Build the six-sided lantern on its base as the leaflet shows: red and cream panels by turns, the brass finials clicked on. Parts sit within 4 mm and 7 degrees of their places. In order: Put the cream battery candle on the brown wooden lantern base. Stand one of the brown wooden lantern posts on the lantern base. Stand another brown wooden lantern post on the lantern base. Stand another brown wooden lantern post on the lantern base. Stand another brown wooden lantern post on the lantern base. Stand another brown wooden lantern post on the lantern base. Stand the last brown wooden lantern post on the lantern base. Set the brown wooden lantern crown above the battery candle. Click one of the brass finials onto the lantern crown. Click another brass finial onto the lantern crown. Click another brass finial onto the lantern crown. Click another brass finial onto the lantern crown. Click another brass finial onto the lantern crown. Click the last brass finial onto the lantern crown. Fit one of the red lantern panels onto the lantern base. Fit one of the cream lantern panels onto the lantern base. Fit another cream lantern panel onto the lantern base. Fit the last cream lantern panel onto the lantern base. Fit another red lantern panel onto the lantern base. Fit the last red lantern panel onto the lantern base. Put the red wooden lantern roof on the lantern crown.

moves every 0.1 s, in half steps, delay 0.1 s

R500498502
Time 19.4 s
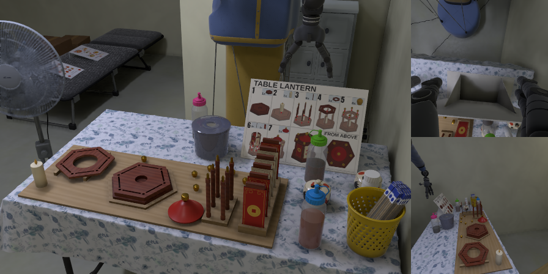C530 R594647629500600500596500472152t500408677i515590678m485590678e493528653

R500488502
R502470502
R502458502
R502458502e502466514
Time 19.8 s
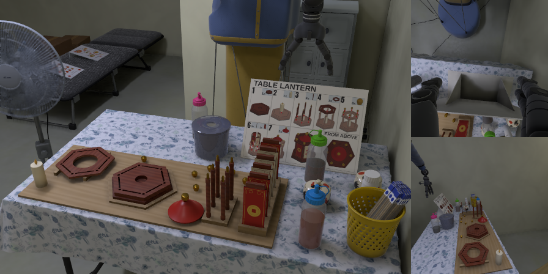C530 R594644629500600500596500472152t500408677i515590678m485590678e493527654

R500470502e504468514
Re503482508
hold
hold
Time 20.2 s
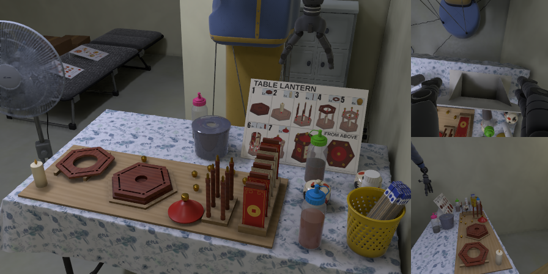C530 R594639629500600500596500472152t500408677i515590678m485590678e493520657

hold
hold
hold
R503496504
R503496504
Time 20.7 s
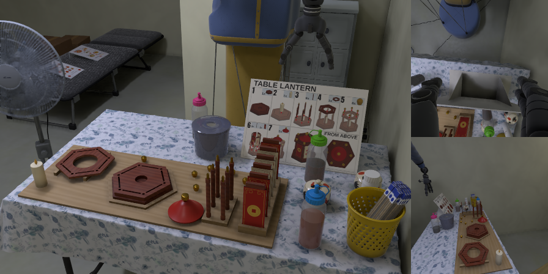C530 R594639629500600500596500472152t500408677i515590678m485590678e493520657

hold
hold
hold
B505502500
B514506501
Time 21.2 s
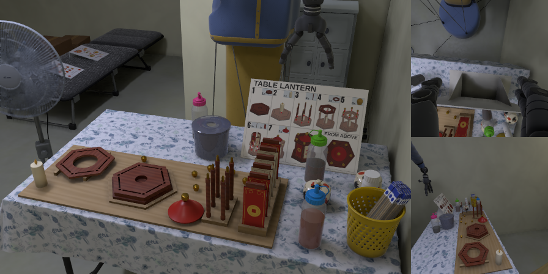C530 R594639629500600500596500472152t500408677i515590678m485590678e493520657

B523510501
B530513501
B537517501
B542519502
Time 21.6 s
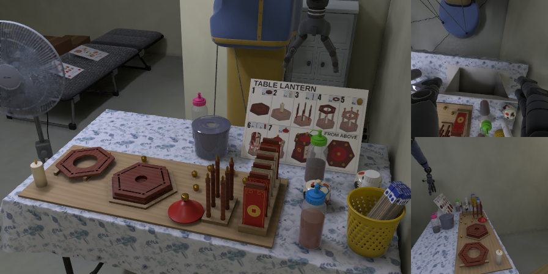C530 R596639617500600500596500473152t500408677i515590678m485590678e495521647

B546520502
B548521502
B548521502
B545520502
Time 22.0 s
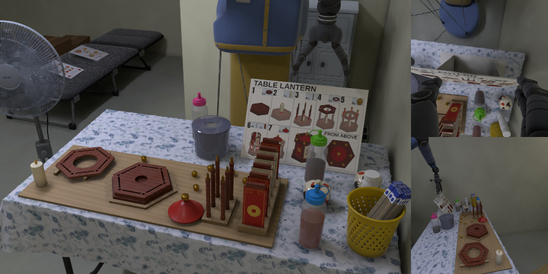C530 R600639597500600500596500473152t500408677i515590678m485590678e498520626

B541518502
B536516502
B529513501
B520509501
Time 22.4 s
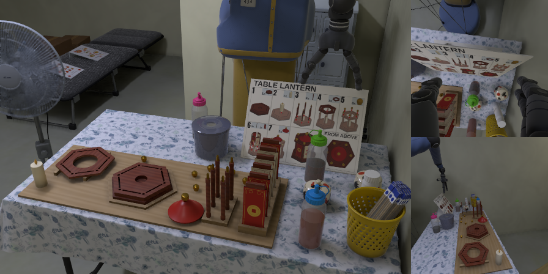C530 R603639579500600500596500474152t500408677i515590678m485590678e502520607

B511505501
hold
hold
hold
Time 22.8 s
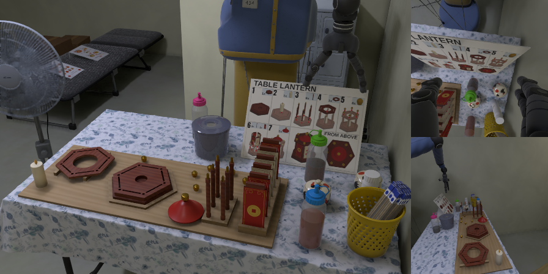C530 R604639575500600500596500474152t500408677i515590678m485590678e503520600

hold
hold
hold
hold
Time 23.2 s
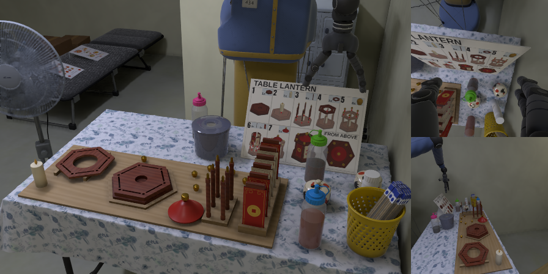C530 R604639574500600500597500474152t500408677i515590678m485590678e503520600

hold
R474500500500496500500t500508500i500492500m500492500
R443502496500492500500t500512500i500488500m500488500
R416502493500490500500t500511500i500489500m500489500
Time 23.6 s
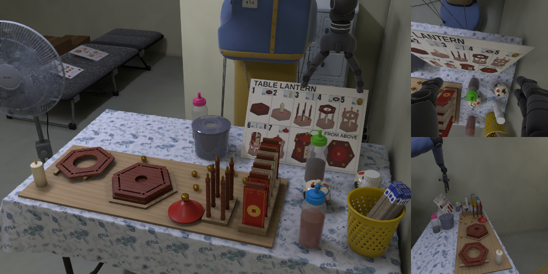C530 R601639574500600500597500476150t500413677i515585679m485585679e501520601

R400504494500486500500t500509499i500490499m500490499e413494514
R392504493500484500500t500507499i500489499m500489499e408490519
R394502492500484500500t500506500i500489500m500489500e408490523
R394502492500484502500t500506500i500488500m500488500
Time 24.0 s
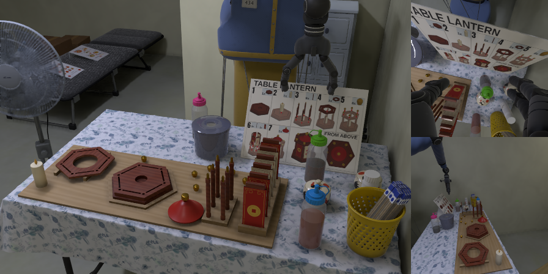C530 R579640572501600500599499486123t500425676i515570678m485570678e483519603

R396504492500482502500t500507500i500487500m500487500
R396504490500482502500t500508500i500488500m500488500
R396504490500482500500t500508500i500488500m500488500e418498532
R394504492500482502500t500509500i500489500m500489500e420496535
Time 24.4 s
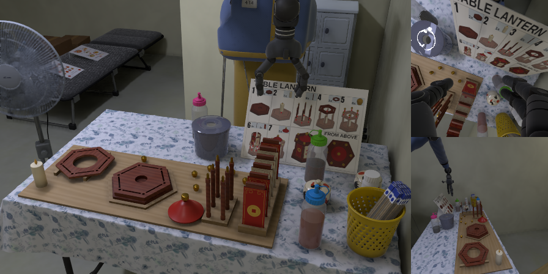C530 R556641570501600500600499499100t500433677i515556678m485556678e464518609

R394502492500482502500t500509500i500495500m500495500e422498537
R396504492500482502500t500510500i500496500m500496500e425500539
R396504492500480502500t500510500e427500540
R396504492500480502500t500509500i500498500m500498500e431502542
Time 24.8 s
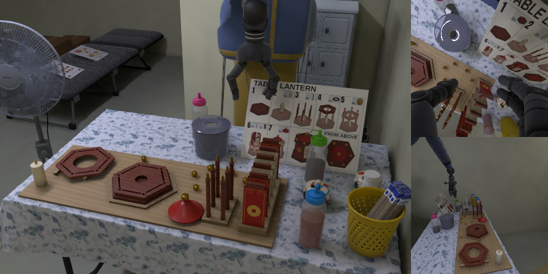C530 R533643568501600500599499513081t500445677i515548678m485548678e446517618

R394502490500480502500t500505500i500493500m500493500e431502544
R394502490500480502500i500499500m500499500e435504543
R396502490500480500500t500507499i500495499m500495499e439504543
R396504492500480500500t500501500i500502500m500502500e444504544
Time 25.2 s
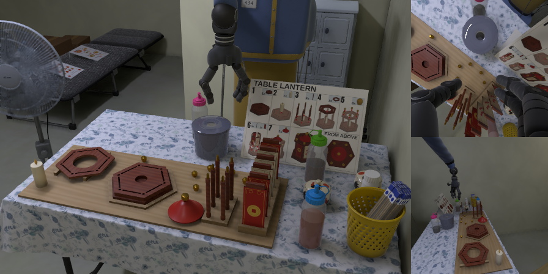C530 R509644566501600500596499528071t500451677i515545678m485545678e431517627

R396504492500480502500
R396504492500480502500
R396502490500480502500e453506541
R394504490498480502500e457504540
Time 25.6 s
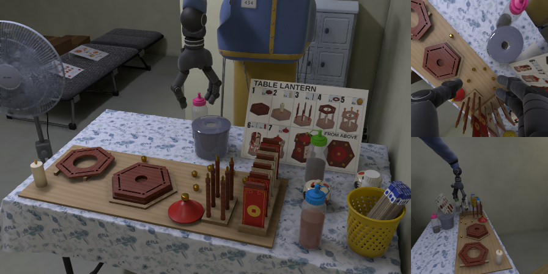C530 R486645563501600500590499543071t500452677i515546678m485546678e419518637

R396502490498480502500e457512538
R396502492500480502500e446538536
R394504492500478502500e448540535
R394504490498480502500e460524534
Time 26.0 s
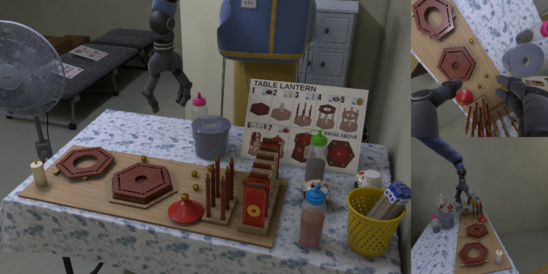C530 R463646561501600500583499556071t500452677i515546678m485546678e409521646

R396502490498480502500e472510530
R396502492500480502500e476508528
R396502492500480502500e469526524
R396502490498480502500e465540523
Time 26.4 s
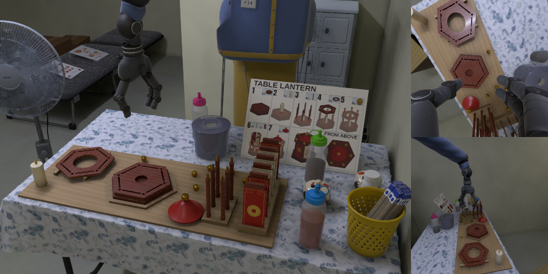C530 R439648559501600500573499568071t500452677i515546678m485546678e401524654

R394504490498480502500
R394504492500482502500
R396502492500482502500
R398502492498482502500e493510505
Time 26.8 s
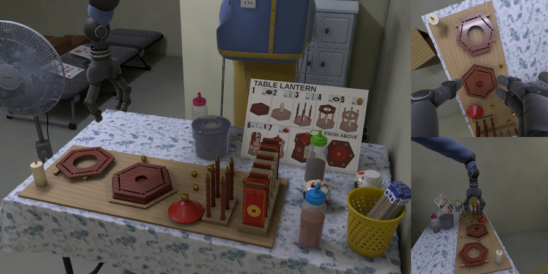C530 R416649557501600500562499578071t500452677i515546678m485546678e395529659

R396502490498482502500e490522501
R396500490498482502500e487536496
R394504492500482502500
R394504492500482502500
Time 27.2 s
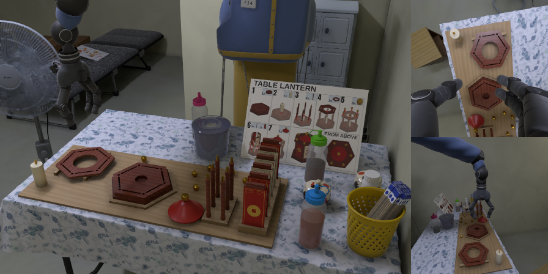C530 R393650554501600500551499586071t500452677i515546678m485546678e393533660

R396502490498484502500
R398502490498484502500
R398504492498484502500e504540471
R402508493498486502500
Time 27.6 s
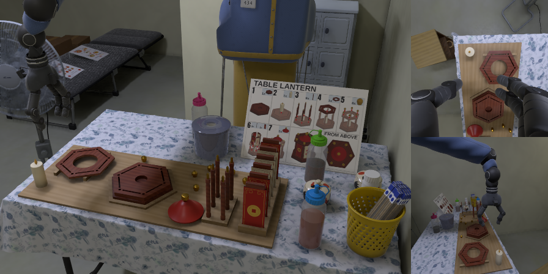C530 R369652552501600500539499592071t500452677i515546678m485546678e393537657

R412514494498488502500
R443524494
R471530496
R492520499
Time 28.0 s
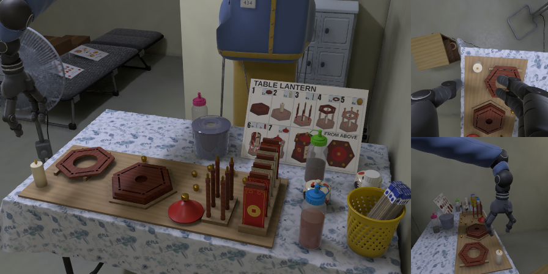C530 R353657551501600500532500595071t500452677i515546678m485546678e395544652

R500506502500498502500
R505496503
hold
hold
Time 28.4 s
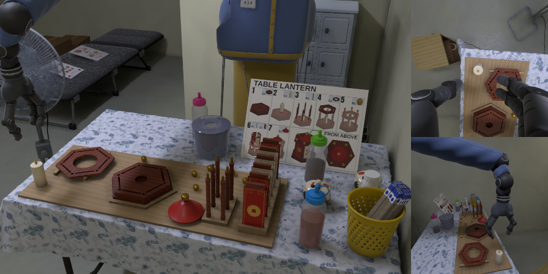C530 R352659551501600500532500595071t500452677i515546678m485546678e395546650

hold
R504496499
R506496499
hold
hold
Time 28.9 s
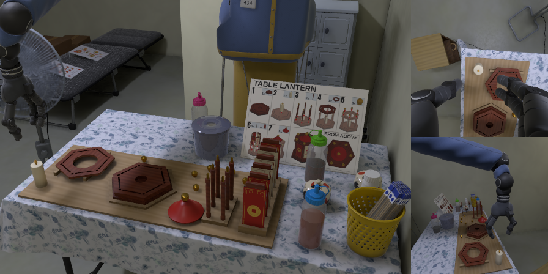C530 R352659550501600500532500595071t500452677i515546678m485546678e395546650

hold
R502512500e502532486
R502532498e500548484
R499554496e503556477
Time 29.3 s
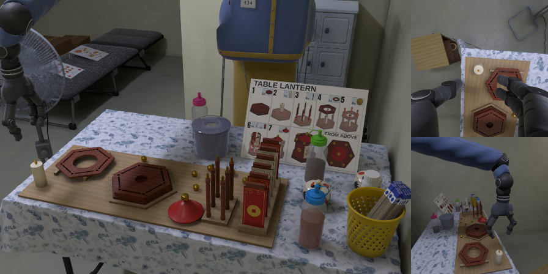C530 R352659550500600500532500595071t500452677i515546678m485546678e395547650

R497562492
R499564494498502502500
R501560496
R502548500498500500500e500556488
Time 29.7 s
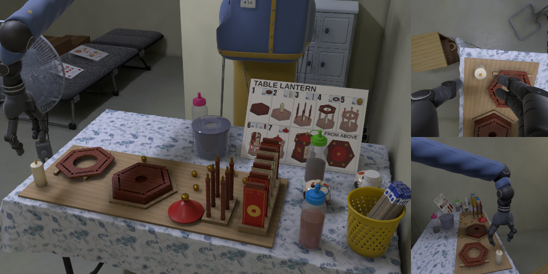C530 R351673548500600500532500595071t500452677i515546678m485546678e395556647

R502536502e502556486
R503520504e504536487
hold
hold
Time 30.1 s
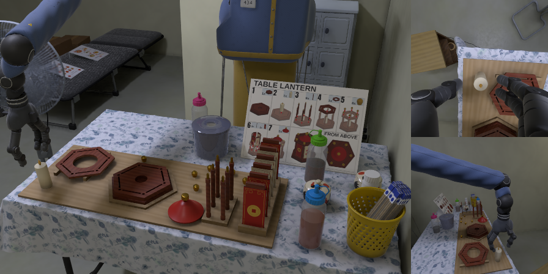C530 R351682548500600500532500595071t500452677i515546678m485546678e394564646

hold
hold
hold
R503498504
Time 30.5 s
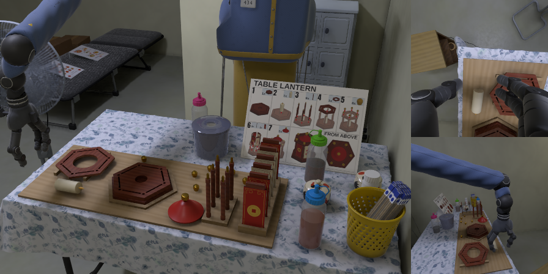C530 R351682548500600500532500595071t500452677i515546678m485546678e394564646

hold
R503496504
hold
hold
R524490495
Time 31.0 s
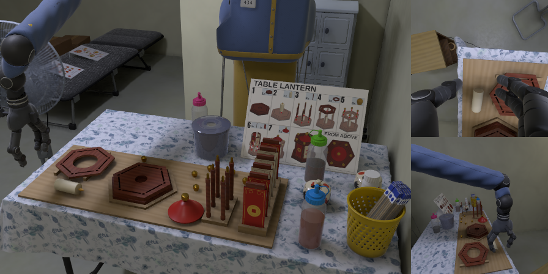C530 R351682548500600500532500595071t500452677i515546678m485546678e394564647

R546486486
R571480476
R585478470
R589480470
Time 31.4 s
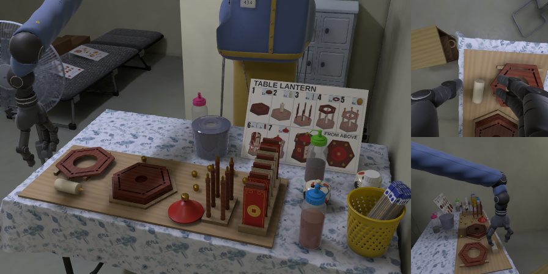C530 R362679544500600499532501595071t500452677i515546678m485546678e394562646

R581488473
R558508480
R533524491
R514520498
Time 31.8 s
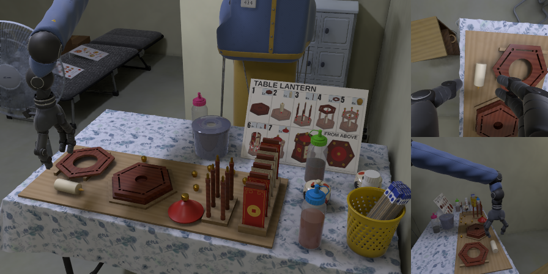C530 R376680539500600500532500595071t500452677i515546678m485546678e397561643

hold
hold
hold
hold
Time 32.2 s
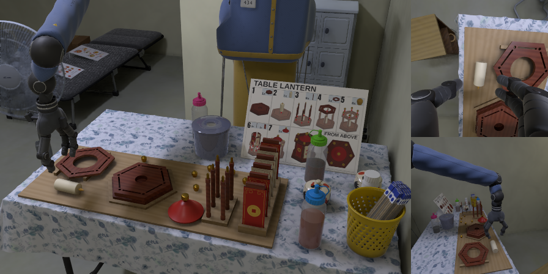C530 R377682538500600500532500595071t500452677i515546678m485546678e397562642

R506504501504502514500t500504500i500496500m500496500
R510510499510502527500t500505500i500495500m500495500
R516512496513502533500t500503500i500498500m500498500e554500436
R514510498513502535500t500512498i500491499m500491499
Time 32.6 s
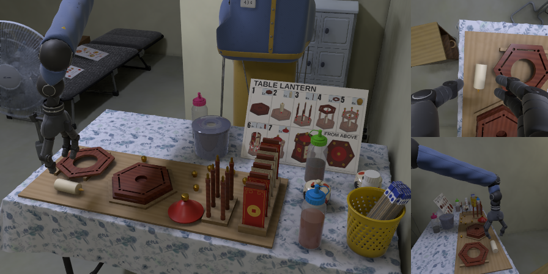C530 R378683538489599504533500594065t500456677i515543678m485543678e400562639

R512510500513502535500t500504499i500497499m500497499
R510510501513502535500t500511498i500491499m500491499
R510510499513502535500t500495501i500503501m500503501
R512510498513502535500
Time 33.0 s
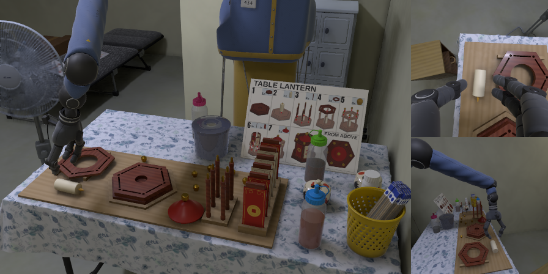C530 R379686538466593513535500594050t500464675i515536677m485536677e410561628

R512510498513502535500
R510512499513502535500i500502500m500502500
R510514501513502535500
R510516501511502533500
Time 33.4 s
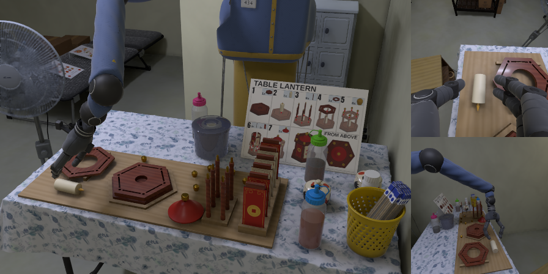C530 R380689537445581522537500593061t500458677i515541678m485541678e424566616

R508524501507502523500
R504528501506500513500
R503520504
hold
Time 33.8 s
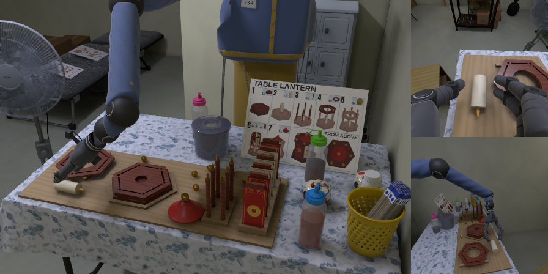C530 R381695537435571526537500593061t500458677i515541678m485541678e435576608

hold
hold
R508512499
R512530498
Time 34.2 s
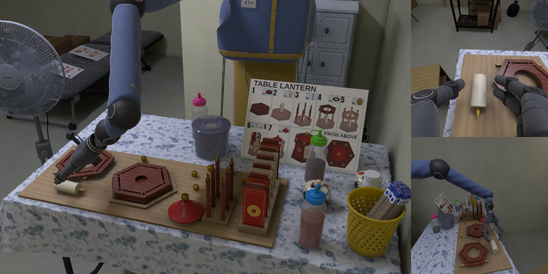C530 R381695537435571526537500593061t500458677i515541678m485541678e436577607

R512540498
R508538499
R506536503
R505526503
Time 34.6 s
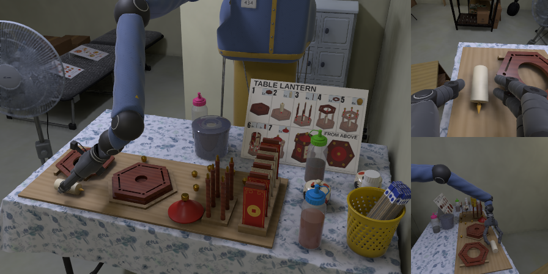C530 R383704536435571526537500593061t500458677i515541678m485541678e439584605

R502512502
hold
hold
hold
hold
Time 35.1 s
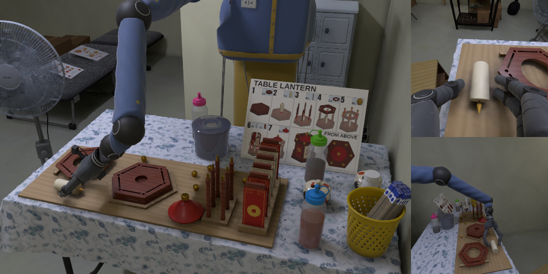C530 R383707536435571526537500593061t500458677i515541678m485541678e440587605

hold
Rt500505500i500495500m500495500
hold
Rt500505500i500495500m500495500
Rt500505500i500495500m500495500
Rt500505500i500495500m500495500
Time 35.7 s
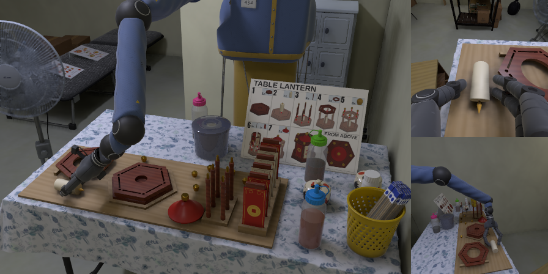C530 R383707536435571526537500593052t500462677i515537678m485537678e440587605

Rt500505500i500495500m500495500
Rt500505500i500495500m500495500
Rt500505500i500495500m500495500
Rt500505500i500495500m500495500
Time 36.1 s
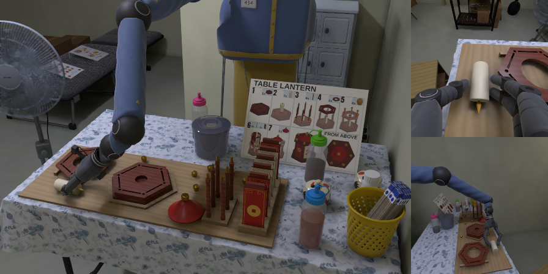C530 R383707536435571526537500593041t500468677i515531678m485531678e440587605

Rt500505500i500495500m500495500
Rt500500499i500495500m500500499
Rt500499500i500495500
Ri500495500
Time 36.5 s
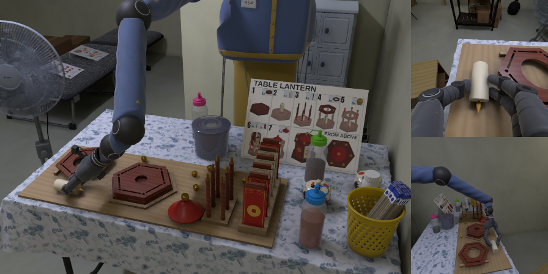C530 R383707536435571526537500593034t500471677i515525678m485529679e440587605

Rt500506499i500497499m500495499
Rt500518494i500489496m500486497
Rt500523491i500485494m500483495
hold
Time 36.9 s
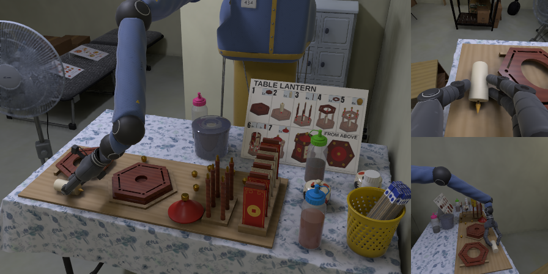C530 R383707536435571526537500593032t500471677i515523678m485528678e440587605

Rt500522492i500484495m500482495
Ri500484494
Rt500522492m500481494
Rt500523491i500483494
R505484503t500524491m500480494
R506460503i500482494e502480498
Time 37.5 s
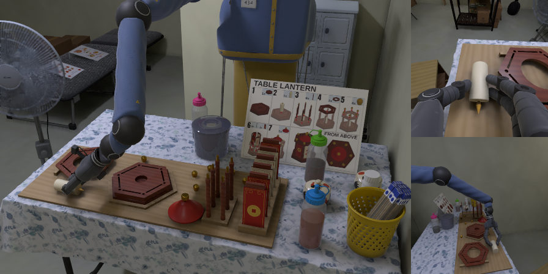C530 R383707536435571526537500593030t500473676i515522678m485528678e440587605

R517446504495502495500t500526490i500481493m500478493e485456508
R533448508489504481500t500528489m500477492e453442527
R544458512484504472500t500529488i500479492m500476492e433442542
R544462510481506468500
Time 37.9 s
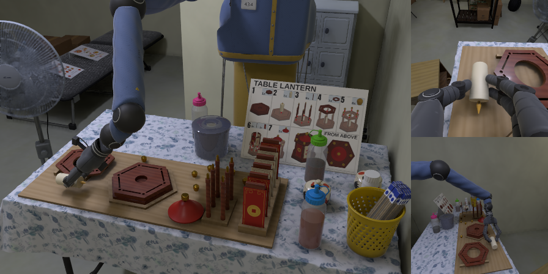C530 R387700537439576524538501592029t500473676i515522678m485528678e434576608

R546476512483506466500t500528488m500476491
R544476508483506464500
R544476508481506464500
R542476510481506464500
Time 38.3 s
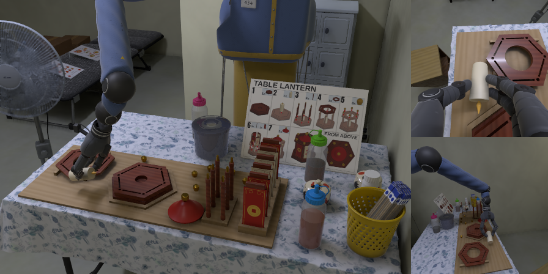C530 R396694538459590515542504591029t500473676i515522678m485527678e418565620

R540478511483506464500
R540480509483504464500
R540480509481504464500
R540480509481506464500
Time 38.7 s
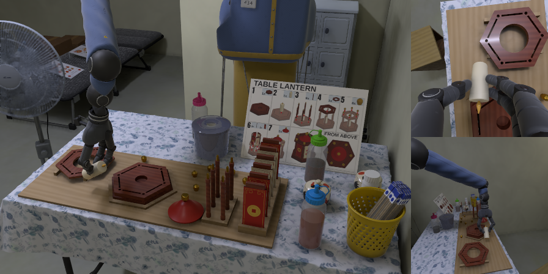C530 R405690540482598503546505589029t500473676i515522678m485527678e403563635

R538482509481506464500
R538482509481506464500e447524572
R540482511481506464500
R540482511481504464500
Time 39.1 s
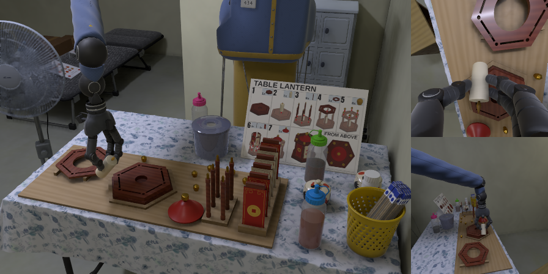C530 R414687541507599490551505586029t500473676i515522678m485527678e390565651

R540484511481504464500
R542486510481506464500
R544488510481506464500
R546490510479504465500
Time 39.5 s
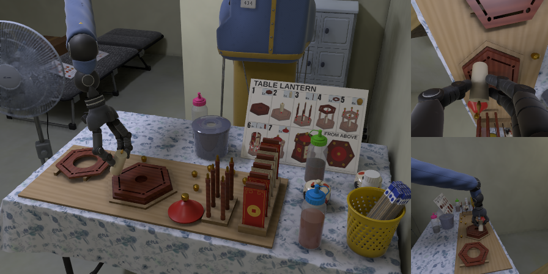C530 R423684543529593477555503583029t500473676i515522678m485527678e381572667

R548496512481504464500
R550504511481506464500
R542518510484504470500e484552545
R527534508487502480500e494540527
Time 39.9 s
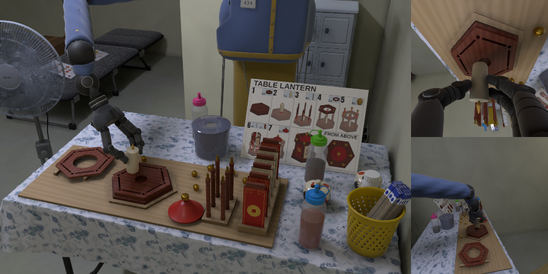C530 R434683544549579464559500581029t500473676i515522678m485527678e375582680

R515534504492502489500e497534510
R506518501e501520504
hold
hold
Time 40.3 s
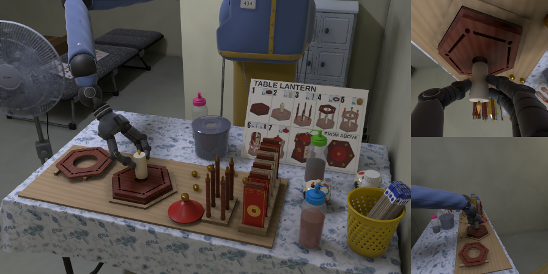C530 R438690545556572459559499580029t500473676i515522678m485527678e374588683

hold
hold
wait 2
R502496500
hold
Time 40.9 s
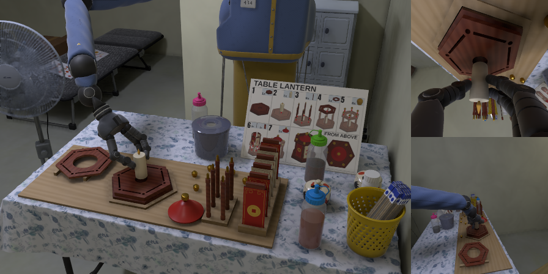C530 R437689545556572459560499580029t500473676i515522678m485527678e374588684

hold
Ri500480492m500475490
R502498502
R500502502
R501504504
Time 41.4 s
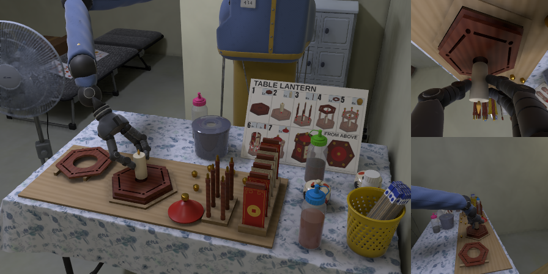C530 R437689544556572459560499580029t500473676i515522678m485527678e374588684

R499506504
R499506504
R500506502
R502506502
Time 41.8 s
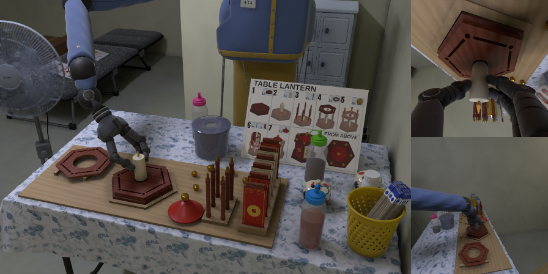C530 R436692545556572459560499580029t500473676i515522678m485527678e374589684

R502506502
R502508502
R502508502
R502508502
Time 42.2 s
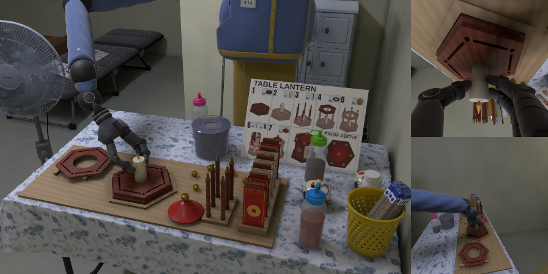C530 R436694545556572459560499580029t500473676i515522678m485527678e374590683

R502506502
R502506502
hold
hold
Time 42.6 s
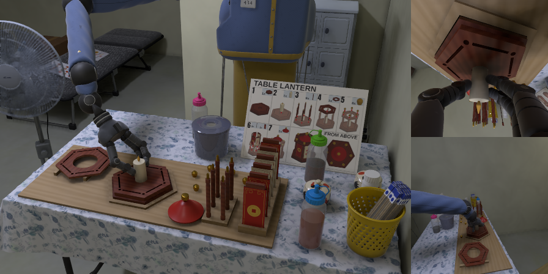C530 R437696545556572459560499580029t500473676i515522677m485527678e375591683

R502496502
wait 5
R502496500t500514495i500490497m500487496
Rt500501500i500499500m500499500
Rt500499500i500501500m500501500
Rt500498500i500503500m500503500
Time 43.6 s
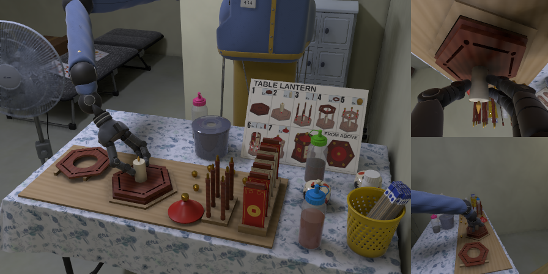C530 R436696545556572459560499580031t500471676i515522678m485528678e375591683

Rt500497500i500504500m500503500
Rt500492500i500512500m500508500
Rt500488500i500515500m500510500
Rt500491500m500507500
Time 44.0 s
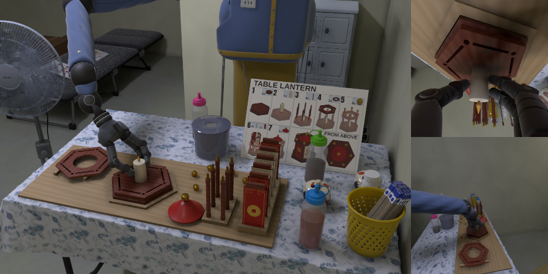C530 R436696545556572459560499580044t500466676i515530678m485534678e375591683

hold
Rt500499500
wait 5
R503496504
hold
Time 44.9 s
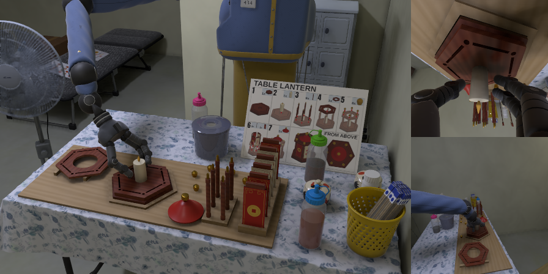C530 R436696545556572459560499580058t500459676i515539678m485539678e375591683

hold
hold
R502472500t500508500i500492500m500492500
R504444499t500501500i500499500m500499500
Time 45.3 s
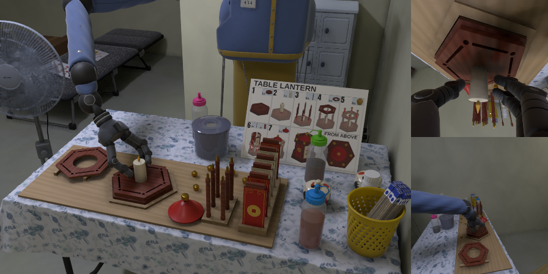C530 R436696545556572459560499580057t500459676i515539678m485539678e375591683

R506416499505504505500t500504499i500497499m500496499
R510402499511508509500t500505500i500495500m500495500
R517394492516512512500t500504500i500496500m500495500e505440475
R528396482520512513500t500504501i500496501
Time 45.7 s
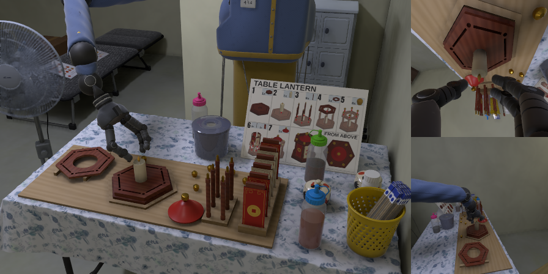C530 R437678545552576460563498577045t500466676i515534678m485533678e374585685

R544406470522514515500t500504500i500496500m500496500
R561422459523514517500t500502500i500499500m500499500
R578450451523516519500t500505499i500496499m500496499
R589476443523516519500t500501500i500499500m500499500e571456369
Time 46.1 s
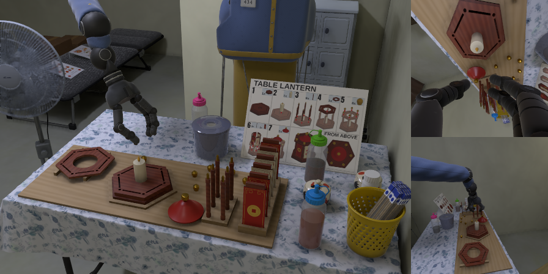C530 R447660538539586467571494570038t500469676i515530678m485529678e378572672

R598494446525516519500t500503500i500497500m500498500e584460363
R602496452523516519500t500501500i500500501m500500501e595464366
R605498459523516517500t500504500i500498500m500498500
R607500467523516517500t500499500i500500501m500500501
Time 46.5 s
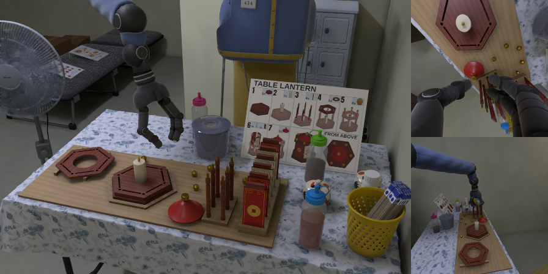C530 R467660527525594478580492559034t500472676i515528678m485528678e395563645

R608500477521516517500i500499500
R609502483521514517500i500501500m500501500e615476397
R605506487518512516500e621454409
R596510491514510512500e617440425
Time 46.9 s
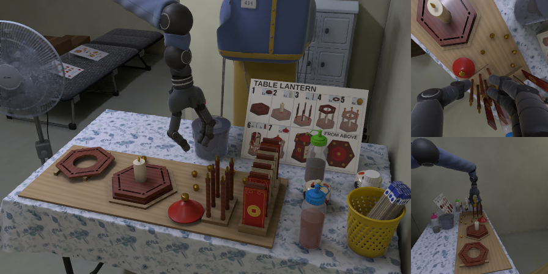C530 R489661522513599492587493549035t500471676i515528678m485528678e417558622

R568518495509508509500e588466448
R538524499
R516518500502502502500i500499500
hold
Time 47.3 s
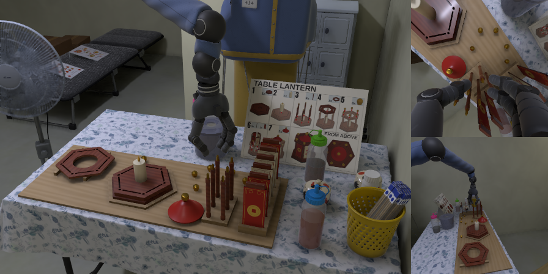C530 R501666521507600497590495544035t500471676i515529678m485528678e435551611

R504498501
hold
hold
hold
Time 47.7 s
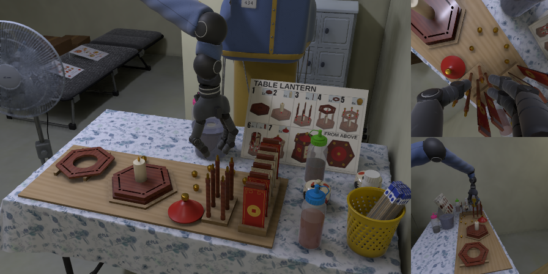C530 R502666521507600498590495544035t500471676i515528678m485528678e436551610

R502514500t500504500i500495500m500495500
R502530500
R504538499t500504500i500495500m500495500
R504534499t500504500i500495500m500495500
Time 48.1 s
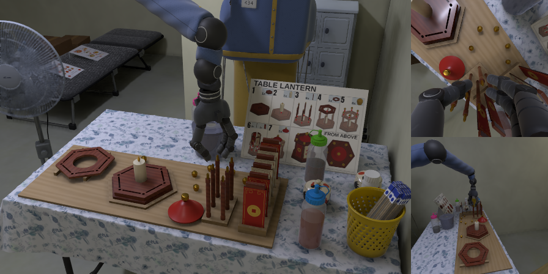C530 R502671521507600498590495544028t500474676i515524678m485524678e437554609

R504526501t500504500i500495500m500495500
R505516503t500504500i500495500m500495500
R502506502t500504500i500495500m500495500
Rt500504500i500495500m500495500
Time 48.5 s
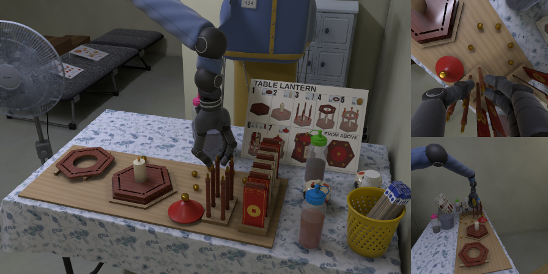C530 R502676521507600498590495544018t500479676i515518678m485519678e437558608

Rt500504500i500495500m500495500
Rt500504501i500495500m500495500
Rt500504501i500495500m500495500
Rt500504500i500494500m500495500
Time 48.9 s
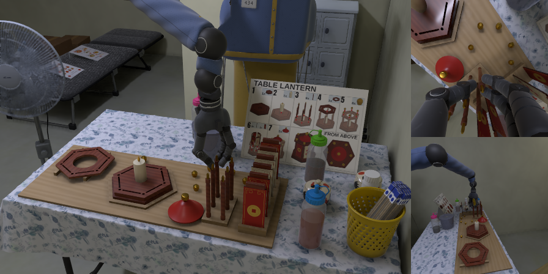C530 R502676520507600498590495544007t500483677i515513678m485513678e437558608

Rt500506500i500494500m500495500
Rt500502499i500499499m500499499
Rt500504498i500498498m500498498
Rt500506497i500496498m500496498
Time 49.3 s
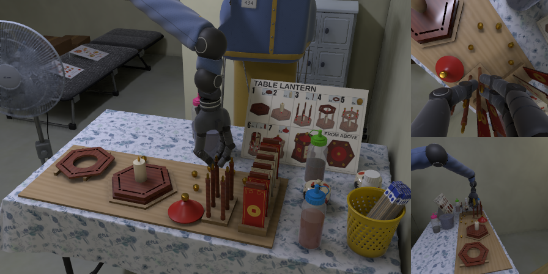C530 R502676520507600497590495544002t500486677i515510679m485511678e437558608

R502494502i500496498
R502472502
R498448500t500505498i500496499e499472506
R475434495i500497499m500495498e493464511
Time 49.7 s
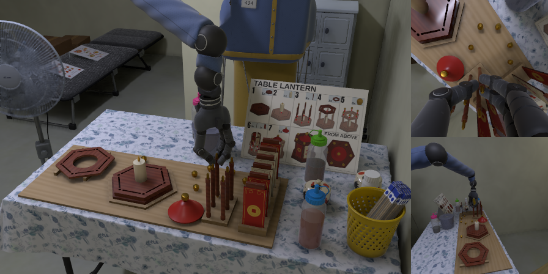C530 R502673520507600497590495544000t500488676i515508677m485510678e437557609

R448436491e482468519
R423454482e478480519
R408476480e480492515
R402490477e480502513
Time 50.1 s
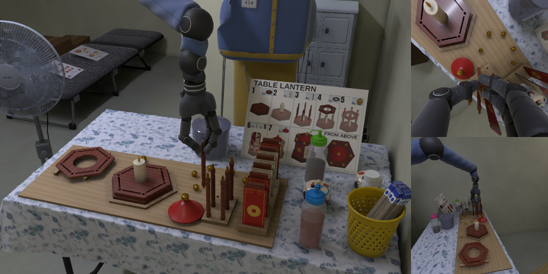C530 R489662518507600497590495544000t500488676i515507677m485510678e433549613

R400496479e480506513
R399500488e478506515
R398498496
R400498510
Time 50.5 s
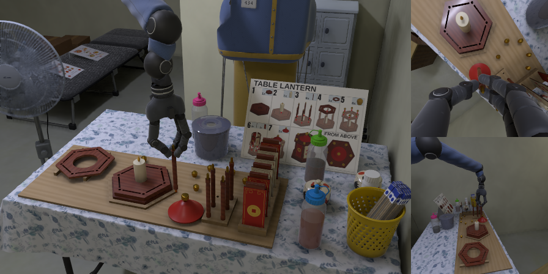C530 R467662514507600498590495544000t500488676i515507677m485510678e428549616

R402498524
R406498539
R412498552e442502550
R420498566e441494557
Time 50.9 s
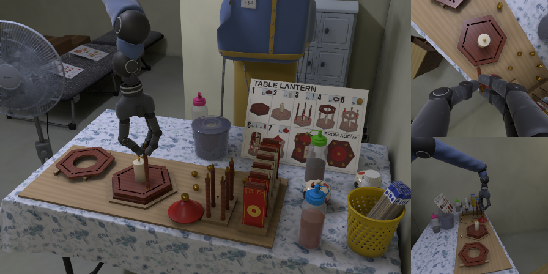C530 R445662519507600497590495544000t500488676i515507677m485510678e417549624

R427498573
R432498578
R436500579
R442502577
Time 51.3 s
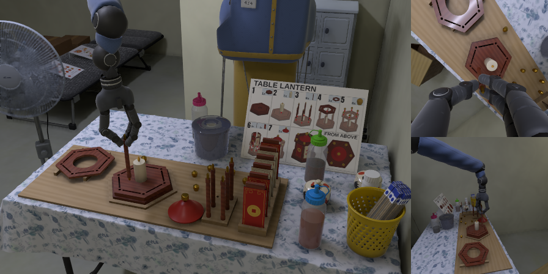C530 R429663535507600497590495544000t500488676i515507677m485510678e403548639

R447508570
R461516554
R476522534
R490514516e495508505
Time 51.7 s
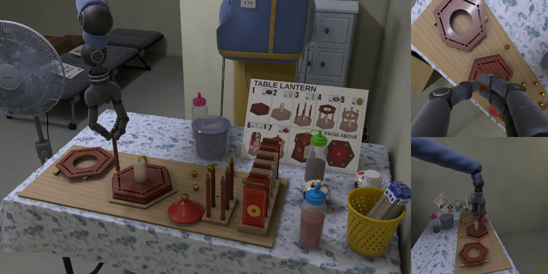C530 R419666548507600497590495544000t500488676i515507677m485510678e392549653

R499504506
hold
hold
hold
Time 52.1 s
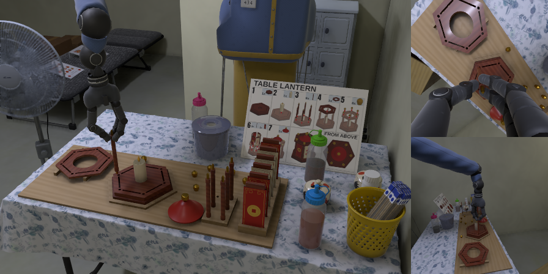C530 R418667549507600497590495544000t500488676i515507677m485510678e391550654

R505500503
R509502507
R509504507
R507506505
R502508502
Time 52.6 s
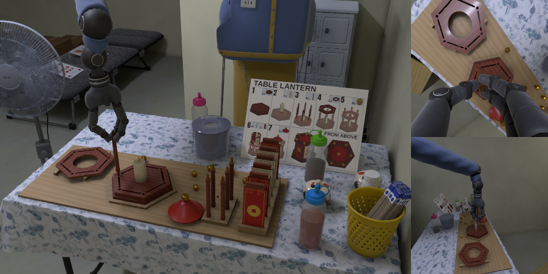C530 R419668550507600497590495544000t500488676i515507677m485510678e391550654

R502508502
R502496502
hold
hold
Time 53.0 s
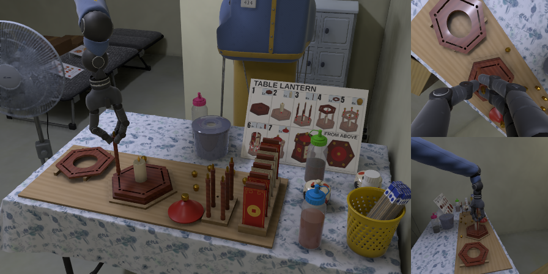C530 R419670550507600497590495544000t500489676i515506677m485510678e391551654

hold
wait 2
R502490502
R502486502
hold
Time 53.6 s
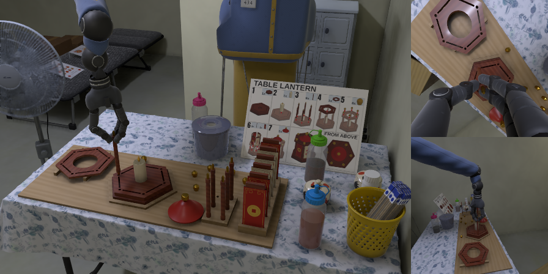C530 R419669550507600497590495544000t500489676i515507677m485510678e391551654

hold
hold
hold
R504500499
R504504499
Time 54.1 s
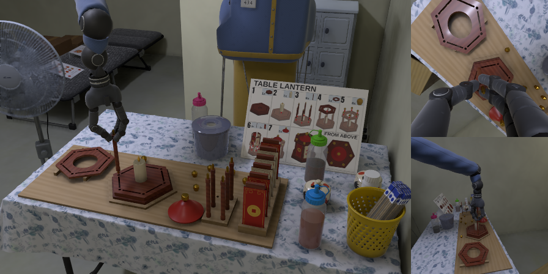C530 R419668550507600497590495544000t500489676i515507677m485510678e391550654

R502508502
R502508502
R502508502
R502506502
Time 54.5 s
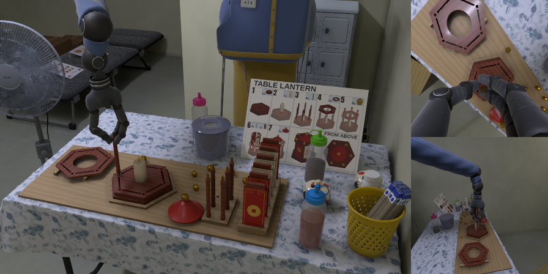C530 R419670550507600497590495544000t500489676i515507677m485510678e391552654

R502508502
R502506502
hold
hold
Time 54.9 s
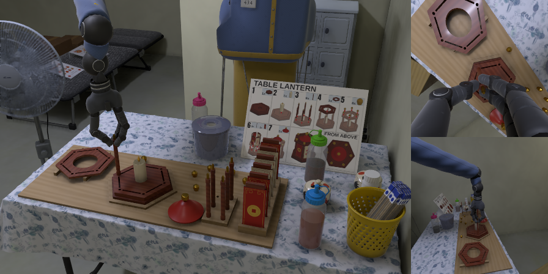C530 R419673550507600497590495544000t500489676i515507677m485510678e391553653

hold
R502502502t500503499i500500499m500497499
R502508502t500497500i500506501m500503500
R502510502t500491500i500513501m500509500
R502510502t500489501i500514502m500511500
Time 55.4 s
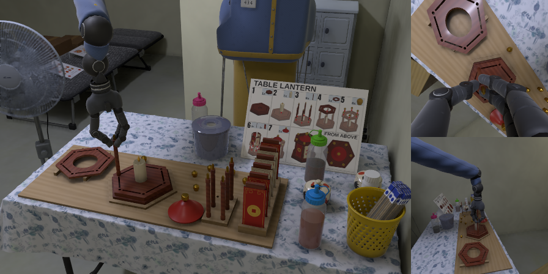C530 R419673550507600497590495544000t500488676i515507676m485510678e391553653

Rt500491501i500513501m500511500
R504498501i500506501m500506501
Ri500502500m500502500
hold
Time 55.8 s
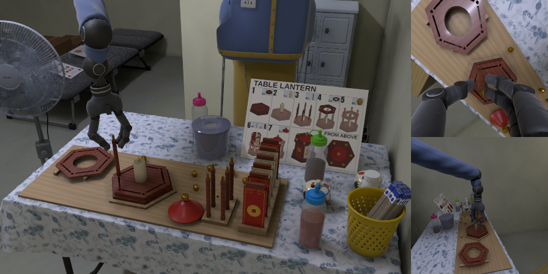C530 R419675550507600497590495544022t500478677i515522678m485522678e391554653

Rm500499500
hold
R502492502t500496500i500504500m500504500
R502472502t500494500i500506500m500506500
R508452499
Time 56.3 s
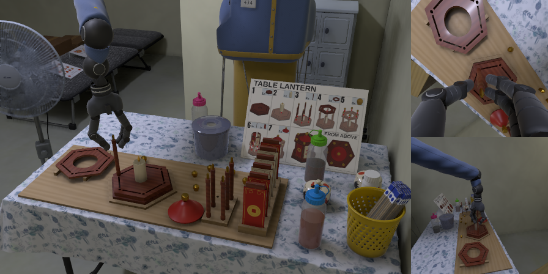C530 R419675550507600497590495544024t500476677i515523678m485522678e391554653

R536450485e518478481
R568460468e532484457
R587474456e543488444
R592486453
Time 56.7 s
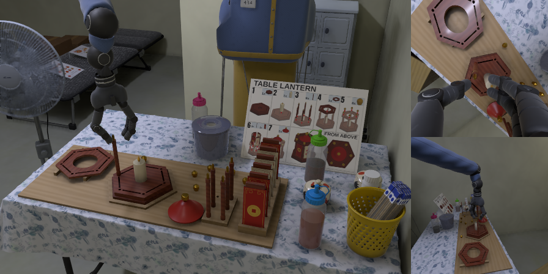C530 R426666546507600497590495544034t500471677i515528678m485528678e394550650

R593490455
R593490455
R593490455
R593492455e556502440
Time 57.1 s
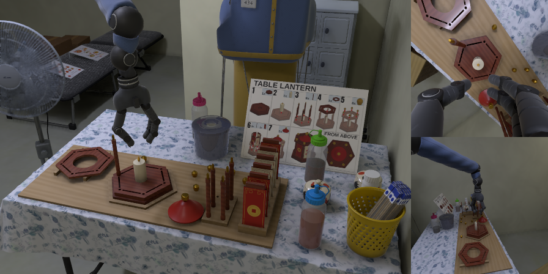C530 R445664536507600498590495544034t500471677i515528678m485528678e404549637

R593492455e561498441
R593492455
R595492455
R593492455
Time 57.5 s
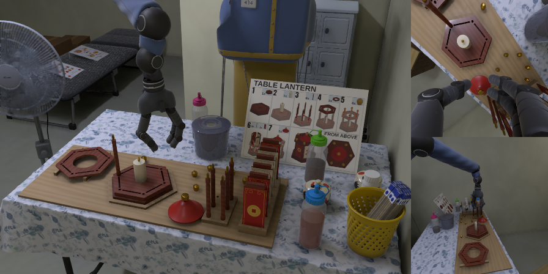C530 R465663526506600498590495544034t500471677i515528678m485528678e417548625

R593492455
R593494455e574508447
R587498458e572508452
R578504463e567514456
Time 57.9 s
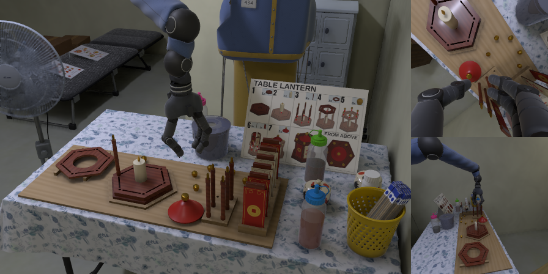C530 R484662516507600498590495544034t500471677i515528678m485528678e432549613

R557514474
R536522485
R517516494
hold
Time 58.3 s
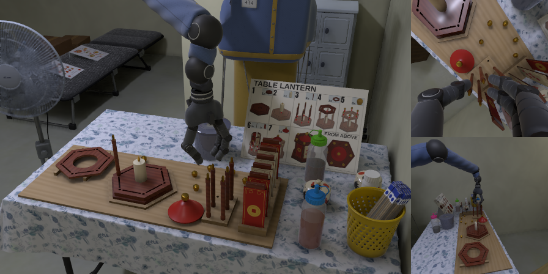C530 R496665509506600498590495544034t500471677i515528678m485528678e443552606

hold
hold
R504512501t500505500i500495500m500495500
R504530499
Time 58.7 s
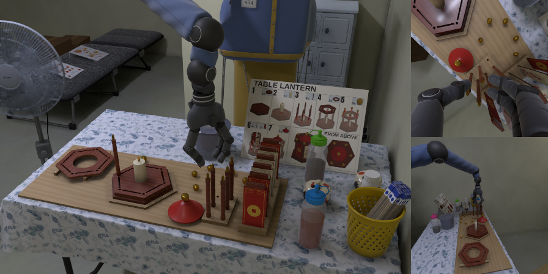C530 R497666509507600498590495544034t500471677i515528678m485528678e443552606

R504538499t500505500i500495500m500495500
R504534499t500505500i500495500m500495500
R504526501t500505500i500495500m500495500
R504516501t500505500i500495500m500495500
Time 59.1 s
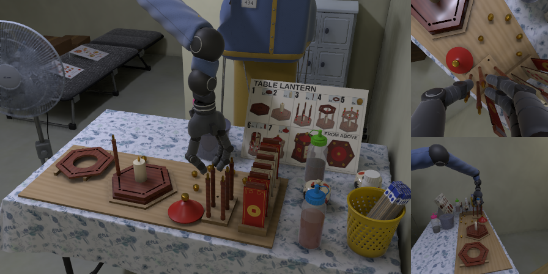C530 R498673508507600498590495544023t500477677i515522678m485522678e444557604

R502506502t500505500i500495500m500495500
Rt500505500i500495500m500495500
Rt500505500i500495500m500495500
Rt500505500i500495500m500495500
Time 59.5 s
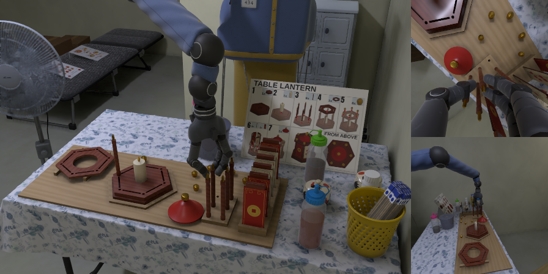C530 R498676509507600498590495544011t500483677i515516678m485516678e444559604

Rt500505500i500495500m500495500
Rt500505500i500495500m500495500
Rt500500499i500499500m500494500
Rt500503499i500498499m500498499
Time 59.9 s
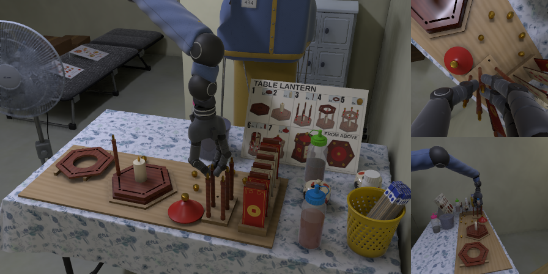C530 R498676508507600497590495544001t500488677i515512679m485511679e444559604

Rt500506497i500496498m500496498
Rm500498498
R504492501t500505498
R504472501
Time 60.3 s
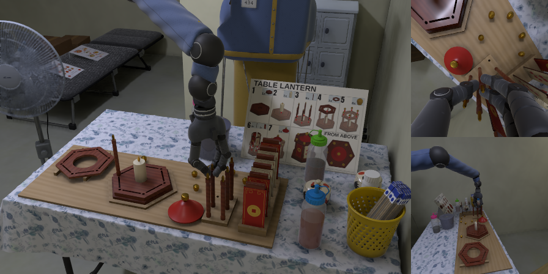C530 R498676508507600498590495544000t500489676i515511678m485510678e444559604

R499450506
R482436519e478464519
R464436535e462460530
R444452550e439472543
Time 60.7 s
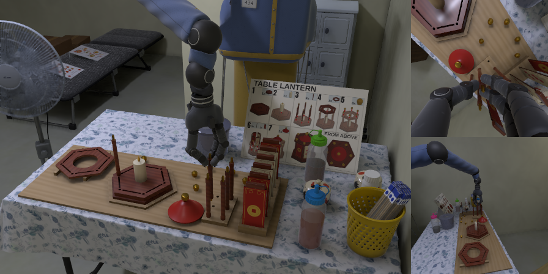C530 R495666511507600497590496544000t500489676i515511678m485510678e441554607

R432472562m500497499e426486551
R424488567502498498500t500505498i500496498e425494553
R424496567e427498555
R426500567e429502556
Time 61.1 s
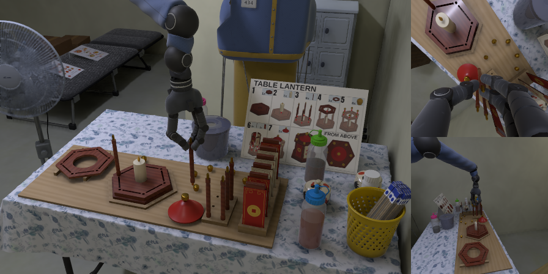C530 R480661524507600497589495545000t500489676i515511678m485510678e426548618

R426498567t500506498m500496499e433502558
R424498567
R424500567
R426500567
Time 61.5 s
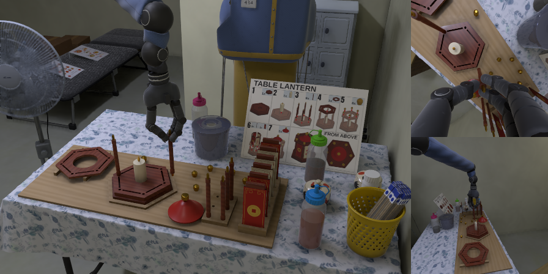C530 R463662538508600497589495545000t500490676i515512678m485509678e410547632

R426500567502500500500e444504564
R426500567e447502568
R426500565e449506568
R430504562502500500500e454512563
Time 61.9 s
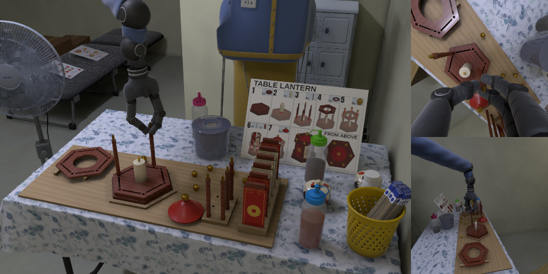C530 R447663552508600497589494545000t500490676i515512678m485508678e397548647

R439508555e460514558
R455516542e473514540
R472520528
R488514514
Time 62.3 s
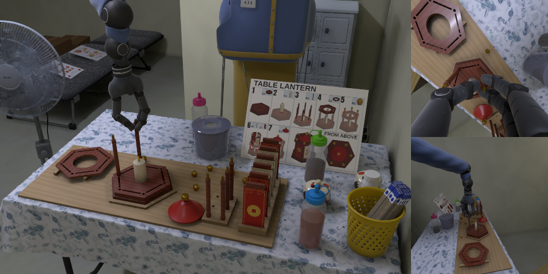C530 R435666562508600498589494545000t500490676i515512678m485508678e388550660

hold
hold
hold
R503498504
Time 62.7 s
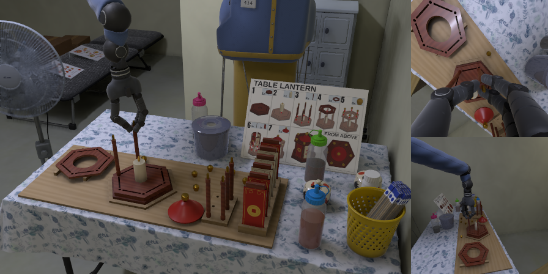C530 R433667563508600498589494545000t500490676i515512678m485508678e387551661

R503502506
R503504508
R503506506
R503508504
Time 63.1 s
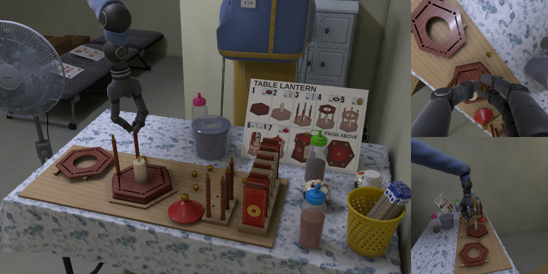C530 R433668564508600498589494545000t500490676i515512678m485508678e386551662

R502508502
R502508502
R502508502
R502508502
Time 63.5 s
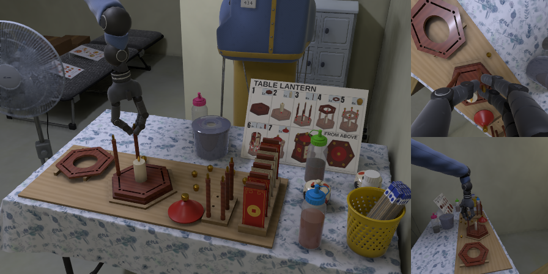C530 R433671564508600498589494545000t500490676i515512678m485508678e386552661

hold
hold
hold
R502502502t500504498i500495498m500498499
R502508502t500500499i500499499m500502500
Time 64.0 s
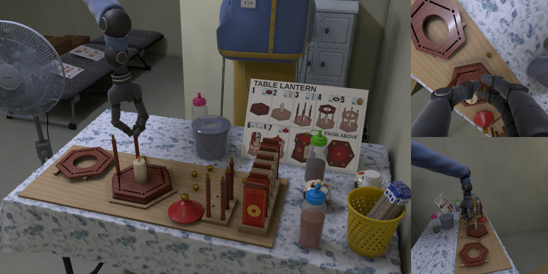C530 R433672564508600498589494545000t500490676i515512678m485508678e386553661

R502510502t500492500i500505500m500509500
R502510502t500487501i500510500m500513501
Rt500488501i500510500m500513501
hold
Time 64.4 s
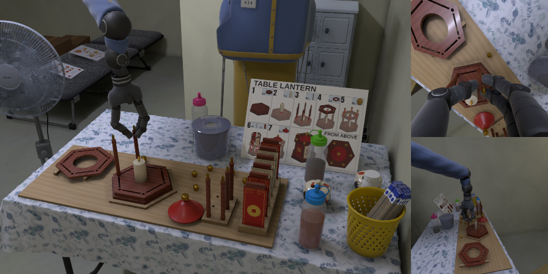C530 R433674564508600498589494545009t500484676i515516678m485515677e386555661

Ri500502500m500503500
hold
hold
hold
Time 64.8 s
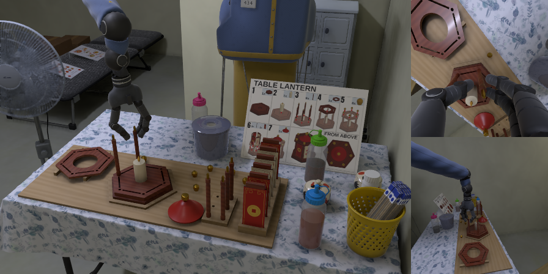C530 R433674564508600498589494545023t500477677i515522678m485522678e386555661

hold
hold
R504472499t500495500i500505500m500505500
R507448495500498500500t500494500i500506500m500506500
R529448474500488500500e522474471
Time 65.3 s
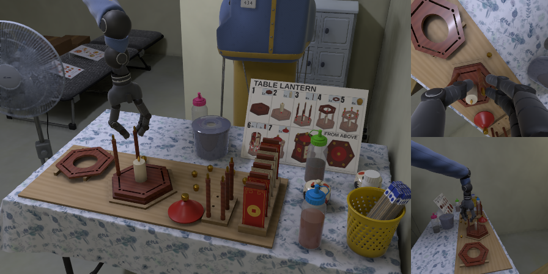C530 R433671564508600498589494545027t500474677i515524678m485524678e386554661

R549464449500474500500e542472440
R560480437500466500500
R558486437500462500500
R555490442500462500500
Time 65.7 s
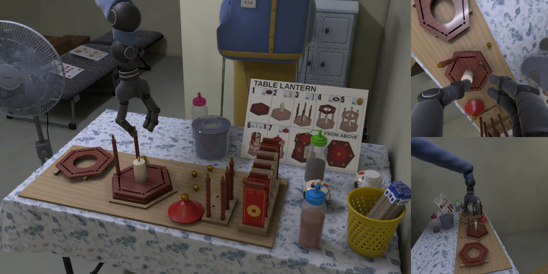C530 R443665553509600500579493561034t500471677i515527678m485528678e393548651

R553492446498462500500
R551494448498462500500
R551494448498462500500
R549494449498462500500e559490441
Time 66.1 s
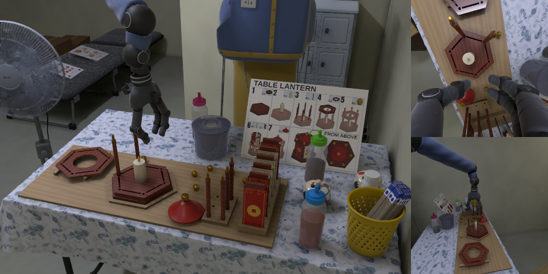C530 R454664541509600502558493581035t500471677i515527678m485528678e405546638

R550494451498462500500e561490443
R548494451498464502500e563492445
R548494451498464502500
R548494451498462500500
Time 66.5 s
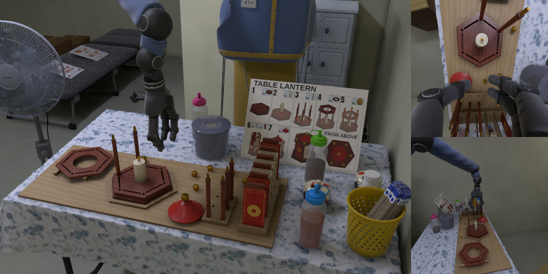C530 R464663530507600504533494594035t500471677i515527678m485528678e418543626

R548494451498462500500
R548494451498462500500
R550494451498462500500
R551494448498462500500
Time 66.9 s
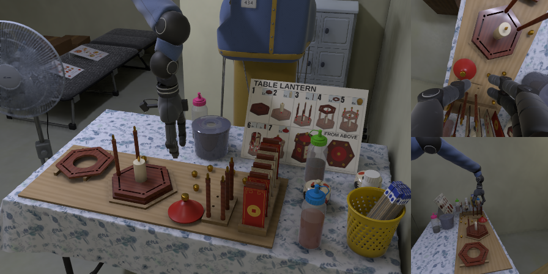C530 R474662519506600505505494600035t500471677i515527678m485528678e432542615

R553494446498464500500
R555494446498464500500
R555496444498462502500
R557498442498462502500e610514450
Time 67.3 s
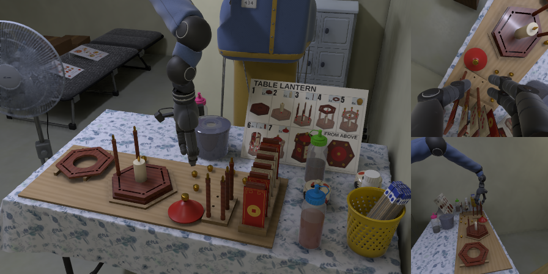C530 R485662507505600506477495597035t500471677i515527678m485528678e449542606

R557504442498466500500e611524452
R546514455498476500500e584540462
R530522472498486500500e551552473
R513518488e524538485
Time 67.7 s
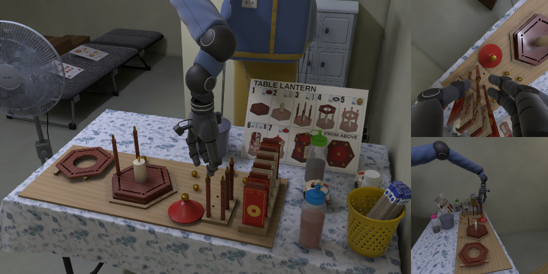C530 R495664496503600507457495590035t500471677i515527678m485528678e470545597

Re511520492
hold
hold
hold
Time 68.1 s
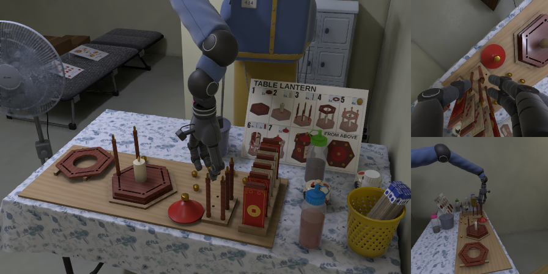C530 R496666495503600507456495589035t500471677i515527678m485528678e472549596

hold
hold
R503500504
hold
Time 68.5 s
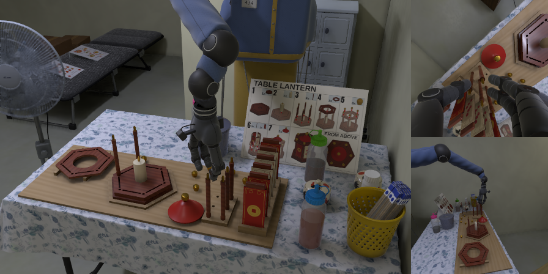C530 R496666495503600507456495590035t500471677i515527678m485528678e472549595

hold
hold
R503512504t500506500i500496500m500495500
R505530505
R505538507t500506500i500496500m500495500
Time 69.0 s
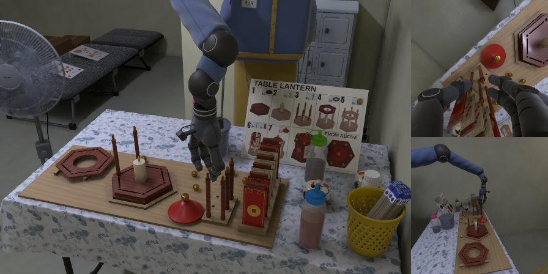C530 R496667495503600507456495590033t500472677i515527678m485527678e471549595

R505534505t500506500i500496500m500495500
R503524504t500505500i500496500m500495500
R503516504t500505500i500496500m500495500
R503506504t500506500i500496500m500495500
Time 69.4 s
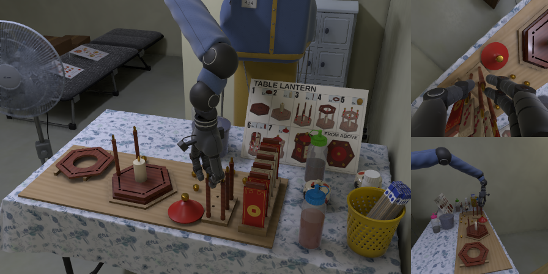C530 R496675496503600507456495590019t500480677i515522678m485521678e471554595

Rt500505500i500496500m500495500
Rt500505500i500496500m500495500
Rt500506500i500496500m500495500
Rt500505500i500496500m500495500
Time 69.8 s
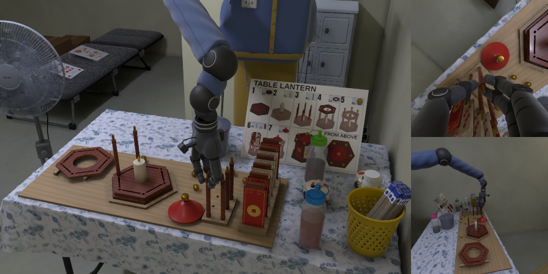C530 R496676496503600507456495590008t500486677i515517678m485515678e470555595

Rt500505500i500496500m500495500
Rt500500499i500501500m500494499
Rt500503498i500498499m500498499
Rt500506497i500496498m500497498
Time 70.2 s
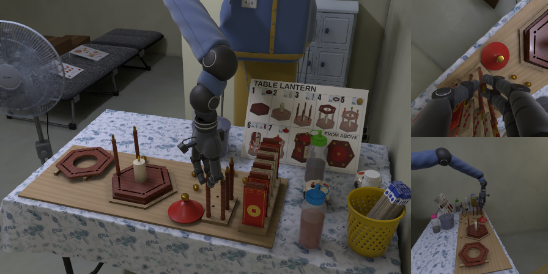C530 R496676496503600507456495590001t500489677i515515678m485510679e470555595

hold
hold
Rt500503499i500497500m500499500
Ri500497499
R502496502
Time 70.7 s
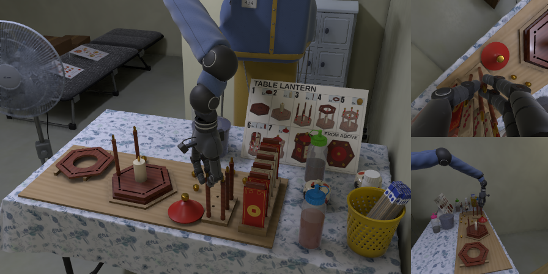C530 R496676496503600507456495590000t500491676i515515678m485509677e470555595

Rt500504499
hold
hold
R503472504
R501444504
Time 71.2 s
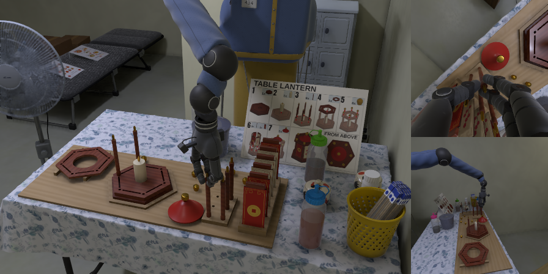C530 R496676496503600507456495590000t500492677i515516678m485509678e471555595

R497416505
R487406510
R464410519
R441428528502500502500
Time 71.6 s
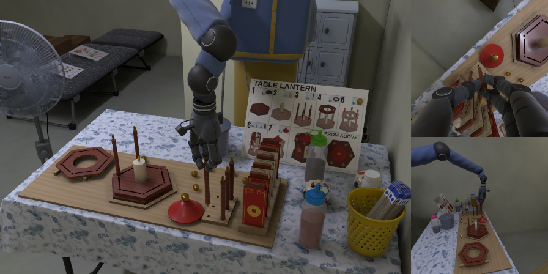C530 R495661497503600506456496590000t500492677i515516678m485509678e468545597

R420458537t500504498i500495499m500498499
R411484541t500505498
R407504543t500504498
R407514543500500502500i500496498m500499499
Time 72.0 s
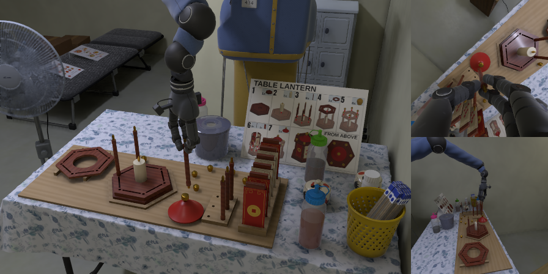C530 R479651504502600507456495590000t500492676i515516678m485509677e456536604

R407518545
R407516545502500502500t500503499
R407516543i500496499m500499500
R409516543
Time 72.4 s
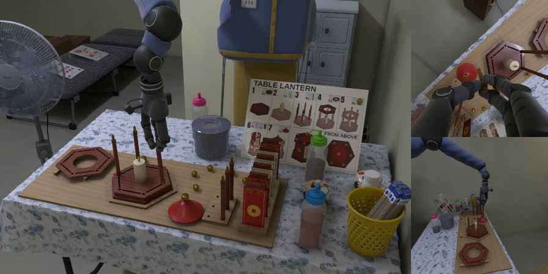C530 R458656513501600507456494590000t500492676i515516678m485509677e440536612

R409516543500500502500
R409518543
R415520540500500502500e447532527
R424522535e453538523
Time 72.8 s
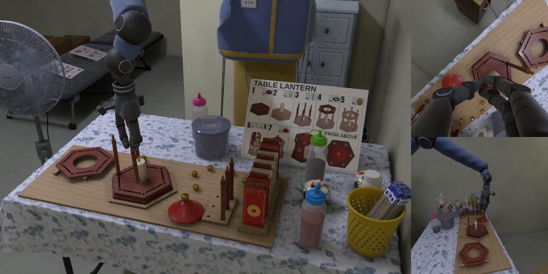C530 R438660522501600507456494589000t500492676i515516678m485509677e427537620

R443528526e471532512
R466530519
R487518510
R499502504500500502500
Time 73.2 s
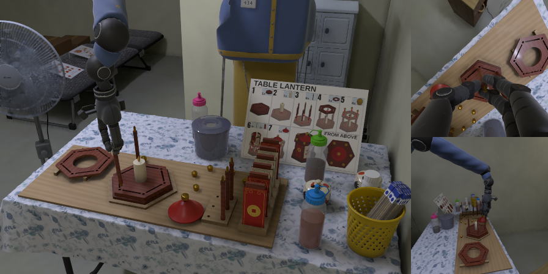C530 R425666527501600508456494590000t500492676i515516678m485509677e419542625

hold
hold
R502498502
R500502500
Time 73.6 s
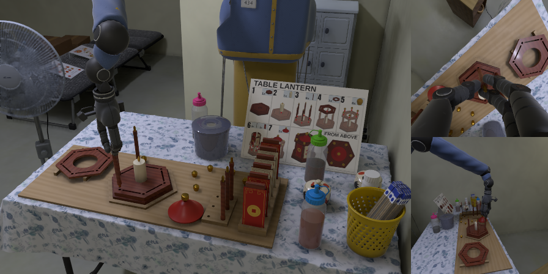C530 R424667527500600508456493590000t500492676i515516678m485509677e419542625

R500504498
R502506500
R502508502
R502508502
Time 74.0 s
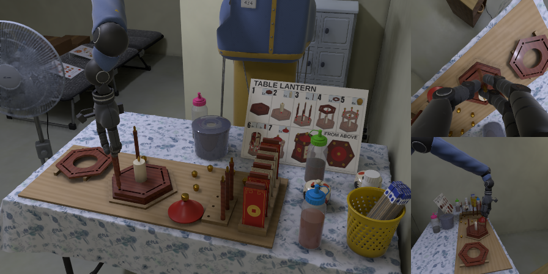C530 R424669527500600508456493590000t500492676i515516678m485509677e419543625

R502508502
R502508502
R502508502
hold
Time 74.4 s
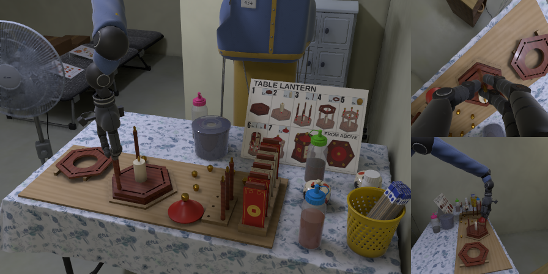C530 R424671527500600508456493590000t500492676i515516678m485509677e419545624

hold
hold
hold
R502504502
R502508502t500499499i500498499m500502500
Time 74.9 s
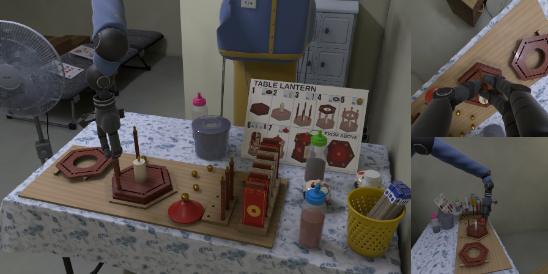C530 R424672527500600508456493590000t500492676i515516678m485509677e419546624

R502510502t500491500i500502499m500508500
R502508502t500486501i500506500m500513501e497528494
Rt500487500i500507500m500513501e499522494
Rt500492500m500509501
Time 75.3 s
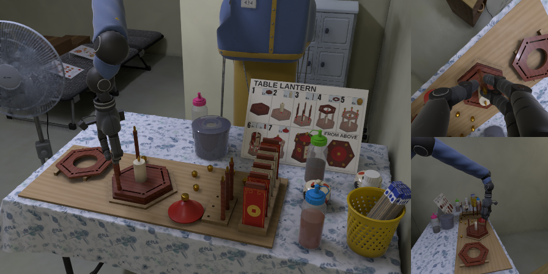C530 R424674527500600508456493590009t500485676i515517678m485514677e418548624

Ri500502500m500503500
hold
hold
hold
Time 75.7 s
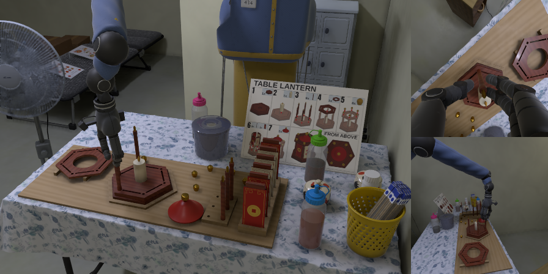C530 R424674527500600508456493590023t500477676i515522678m485522678e418548624

R502494502t500499500i500501500m500501500
R504472501t500494500i500506500m500506500
R504446501t500494500
R510418501
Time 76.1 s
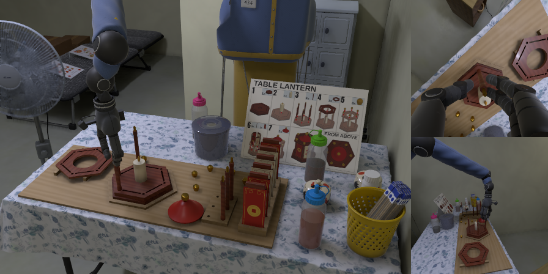C530 R424673527500600508456493590026t500475676i515523678m485523678e418547624

R520404497
R543410490500500500500
R569428484
R588458478
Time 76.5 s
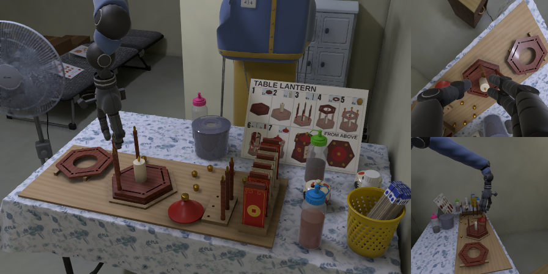C530 R428655526500600507456494590035t500471676i515528678m485528678e420537626

R599484474500500498500
R603504474
R602510476
R604514476e556516456
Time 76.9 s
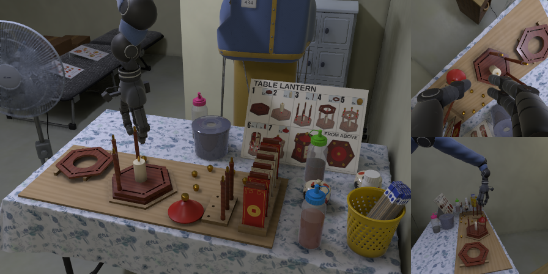C530 R448650520501600507456494590035t500471676i515528678m485528678e429536620

R604514476
R604514476500500498500
R602516476
R601514474
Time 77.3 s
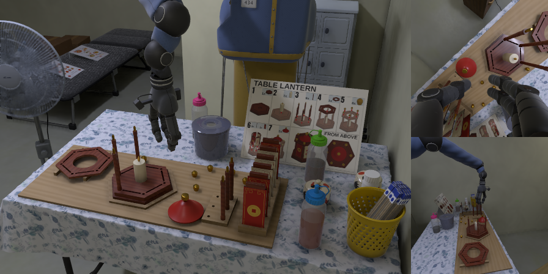C530 R470654515501600507456494590035t500471676i515528678m485528678e440538611

R603514474
R604516476
R602516476498500498500
R596518477
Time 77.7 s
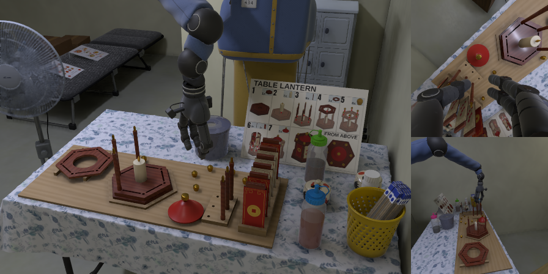C530 R491658509502600507456494590035t500471676i515528678m485528678e454543603

R584524480
R563528485
R539530493
R518520498
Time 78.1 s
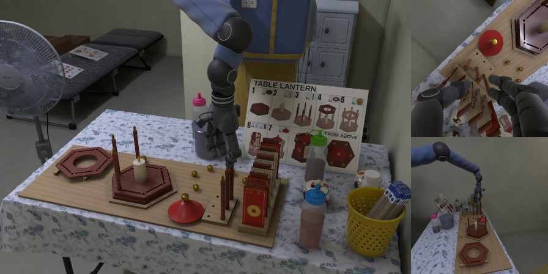C530 R509663504502600507456495590035t500471676i515528678m485528678e466548597

hold
hold
hold
R505514505t500504500i500496500m500496500
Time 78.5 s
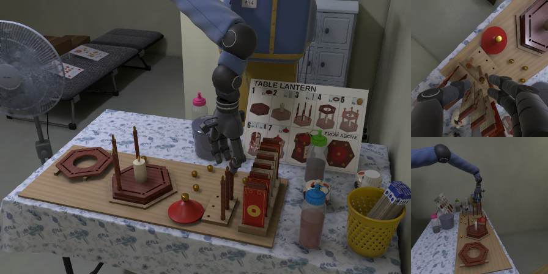C530 R510666503503600507456495590035t500471676i515528678m485528678e468550596

R505530505t500505500i500495500m500495500
R505538505e507526493
R503534504t500505500i500495500m500495500
R503524504t500505500i500495500m500495500
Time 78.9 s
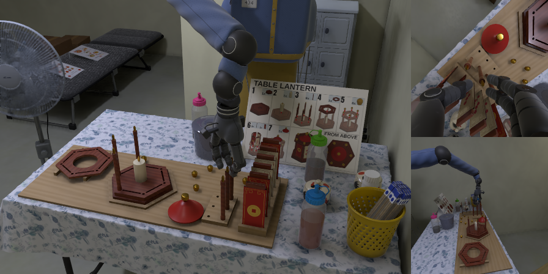C530 R511672504503600507456495590026t500475676i515524678m485524678e468553596

R503516504t500505500i500495500m500495500
R503506504t500505500i500495500m500495500
Rt500505500i500495500m500495500
Rt500505500i500495500m500495500
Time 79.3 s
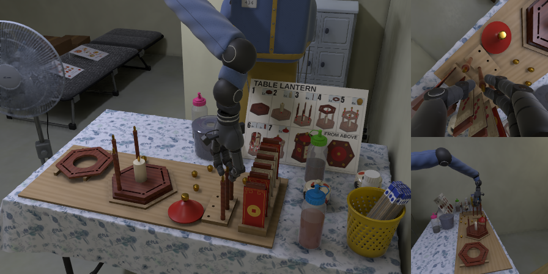C530 R511676504503600507456495590015t500481676i515518678m485518678e467555595

R502498502t500505500i500495500m500495500
Rt500505500i500495500m500495500
Rt500505500i500495500m500495500
Rt500499500i500495500m500495500
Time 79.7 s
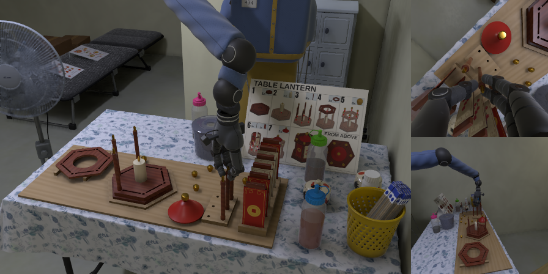C530 R511676504503600507456495590004t500487676i515513678m485513678e467555595

Rt500501499i500499499m500499499
Rt500504498i500497498m500497498
Rt500508497i500496498m500496498
R502492502
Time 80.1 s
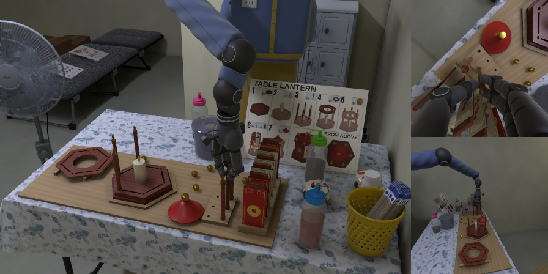C530 R511676504503600507456495590001t500487676i515511678m485511678e467555595

R502470502t500506498
R499446504
R476430517
R448432531
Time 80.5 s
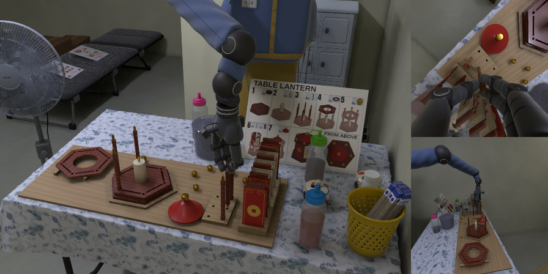C530 R510669505503600506456496590000t500489676i515510678m485511678e466552596

R421454543500500502500
R408480549
R402496548502500502500
R401500542e436490535
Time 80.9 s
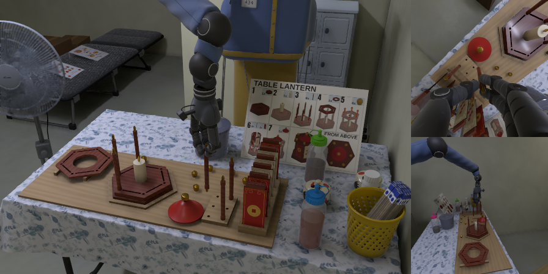C530 R493661514502600506456495590000t500489676i515509678m485511678e451544604

R400500534502500502500e446494532
R397498526503500504500
R393498517
R392500509
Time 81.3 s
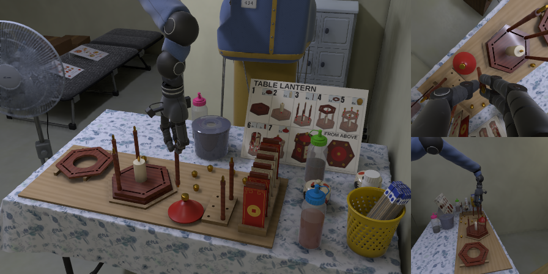C530 R470662520500600507456494590000t500489676i515509678m485511678e437542612

R396504504501500504500
R407508503
R433516499
R456524500
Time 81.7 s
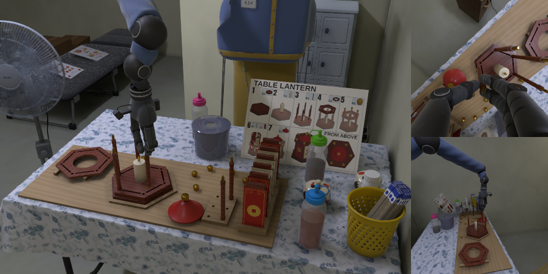C530 R449664521499600507456493590000t500489676i515509678m485511678e429543617

R480518503
hold
hold
R502494502
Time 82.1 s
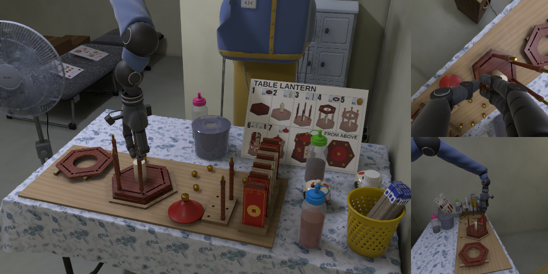C530 R444667521499600508456493590000t500489676i515509678m485511678e427545617

hold
hold
R502496500
hold
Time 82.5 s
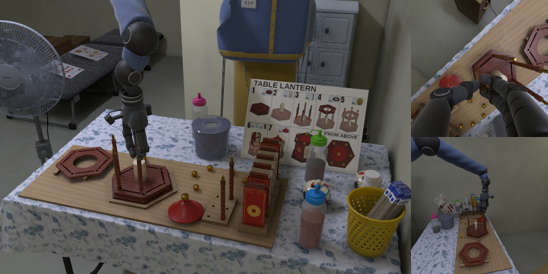C530 R444667521499600507456493590000t500489676i515509678m485511678e427545617

hold
hold
R505498503
R507500507
R509504509
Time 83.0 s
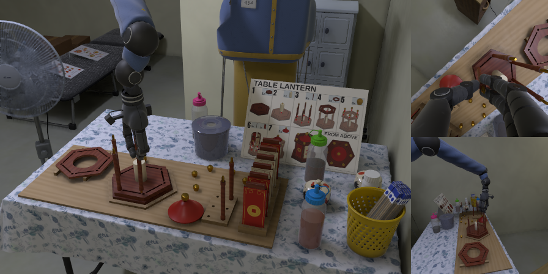C530 R444667521499600507456493590000t500489676i515509678m485511678e428545617

R507506507
R505508503
R504508501
R504508501
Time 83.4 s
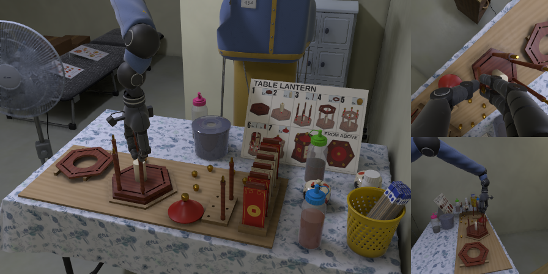C530 R445669521498600507456493590000t500489676i515509678m485511678e427546617

R502508502
R503508504
R503506504
hold
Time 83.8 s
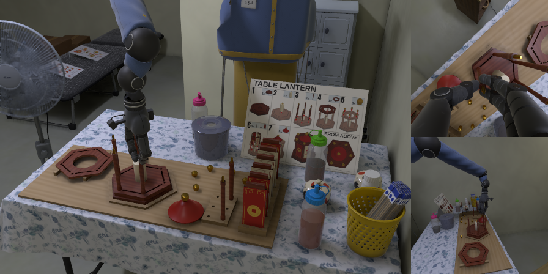C530 R445672521499600507456493590000t500489676i515509678m485511678e427548617

hold
R504502501
R502508502t500502498i500500499m500498498
R502510502t500495500i500506500m500504499
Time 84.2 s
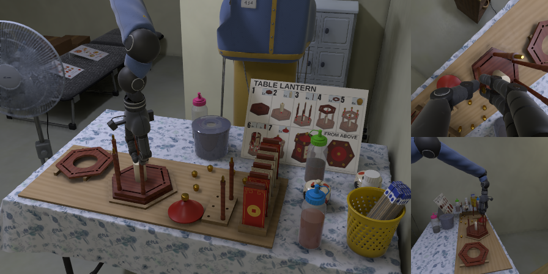C530 R445673521499600507456493590000t500490676i515509677m485511678e427548617

R502510502t500488501i500512501m500510500
Rt500488501i500513501m500511501
Ri500511501m500509501
Ri500505500m500504500
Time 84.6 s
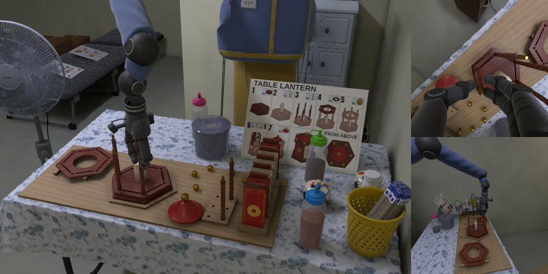C530 R445675521499600508456493590018t500479676i515519678m485520678e427549617

Ri500501500m500501500
hold
hold
hold
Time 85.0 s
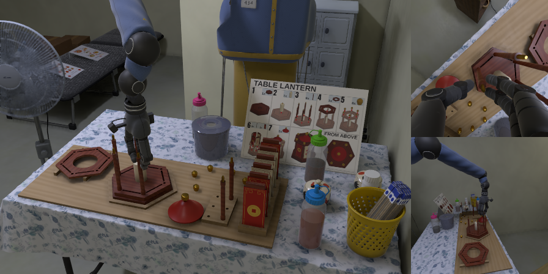C530 R445674521499600507456493590022t500477676i515522678m485522678e427549617

hold
hold
hold
hold
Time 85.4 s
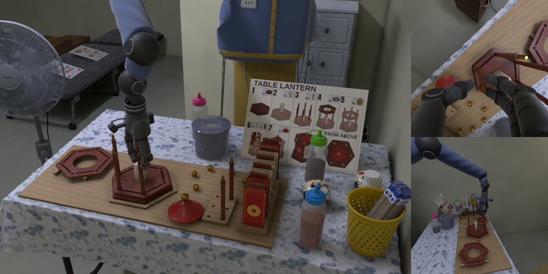C530 R445674521499600507456493590022t500477676i515522678m485522678e427549617

hold
hold
hold
R502474502t500497500i500502500m500502500e511488494
R508452503t500493500i500506500m500506500
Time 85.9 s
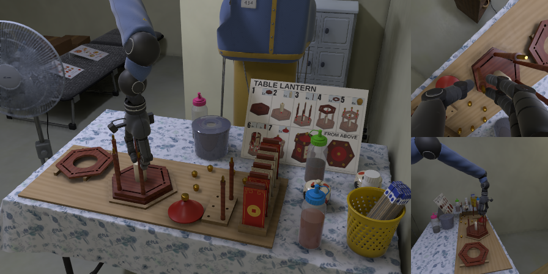C530 R445674522499600508456493590022t500477676i515522678m485522678e427549617

R536446513
R567460529
R586474535500500498500
R592486538
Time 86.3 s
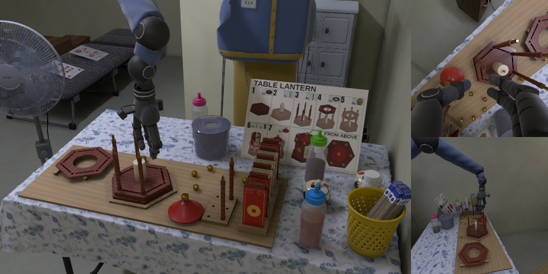C530 R455665525499600507456493590034t500471676i515528678m485528678e427542619

R595492533502500498500
R601492527
R601492512502500498500
R603492500e542504470
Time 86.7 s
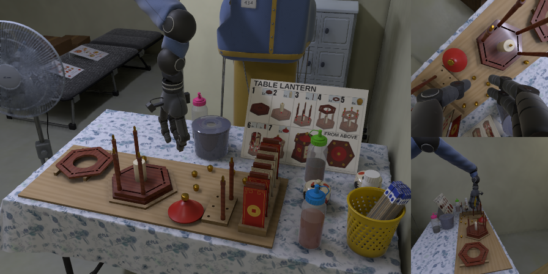C530 R475663531500600507456494590035t500470676i515528678m485528678e428541618

R599492484499500496500e553506462
R597492472e563506459
R592494461
R588496453500500498500
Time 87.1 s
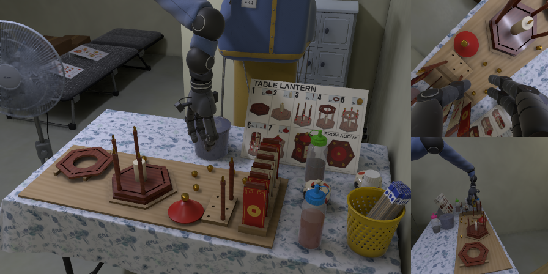C530 R495662527501600507456494590035t500470676i515528678m485528678e439541611

R582498452
R573502458
R555514472498500498500
R534524483
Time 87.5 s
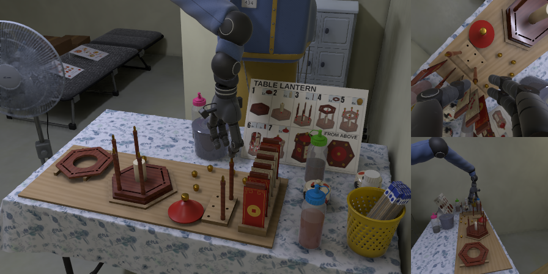C530 R512663517502600507456494590035t500470676i515528678m485528678e456544602

R515516494
hold
hold
hold
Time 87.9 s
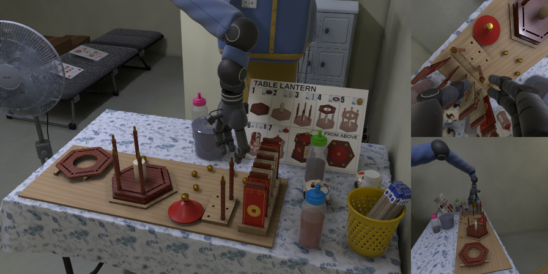C530 R515666515503600507456495590035t500470676i515528678m485528678e459547600

R502498502
hold
R502500502
hold
hold
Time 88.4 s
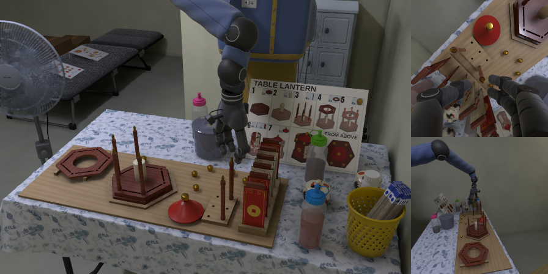C530 R515666515503600506456495590035t500470676i515528678m485528678e459547600

hold
R503514504t500504500i500496500m500495500
R505530505
R505538505t500504500
R504534501t500504500i500496500m500495500
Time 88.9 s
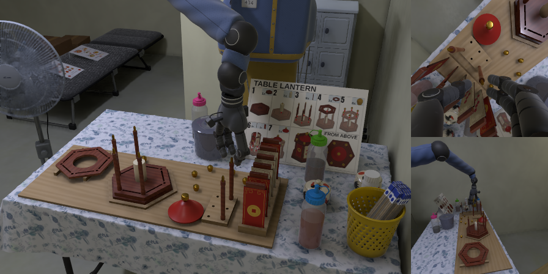C530 R515670516503600507456495590029t500473676i515525678m485525678e459549600

R502526502t500504500i500496500m500495500
R503516504t500504500i500496500
R503506504t500504500i500496500m500495500
Rt500504500i500496500m500495500
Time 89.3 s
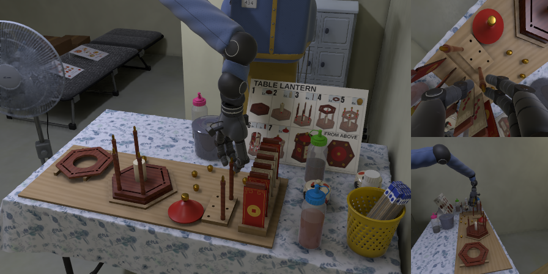C530 R515676516503600507456495590020t500478676i515521678m485519678e459553599

Rt500504500i500496500m500495500
Rt500504500i500496500m500495500
Rt500504500i500496500m500495500
Rt500504500i500496500m500495500
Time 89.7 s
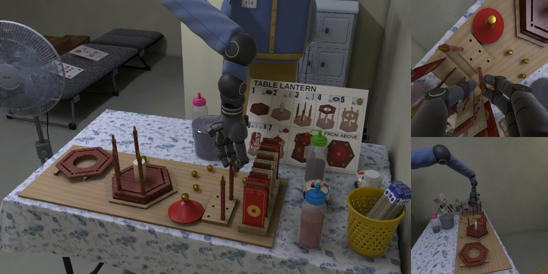C530 R515677516503600506456495590010t500483676i515517678m485514678e459553599

Rt500504500i500496500m500495500
Rt500504500i500496500m500495500
Rt500499500i500499500
Rt500501499i500499499m500498499
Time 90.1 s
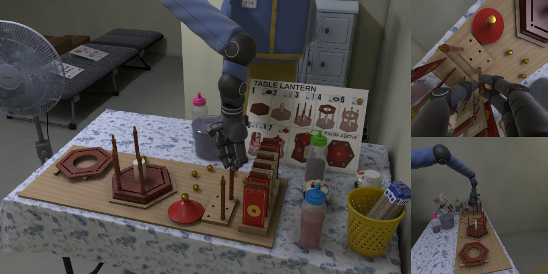C530 R515677516503600506456495590002t500487676i515513678m485509679e459553599

R502494502t500505498i500497498m500497498
R502474502
R499452504t500504499
R481436511t500502499i500497499
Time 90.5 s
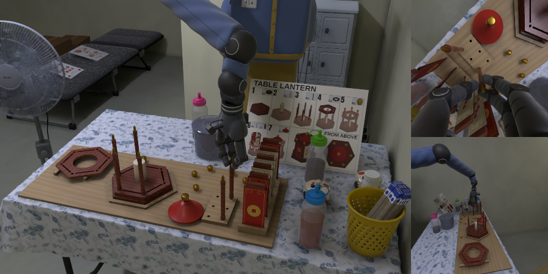C530 R515673516503600506456496590000t500488676i515513677m485507677e459552599

R458434518
R433450525502500502500e457466528
R416474534e448480529
R408492537e440490533
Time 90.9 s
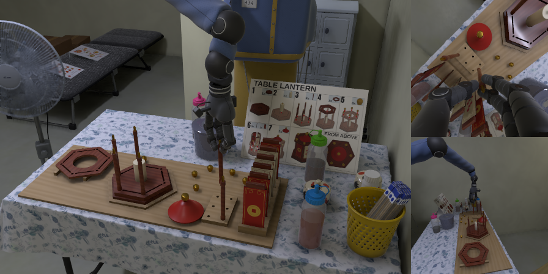C530 R504662520502600506456495590000t500488676i515513677m485506677e451543604

R408498539502500502500
R413498544
R416498552
R421500559502500502500
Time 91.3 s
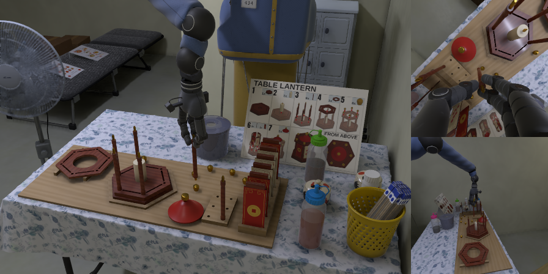C530 R484662529501600507456494590000t500488676i515513677m485506677e436541613

R424500565
R429500568502500502500
R433502572502500502500e441492553
R439504569e446496550
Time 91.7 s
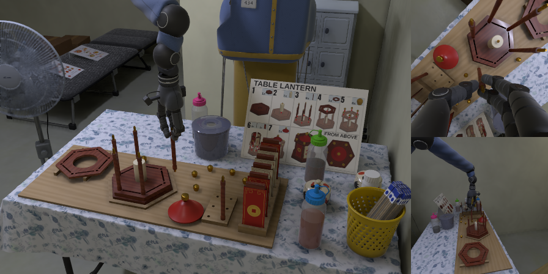C530 R468663543501600508456493590000t500488676i515513677m485506677e420540625

R446508562502500502500
R460516546
R476522530
R492516515
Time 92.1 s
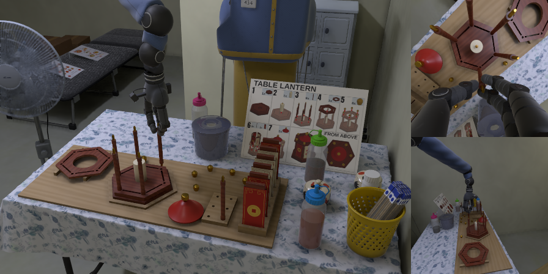C530 R457666554500600509456492589000t500488676i515513677m485506677e409539635

hold
hold
hold
hold
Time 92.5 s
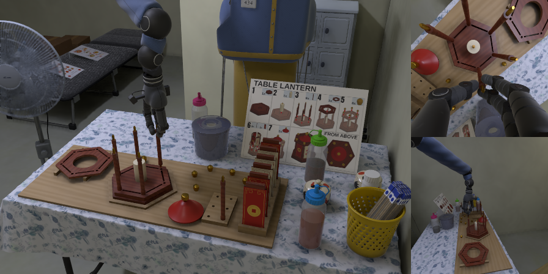C530 R456668555500600509456492589000t500488676i515513677m485506677e408541636

hold
R502500500
R504502497
R504504497
R504506499
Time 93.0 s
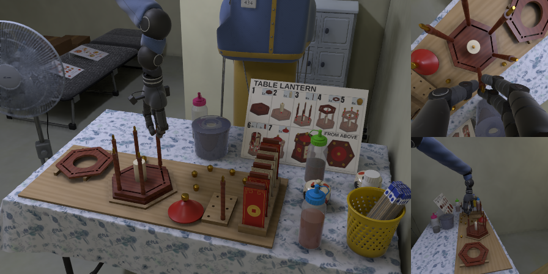C530 R456668555500600509456492589000t500488676i515513677m485506677e408541636

R505510503
R503510504
R502508502
R502508502
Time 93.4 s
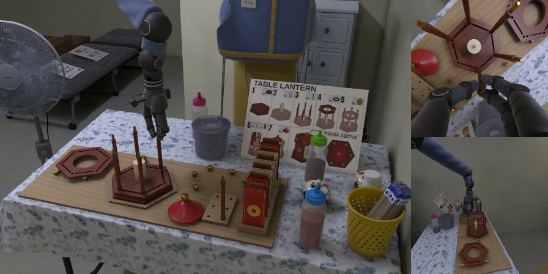C530 R456671555500600509456492589000t500488676i515513677m485506677e408542635

R504506501
hold
hold
hold
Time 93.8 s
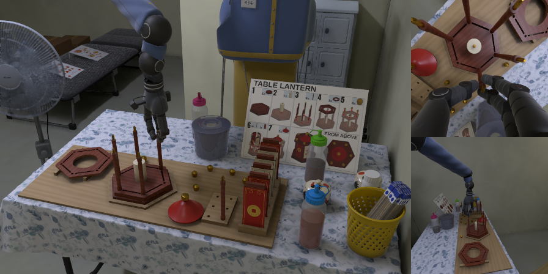C530 R456673555500600509456492589000t500488676i515513677m485506677e408544635

hold
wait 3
R502502502t500501500i500498500m500501500
R502506502t500496500i500503500m500507500
R502508502t500491501i500507501m500513501
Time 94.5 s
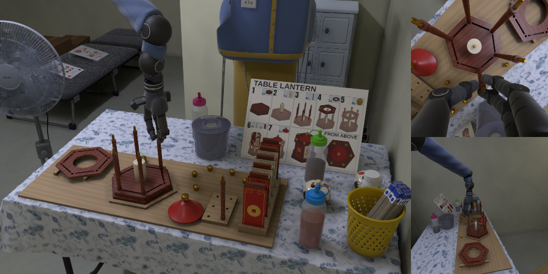C530 R456673555500600509456492589000t500488676i515513678m485507677e408544635

R502508502t500490501i500509501m500514502
R502504502i500507500m500512501
Rm500505500
hold
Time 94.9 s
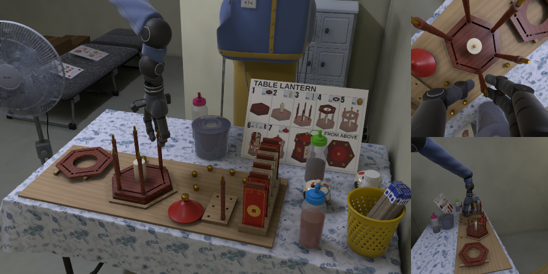C530 R456675555500600509456492589021t500478677i515521678m485521678e408545634

hold
hold
hold
hold
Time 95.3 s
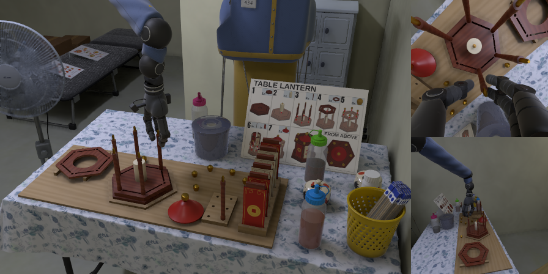C530 R456675555500600509456492589022t500477677i515522678m485522678e408545634

hold
hold
hold
R502472502t500493500i500506500m500506500
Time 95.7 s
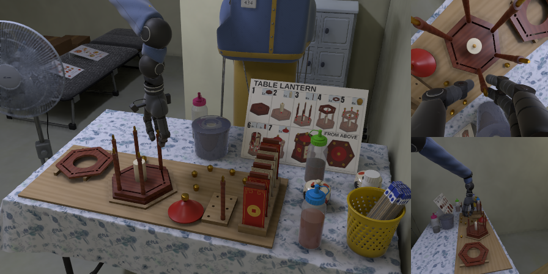C530 R456675555500600509456492589022t500477677i515522678m485522678e408545634

R504444499
R509416493e509456507
R516404486e518450502
R532410465500500500500m500501500e536460481
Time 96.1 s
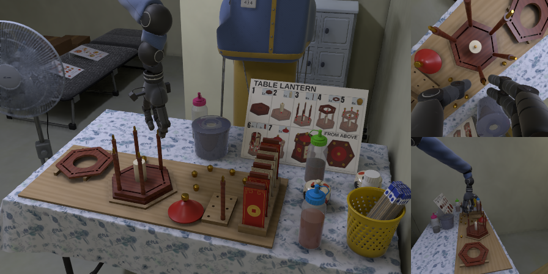C530 R457662554500600508456492590034t500471677i515527678m485527678e409539636

R547432445e553472460
R559462429500500500500
R566488420
R567506418
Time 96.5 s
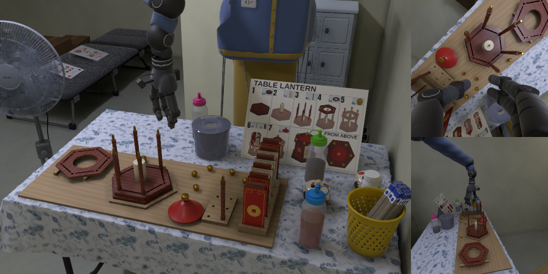C530 R467650541501600508456493590035t500470677i515528678m485528678e419532629

R568514420498500498500
R568516422
R568516420
R569516418
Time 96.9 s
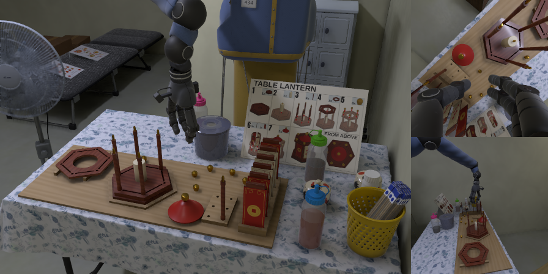C530 R481654523502600509456493590035t500470677i515528678m485528678e436536615

R568518420496500501500e599532440
R568518420
R566520420
R564522425496500499500
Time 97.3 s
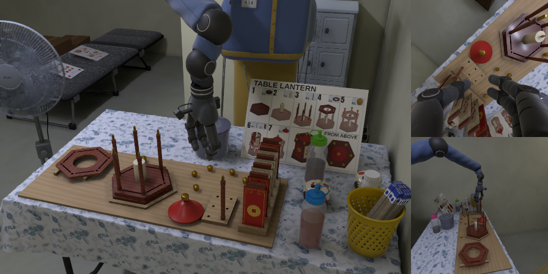C530 R496658506502600508456493590035t500470677i515528678m485528678e457542602

R555526434
R540530452
R526532472
R511520488
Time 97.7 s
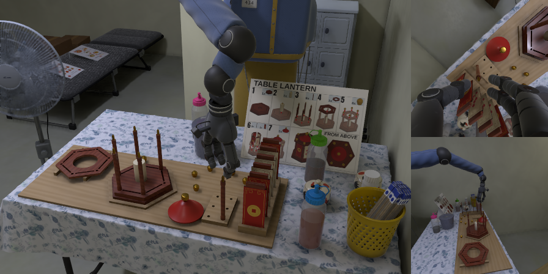C530 R506664493503600507456494590035t500470677i515528678m485528678e478552593

hold
hold
hold
R503514504t500505500i500496500m500496500
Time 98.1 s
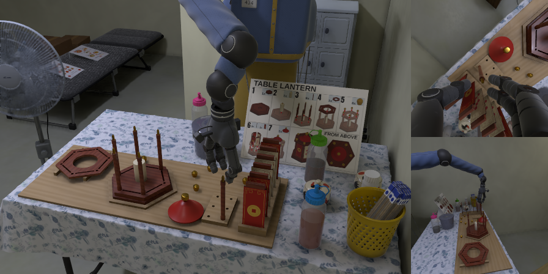C530 R507666492503600507456495590035t500470677i515528678m485528678e481555592

R503530506m500495500
R503538506t500505500i500496500
R503534506t500505500i500496500m500495500
R503526506t500505500i500496500m500495500
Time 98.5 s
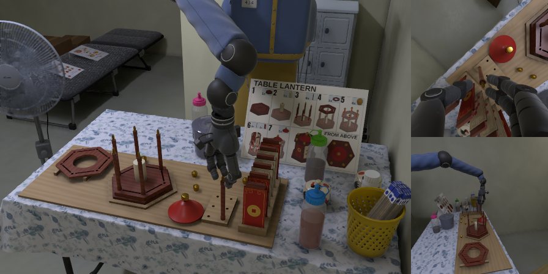C530 R507673492502600507456495590026t500476677i515524678m485523678e480558592

R503516506t500505500i500496500m500495500
R503506504t500505500i500496500m500495500
Rt500505500i500496500m500495500
Rt500505500i500496500m500495500
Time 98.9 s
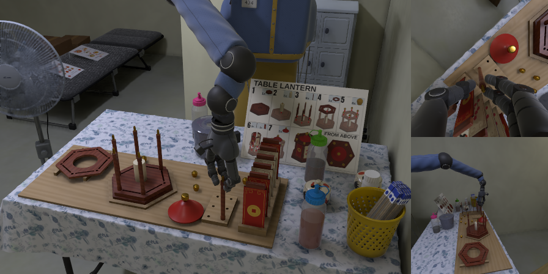C530 R507676492503600506456495590014t500482677i515519678m485517678e479560592

Rt500505500i500496500m500495500
Rt500505500i500496500m500495500
Rt500505500i500496500m500495500
Rt500505500i500496500m500495500
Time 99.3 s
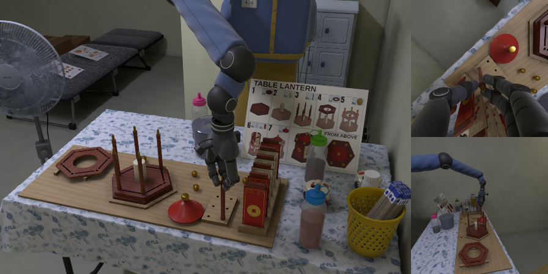C530 R507676492503600506456495590003t500488677i515515678m485511678e479560592

Rt500500499i500495500m500495500
Ri500495500
Rt500499499i500494499
Rt500503499i500498499m500498499
Rt500506498i500497498m500497498
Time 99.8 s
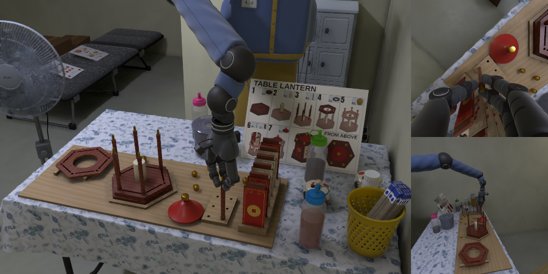C530 R507676492503600506456495590001t500486677i515511679m485508679e479560592

R503498504t500509497i500496498m500495498
hold
R503498504t500506498i500496498m500497499
Rt500504499i500496499m500499500
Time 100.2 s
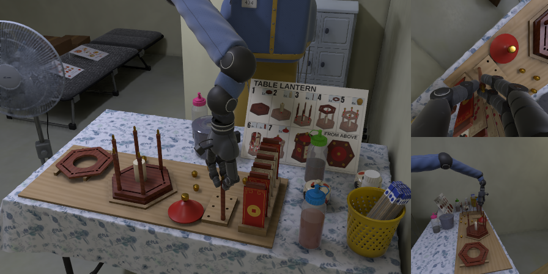C530 R507676492502600506456495590000t500489676i515512678m485505677e479560592

hold
Rm500499499
R503486504t500504498
R503464504
R491442511
R474432528
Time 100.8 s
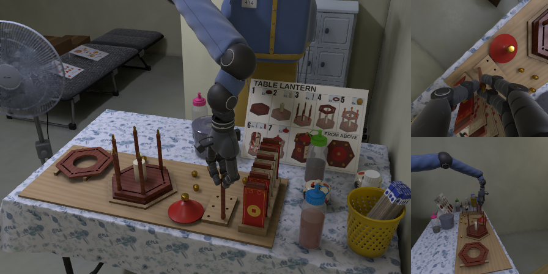C530 R507673493502600506456495590000t500489677i515513679m485505677e479558592

R452442547
R437462559502500502500
R429484568t500504498i500495498
R429496570t500505498m500498499
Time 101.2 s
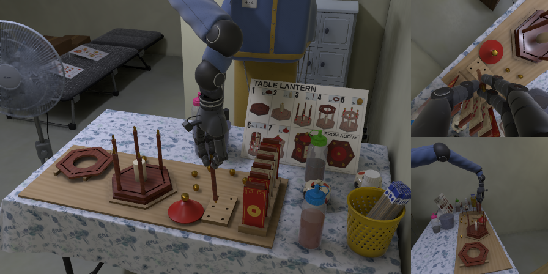C530 R497662501502600506456495590000t500489676i515513679m485505677e464547598

R427498569i500494498m500497499e415484542
R427498569502500502500
R427500571
R427500571
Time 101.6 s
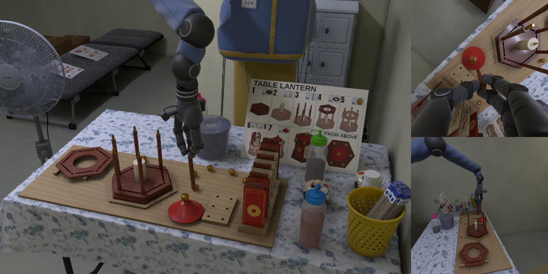C530 R481662515501600506456495590000t500490676i515512679m485505677e443542608

R429504568502500502500i500495498m500498500
R436508563t500504499m500499500
R449514552i500496498
R464520535
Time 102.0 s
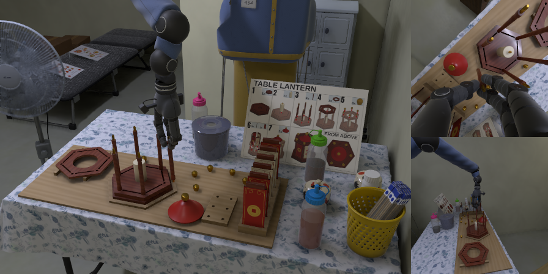C530 R466664530500600507456494590000t500489676i515512679m485505677e426541620

R481518521t500504498
R495508509
hold
hold
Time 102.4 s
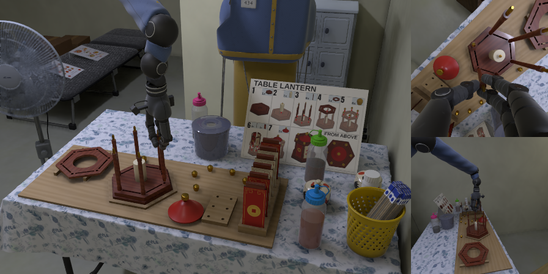C530 R460667535500600507456493590000t500490677i515513679m485505677e421543623

hold
hold
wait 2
R502496500
hold
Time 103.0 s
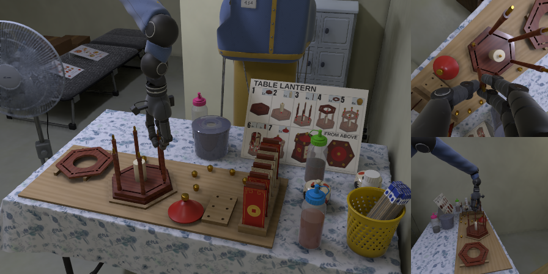C530 R460667535500600508456493590000t500490676i515513679m485505677e421543623

hold
hold
R502500502
R501502504
R501506504
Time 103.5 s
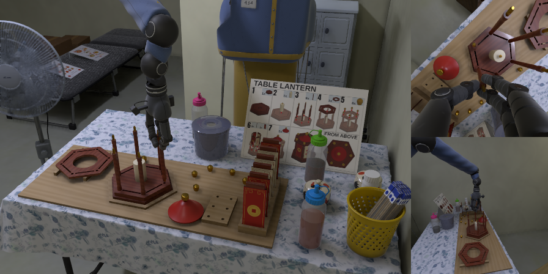C530 R460667534500600508456493590000t500490676i515513679m485505677e421543623

R500508502
R502508502
R502508502
R502508502
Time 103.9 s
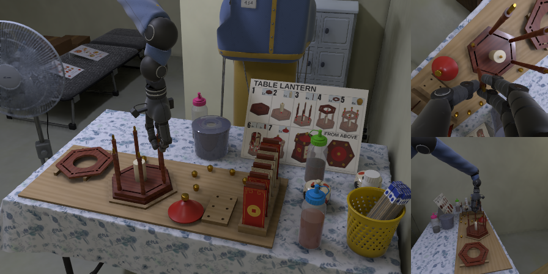C530 R460670535500600508456493590000t500490676i515513679m485505677e421544623

R502508502
R502506502
hold
R502496502
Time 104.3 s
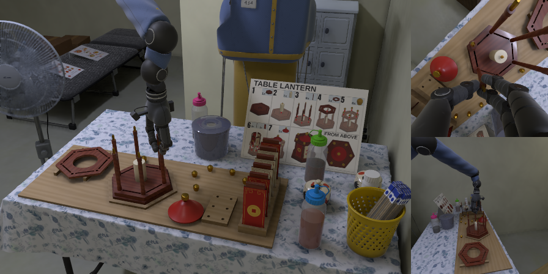C530 R460672535500600508456493590000t500490676i515513678m485505677e421546622

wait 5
R502498502
R502502500t500502499i500497499m500501500
R502508502t500495499i500502499m500508500
R504512501t500489501i500507500m500514501
R502510502t500488501i500509500m500516501
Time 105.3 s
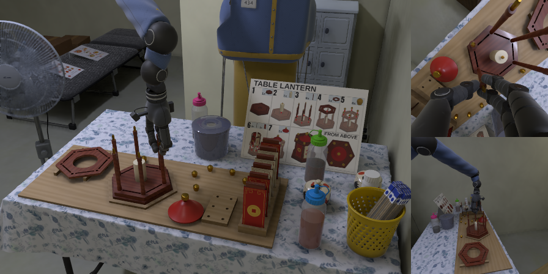C530 R460673535500600507456493590000t500489676i515513678m485506677e421546622

R502504502i500508500m500514501
Rt500496500i500504500m500506500
hold
Rm500499500
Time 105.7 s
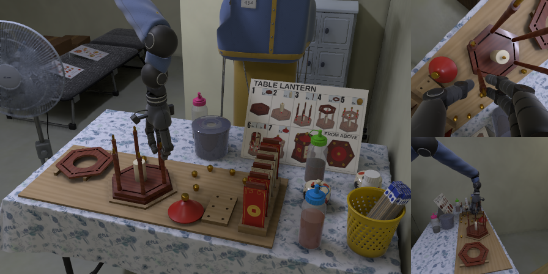C530 R460675535500600508456493590022t500477677i515522678m485522678e421547622

hold
hold
hold
R502472502t500492500i500508500m500508500
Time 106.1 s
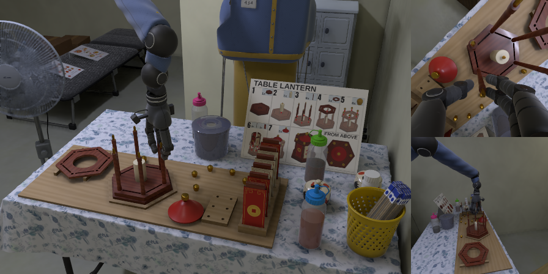C530 R460675535500600507456493590022t500477677i515522678m485522678e421547622

R502446502500498500500t500483500i500517500m500517500
R497420506498494500500t500476500i500524500m500524500
R488410514498488500500t500474500i500527500m500527500
R468420533500484500500t500473500i500527500m500528500
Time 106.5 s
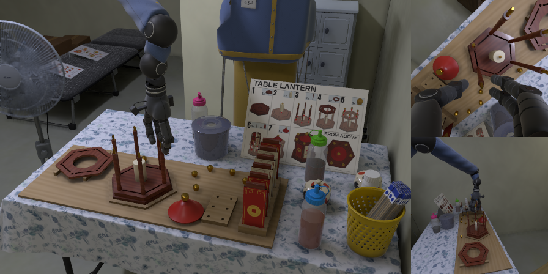C530 R459665535500600507454494589052t500462677i515536678m485536678e420542624

R448446548500482500500t500473500i500528500m500528500
R434486560500480500500t500473499i500528499m500528499e449484557
R428516562500478498500t500472499i500525500m500527499e445500558
R430534562500478498500t500483500i500520499m500520499
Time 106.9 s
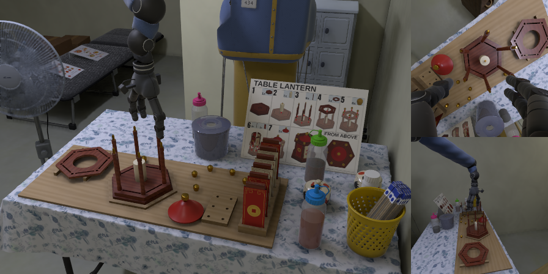C530 R449654544499600505443495582120t500428677i515570679m485571679e411534636

R429538558498478500500t500492501
R427542557498478500500t500495500
R427542555498476498500t500497499
R424542551498476498500t500498499e449538553
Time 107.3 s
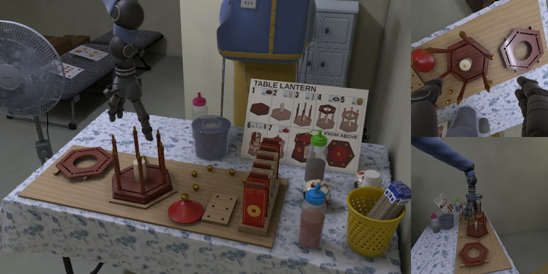C530 R433663556499600504430497571152t500410677i515590678m485591678e399537648

R421542545498476500500e449550553
R419542541498478500500
R419544539498478500500e458550550
R416540534498478500500e460554550
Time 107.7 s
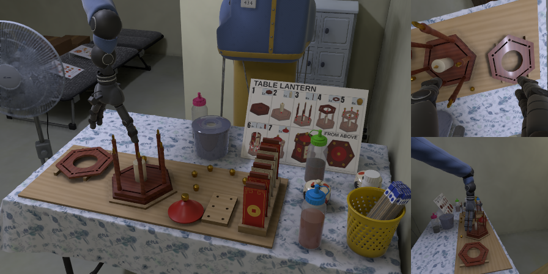C530 R416673566500600502418498557152t500408676i515591678m485591678e389545661

R416542532498478500500
R417546530498480500500
R421550527496480501500e474554534
R431556526498482500500e476558532
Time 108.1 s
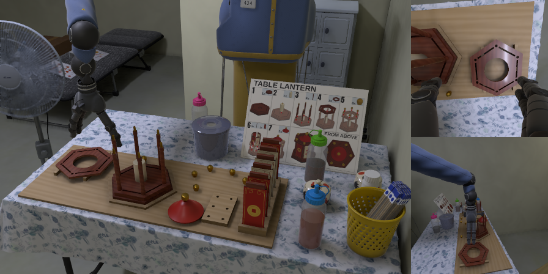C530 R397683572500600501410499543152t500408676i515591678m485591678e381554670

R444560522498486500500
R469556512498492500500
R489546506498496500500
R498524502
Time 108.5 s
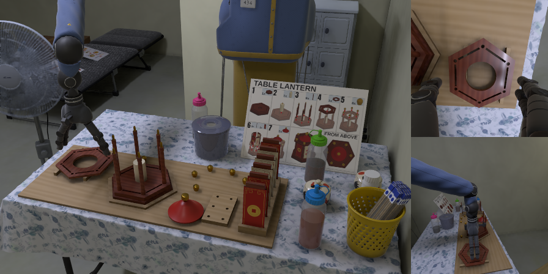C530 R385696576501600500406501533152t500408676i515591678m485591678e378563675

R502504502498500502500
hold
hold
hold
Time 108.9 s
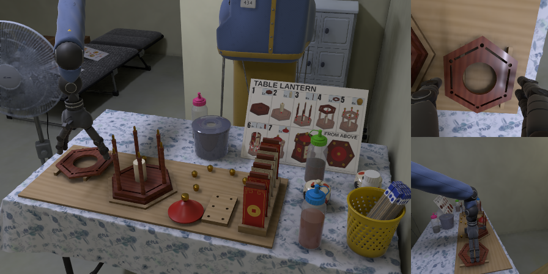C530 R384699577500600500405500533152t500408676i515591678m485591678e378565675

Rt500496498i500505498m500505498
Rt500487492i500514493m500514493
Rt500478485i500522487m500522487
Rt500476482i500523484m500523484
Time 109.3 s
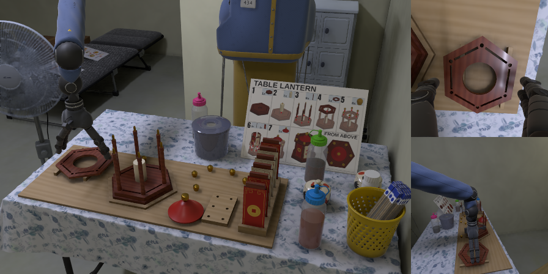C530 R384699577500600500406500533152t500400672i515599674m485599674e378565675

hold
Rt500493493
hold
hold
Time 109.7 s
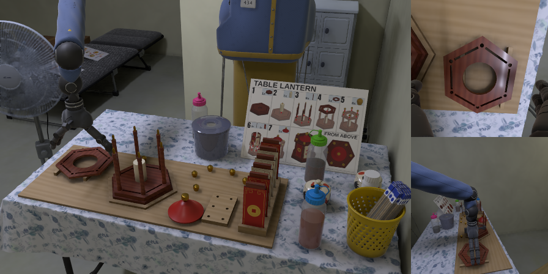C530 R384699577500600499406500533152t500381657i515617661m485618661e378565675

R502520502
R502544502
R500552502
R502542502
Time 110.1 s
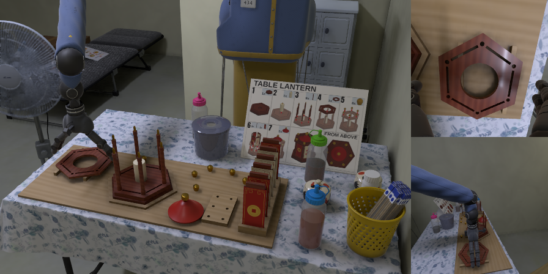C530 R384706577500600500405500533152t500381656i515617661m485618661e378567673

R503522504
hold
hold
hold
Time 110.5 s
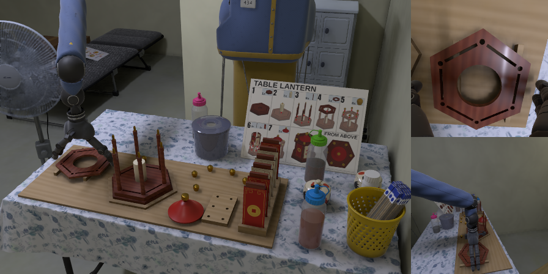C530 R384710577500600500406500533152t500381656i515617661m485618661e378570672

hold
R502498500t500505505i500494503m500494503
hold
Rt500506505i500494503m500494503
Rt500506505i500495504m500495504
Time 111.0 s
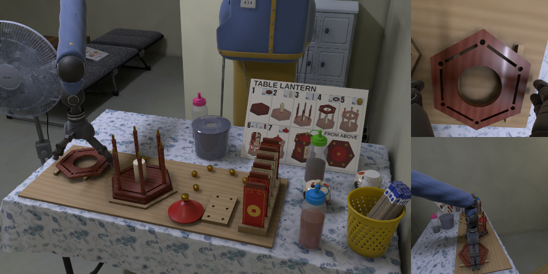C530 R384711577500600500406500533152t500384660i515613663m485613663e378570672

Rt500506505i500495504m500495504
Ri500495504m500495504
Rt500505504i500494504m500494504
Rt500505504i500495504m500495504
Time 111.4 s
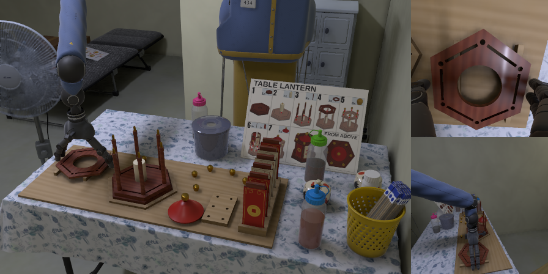C530 R384711577500600499406500533152t500391665i515607667m485608667e378570672

Rt500506504i500496503m500496503
Rt500506504i500496503m500496503
Rt500502501i500495503m500495503
Rt500502501i500498501m500498501
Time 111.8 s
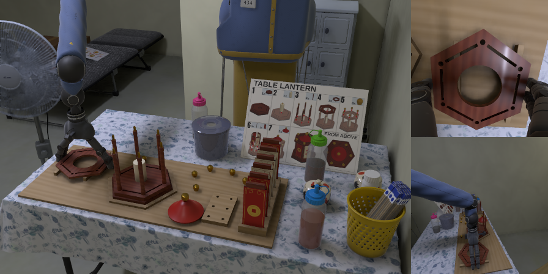C530 R384710577500600499406500533152t500396669i515603671m485602671e378570672

Rt500507503i500495502m500495502
Rt500513506i500491504m500492504
Rt500514507i500490505m500490505
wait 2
Rm500490504
hold
R502484502
R502462502
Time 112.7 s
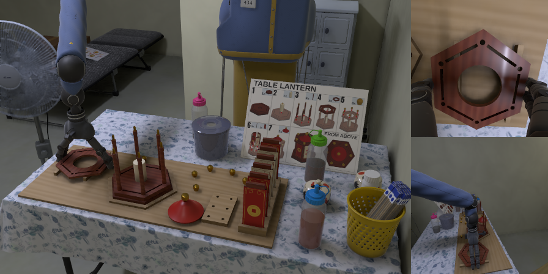C530 R384710577500600500406500533152t500398670i515601672m485601671e378570672

R504434499500504500500e499470508
R506410501500508500500
R510396499500512500500
R512392498500514500500
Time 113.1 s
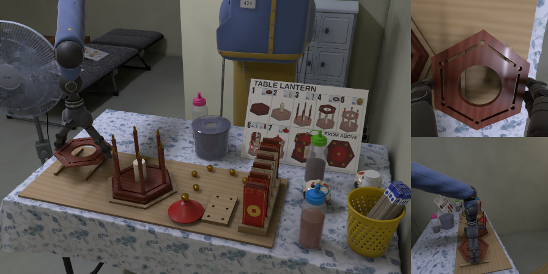C530 R385696577500600499407500537152t500398670i515601672m485601671e378564676

R520394495502514500500
R525396492502516500500e508458497
R539402489502516500500
R552410485502516500500
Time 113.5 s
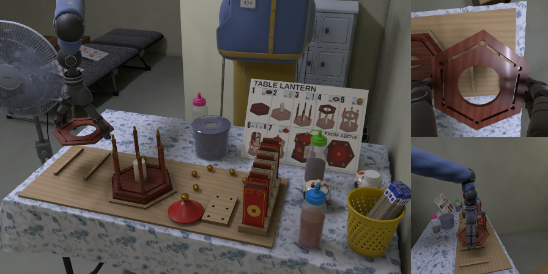C530 R389674575500600498412501547152t500398670i515601672m485601671e377556679

R572430480502516500500
R587452474502516500500
R594470467502516500500
R593478459502516500500e532486437
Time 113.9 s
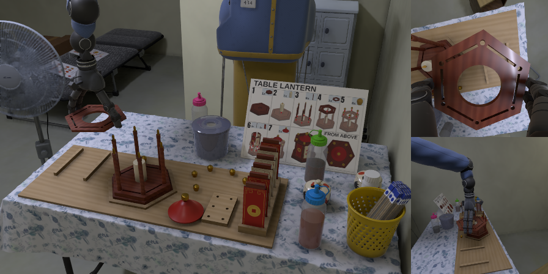C530 R404662571500600499418501557152t500398670i515601672m485601671e380550675

R592480451500516500500e543470429
R587478446500516500500e550460426
R582478438500516500500e552472424
R576480433500514500500
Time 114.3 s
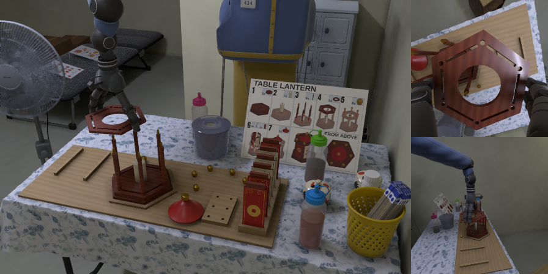C530 R423658559499600500426500567152t500398670i515601672m485601671e389543661

R569492432500512498500
R562506437498512498500
R548524453498510500500
R531534474
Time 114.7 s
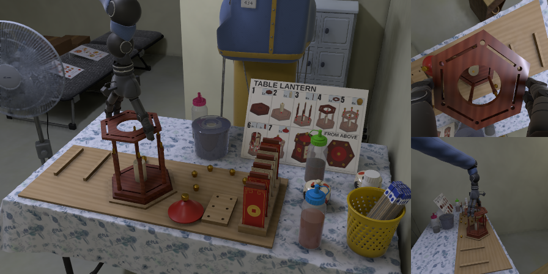C530 R437658545500600500433500574152t500398670i515601672m485601671e400542645

R513530492
R504514499
hold
hold
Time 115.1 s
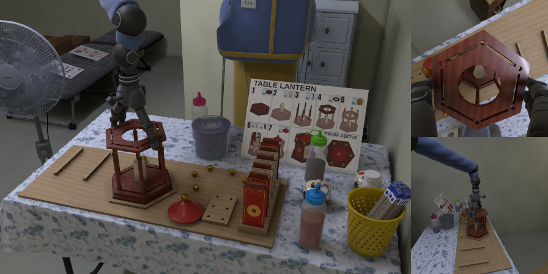C530 R439664543500600500434500575152t500398670i515601672m485601671e402546640

hold
R502502502
R503506504498502502500
R503508504
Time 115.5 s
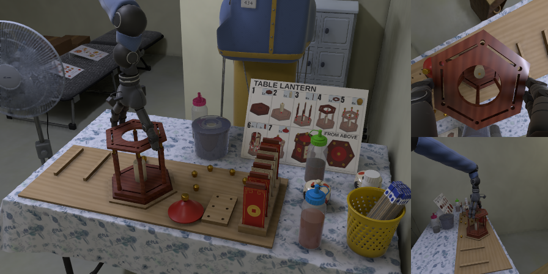C530 R439665543500600499434500575152t500398670i515601672m485601671e402546640

R504506501
R504508501
R502508502
R502508502
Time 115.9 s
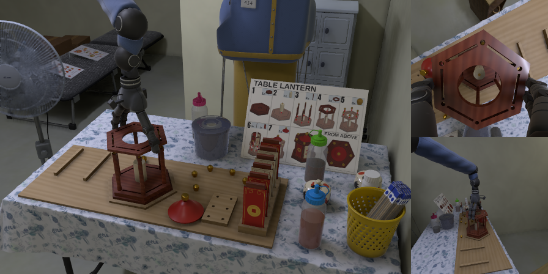C530 R440667543499600499434500575152t500398670i515601672m485601671e402547640

R502506502
R502506502
R502506502
R502506502
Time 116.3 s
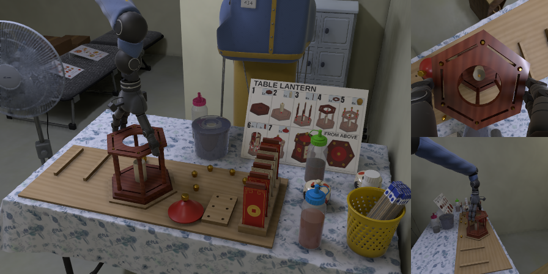C530 R439669543499600499434500575152t500398670i515601672m485601671e402549640

R502506502t500512505m500489505
R502504502e503502495
hold
R504496501
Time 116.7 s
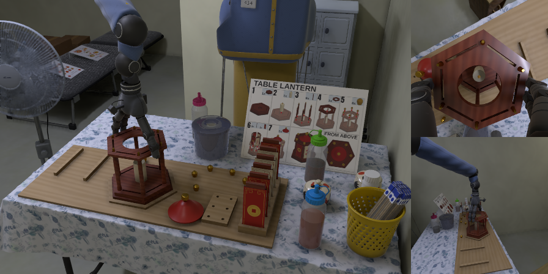C530 R439671543499600499434500575152t500398670i515601672m485601671e402549639

hold
Rt500511505i500492503m500490504
Rt500505503i500496502m500496502
Rt500499500i500501500m500501500
Rt500498499i500502499m500502499
Rt500498498i500503498m500503498
Rt500497497i500504497m500504497
Rt500490492i500511492m500510493
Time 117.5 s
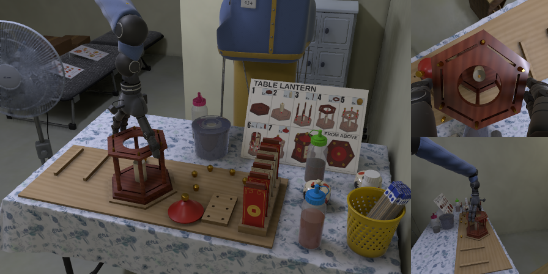C530 R440671543499600499434500575152t500395669i515604670m485603670e402549639

Rt500490492i500510492m500510493
hold
Rm500504497
hold
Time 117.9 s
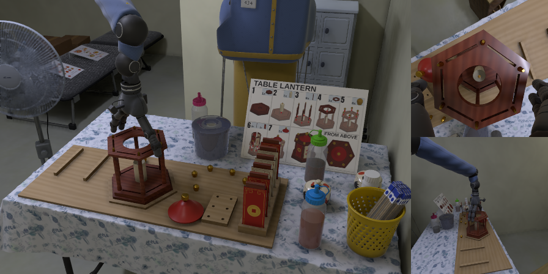C530 R440671543499600499434500575152t500386661i515613663m485613663e402549639

Rt500499499i500502499
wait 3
R502480502
R502464502
R502458502
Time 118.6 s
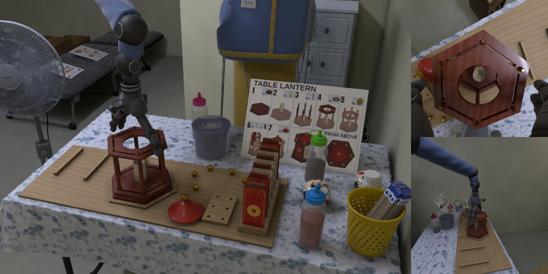C530 R439670543499600499434500575152t500384659i515615662m485615662e402548640

R502464502
R502476502
hold
hold
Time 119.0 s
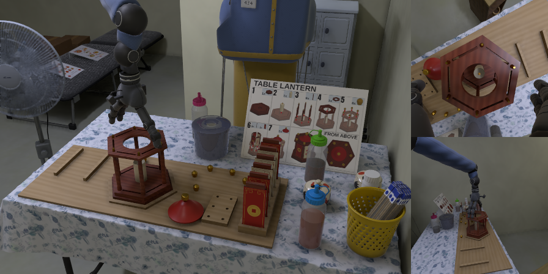C530 R439663543499600498434500575152t500384659i515615662m485615662e402545641

hold
Rt500501501i500499501m500499501
Rt500506506i500493505m500493505
Rt500515512i500484511m500485511
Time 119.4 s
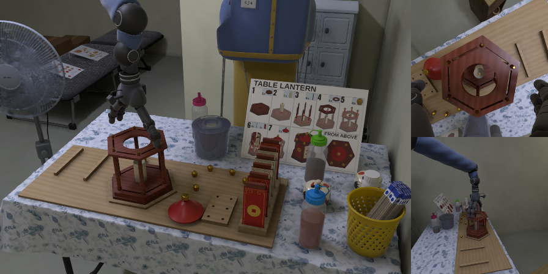C530 R439663543499600499434500575152t500385660i515615662m485614662e402545641

Rt500521515i500479514m500479514
Rt500518512i500482512m500482512
Rm500488507
hold
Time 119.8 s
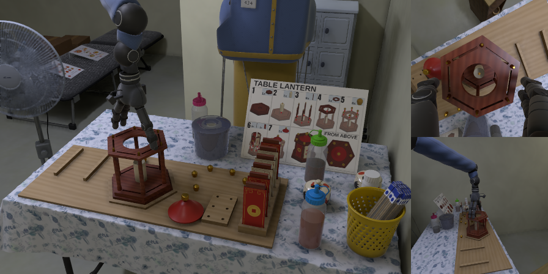C530 R439663543499600499434500575152t500405675i515594676m485594677e402545641

hold
Ri500499500
R506486501t500508500i500491500m500491500
R510464501t500512500i500488500m500488500
R530450496t500510499i500489499m500489499
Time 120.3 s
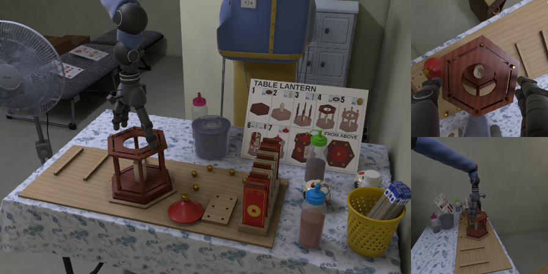C530 R440663543499600499434500575152t500410677i515588679m485588679e402545641

R559450492t500508499i500490499m500490499e527474478
R585458486500502500500t500507499i500489499m500489499e548452467
R597462483t500507500i500488500m500488500e553456462
R597468485500504498500t500507500i500488500m500487500e547478461
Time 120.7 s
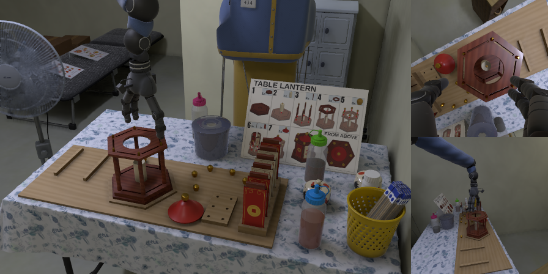C530 R451653541499600498435501576127t500423677i515573678m485573678e408537638

R597476485t500507500i500487500m500487500
R593496487500504498500t500507500i500488500m500487500
R587526488t500508500i500488500m500487500
R573554488500502498500t500509500i500487500m500488500
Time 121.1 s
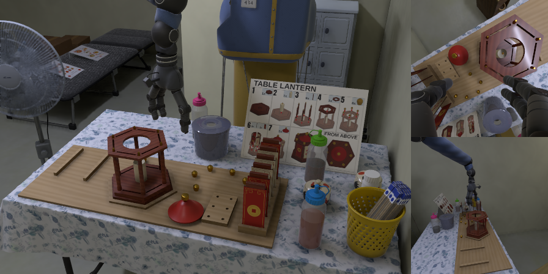C530 R471649537500600498437501577103t500432677i515558678m485557678e418533629

R557576492498504498500t500509500i500488500m500488500
R540590497498504498500t500510500i500488500m500488500e514560468
R526596498t500510500i500488500m500488500
R518596500498502498500t500510500i500488500m500488500e499580478
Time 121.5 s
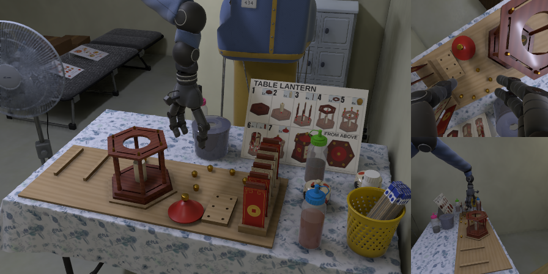C530 R483665535500600498439502579078t500443677i515543678m485543678e424543621

R514596500498504498500t500511500i500488500m500489500e496582482
R508594501498504498500t500512500i500495500m500495500e502570484
R508588501498502498500t500512500i500495500m500496500
R506576503t500512500i500498500
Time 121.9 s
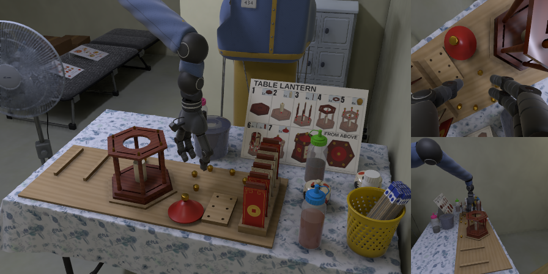C530 R486686535501600498440503580052t500456677i515530678m485530678e425558616

R503560504t500501500i500499500m500499500
R500538502t500504498i500495499m500495499
R502514502t500502500i500501500m500501500
Rt500507499i500497500m500497500
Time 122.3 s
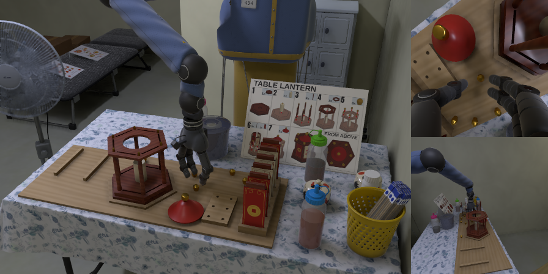C530 R486700535502600497441503580042t500464677i515528678m485528678e425566615

Rt500509498i500495499m500495499
Rt500502500i500501500m500501500
R502504500t500503501i500496501m500496501
R502518500500502500500i500497501m500497501
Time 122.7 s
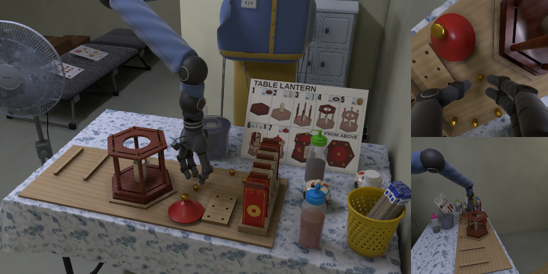C530 R486700535502600497441504580030t500472675i515524677m485524677e425567615

R502530500t500503501
R502532500t500504500i500495500m500495500
R502526500t500505500i500495500m500495500
R502518502t500505500i500495500m500495500
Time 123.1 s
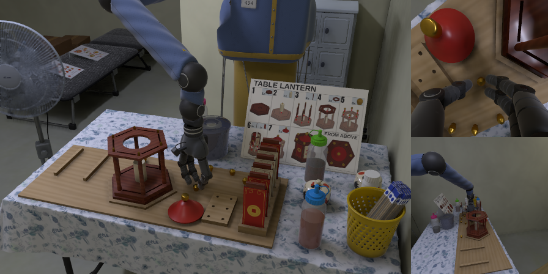C530 R486706534502600497441504581025t500474677i515521678m485521678e426570614

R505510503t500505500i500495500m500495500
Rt500505500i500495500m500495500
R502498502t500505500i500494500m500495500
Rt500502500i500500499m500494500
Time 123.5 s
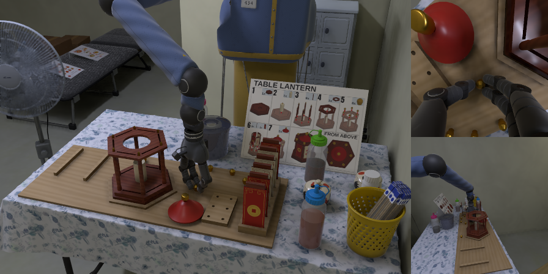C530 R487709534502600497441504581013t500480677i515516678m485515678e426573613

Rt500503499i500497499m500497499
Rt500507496i500495497m500495497
Rt500510495i500492497m500493496
Rt500508497i500494498m500494497
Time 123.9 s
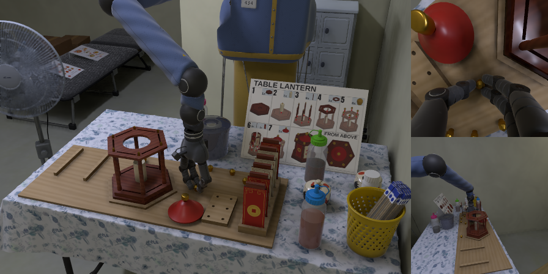C530 R487709534502600497441504581010t500482677i515514678m485514678e426573613

Ri500494498
Rm500494498
Ri500493498
R502482502t500508497
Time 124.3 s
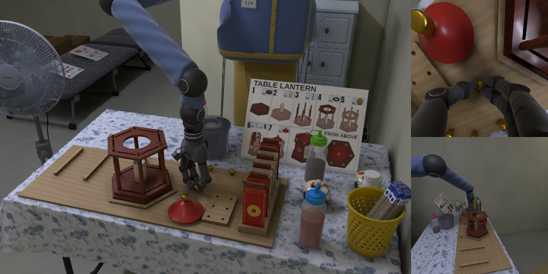C530 R487709534502600497441504581008t500482676i515514678m485513678e426573613

R502458502
R500430500t500509497
R500408500i500493497m500493497e491448511
R496394501i500492497e494436513
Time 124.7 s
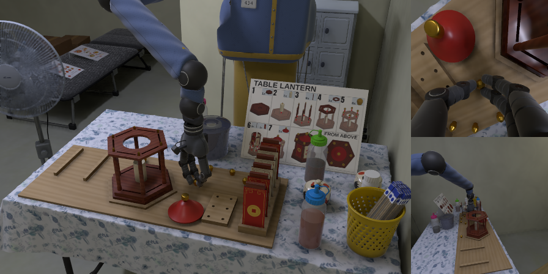C530 R486701534502600497441504581008t500483676i515513678m485513678e425568615

R492392501t500510496i500491497m500492497
R486392502
R480392503
R466398501
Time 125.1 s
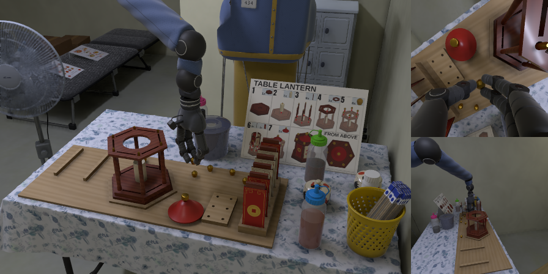C530 R484679535502600496441504581008t500483676i515513678m485513678e422554619

R448410503
R432430503e474462534
R420456503e470476534
R424484504e474492528
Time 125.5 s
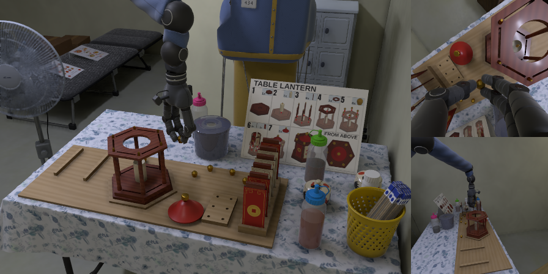C530 R474660535502600496441504581008t500483676i515513678m485513678e417544627

R442506504e478512517
R468512502e489514506
R488506502
hold
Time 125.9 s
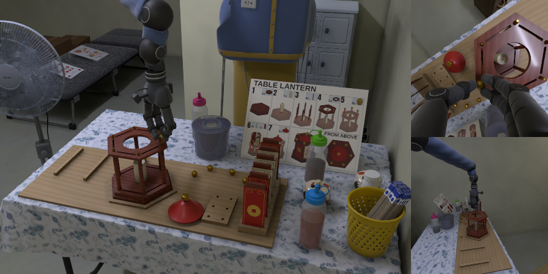C530 R461660535503600497441504581008t500483676i515513678m485513678e412543631

R504496501
hold
R502500502t500517493i500486494m500487495
R500502502t500526487i500478490m500480491
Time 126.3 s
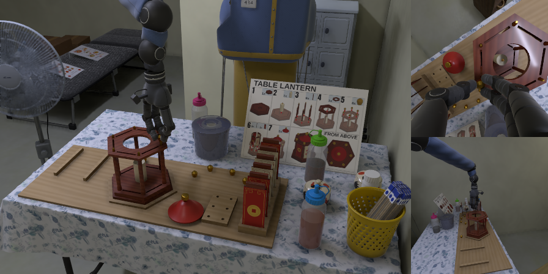C530 R460660535502600497441504581008t500483676i515513678m485513678e412543631

R500506502t500527486i500478489m500479490
R502508502t500527486i500477489m500479490
R502508502
R502508502
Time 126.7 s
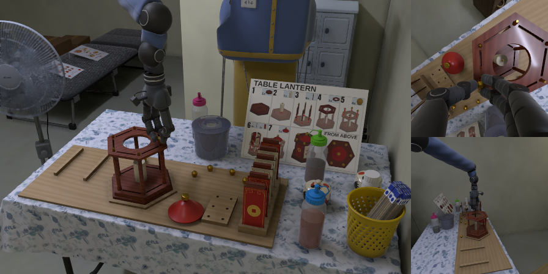C530 R460662535502600497441504581005t500485675i515513678m485511677e412544631

R502508502
R502508502
R502506502
R502508502
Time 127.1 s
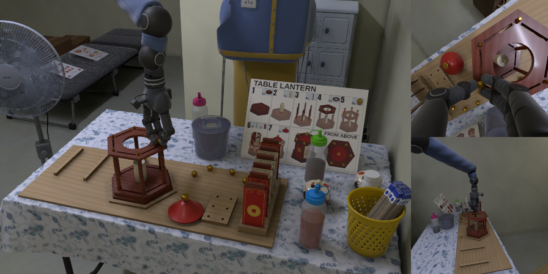C530 R460664535502600497441504581005t500485675i515513678m485511677e411545631

R502510502
R502512502
R502514502
R502516502
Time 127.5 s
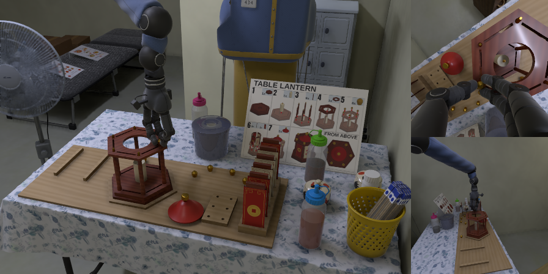C530 R460665535502600497441504581005t500484675i515512677m485511677e412546630

R502498502
hold
hold
hold
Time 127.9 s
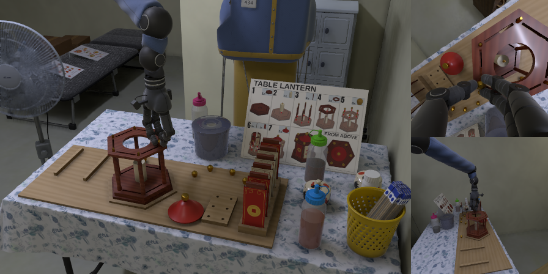C530 R460665535502600497441503581005t500484675i515512677m485511677e412546630

hold
hold
Rt500518492i500485494m500486494
R502502502t500504499i500496499m500497499
R502500502t500499500i500501500m500501500
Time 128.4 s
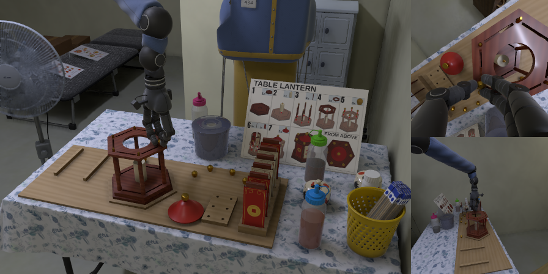C530 R460665535502600497441503581005t500484675i515512677m485511677e412546630

Rt500498500i500502500m500502500
R502498502t500497499i500504500m500503500
R503496504t500495499i500507500m500508500
R503492504t500492500i500511500m500512501
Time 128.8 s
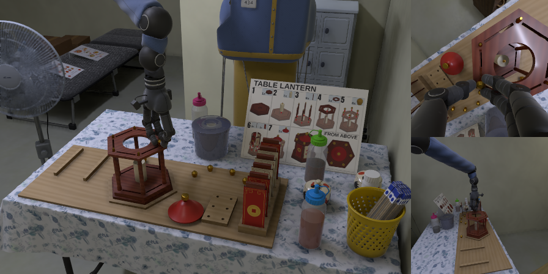C530 R460665535502600497441504581010t500481676i515514677m485513677e412546630

R502488502t500494501m500511501
Rt500498501i500505501m500505501
Ri500501501
hold
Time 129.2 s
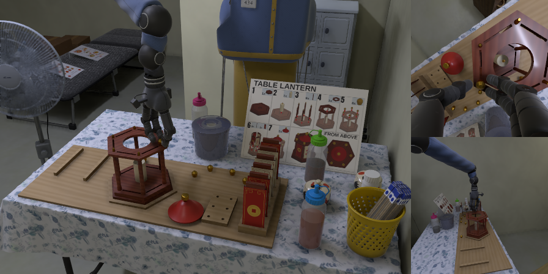C530 R460664535502600497441504581028t500474676i515524678m485524678e411545631

Ri500499500
R504494501t500496500i500504500m500504500
R504474501
R511456505t500496500
R538466515
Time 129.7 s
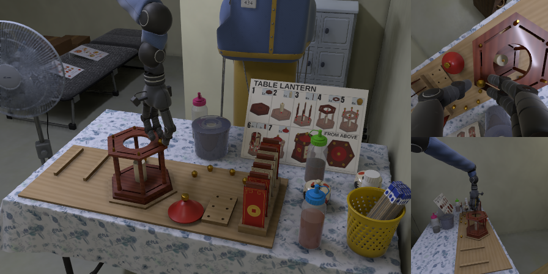C530 R460661535502600497441504581033t500472676i515527678m485527678e411544631

R568494525
R582524527
R582542527
R581554529e520530471
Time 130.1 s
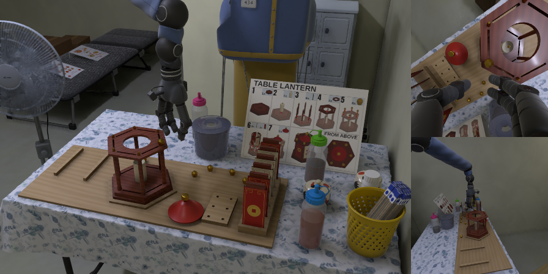C530 R474662540502600497441504581035t500470676i515528678m485528678e414544629

R581554529e522530471
R579554530e522536471
R579556530e526540468
R578554528e526542468
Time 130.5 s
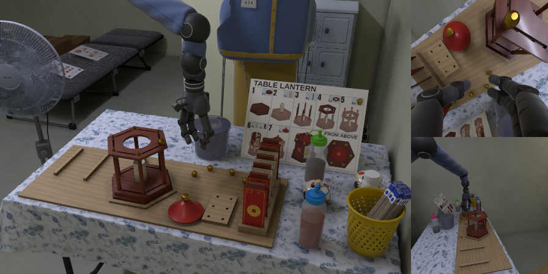C530 R490674546502600497441503581035t500470676i515528678m485528678e419550623

R580556527e532542465
R578556528e536542465
R577556528e536540467
R570554527
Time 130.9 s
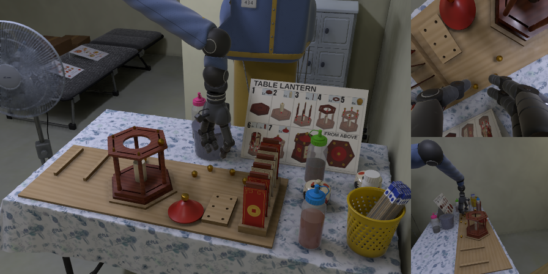C530 R507687551502600497441503581035t500470676i515528678m485528678e426557615

R562552522
R543548516
R525542509
R511524505
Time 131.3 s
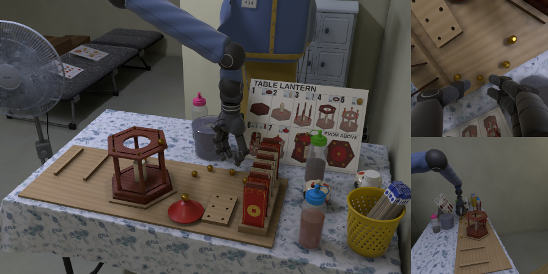C530 R518698555502600497441503581035t500470676i515528678m485528678e433565609

hold
R502496502
hold
R504500501t500504500i500495500m500496500
R502512502i500494500m500495500
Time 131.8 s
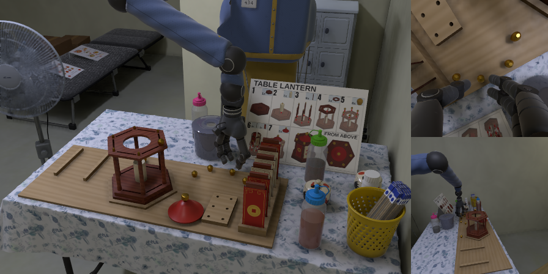C530 R519700555502600497441504581035t500470676i515528678m485528678e434568609

R502526500t500504500i500494500m500495500
R502532500t500504500i500494500m500495500
R502530502t500504500i500494500m500495500
R502522502t500504500i500494500m500495500
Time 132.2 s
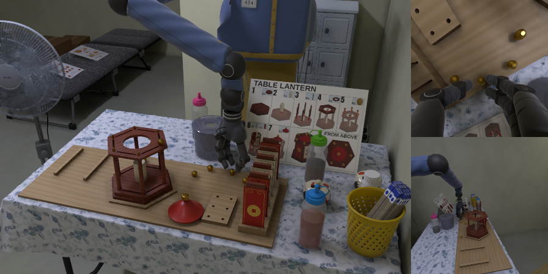C530 R519705555502600497441503581025t500475676i515522678m485523678e435571608

R502514502t500504500i500494500m500495500
R502506502t500504501i500494500m500495500
Rt500504500i500494499m500495500
Rt500505500i500494499m500495500
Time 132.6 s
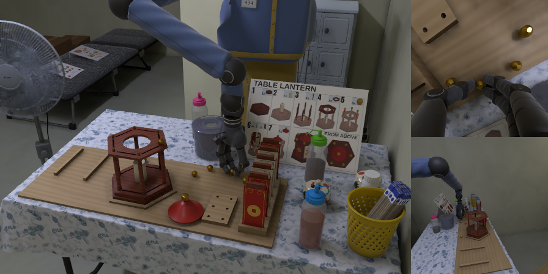C530 R519709555502600497441503581013t500480677i515515679m485517678e435574608

Rt500502499i500497499m500498499
Rt500507497i500495498m500496498
Rt500511495i500492496m500492496
Rt500512495i500491496m500491496
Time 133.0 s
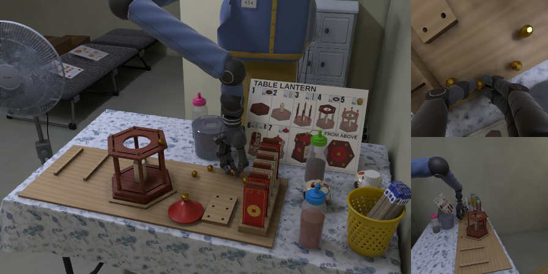C530 R519709555502600497441504581010t500481677i515513679m485515678e435574608

hold
hold
R498474500
R490450501
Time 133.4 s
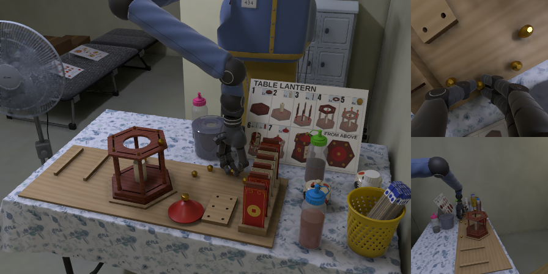C530 R519709555502600497441504581008t500483676i515512678m485514678e435574608

R468434500e469454522
R444430504500498500500
R428428502
R424430502
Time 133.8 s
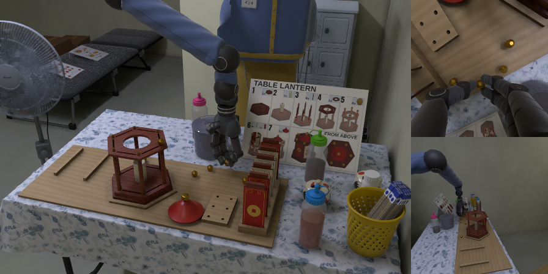C530 R512697555502600496441504581008t500483676i515512678m485514678e429565612

R424430502
R424432502
R424432502e454458549
R424432502e458458548
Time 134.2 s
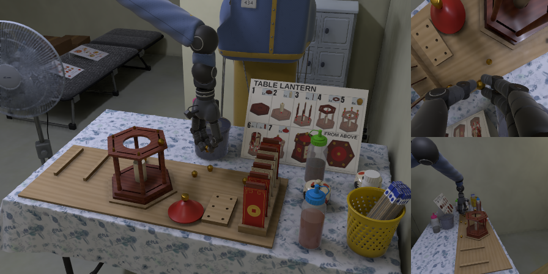C530 R495683556503600496441504580008t500483676i515512678m485514678e416556623

R424432502e458462550
R422434503e462466550
R421434501
R421436501
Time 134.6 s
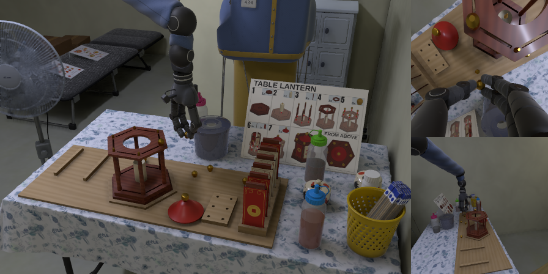C530 R478669556503600496441505580008t500483676i515512678m485514678e407547635

R422444503
R428460504
R448492501
R470518500
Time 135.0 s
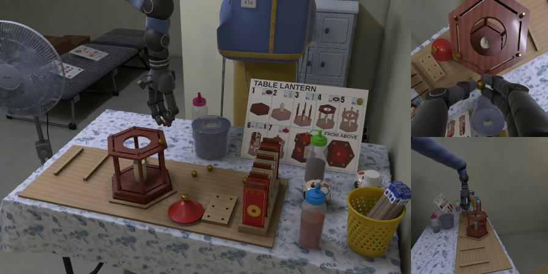C530 R461658556503600497441504580008t500483676i515512678m485514678e400542645

R490518501
R498506502
hold
R502496502
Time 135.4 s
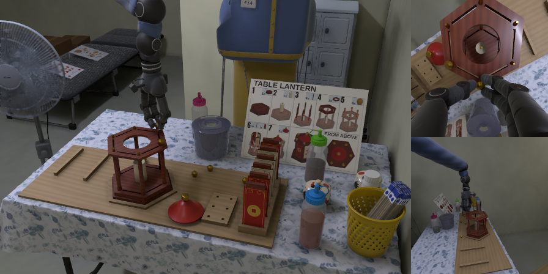C530 R456661556503600497441504580008t500483676i515512678m485514678e398544646

Rt500514495i500490496m500489496
R500500500t500523489i500483492m500482492
R498504500t500527486i500479490m500478490
R498508502t500527486i500478490m500477489
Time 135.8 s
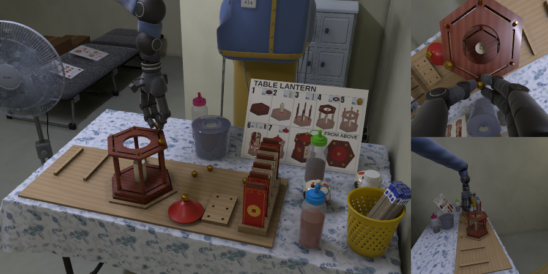C530 R456661556502600497441504580007t500484676i515512678m485514678e398544646

R502508502
R502508502i500479490
R502508502
R502508502e500504498
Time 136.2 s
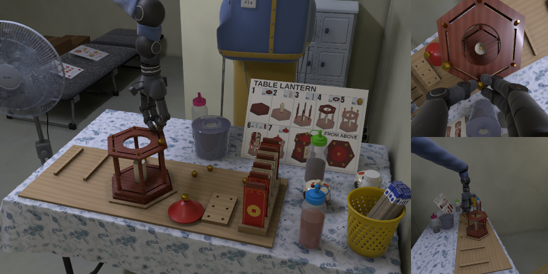C530 R455663556502600497441504580006t500485675i515511678m485514678e398545646

R502508502
R502506502
R502510502
R502512502
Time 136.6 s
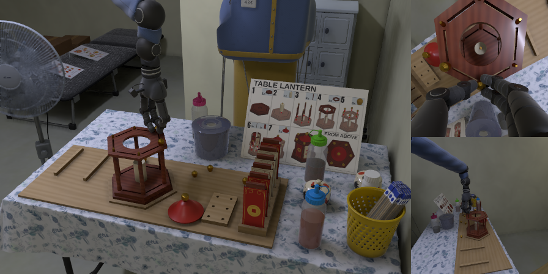C530 R455665556502600497441504580006t500484675i515511677m485514677e398545646

R502514502
R502516502
R502498502
Rm500479491
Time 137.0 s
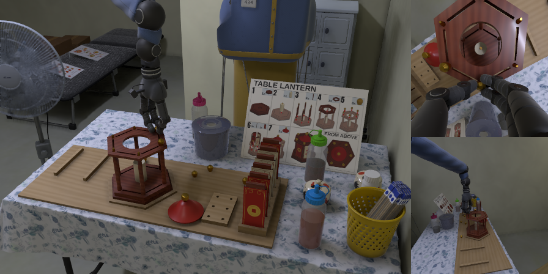C530 R455665556502600497441504580005t500484675i515510677m485514677e398546645

hold
hold
hold
hold
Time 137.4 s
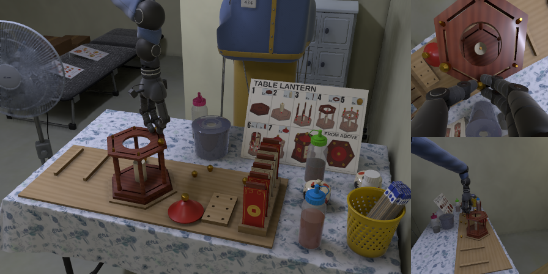C530 R455665556502600497441504580005t500484675i515511677m485514677e398546645

Rt500516493i500487495m500487495
Rt500503499i500498499m500498499
Rt500499500i500501500m500501500
Rt500498500i500502500m500502500
R503498504t500497500i500503500m500503500
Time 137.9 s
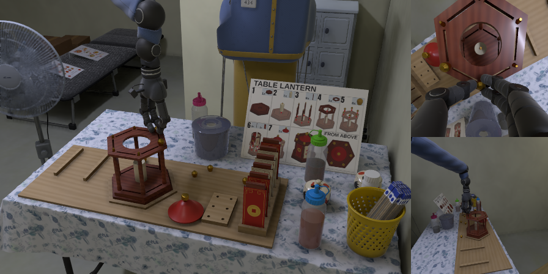C530 R455665556502600497441504580009t500483676i515512677m485515677e398546645

R505494503t500494500i500509500m500506500
R504490501t500493500i500512500m500507500
R502490502t500495500i500509500
R502492502t500498501i500504501
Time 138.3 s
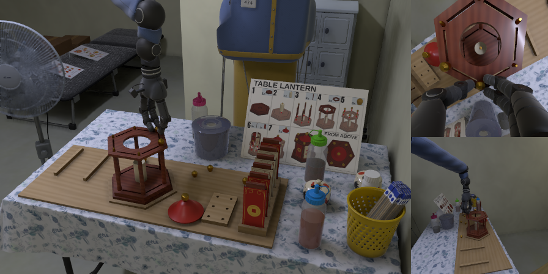C530 R456664556502600497441504580021t500477676i515519677m485521677e398546646

Rm500501501
hold
hold
R507478505t500496500i500504500m500504500
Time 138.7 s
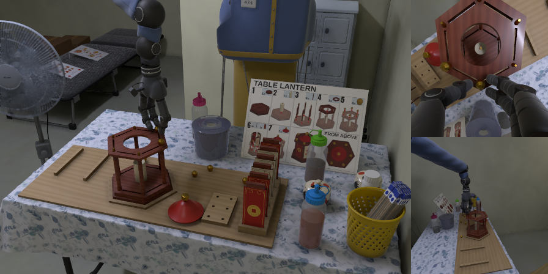C530 R456664556502600497441504580027t500475677i515523678m485524678e398545646

R514466512i500505500
R531492532500498500500
R549534550500496500500
R558558553500494500500
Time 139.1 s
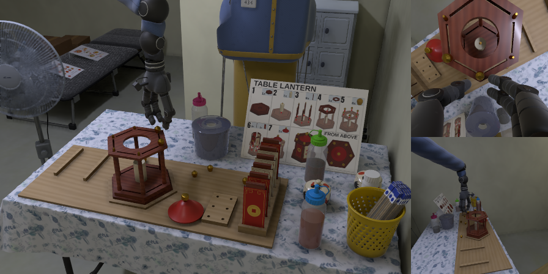C530 R460662561502600497440504580034t500471677i515528678m485528678e398544647

R558566542500492500500e505532481
R562572522500492500500
R563574499500492500500
R559572474500492500500
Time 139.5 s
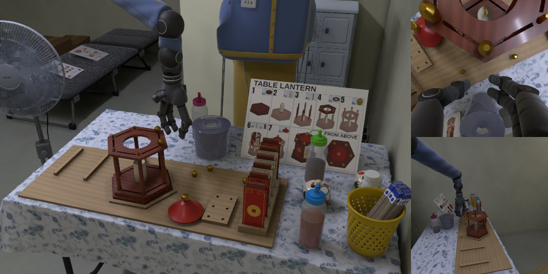C530 R472677567502600497436504577035t500471677i515528678m485528678e399550643

R552568454500492500500
R545564449500494498500
R538560456498496498500e542536452
R524552470498498500500e530534466
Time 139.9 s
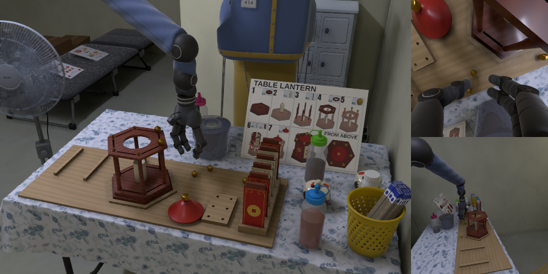C530 R482693558503600498432503573035t500471677i515528678m485528678e409560629

R516540484498498500500e517530479
R507522495e507524491
hold
R500496500
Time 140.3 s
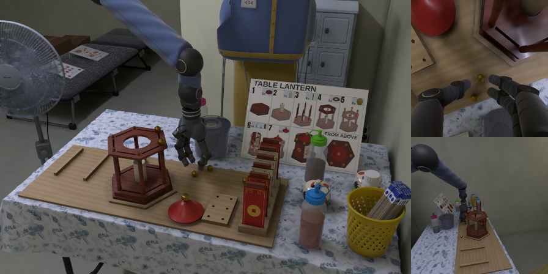C530 R485700555502600498431503572035t500471677i515528678m485528678e414565624

hold
R502500500t500505500i500495500m500495500
R504512499t500506500i500494500
R504524499t500506500m500495500
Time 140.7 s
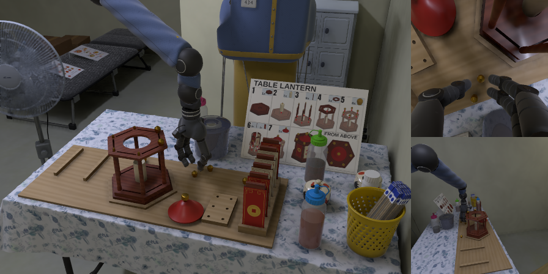C530 R485701554503600497431504572031t500473677i515526678m485526678e414565624

R502532500t500506500i500494500m500495500
R502530500t500506500i500494500m500495500
R502522502t500506500i500494500m500495500
R502514502t500506500i500494500m500495500
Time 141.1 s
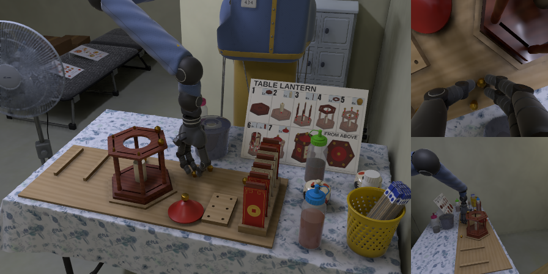C530 R485707554503600497431504572017t500480677i515519678m485520678e415570623

R502506502t500506500i500494500m500495500
Rt500501500i500499500m500494500
Rt500504498i500497498m500498499
Rt500508496i500494497m500495497
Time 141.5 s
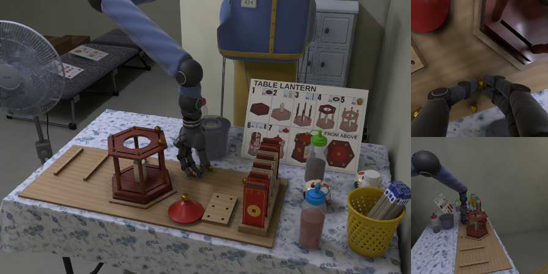C530 R485709554503600497431504572011t500483678i515516679m485516679e415571622

Rt500512495i500491497m500493497
Rt500509497i500493498m500494498
Rt500508497
hold
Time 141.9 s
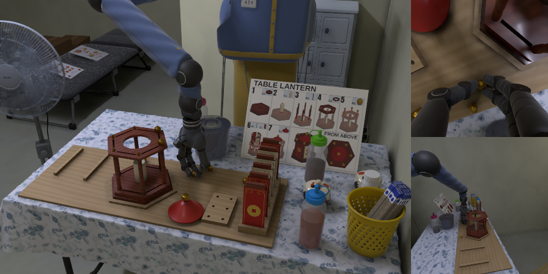C530 R485709554503600497431504572009t500485677i515516678m485516678e415571622

hold
R502474502
R501448504
R493422511m500494497e486450518
R483410521e476444530
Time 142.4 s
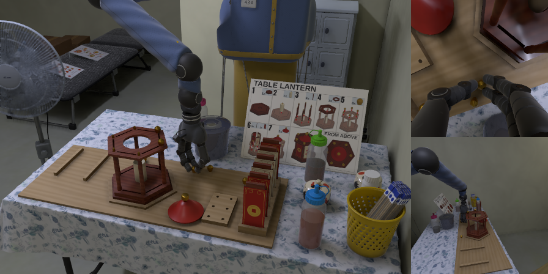C530 R485702555503600497431504572009t500485677i515516678m485516678e414568624

R470408532t500509496i500492497m500493497
R459416542t500510496i500491497
R451426551t500511495i500490496m500492497
R443432554
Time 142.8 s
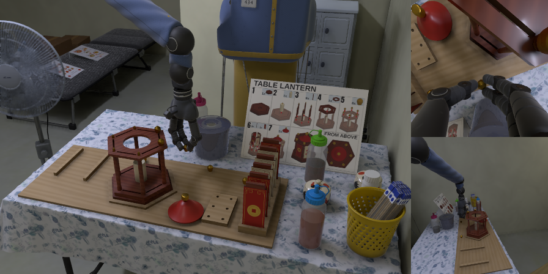C530 R478684562503600496431505572008t500485676i515516678m485516678e406557633

R434436549e448468574
R431436538e455466571
R426436520e462470564
R422436503e471474554
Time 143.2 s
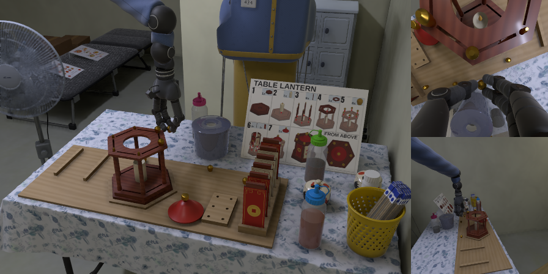C530 R463671571503600496431505572008t500486676i515515678m485516678e395549649

R421438485e478478543
R422442472e488478530
R425454466
R429472469t500507497i500493497m500494498
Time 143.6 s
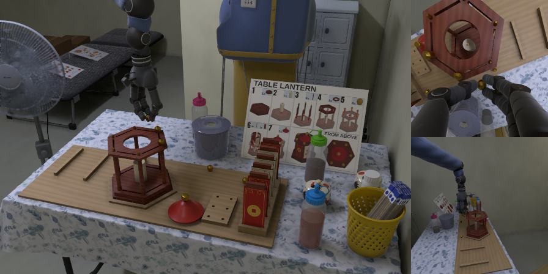C530 R446659567503600497431505572008t500486676i515515678m485516678e390543659

R451502479
R474524489
R492522497t500508497m500493498
hold
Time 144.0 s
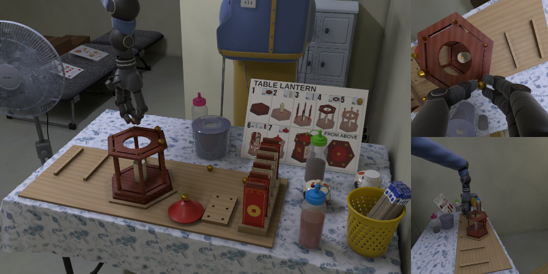C530 R436660563503600498431504572008t500485676i515515678m485516678e389544660

hold
hold
hold
hold
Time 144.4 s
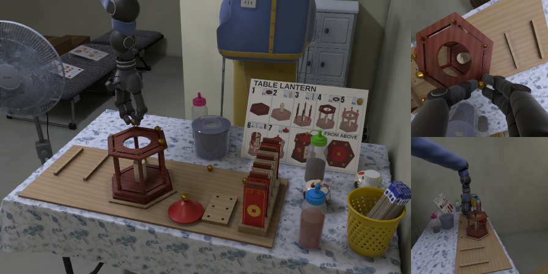C530 R436661563503600497431504572008t500485676i515515678m485516678e389544660

R502500500t500512495i500490496m500490496
R504502499t500519491i500484494m500485494
R504506499t500520491
R504506501t500519491m500485494
R504508501m500484493
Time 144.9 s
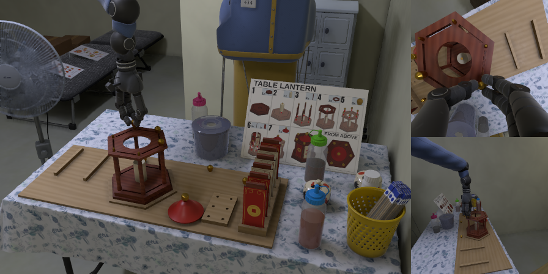C530 R436662563503600497431504572006t500486676i515513677m485516678e389545659

R502508502
R502508502
R502506502
R502506502
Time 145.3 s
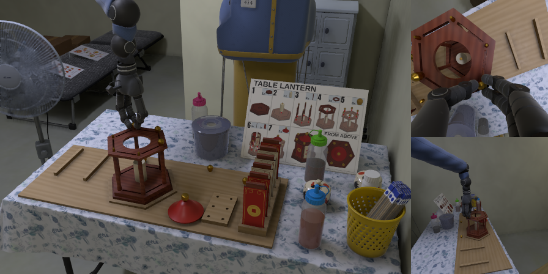C530 R436664563503600497431504572006t500486676i515513678m485516678e389546659

R502510502t500521490i500484493m500482493
R502512502t500524488i500482492m500480492
R502512502t500526486i500480490m500478490
R502516502
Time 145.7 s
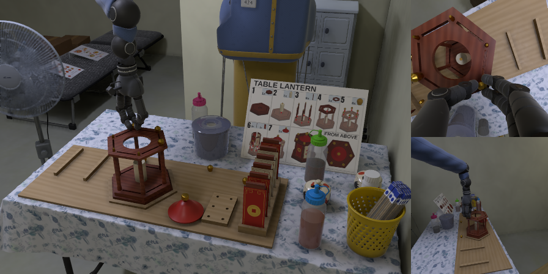C530 R436665563502600497431504572005t500487676i515513677m485515677e389547658

R502498502i500481491
Ri500480491m500479491
hold
hold
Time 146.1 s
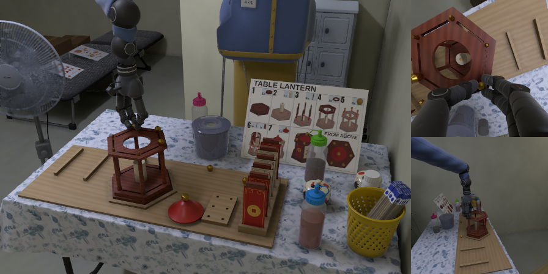C530 R436665562502600497431504572005t500487676i515513677m485515677e390547658

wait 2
R503500504t500524487i500482492m500481492
Rt500511495i500492497m500491497
Rt500499500i500501500m500501500
R502498502t500498500i500502500m500502500
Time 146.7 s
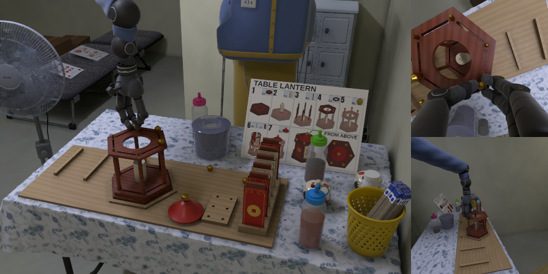C530 R436665563502600497431504572006t500486676i515513677m485515677e389547658

R502496502t500498500i500503500m500503500
R502494502t500497500i500504500m500504500
R502492502t500492500i500508500m500507500
R502490502i500509501m500508500
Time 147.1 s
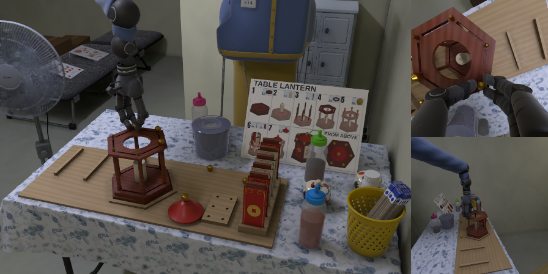C530 R436665563503600497431504572014t500482676i515517677m485520677e389547658

Rm500505500
Ri500503501m500500501
Rt500499501
hold
R505494503t500495500i500504500m500504500
R511478509t500495500
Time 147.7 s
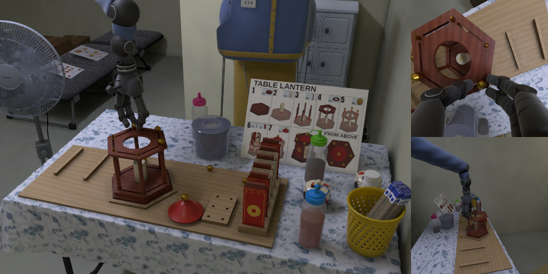C530 R436664563503600497431504572026t500475677i515524678m485524678e389546659

R520466515
R543484536
R566514557
R578534566e492518503
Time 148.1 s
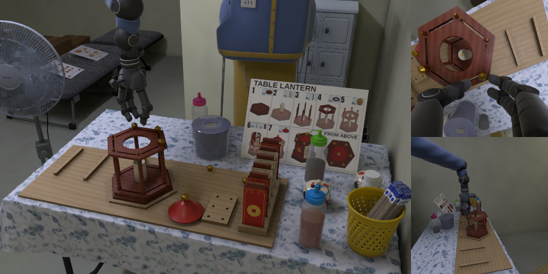C530 R441660567503600497431504572035t500471677i515528678m485528678e389545661

R579542564e495520497
R582546555e504522483
R587550545e512528468
R592552524e525530448
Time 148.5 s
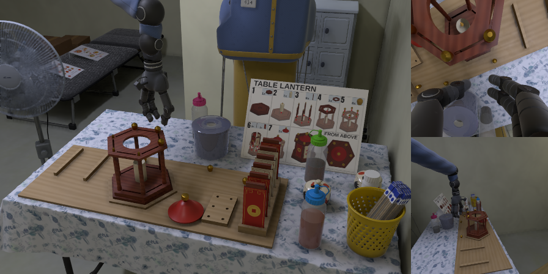C530 R457669580502600497431504572035t500471677i515528678m485528678e389548659

R593552503e535532435
R590552481e548532423
R586550462e554534420
R582546448e558534421
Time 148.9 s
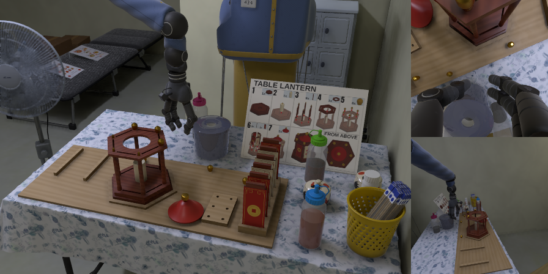C530 R476681581502600497431503572035t500471677i515528678m485528678e397554644

R577544441e560536425
R571546442e559538431
R563546447e556536440
R545544463
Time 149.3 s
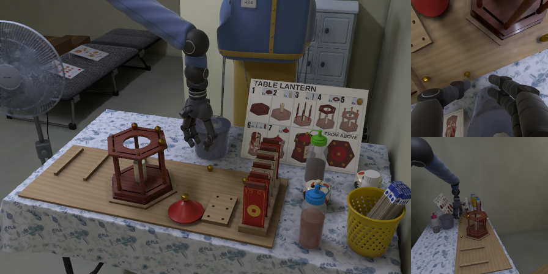C530 R492692569502600498431503572035t500471677i515528678m485528678e411560627

R527538478
R513522492
R504506499
hold
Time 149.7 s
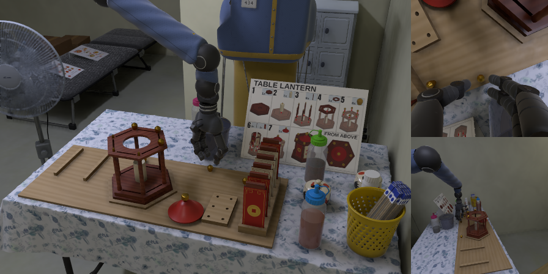C530 R499700563502600498431503572035t500471677i515528678m485528678e418566620

hold
R502512500t500504500i500496500m500496500
R502526500t500505500i500495500m500495500
R502534500t500505500m500495500
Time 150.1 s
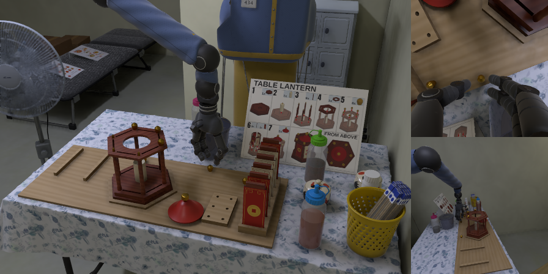C530 R499701562503600497431504572034t500471677i515528678m485528678e418567620

R502530500t500505500i500495500m500495500
R504522501t500505500i500495500m500495500
R504514501t500505500i500495500m500495500
Rt500505500i500495500m500495500
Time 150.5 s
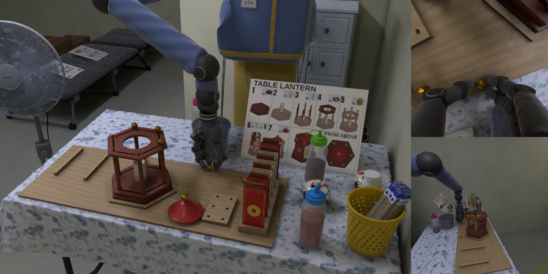C530 R499708562503600497431504572021t500478677i515521678m485521678e419572619

Rt500505500i500495500m500495500
Rt500505500i500495500m500495500
R502498502t500501500i500495500m500495500
Rt500504499i500497499m500497499
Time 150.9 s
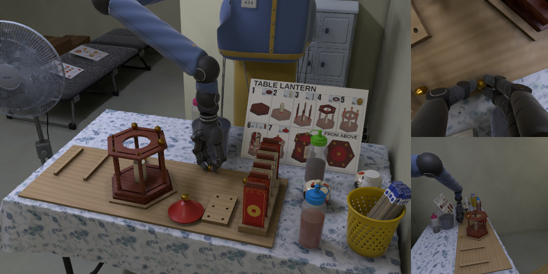C530 R499709562503600497431504572011t500483677i515516678m485516679e419572619

Rt500508496i500495497m500494497
Rt500512494i500492496m500492496
hold
Rt500511496i500491497m500491497
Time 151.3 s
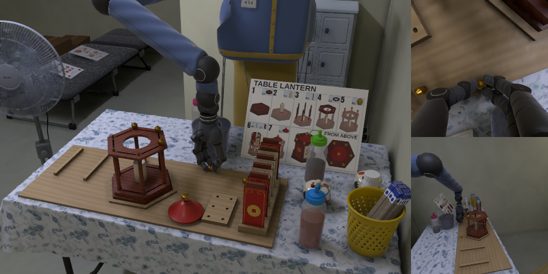C530 R499709562503600497431504572008t500485676i515515678m485515678e419572619

hold
R500492502
R500470500
R501442496
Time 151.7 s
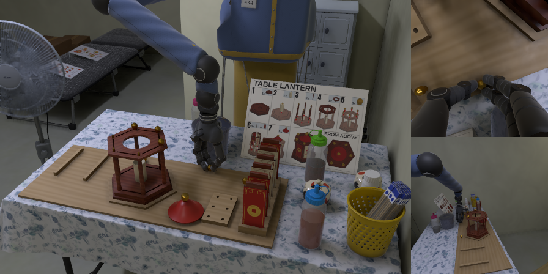C530 R499708562503600497431504572008t500485676i515515678m485515678e419572619

R497420480e497452506
R493410463e503446504
R485412437e514448496
R483424422
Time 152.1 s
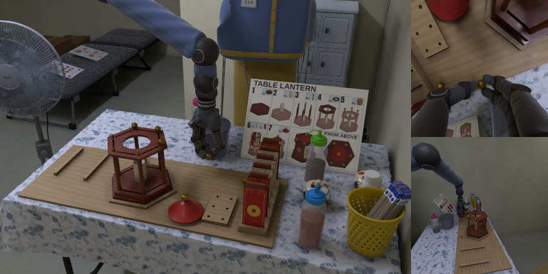C530 R498691556503600497431504572008t500485676i515515678m485515678e418563620

R480436410
R475444409
R465448410
R456446415
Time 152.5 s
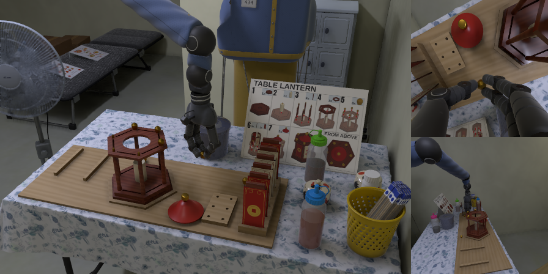C530 R492679537503600498431504572008t500485676i515515678m485515678e424555617

R442442429e516472496
R430442443
R416444463
R408446478
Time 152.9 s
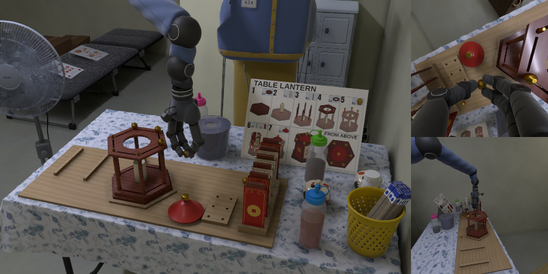C530 R478667522503600497431504572008t500485676i515515678m485515678e427549617

R402450491
R401454500
R404466505
R412480506
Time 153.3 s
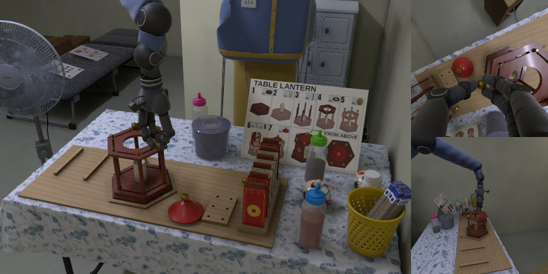C530 R457658521503600497431504572008t500485676i515515678m485515678e421544623

R438506505
R464528503e492520501
R486524502e499514496
R498506500
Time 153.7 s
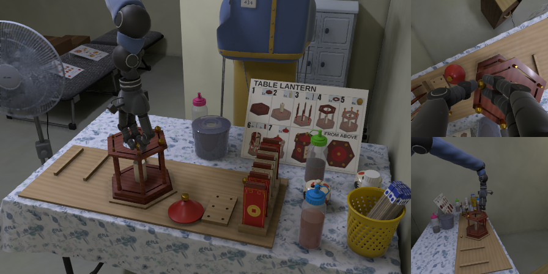C530 R445660521503600497431504572008t500485676i515515678m485515678e416545626

hold
hold
R502496502498500500500t500513494i500490496m500488495
R502500502t500522489i500483493m500482492
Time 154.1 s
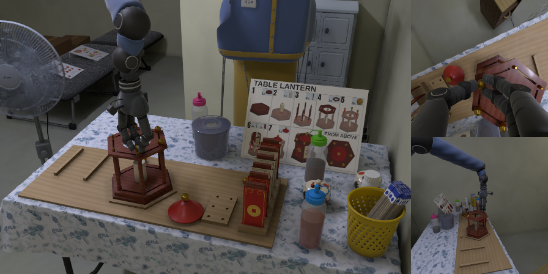C530 R444661521503600497431504572008t500485676i515515678m485515678e416545626

R502504500t500527486i500479491m500478490
R502506500m500477489
R502506502i500480491
R502508502
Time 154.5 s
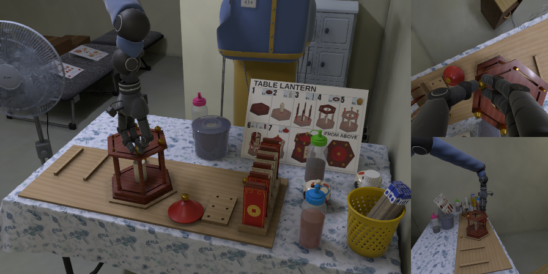C530 R444662521503600496431504572005t500487675i515513677m485515678e416546626

R502508502
R502508502
R505508503
R505508503
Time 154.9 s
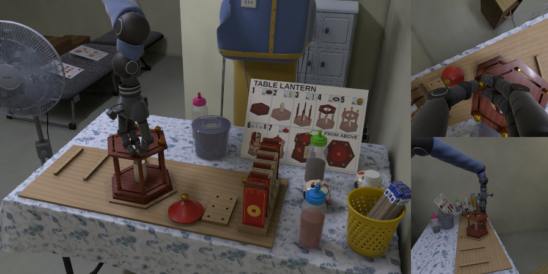C530 R444664521503600496431504572005t500487675i515513677m485515678e416547626

R502510502
R500512502
R502514502
R502516502
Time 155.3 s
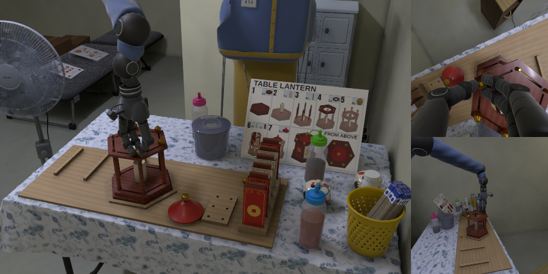C530 R444665521503600496431504572005t500486675i515513677m485514677e416548626

R502498502
Rt500526486m500479491
hold
hold
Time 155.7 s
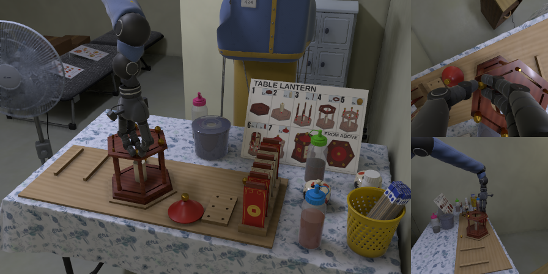C530 R444665521503600497431504572005t500486675i515513677m485514677e416548626

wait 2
Rt500521489i500484493m500482493
R502500502t500508497i500494498m500493498
Rt500499500i500501500m500501500
Rt500498500i500502500m500502500
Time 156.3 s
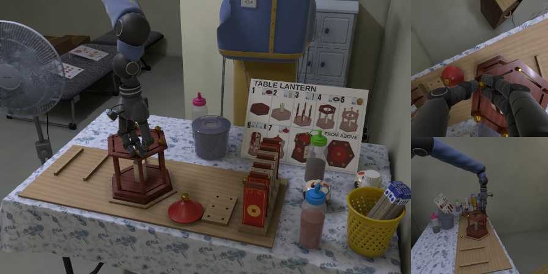C530 R444665521503600497431504572006t500486676i515513677m485515677e416547626

R502498502t500498500i500503500m500503500
R502496502t500497500i500504500m500504500
R502492502t500492500i500509501m500508500
R505490503i500510501m500508500
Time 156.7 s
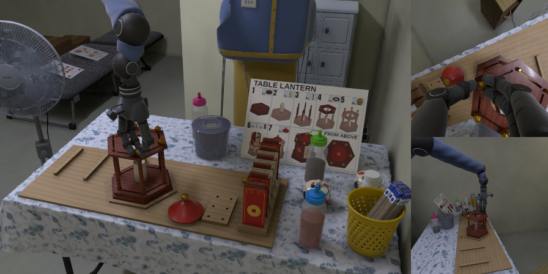C530 R444665521503600497431504572012t500483676i515516677m485518678e416547626

R505490503i500507501m500505501
R502494502i500502500m500501500
Rm500499500
Rt500499501i500499500
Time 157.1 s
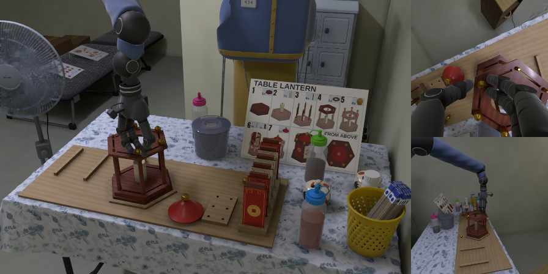C530 R444664521503600496431505572027t500476676i515524678m485525678e416547626

R504494501t500495500i500504500m500504500
R504472501t500495500
R512454500500502500500
R544458496502508500500
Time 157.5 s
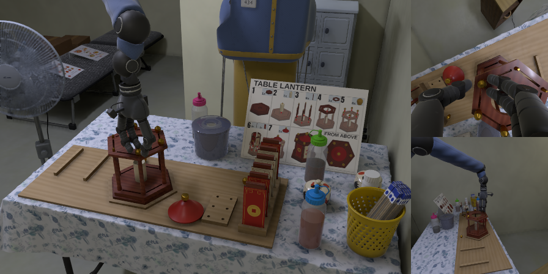C530 R444662521503600496431504572032t500472676i515526678m485527678e416546626

R576480492504516499500
R593510487504522499500
R595528485504526497500
R595540489506528497500
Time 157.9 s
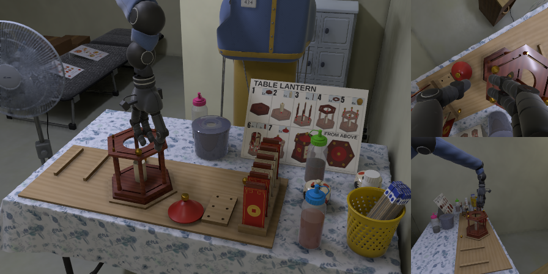C530 R458658519503600498439504579035t500470676i515528678m485528678e422545622

R594542491504528497500
R593544499504528497500e541540462
R592542506503530495500
R591544514503530495500e534532471
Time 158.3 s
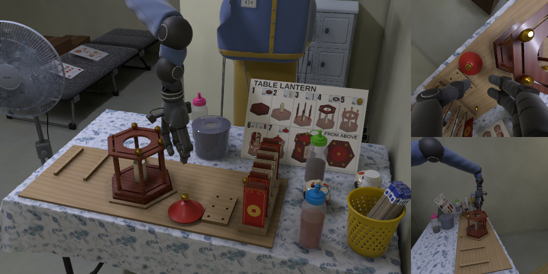C530 R477667517505600501457502590035t500470676i515528678m485528678e431553613

R590544522504530497500e535520475
R589544530504530497500e526526480
R586544539505528495500
R579542544505528495500
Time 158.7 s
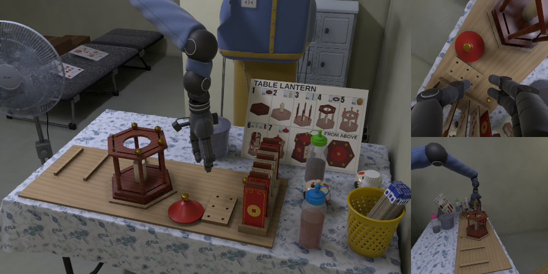C530 R496677521507600502479499598035t500470676i515528678m485528678e437558608

R578544550504528497500
R578544554504528497500
R576544554503526495500
R570544551504522497500
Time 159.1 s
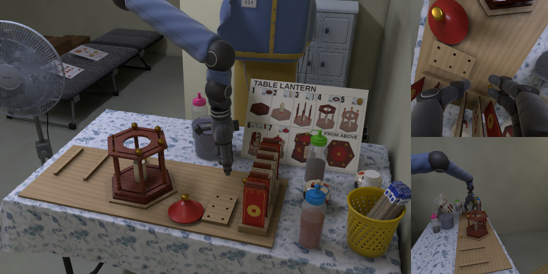C530 R513687531510599504500496600035t500470676i515528678m485528678e438567606

R561544544504518497500
R545542532502512498500
R525538519502508498500
R512522511
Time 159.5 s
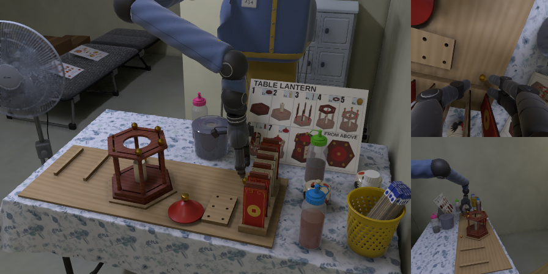C530 R525697540512599504513494599035t500470676i515528678m485528678e439577605

R505506503500500500500
hold
hold
R502510502t500504500i500496500m500495500e505506495
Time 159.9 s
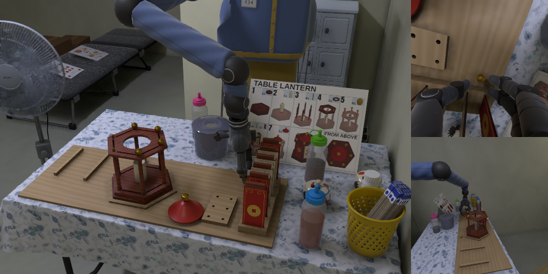C530 R527700541513599505515493599035t500470676i515528678m485528678e440579605

R504526501e509514495
R506532503t500504500i500496500
R507530505t500504500i500496500m500495500
R505522503t500504500i500496500m500495500
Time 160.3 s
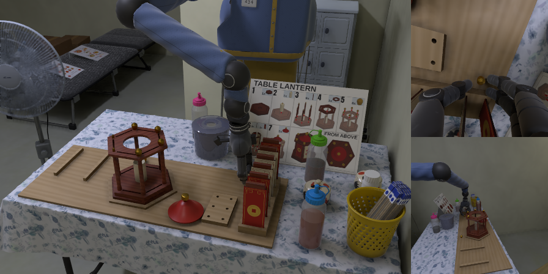C530 R527705541513599505514493599028t500474676i515525678m485524678e441581604

R504514501t500504500i500496500
Rt500504500i500496500m500495500
R502500502t500504500i500496500m500495500
Rt500504500i500496500m500495500
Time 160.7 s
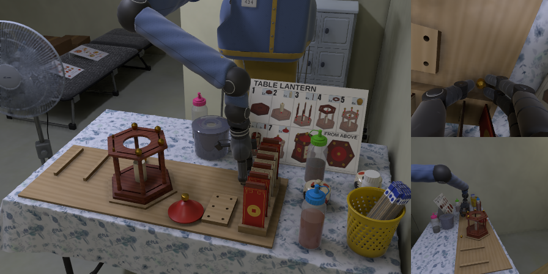C530 R528709541513599505514493599018t500479676i515520678m485519678e442584604

Rt500504500i500496500m500495500
Rt500504500i500496500m500499500
Rt500499500i500495500
Rt500502499i500499499m500497499
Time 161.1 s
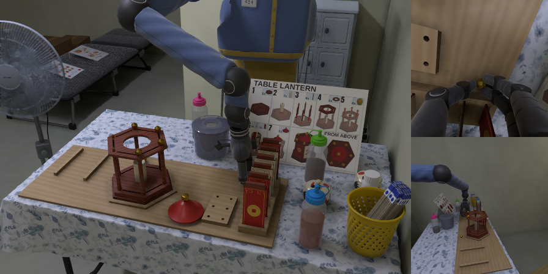C530 R528709541513599505514493599011t500482677i515516678m485515678e442584604

Rt500506498i500496498m500493498
Rt500509497i500496498
Ri500495498m500494498
Ri500494498m500493498
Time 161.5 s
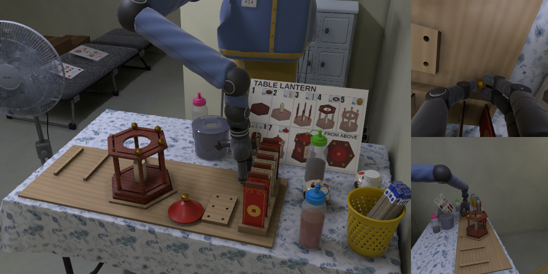C530 R528709541513599505514493599009t500483676i515515678m485514678e441584604

Rt500508497
Rm500493497
hold
Rm500493497
Rt500509497i500494498
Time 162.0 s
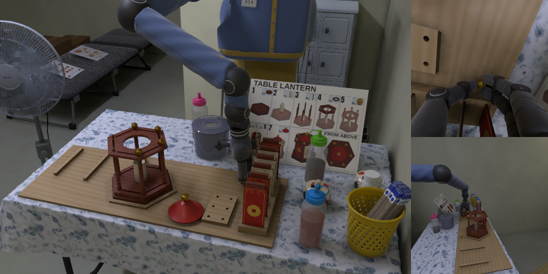C530 R528709541513599505514493599009t500483676i515515678m485514678e441584604

hold
R502494502t500509496m500492497
R502472500i500493497
R498444498t500510496
R485420492
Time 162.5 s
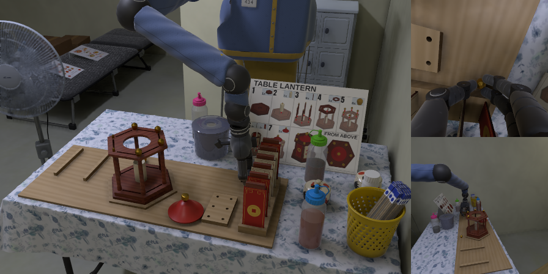C530 R528706541513599505515493599008t500484676i515515678m485514678e441583604

R466412485
R446416475i500492497m500491497
R433426467t500510496e478454515
R420440463e476456517
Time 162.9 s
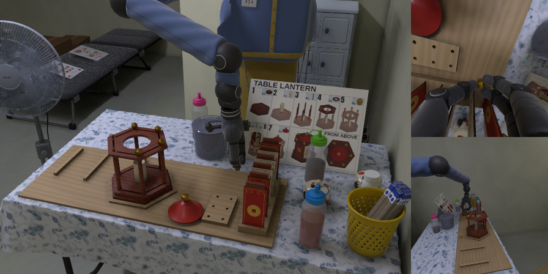C530 R519688537513599504515494599008t500484676i515515677m485514678e436573607

R416450459
R414454459
R412454462e489460512
R409456466e495446511
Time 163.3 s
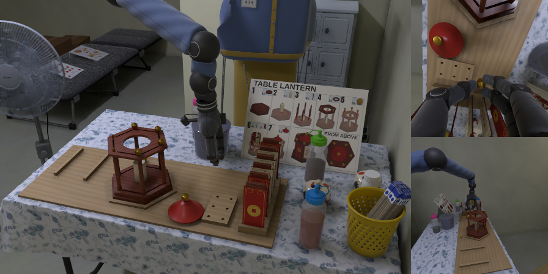C530 R500678528513599505514493599008t500484676i515515677m485514678e431564611

R407454470e492454513
R406454479e484472516
R405454483e480478519
R404454489e480480519
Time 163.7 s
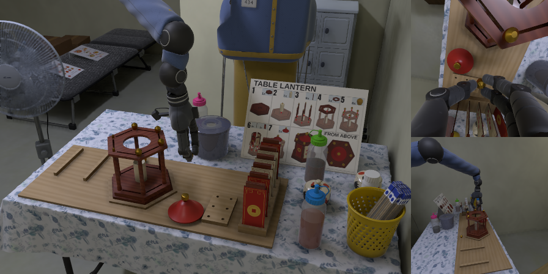C530 R479669522513599505514493599008t500484676i515515677m485514678e427554615

R405454497e479480521
R404454505e477478523
R404454509e477476525
R405456515e477478525
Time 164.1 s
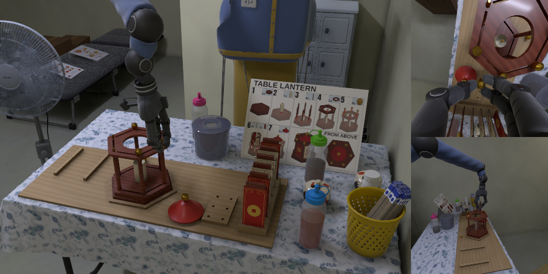C530 R458659522513599504514494599008t500484676i515515677m485514678e421548621

R405456517e485464524
R402462520e487464524
R404472521e485478522
R412500520500500502500
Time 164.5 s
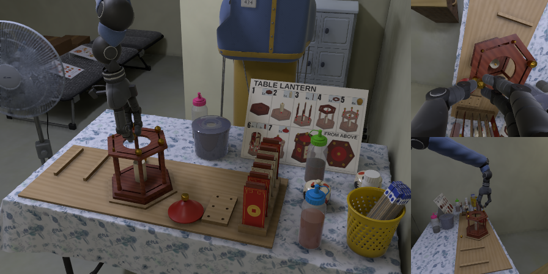C530 R437652525513599504514494599008t500484676i515515677m485514678e416540628

R426526516
R457544510
R482544504
R501528504
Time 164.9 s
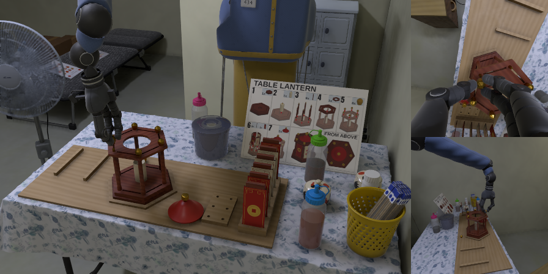C530 R423658528513599505514493599008t500484676i515515677m485514678e412543631

hold
hold
hold
Rt500513494i500490496m500488495
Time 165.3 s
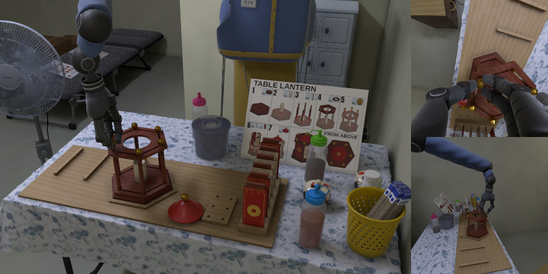C530 R423660528512599505514494599008t500484676i515515677m485514678e411545631

R502502500t500522489i500483493m500482491
R502504500t500527486i500479491m500478489
R502506502
R502506502m500478490
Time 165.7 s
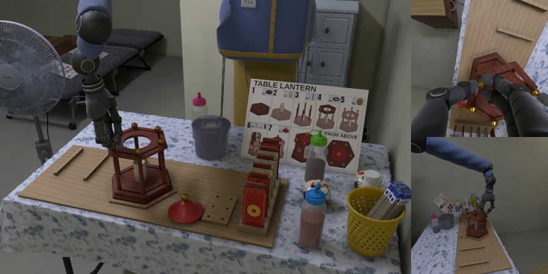C530 R423662528512599505514494599005t500485675i515513677m485513678e411545631

R504506501
R504506501t500523488i500483492m500479490
R502508502t500518492i500487495m500483493
R502508502t500517492i500488495m500484493
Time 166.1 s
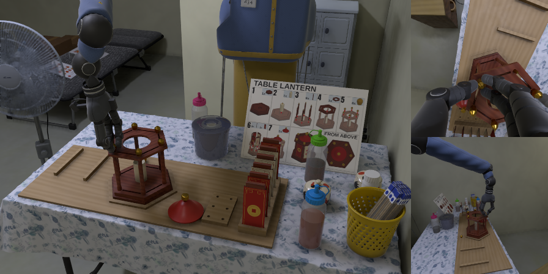C530 R423664528512599505514494599005t500485675i515513677m485513678e411546631

R502508502
R502510502t500520491i500485494m500482492
R502512502t500523489i500483493m500479491
R502514502t500525487i500481492m500477489
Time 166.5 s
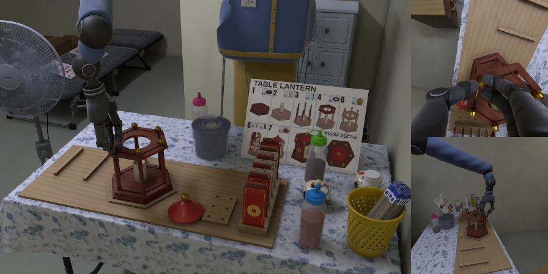C530 R423665528512599505514494599005t500485675i515513677m485513678e411547630

R503516504
R502498502
Ri500481492m500478491
hold
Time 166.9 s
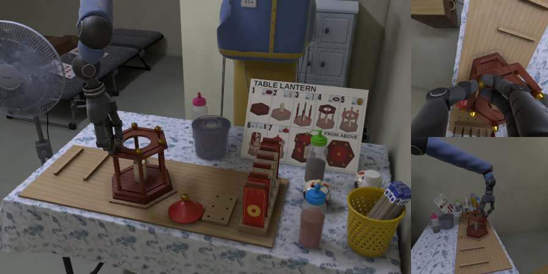C530 R423665527512599505514493599005t500485675i515513677m485513677e411547630

R503498504
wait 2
R502500502t500521490i500484493m500482492
Rt500508497i500494498m500493498
Rt500499500i500501500m500501500
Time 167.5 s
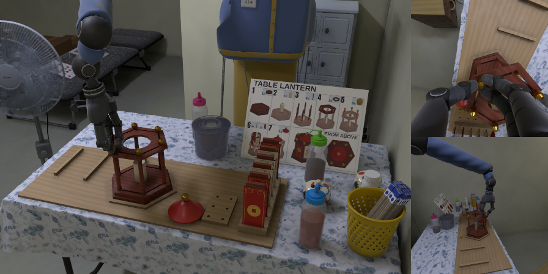C530 R423665528513599505514493599005t500485675i515513677m485513678e411547630

Rt500498500i500502500m500502500
R503498504t500497500i500503500m500503500
R503494504t500497500i500504500m500504500
R502492502t500493500i500509501m500509500
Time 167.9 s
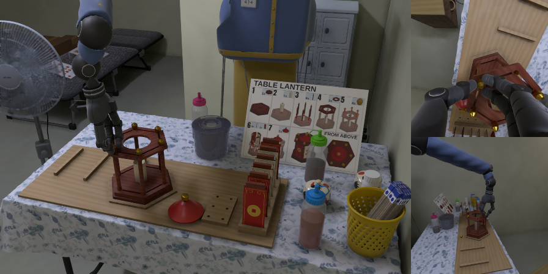C530 R423665528512599505514493599010t500482676i515515677m485515678e411547630

R504490501t500493501i500509501m500510500
R504490501t500496501i500506501m500506500
Ri500502500m500502500
Rm500499500
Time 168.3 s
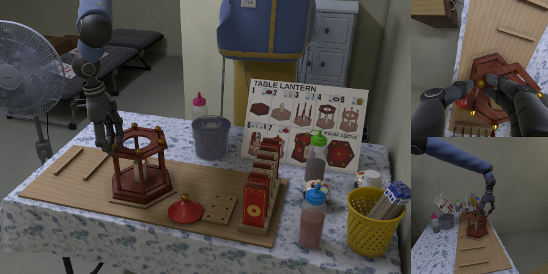C530 R423664528512599505514494599026t500475676i515524678m485524678e411547631

hold
R502494502t500495500i500504500m500504500
R503472504
R506450511500504500500
R513444537500518502500
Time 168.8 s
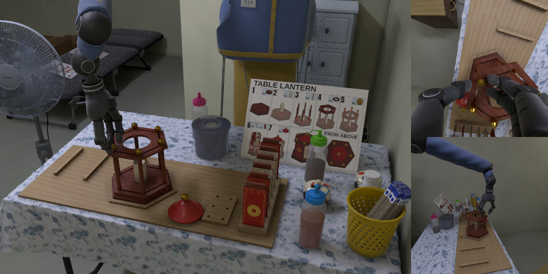C530 R423660528512599504515494599033t500471677i515527678m485527678e411546631

R519456562501530504500
R518472574501536504500
R521488576503538504500
R520498572503538504500e459506552
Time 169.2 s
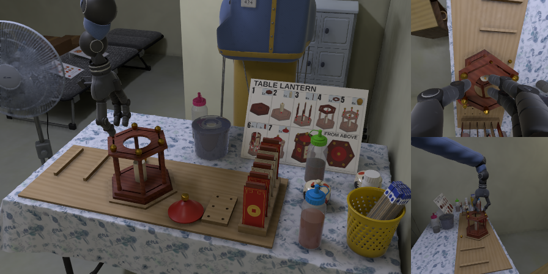C530 R426653541510599502536495593035t500470677i515528678m485528678e402541643

R521502568503538504500
R521502568502536502500
R519504568502536502500
R517506566503538504500
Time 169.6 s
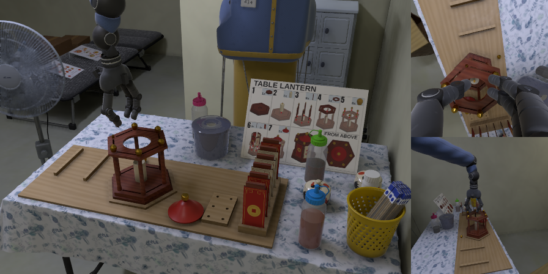C530 R430654555508600500561495579035t500470677i515528678m485528678e392543655

R519510564503538504500e476516534
R518518560503536504500e478516531
R518526556503536504500e480522527
R517536550502536502500e483526521
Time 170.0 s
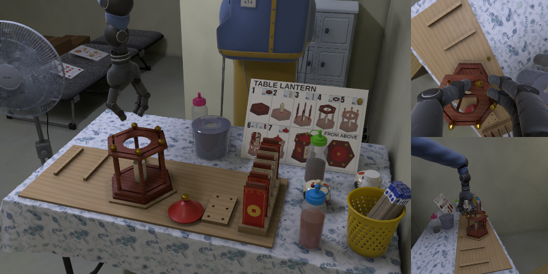C530 R433657568505600499580497559035t500470677i515528678m485528678e386545664

R514544542502538502500
R511550535503538504500
R510556531501536504500
R510560527501536504500
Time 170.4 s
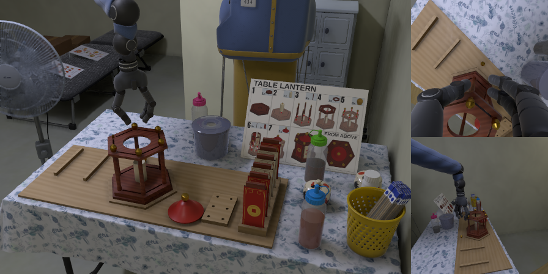C530 R436668576502600499594498535035t500470677i515528678m485528678e383551667

R507562523501538504500
R508566517501538504500e500534488
R506570513501536504500e504534483
R505574509501536504500
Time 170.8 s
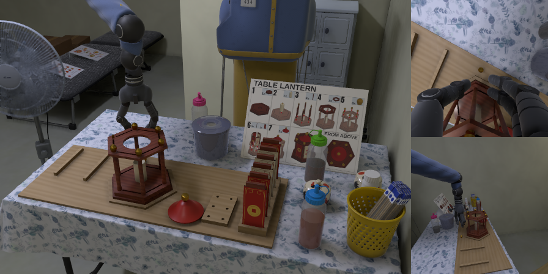C530 R437682581499600500600501507035t500470677i515528678m485528678e383558666

R505574507501534504500
R503566506501524504500
R503552504498514502500
R502528502
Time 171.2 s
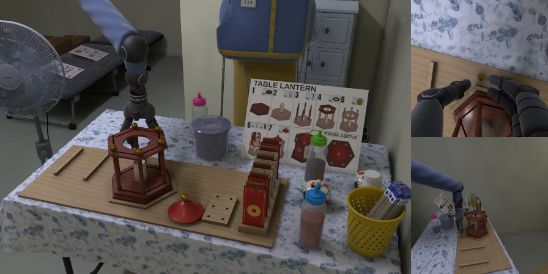C530 R437698582496600501599504486035t500470677i515528678m485528678e384567661

hold
hold
hold
hold
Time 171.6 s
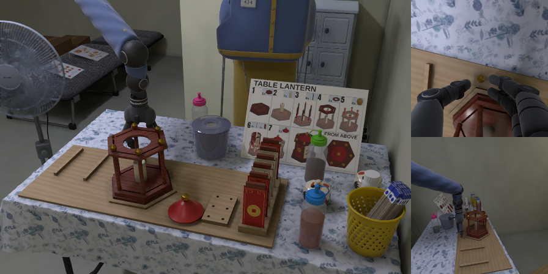C530 R437700582496600500599504485035t500470677i515528678m485528678e384569661

R500512502t500505500i500496500m500495500e501504496
R500526502
R502532502t500505500i500496500m500495500
R503530504t500505500i500496500m500495500
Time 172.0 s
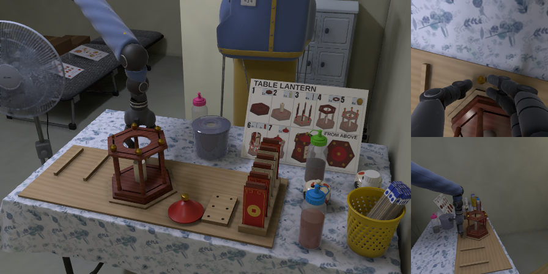C530 R437704582496600500599504485027t500475677i515524678m485524678e384570660

R500520502500500500500t500505500i500496500m500495500
R500514502t500505500i500496500m500495500
Rt500505500i500496500m500495500
Rt500505500i500496500m500495500
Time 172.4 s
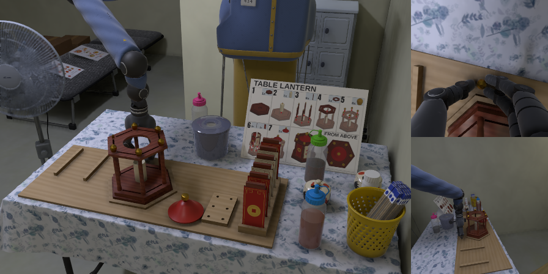C530 R436709582497600501599504485017t500480677i515520678m485519678e385573659

Rt500505500i500496500m500495500
Rt500501500i500496500m500499500
Ri500496500
Rt500505498i500498499m500496498
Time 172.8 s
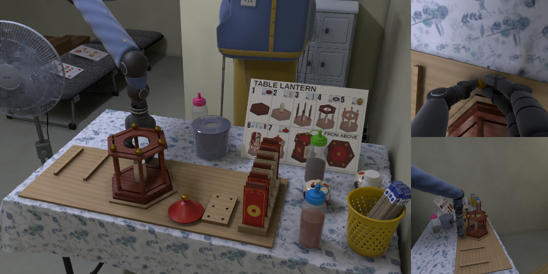C530 R436709582496600501599504485011t500483677i515517678m485517679e385573659

Rt500510496i500496498m500492497
Ri500496498
Ri500495498
Ri500494498
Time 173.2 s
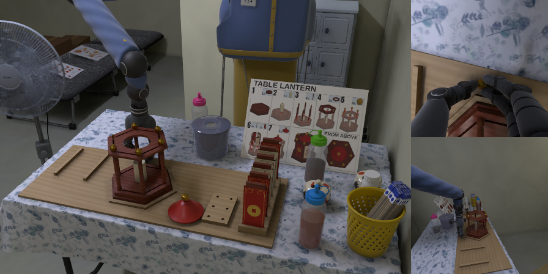C530 R436709582497600501599504485009t500485676i515517678m485515678e385573659

R502494502
R502474502
R502448500
R500420500
R500404500e494456517
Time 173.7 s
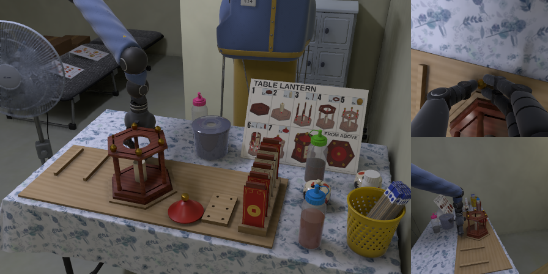C530 R436704582496600500599504485009t500485676i515517678m485515678e384571661

R498396498t500508497e496450517
R494394497t500509496i500493497m500492497e497448519
R485394496t500510496i500492497
R477396493t500511496m500491497
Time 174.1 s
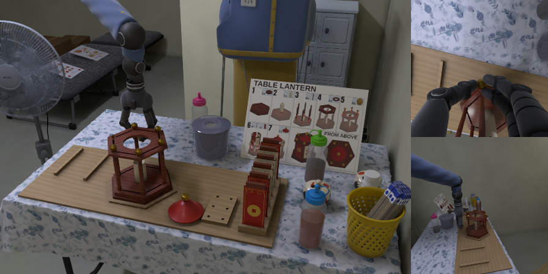C530 R435683581497600500599503485008t500485676i515516678m485515678e382560666

R464406489i500492497
R449420481e500462514
R433444469e510448501
R425466454t500508497i500493498m500492498e522434485
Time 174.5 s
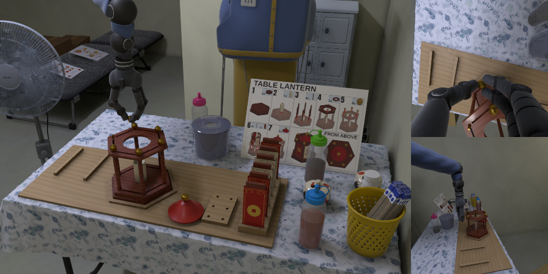C530 R427664579497600500599503485007t500486676i515516677m485515678e381552671

R446478431t500506497i500495498m500494498e534454455
R476478412t500508497i500494498m500493498e543474431
R504486409500500502500t500509496i500493497m500492497
R519492417t500510496i500492497m500491496
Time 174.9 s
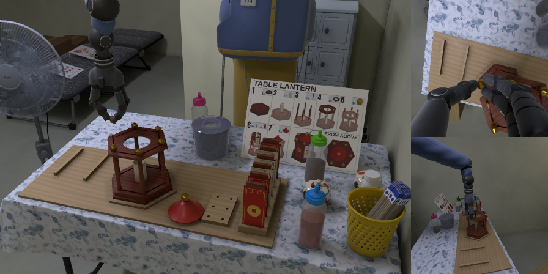C530 R416659565497600501599503485008t500485676i515516677m485515678e388541663

R522506438
R515514462t500511496
R508512483m500491497
Rt500507497i500495498m500494498
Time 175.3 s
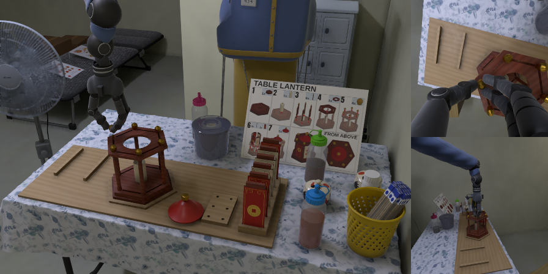C530 R418660551497600502599503485007t500485676i515516677m485515678e395542650

hold
hold
hold
R502498502t500509496i500493497m500492497
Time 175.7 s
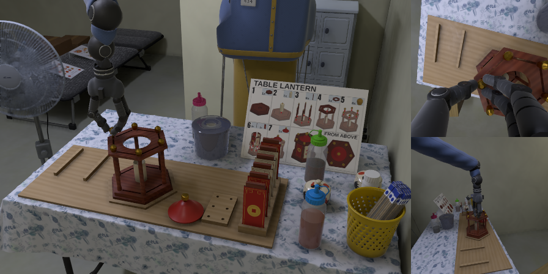C530 R419660550497600501599503485008t500485676i515516677m485515678e396542650

R502502502t500516493i500488495m500487495
R500504502t500519491i500485494m500484493
R500506502t500519491
R502506502m500484493
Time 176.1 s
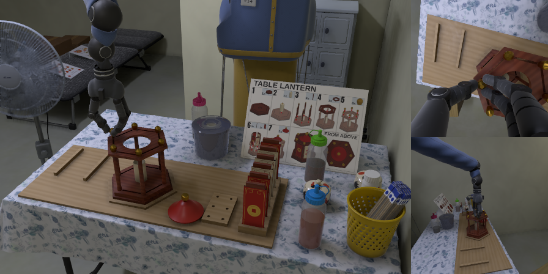C530 R419661550497600501599504485007t500486676i515516677m485515678e396543650

R502508502
R502508502
R502508502
R502508502
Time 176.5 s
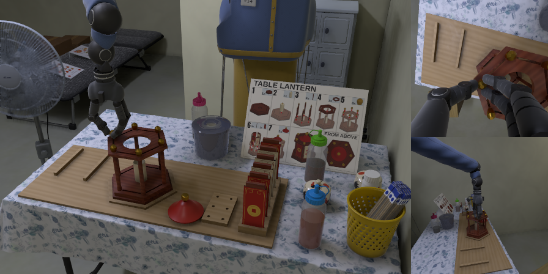C530 R418664550497600501599503485006t500486676i515515677m485514678e396544649

R502506502
R503510504t500521490i500483493m500482493
R503512504t500524488i500481492m500480492
R502514502t500526486i500479491m500478490
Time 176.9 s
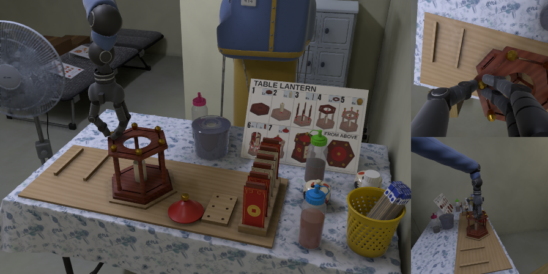C530 R419665550497600501599503485006t500486676i515515677m485514677e395545649

R500516502
R502498502t500527486i500480492
hold
hold
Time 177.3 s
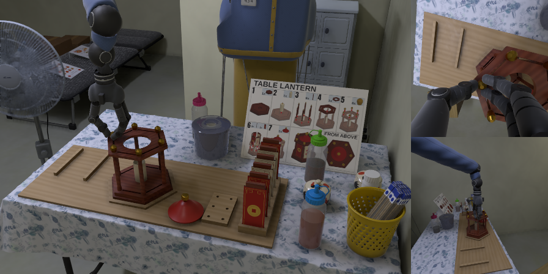C530 R419665550497600501599503485005t500487675i515515677m485514677e395545649

R503498504
hold
hold
Rt500522489i500484493m500483493
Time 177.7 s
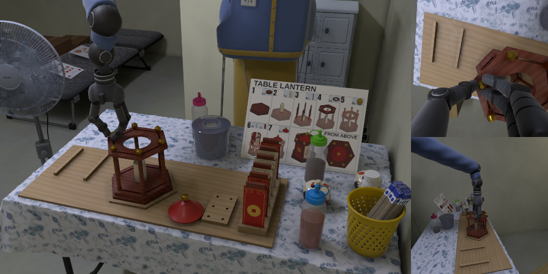C530 R419665550497600501599503485006t500486676i515515677m485514677e395545649

R502500502t500509497i500494498m500493498
Rt500499500i500501500m500501500
Rt500498500i500502500m500502500
R503498504t500497500i500503500m500503500
R502494502t500497499i500504500m500504500
R502492502t500492500i500509501m500508501
R502490502t500492500i500509501m500509500
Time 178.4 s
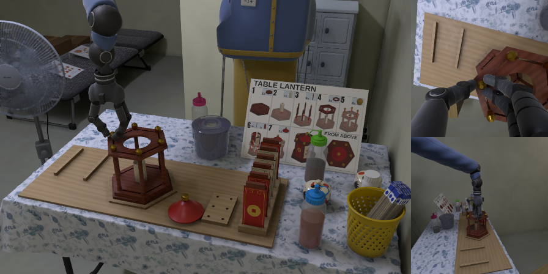C530 R419665550497600501599503485013t500482676i515518677m485517677e395545649

Rt500494501i500505501m500505501
R502494502i500500501m500502500
Ri500498500
hold
R504492501t500497500i500502500m500502500
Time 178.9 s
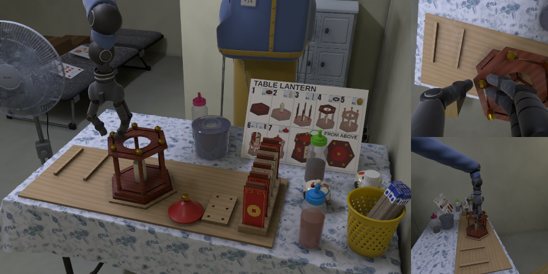C530 R418664550497600501599503485027t500475677i515524678m485524678e395545649

R508474501
R520454501500498500500m500502500
R554458499500488500500
R588474496500478500500m500501500e524486472
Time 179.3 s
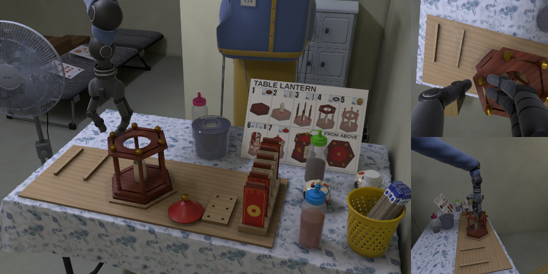C530 R420659550497600501599503485031t500472677i515526678m485526678e396542650

R606488495502472498500e533486461
R610494495502470498500e535490459
R610498495502468498500e536496457
R608500495502466498500e538498456
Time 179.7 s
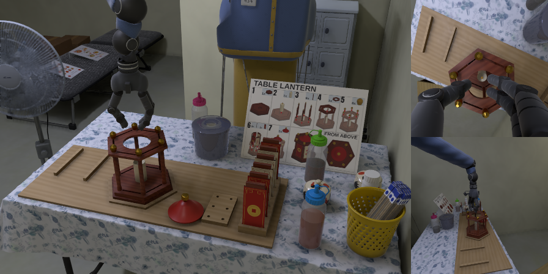C530 R441656548497600501600503504032t500472677i515526678m485526678e402538643

R609500497501464496500e540498456
R610498495501464496500e542498456
R610498495500464498500e546498453
R608500495500462498500e550498453
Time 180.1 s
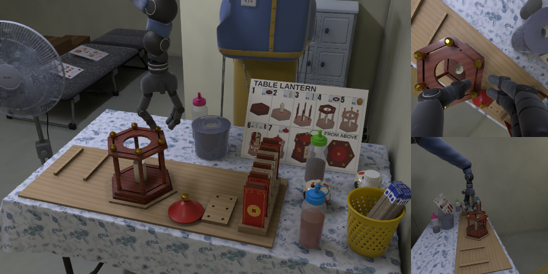C530 R463657547499600501595501530032t500472677i515526678m485526678e411537634

R608500495502462498500e550498455
R609498497501462496500e554500454
R609498497501462496500e556496456
R608498495502464498500
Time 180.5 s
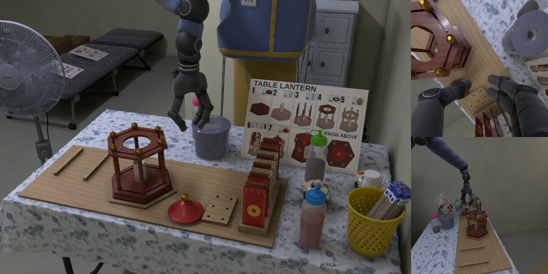C530 R487657546499600502583500555032t500472677i515526678m485526678e423535624

R610498493500464498500
R610500495500464498500
R609500497501464496500e567502458
R609500497501466496500e571500460
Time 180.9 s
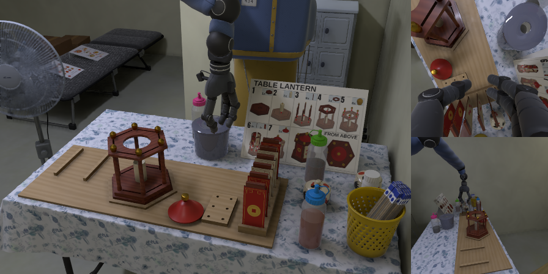C530 R510657544500600502565498576032t500472677i515526678m485526678e437534614

R608500495500468498500e577502459
R608502495500468498500e579504461
R604506496500472498500e576508463
R593510497500476498500e568512468
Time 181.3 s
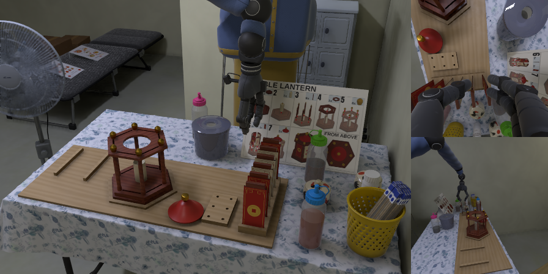C530 R533658543501600503544497590032t500472677i515526678m485526678e454533606

R568518499500484498500e551518475
R542526500500492498500
R520518499
R506504501
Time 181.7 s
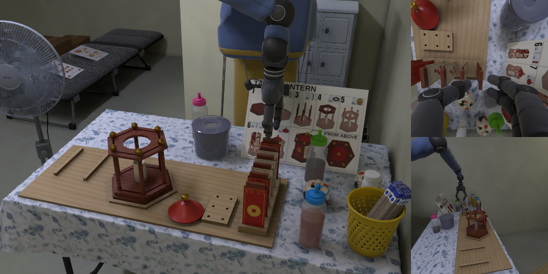C530 R548662543501600504533496594032t500472677i515526678m485526678e466535600

hold
hold
R505510505498498500500t500504500i500496500m500496500
R505524509496498503500t500505500i500495500m500495500
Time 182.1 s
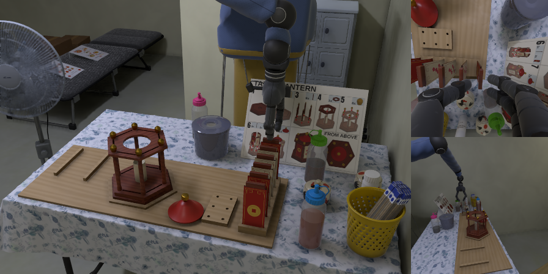C530 R548663543502600504532496594032t500472677i515526678m485526678e466536600

R503530510496500503500t500505500i500495500
R503528506t500505500i500495500m500495500
R503520504t500505500i500495500m500495500
R502512502t500505500i500495500m500495500
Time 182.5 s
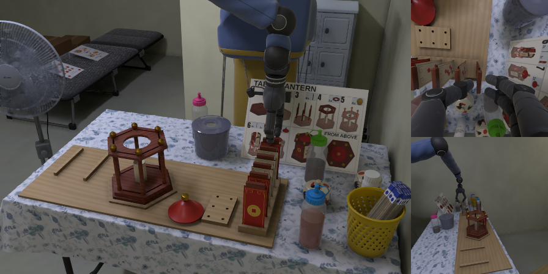C530 R549669544501600502532498595021t500477677i515521678m485521678e466539599

R502506502t500505500i500495500m500495500
Rt500505500i500495500m500495500
Rt500505500i500495500m500495500
Rt500505500i500494500m500495500
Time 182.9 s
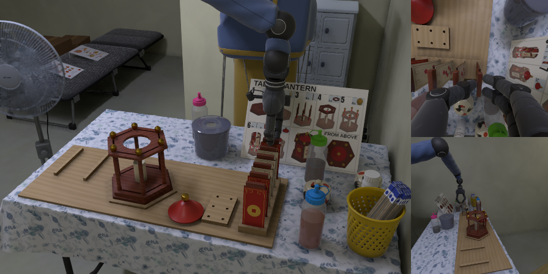C530 R548671544501600502532498595009t500484677i515515678m485516678e466541599

Rt500501499i500498499m500499499
Rt500509496i500493497m500494497
Rt500517491i500487493m500488494
Rt500522489i500483492m500484493
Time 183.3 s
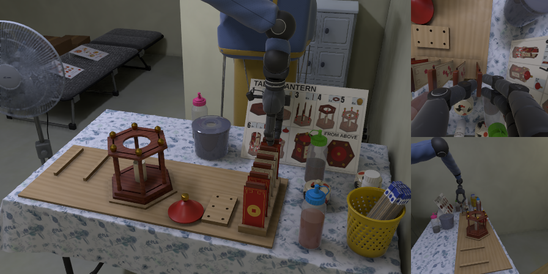C530 R548671544501600502532498595006t500485677i515513678m485513678e466541599

hold
hold
R503470504
R503440504
R501414504e497446519
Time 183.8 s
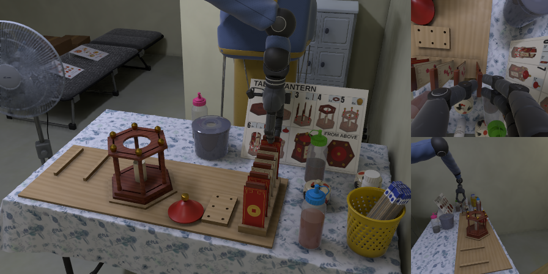C530 R549668544501600501532498595004t500486676i515513678m485513677e465540599

R492402503500496500500
R466406503500490500500
R437424501502484500500
R413442498502480502500
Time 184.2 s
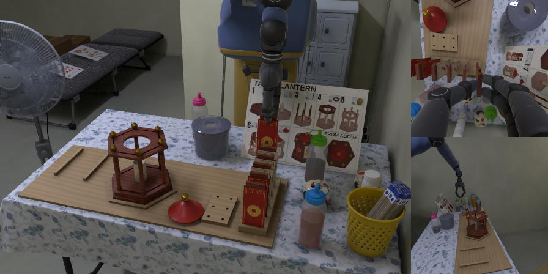C530 R543649545501600501527499596004t500486676i515513678m485513677e462527605

R404454495502476502500e451462539
R400460496502476502500e451466539
R401464498502476502500e451472539
R401464498502474502500e451476539
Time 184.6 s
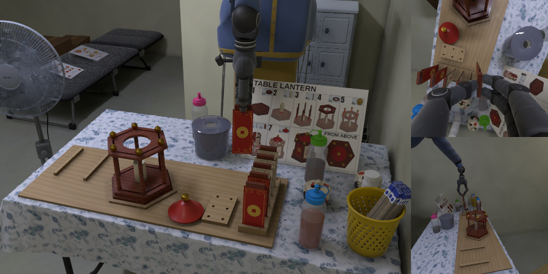C530 R522639543500600502510498599004t500486676i515513678m485513677e450518614

R399466500502472502500e455476539
R399466502502472502500e457474540
R400468504502474502500e459476542
R400464506500474502500e462476544
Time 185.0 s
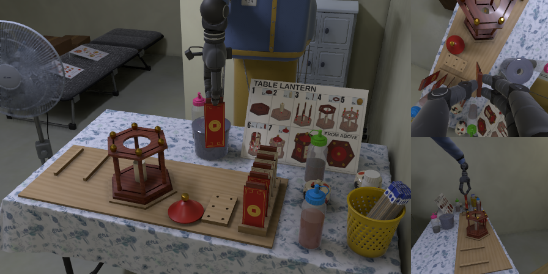C530 R500633543500600503490497599004t500486676i515513678m485513677e439512623

R400464510500472502500e462478544
R401464514502472502500e464478543
R399466516502472502500e467480541
R401466518502474502500e470480543
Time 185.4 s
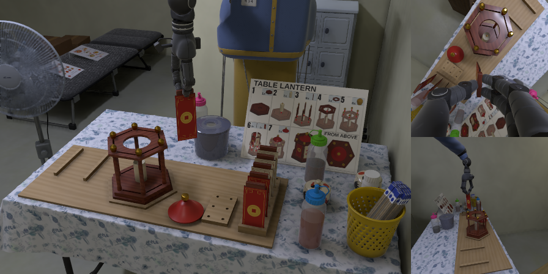C530 R478626545499600504470496595004t500486676i515513678m485513677e430507634

R402466522502474502500e470480545
R402466524502474502500e470482545
R403464526500474502500e472482544
R403466526500476502500e473484542
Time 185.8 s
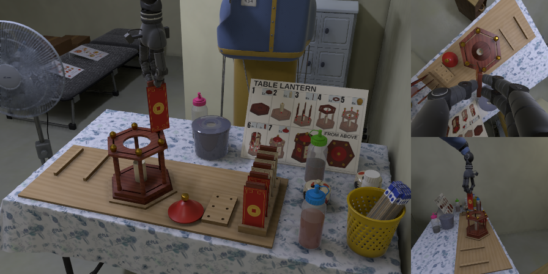C530 R456619550498600504451495587004t500486676i515513678m485513677e423502645

R403470526502478502500e475488538
R407482525502480502500e476496532
R416498524502482502500
R442518516500486502500e469528512
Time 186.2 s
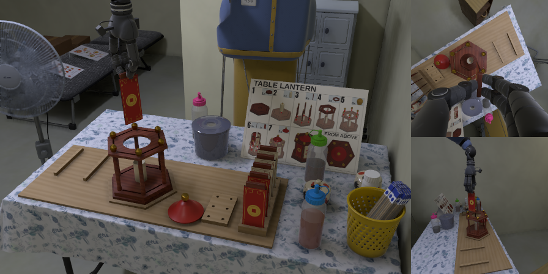C530 R435615555497600505438494578004t500486676i515513678m485513677e416498655

R469530508500492502500e467544498
R489524506e479536491
R500506502
hold
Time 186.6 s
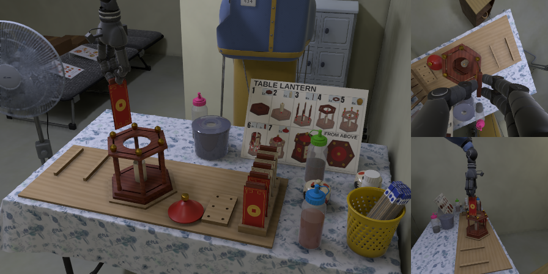C530 R428620556496600505434494575004t500486676i515513678m485513677e410504657

hold
hold
R502498502
R500502502
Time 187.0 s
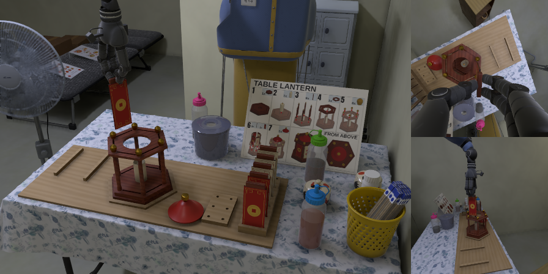C530 R428620556496600505434494575004t500486676i515513678m485513677e410504657

R501504504
R501506506
R503508504
R504508501
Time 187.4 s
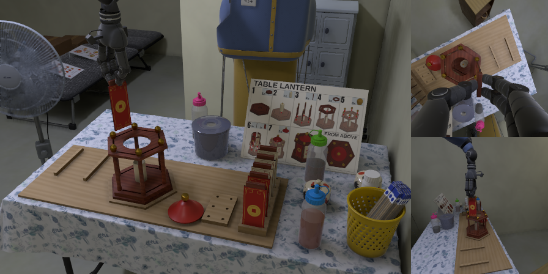C530 R427622557496600505434494575004t500486676i515513678m485513677e410505657

R504508501
R502508502
R502508502
R503508504
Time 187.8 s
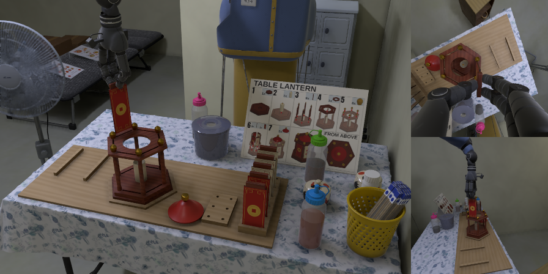C530 R427624557496600505434494575004t500486676i515513678m485513677e409506656

R503508504
R502508502
R504506501
R504506501
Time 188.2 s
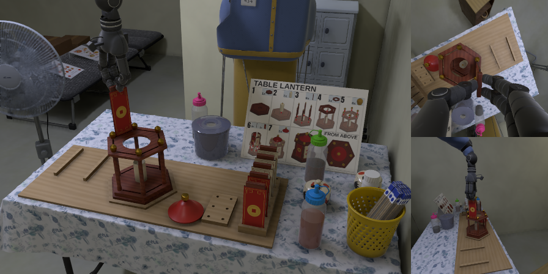C530 R427627557496600505434494575004t500486676i515513678m485513677e409507656

R504506501
R502504502
hold
hold
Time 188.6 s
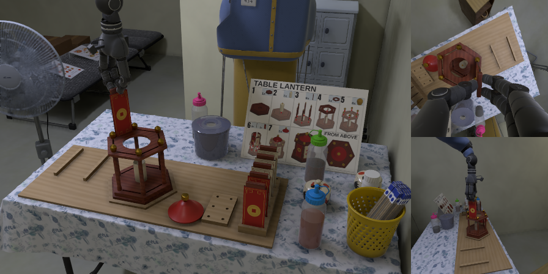C530 R427628557496600505434494575004t500486676i515513678m485513677e408508655

hold
R504512501
R504530501
R502554502e478554485
R502572502e471568482
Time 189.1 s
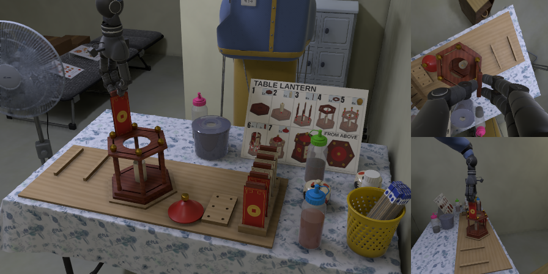C530 R428632557496600505434494575004t500486676i515513678m485513677e408510654

R500586502
R502588502
R505582503e477574483
R505570503e476574487
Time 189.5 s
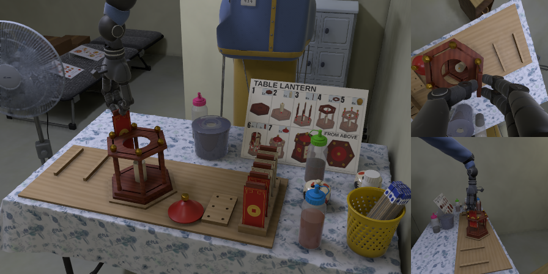C530 R427650557496600505434493575004t500486676i515513678m485513677e403523650

R503552504
R502530502
R502512502
hold
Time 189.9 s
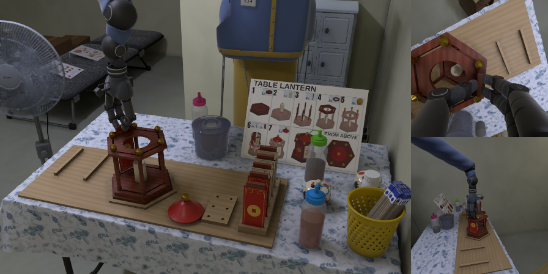C530 R427662557496600505434493575004t500486676i515513678m485513677e400533648

hold
hold
R502498502
R502502502
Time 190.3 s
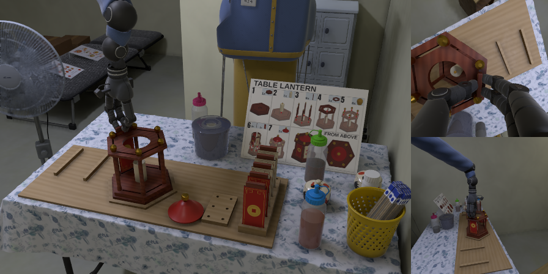C530 R427663557496600505434494575004t500486676i515513678m485513677e400533648

R502504502
R502506502
R504506501
R504506501
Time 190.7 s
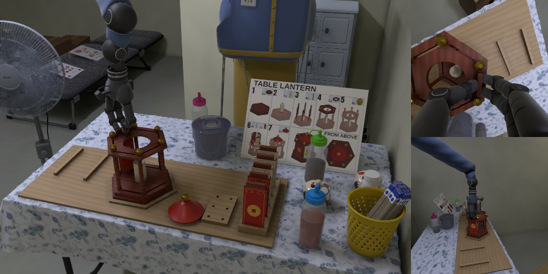C530 R427665557496600505434494575004t500486676i515513678m485513677e400534648

R502502502
R502496502
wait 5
Rt500519491
Rt500509496i500492497m500493497
Rt500499500i500500501m500501500
Rt500498500i500502500m500502500
Rt500498500i500503500m500503500
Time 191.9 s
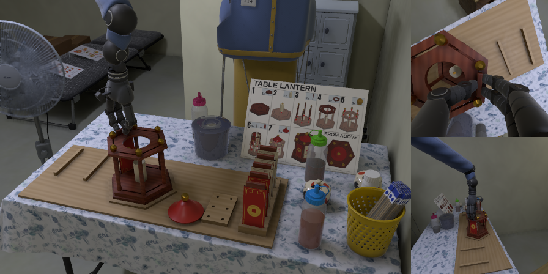C530 R427665557496600505434494575007t500485676i515514678m485514678e400535648

Rt500497500i500504499m500504500
Rt500491500i500509500m500508500
Rt500488500i500510500m500509500
Rt500487500
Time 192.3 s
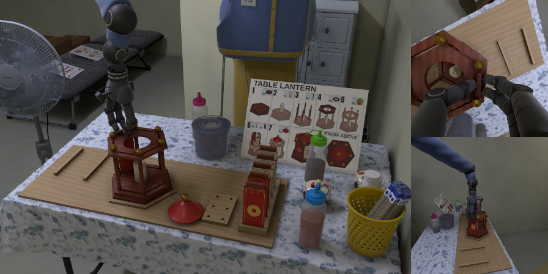C530 R427665557496600505434494575018t500479676i515520678m485520678e400535648

R502498502t500490501
Rt500493501
hold
hold
R502494502t500495501i500501500m500502500
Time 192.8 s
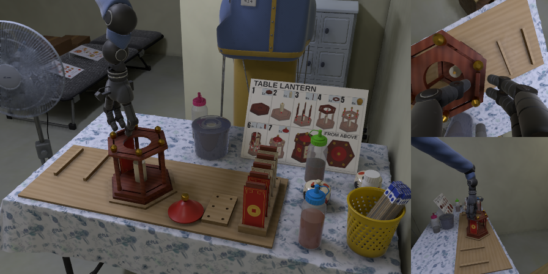C530 R427665557496600505434494575033t500470676i515526678m485525678e400535648

R504472501t500501500i500498499m500499500
R514448498500502500500t500508498i500495498m500495499
R545440492500510500500t500516496i500490497m500490497
R577448485500518502500t500500501i500501500m500501500
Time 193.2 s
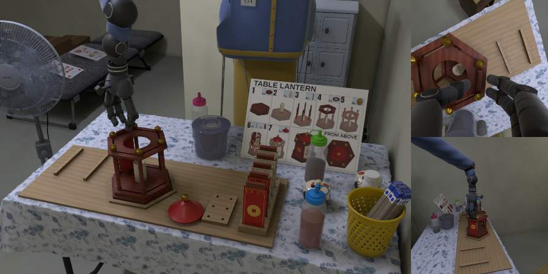C530 R429658556496600504435494576028t500472675i515523677m485523677e400532649

R600468478500524502500t500497502i500505502m500505502e540492454
R608488477500526500500m500507502e543500448
R610500477500526500500
R608502477500528500500
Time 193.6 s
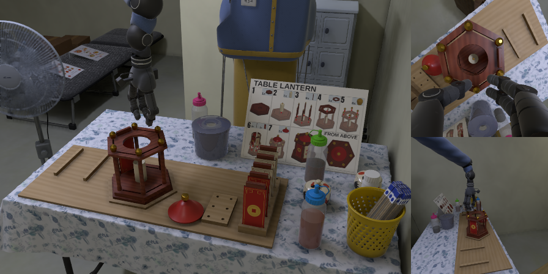C530 R450653552496600505450494586031t500472676i515525678m485525678e407529641

R610502479500530498500
R612502478498530498500
R610504479498530498500e551516447
R610502477498530500500
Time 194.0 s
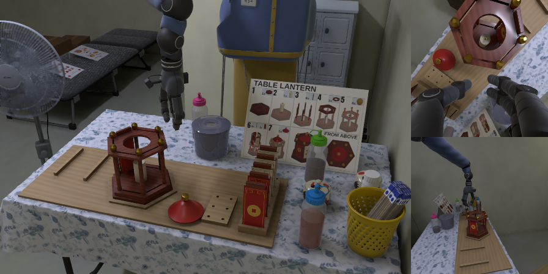C530 R473654547498600505470494595031t500472677i515526678m485526678e417532630

R610502477498530500500
R610504477500530498500e559520447
R610502477500530498500e572496452
R610502479498530498500e578492453
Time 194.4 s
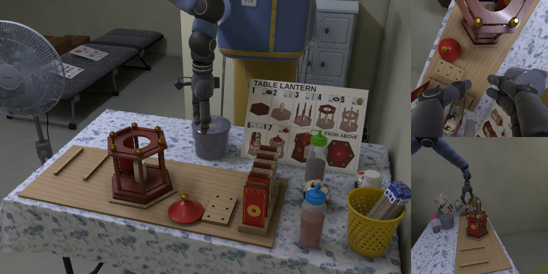C530 R496656541499600505492495600031t500472677i515526678m485526678e430535618

R610502479498530500500
R608502477498528500500
R610504477498528498500
R608506477498526498500
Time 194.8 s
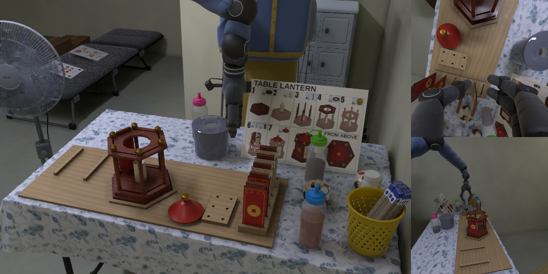C530 R520657536500600505514495599031t500472677i515526678m485526678e447535608

R604508480498524500500e575524461
R594514481498520500500e574526464
R571520486498514500500e553530473
R543526492e532530481
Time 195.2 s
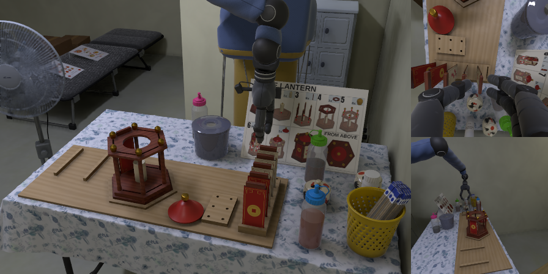C530 R540659531501600504530496595032t500472677i515526678m485526678e463540600

R520520499500502498500e515520490
hold
R502496502
hold
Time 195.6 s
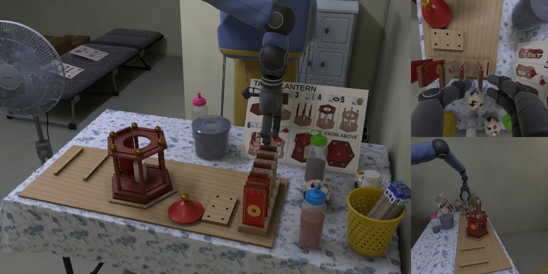C530 R544663531501600504532496595032t500472677i515526678m485526678e467543598

hold
hold
R505512509494500503500t500505500i500495500m500495500
R508524517490500503500
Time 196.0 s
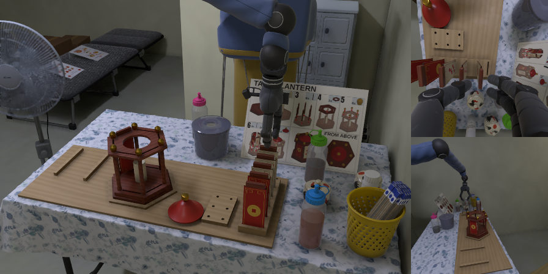C530 R544663531501600503532496595031t500472677i515526678m485526678e467543598

R506530515t500505500i500495500m500495500
R503526506t500505500i500494500m500495500
R502522502t500505500i500495500m500495500
R502514502t500505500i500494500m500495500
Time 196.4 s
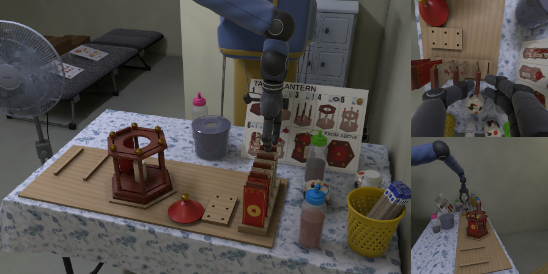C530 R545669533500600500532500595018t500479677i515519678m485520678e465546598

R502506502t500505500i500494500m500495500
Rt500505500i500494500m500495500
Rt500505500i500494500m500495500
Rt500499500i500499499m500495500
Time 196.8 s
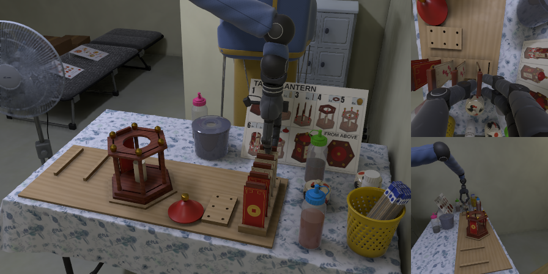C530 R545671533500600500532500595008t500484677i515514679m485514678e465548597

Rt500504498i500495498m500497499
Rt500513494i500489495m500492496
Rt500522490i500484493m500487493
Rt500523489i500483492m500485493
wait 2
R503472504
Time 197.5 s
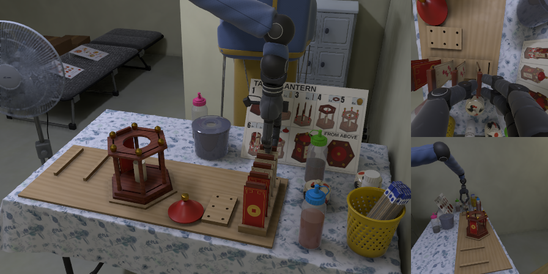C530 R545671533500600500532500595004t500486676i515512678m485512677e465548597

R503442504
R501416506
R497406508500502500500e503428520
R471408512500508500500e490412532
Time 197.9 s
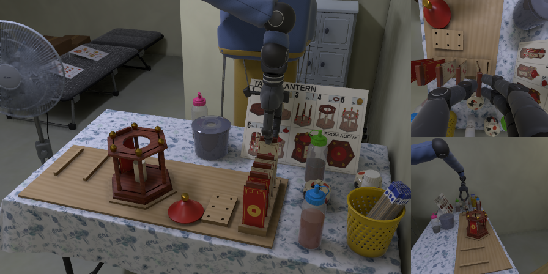C530 R545661533500600499532500595004t500486676i515512678m485512677e464542599

R445418514502516500500e465432537
R422436517502520500500
R409450517502520500500
R406458519502522500500e436466545
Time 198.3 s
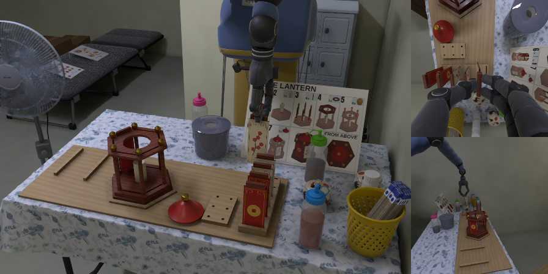C530 R534644536500600499541500591004t500486676i515512678m485512677e456526607

R406460519502524500500e444454550
R406460519502524500500e442466548
R406462519502524500500e438486545
R403462515502524500500e438492545
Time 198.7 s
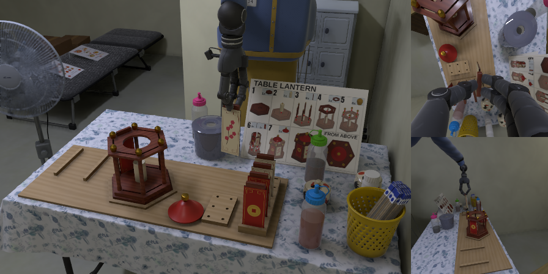C530 R513636540501600500556499583004t500486676i515512678m485512677e442518618

R403464513502524500500e442494544
R402462509502526500500e447494544
R404462509502526500500e462478544
R404462505502526500500e474466544
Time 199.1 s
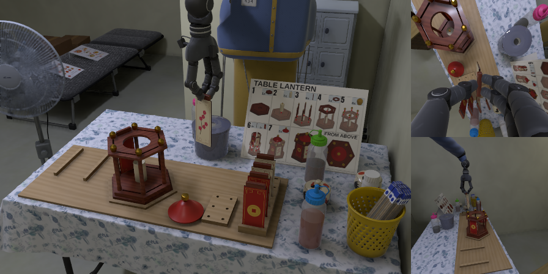C530 R492628542503600501570498571004t500486676i515512678m485512677e428516629

R406460505502526502500e473474540
R404462503502526502500e468492535
R403462497502524500500e470498530
R402462495500524500500e474500528
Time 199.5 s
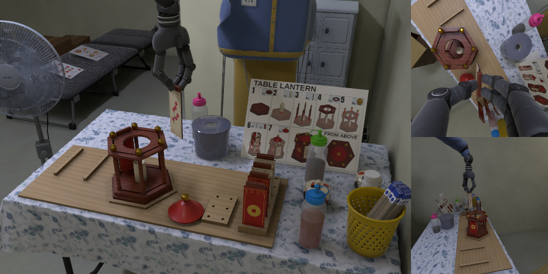C530 R471621543503600501583496556004t500486676i515512678m485512677e421510639

R404462495500524502500e479500523
R404462493502524502500e484500518
R406464491502524500500e489500512
R404470491500522500500e497490510
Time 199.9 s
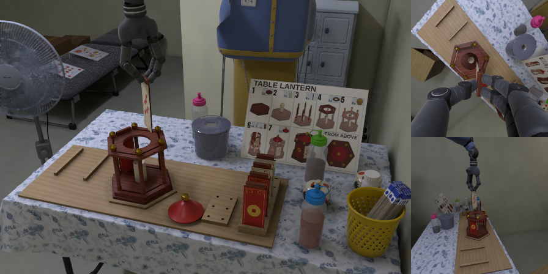C530 R449613542505600501591495540004t500486676i515512678m485512677e416510645

R402482493500520502500e505486505
R414506494500518502500e499504496
R432530493500516502500
R459546498500512502500
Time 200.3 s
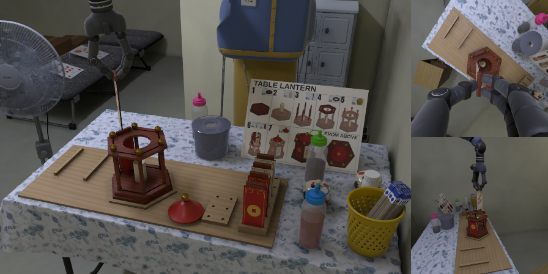C530 R428610540506600501596494526004t500486676i515512678m485512677e415508648

R484546500500508502500
R498528502
hold
hold
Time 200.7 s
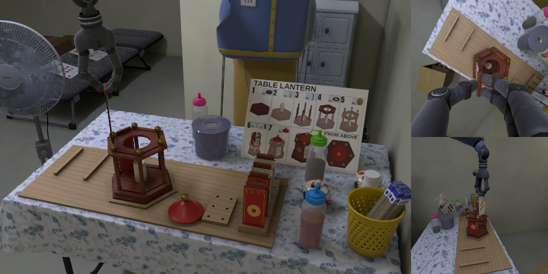C530 R422620539506600502598494519004t500486676i515512678m485512677e412513647

hold
hold
R504500499
R504502501
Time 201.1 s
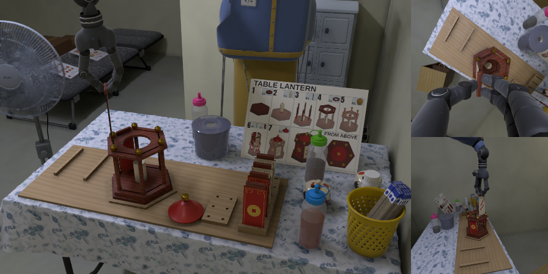C530 R422620539505600501598495520004t500486676i515512678m485512677e412513647

R504504501
R504506501
R504508501
R503508504
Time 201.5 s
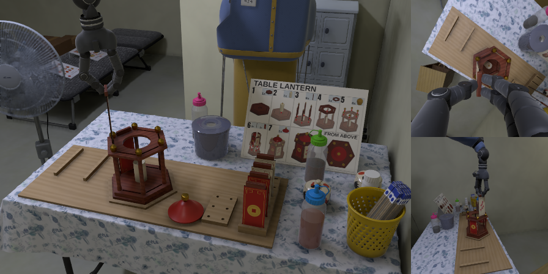C530 R422621539505600502598495520004t500486676i515512678m485512677e411514647

R503508504
R504506501
R504506501
R504508501
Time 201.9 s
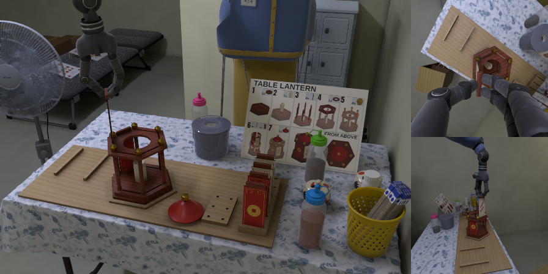C530 R422624539505600502598495520004t500486676i515512678m485512678e411515646

R503508504
R502508502
R502508502
R504508501
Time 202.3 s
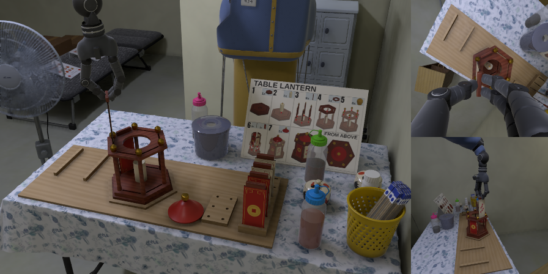C530 R422626539505600502598495520004t500486676i515512678m485512678e410517646

R505504503
R502500502
hold
hold
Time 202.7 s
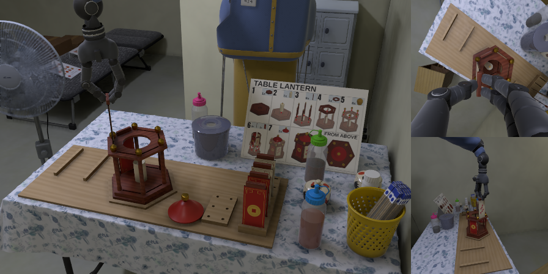C530 R422628539505600502598495520004t500486676i515512678m485512678e410518646

hold
R505512503
R505532503e497520490
R502556502e494530487
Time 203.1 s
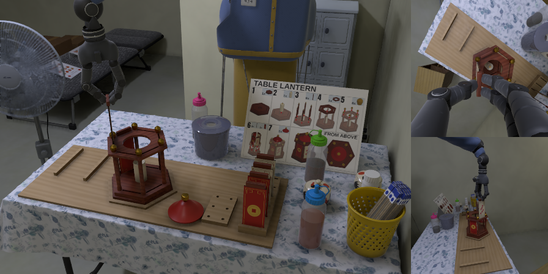C530 R423630539505600502598495520004t500486676i515512678m485512677e409518646

R502570502e492542483
R502584502e480566485
R502588502e474580485
R503582504
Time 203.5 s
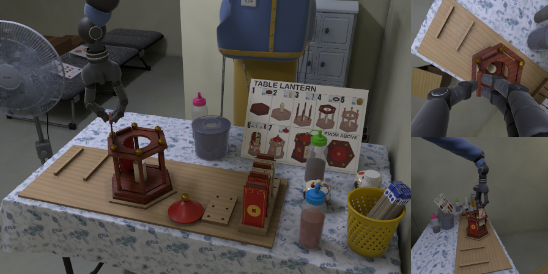C530 R422647539505600502598495520004t500486676i515512678m485512677e407526643

R503570504i500483493m500484493
R505550503
R505530503
R504512501
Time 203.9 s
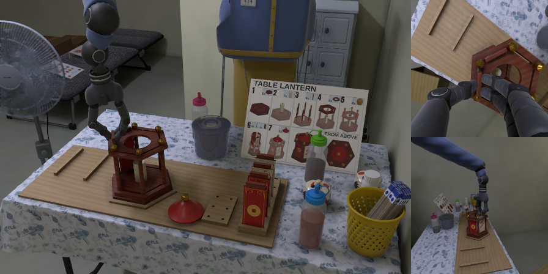C530 R422661539505600502598495519004t500486676i515512678m485512677e404537641

hold
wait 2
R502498502
R502502502
R502504502e495526495
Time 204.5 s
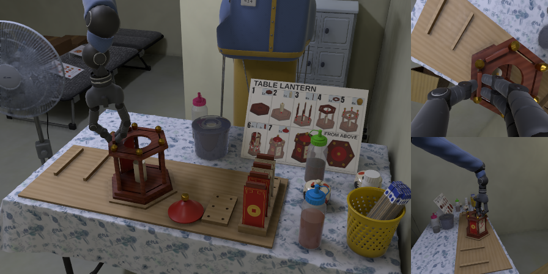C530 R422662539505600502598495520004t500486676i515512678m485512677e404539641

R504506501e492534497
R502506502e495528495
R502506502
R502502502
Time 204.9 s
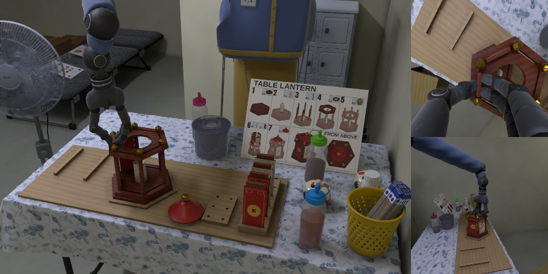C530 R422664539505600501598495520004t500486676i515512678m485512677e402543641

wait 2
Rt500520490i500484493m500485493
Rt500510496i500492497m500493497
Rt500499500i500500501m500500501
Rt500498500i500502500m500502500
Rt500497500i500503500m500503500
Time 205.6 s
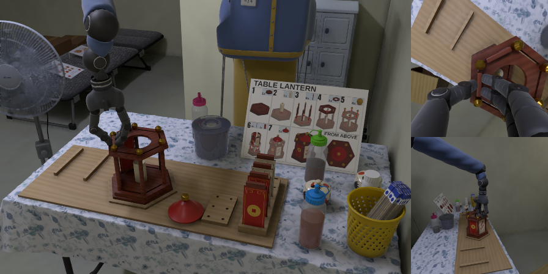C530 R422665539505600502598495520006t500485676i515513678m485513678e402543641

Rt500497499i500504499m500504499
Rt500492500i500510500m500508500
Rt500489500i500510500m500510500
Rt500493500i500508500
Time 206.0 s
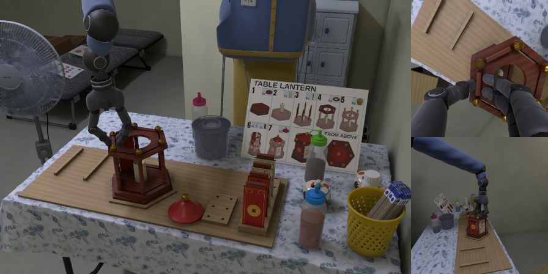C530 R422665539505600502598495520015t500480676i515517678m485517678e402543641

Rt500497500
hold
hold
R506470501t500499500i500501500m500501500
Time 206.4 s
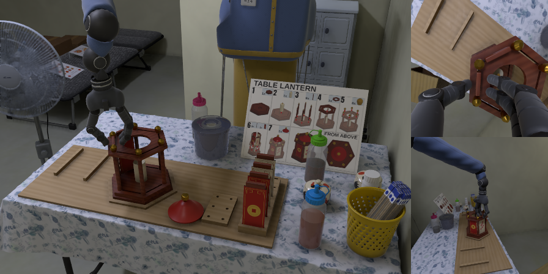C530 R422665539505600502598495520030t500473676i515525678m485525678e402543641

R514446500500498500500
R544438494500490500500i500501500
R577450489500482500500
R601468484500476500500e543478462
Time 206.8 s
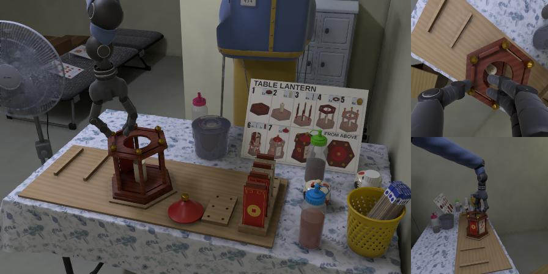C530 R428655538505600501597494524032t500472676i515526678m485526678e403539641

R611488483500474500500e548488453
R611498483500472500500e550496451
R611502483500472500500e552498450
R611502483500472500500e554500450
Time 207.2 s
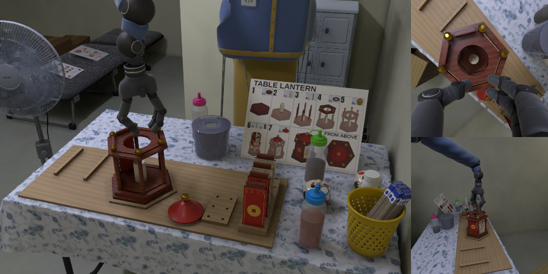C530 R451653534504600502590495543032t500472676i515526678m485526678e413535633

R613502484500470500500e556502450
R611504485500470500500e560502449
R611504483500470500500e562504451
R611502483498468498500e564502453
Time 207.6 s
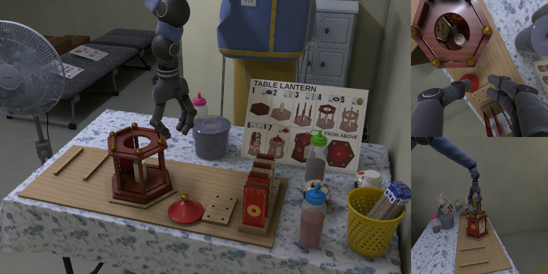C530 R474655530503600503579495561032t500472676i515526678m485526678e425534623

R611502483498468498500e568500454
R611502483498470500500
R611502483500470500500
R611502483500470500500
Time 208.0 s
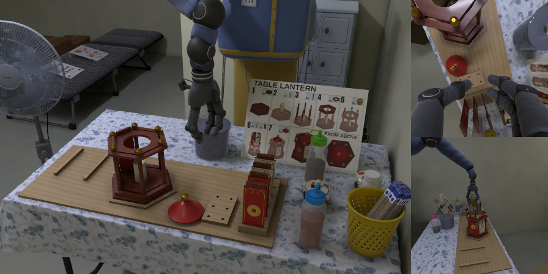C530 R498656526503600503562496578032t500472676i515526678m485526678e440533613

R611502483498472500500
R611504483498474498500e583506460
R611506485500474498500e586506464
R605508484498476500500e586510466
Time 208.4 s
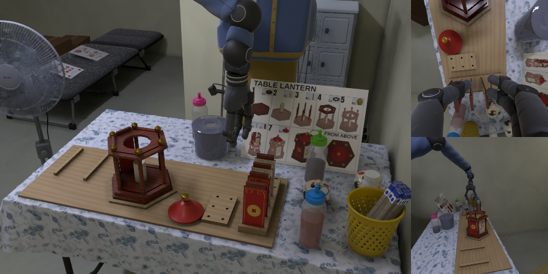C530 R521657522502600504545496589032t500472676i515526678m485526678e457533604

R595514487498480500500e578518469
R569522490500486500500
R544528496
R520518497498498498500
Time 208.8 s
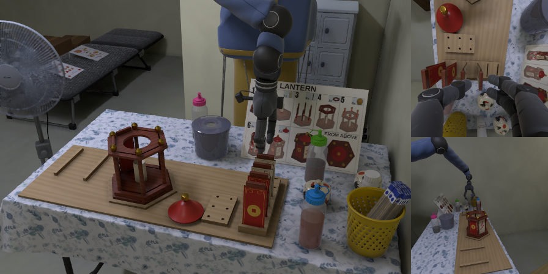C530 R539661519501600504533495594032t500472676i515526678m485526678e474535598

hold
hold
hold
R508510511496498503500t500504500i500495500m500496500
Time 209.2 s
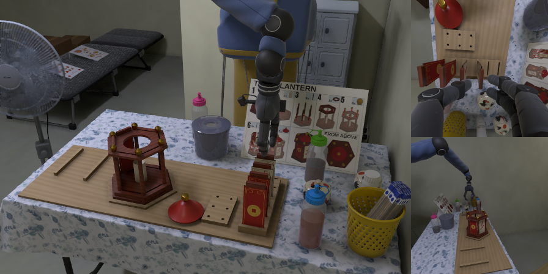C530 R540663519502600503532496595032t500472676i515526678m485526678e475537597

R509524519492498503500
R506530515t500504500i500495500m500496500
R501526506t500504500i500495500m500496500
R500520500498500500500t500504500i500495500m500496500
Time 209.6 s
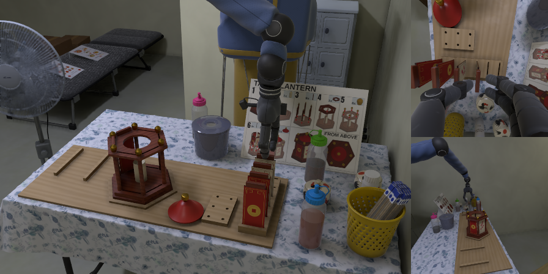C530 R541668521501600500532500595023t500476676i515521678m485522678e473538597

R502514500t500504500i500495500m500496500
Rt500504500i500495500m500496500
Rt500504500i500495500m500496500
Rt500504500i500494500m500496500
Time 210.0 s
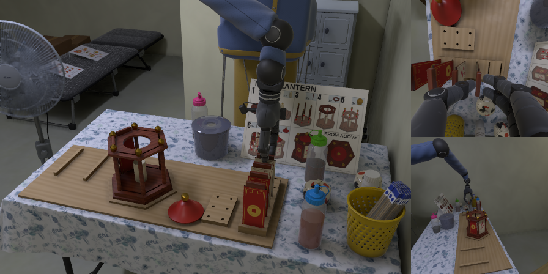C530 R541671521500600499531500595013t500481676i515516678m485518678e473541597

Rt500504500i500494499m500496500
R502498502t500499500i500499499m500496500
Rt500499500m500496500
Rm500495500
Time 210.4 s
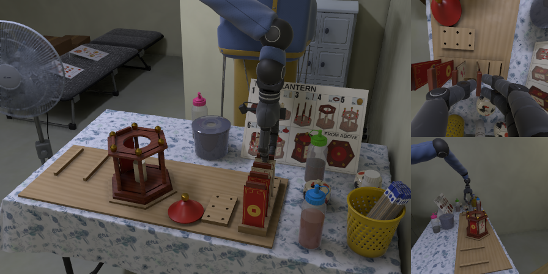C530 R541671521501600499532500595008t500482677i515513678m485513678e473541597

Rm500499500
Rt500508497i500494498m500495498
Rt500517493i500488496m500490495
Rt500522489i500484493m500485492
Rt500521490m500485493
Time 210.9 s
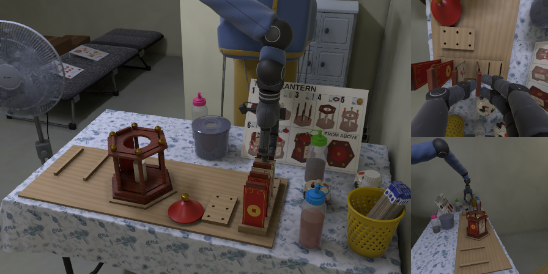C530 R541671521501600499531500595005t500484676i515511677m485511678e473541597

Ri500484493m500484493
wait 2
R503470504
R501440504
R495414507e496450517
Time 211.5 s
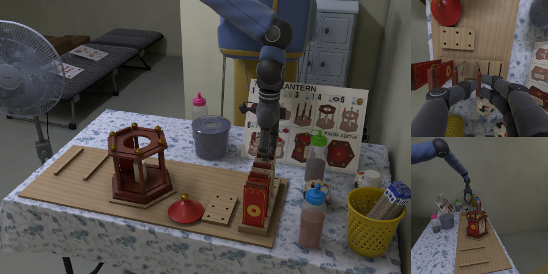C530 R541669521500600499532500595004t500484676i515511677m485511677e473540597

R484406512e489444522
R452416517e466448529
R422436521502500500500
R404450521
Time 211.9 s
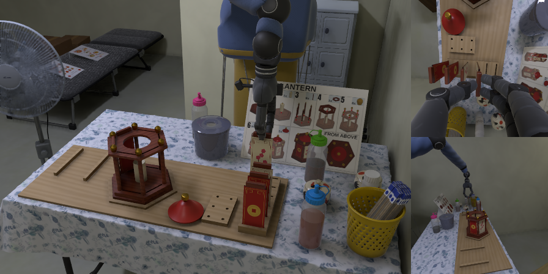C530 R536651523500600499532501595004t500484676i515511677m485511677e467527603

R402452522504500499500
R403454526
R405454527e439472543
R405454529502500500500e440474545
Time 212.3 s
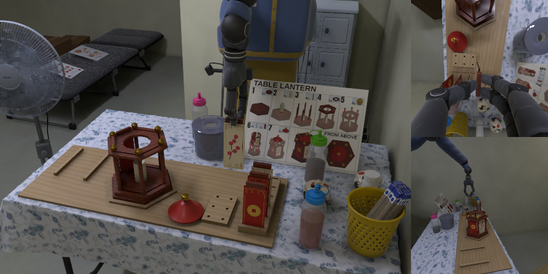C530 R514641528501600500531500595004t500484676i515511677m485511677e451520612

R405454531504500499500e442474546
R404456535e442478548
R406456539e445478552
R409454543e445478554
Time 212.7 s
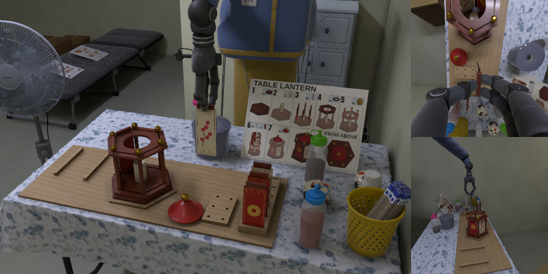C530 R493632534502600501531498595004t500484676i515511677m485511677e437514624

R412454547504500499500e447478556
R412452549
R412456552
R415456554
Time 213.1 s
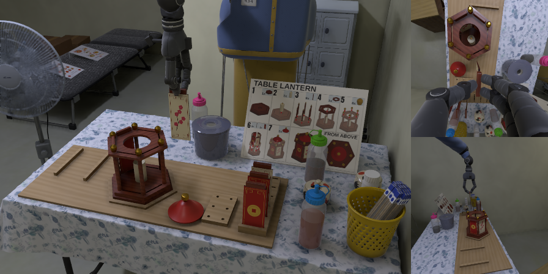C530 R473623544503600502531497595004t500484676i515511677m485511677e424508638

R415460556502500502500e456484563
R417470554504500501500e460488558
R426484549e462498550
R446510536
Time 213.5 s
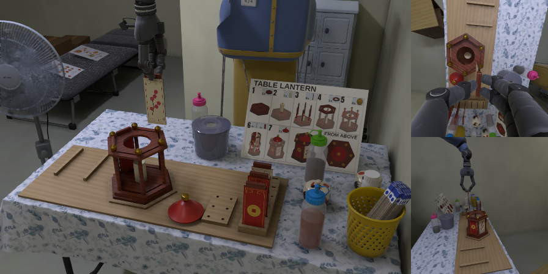C530 R454616555503600503531496595004t500484676i515511677m485511677e413505653

R471528522
R489522510
hold
hold
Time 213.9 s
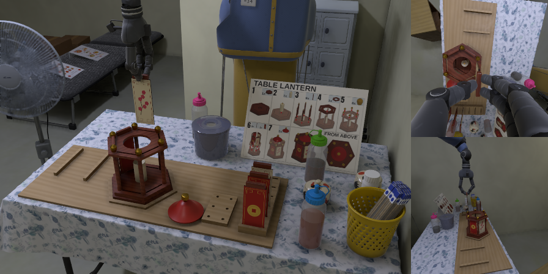C530 R446620561503600504531495595004t500484676i515511677m485511677e408507658

R505496503
hold
hold
R502498502
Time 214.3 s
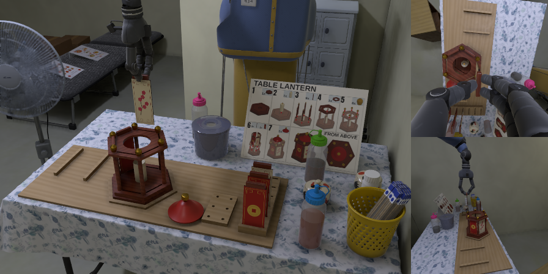C530 R446620561502600504531495595004t500484676i515511677m485511677e408507658

R505502505
R507504507
R505506507
R503508504
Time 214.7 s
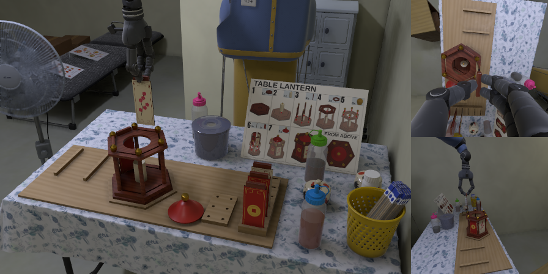C530 R446621561502600504531495595004t500484676i515511677m485511677e407507658

R502508502
R504508499
R504508501
R502508502
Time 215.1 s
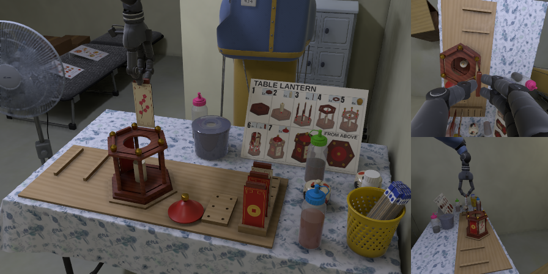C530 R446623562502600504531495595004t500484676i515511677m485511677e407509657

R502506502
R502506502
R504508501
R504510501
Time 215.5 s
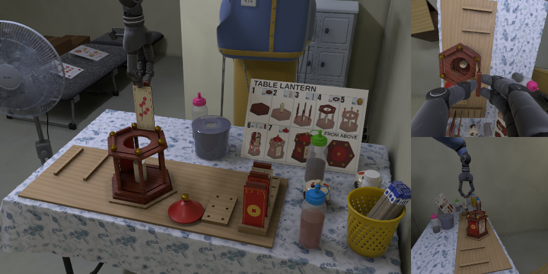C530 R446626562502600504531495595004t500484676i515511677m485511677e406510657

R502508502
R502506502t500519491i500483492
hold
hold
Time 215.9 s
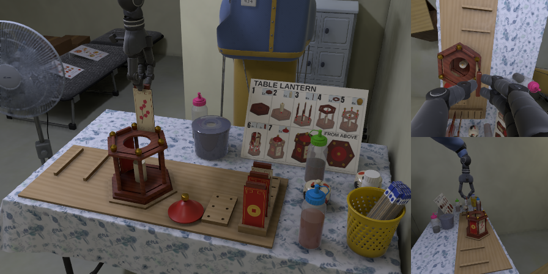C530 R446628561502600504531495595004t500484676i515511677m485511677e406511656

hold
R502512502
R502532502e496518488
R502554502e494528485
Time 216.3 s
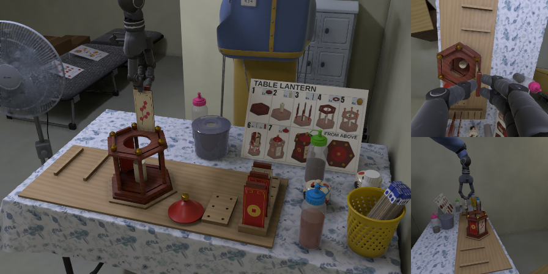C530 R446630562502600504531495595004t500484676i515511677m485511677e405512656

R504572501e491540479
R503586504e485556478
R502588502e473580480
R503582504e475578481
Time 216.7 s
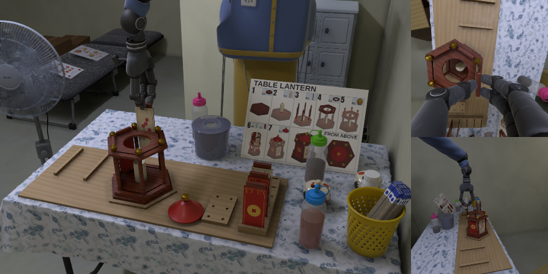C530 R446647561502600505531495595004t500484676i515511677m485511677e404519652

R503572504
R504550501
R505530503
R502512502
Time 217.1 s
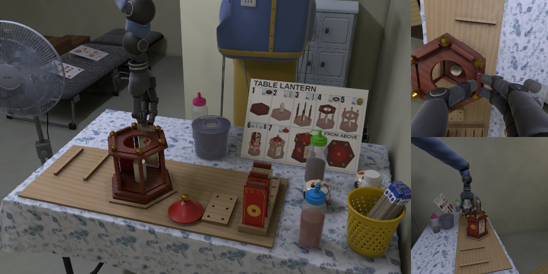C530 R446661561502600505531495595004t500484676i515511677m485511677e401531648

hold
hold
hold
R502500502
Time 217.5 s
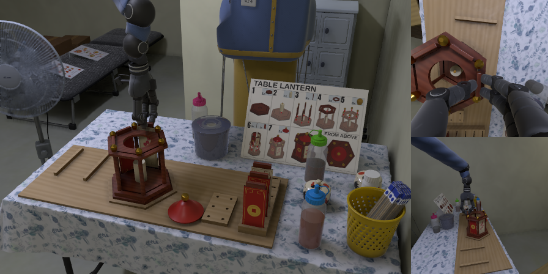C530 R446662561502600504531495595004t500484676i515511677m485511677e400533648

R502502502
R504504501
R504506501
R503506504
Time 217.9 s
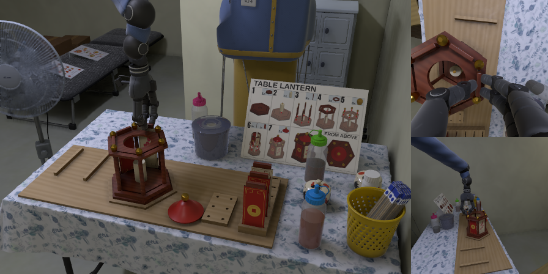C530 R446663561502600504531495595004t500484676i515511677m485511677e400533648

R503506504
R502504502
hold
hold
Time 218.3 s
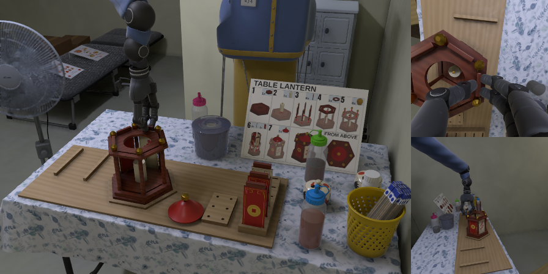C530 R446665561502600504531495595004t500484676i515511677m485511677e400534647

hold
Rt500510497i500491497m500492497
Rt500501500i500499500m500499500
Rt500499500i500501500m500501500
Rt500498500i500503500m500503500
Rt500497499i500504499m500504499
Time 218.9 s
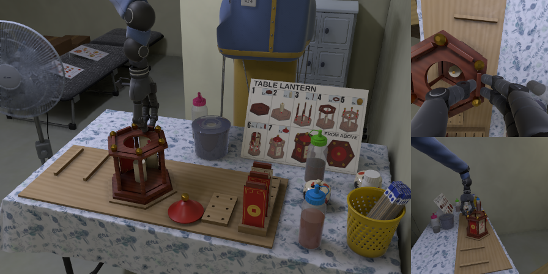C530 R446665561502600504531495595008t500482676i515512678m485512678e400534647

Rt500492500i500510500m500511500
Rt500489499i500511500m500511500
Rt500491501i500509501m500509501
Rt500496500
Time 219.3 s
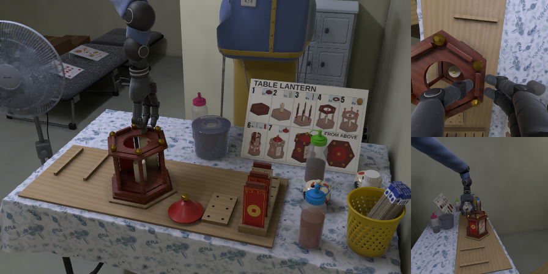C530 R446665562502600504531495595027t500473676i515522677m485522678e400534647

Rt500501500
Rt500502500i500501500m500501500
Ri500501500
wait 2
R508474499t500499501i500501500m500501500
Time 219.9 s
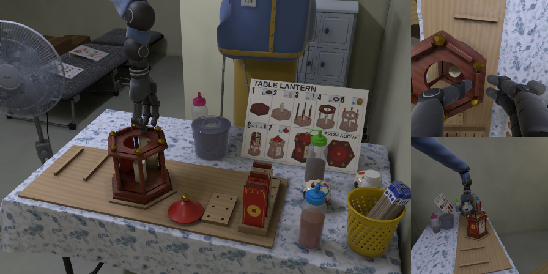C530 R446665561502600504531495595030t500473676i515525678m485525678e400534647

R517454494
R545456476t500499500i500501500m500501500e529480474
R573474460e549488445
R592486447e559498431
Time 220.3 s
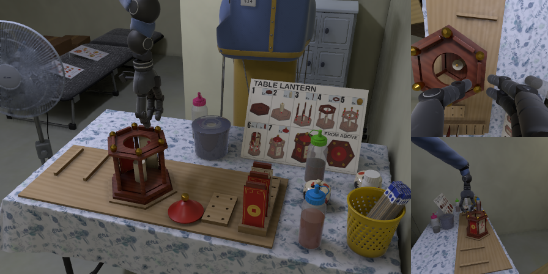C530 R452658558502600504531495595032t500472677i515526678m485526678e403531646

R595494444e561506431
R594500447e563510433
R592498447e566510434
R592498447e568510436
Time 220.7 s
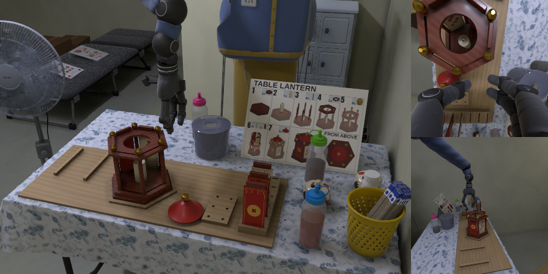C530 R472658546502600505531495595032t500472676i515526678m485526678e417530631

R594498447498502500500e570512438
R594498447e573514442
R594498447
R592498447
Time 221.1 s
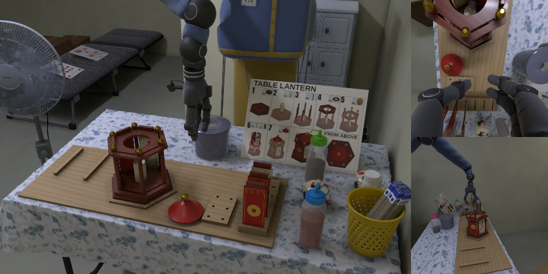C530 R491658534502600504532495595032t500472676i515526678m485526678e432532618

R594498447
R592498447
R592498449e592516451
R594498447e595518455
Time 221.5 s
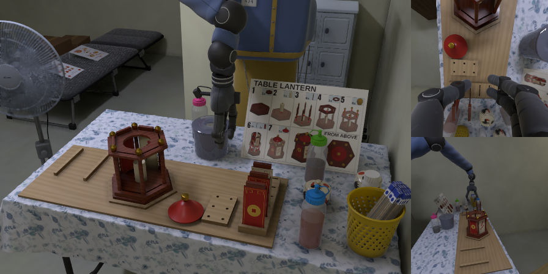C530 R511658522502600505532495594032t500472676i515526678m485526678e450535607

R594500447e597520458
R588504451
R579508457
R556520468
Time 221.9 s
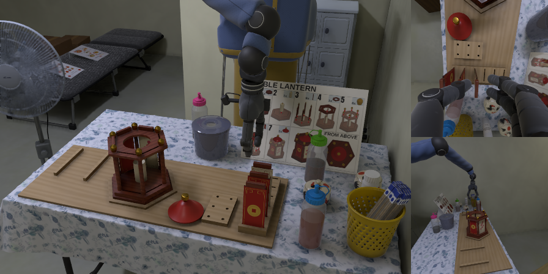C530 R530659511502600505532495595032t500472676i515526678m485526678e471538598

R536526481
R515516492
R506504499
hold
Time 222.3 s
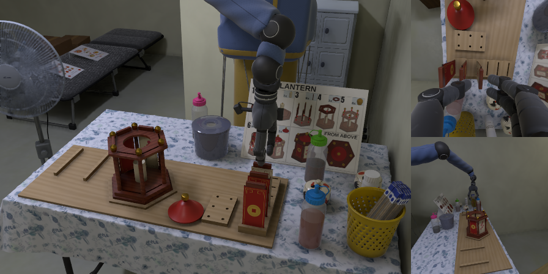C530 R536663507502600504532495595032t500472676i515526678m485526678e481543594

R503498504498500500500
hold
hold
R502510502t500504500i500496500m500496500
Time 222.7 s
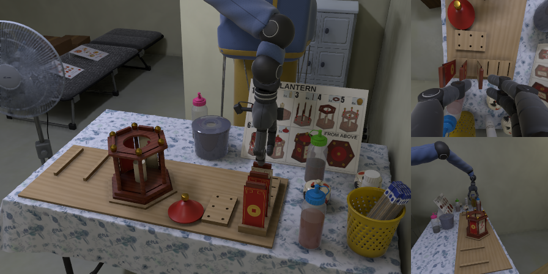C530 R536663507502600504532496595032t500472676i515526678m485526678e480543595

R502522502t500505500i500495500m500495500
R503530504i500495500m500495500
R503526504t500505500i500495500m500495500
R503520504t500505500i500495500m500495500
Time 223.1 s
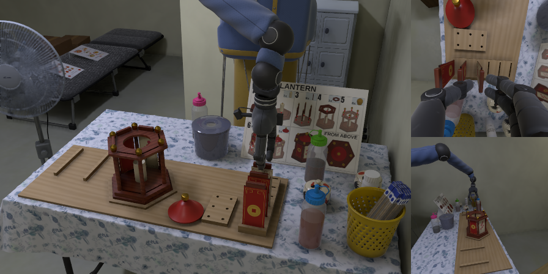C530 R536668507502600504532496595023t500476676i515522678m485522678e480546594

R502512502t500505500i500495500m500495500
R502506502t500505500i500495500m500495500
Rt500505500i500495500m500495500
Rt500505500i500495500m500495500
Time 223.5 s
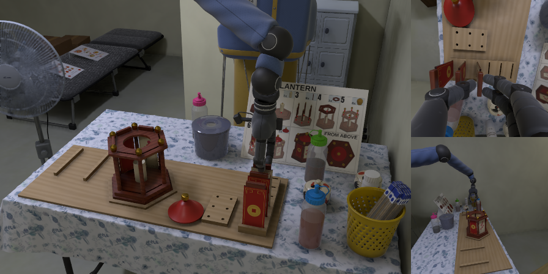C530 R536671507502600504532496595011t500483676i515516678m485516678e480548593

Rt500505500i500495500m500494500
Rt500503499i500497499m500497499
Rt500511495i500491496m500491496
Rt500519490i500485493m500485493
Rt500522489i500484492m500484492
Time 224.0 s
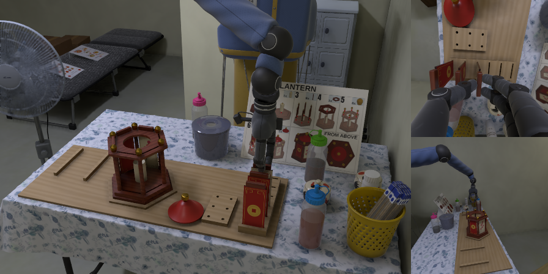C530 R536671507502600504532496595006t500485677i515513678m485513679e480548593

Ri500483492m500483492
Ri500483493
R502492502
R503472504
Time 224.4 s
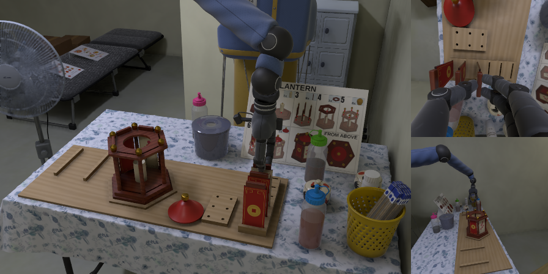C530 R536671507502600504532496595004t500486676i515512678m485512678e480548593

R503446504
R499420504
R489408508500496502500
R459416514500486502500e483442521
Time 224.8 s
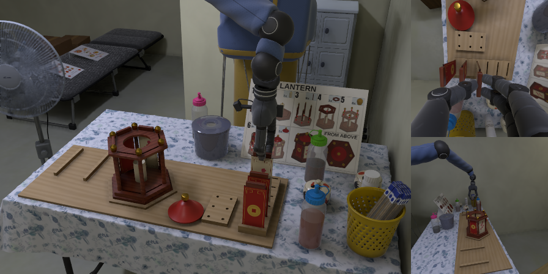C530 R535659508502600503532497595004t500486676i515512678m485512678e479542595

R428434520502476500500e461448526
R410446522502470500500e450454529
R407454525502468500500e450458531
R409456527502466500500
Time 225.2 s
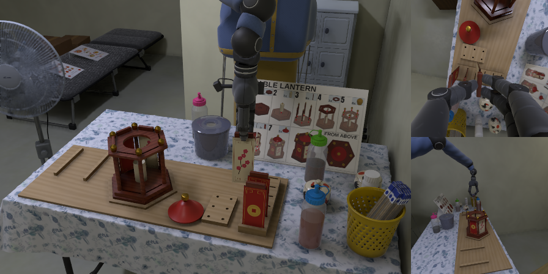C530 R520645512501600503514496599004t500486676i515512678m485512678e470529601

R411456526502464502500
R413454526502462502500
R412456524502462502500
R412456524502464500500
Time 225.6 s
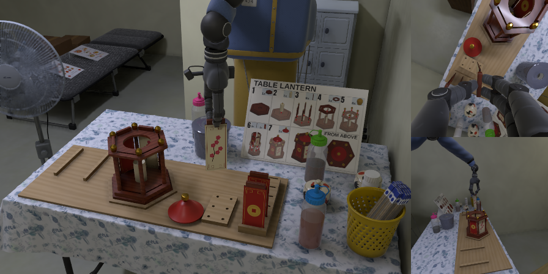C530 R500636517500600504487496599004t500486676i515512678m485512678e458519610

R413458526502464500500e470462534
R409456525500464502500e462472533
R411454524500464502500e456486532
R409456527502464502500
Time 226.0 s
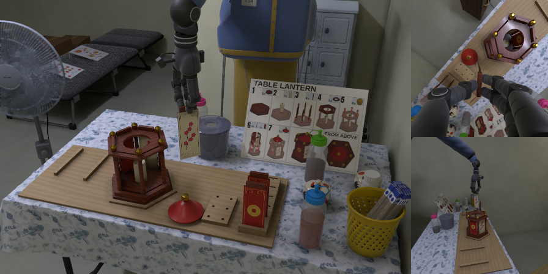C530 R480628522498600504461496592004t500486676i515512678m485512678e449510619

R409458527502466502500
R414460524502470502500
R422468523500474500500
R440486518500482500500e470504516
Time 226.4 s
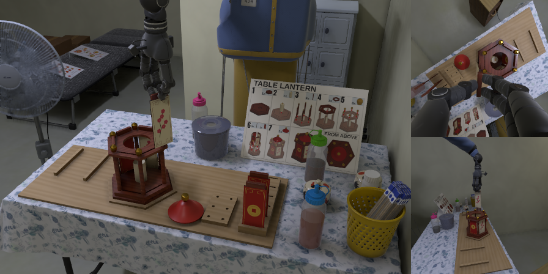C530 R461620527497600504440495580004t500486676i515512678m485512678e440504628

R456500514500490502500e470524504
R479506507502496502500e483526494
hold
hold
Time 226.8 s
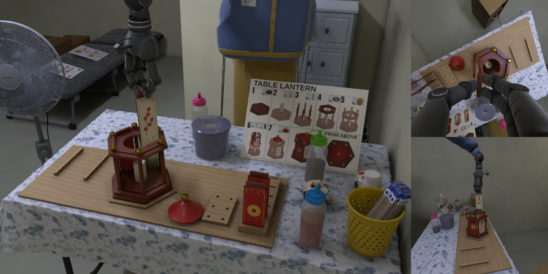C530 R452620529497600504434495575004t500486676i515512678m485512678e434506632

hold
hold
hold
R500500502
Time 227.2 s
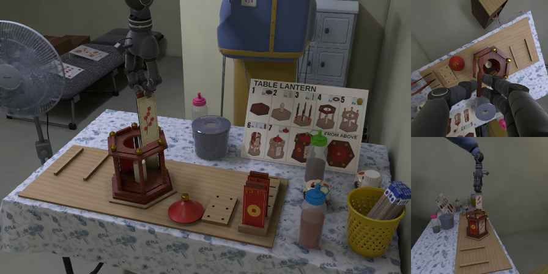C530 R452620529496600505434494575004t500486676i515512678m485512678e434506632

R500504502
R501506504
R503506504
R503506504
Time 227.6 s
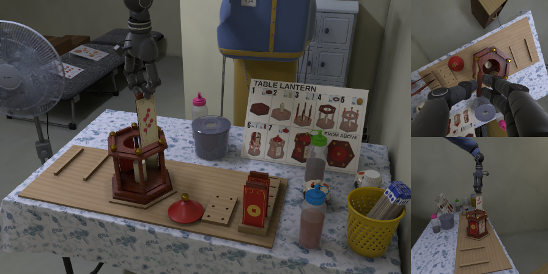C530 R452621529496600505434494575004t500486676i515512678m485512678e433506631

R502508502
R502508502
R504508501
R504508501
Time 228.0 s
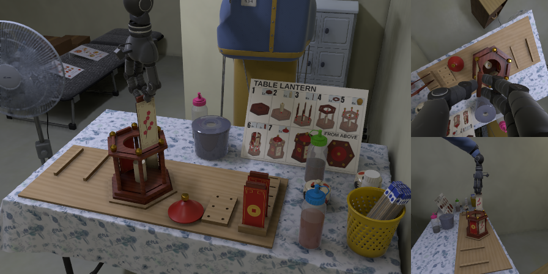C530 R452623529496600505434494575004t500486676i515512678m485512678e433508631

R502508502
R502508502
R502508502
R502508502
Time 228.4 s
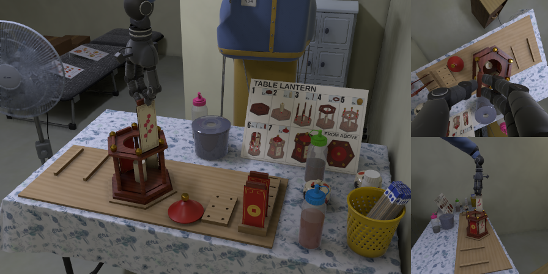C530 R452626529496600505434494575004t500486676i515512678m485512678e432509630

R503508504
R505504503
hold
R502498502
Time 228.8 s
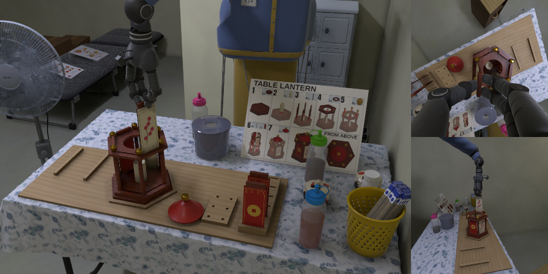C530 R452628529496600505434494575004t500486676i515512678m485512678e432510630

hold
hold
R502512502
R503532504
R502556502
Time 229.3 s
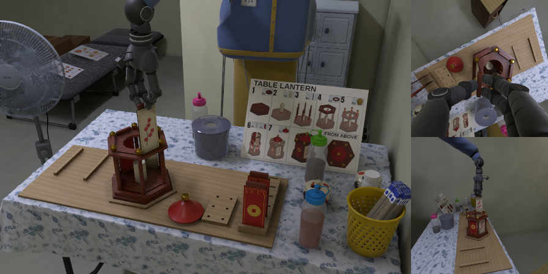C530 R452630529496600505434494575004t500486676i515512678m485512678e432511630

R502572500e475568479
R504584501e473578478
R502588502
R502580502
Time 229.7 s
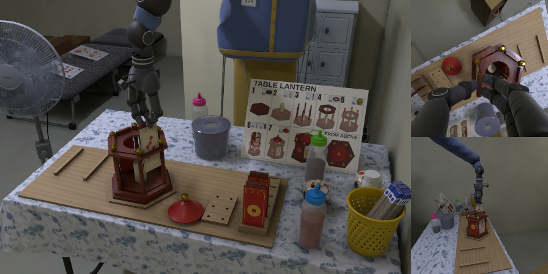C530 R452647529496600505434494575004t500486676i515512678m485512678e427522626

R504570501e486560484
R505550503e482558488
R501532504e485548492
R502514502
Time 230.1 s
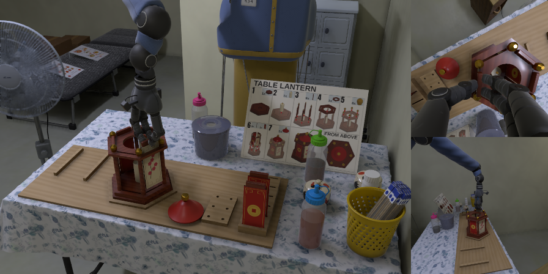C530 R452661529496600505434494575004t500486676i515512678m485512678e424533623

hold
hold
hold
hold
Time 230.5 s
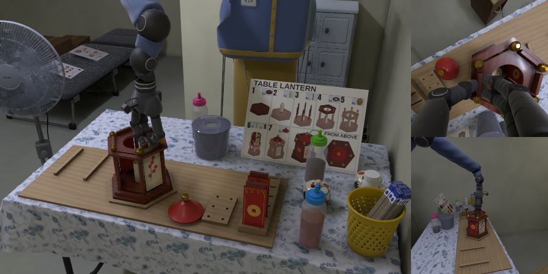C530 R452662529496600505434494575004t500486676i515512678m485512678e423536623

hold
R500500502
R502504502
R502506502
R502506502
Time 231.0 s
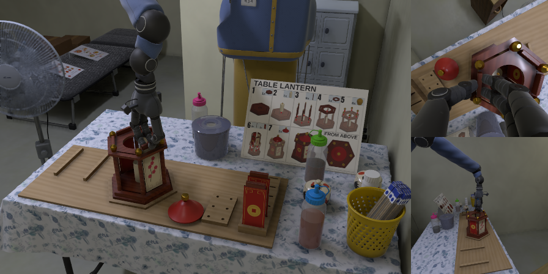C530 R452663529496600505434494575004t500486676i515512678m485512678e423537623

R502506502
R502506502
hold
hold
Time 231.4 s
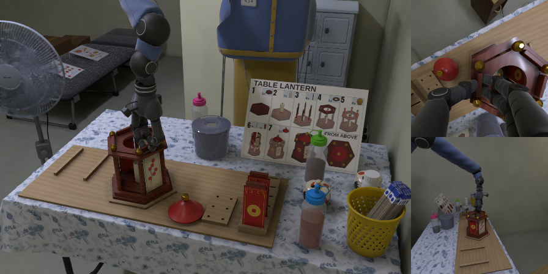C530 R451665529496600505434494575004t500486676i515512678m485512678e423538622

R502496502
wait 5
Rt500512495i500490496m500491496
Rt500501500i500499500m500499500
Rt500499500i500501500m500501500
R502498502t500497500i500502500m500502500
Rt500497499i500503499m500503499
Rt500493500i500508500m500508500
Rt500488500i500511500m500511500
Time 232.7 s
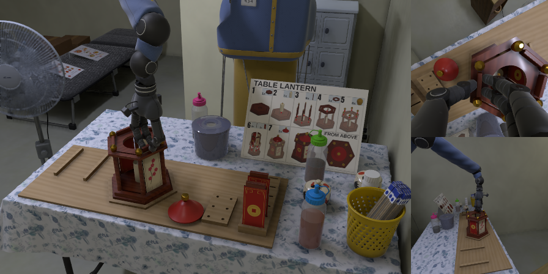C530 R451665529496600505434494575009t500483676i515515678m485515678e423538622

Rt500487500
Rt500492500i500505500m500505500
Rt500499500
Rt500502501
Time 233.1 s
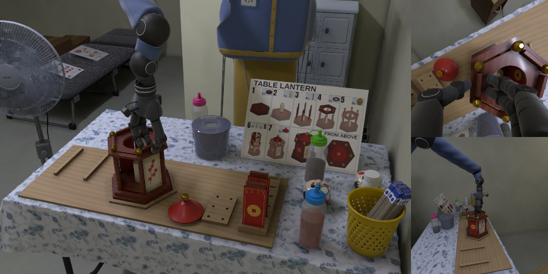C530 R451665529496600505434494575032t500470676i515525678m485525678e423538622

hold
Rt500502500
Rt500501500
hold
R502486502t500499500i500501500m500501500
R504462501
R519444493498504500500
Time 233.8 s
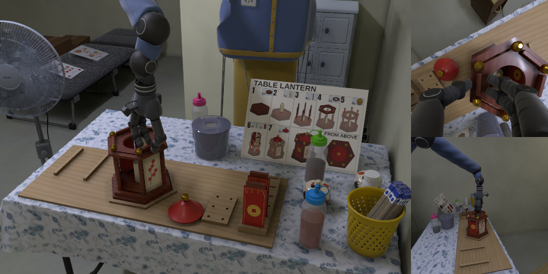C530 R451664529496600505434494575031t500472677i515526678m485526678e423537623

R550442481498516500500
R577456471500528500500
R594478463502532500500
R597494460500534502500
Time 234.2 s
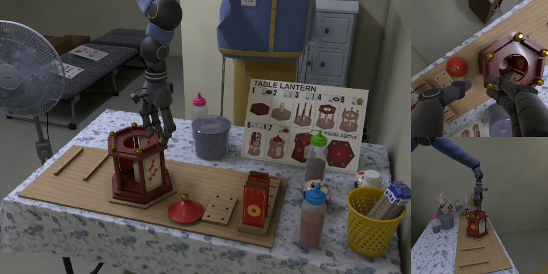C530 R463653525497600504446495584032t500472677i515526678m485526678e428534620

R597502460498536502500
R594504465498538500500e566524453
R592504465498538498500e572516454
R590502463498536500500e579510457
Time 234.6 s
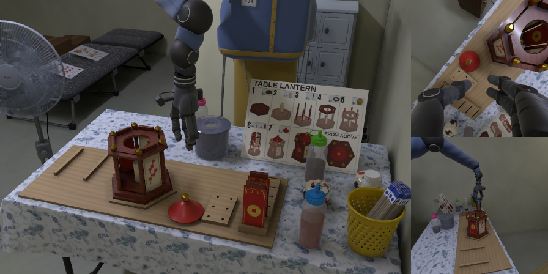C530 R483654516498600505470495595032t500472677i515526678m485526678e442538610

R592504465498536500500e579518457
R592504465498536500500e575528459
R592506463498538500500e577534461
R594504463498536500500e590520463
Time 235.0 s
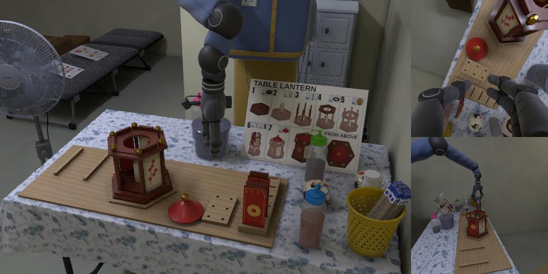C530 R502656508499600505497495600032t500472677i515526678m485526678e458540602

R598506462498536500500e596518467
R596506463498534500500
R590512465498530500500
R575518472498522500500
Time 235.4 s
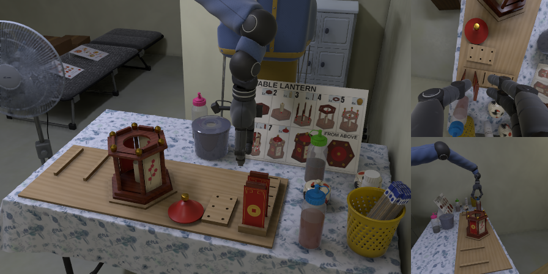C530 R522658499501600505523495597032t500472677i515526678m485526678e477544595

R552526481498514498500
R529524490
R512512498498502500500
hold
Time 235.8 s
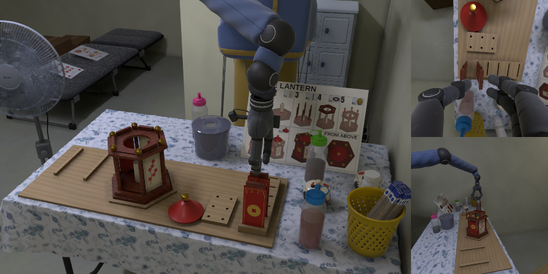C530 R532663495502600504532496595032t500472677i515526678m485526678e488551591

hold
hold
R503510508496500501500t500505500i500495500m500495500
R506524513494500501500
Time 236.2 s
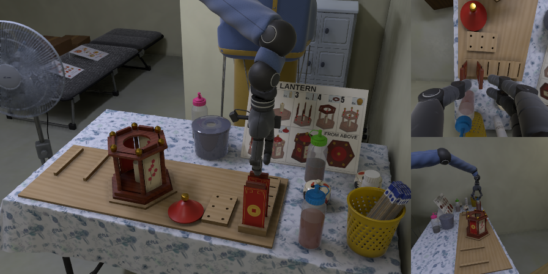C530 R532663495501600503532497595032t500472677i515526678m485526678e488551591

R504530514t500505500i500495500m500495500
R503526506498500500500t500505500i500495500m500495500
R502520502t500505500i500495500m500495500
R505514503t500505500i500495500m500495500
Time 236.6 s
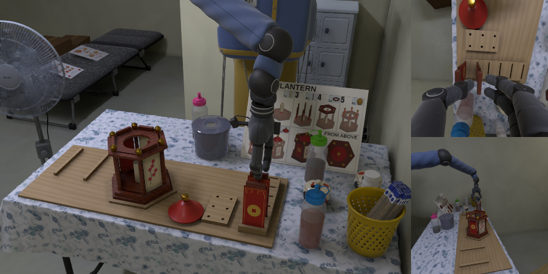C530 R532669497501600501532499595019t500479677i515520678m485520678e484554591

Rt500505500i500495500m500495500
Rt500505500i500495500m500495500
Rt500505500i500495500m500495500
R502498502t500501500i500494500m500494500
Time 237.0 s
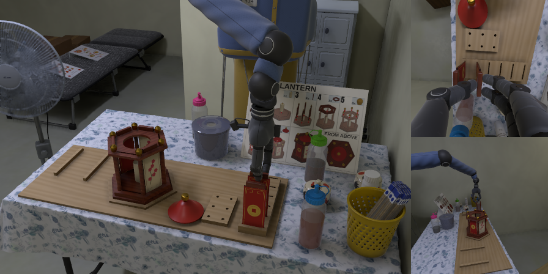C530 R532671497501600501532499595008t500484677i515515678m485515678e484555591

Rt500505498i500496498m500496498
Rt500513494i500491496m500491496
Rt500522489i500486493m500486493
Rt500522489i500484493m500484493
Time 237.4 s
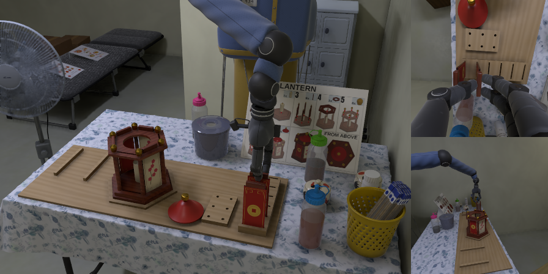C530 R532671497501600501532499595005t500485677i515513678m485513678e484555591

hold
Rt500521490i500484493m500484493
R502492502
R503470504
R501442506
R495418507
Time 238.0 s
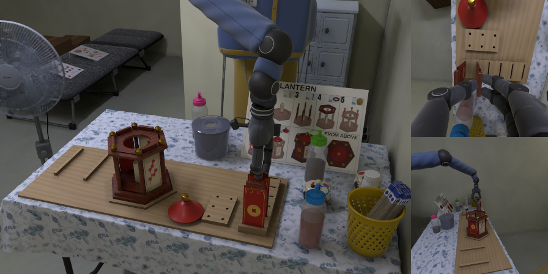C530 R532669497501600501532499595004t500486676i515512678m485512678e484554592

R483406508e502434514
R449416511e488430518
R421432511e465448521
R403448511502500500500e450468521
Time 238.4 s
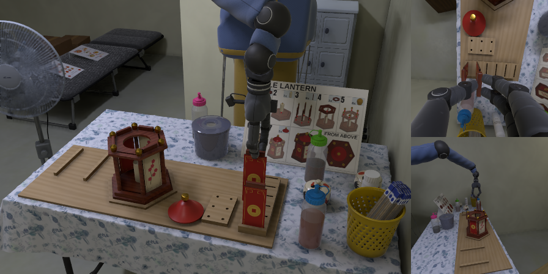C530 R527651498500600500532500595004t500486676i515512678m485512678e480539595

R399454512
R399456514
R403456517502500500500
R404454519
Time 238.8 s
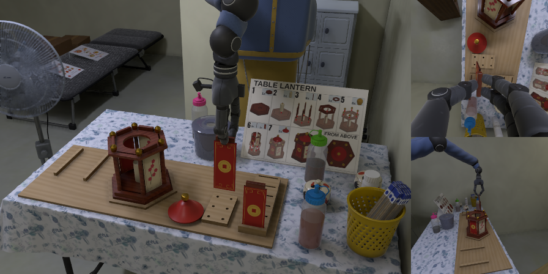C530 R506642501501600501532499595004t500486676i515512678m485512678e466532601

R402452522504500501500
R403454526
R405454527e461474528
R406456533
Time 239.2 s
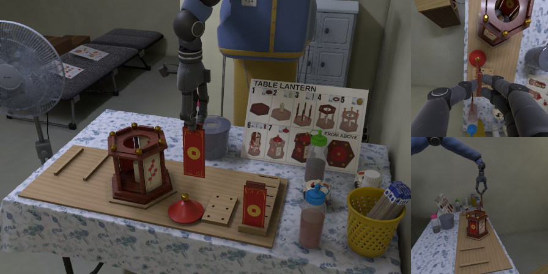C530 R484632505501600502532497595004t500486676i515512678m485512678e454526608

R406454537502500500500
R409454541
R409454543502500502500
R409456545502500502500
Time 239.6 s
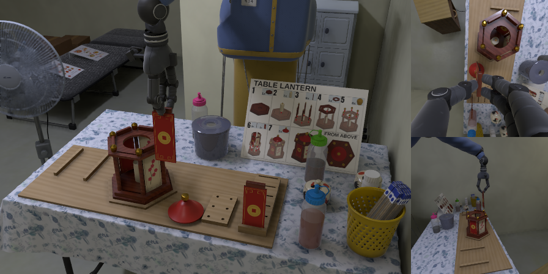C530 R463623512502600503532497595004t500486676i515512678m485512678e442519618

R411458545e464480535
R413470544502500500500e466486531
R421484541e465496527
R444510532502500502500
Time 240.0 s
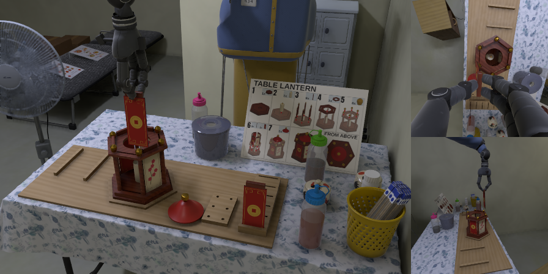C530 R443615521502600504532496595004t500486676i515512678m485512678e432513628

R468528519
R491524507
hold
hold
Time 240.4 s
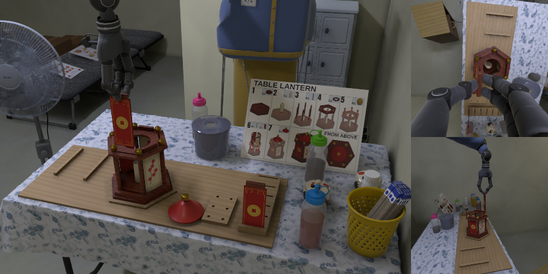C530 R434620526501600505532495595004t500486676i515512678m485512678e426515631

hold
hold
hold
R503500504
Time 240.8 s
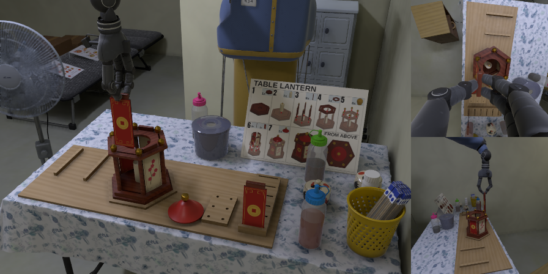C530 R435620526501600505532495595004t500486676i515512678m485512678e426515631

R503502508
R503504508
R503506506
R505508503
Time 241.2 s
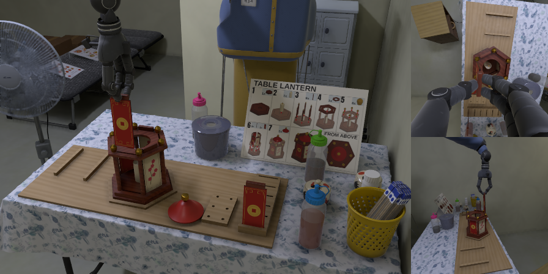C530 R435621526501600505532495595004t500486676i515512678m485512678e425515632

R505508503
R502508502
R502508502
R502506502
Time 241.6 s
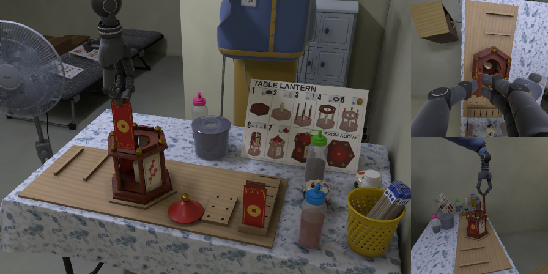C530 R435623527501600505532495595004t500486676i515512678m485512678e425517631

R503506504
R503506504
R502508502
R504508501
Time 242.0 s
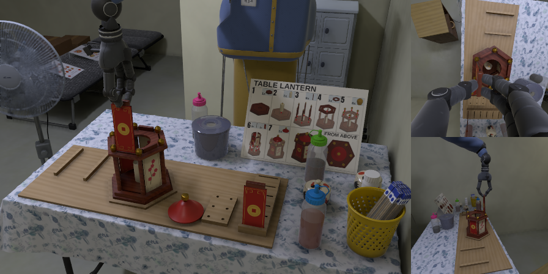C530 R435625527501600505532495595004t500486676i515512678m485512678e424518631

R504508501
R502506502
hold
hold
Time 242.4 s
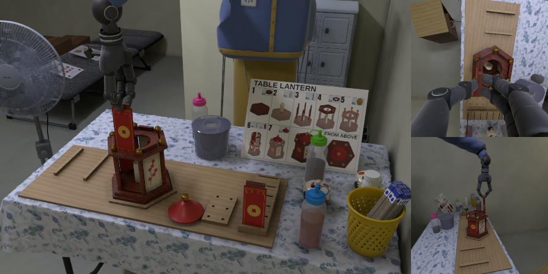C530 R435628527501600505532495595004t500486676i515512678m485512678e424519631

hold
R504512501
R504532501
R502556502
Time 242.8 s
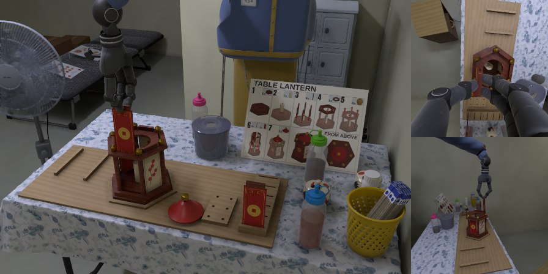C530 R435630527501600505532495595004t500486676i515512678m485512678e423520631

R500570502
R503584504e491550481
R502588502e493552481
R505582503e493554481
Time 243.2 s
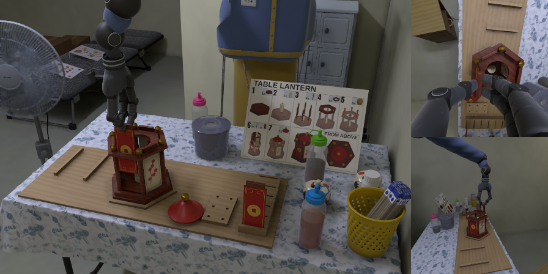C530 R434647526501600505532495595004t500486676i515513678m485512678e421528628

R505570503e494550485
R505550503e498538486
R502532502
R502512502
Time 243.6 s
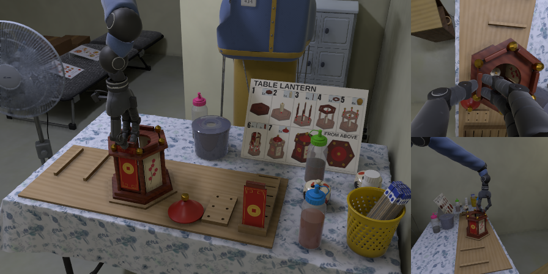C530 R435661527501600505532495595004t500486676i515512678m485512678e420536626

hold
hold
hold
R502498502
R502500502
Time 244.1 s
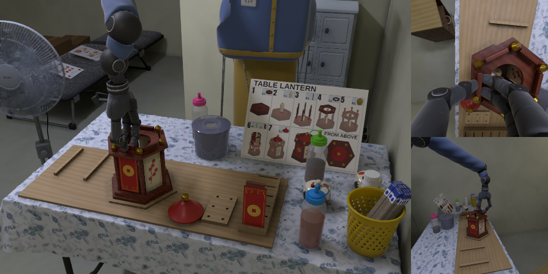C530 R435662527501600505532495595004t500486676i515512678m485512678e419538626

R502504502
R502506502
R505506503
R505506503
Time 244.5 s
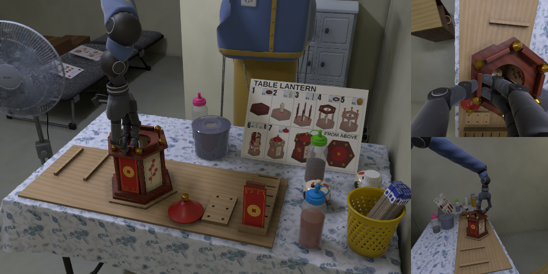C530 R434663526501600505532495595004t500486676i515512678m485512678e419538625

R502496502
hold
hold
hold
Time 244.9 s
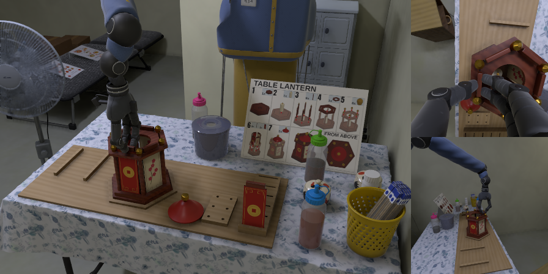C530 R434664526501600505532495595004t500486676i515512678m485512678e419539625

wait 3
R503494504
R503490504
R500490500502500498500
R497494496
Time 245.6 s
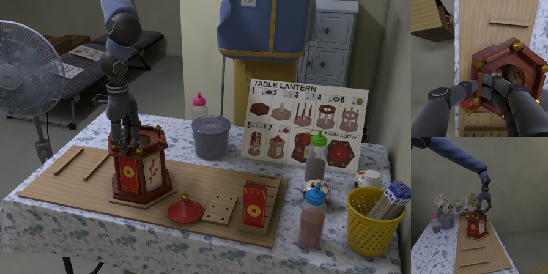C530 R435663527501600505532495595004t500486676i515512678m485512678e419538626

R497500496
R502504498
R502504502
R502502502
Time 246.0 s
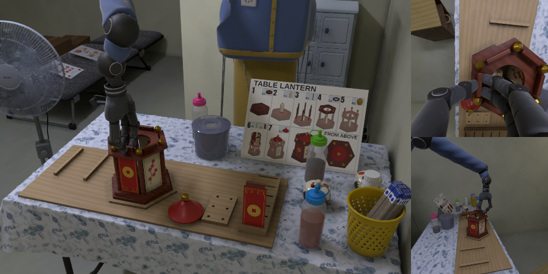C530 R434664526502600506532494595004t500486676i515512678m485512678e420539625

R502496502
hold
hold
hold
hold
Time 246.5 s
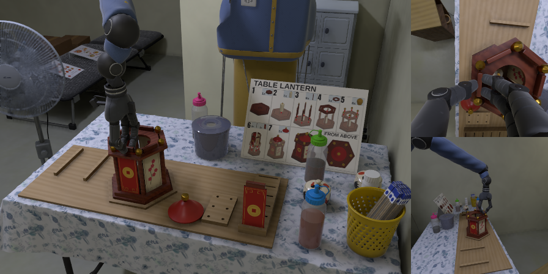C530 R434664526502600506532494595004t500486676i515512678m485512678e420539625

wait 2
R502492502
R502490502502500500500i500483492m500483492
R504492501504500497500
R504496499504500497500
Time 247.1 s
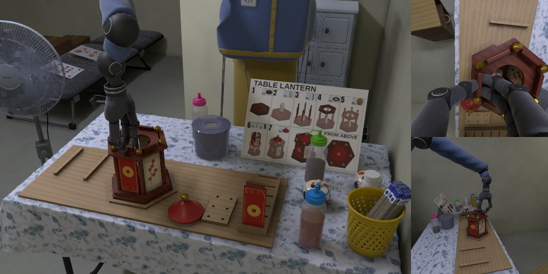C530 R434663526502600506532493595004t500486676i515512678m485512678e420539624

R502500500
R502502502502500500500
R502504502
R502504502
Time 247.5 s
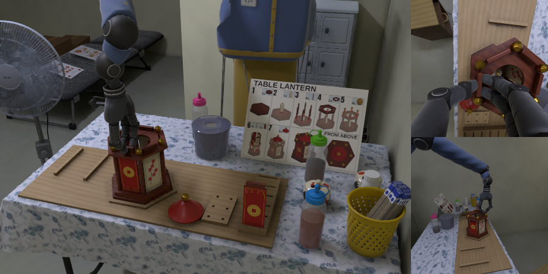C530 R434664525504600508532491594004t500486676i515512678m485512678e422540623

R502502502
R502502502
hold
hold
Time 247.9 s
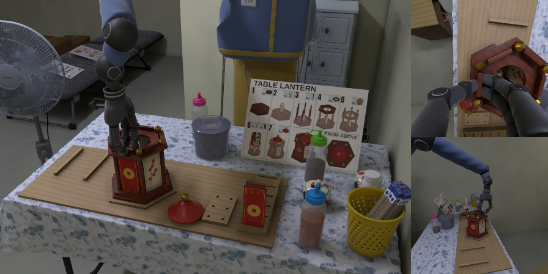C530 R434665525504600508532491594004t500486676i515512678m485512678e422541623

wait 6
Rt500512495i500490496m500490496
Rt500502499i500498499m500498499
Rt500499500i500501500m500501500
Rt500497500i500502500m500502500
Rt500496500i500503500m500503500
Rt500493500i500506500m500506500
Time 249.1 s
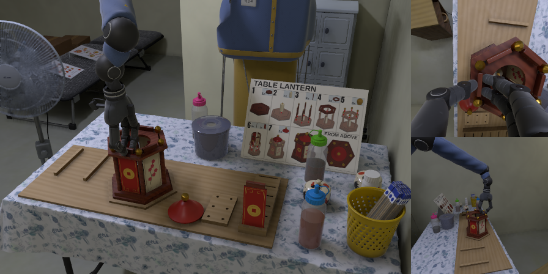C530 R434665525503600508532491594009t500484676i515515678m485515678e422541623

Rt500487501i500511500m500511500
Rt500486501i500509500m500509500
Rt500493501
Rt500499500
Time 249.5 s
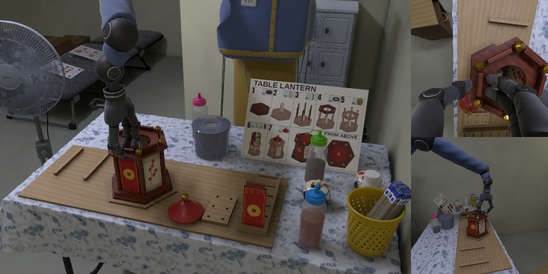C530 R434665525503600508532491594031t500471677i515525678m485525678e422541622

Rt500502500
Rt500502500
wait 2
R504470501t500499500i500501500m500501500
R510446499t500499500
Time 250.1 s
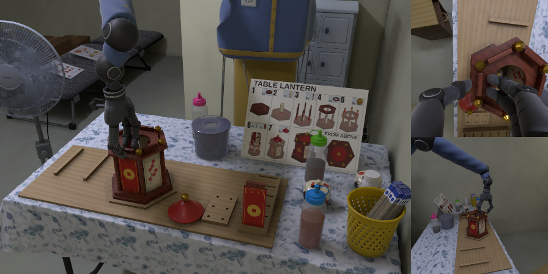C530 R434665525504600509532491594031t500473677i515526678m485526678e422541622

R539438487
R569450474
R590468461500500502500
R597486456
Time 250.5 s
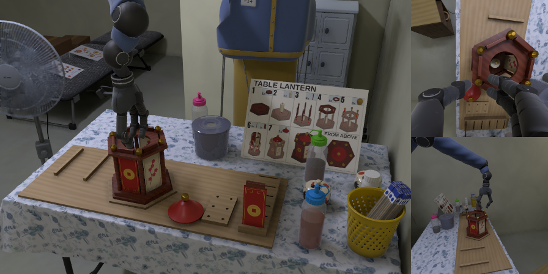C530 R443654521503600508532491594032t500472677i515527678m485526678e426536621

R599500456
R599504458498500500500e572516450
R599504458
R599500458
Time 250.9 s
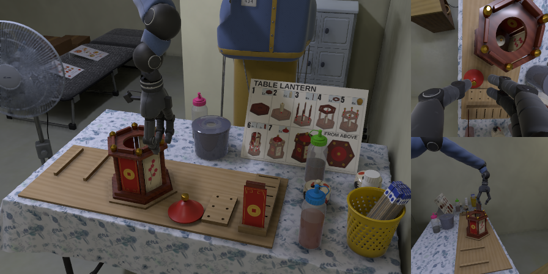C530 R464654511503600508532491594032t500472677i515527678m485527678e440537611

R599502458
R599504456498500500500
R599506456
R599504458
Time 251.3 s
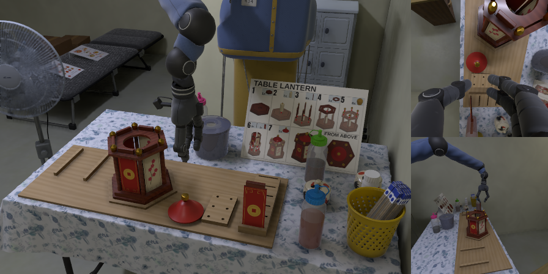C530 R485655502503600508532492594032t500472677i515527678m485527678e457541602

R599504458
R599504458496500501500
R599504458
R597506458
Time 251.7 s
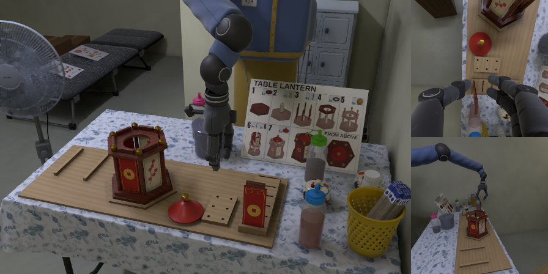C530 R506656492503600507532493595032t500472677i515527678m485527678e477546594

R594510461
R586514466e637550483
R563522477498500502500e602542490
R539522487e566544493
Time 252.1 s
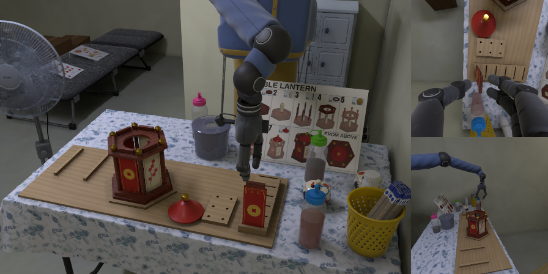C530 R524660484503600507532493595032t500472677i515527678m485527678e503555589

R516516496e532532496
Re516520498
hold
hold
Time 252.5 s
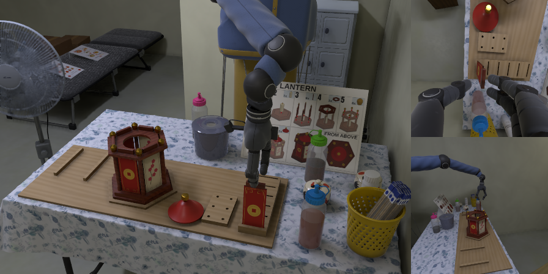C530 R528663482502600506532494595032t500472677i515527678m485527678e511559589

R500516518494502501500
R504532528488502504500
R503534522490500501500
R504530512
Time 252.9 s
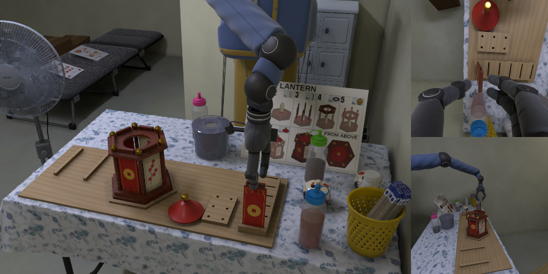C530 R528667485500600501533499595032t500472677i515527678m485527678e500556589

R503520504
hold
hold
hold
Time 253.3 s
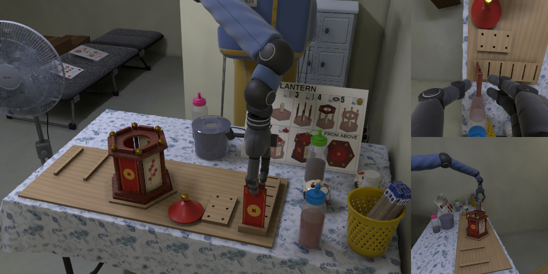C530 R528671485501600500532499595032t500472677i515527678m485527678e497557589

hold
hold
hold
R503498504
hold
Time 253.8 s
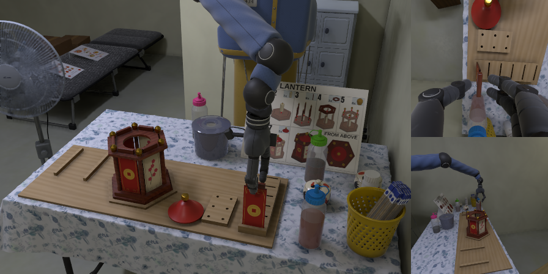C530 R528671485501600500532499595032t500472677i515527678m485527678e497557589

R503498504
R503498504
hold
Rt500505500i500495500m500495500
hold
Rt500505500i500495500m500495500
Rt500505500i500494500m500495500
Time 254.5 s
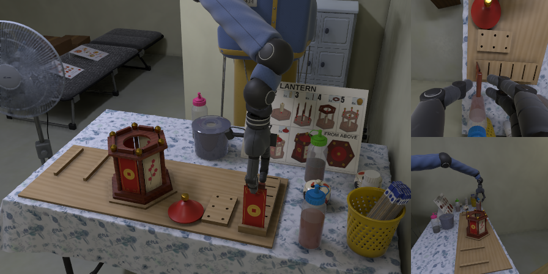C530 R528671485501600500532499595026t500475677i515523678m485523678e496557589

Rt500505500i500495500m500495500
Rt500505500i500494500m500495500
Rt500505500i500494500m500494500
Rt500505500i500494500m500494500
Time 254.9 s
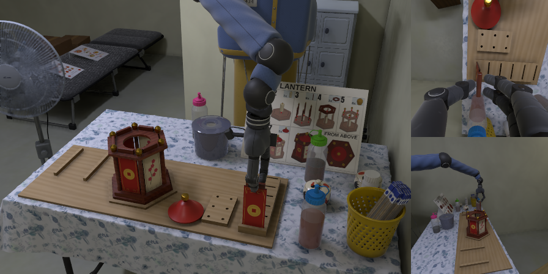C530 R528671485501600500532499595014t500481677i515518678m485518678e496557589

Rt500505500i500494500m500494500
Rt500501500i500499500m500494500
Rt500508496i500494497m500494497
Rt500516492i500488494m500489494
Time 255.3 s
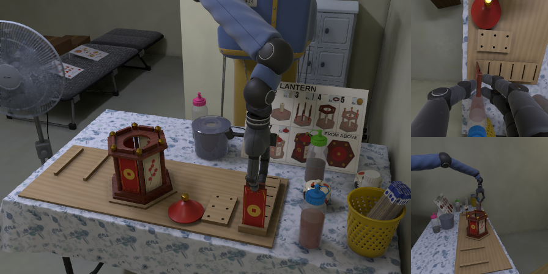C530 R528671485501600500532499595007t500484678i515513679m485513679e497557589

Rt500523488i500483492m500484492
hold
Rt500521490
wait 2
R503470504
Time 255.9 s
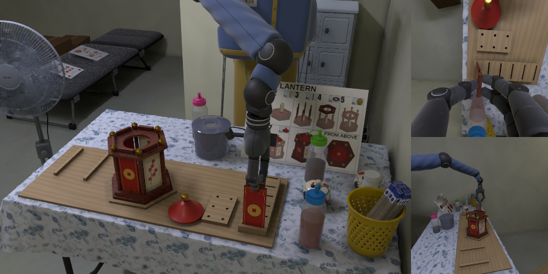C530 R528671485501600500532499595004t500486676i515512678m485512678e496557589

R501442508
R498414514500502500500e499450508
R489406526500506500500e480436515
R468416547500514500500e438440521
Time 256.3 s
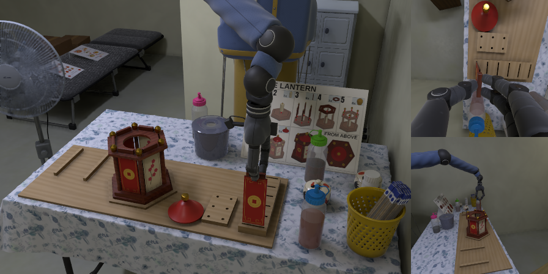C530 R528661486501600500533499595004t500486676i515512678m485512678e494549591

R447438570502524500500e401454528
R436452579504530497500e386462536
R435454582504532497500
R435456582504534497500e399460546
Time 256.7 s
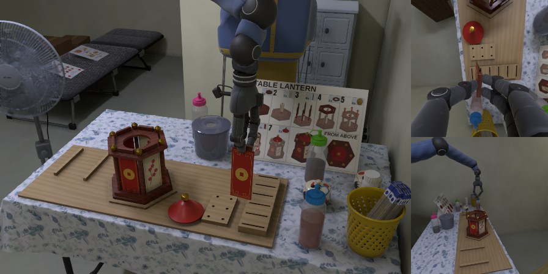C530 R518646499501600499547500588004t500486676i515512678m485512678e473536598

R435456582504536497500e410454551
R432456580504538497500e408466553
R428458577504538497500e408480553
R423458571504538497500e421472555
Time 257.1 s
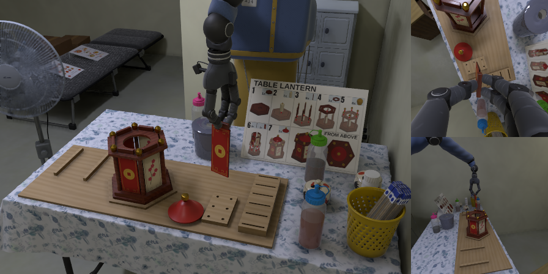C530 R504637516503600499568498573004t500486676i515512678m485512678e450526610

R420458568506538497500e432462560
R420456564504538497500e432472560
R417456560504538499500e428486560
R413458556504536499500e434488562
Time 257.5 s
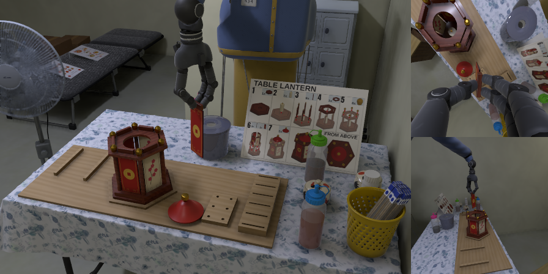C530 R487628530505600500586496552004t500486676i515512678m485512678e432518625

R413460554504534499500e448468566
R414464552504530499500e452470565
R424466547502526498500e453486557
R439486539502518500500
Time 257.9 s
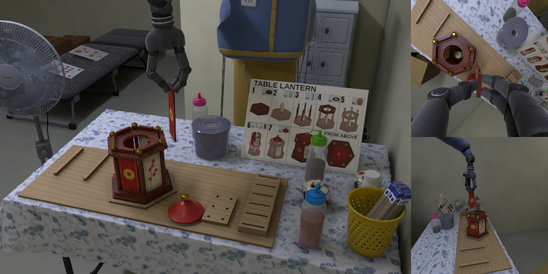C530 R468620541506600500596494529004t500486676i515512678m485512678e419512640

R457502528502510500500
R482506515
R497500505502502502500
R504496501
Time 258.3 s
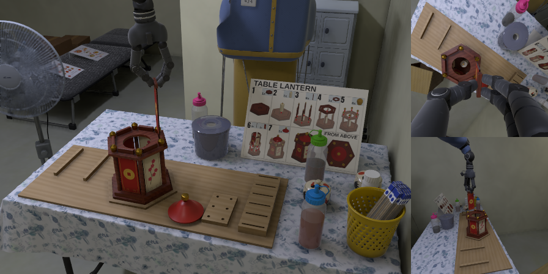C530 R458620547507600500598493520004t500486676i515512678m485512678e411513648

hold
hold
R503500504
R506506503
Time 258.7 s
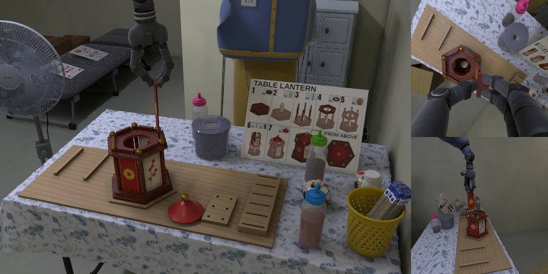C530 R458620547506600500598494519004t500486676i515512678m485512678e412513647

R508508501
R506508501
R502506502
R502506502
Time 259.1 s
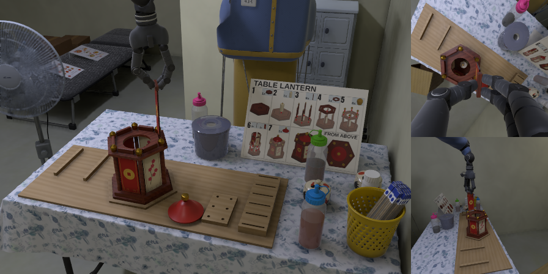C530 R459622547506600501598494519004t500486676i515512678m485512678e412514647

R502508502
R502508502
R502508502
R504508501
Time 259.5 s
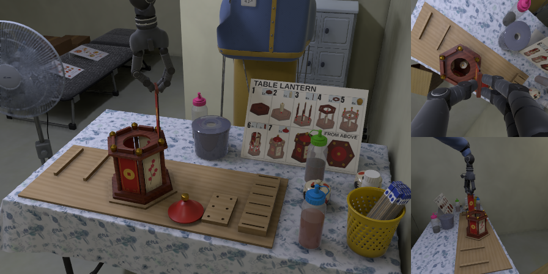C530 R458624547506600500598494519004t500486676i515512678m485512678e411515646

R504508501
R504508501
R502508502
R502508502
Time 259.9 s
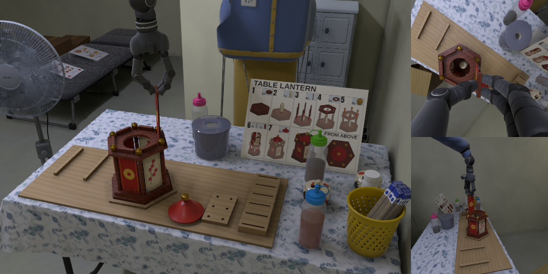C530 R459627547506600501598494519004t500486676i515512678m485512678e411516646

hold
hold
hold
hold
hold
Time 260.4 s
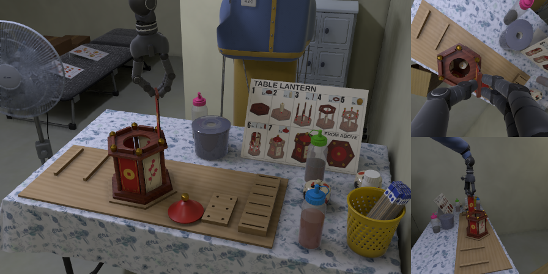C530 R458628547506600500598494519004t500486676i515512678m485512678e411517645

R504496501
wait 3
R502512502e499508494
R502532502e497518490
R504554501e494532485
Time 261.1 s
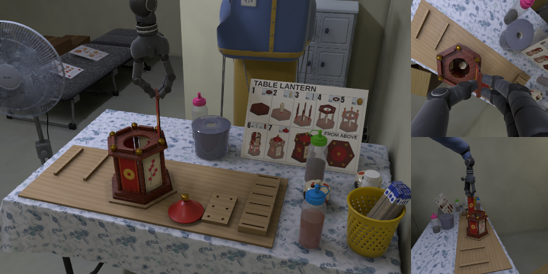C530 R459630547506600500598494519004t500486676i515512678m485512678e411517645

R504572501e490544483
R502586502e489550481
R502588502e489552481
R502582502e491550481
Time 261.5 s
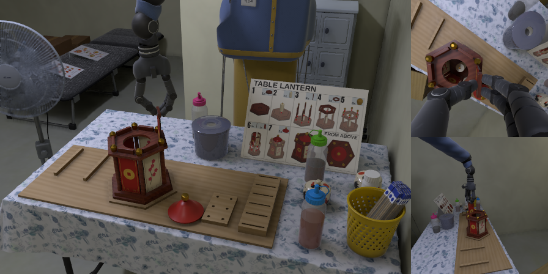C530 R459647547506600501598494519004t500486676i515512678m485512678e409525642

R505570503e494546483
R505550503e494536489
R504532501e497526492
R502514502e497514496
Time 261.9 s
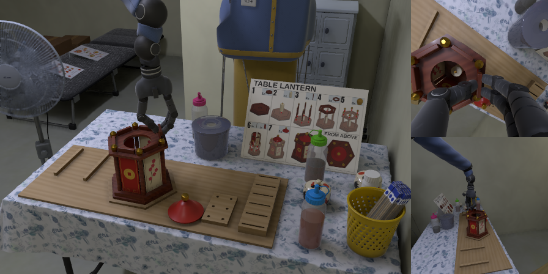C530 R459661547506600501598494519004t500486676i515512678m485512678e408533638

hold
hold
hold
hold
R504500501
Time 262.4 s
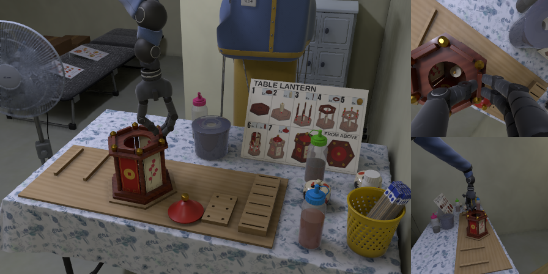C530 R459662547506600500598494519004t500486676i515512678m485512678e408534638

R504504501
R502506500
R502506500
R504506501
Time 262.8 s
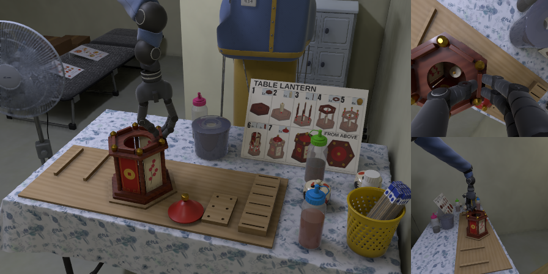C530 R459664547506600501598494519004t500486676i515512678m485512678e408535637

R504506501
R502496502
Rt500520491i500483493m500483493
hold
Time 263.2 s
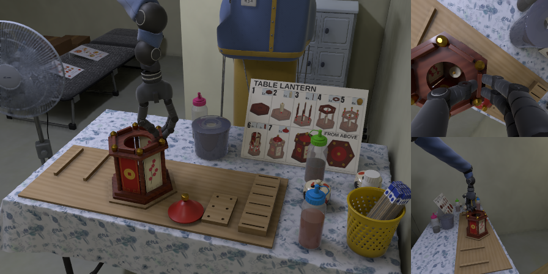C530 R459664547506600500598494519004t500486676i515512678m485512678e408536637

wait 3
R502496502
R502492502
R500490502
R499492504498500498500
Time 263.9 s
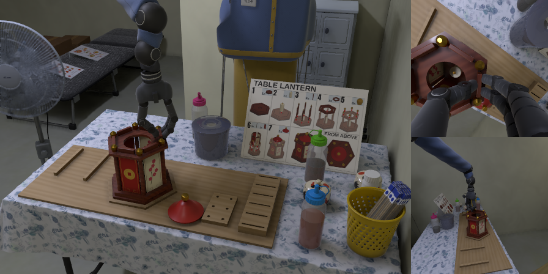C530 R459664547506600501598494519004t500486676i515512678m485512678e408536637

R499496504
R500500502
R502504500
R502504502
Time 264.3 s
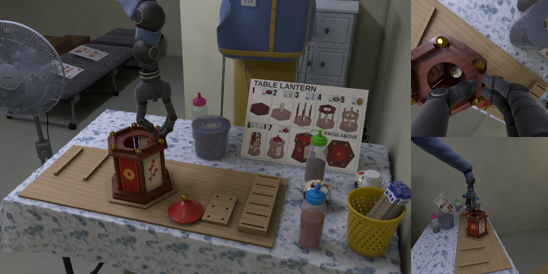C530 R458663547507600500598493519004t500486676i515512678m485512678e407536638

R502504502
R502496502
hold
R502498502
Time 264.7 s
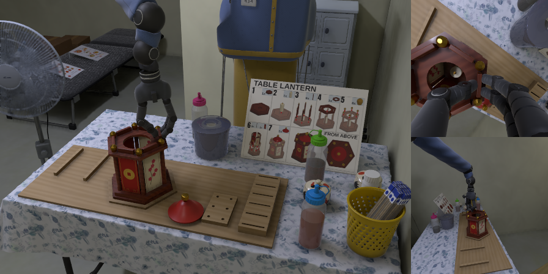C530 R458664547507600500598493519004t500486676i515512678m485512678e407536638

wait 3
R502496502
R502492502
R502490502
R502492502501500496500
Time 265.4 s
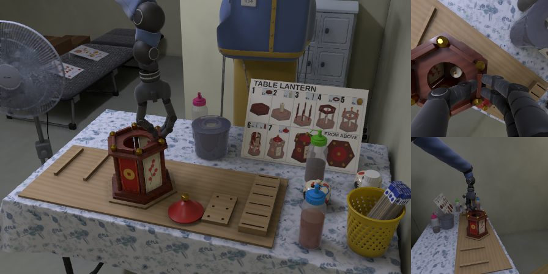C530 R458663547507600500598493519004t500486676i515512678m485512678e407536639

R500496502
R500502502
R502504502500500498500
R502504502
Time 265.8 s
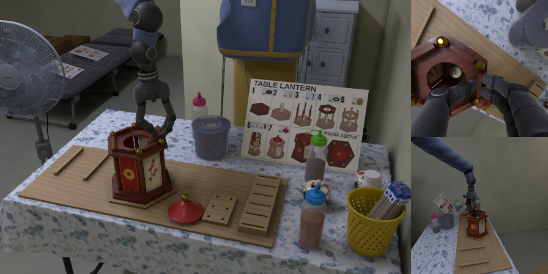C530 R458664547509600500598491519004t500486676i515512678m485512678e406537639

R502504502
R502504502
R502502502
hold
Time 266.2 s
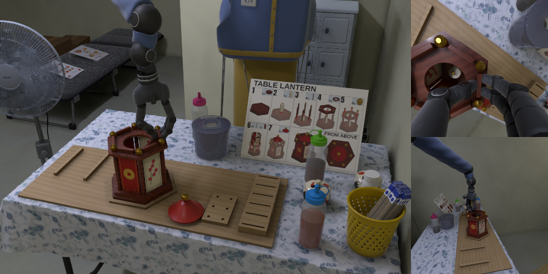C530 R458665547510600500598490519004t500486676i515512678m485512678e406538639

hold
hold
hold
R502500502
hold
R502496502
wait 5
Rt500518492i500485494m500485493
Rt500508497i500493497m500493497
R504498501t500499500i500501500m500501500
Rt500498500i500502500m500502500
R502498502t500497500i500503500m500503500
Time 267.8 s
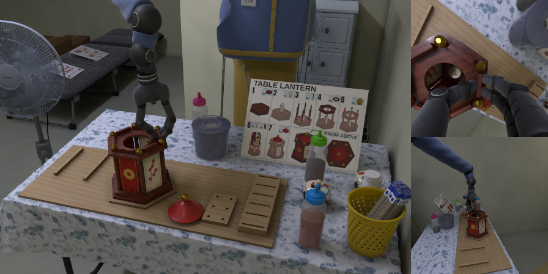C530 R458665547510600500598490519006t500485676i515513678m485513678e406538639

Rt500496500i500503500m500503500
Rt500489500i500510500m500510500
Rt500486501i500510500m500510500
Rt500486501
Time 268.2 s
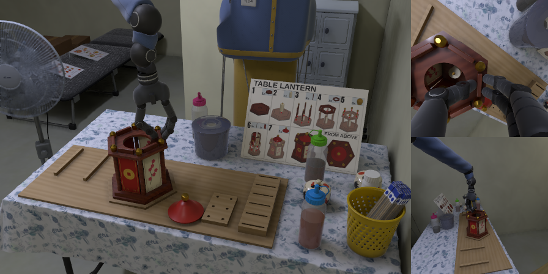C530 R458665547510600500598490519014t500481676i515518678m485518678e406538639

Rt500489501
hold
hold
Rt500501501
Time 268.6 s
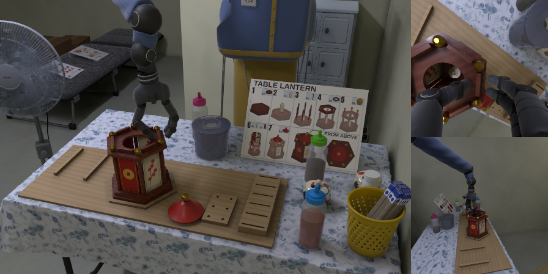C530 R458665547510600500598490519035t500468676i515525678m485526678e406538639

Rt500505500
Rt500506500
Rt500505500
Rt500504500
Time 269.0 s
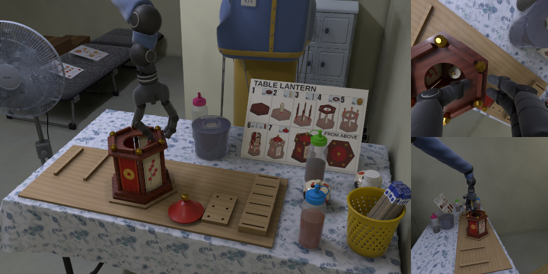C530 R458665547510600500598490519033t500470677i515526678m485526678e406538639

Rt500501500
hold
hold
hold
R504474501t500496500i500504500m500504500
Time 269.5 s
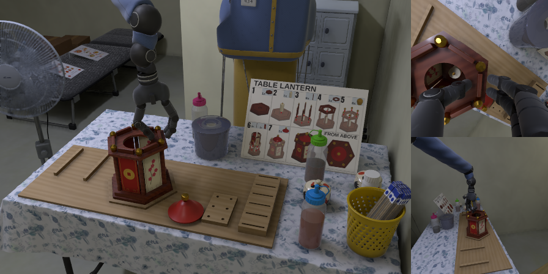C530 R458665547510600500598490519031t500473677i515526678m485526678e406538639

R506448497t500496499
R511432480500500502500
R523438461501500504500t500499500
R535472435501498504500e561486443
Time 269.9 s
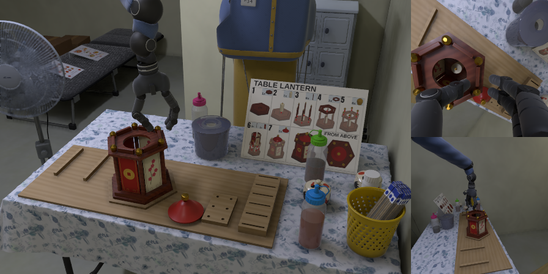C530 R459655544509600500598491519038t500469676i515529678m485529678e407534639

R541512420501498506500
R543538415499498506500
R539548420499498506500
R536552426497498506500
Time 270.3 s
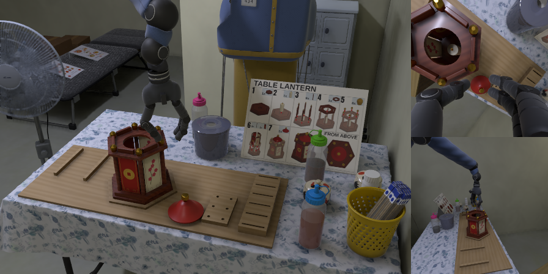C530 R467658527506600501598494521038t500469677i515529678m485530678e421534625

R537554428497498506500
R535564435497498506500
R532572441497498505500e571558442
R526576454497498505500
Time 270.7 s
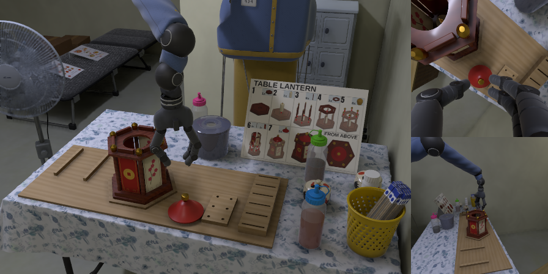C530 R474671512502600501598497522038t500469677i515529678m485530678e437544611

R518574467497498505500
R510568484e521566477
R503552495e502566488
R500528502e497544494
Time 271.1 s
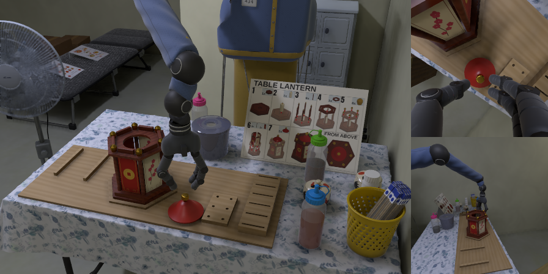C530 R477687506500600500597499523038t500469677i515529678m485530678e447555603

Re503522495
hold
hold
R502510500t500504500i500495500m500495500
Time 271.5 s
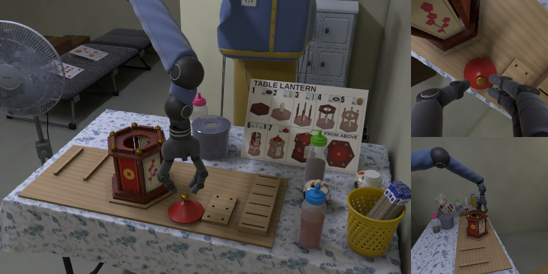C530 R477689506500600500597500523038t500469677i515529678m485530678e446560603

R502524498t500505500i500494500m500494500
R502530500t500505500
R502526500t500505500i500494500m500494500
R502518502t500505500i500494500m500494500
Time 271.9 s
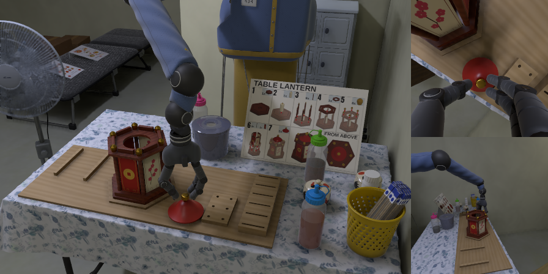C530 R477695505500600500597500523028t500474677i515524678m485524678e447563602

R502512502t500505500i500494500m500494500
R502504502t500505500i500494500m500494500
Rt500505500i500494500m500494500
Rt500505500i500500499m500494500
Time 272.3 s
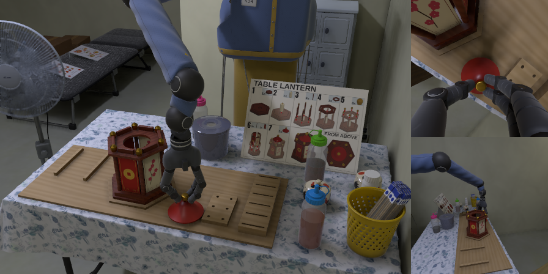C530 R477697505500600500597500523016t500480677i515518679m485517678e447565602

Rt500501499i500497499m500499499
Rt500509496i500491497m500494497
Rt500515493i500486495m500489495
Rm500489495
hold
Rm500490496
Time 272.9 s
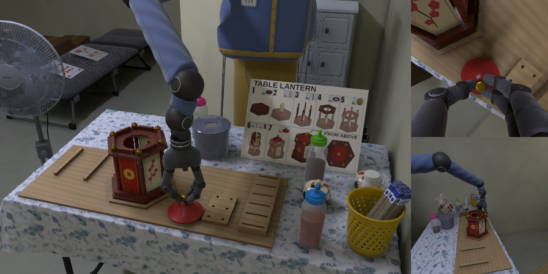C530 R477697505500600500597500523011t500482676i515516678m485514678e447565602

hold
hold
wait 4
R500472502
R501444504
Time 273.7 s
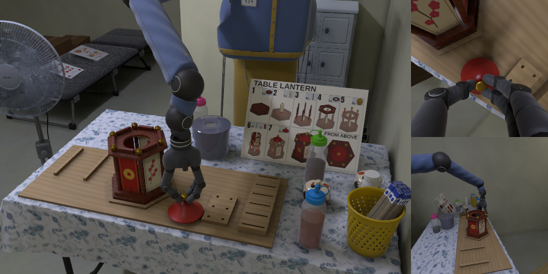C530 R477697505500600500597500523011t500482676i515516678m485514677e447565602

R501418504t500515494i500487495
R501406506
R497396506t500517493i500485494m500489496
R491396511t500519491i500483493m500487495e498440512
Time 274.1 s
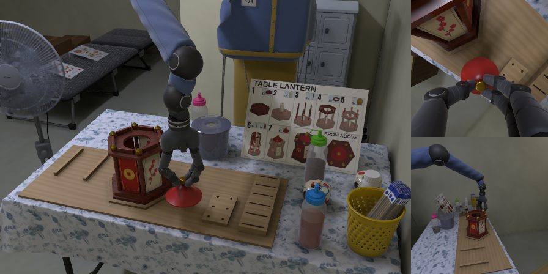C530 R477680506500600499597500523011t500482676i515516678m485514677e444556604

R486398516t500520491m500486495
R483398521
R474402528i500482493
R467408537
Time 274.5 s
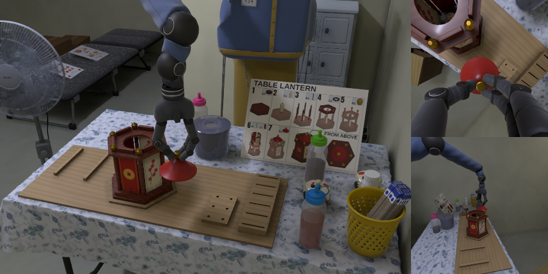C530 R473658509500600499597500523010t500482676i515516678m485514678e440542610

R458418546e465452539
R449430553e460456544
R442440561
R438450565
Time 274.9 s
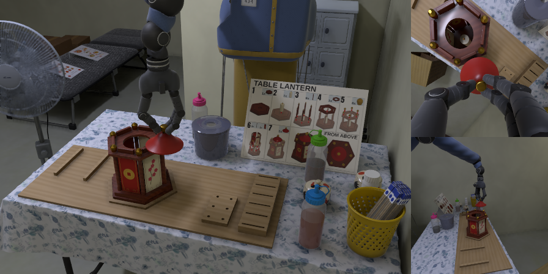C530 R463642519500600499597500523010t500482676i515516678m485514678e430531620

R436456565
R435462568
R435484568e447492556
R438510565e449504552
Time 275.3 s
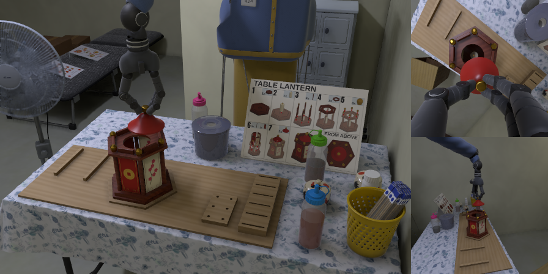C530 R448634533500600499597500523010t500482676i515516678m485514678e416525635

R454544549
R474564530
R490566514
R499550506
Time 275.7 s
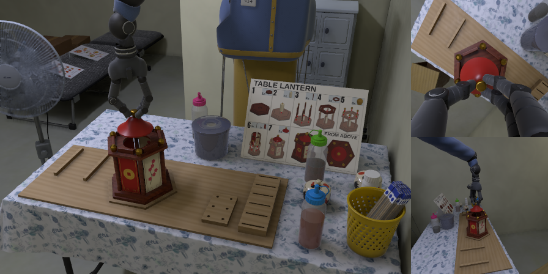C530 R439645542500600499597500523010t500482676i515516678m485514678e407528643

R503524504
hold
hold
hold
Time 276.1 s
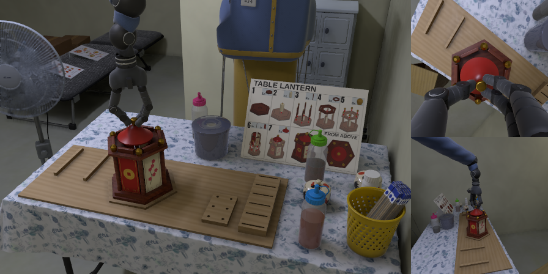C530 R439650543500600499597500523010t500482676i515516678m485514678e405532642

R502498500
R502502500502500498500
R502506502503500494500
R503506504
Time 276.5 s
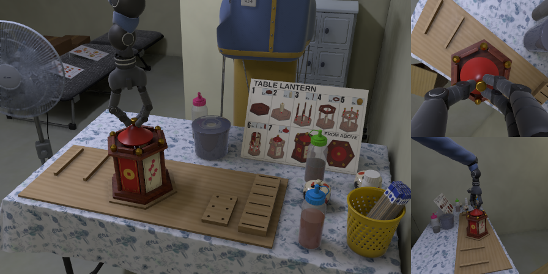C530 R439651543502600500597498523010t500482676i515516678m485514678e405533642

R503506504
R505506503
R504506501
R502506502e503506494
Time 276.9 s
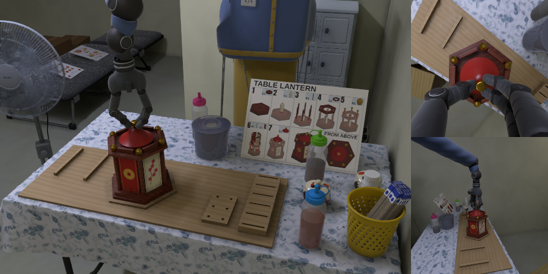C530 R439653543503600501597497523010t500482676i515516678m485514678e405535642

R502506502e503504494
R502502502
R502500502
hold
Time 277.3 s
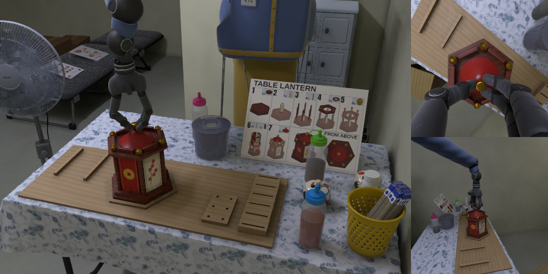C530 R439655543503600501597497523010t500482676i515516678m485514678e405535642

hold
Rt500516493i500485494m500489495
R502498502t500506498i500494498m500496499
Rt500499500i500501500m500501500
Rt500498500i500502500m500502500
R502496502t500497500i500503500m500503500
Rt500496500i500504500m500504500
R502492502t500488500i500512500m500514500
R502486502t500481500i500520499m500522500
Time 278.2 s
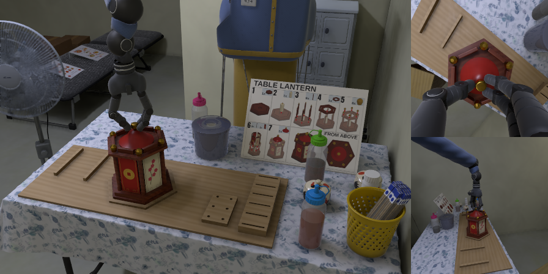C530 R439655543503600501597497523018t500478676i515520678m485517678e405535642

R504466501t500476500i500524499m500526500
R505444503t500479500i500522500m500523500
R505420509i500514500
R509406521e501456524
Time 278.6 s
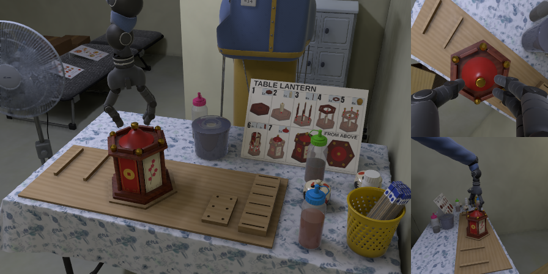C530 R439649543503600501597497523067t500454676i515544678m485543678e405532643

R517418550e489460540
R523440580e473472554
R524466589502500498500e464488560
R524480588
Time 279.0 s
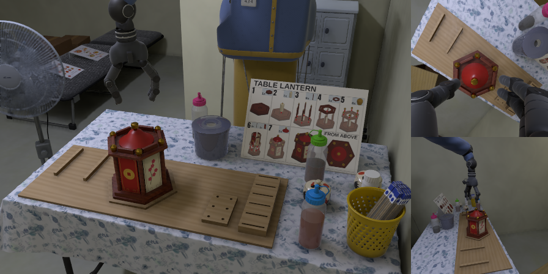C530 R442633553503600500597497523080t500448676i515550678m485550678e401523653

R522490574
R518492554
R512496529
hold
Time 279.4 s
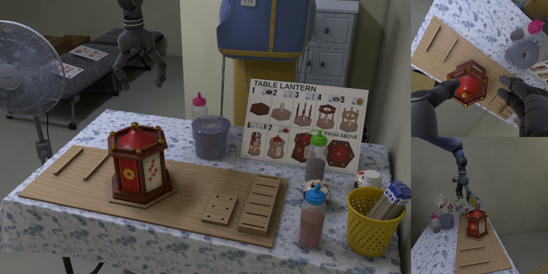C530 R446630568504600500597496523080t500448676i515550678m485550678e395522663

hold
R502498502
hold
hold
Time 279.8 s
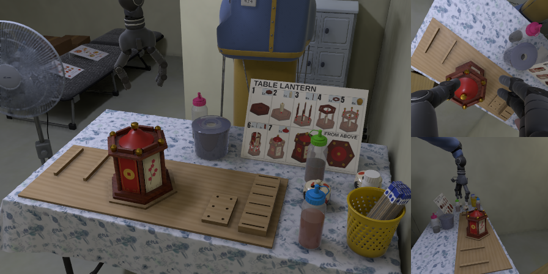C530 R446630569504600501597496523080t500448676i515550678m485550678e395523664

hold
hold
hold
hold
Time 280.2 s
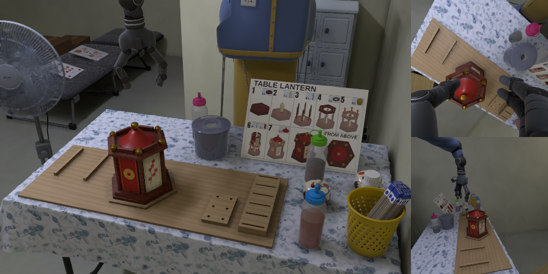C530 R446630569504600501597496523080t500448676i515550678m485550678e395523664

hold
hold
hold
hold
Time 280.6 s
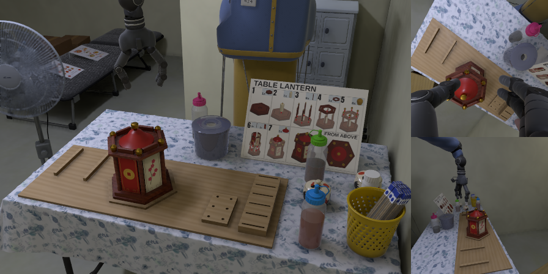C530 R446630569504600501597496523080t500448676i515550678m485550678e395523664

done
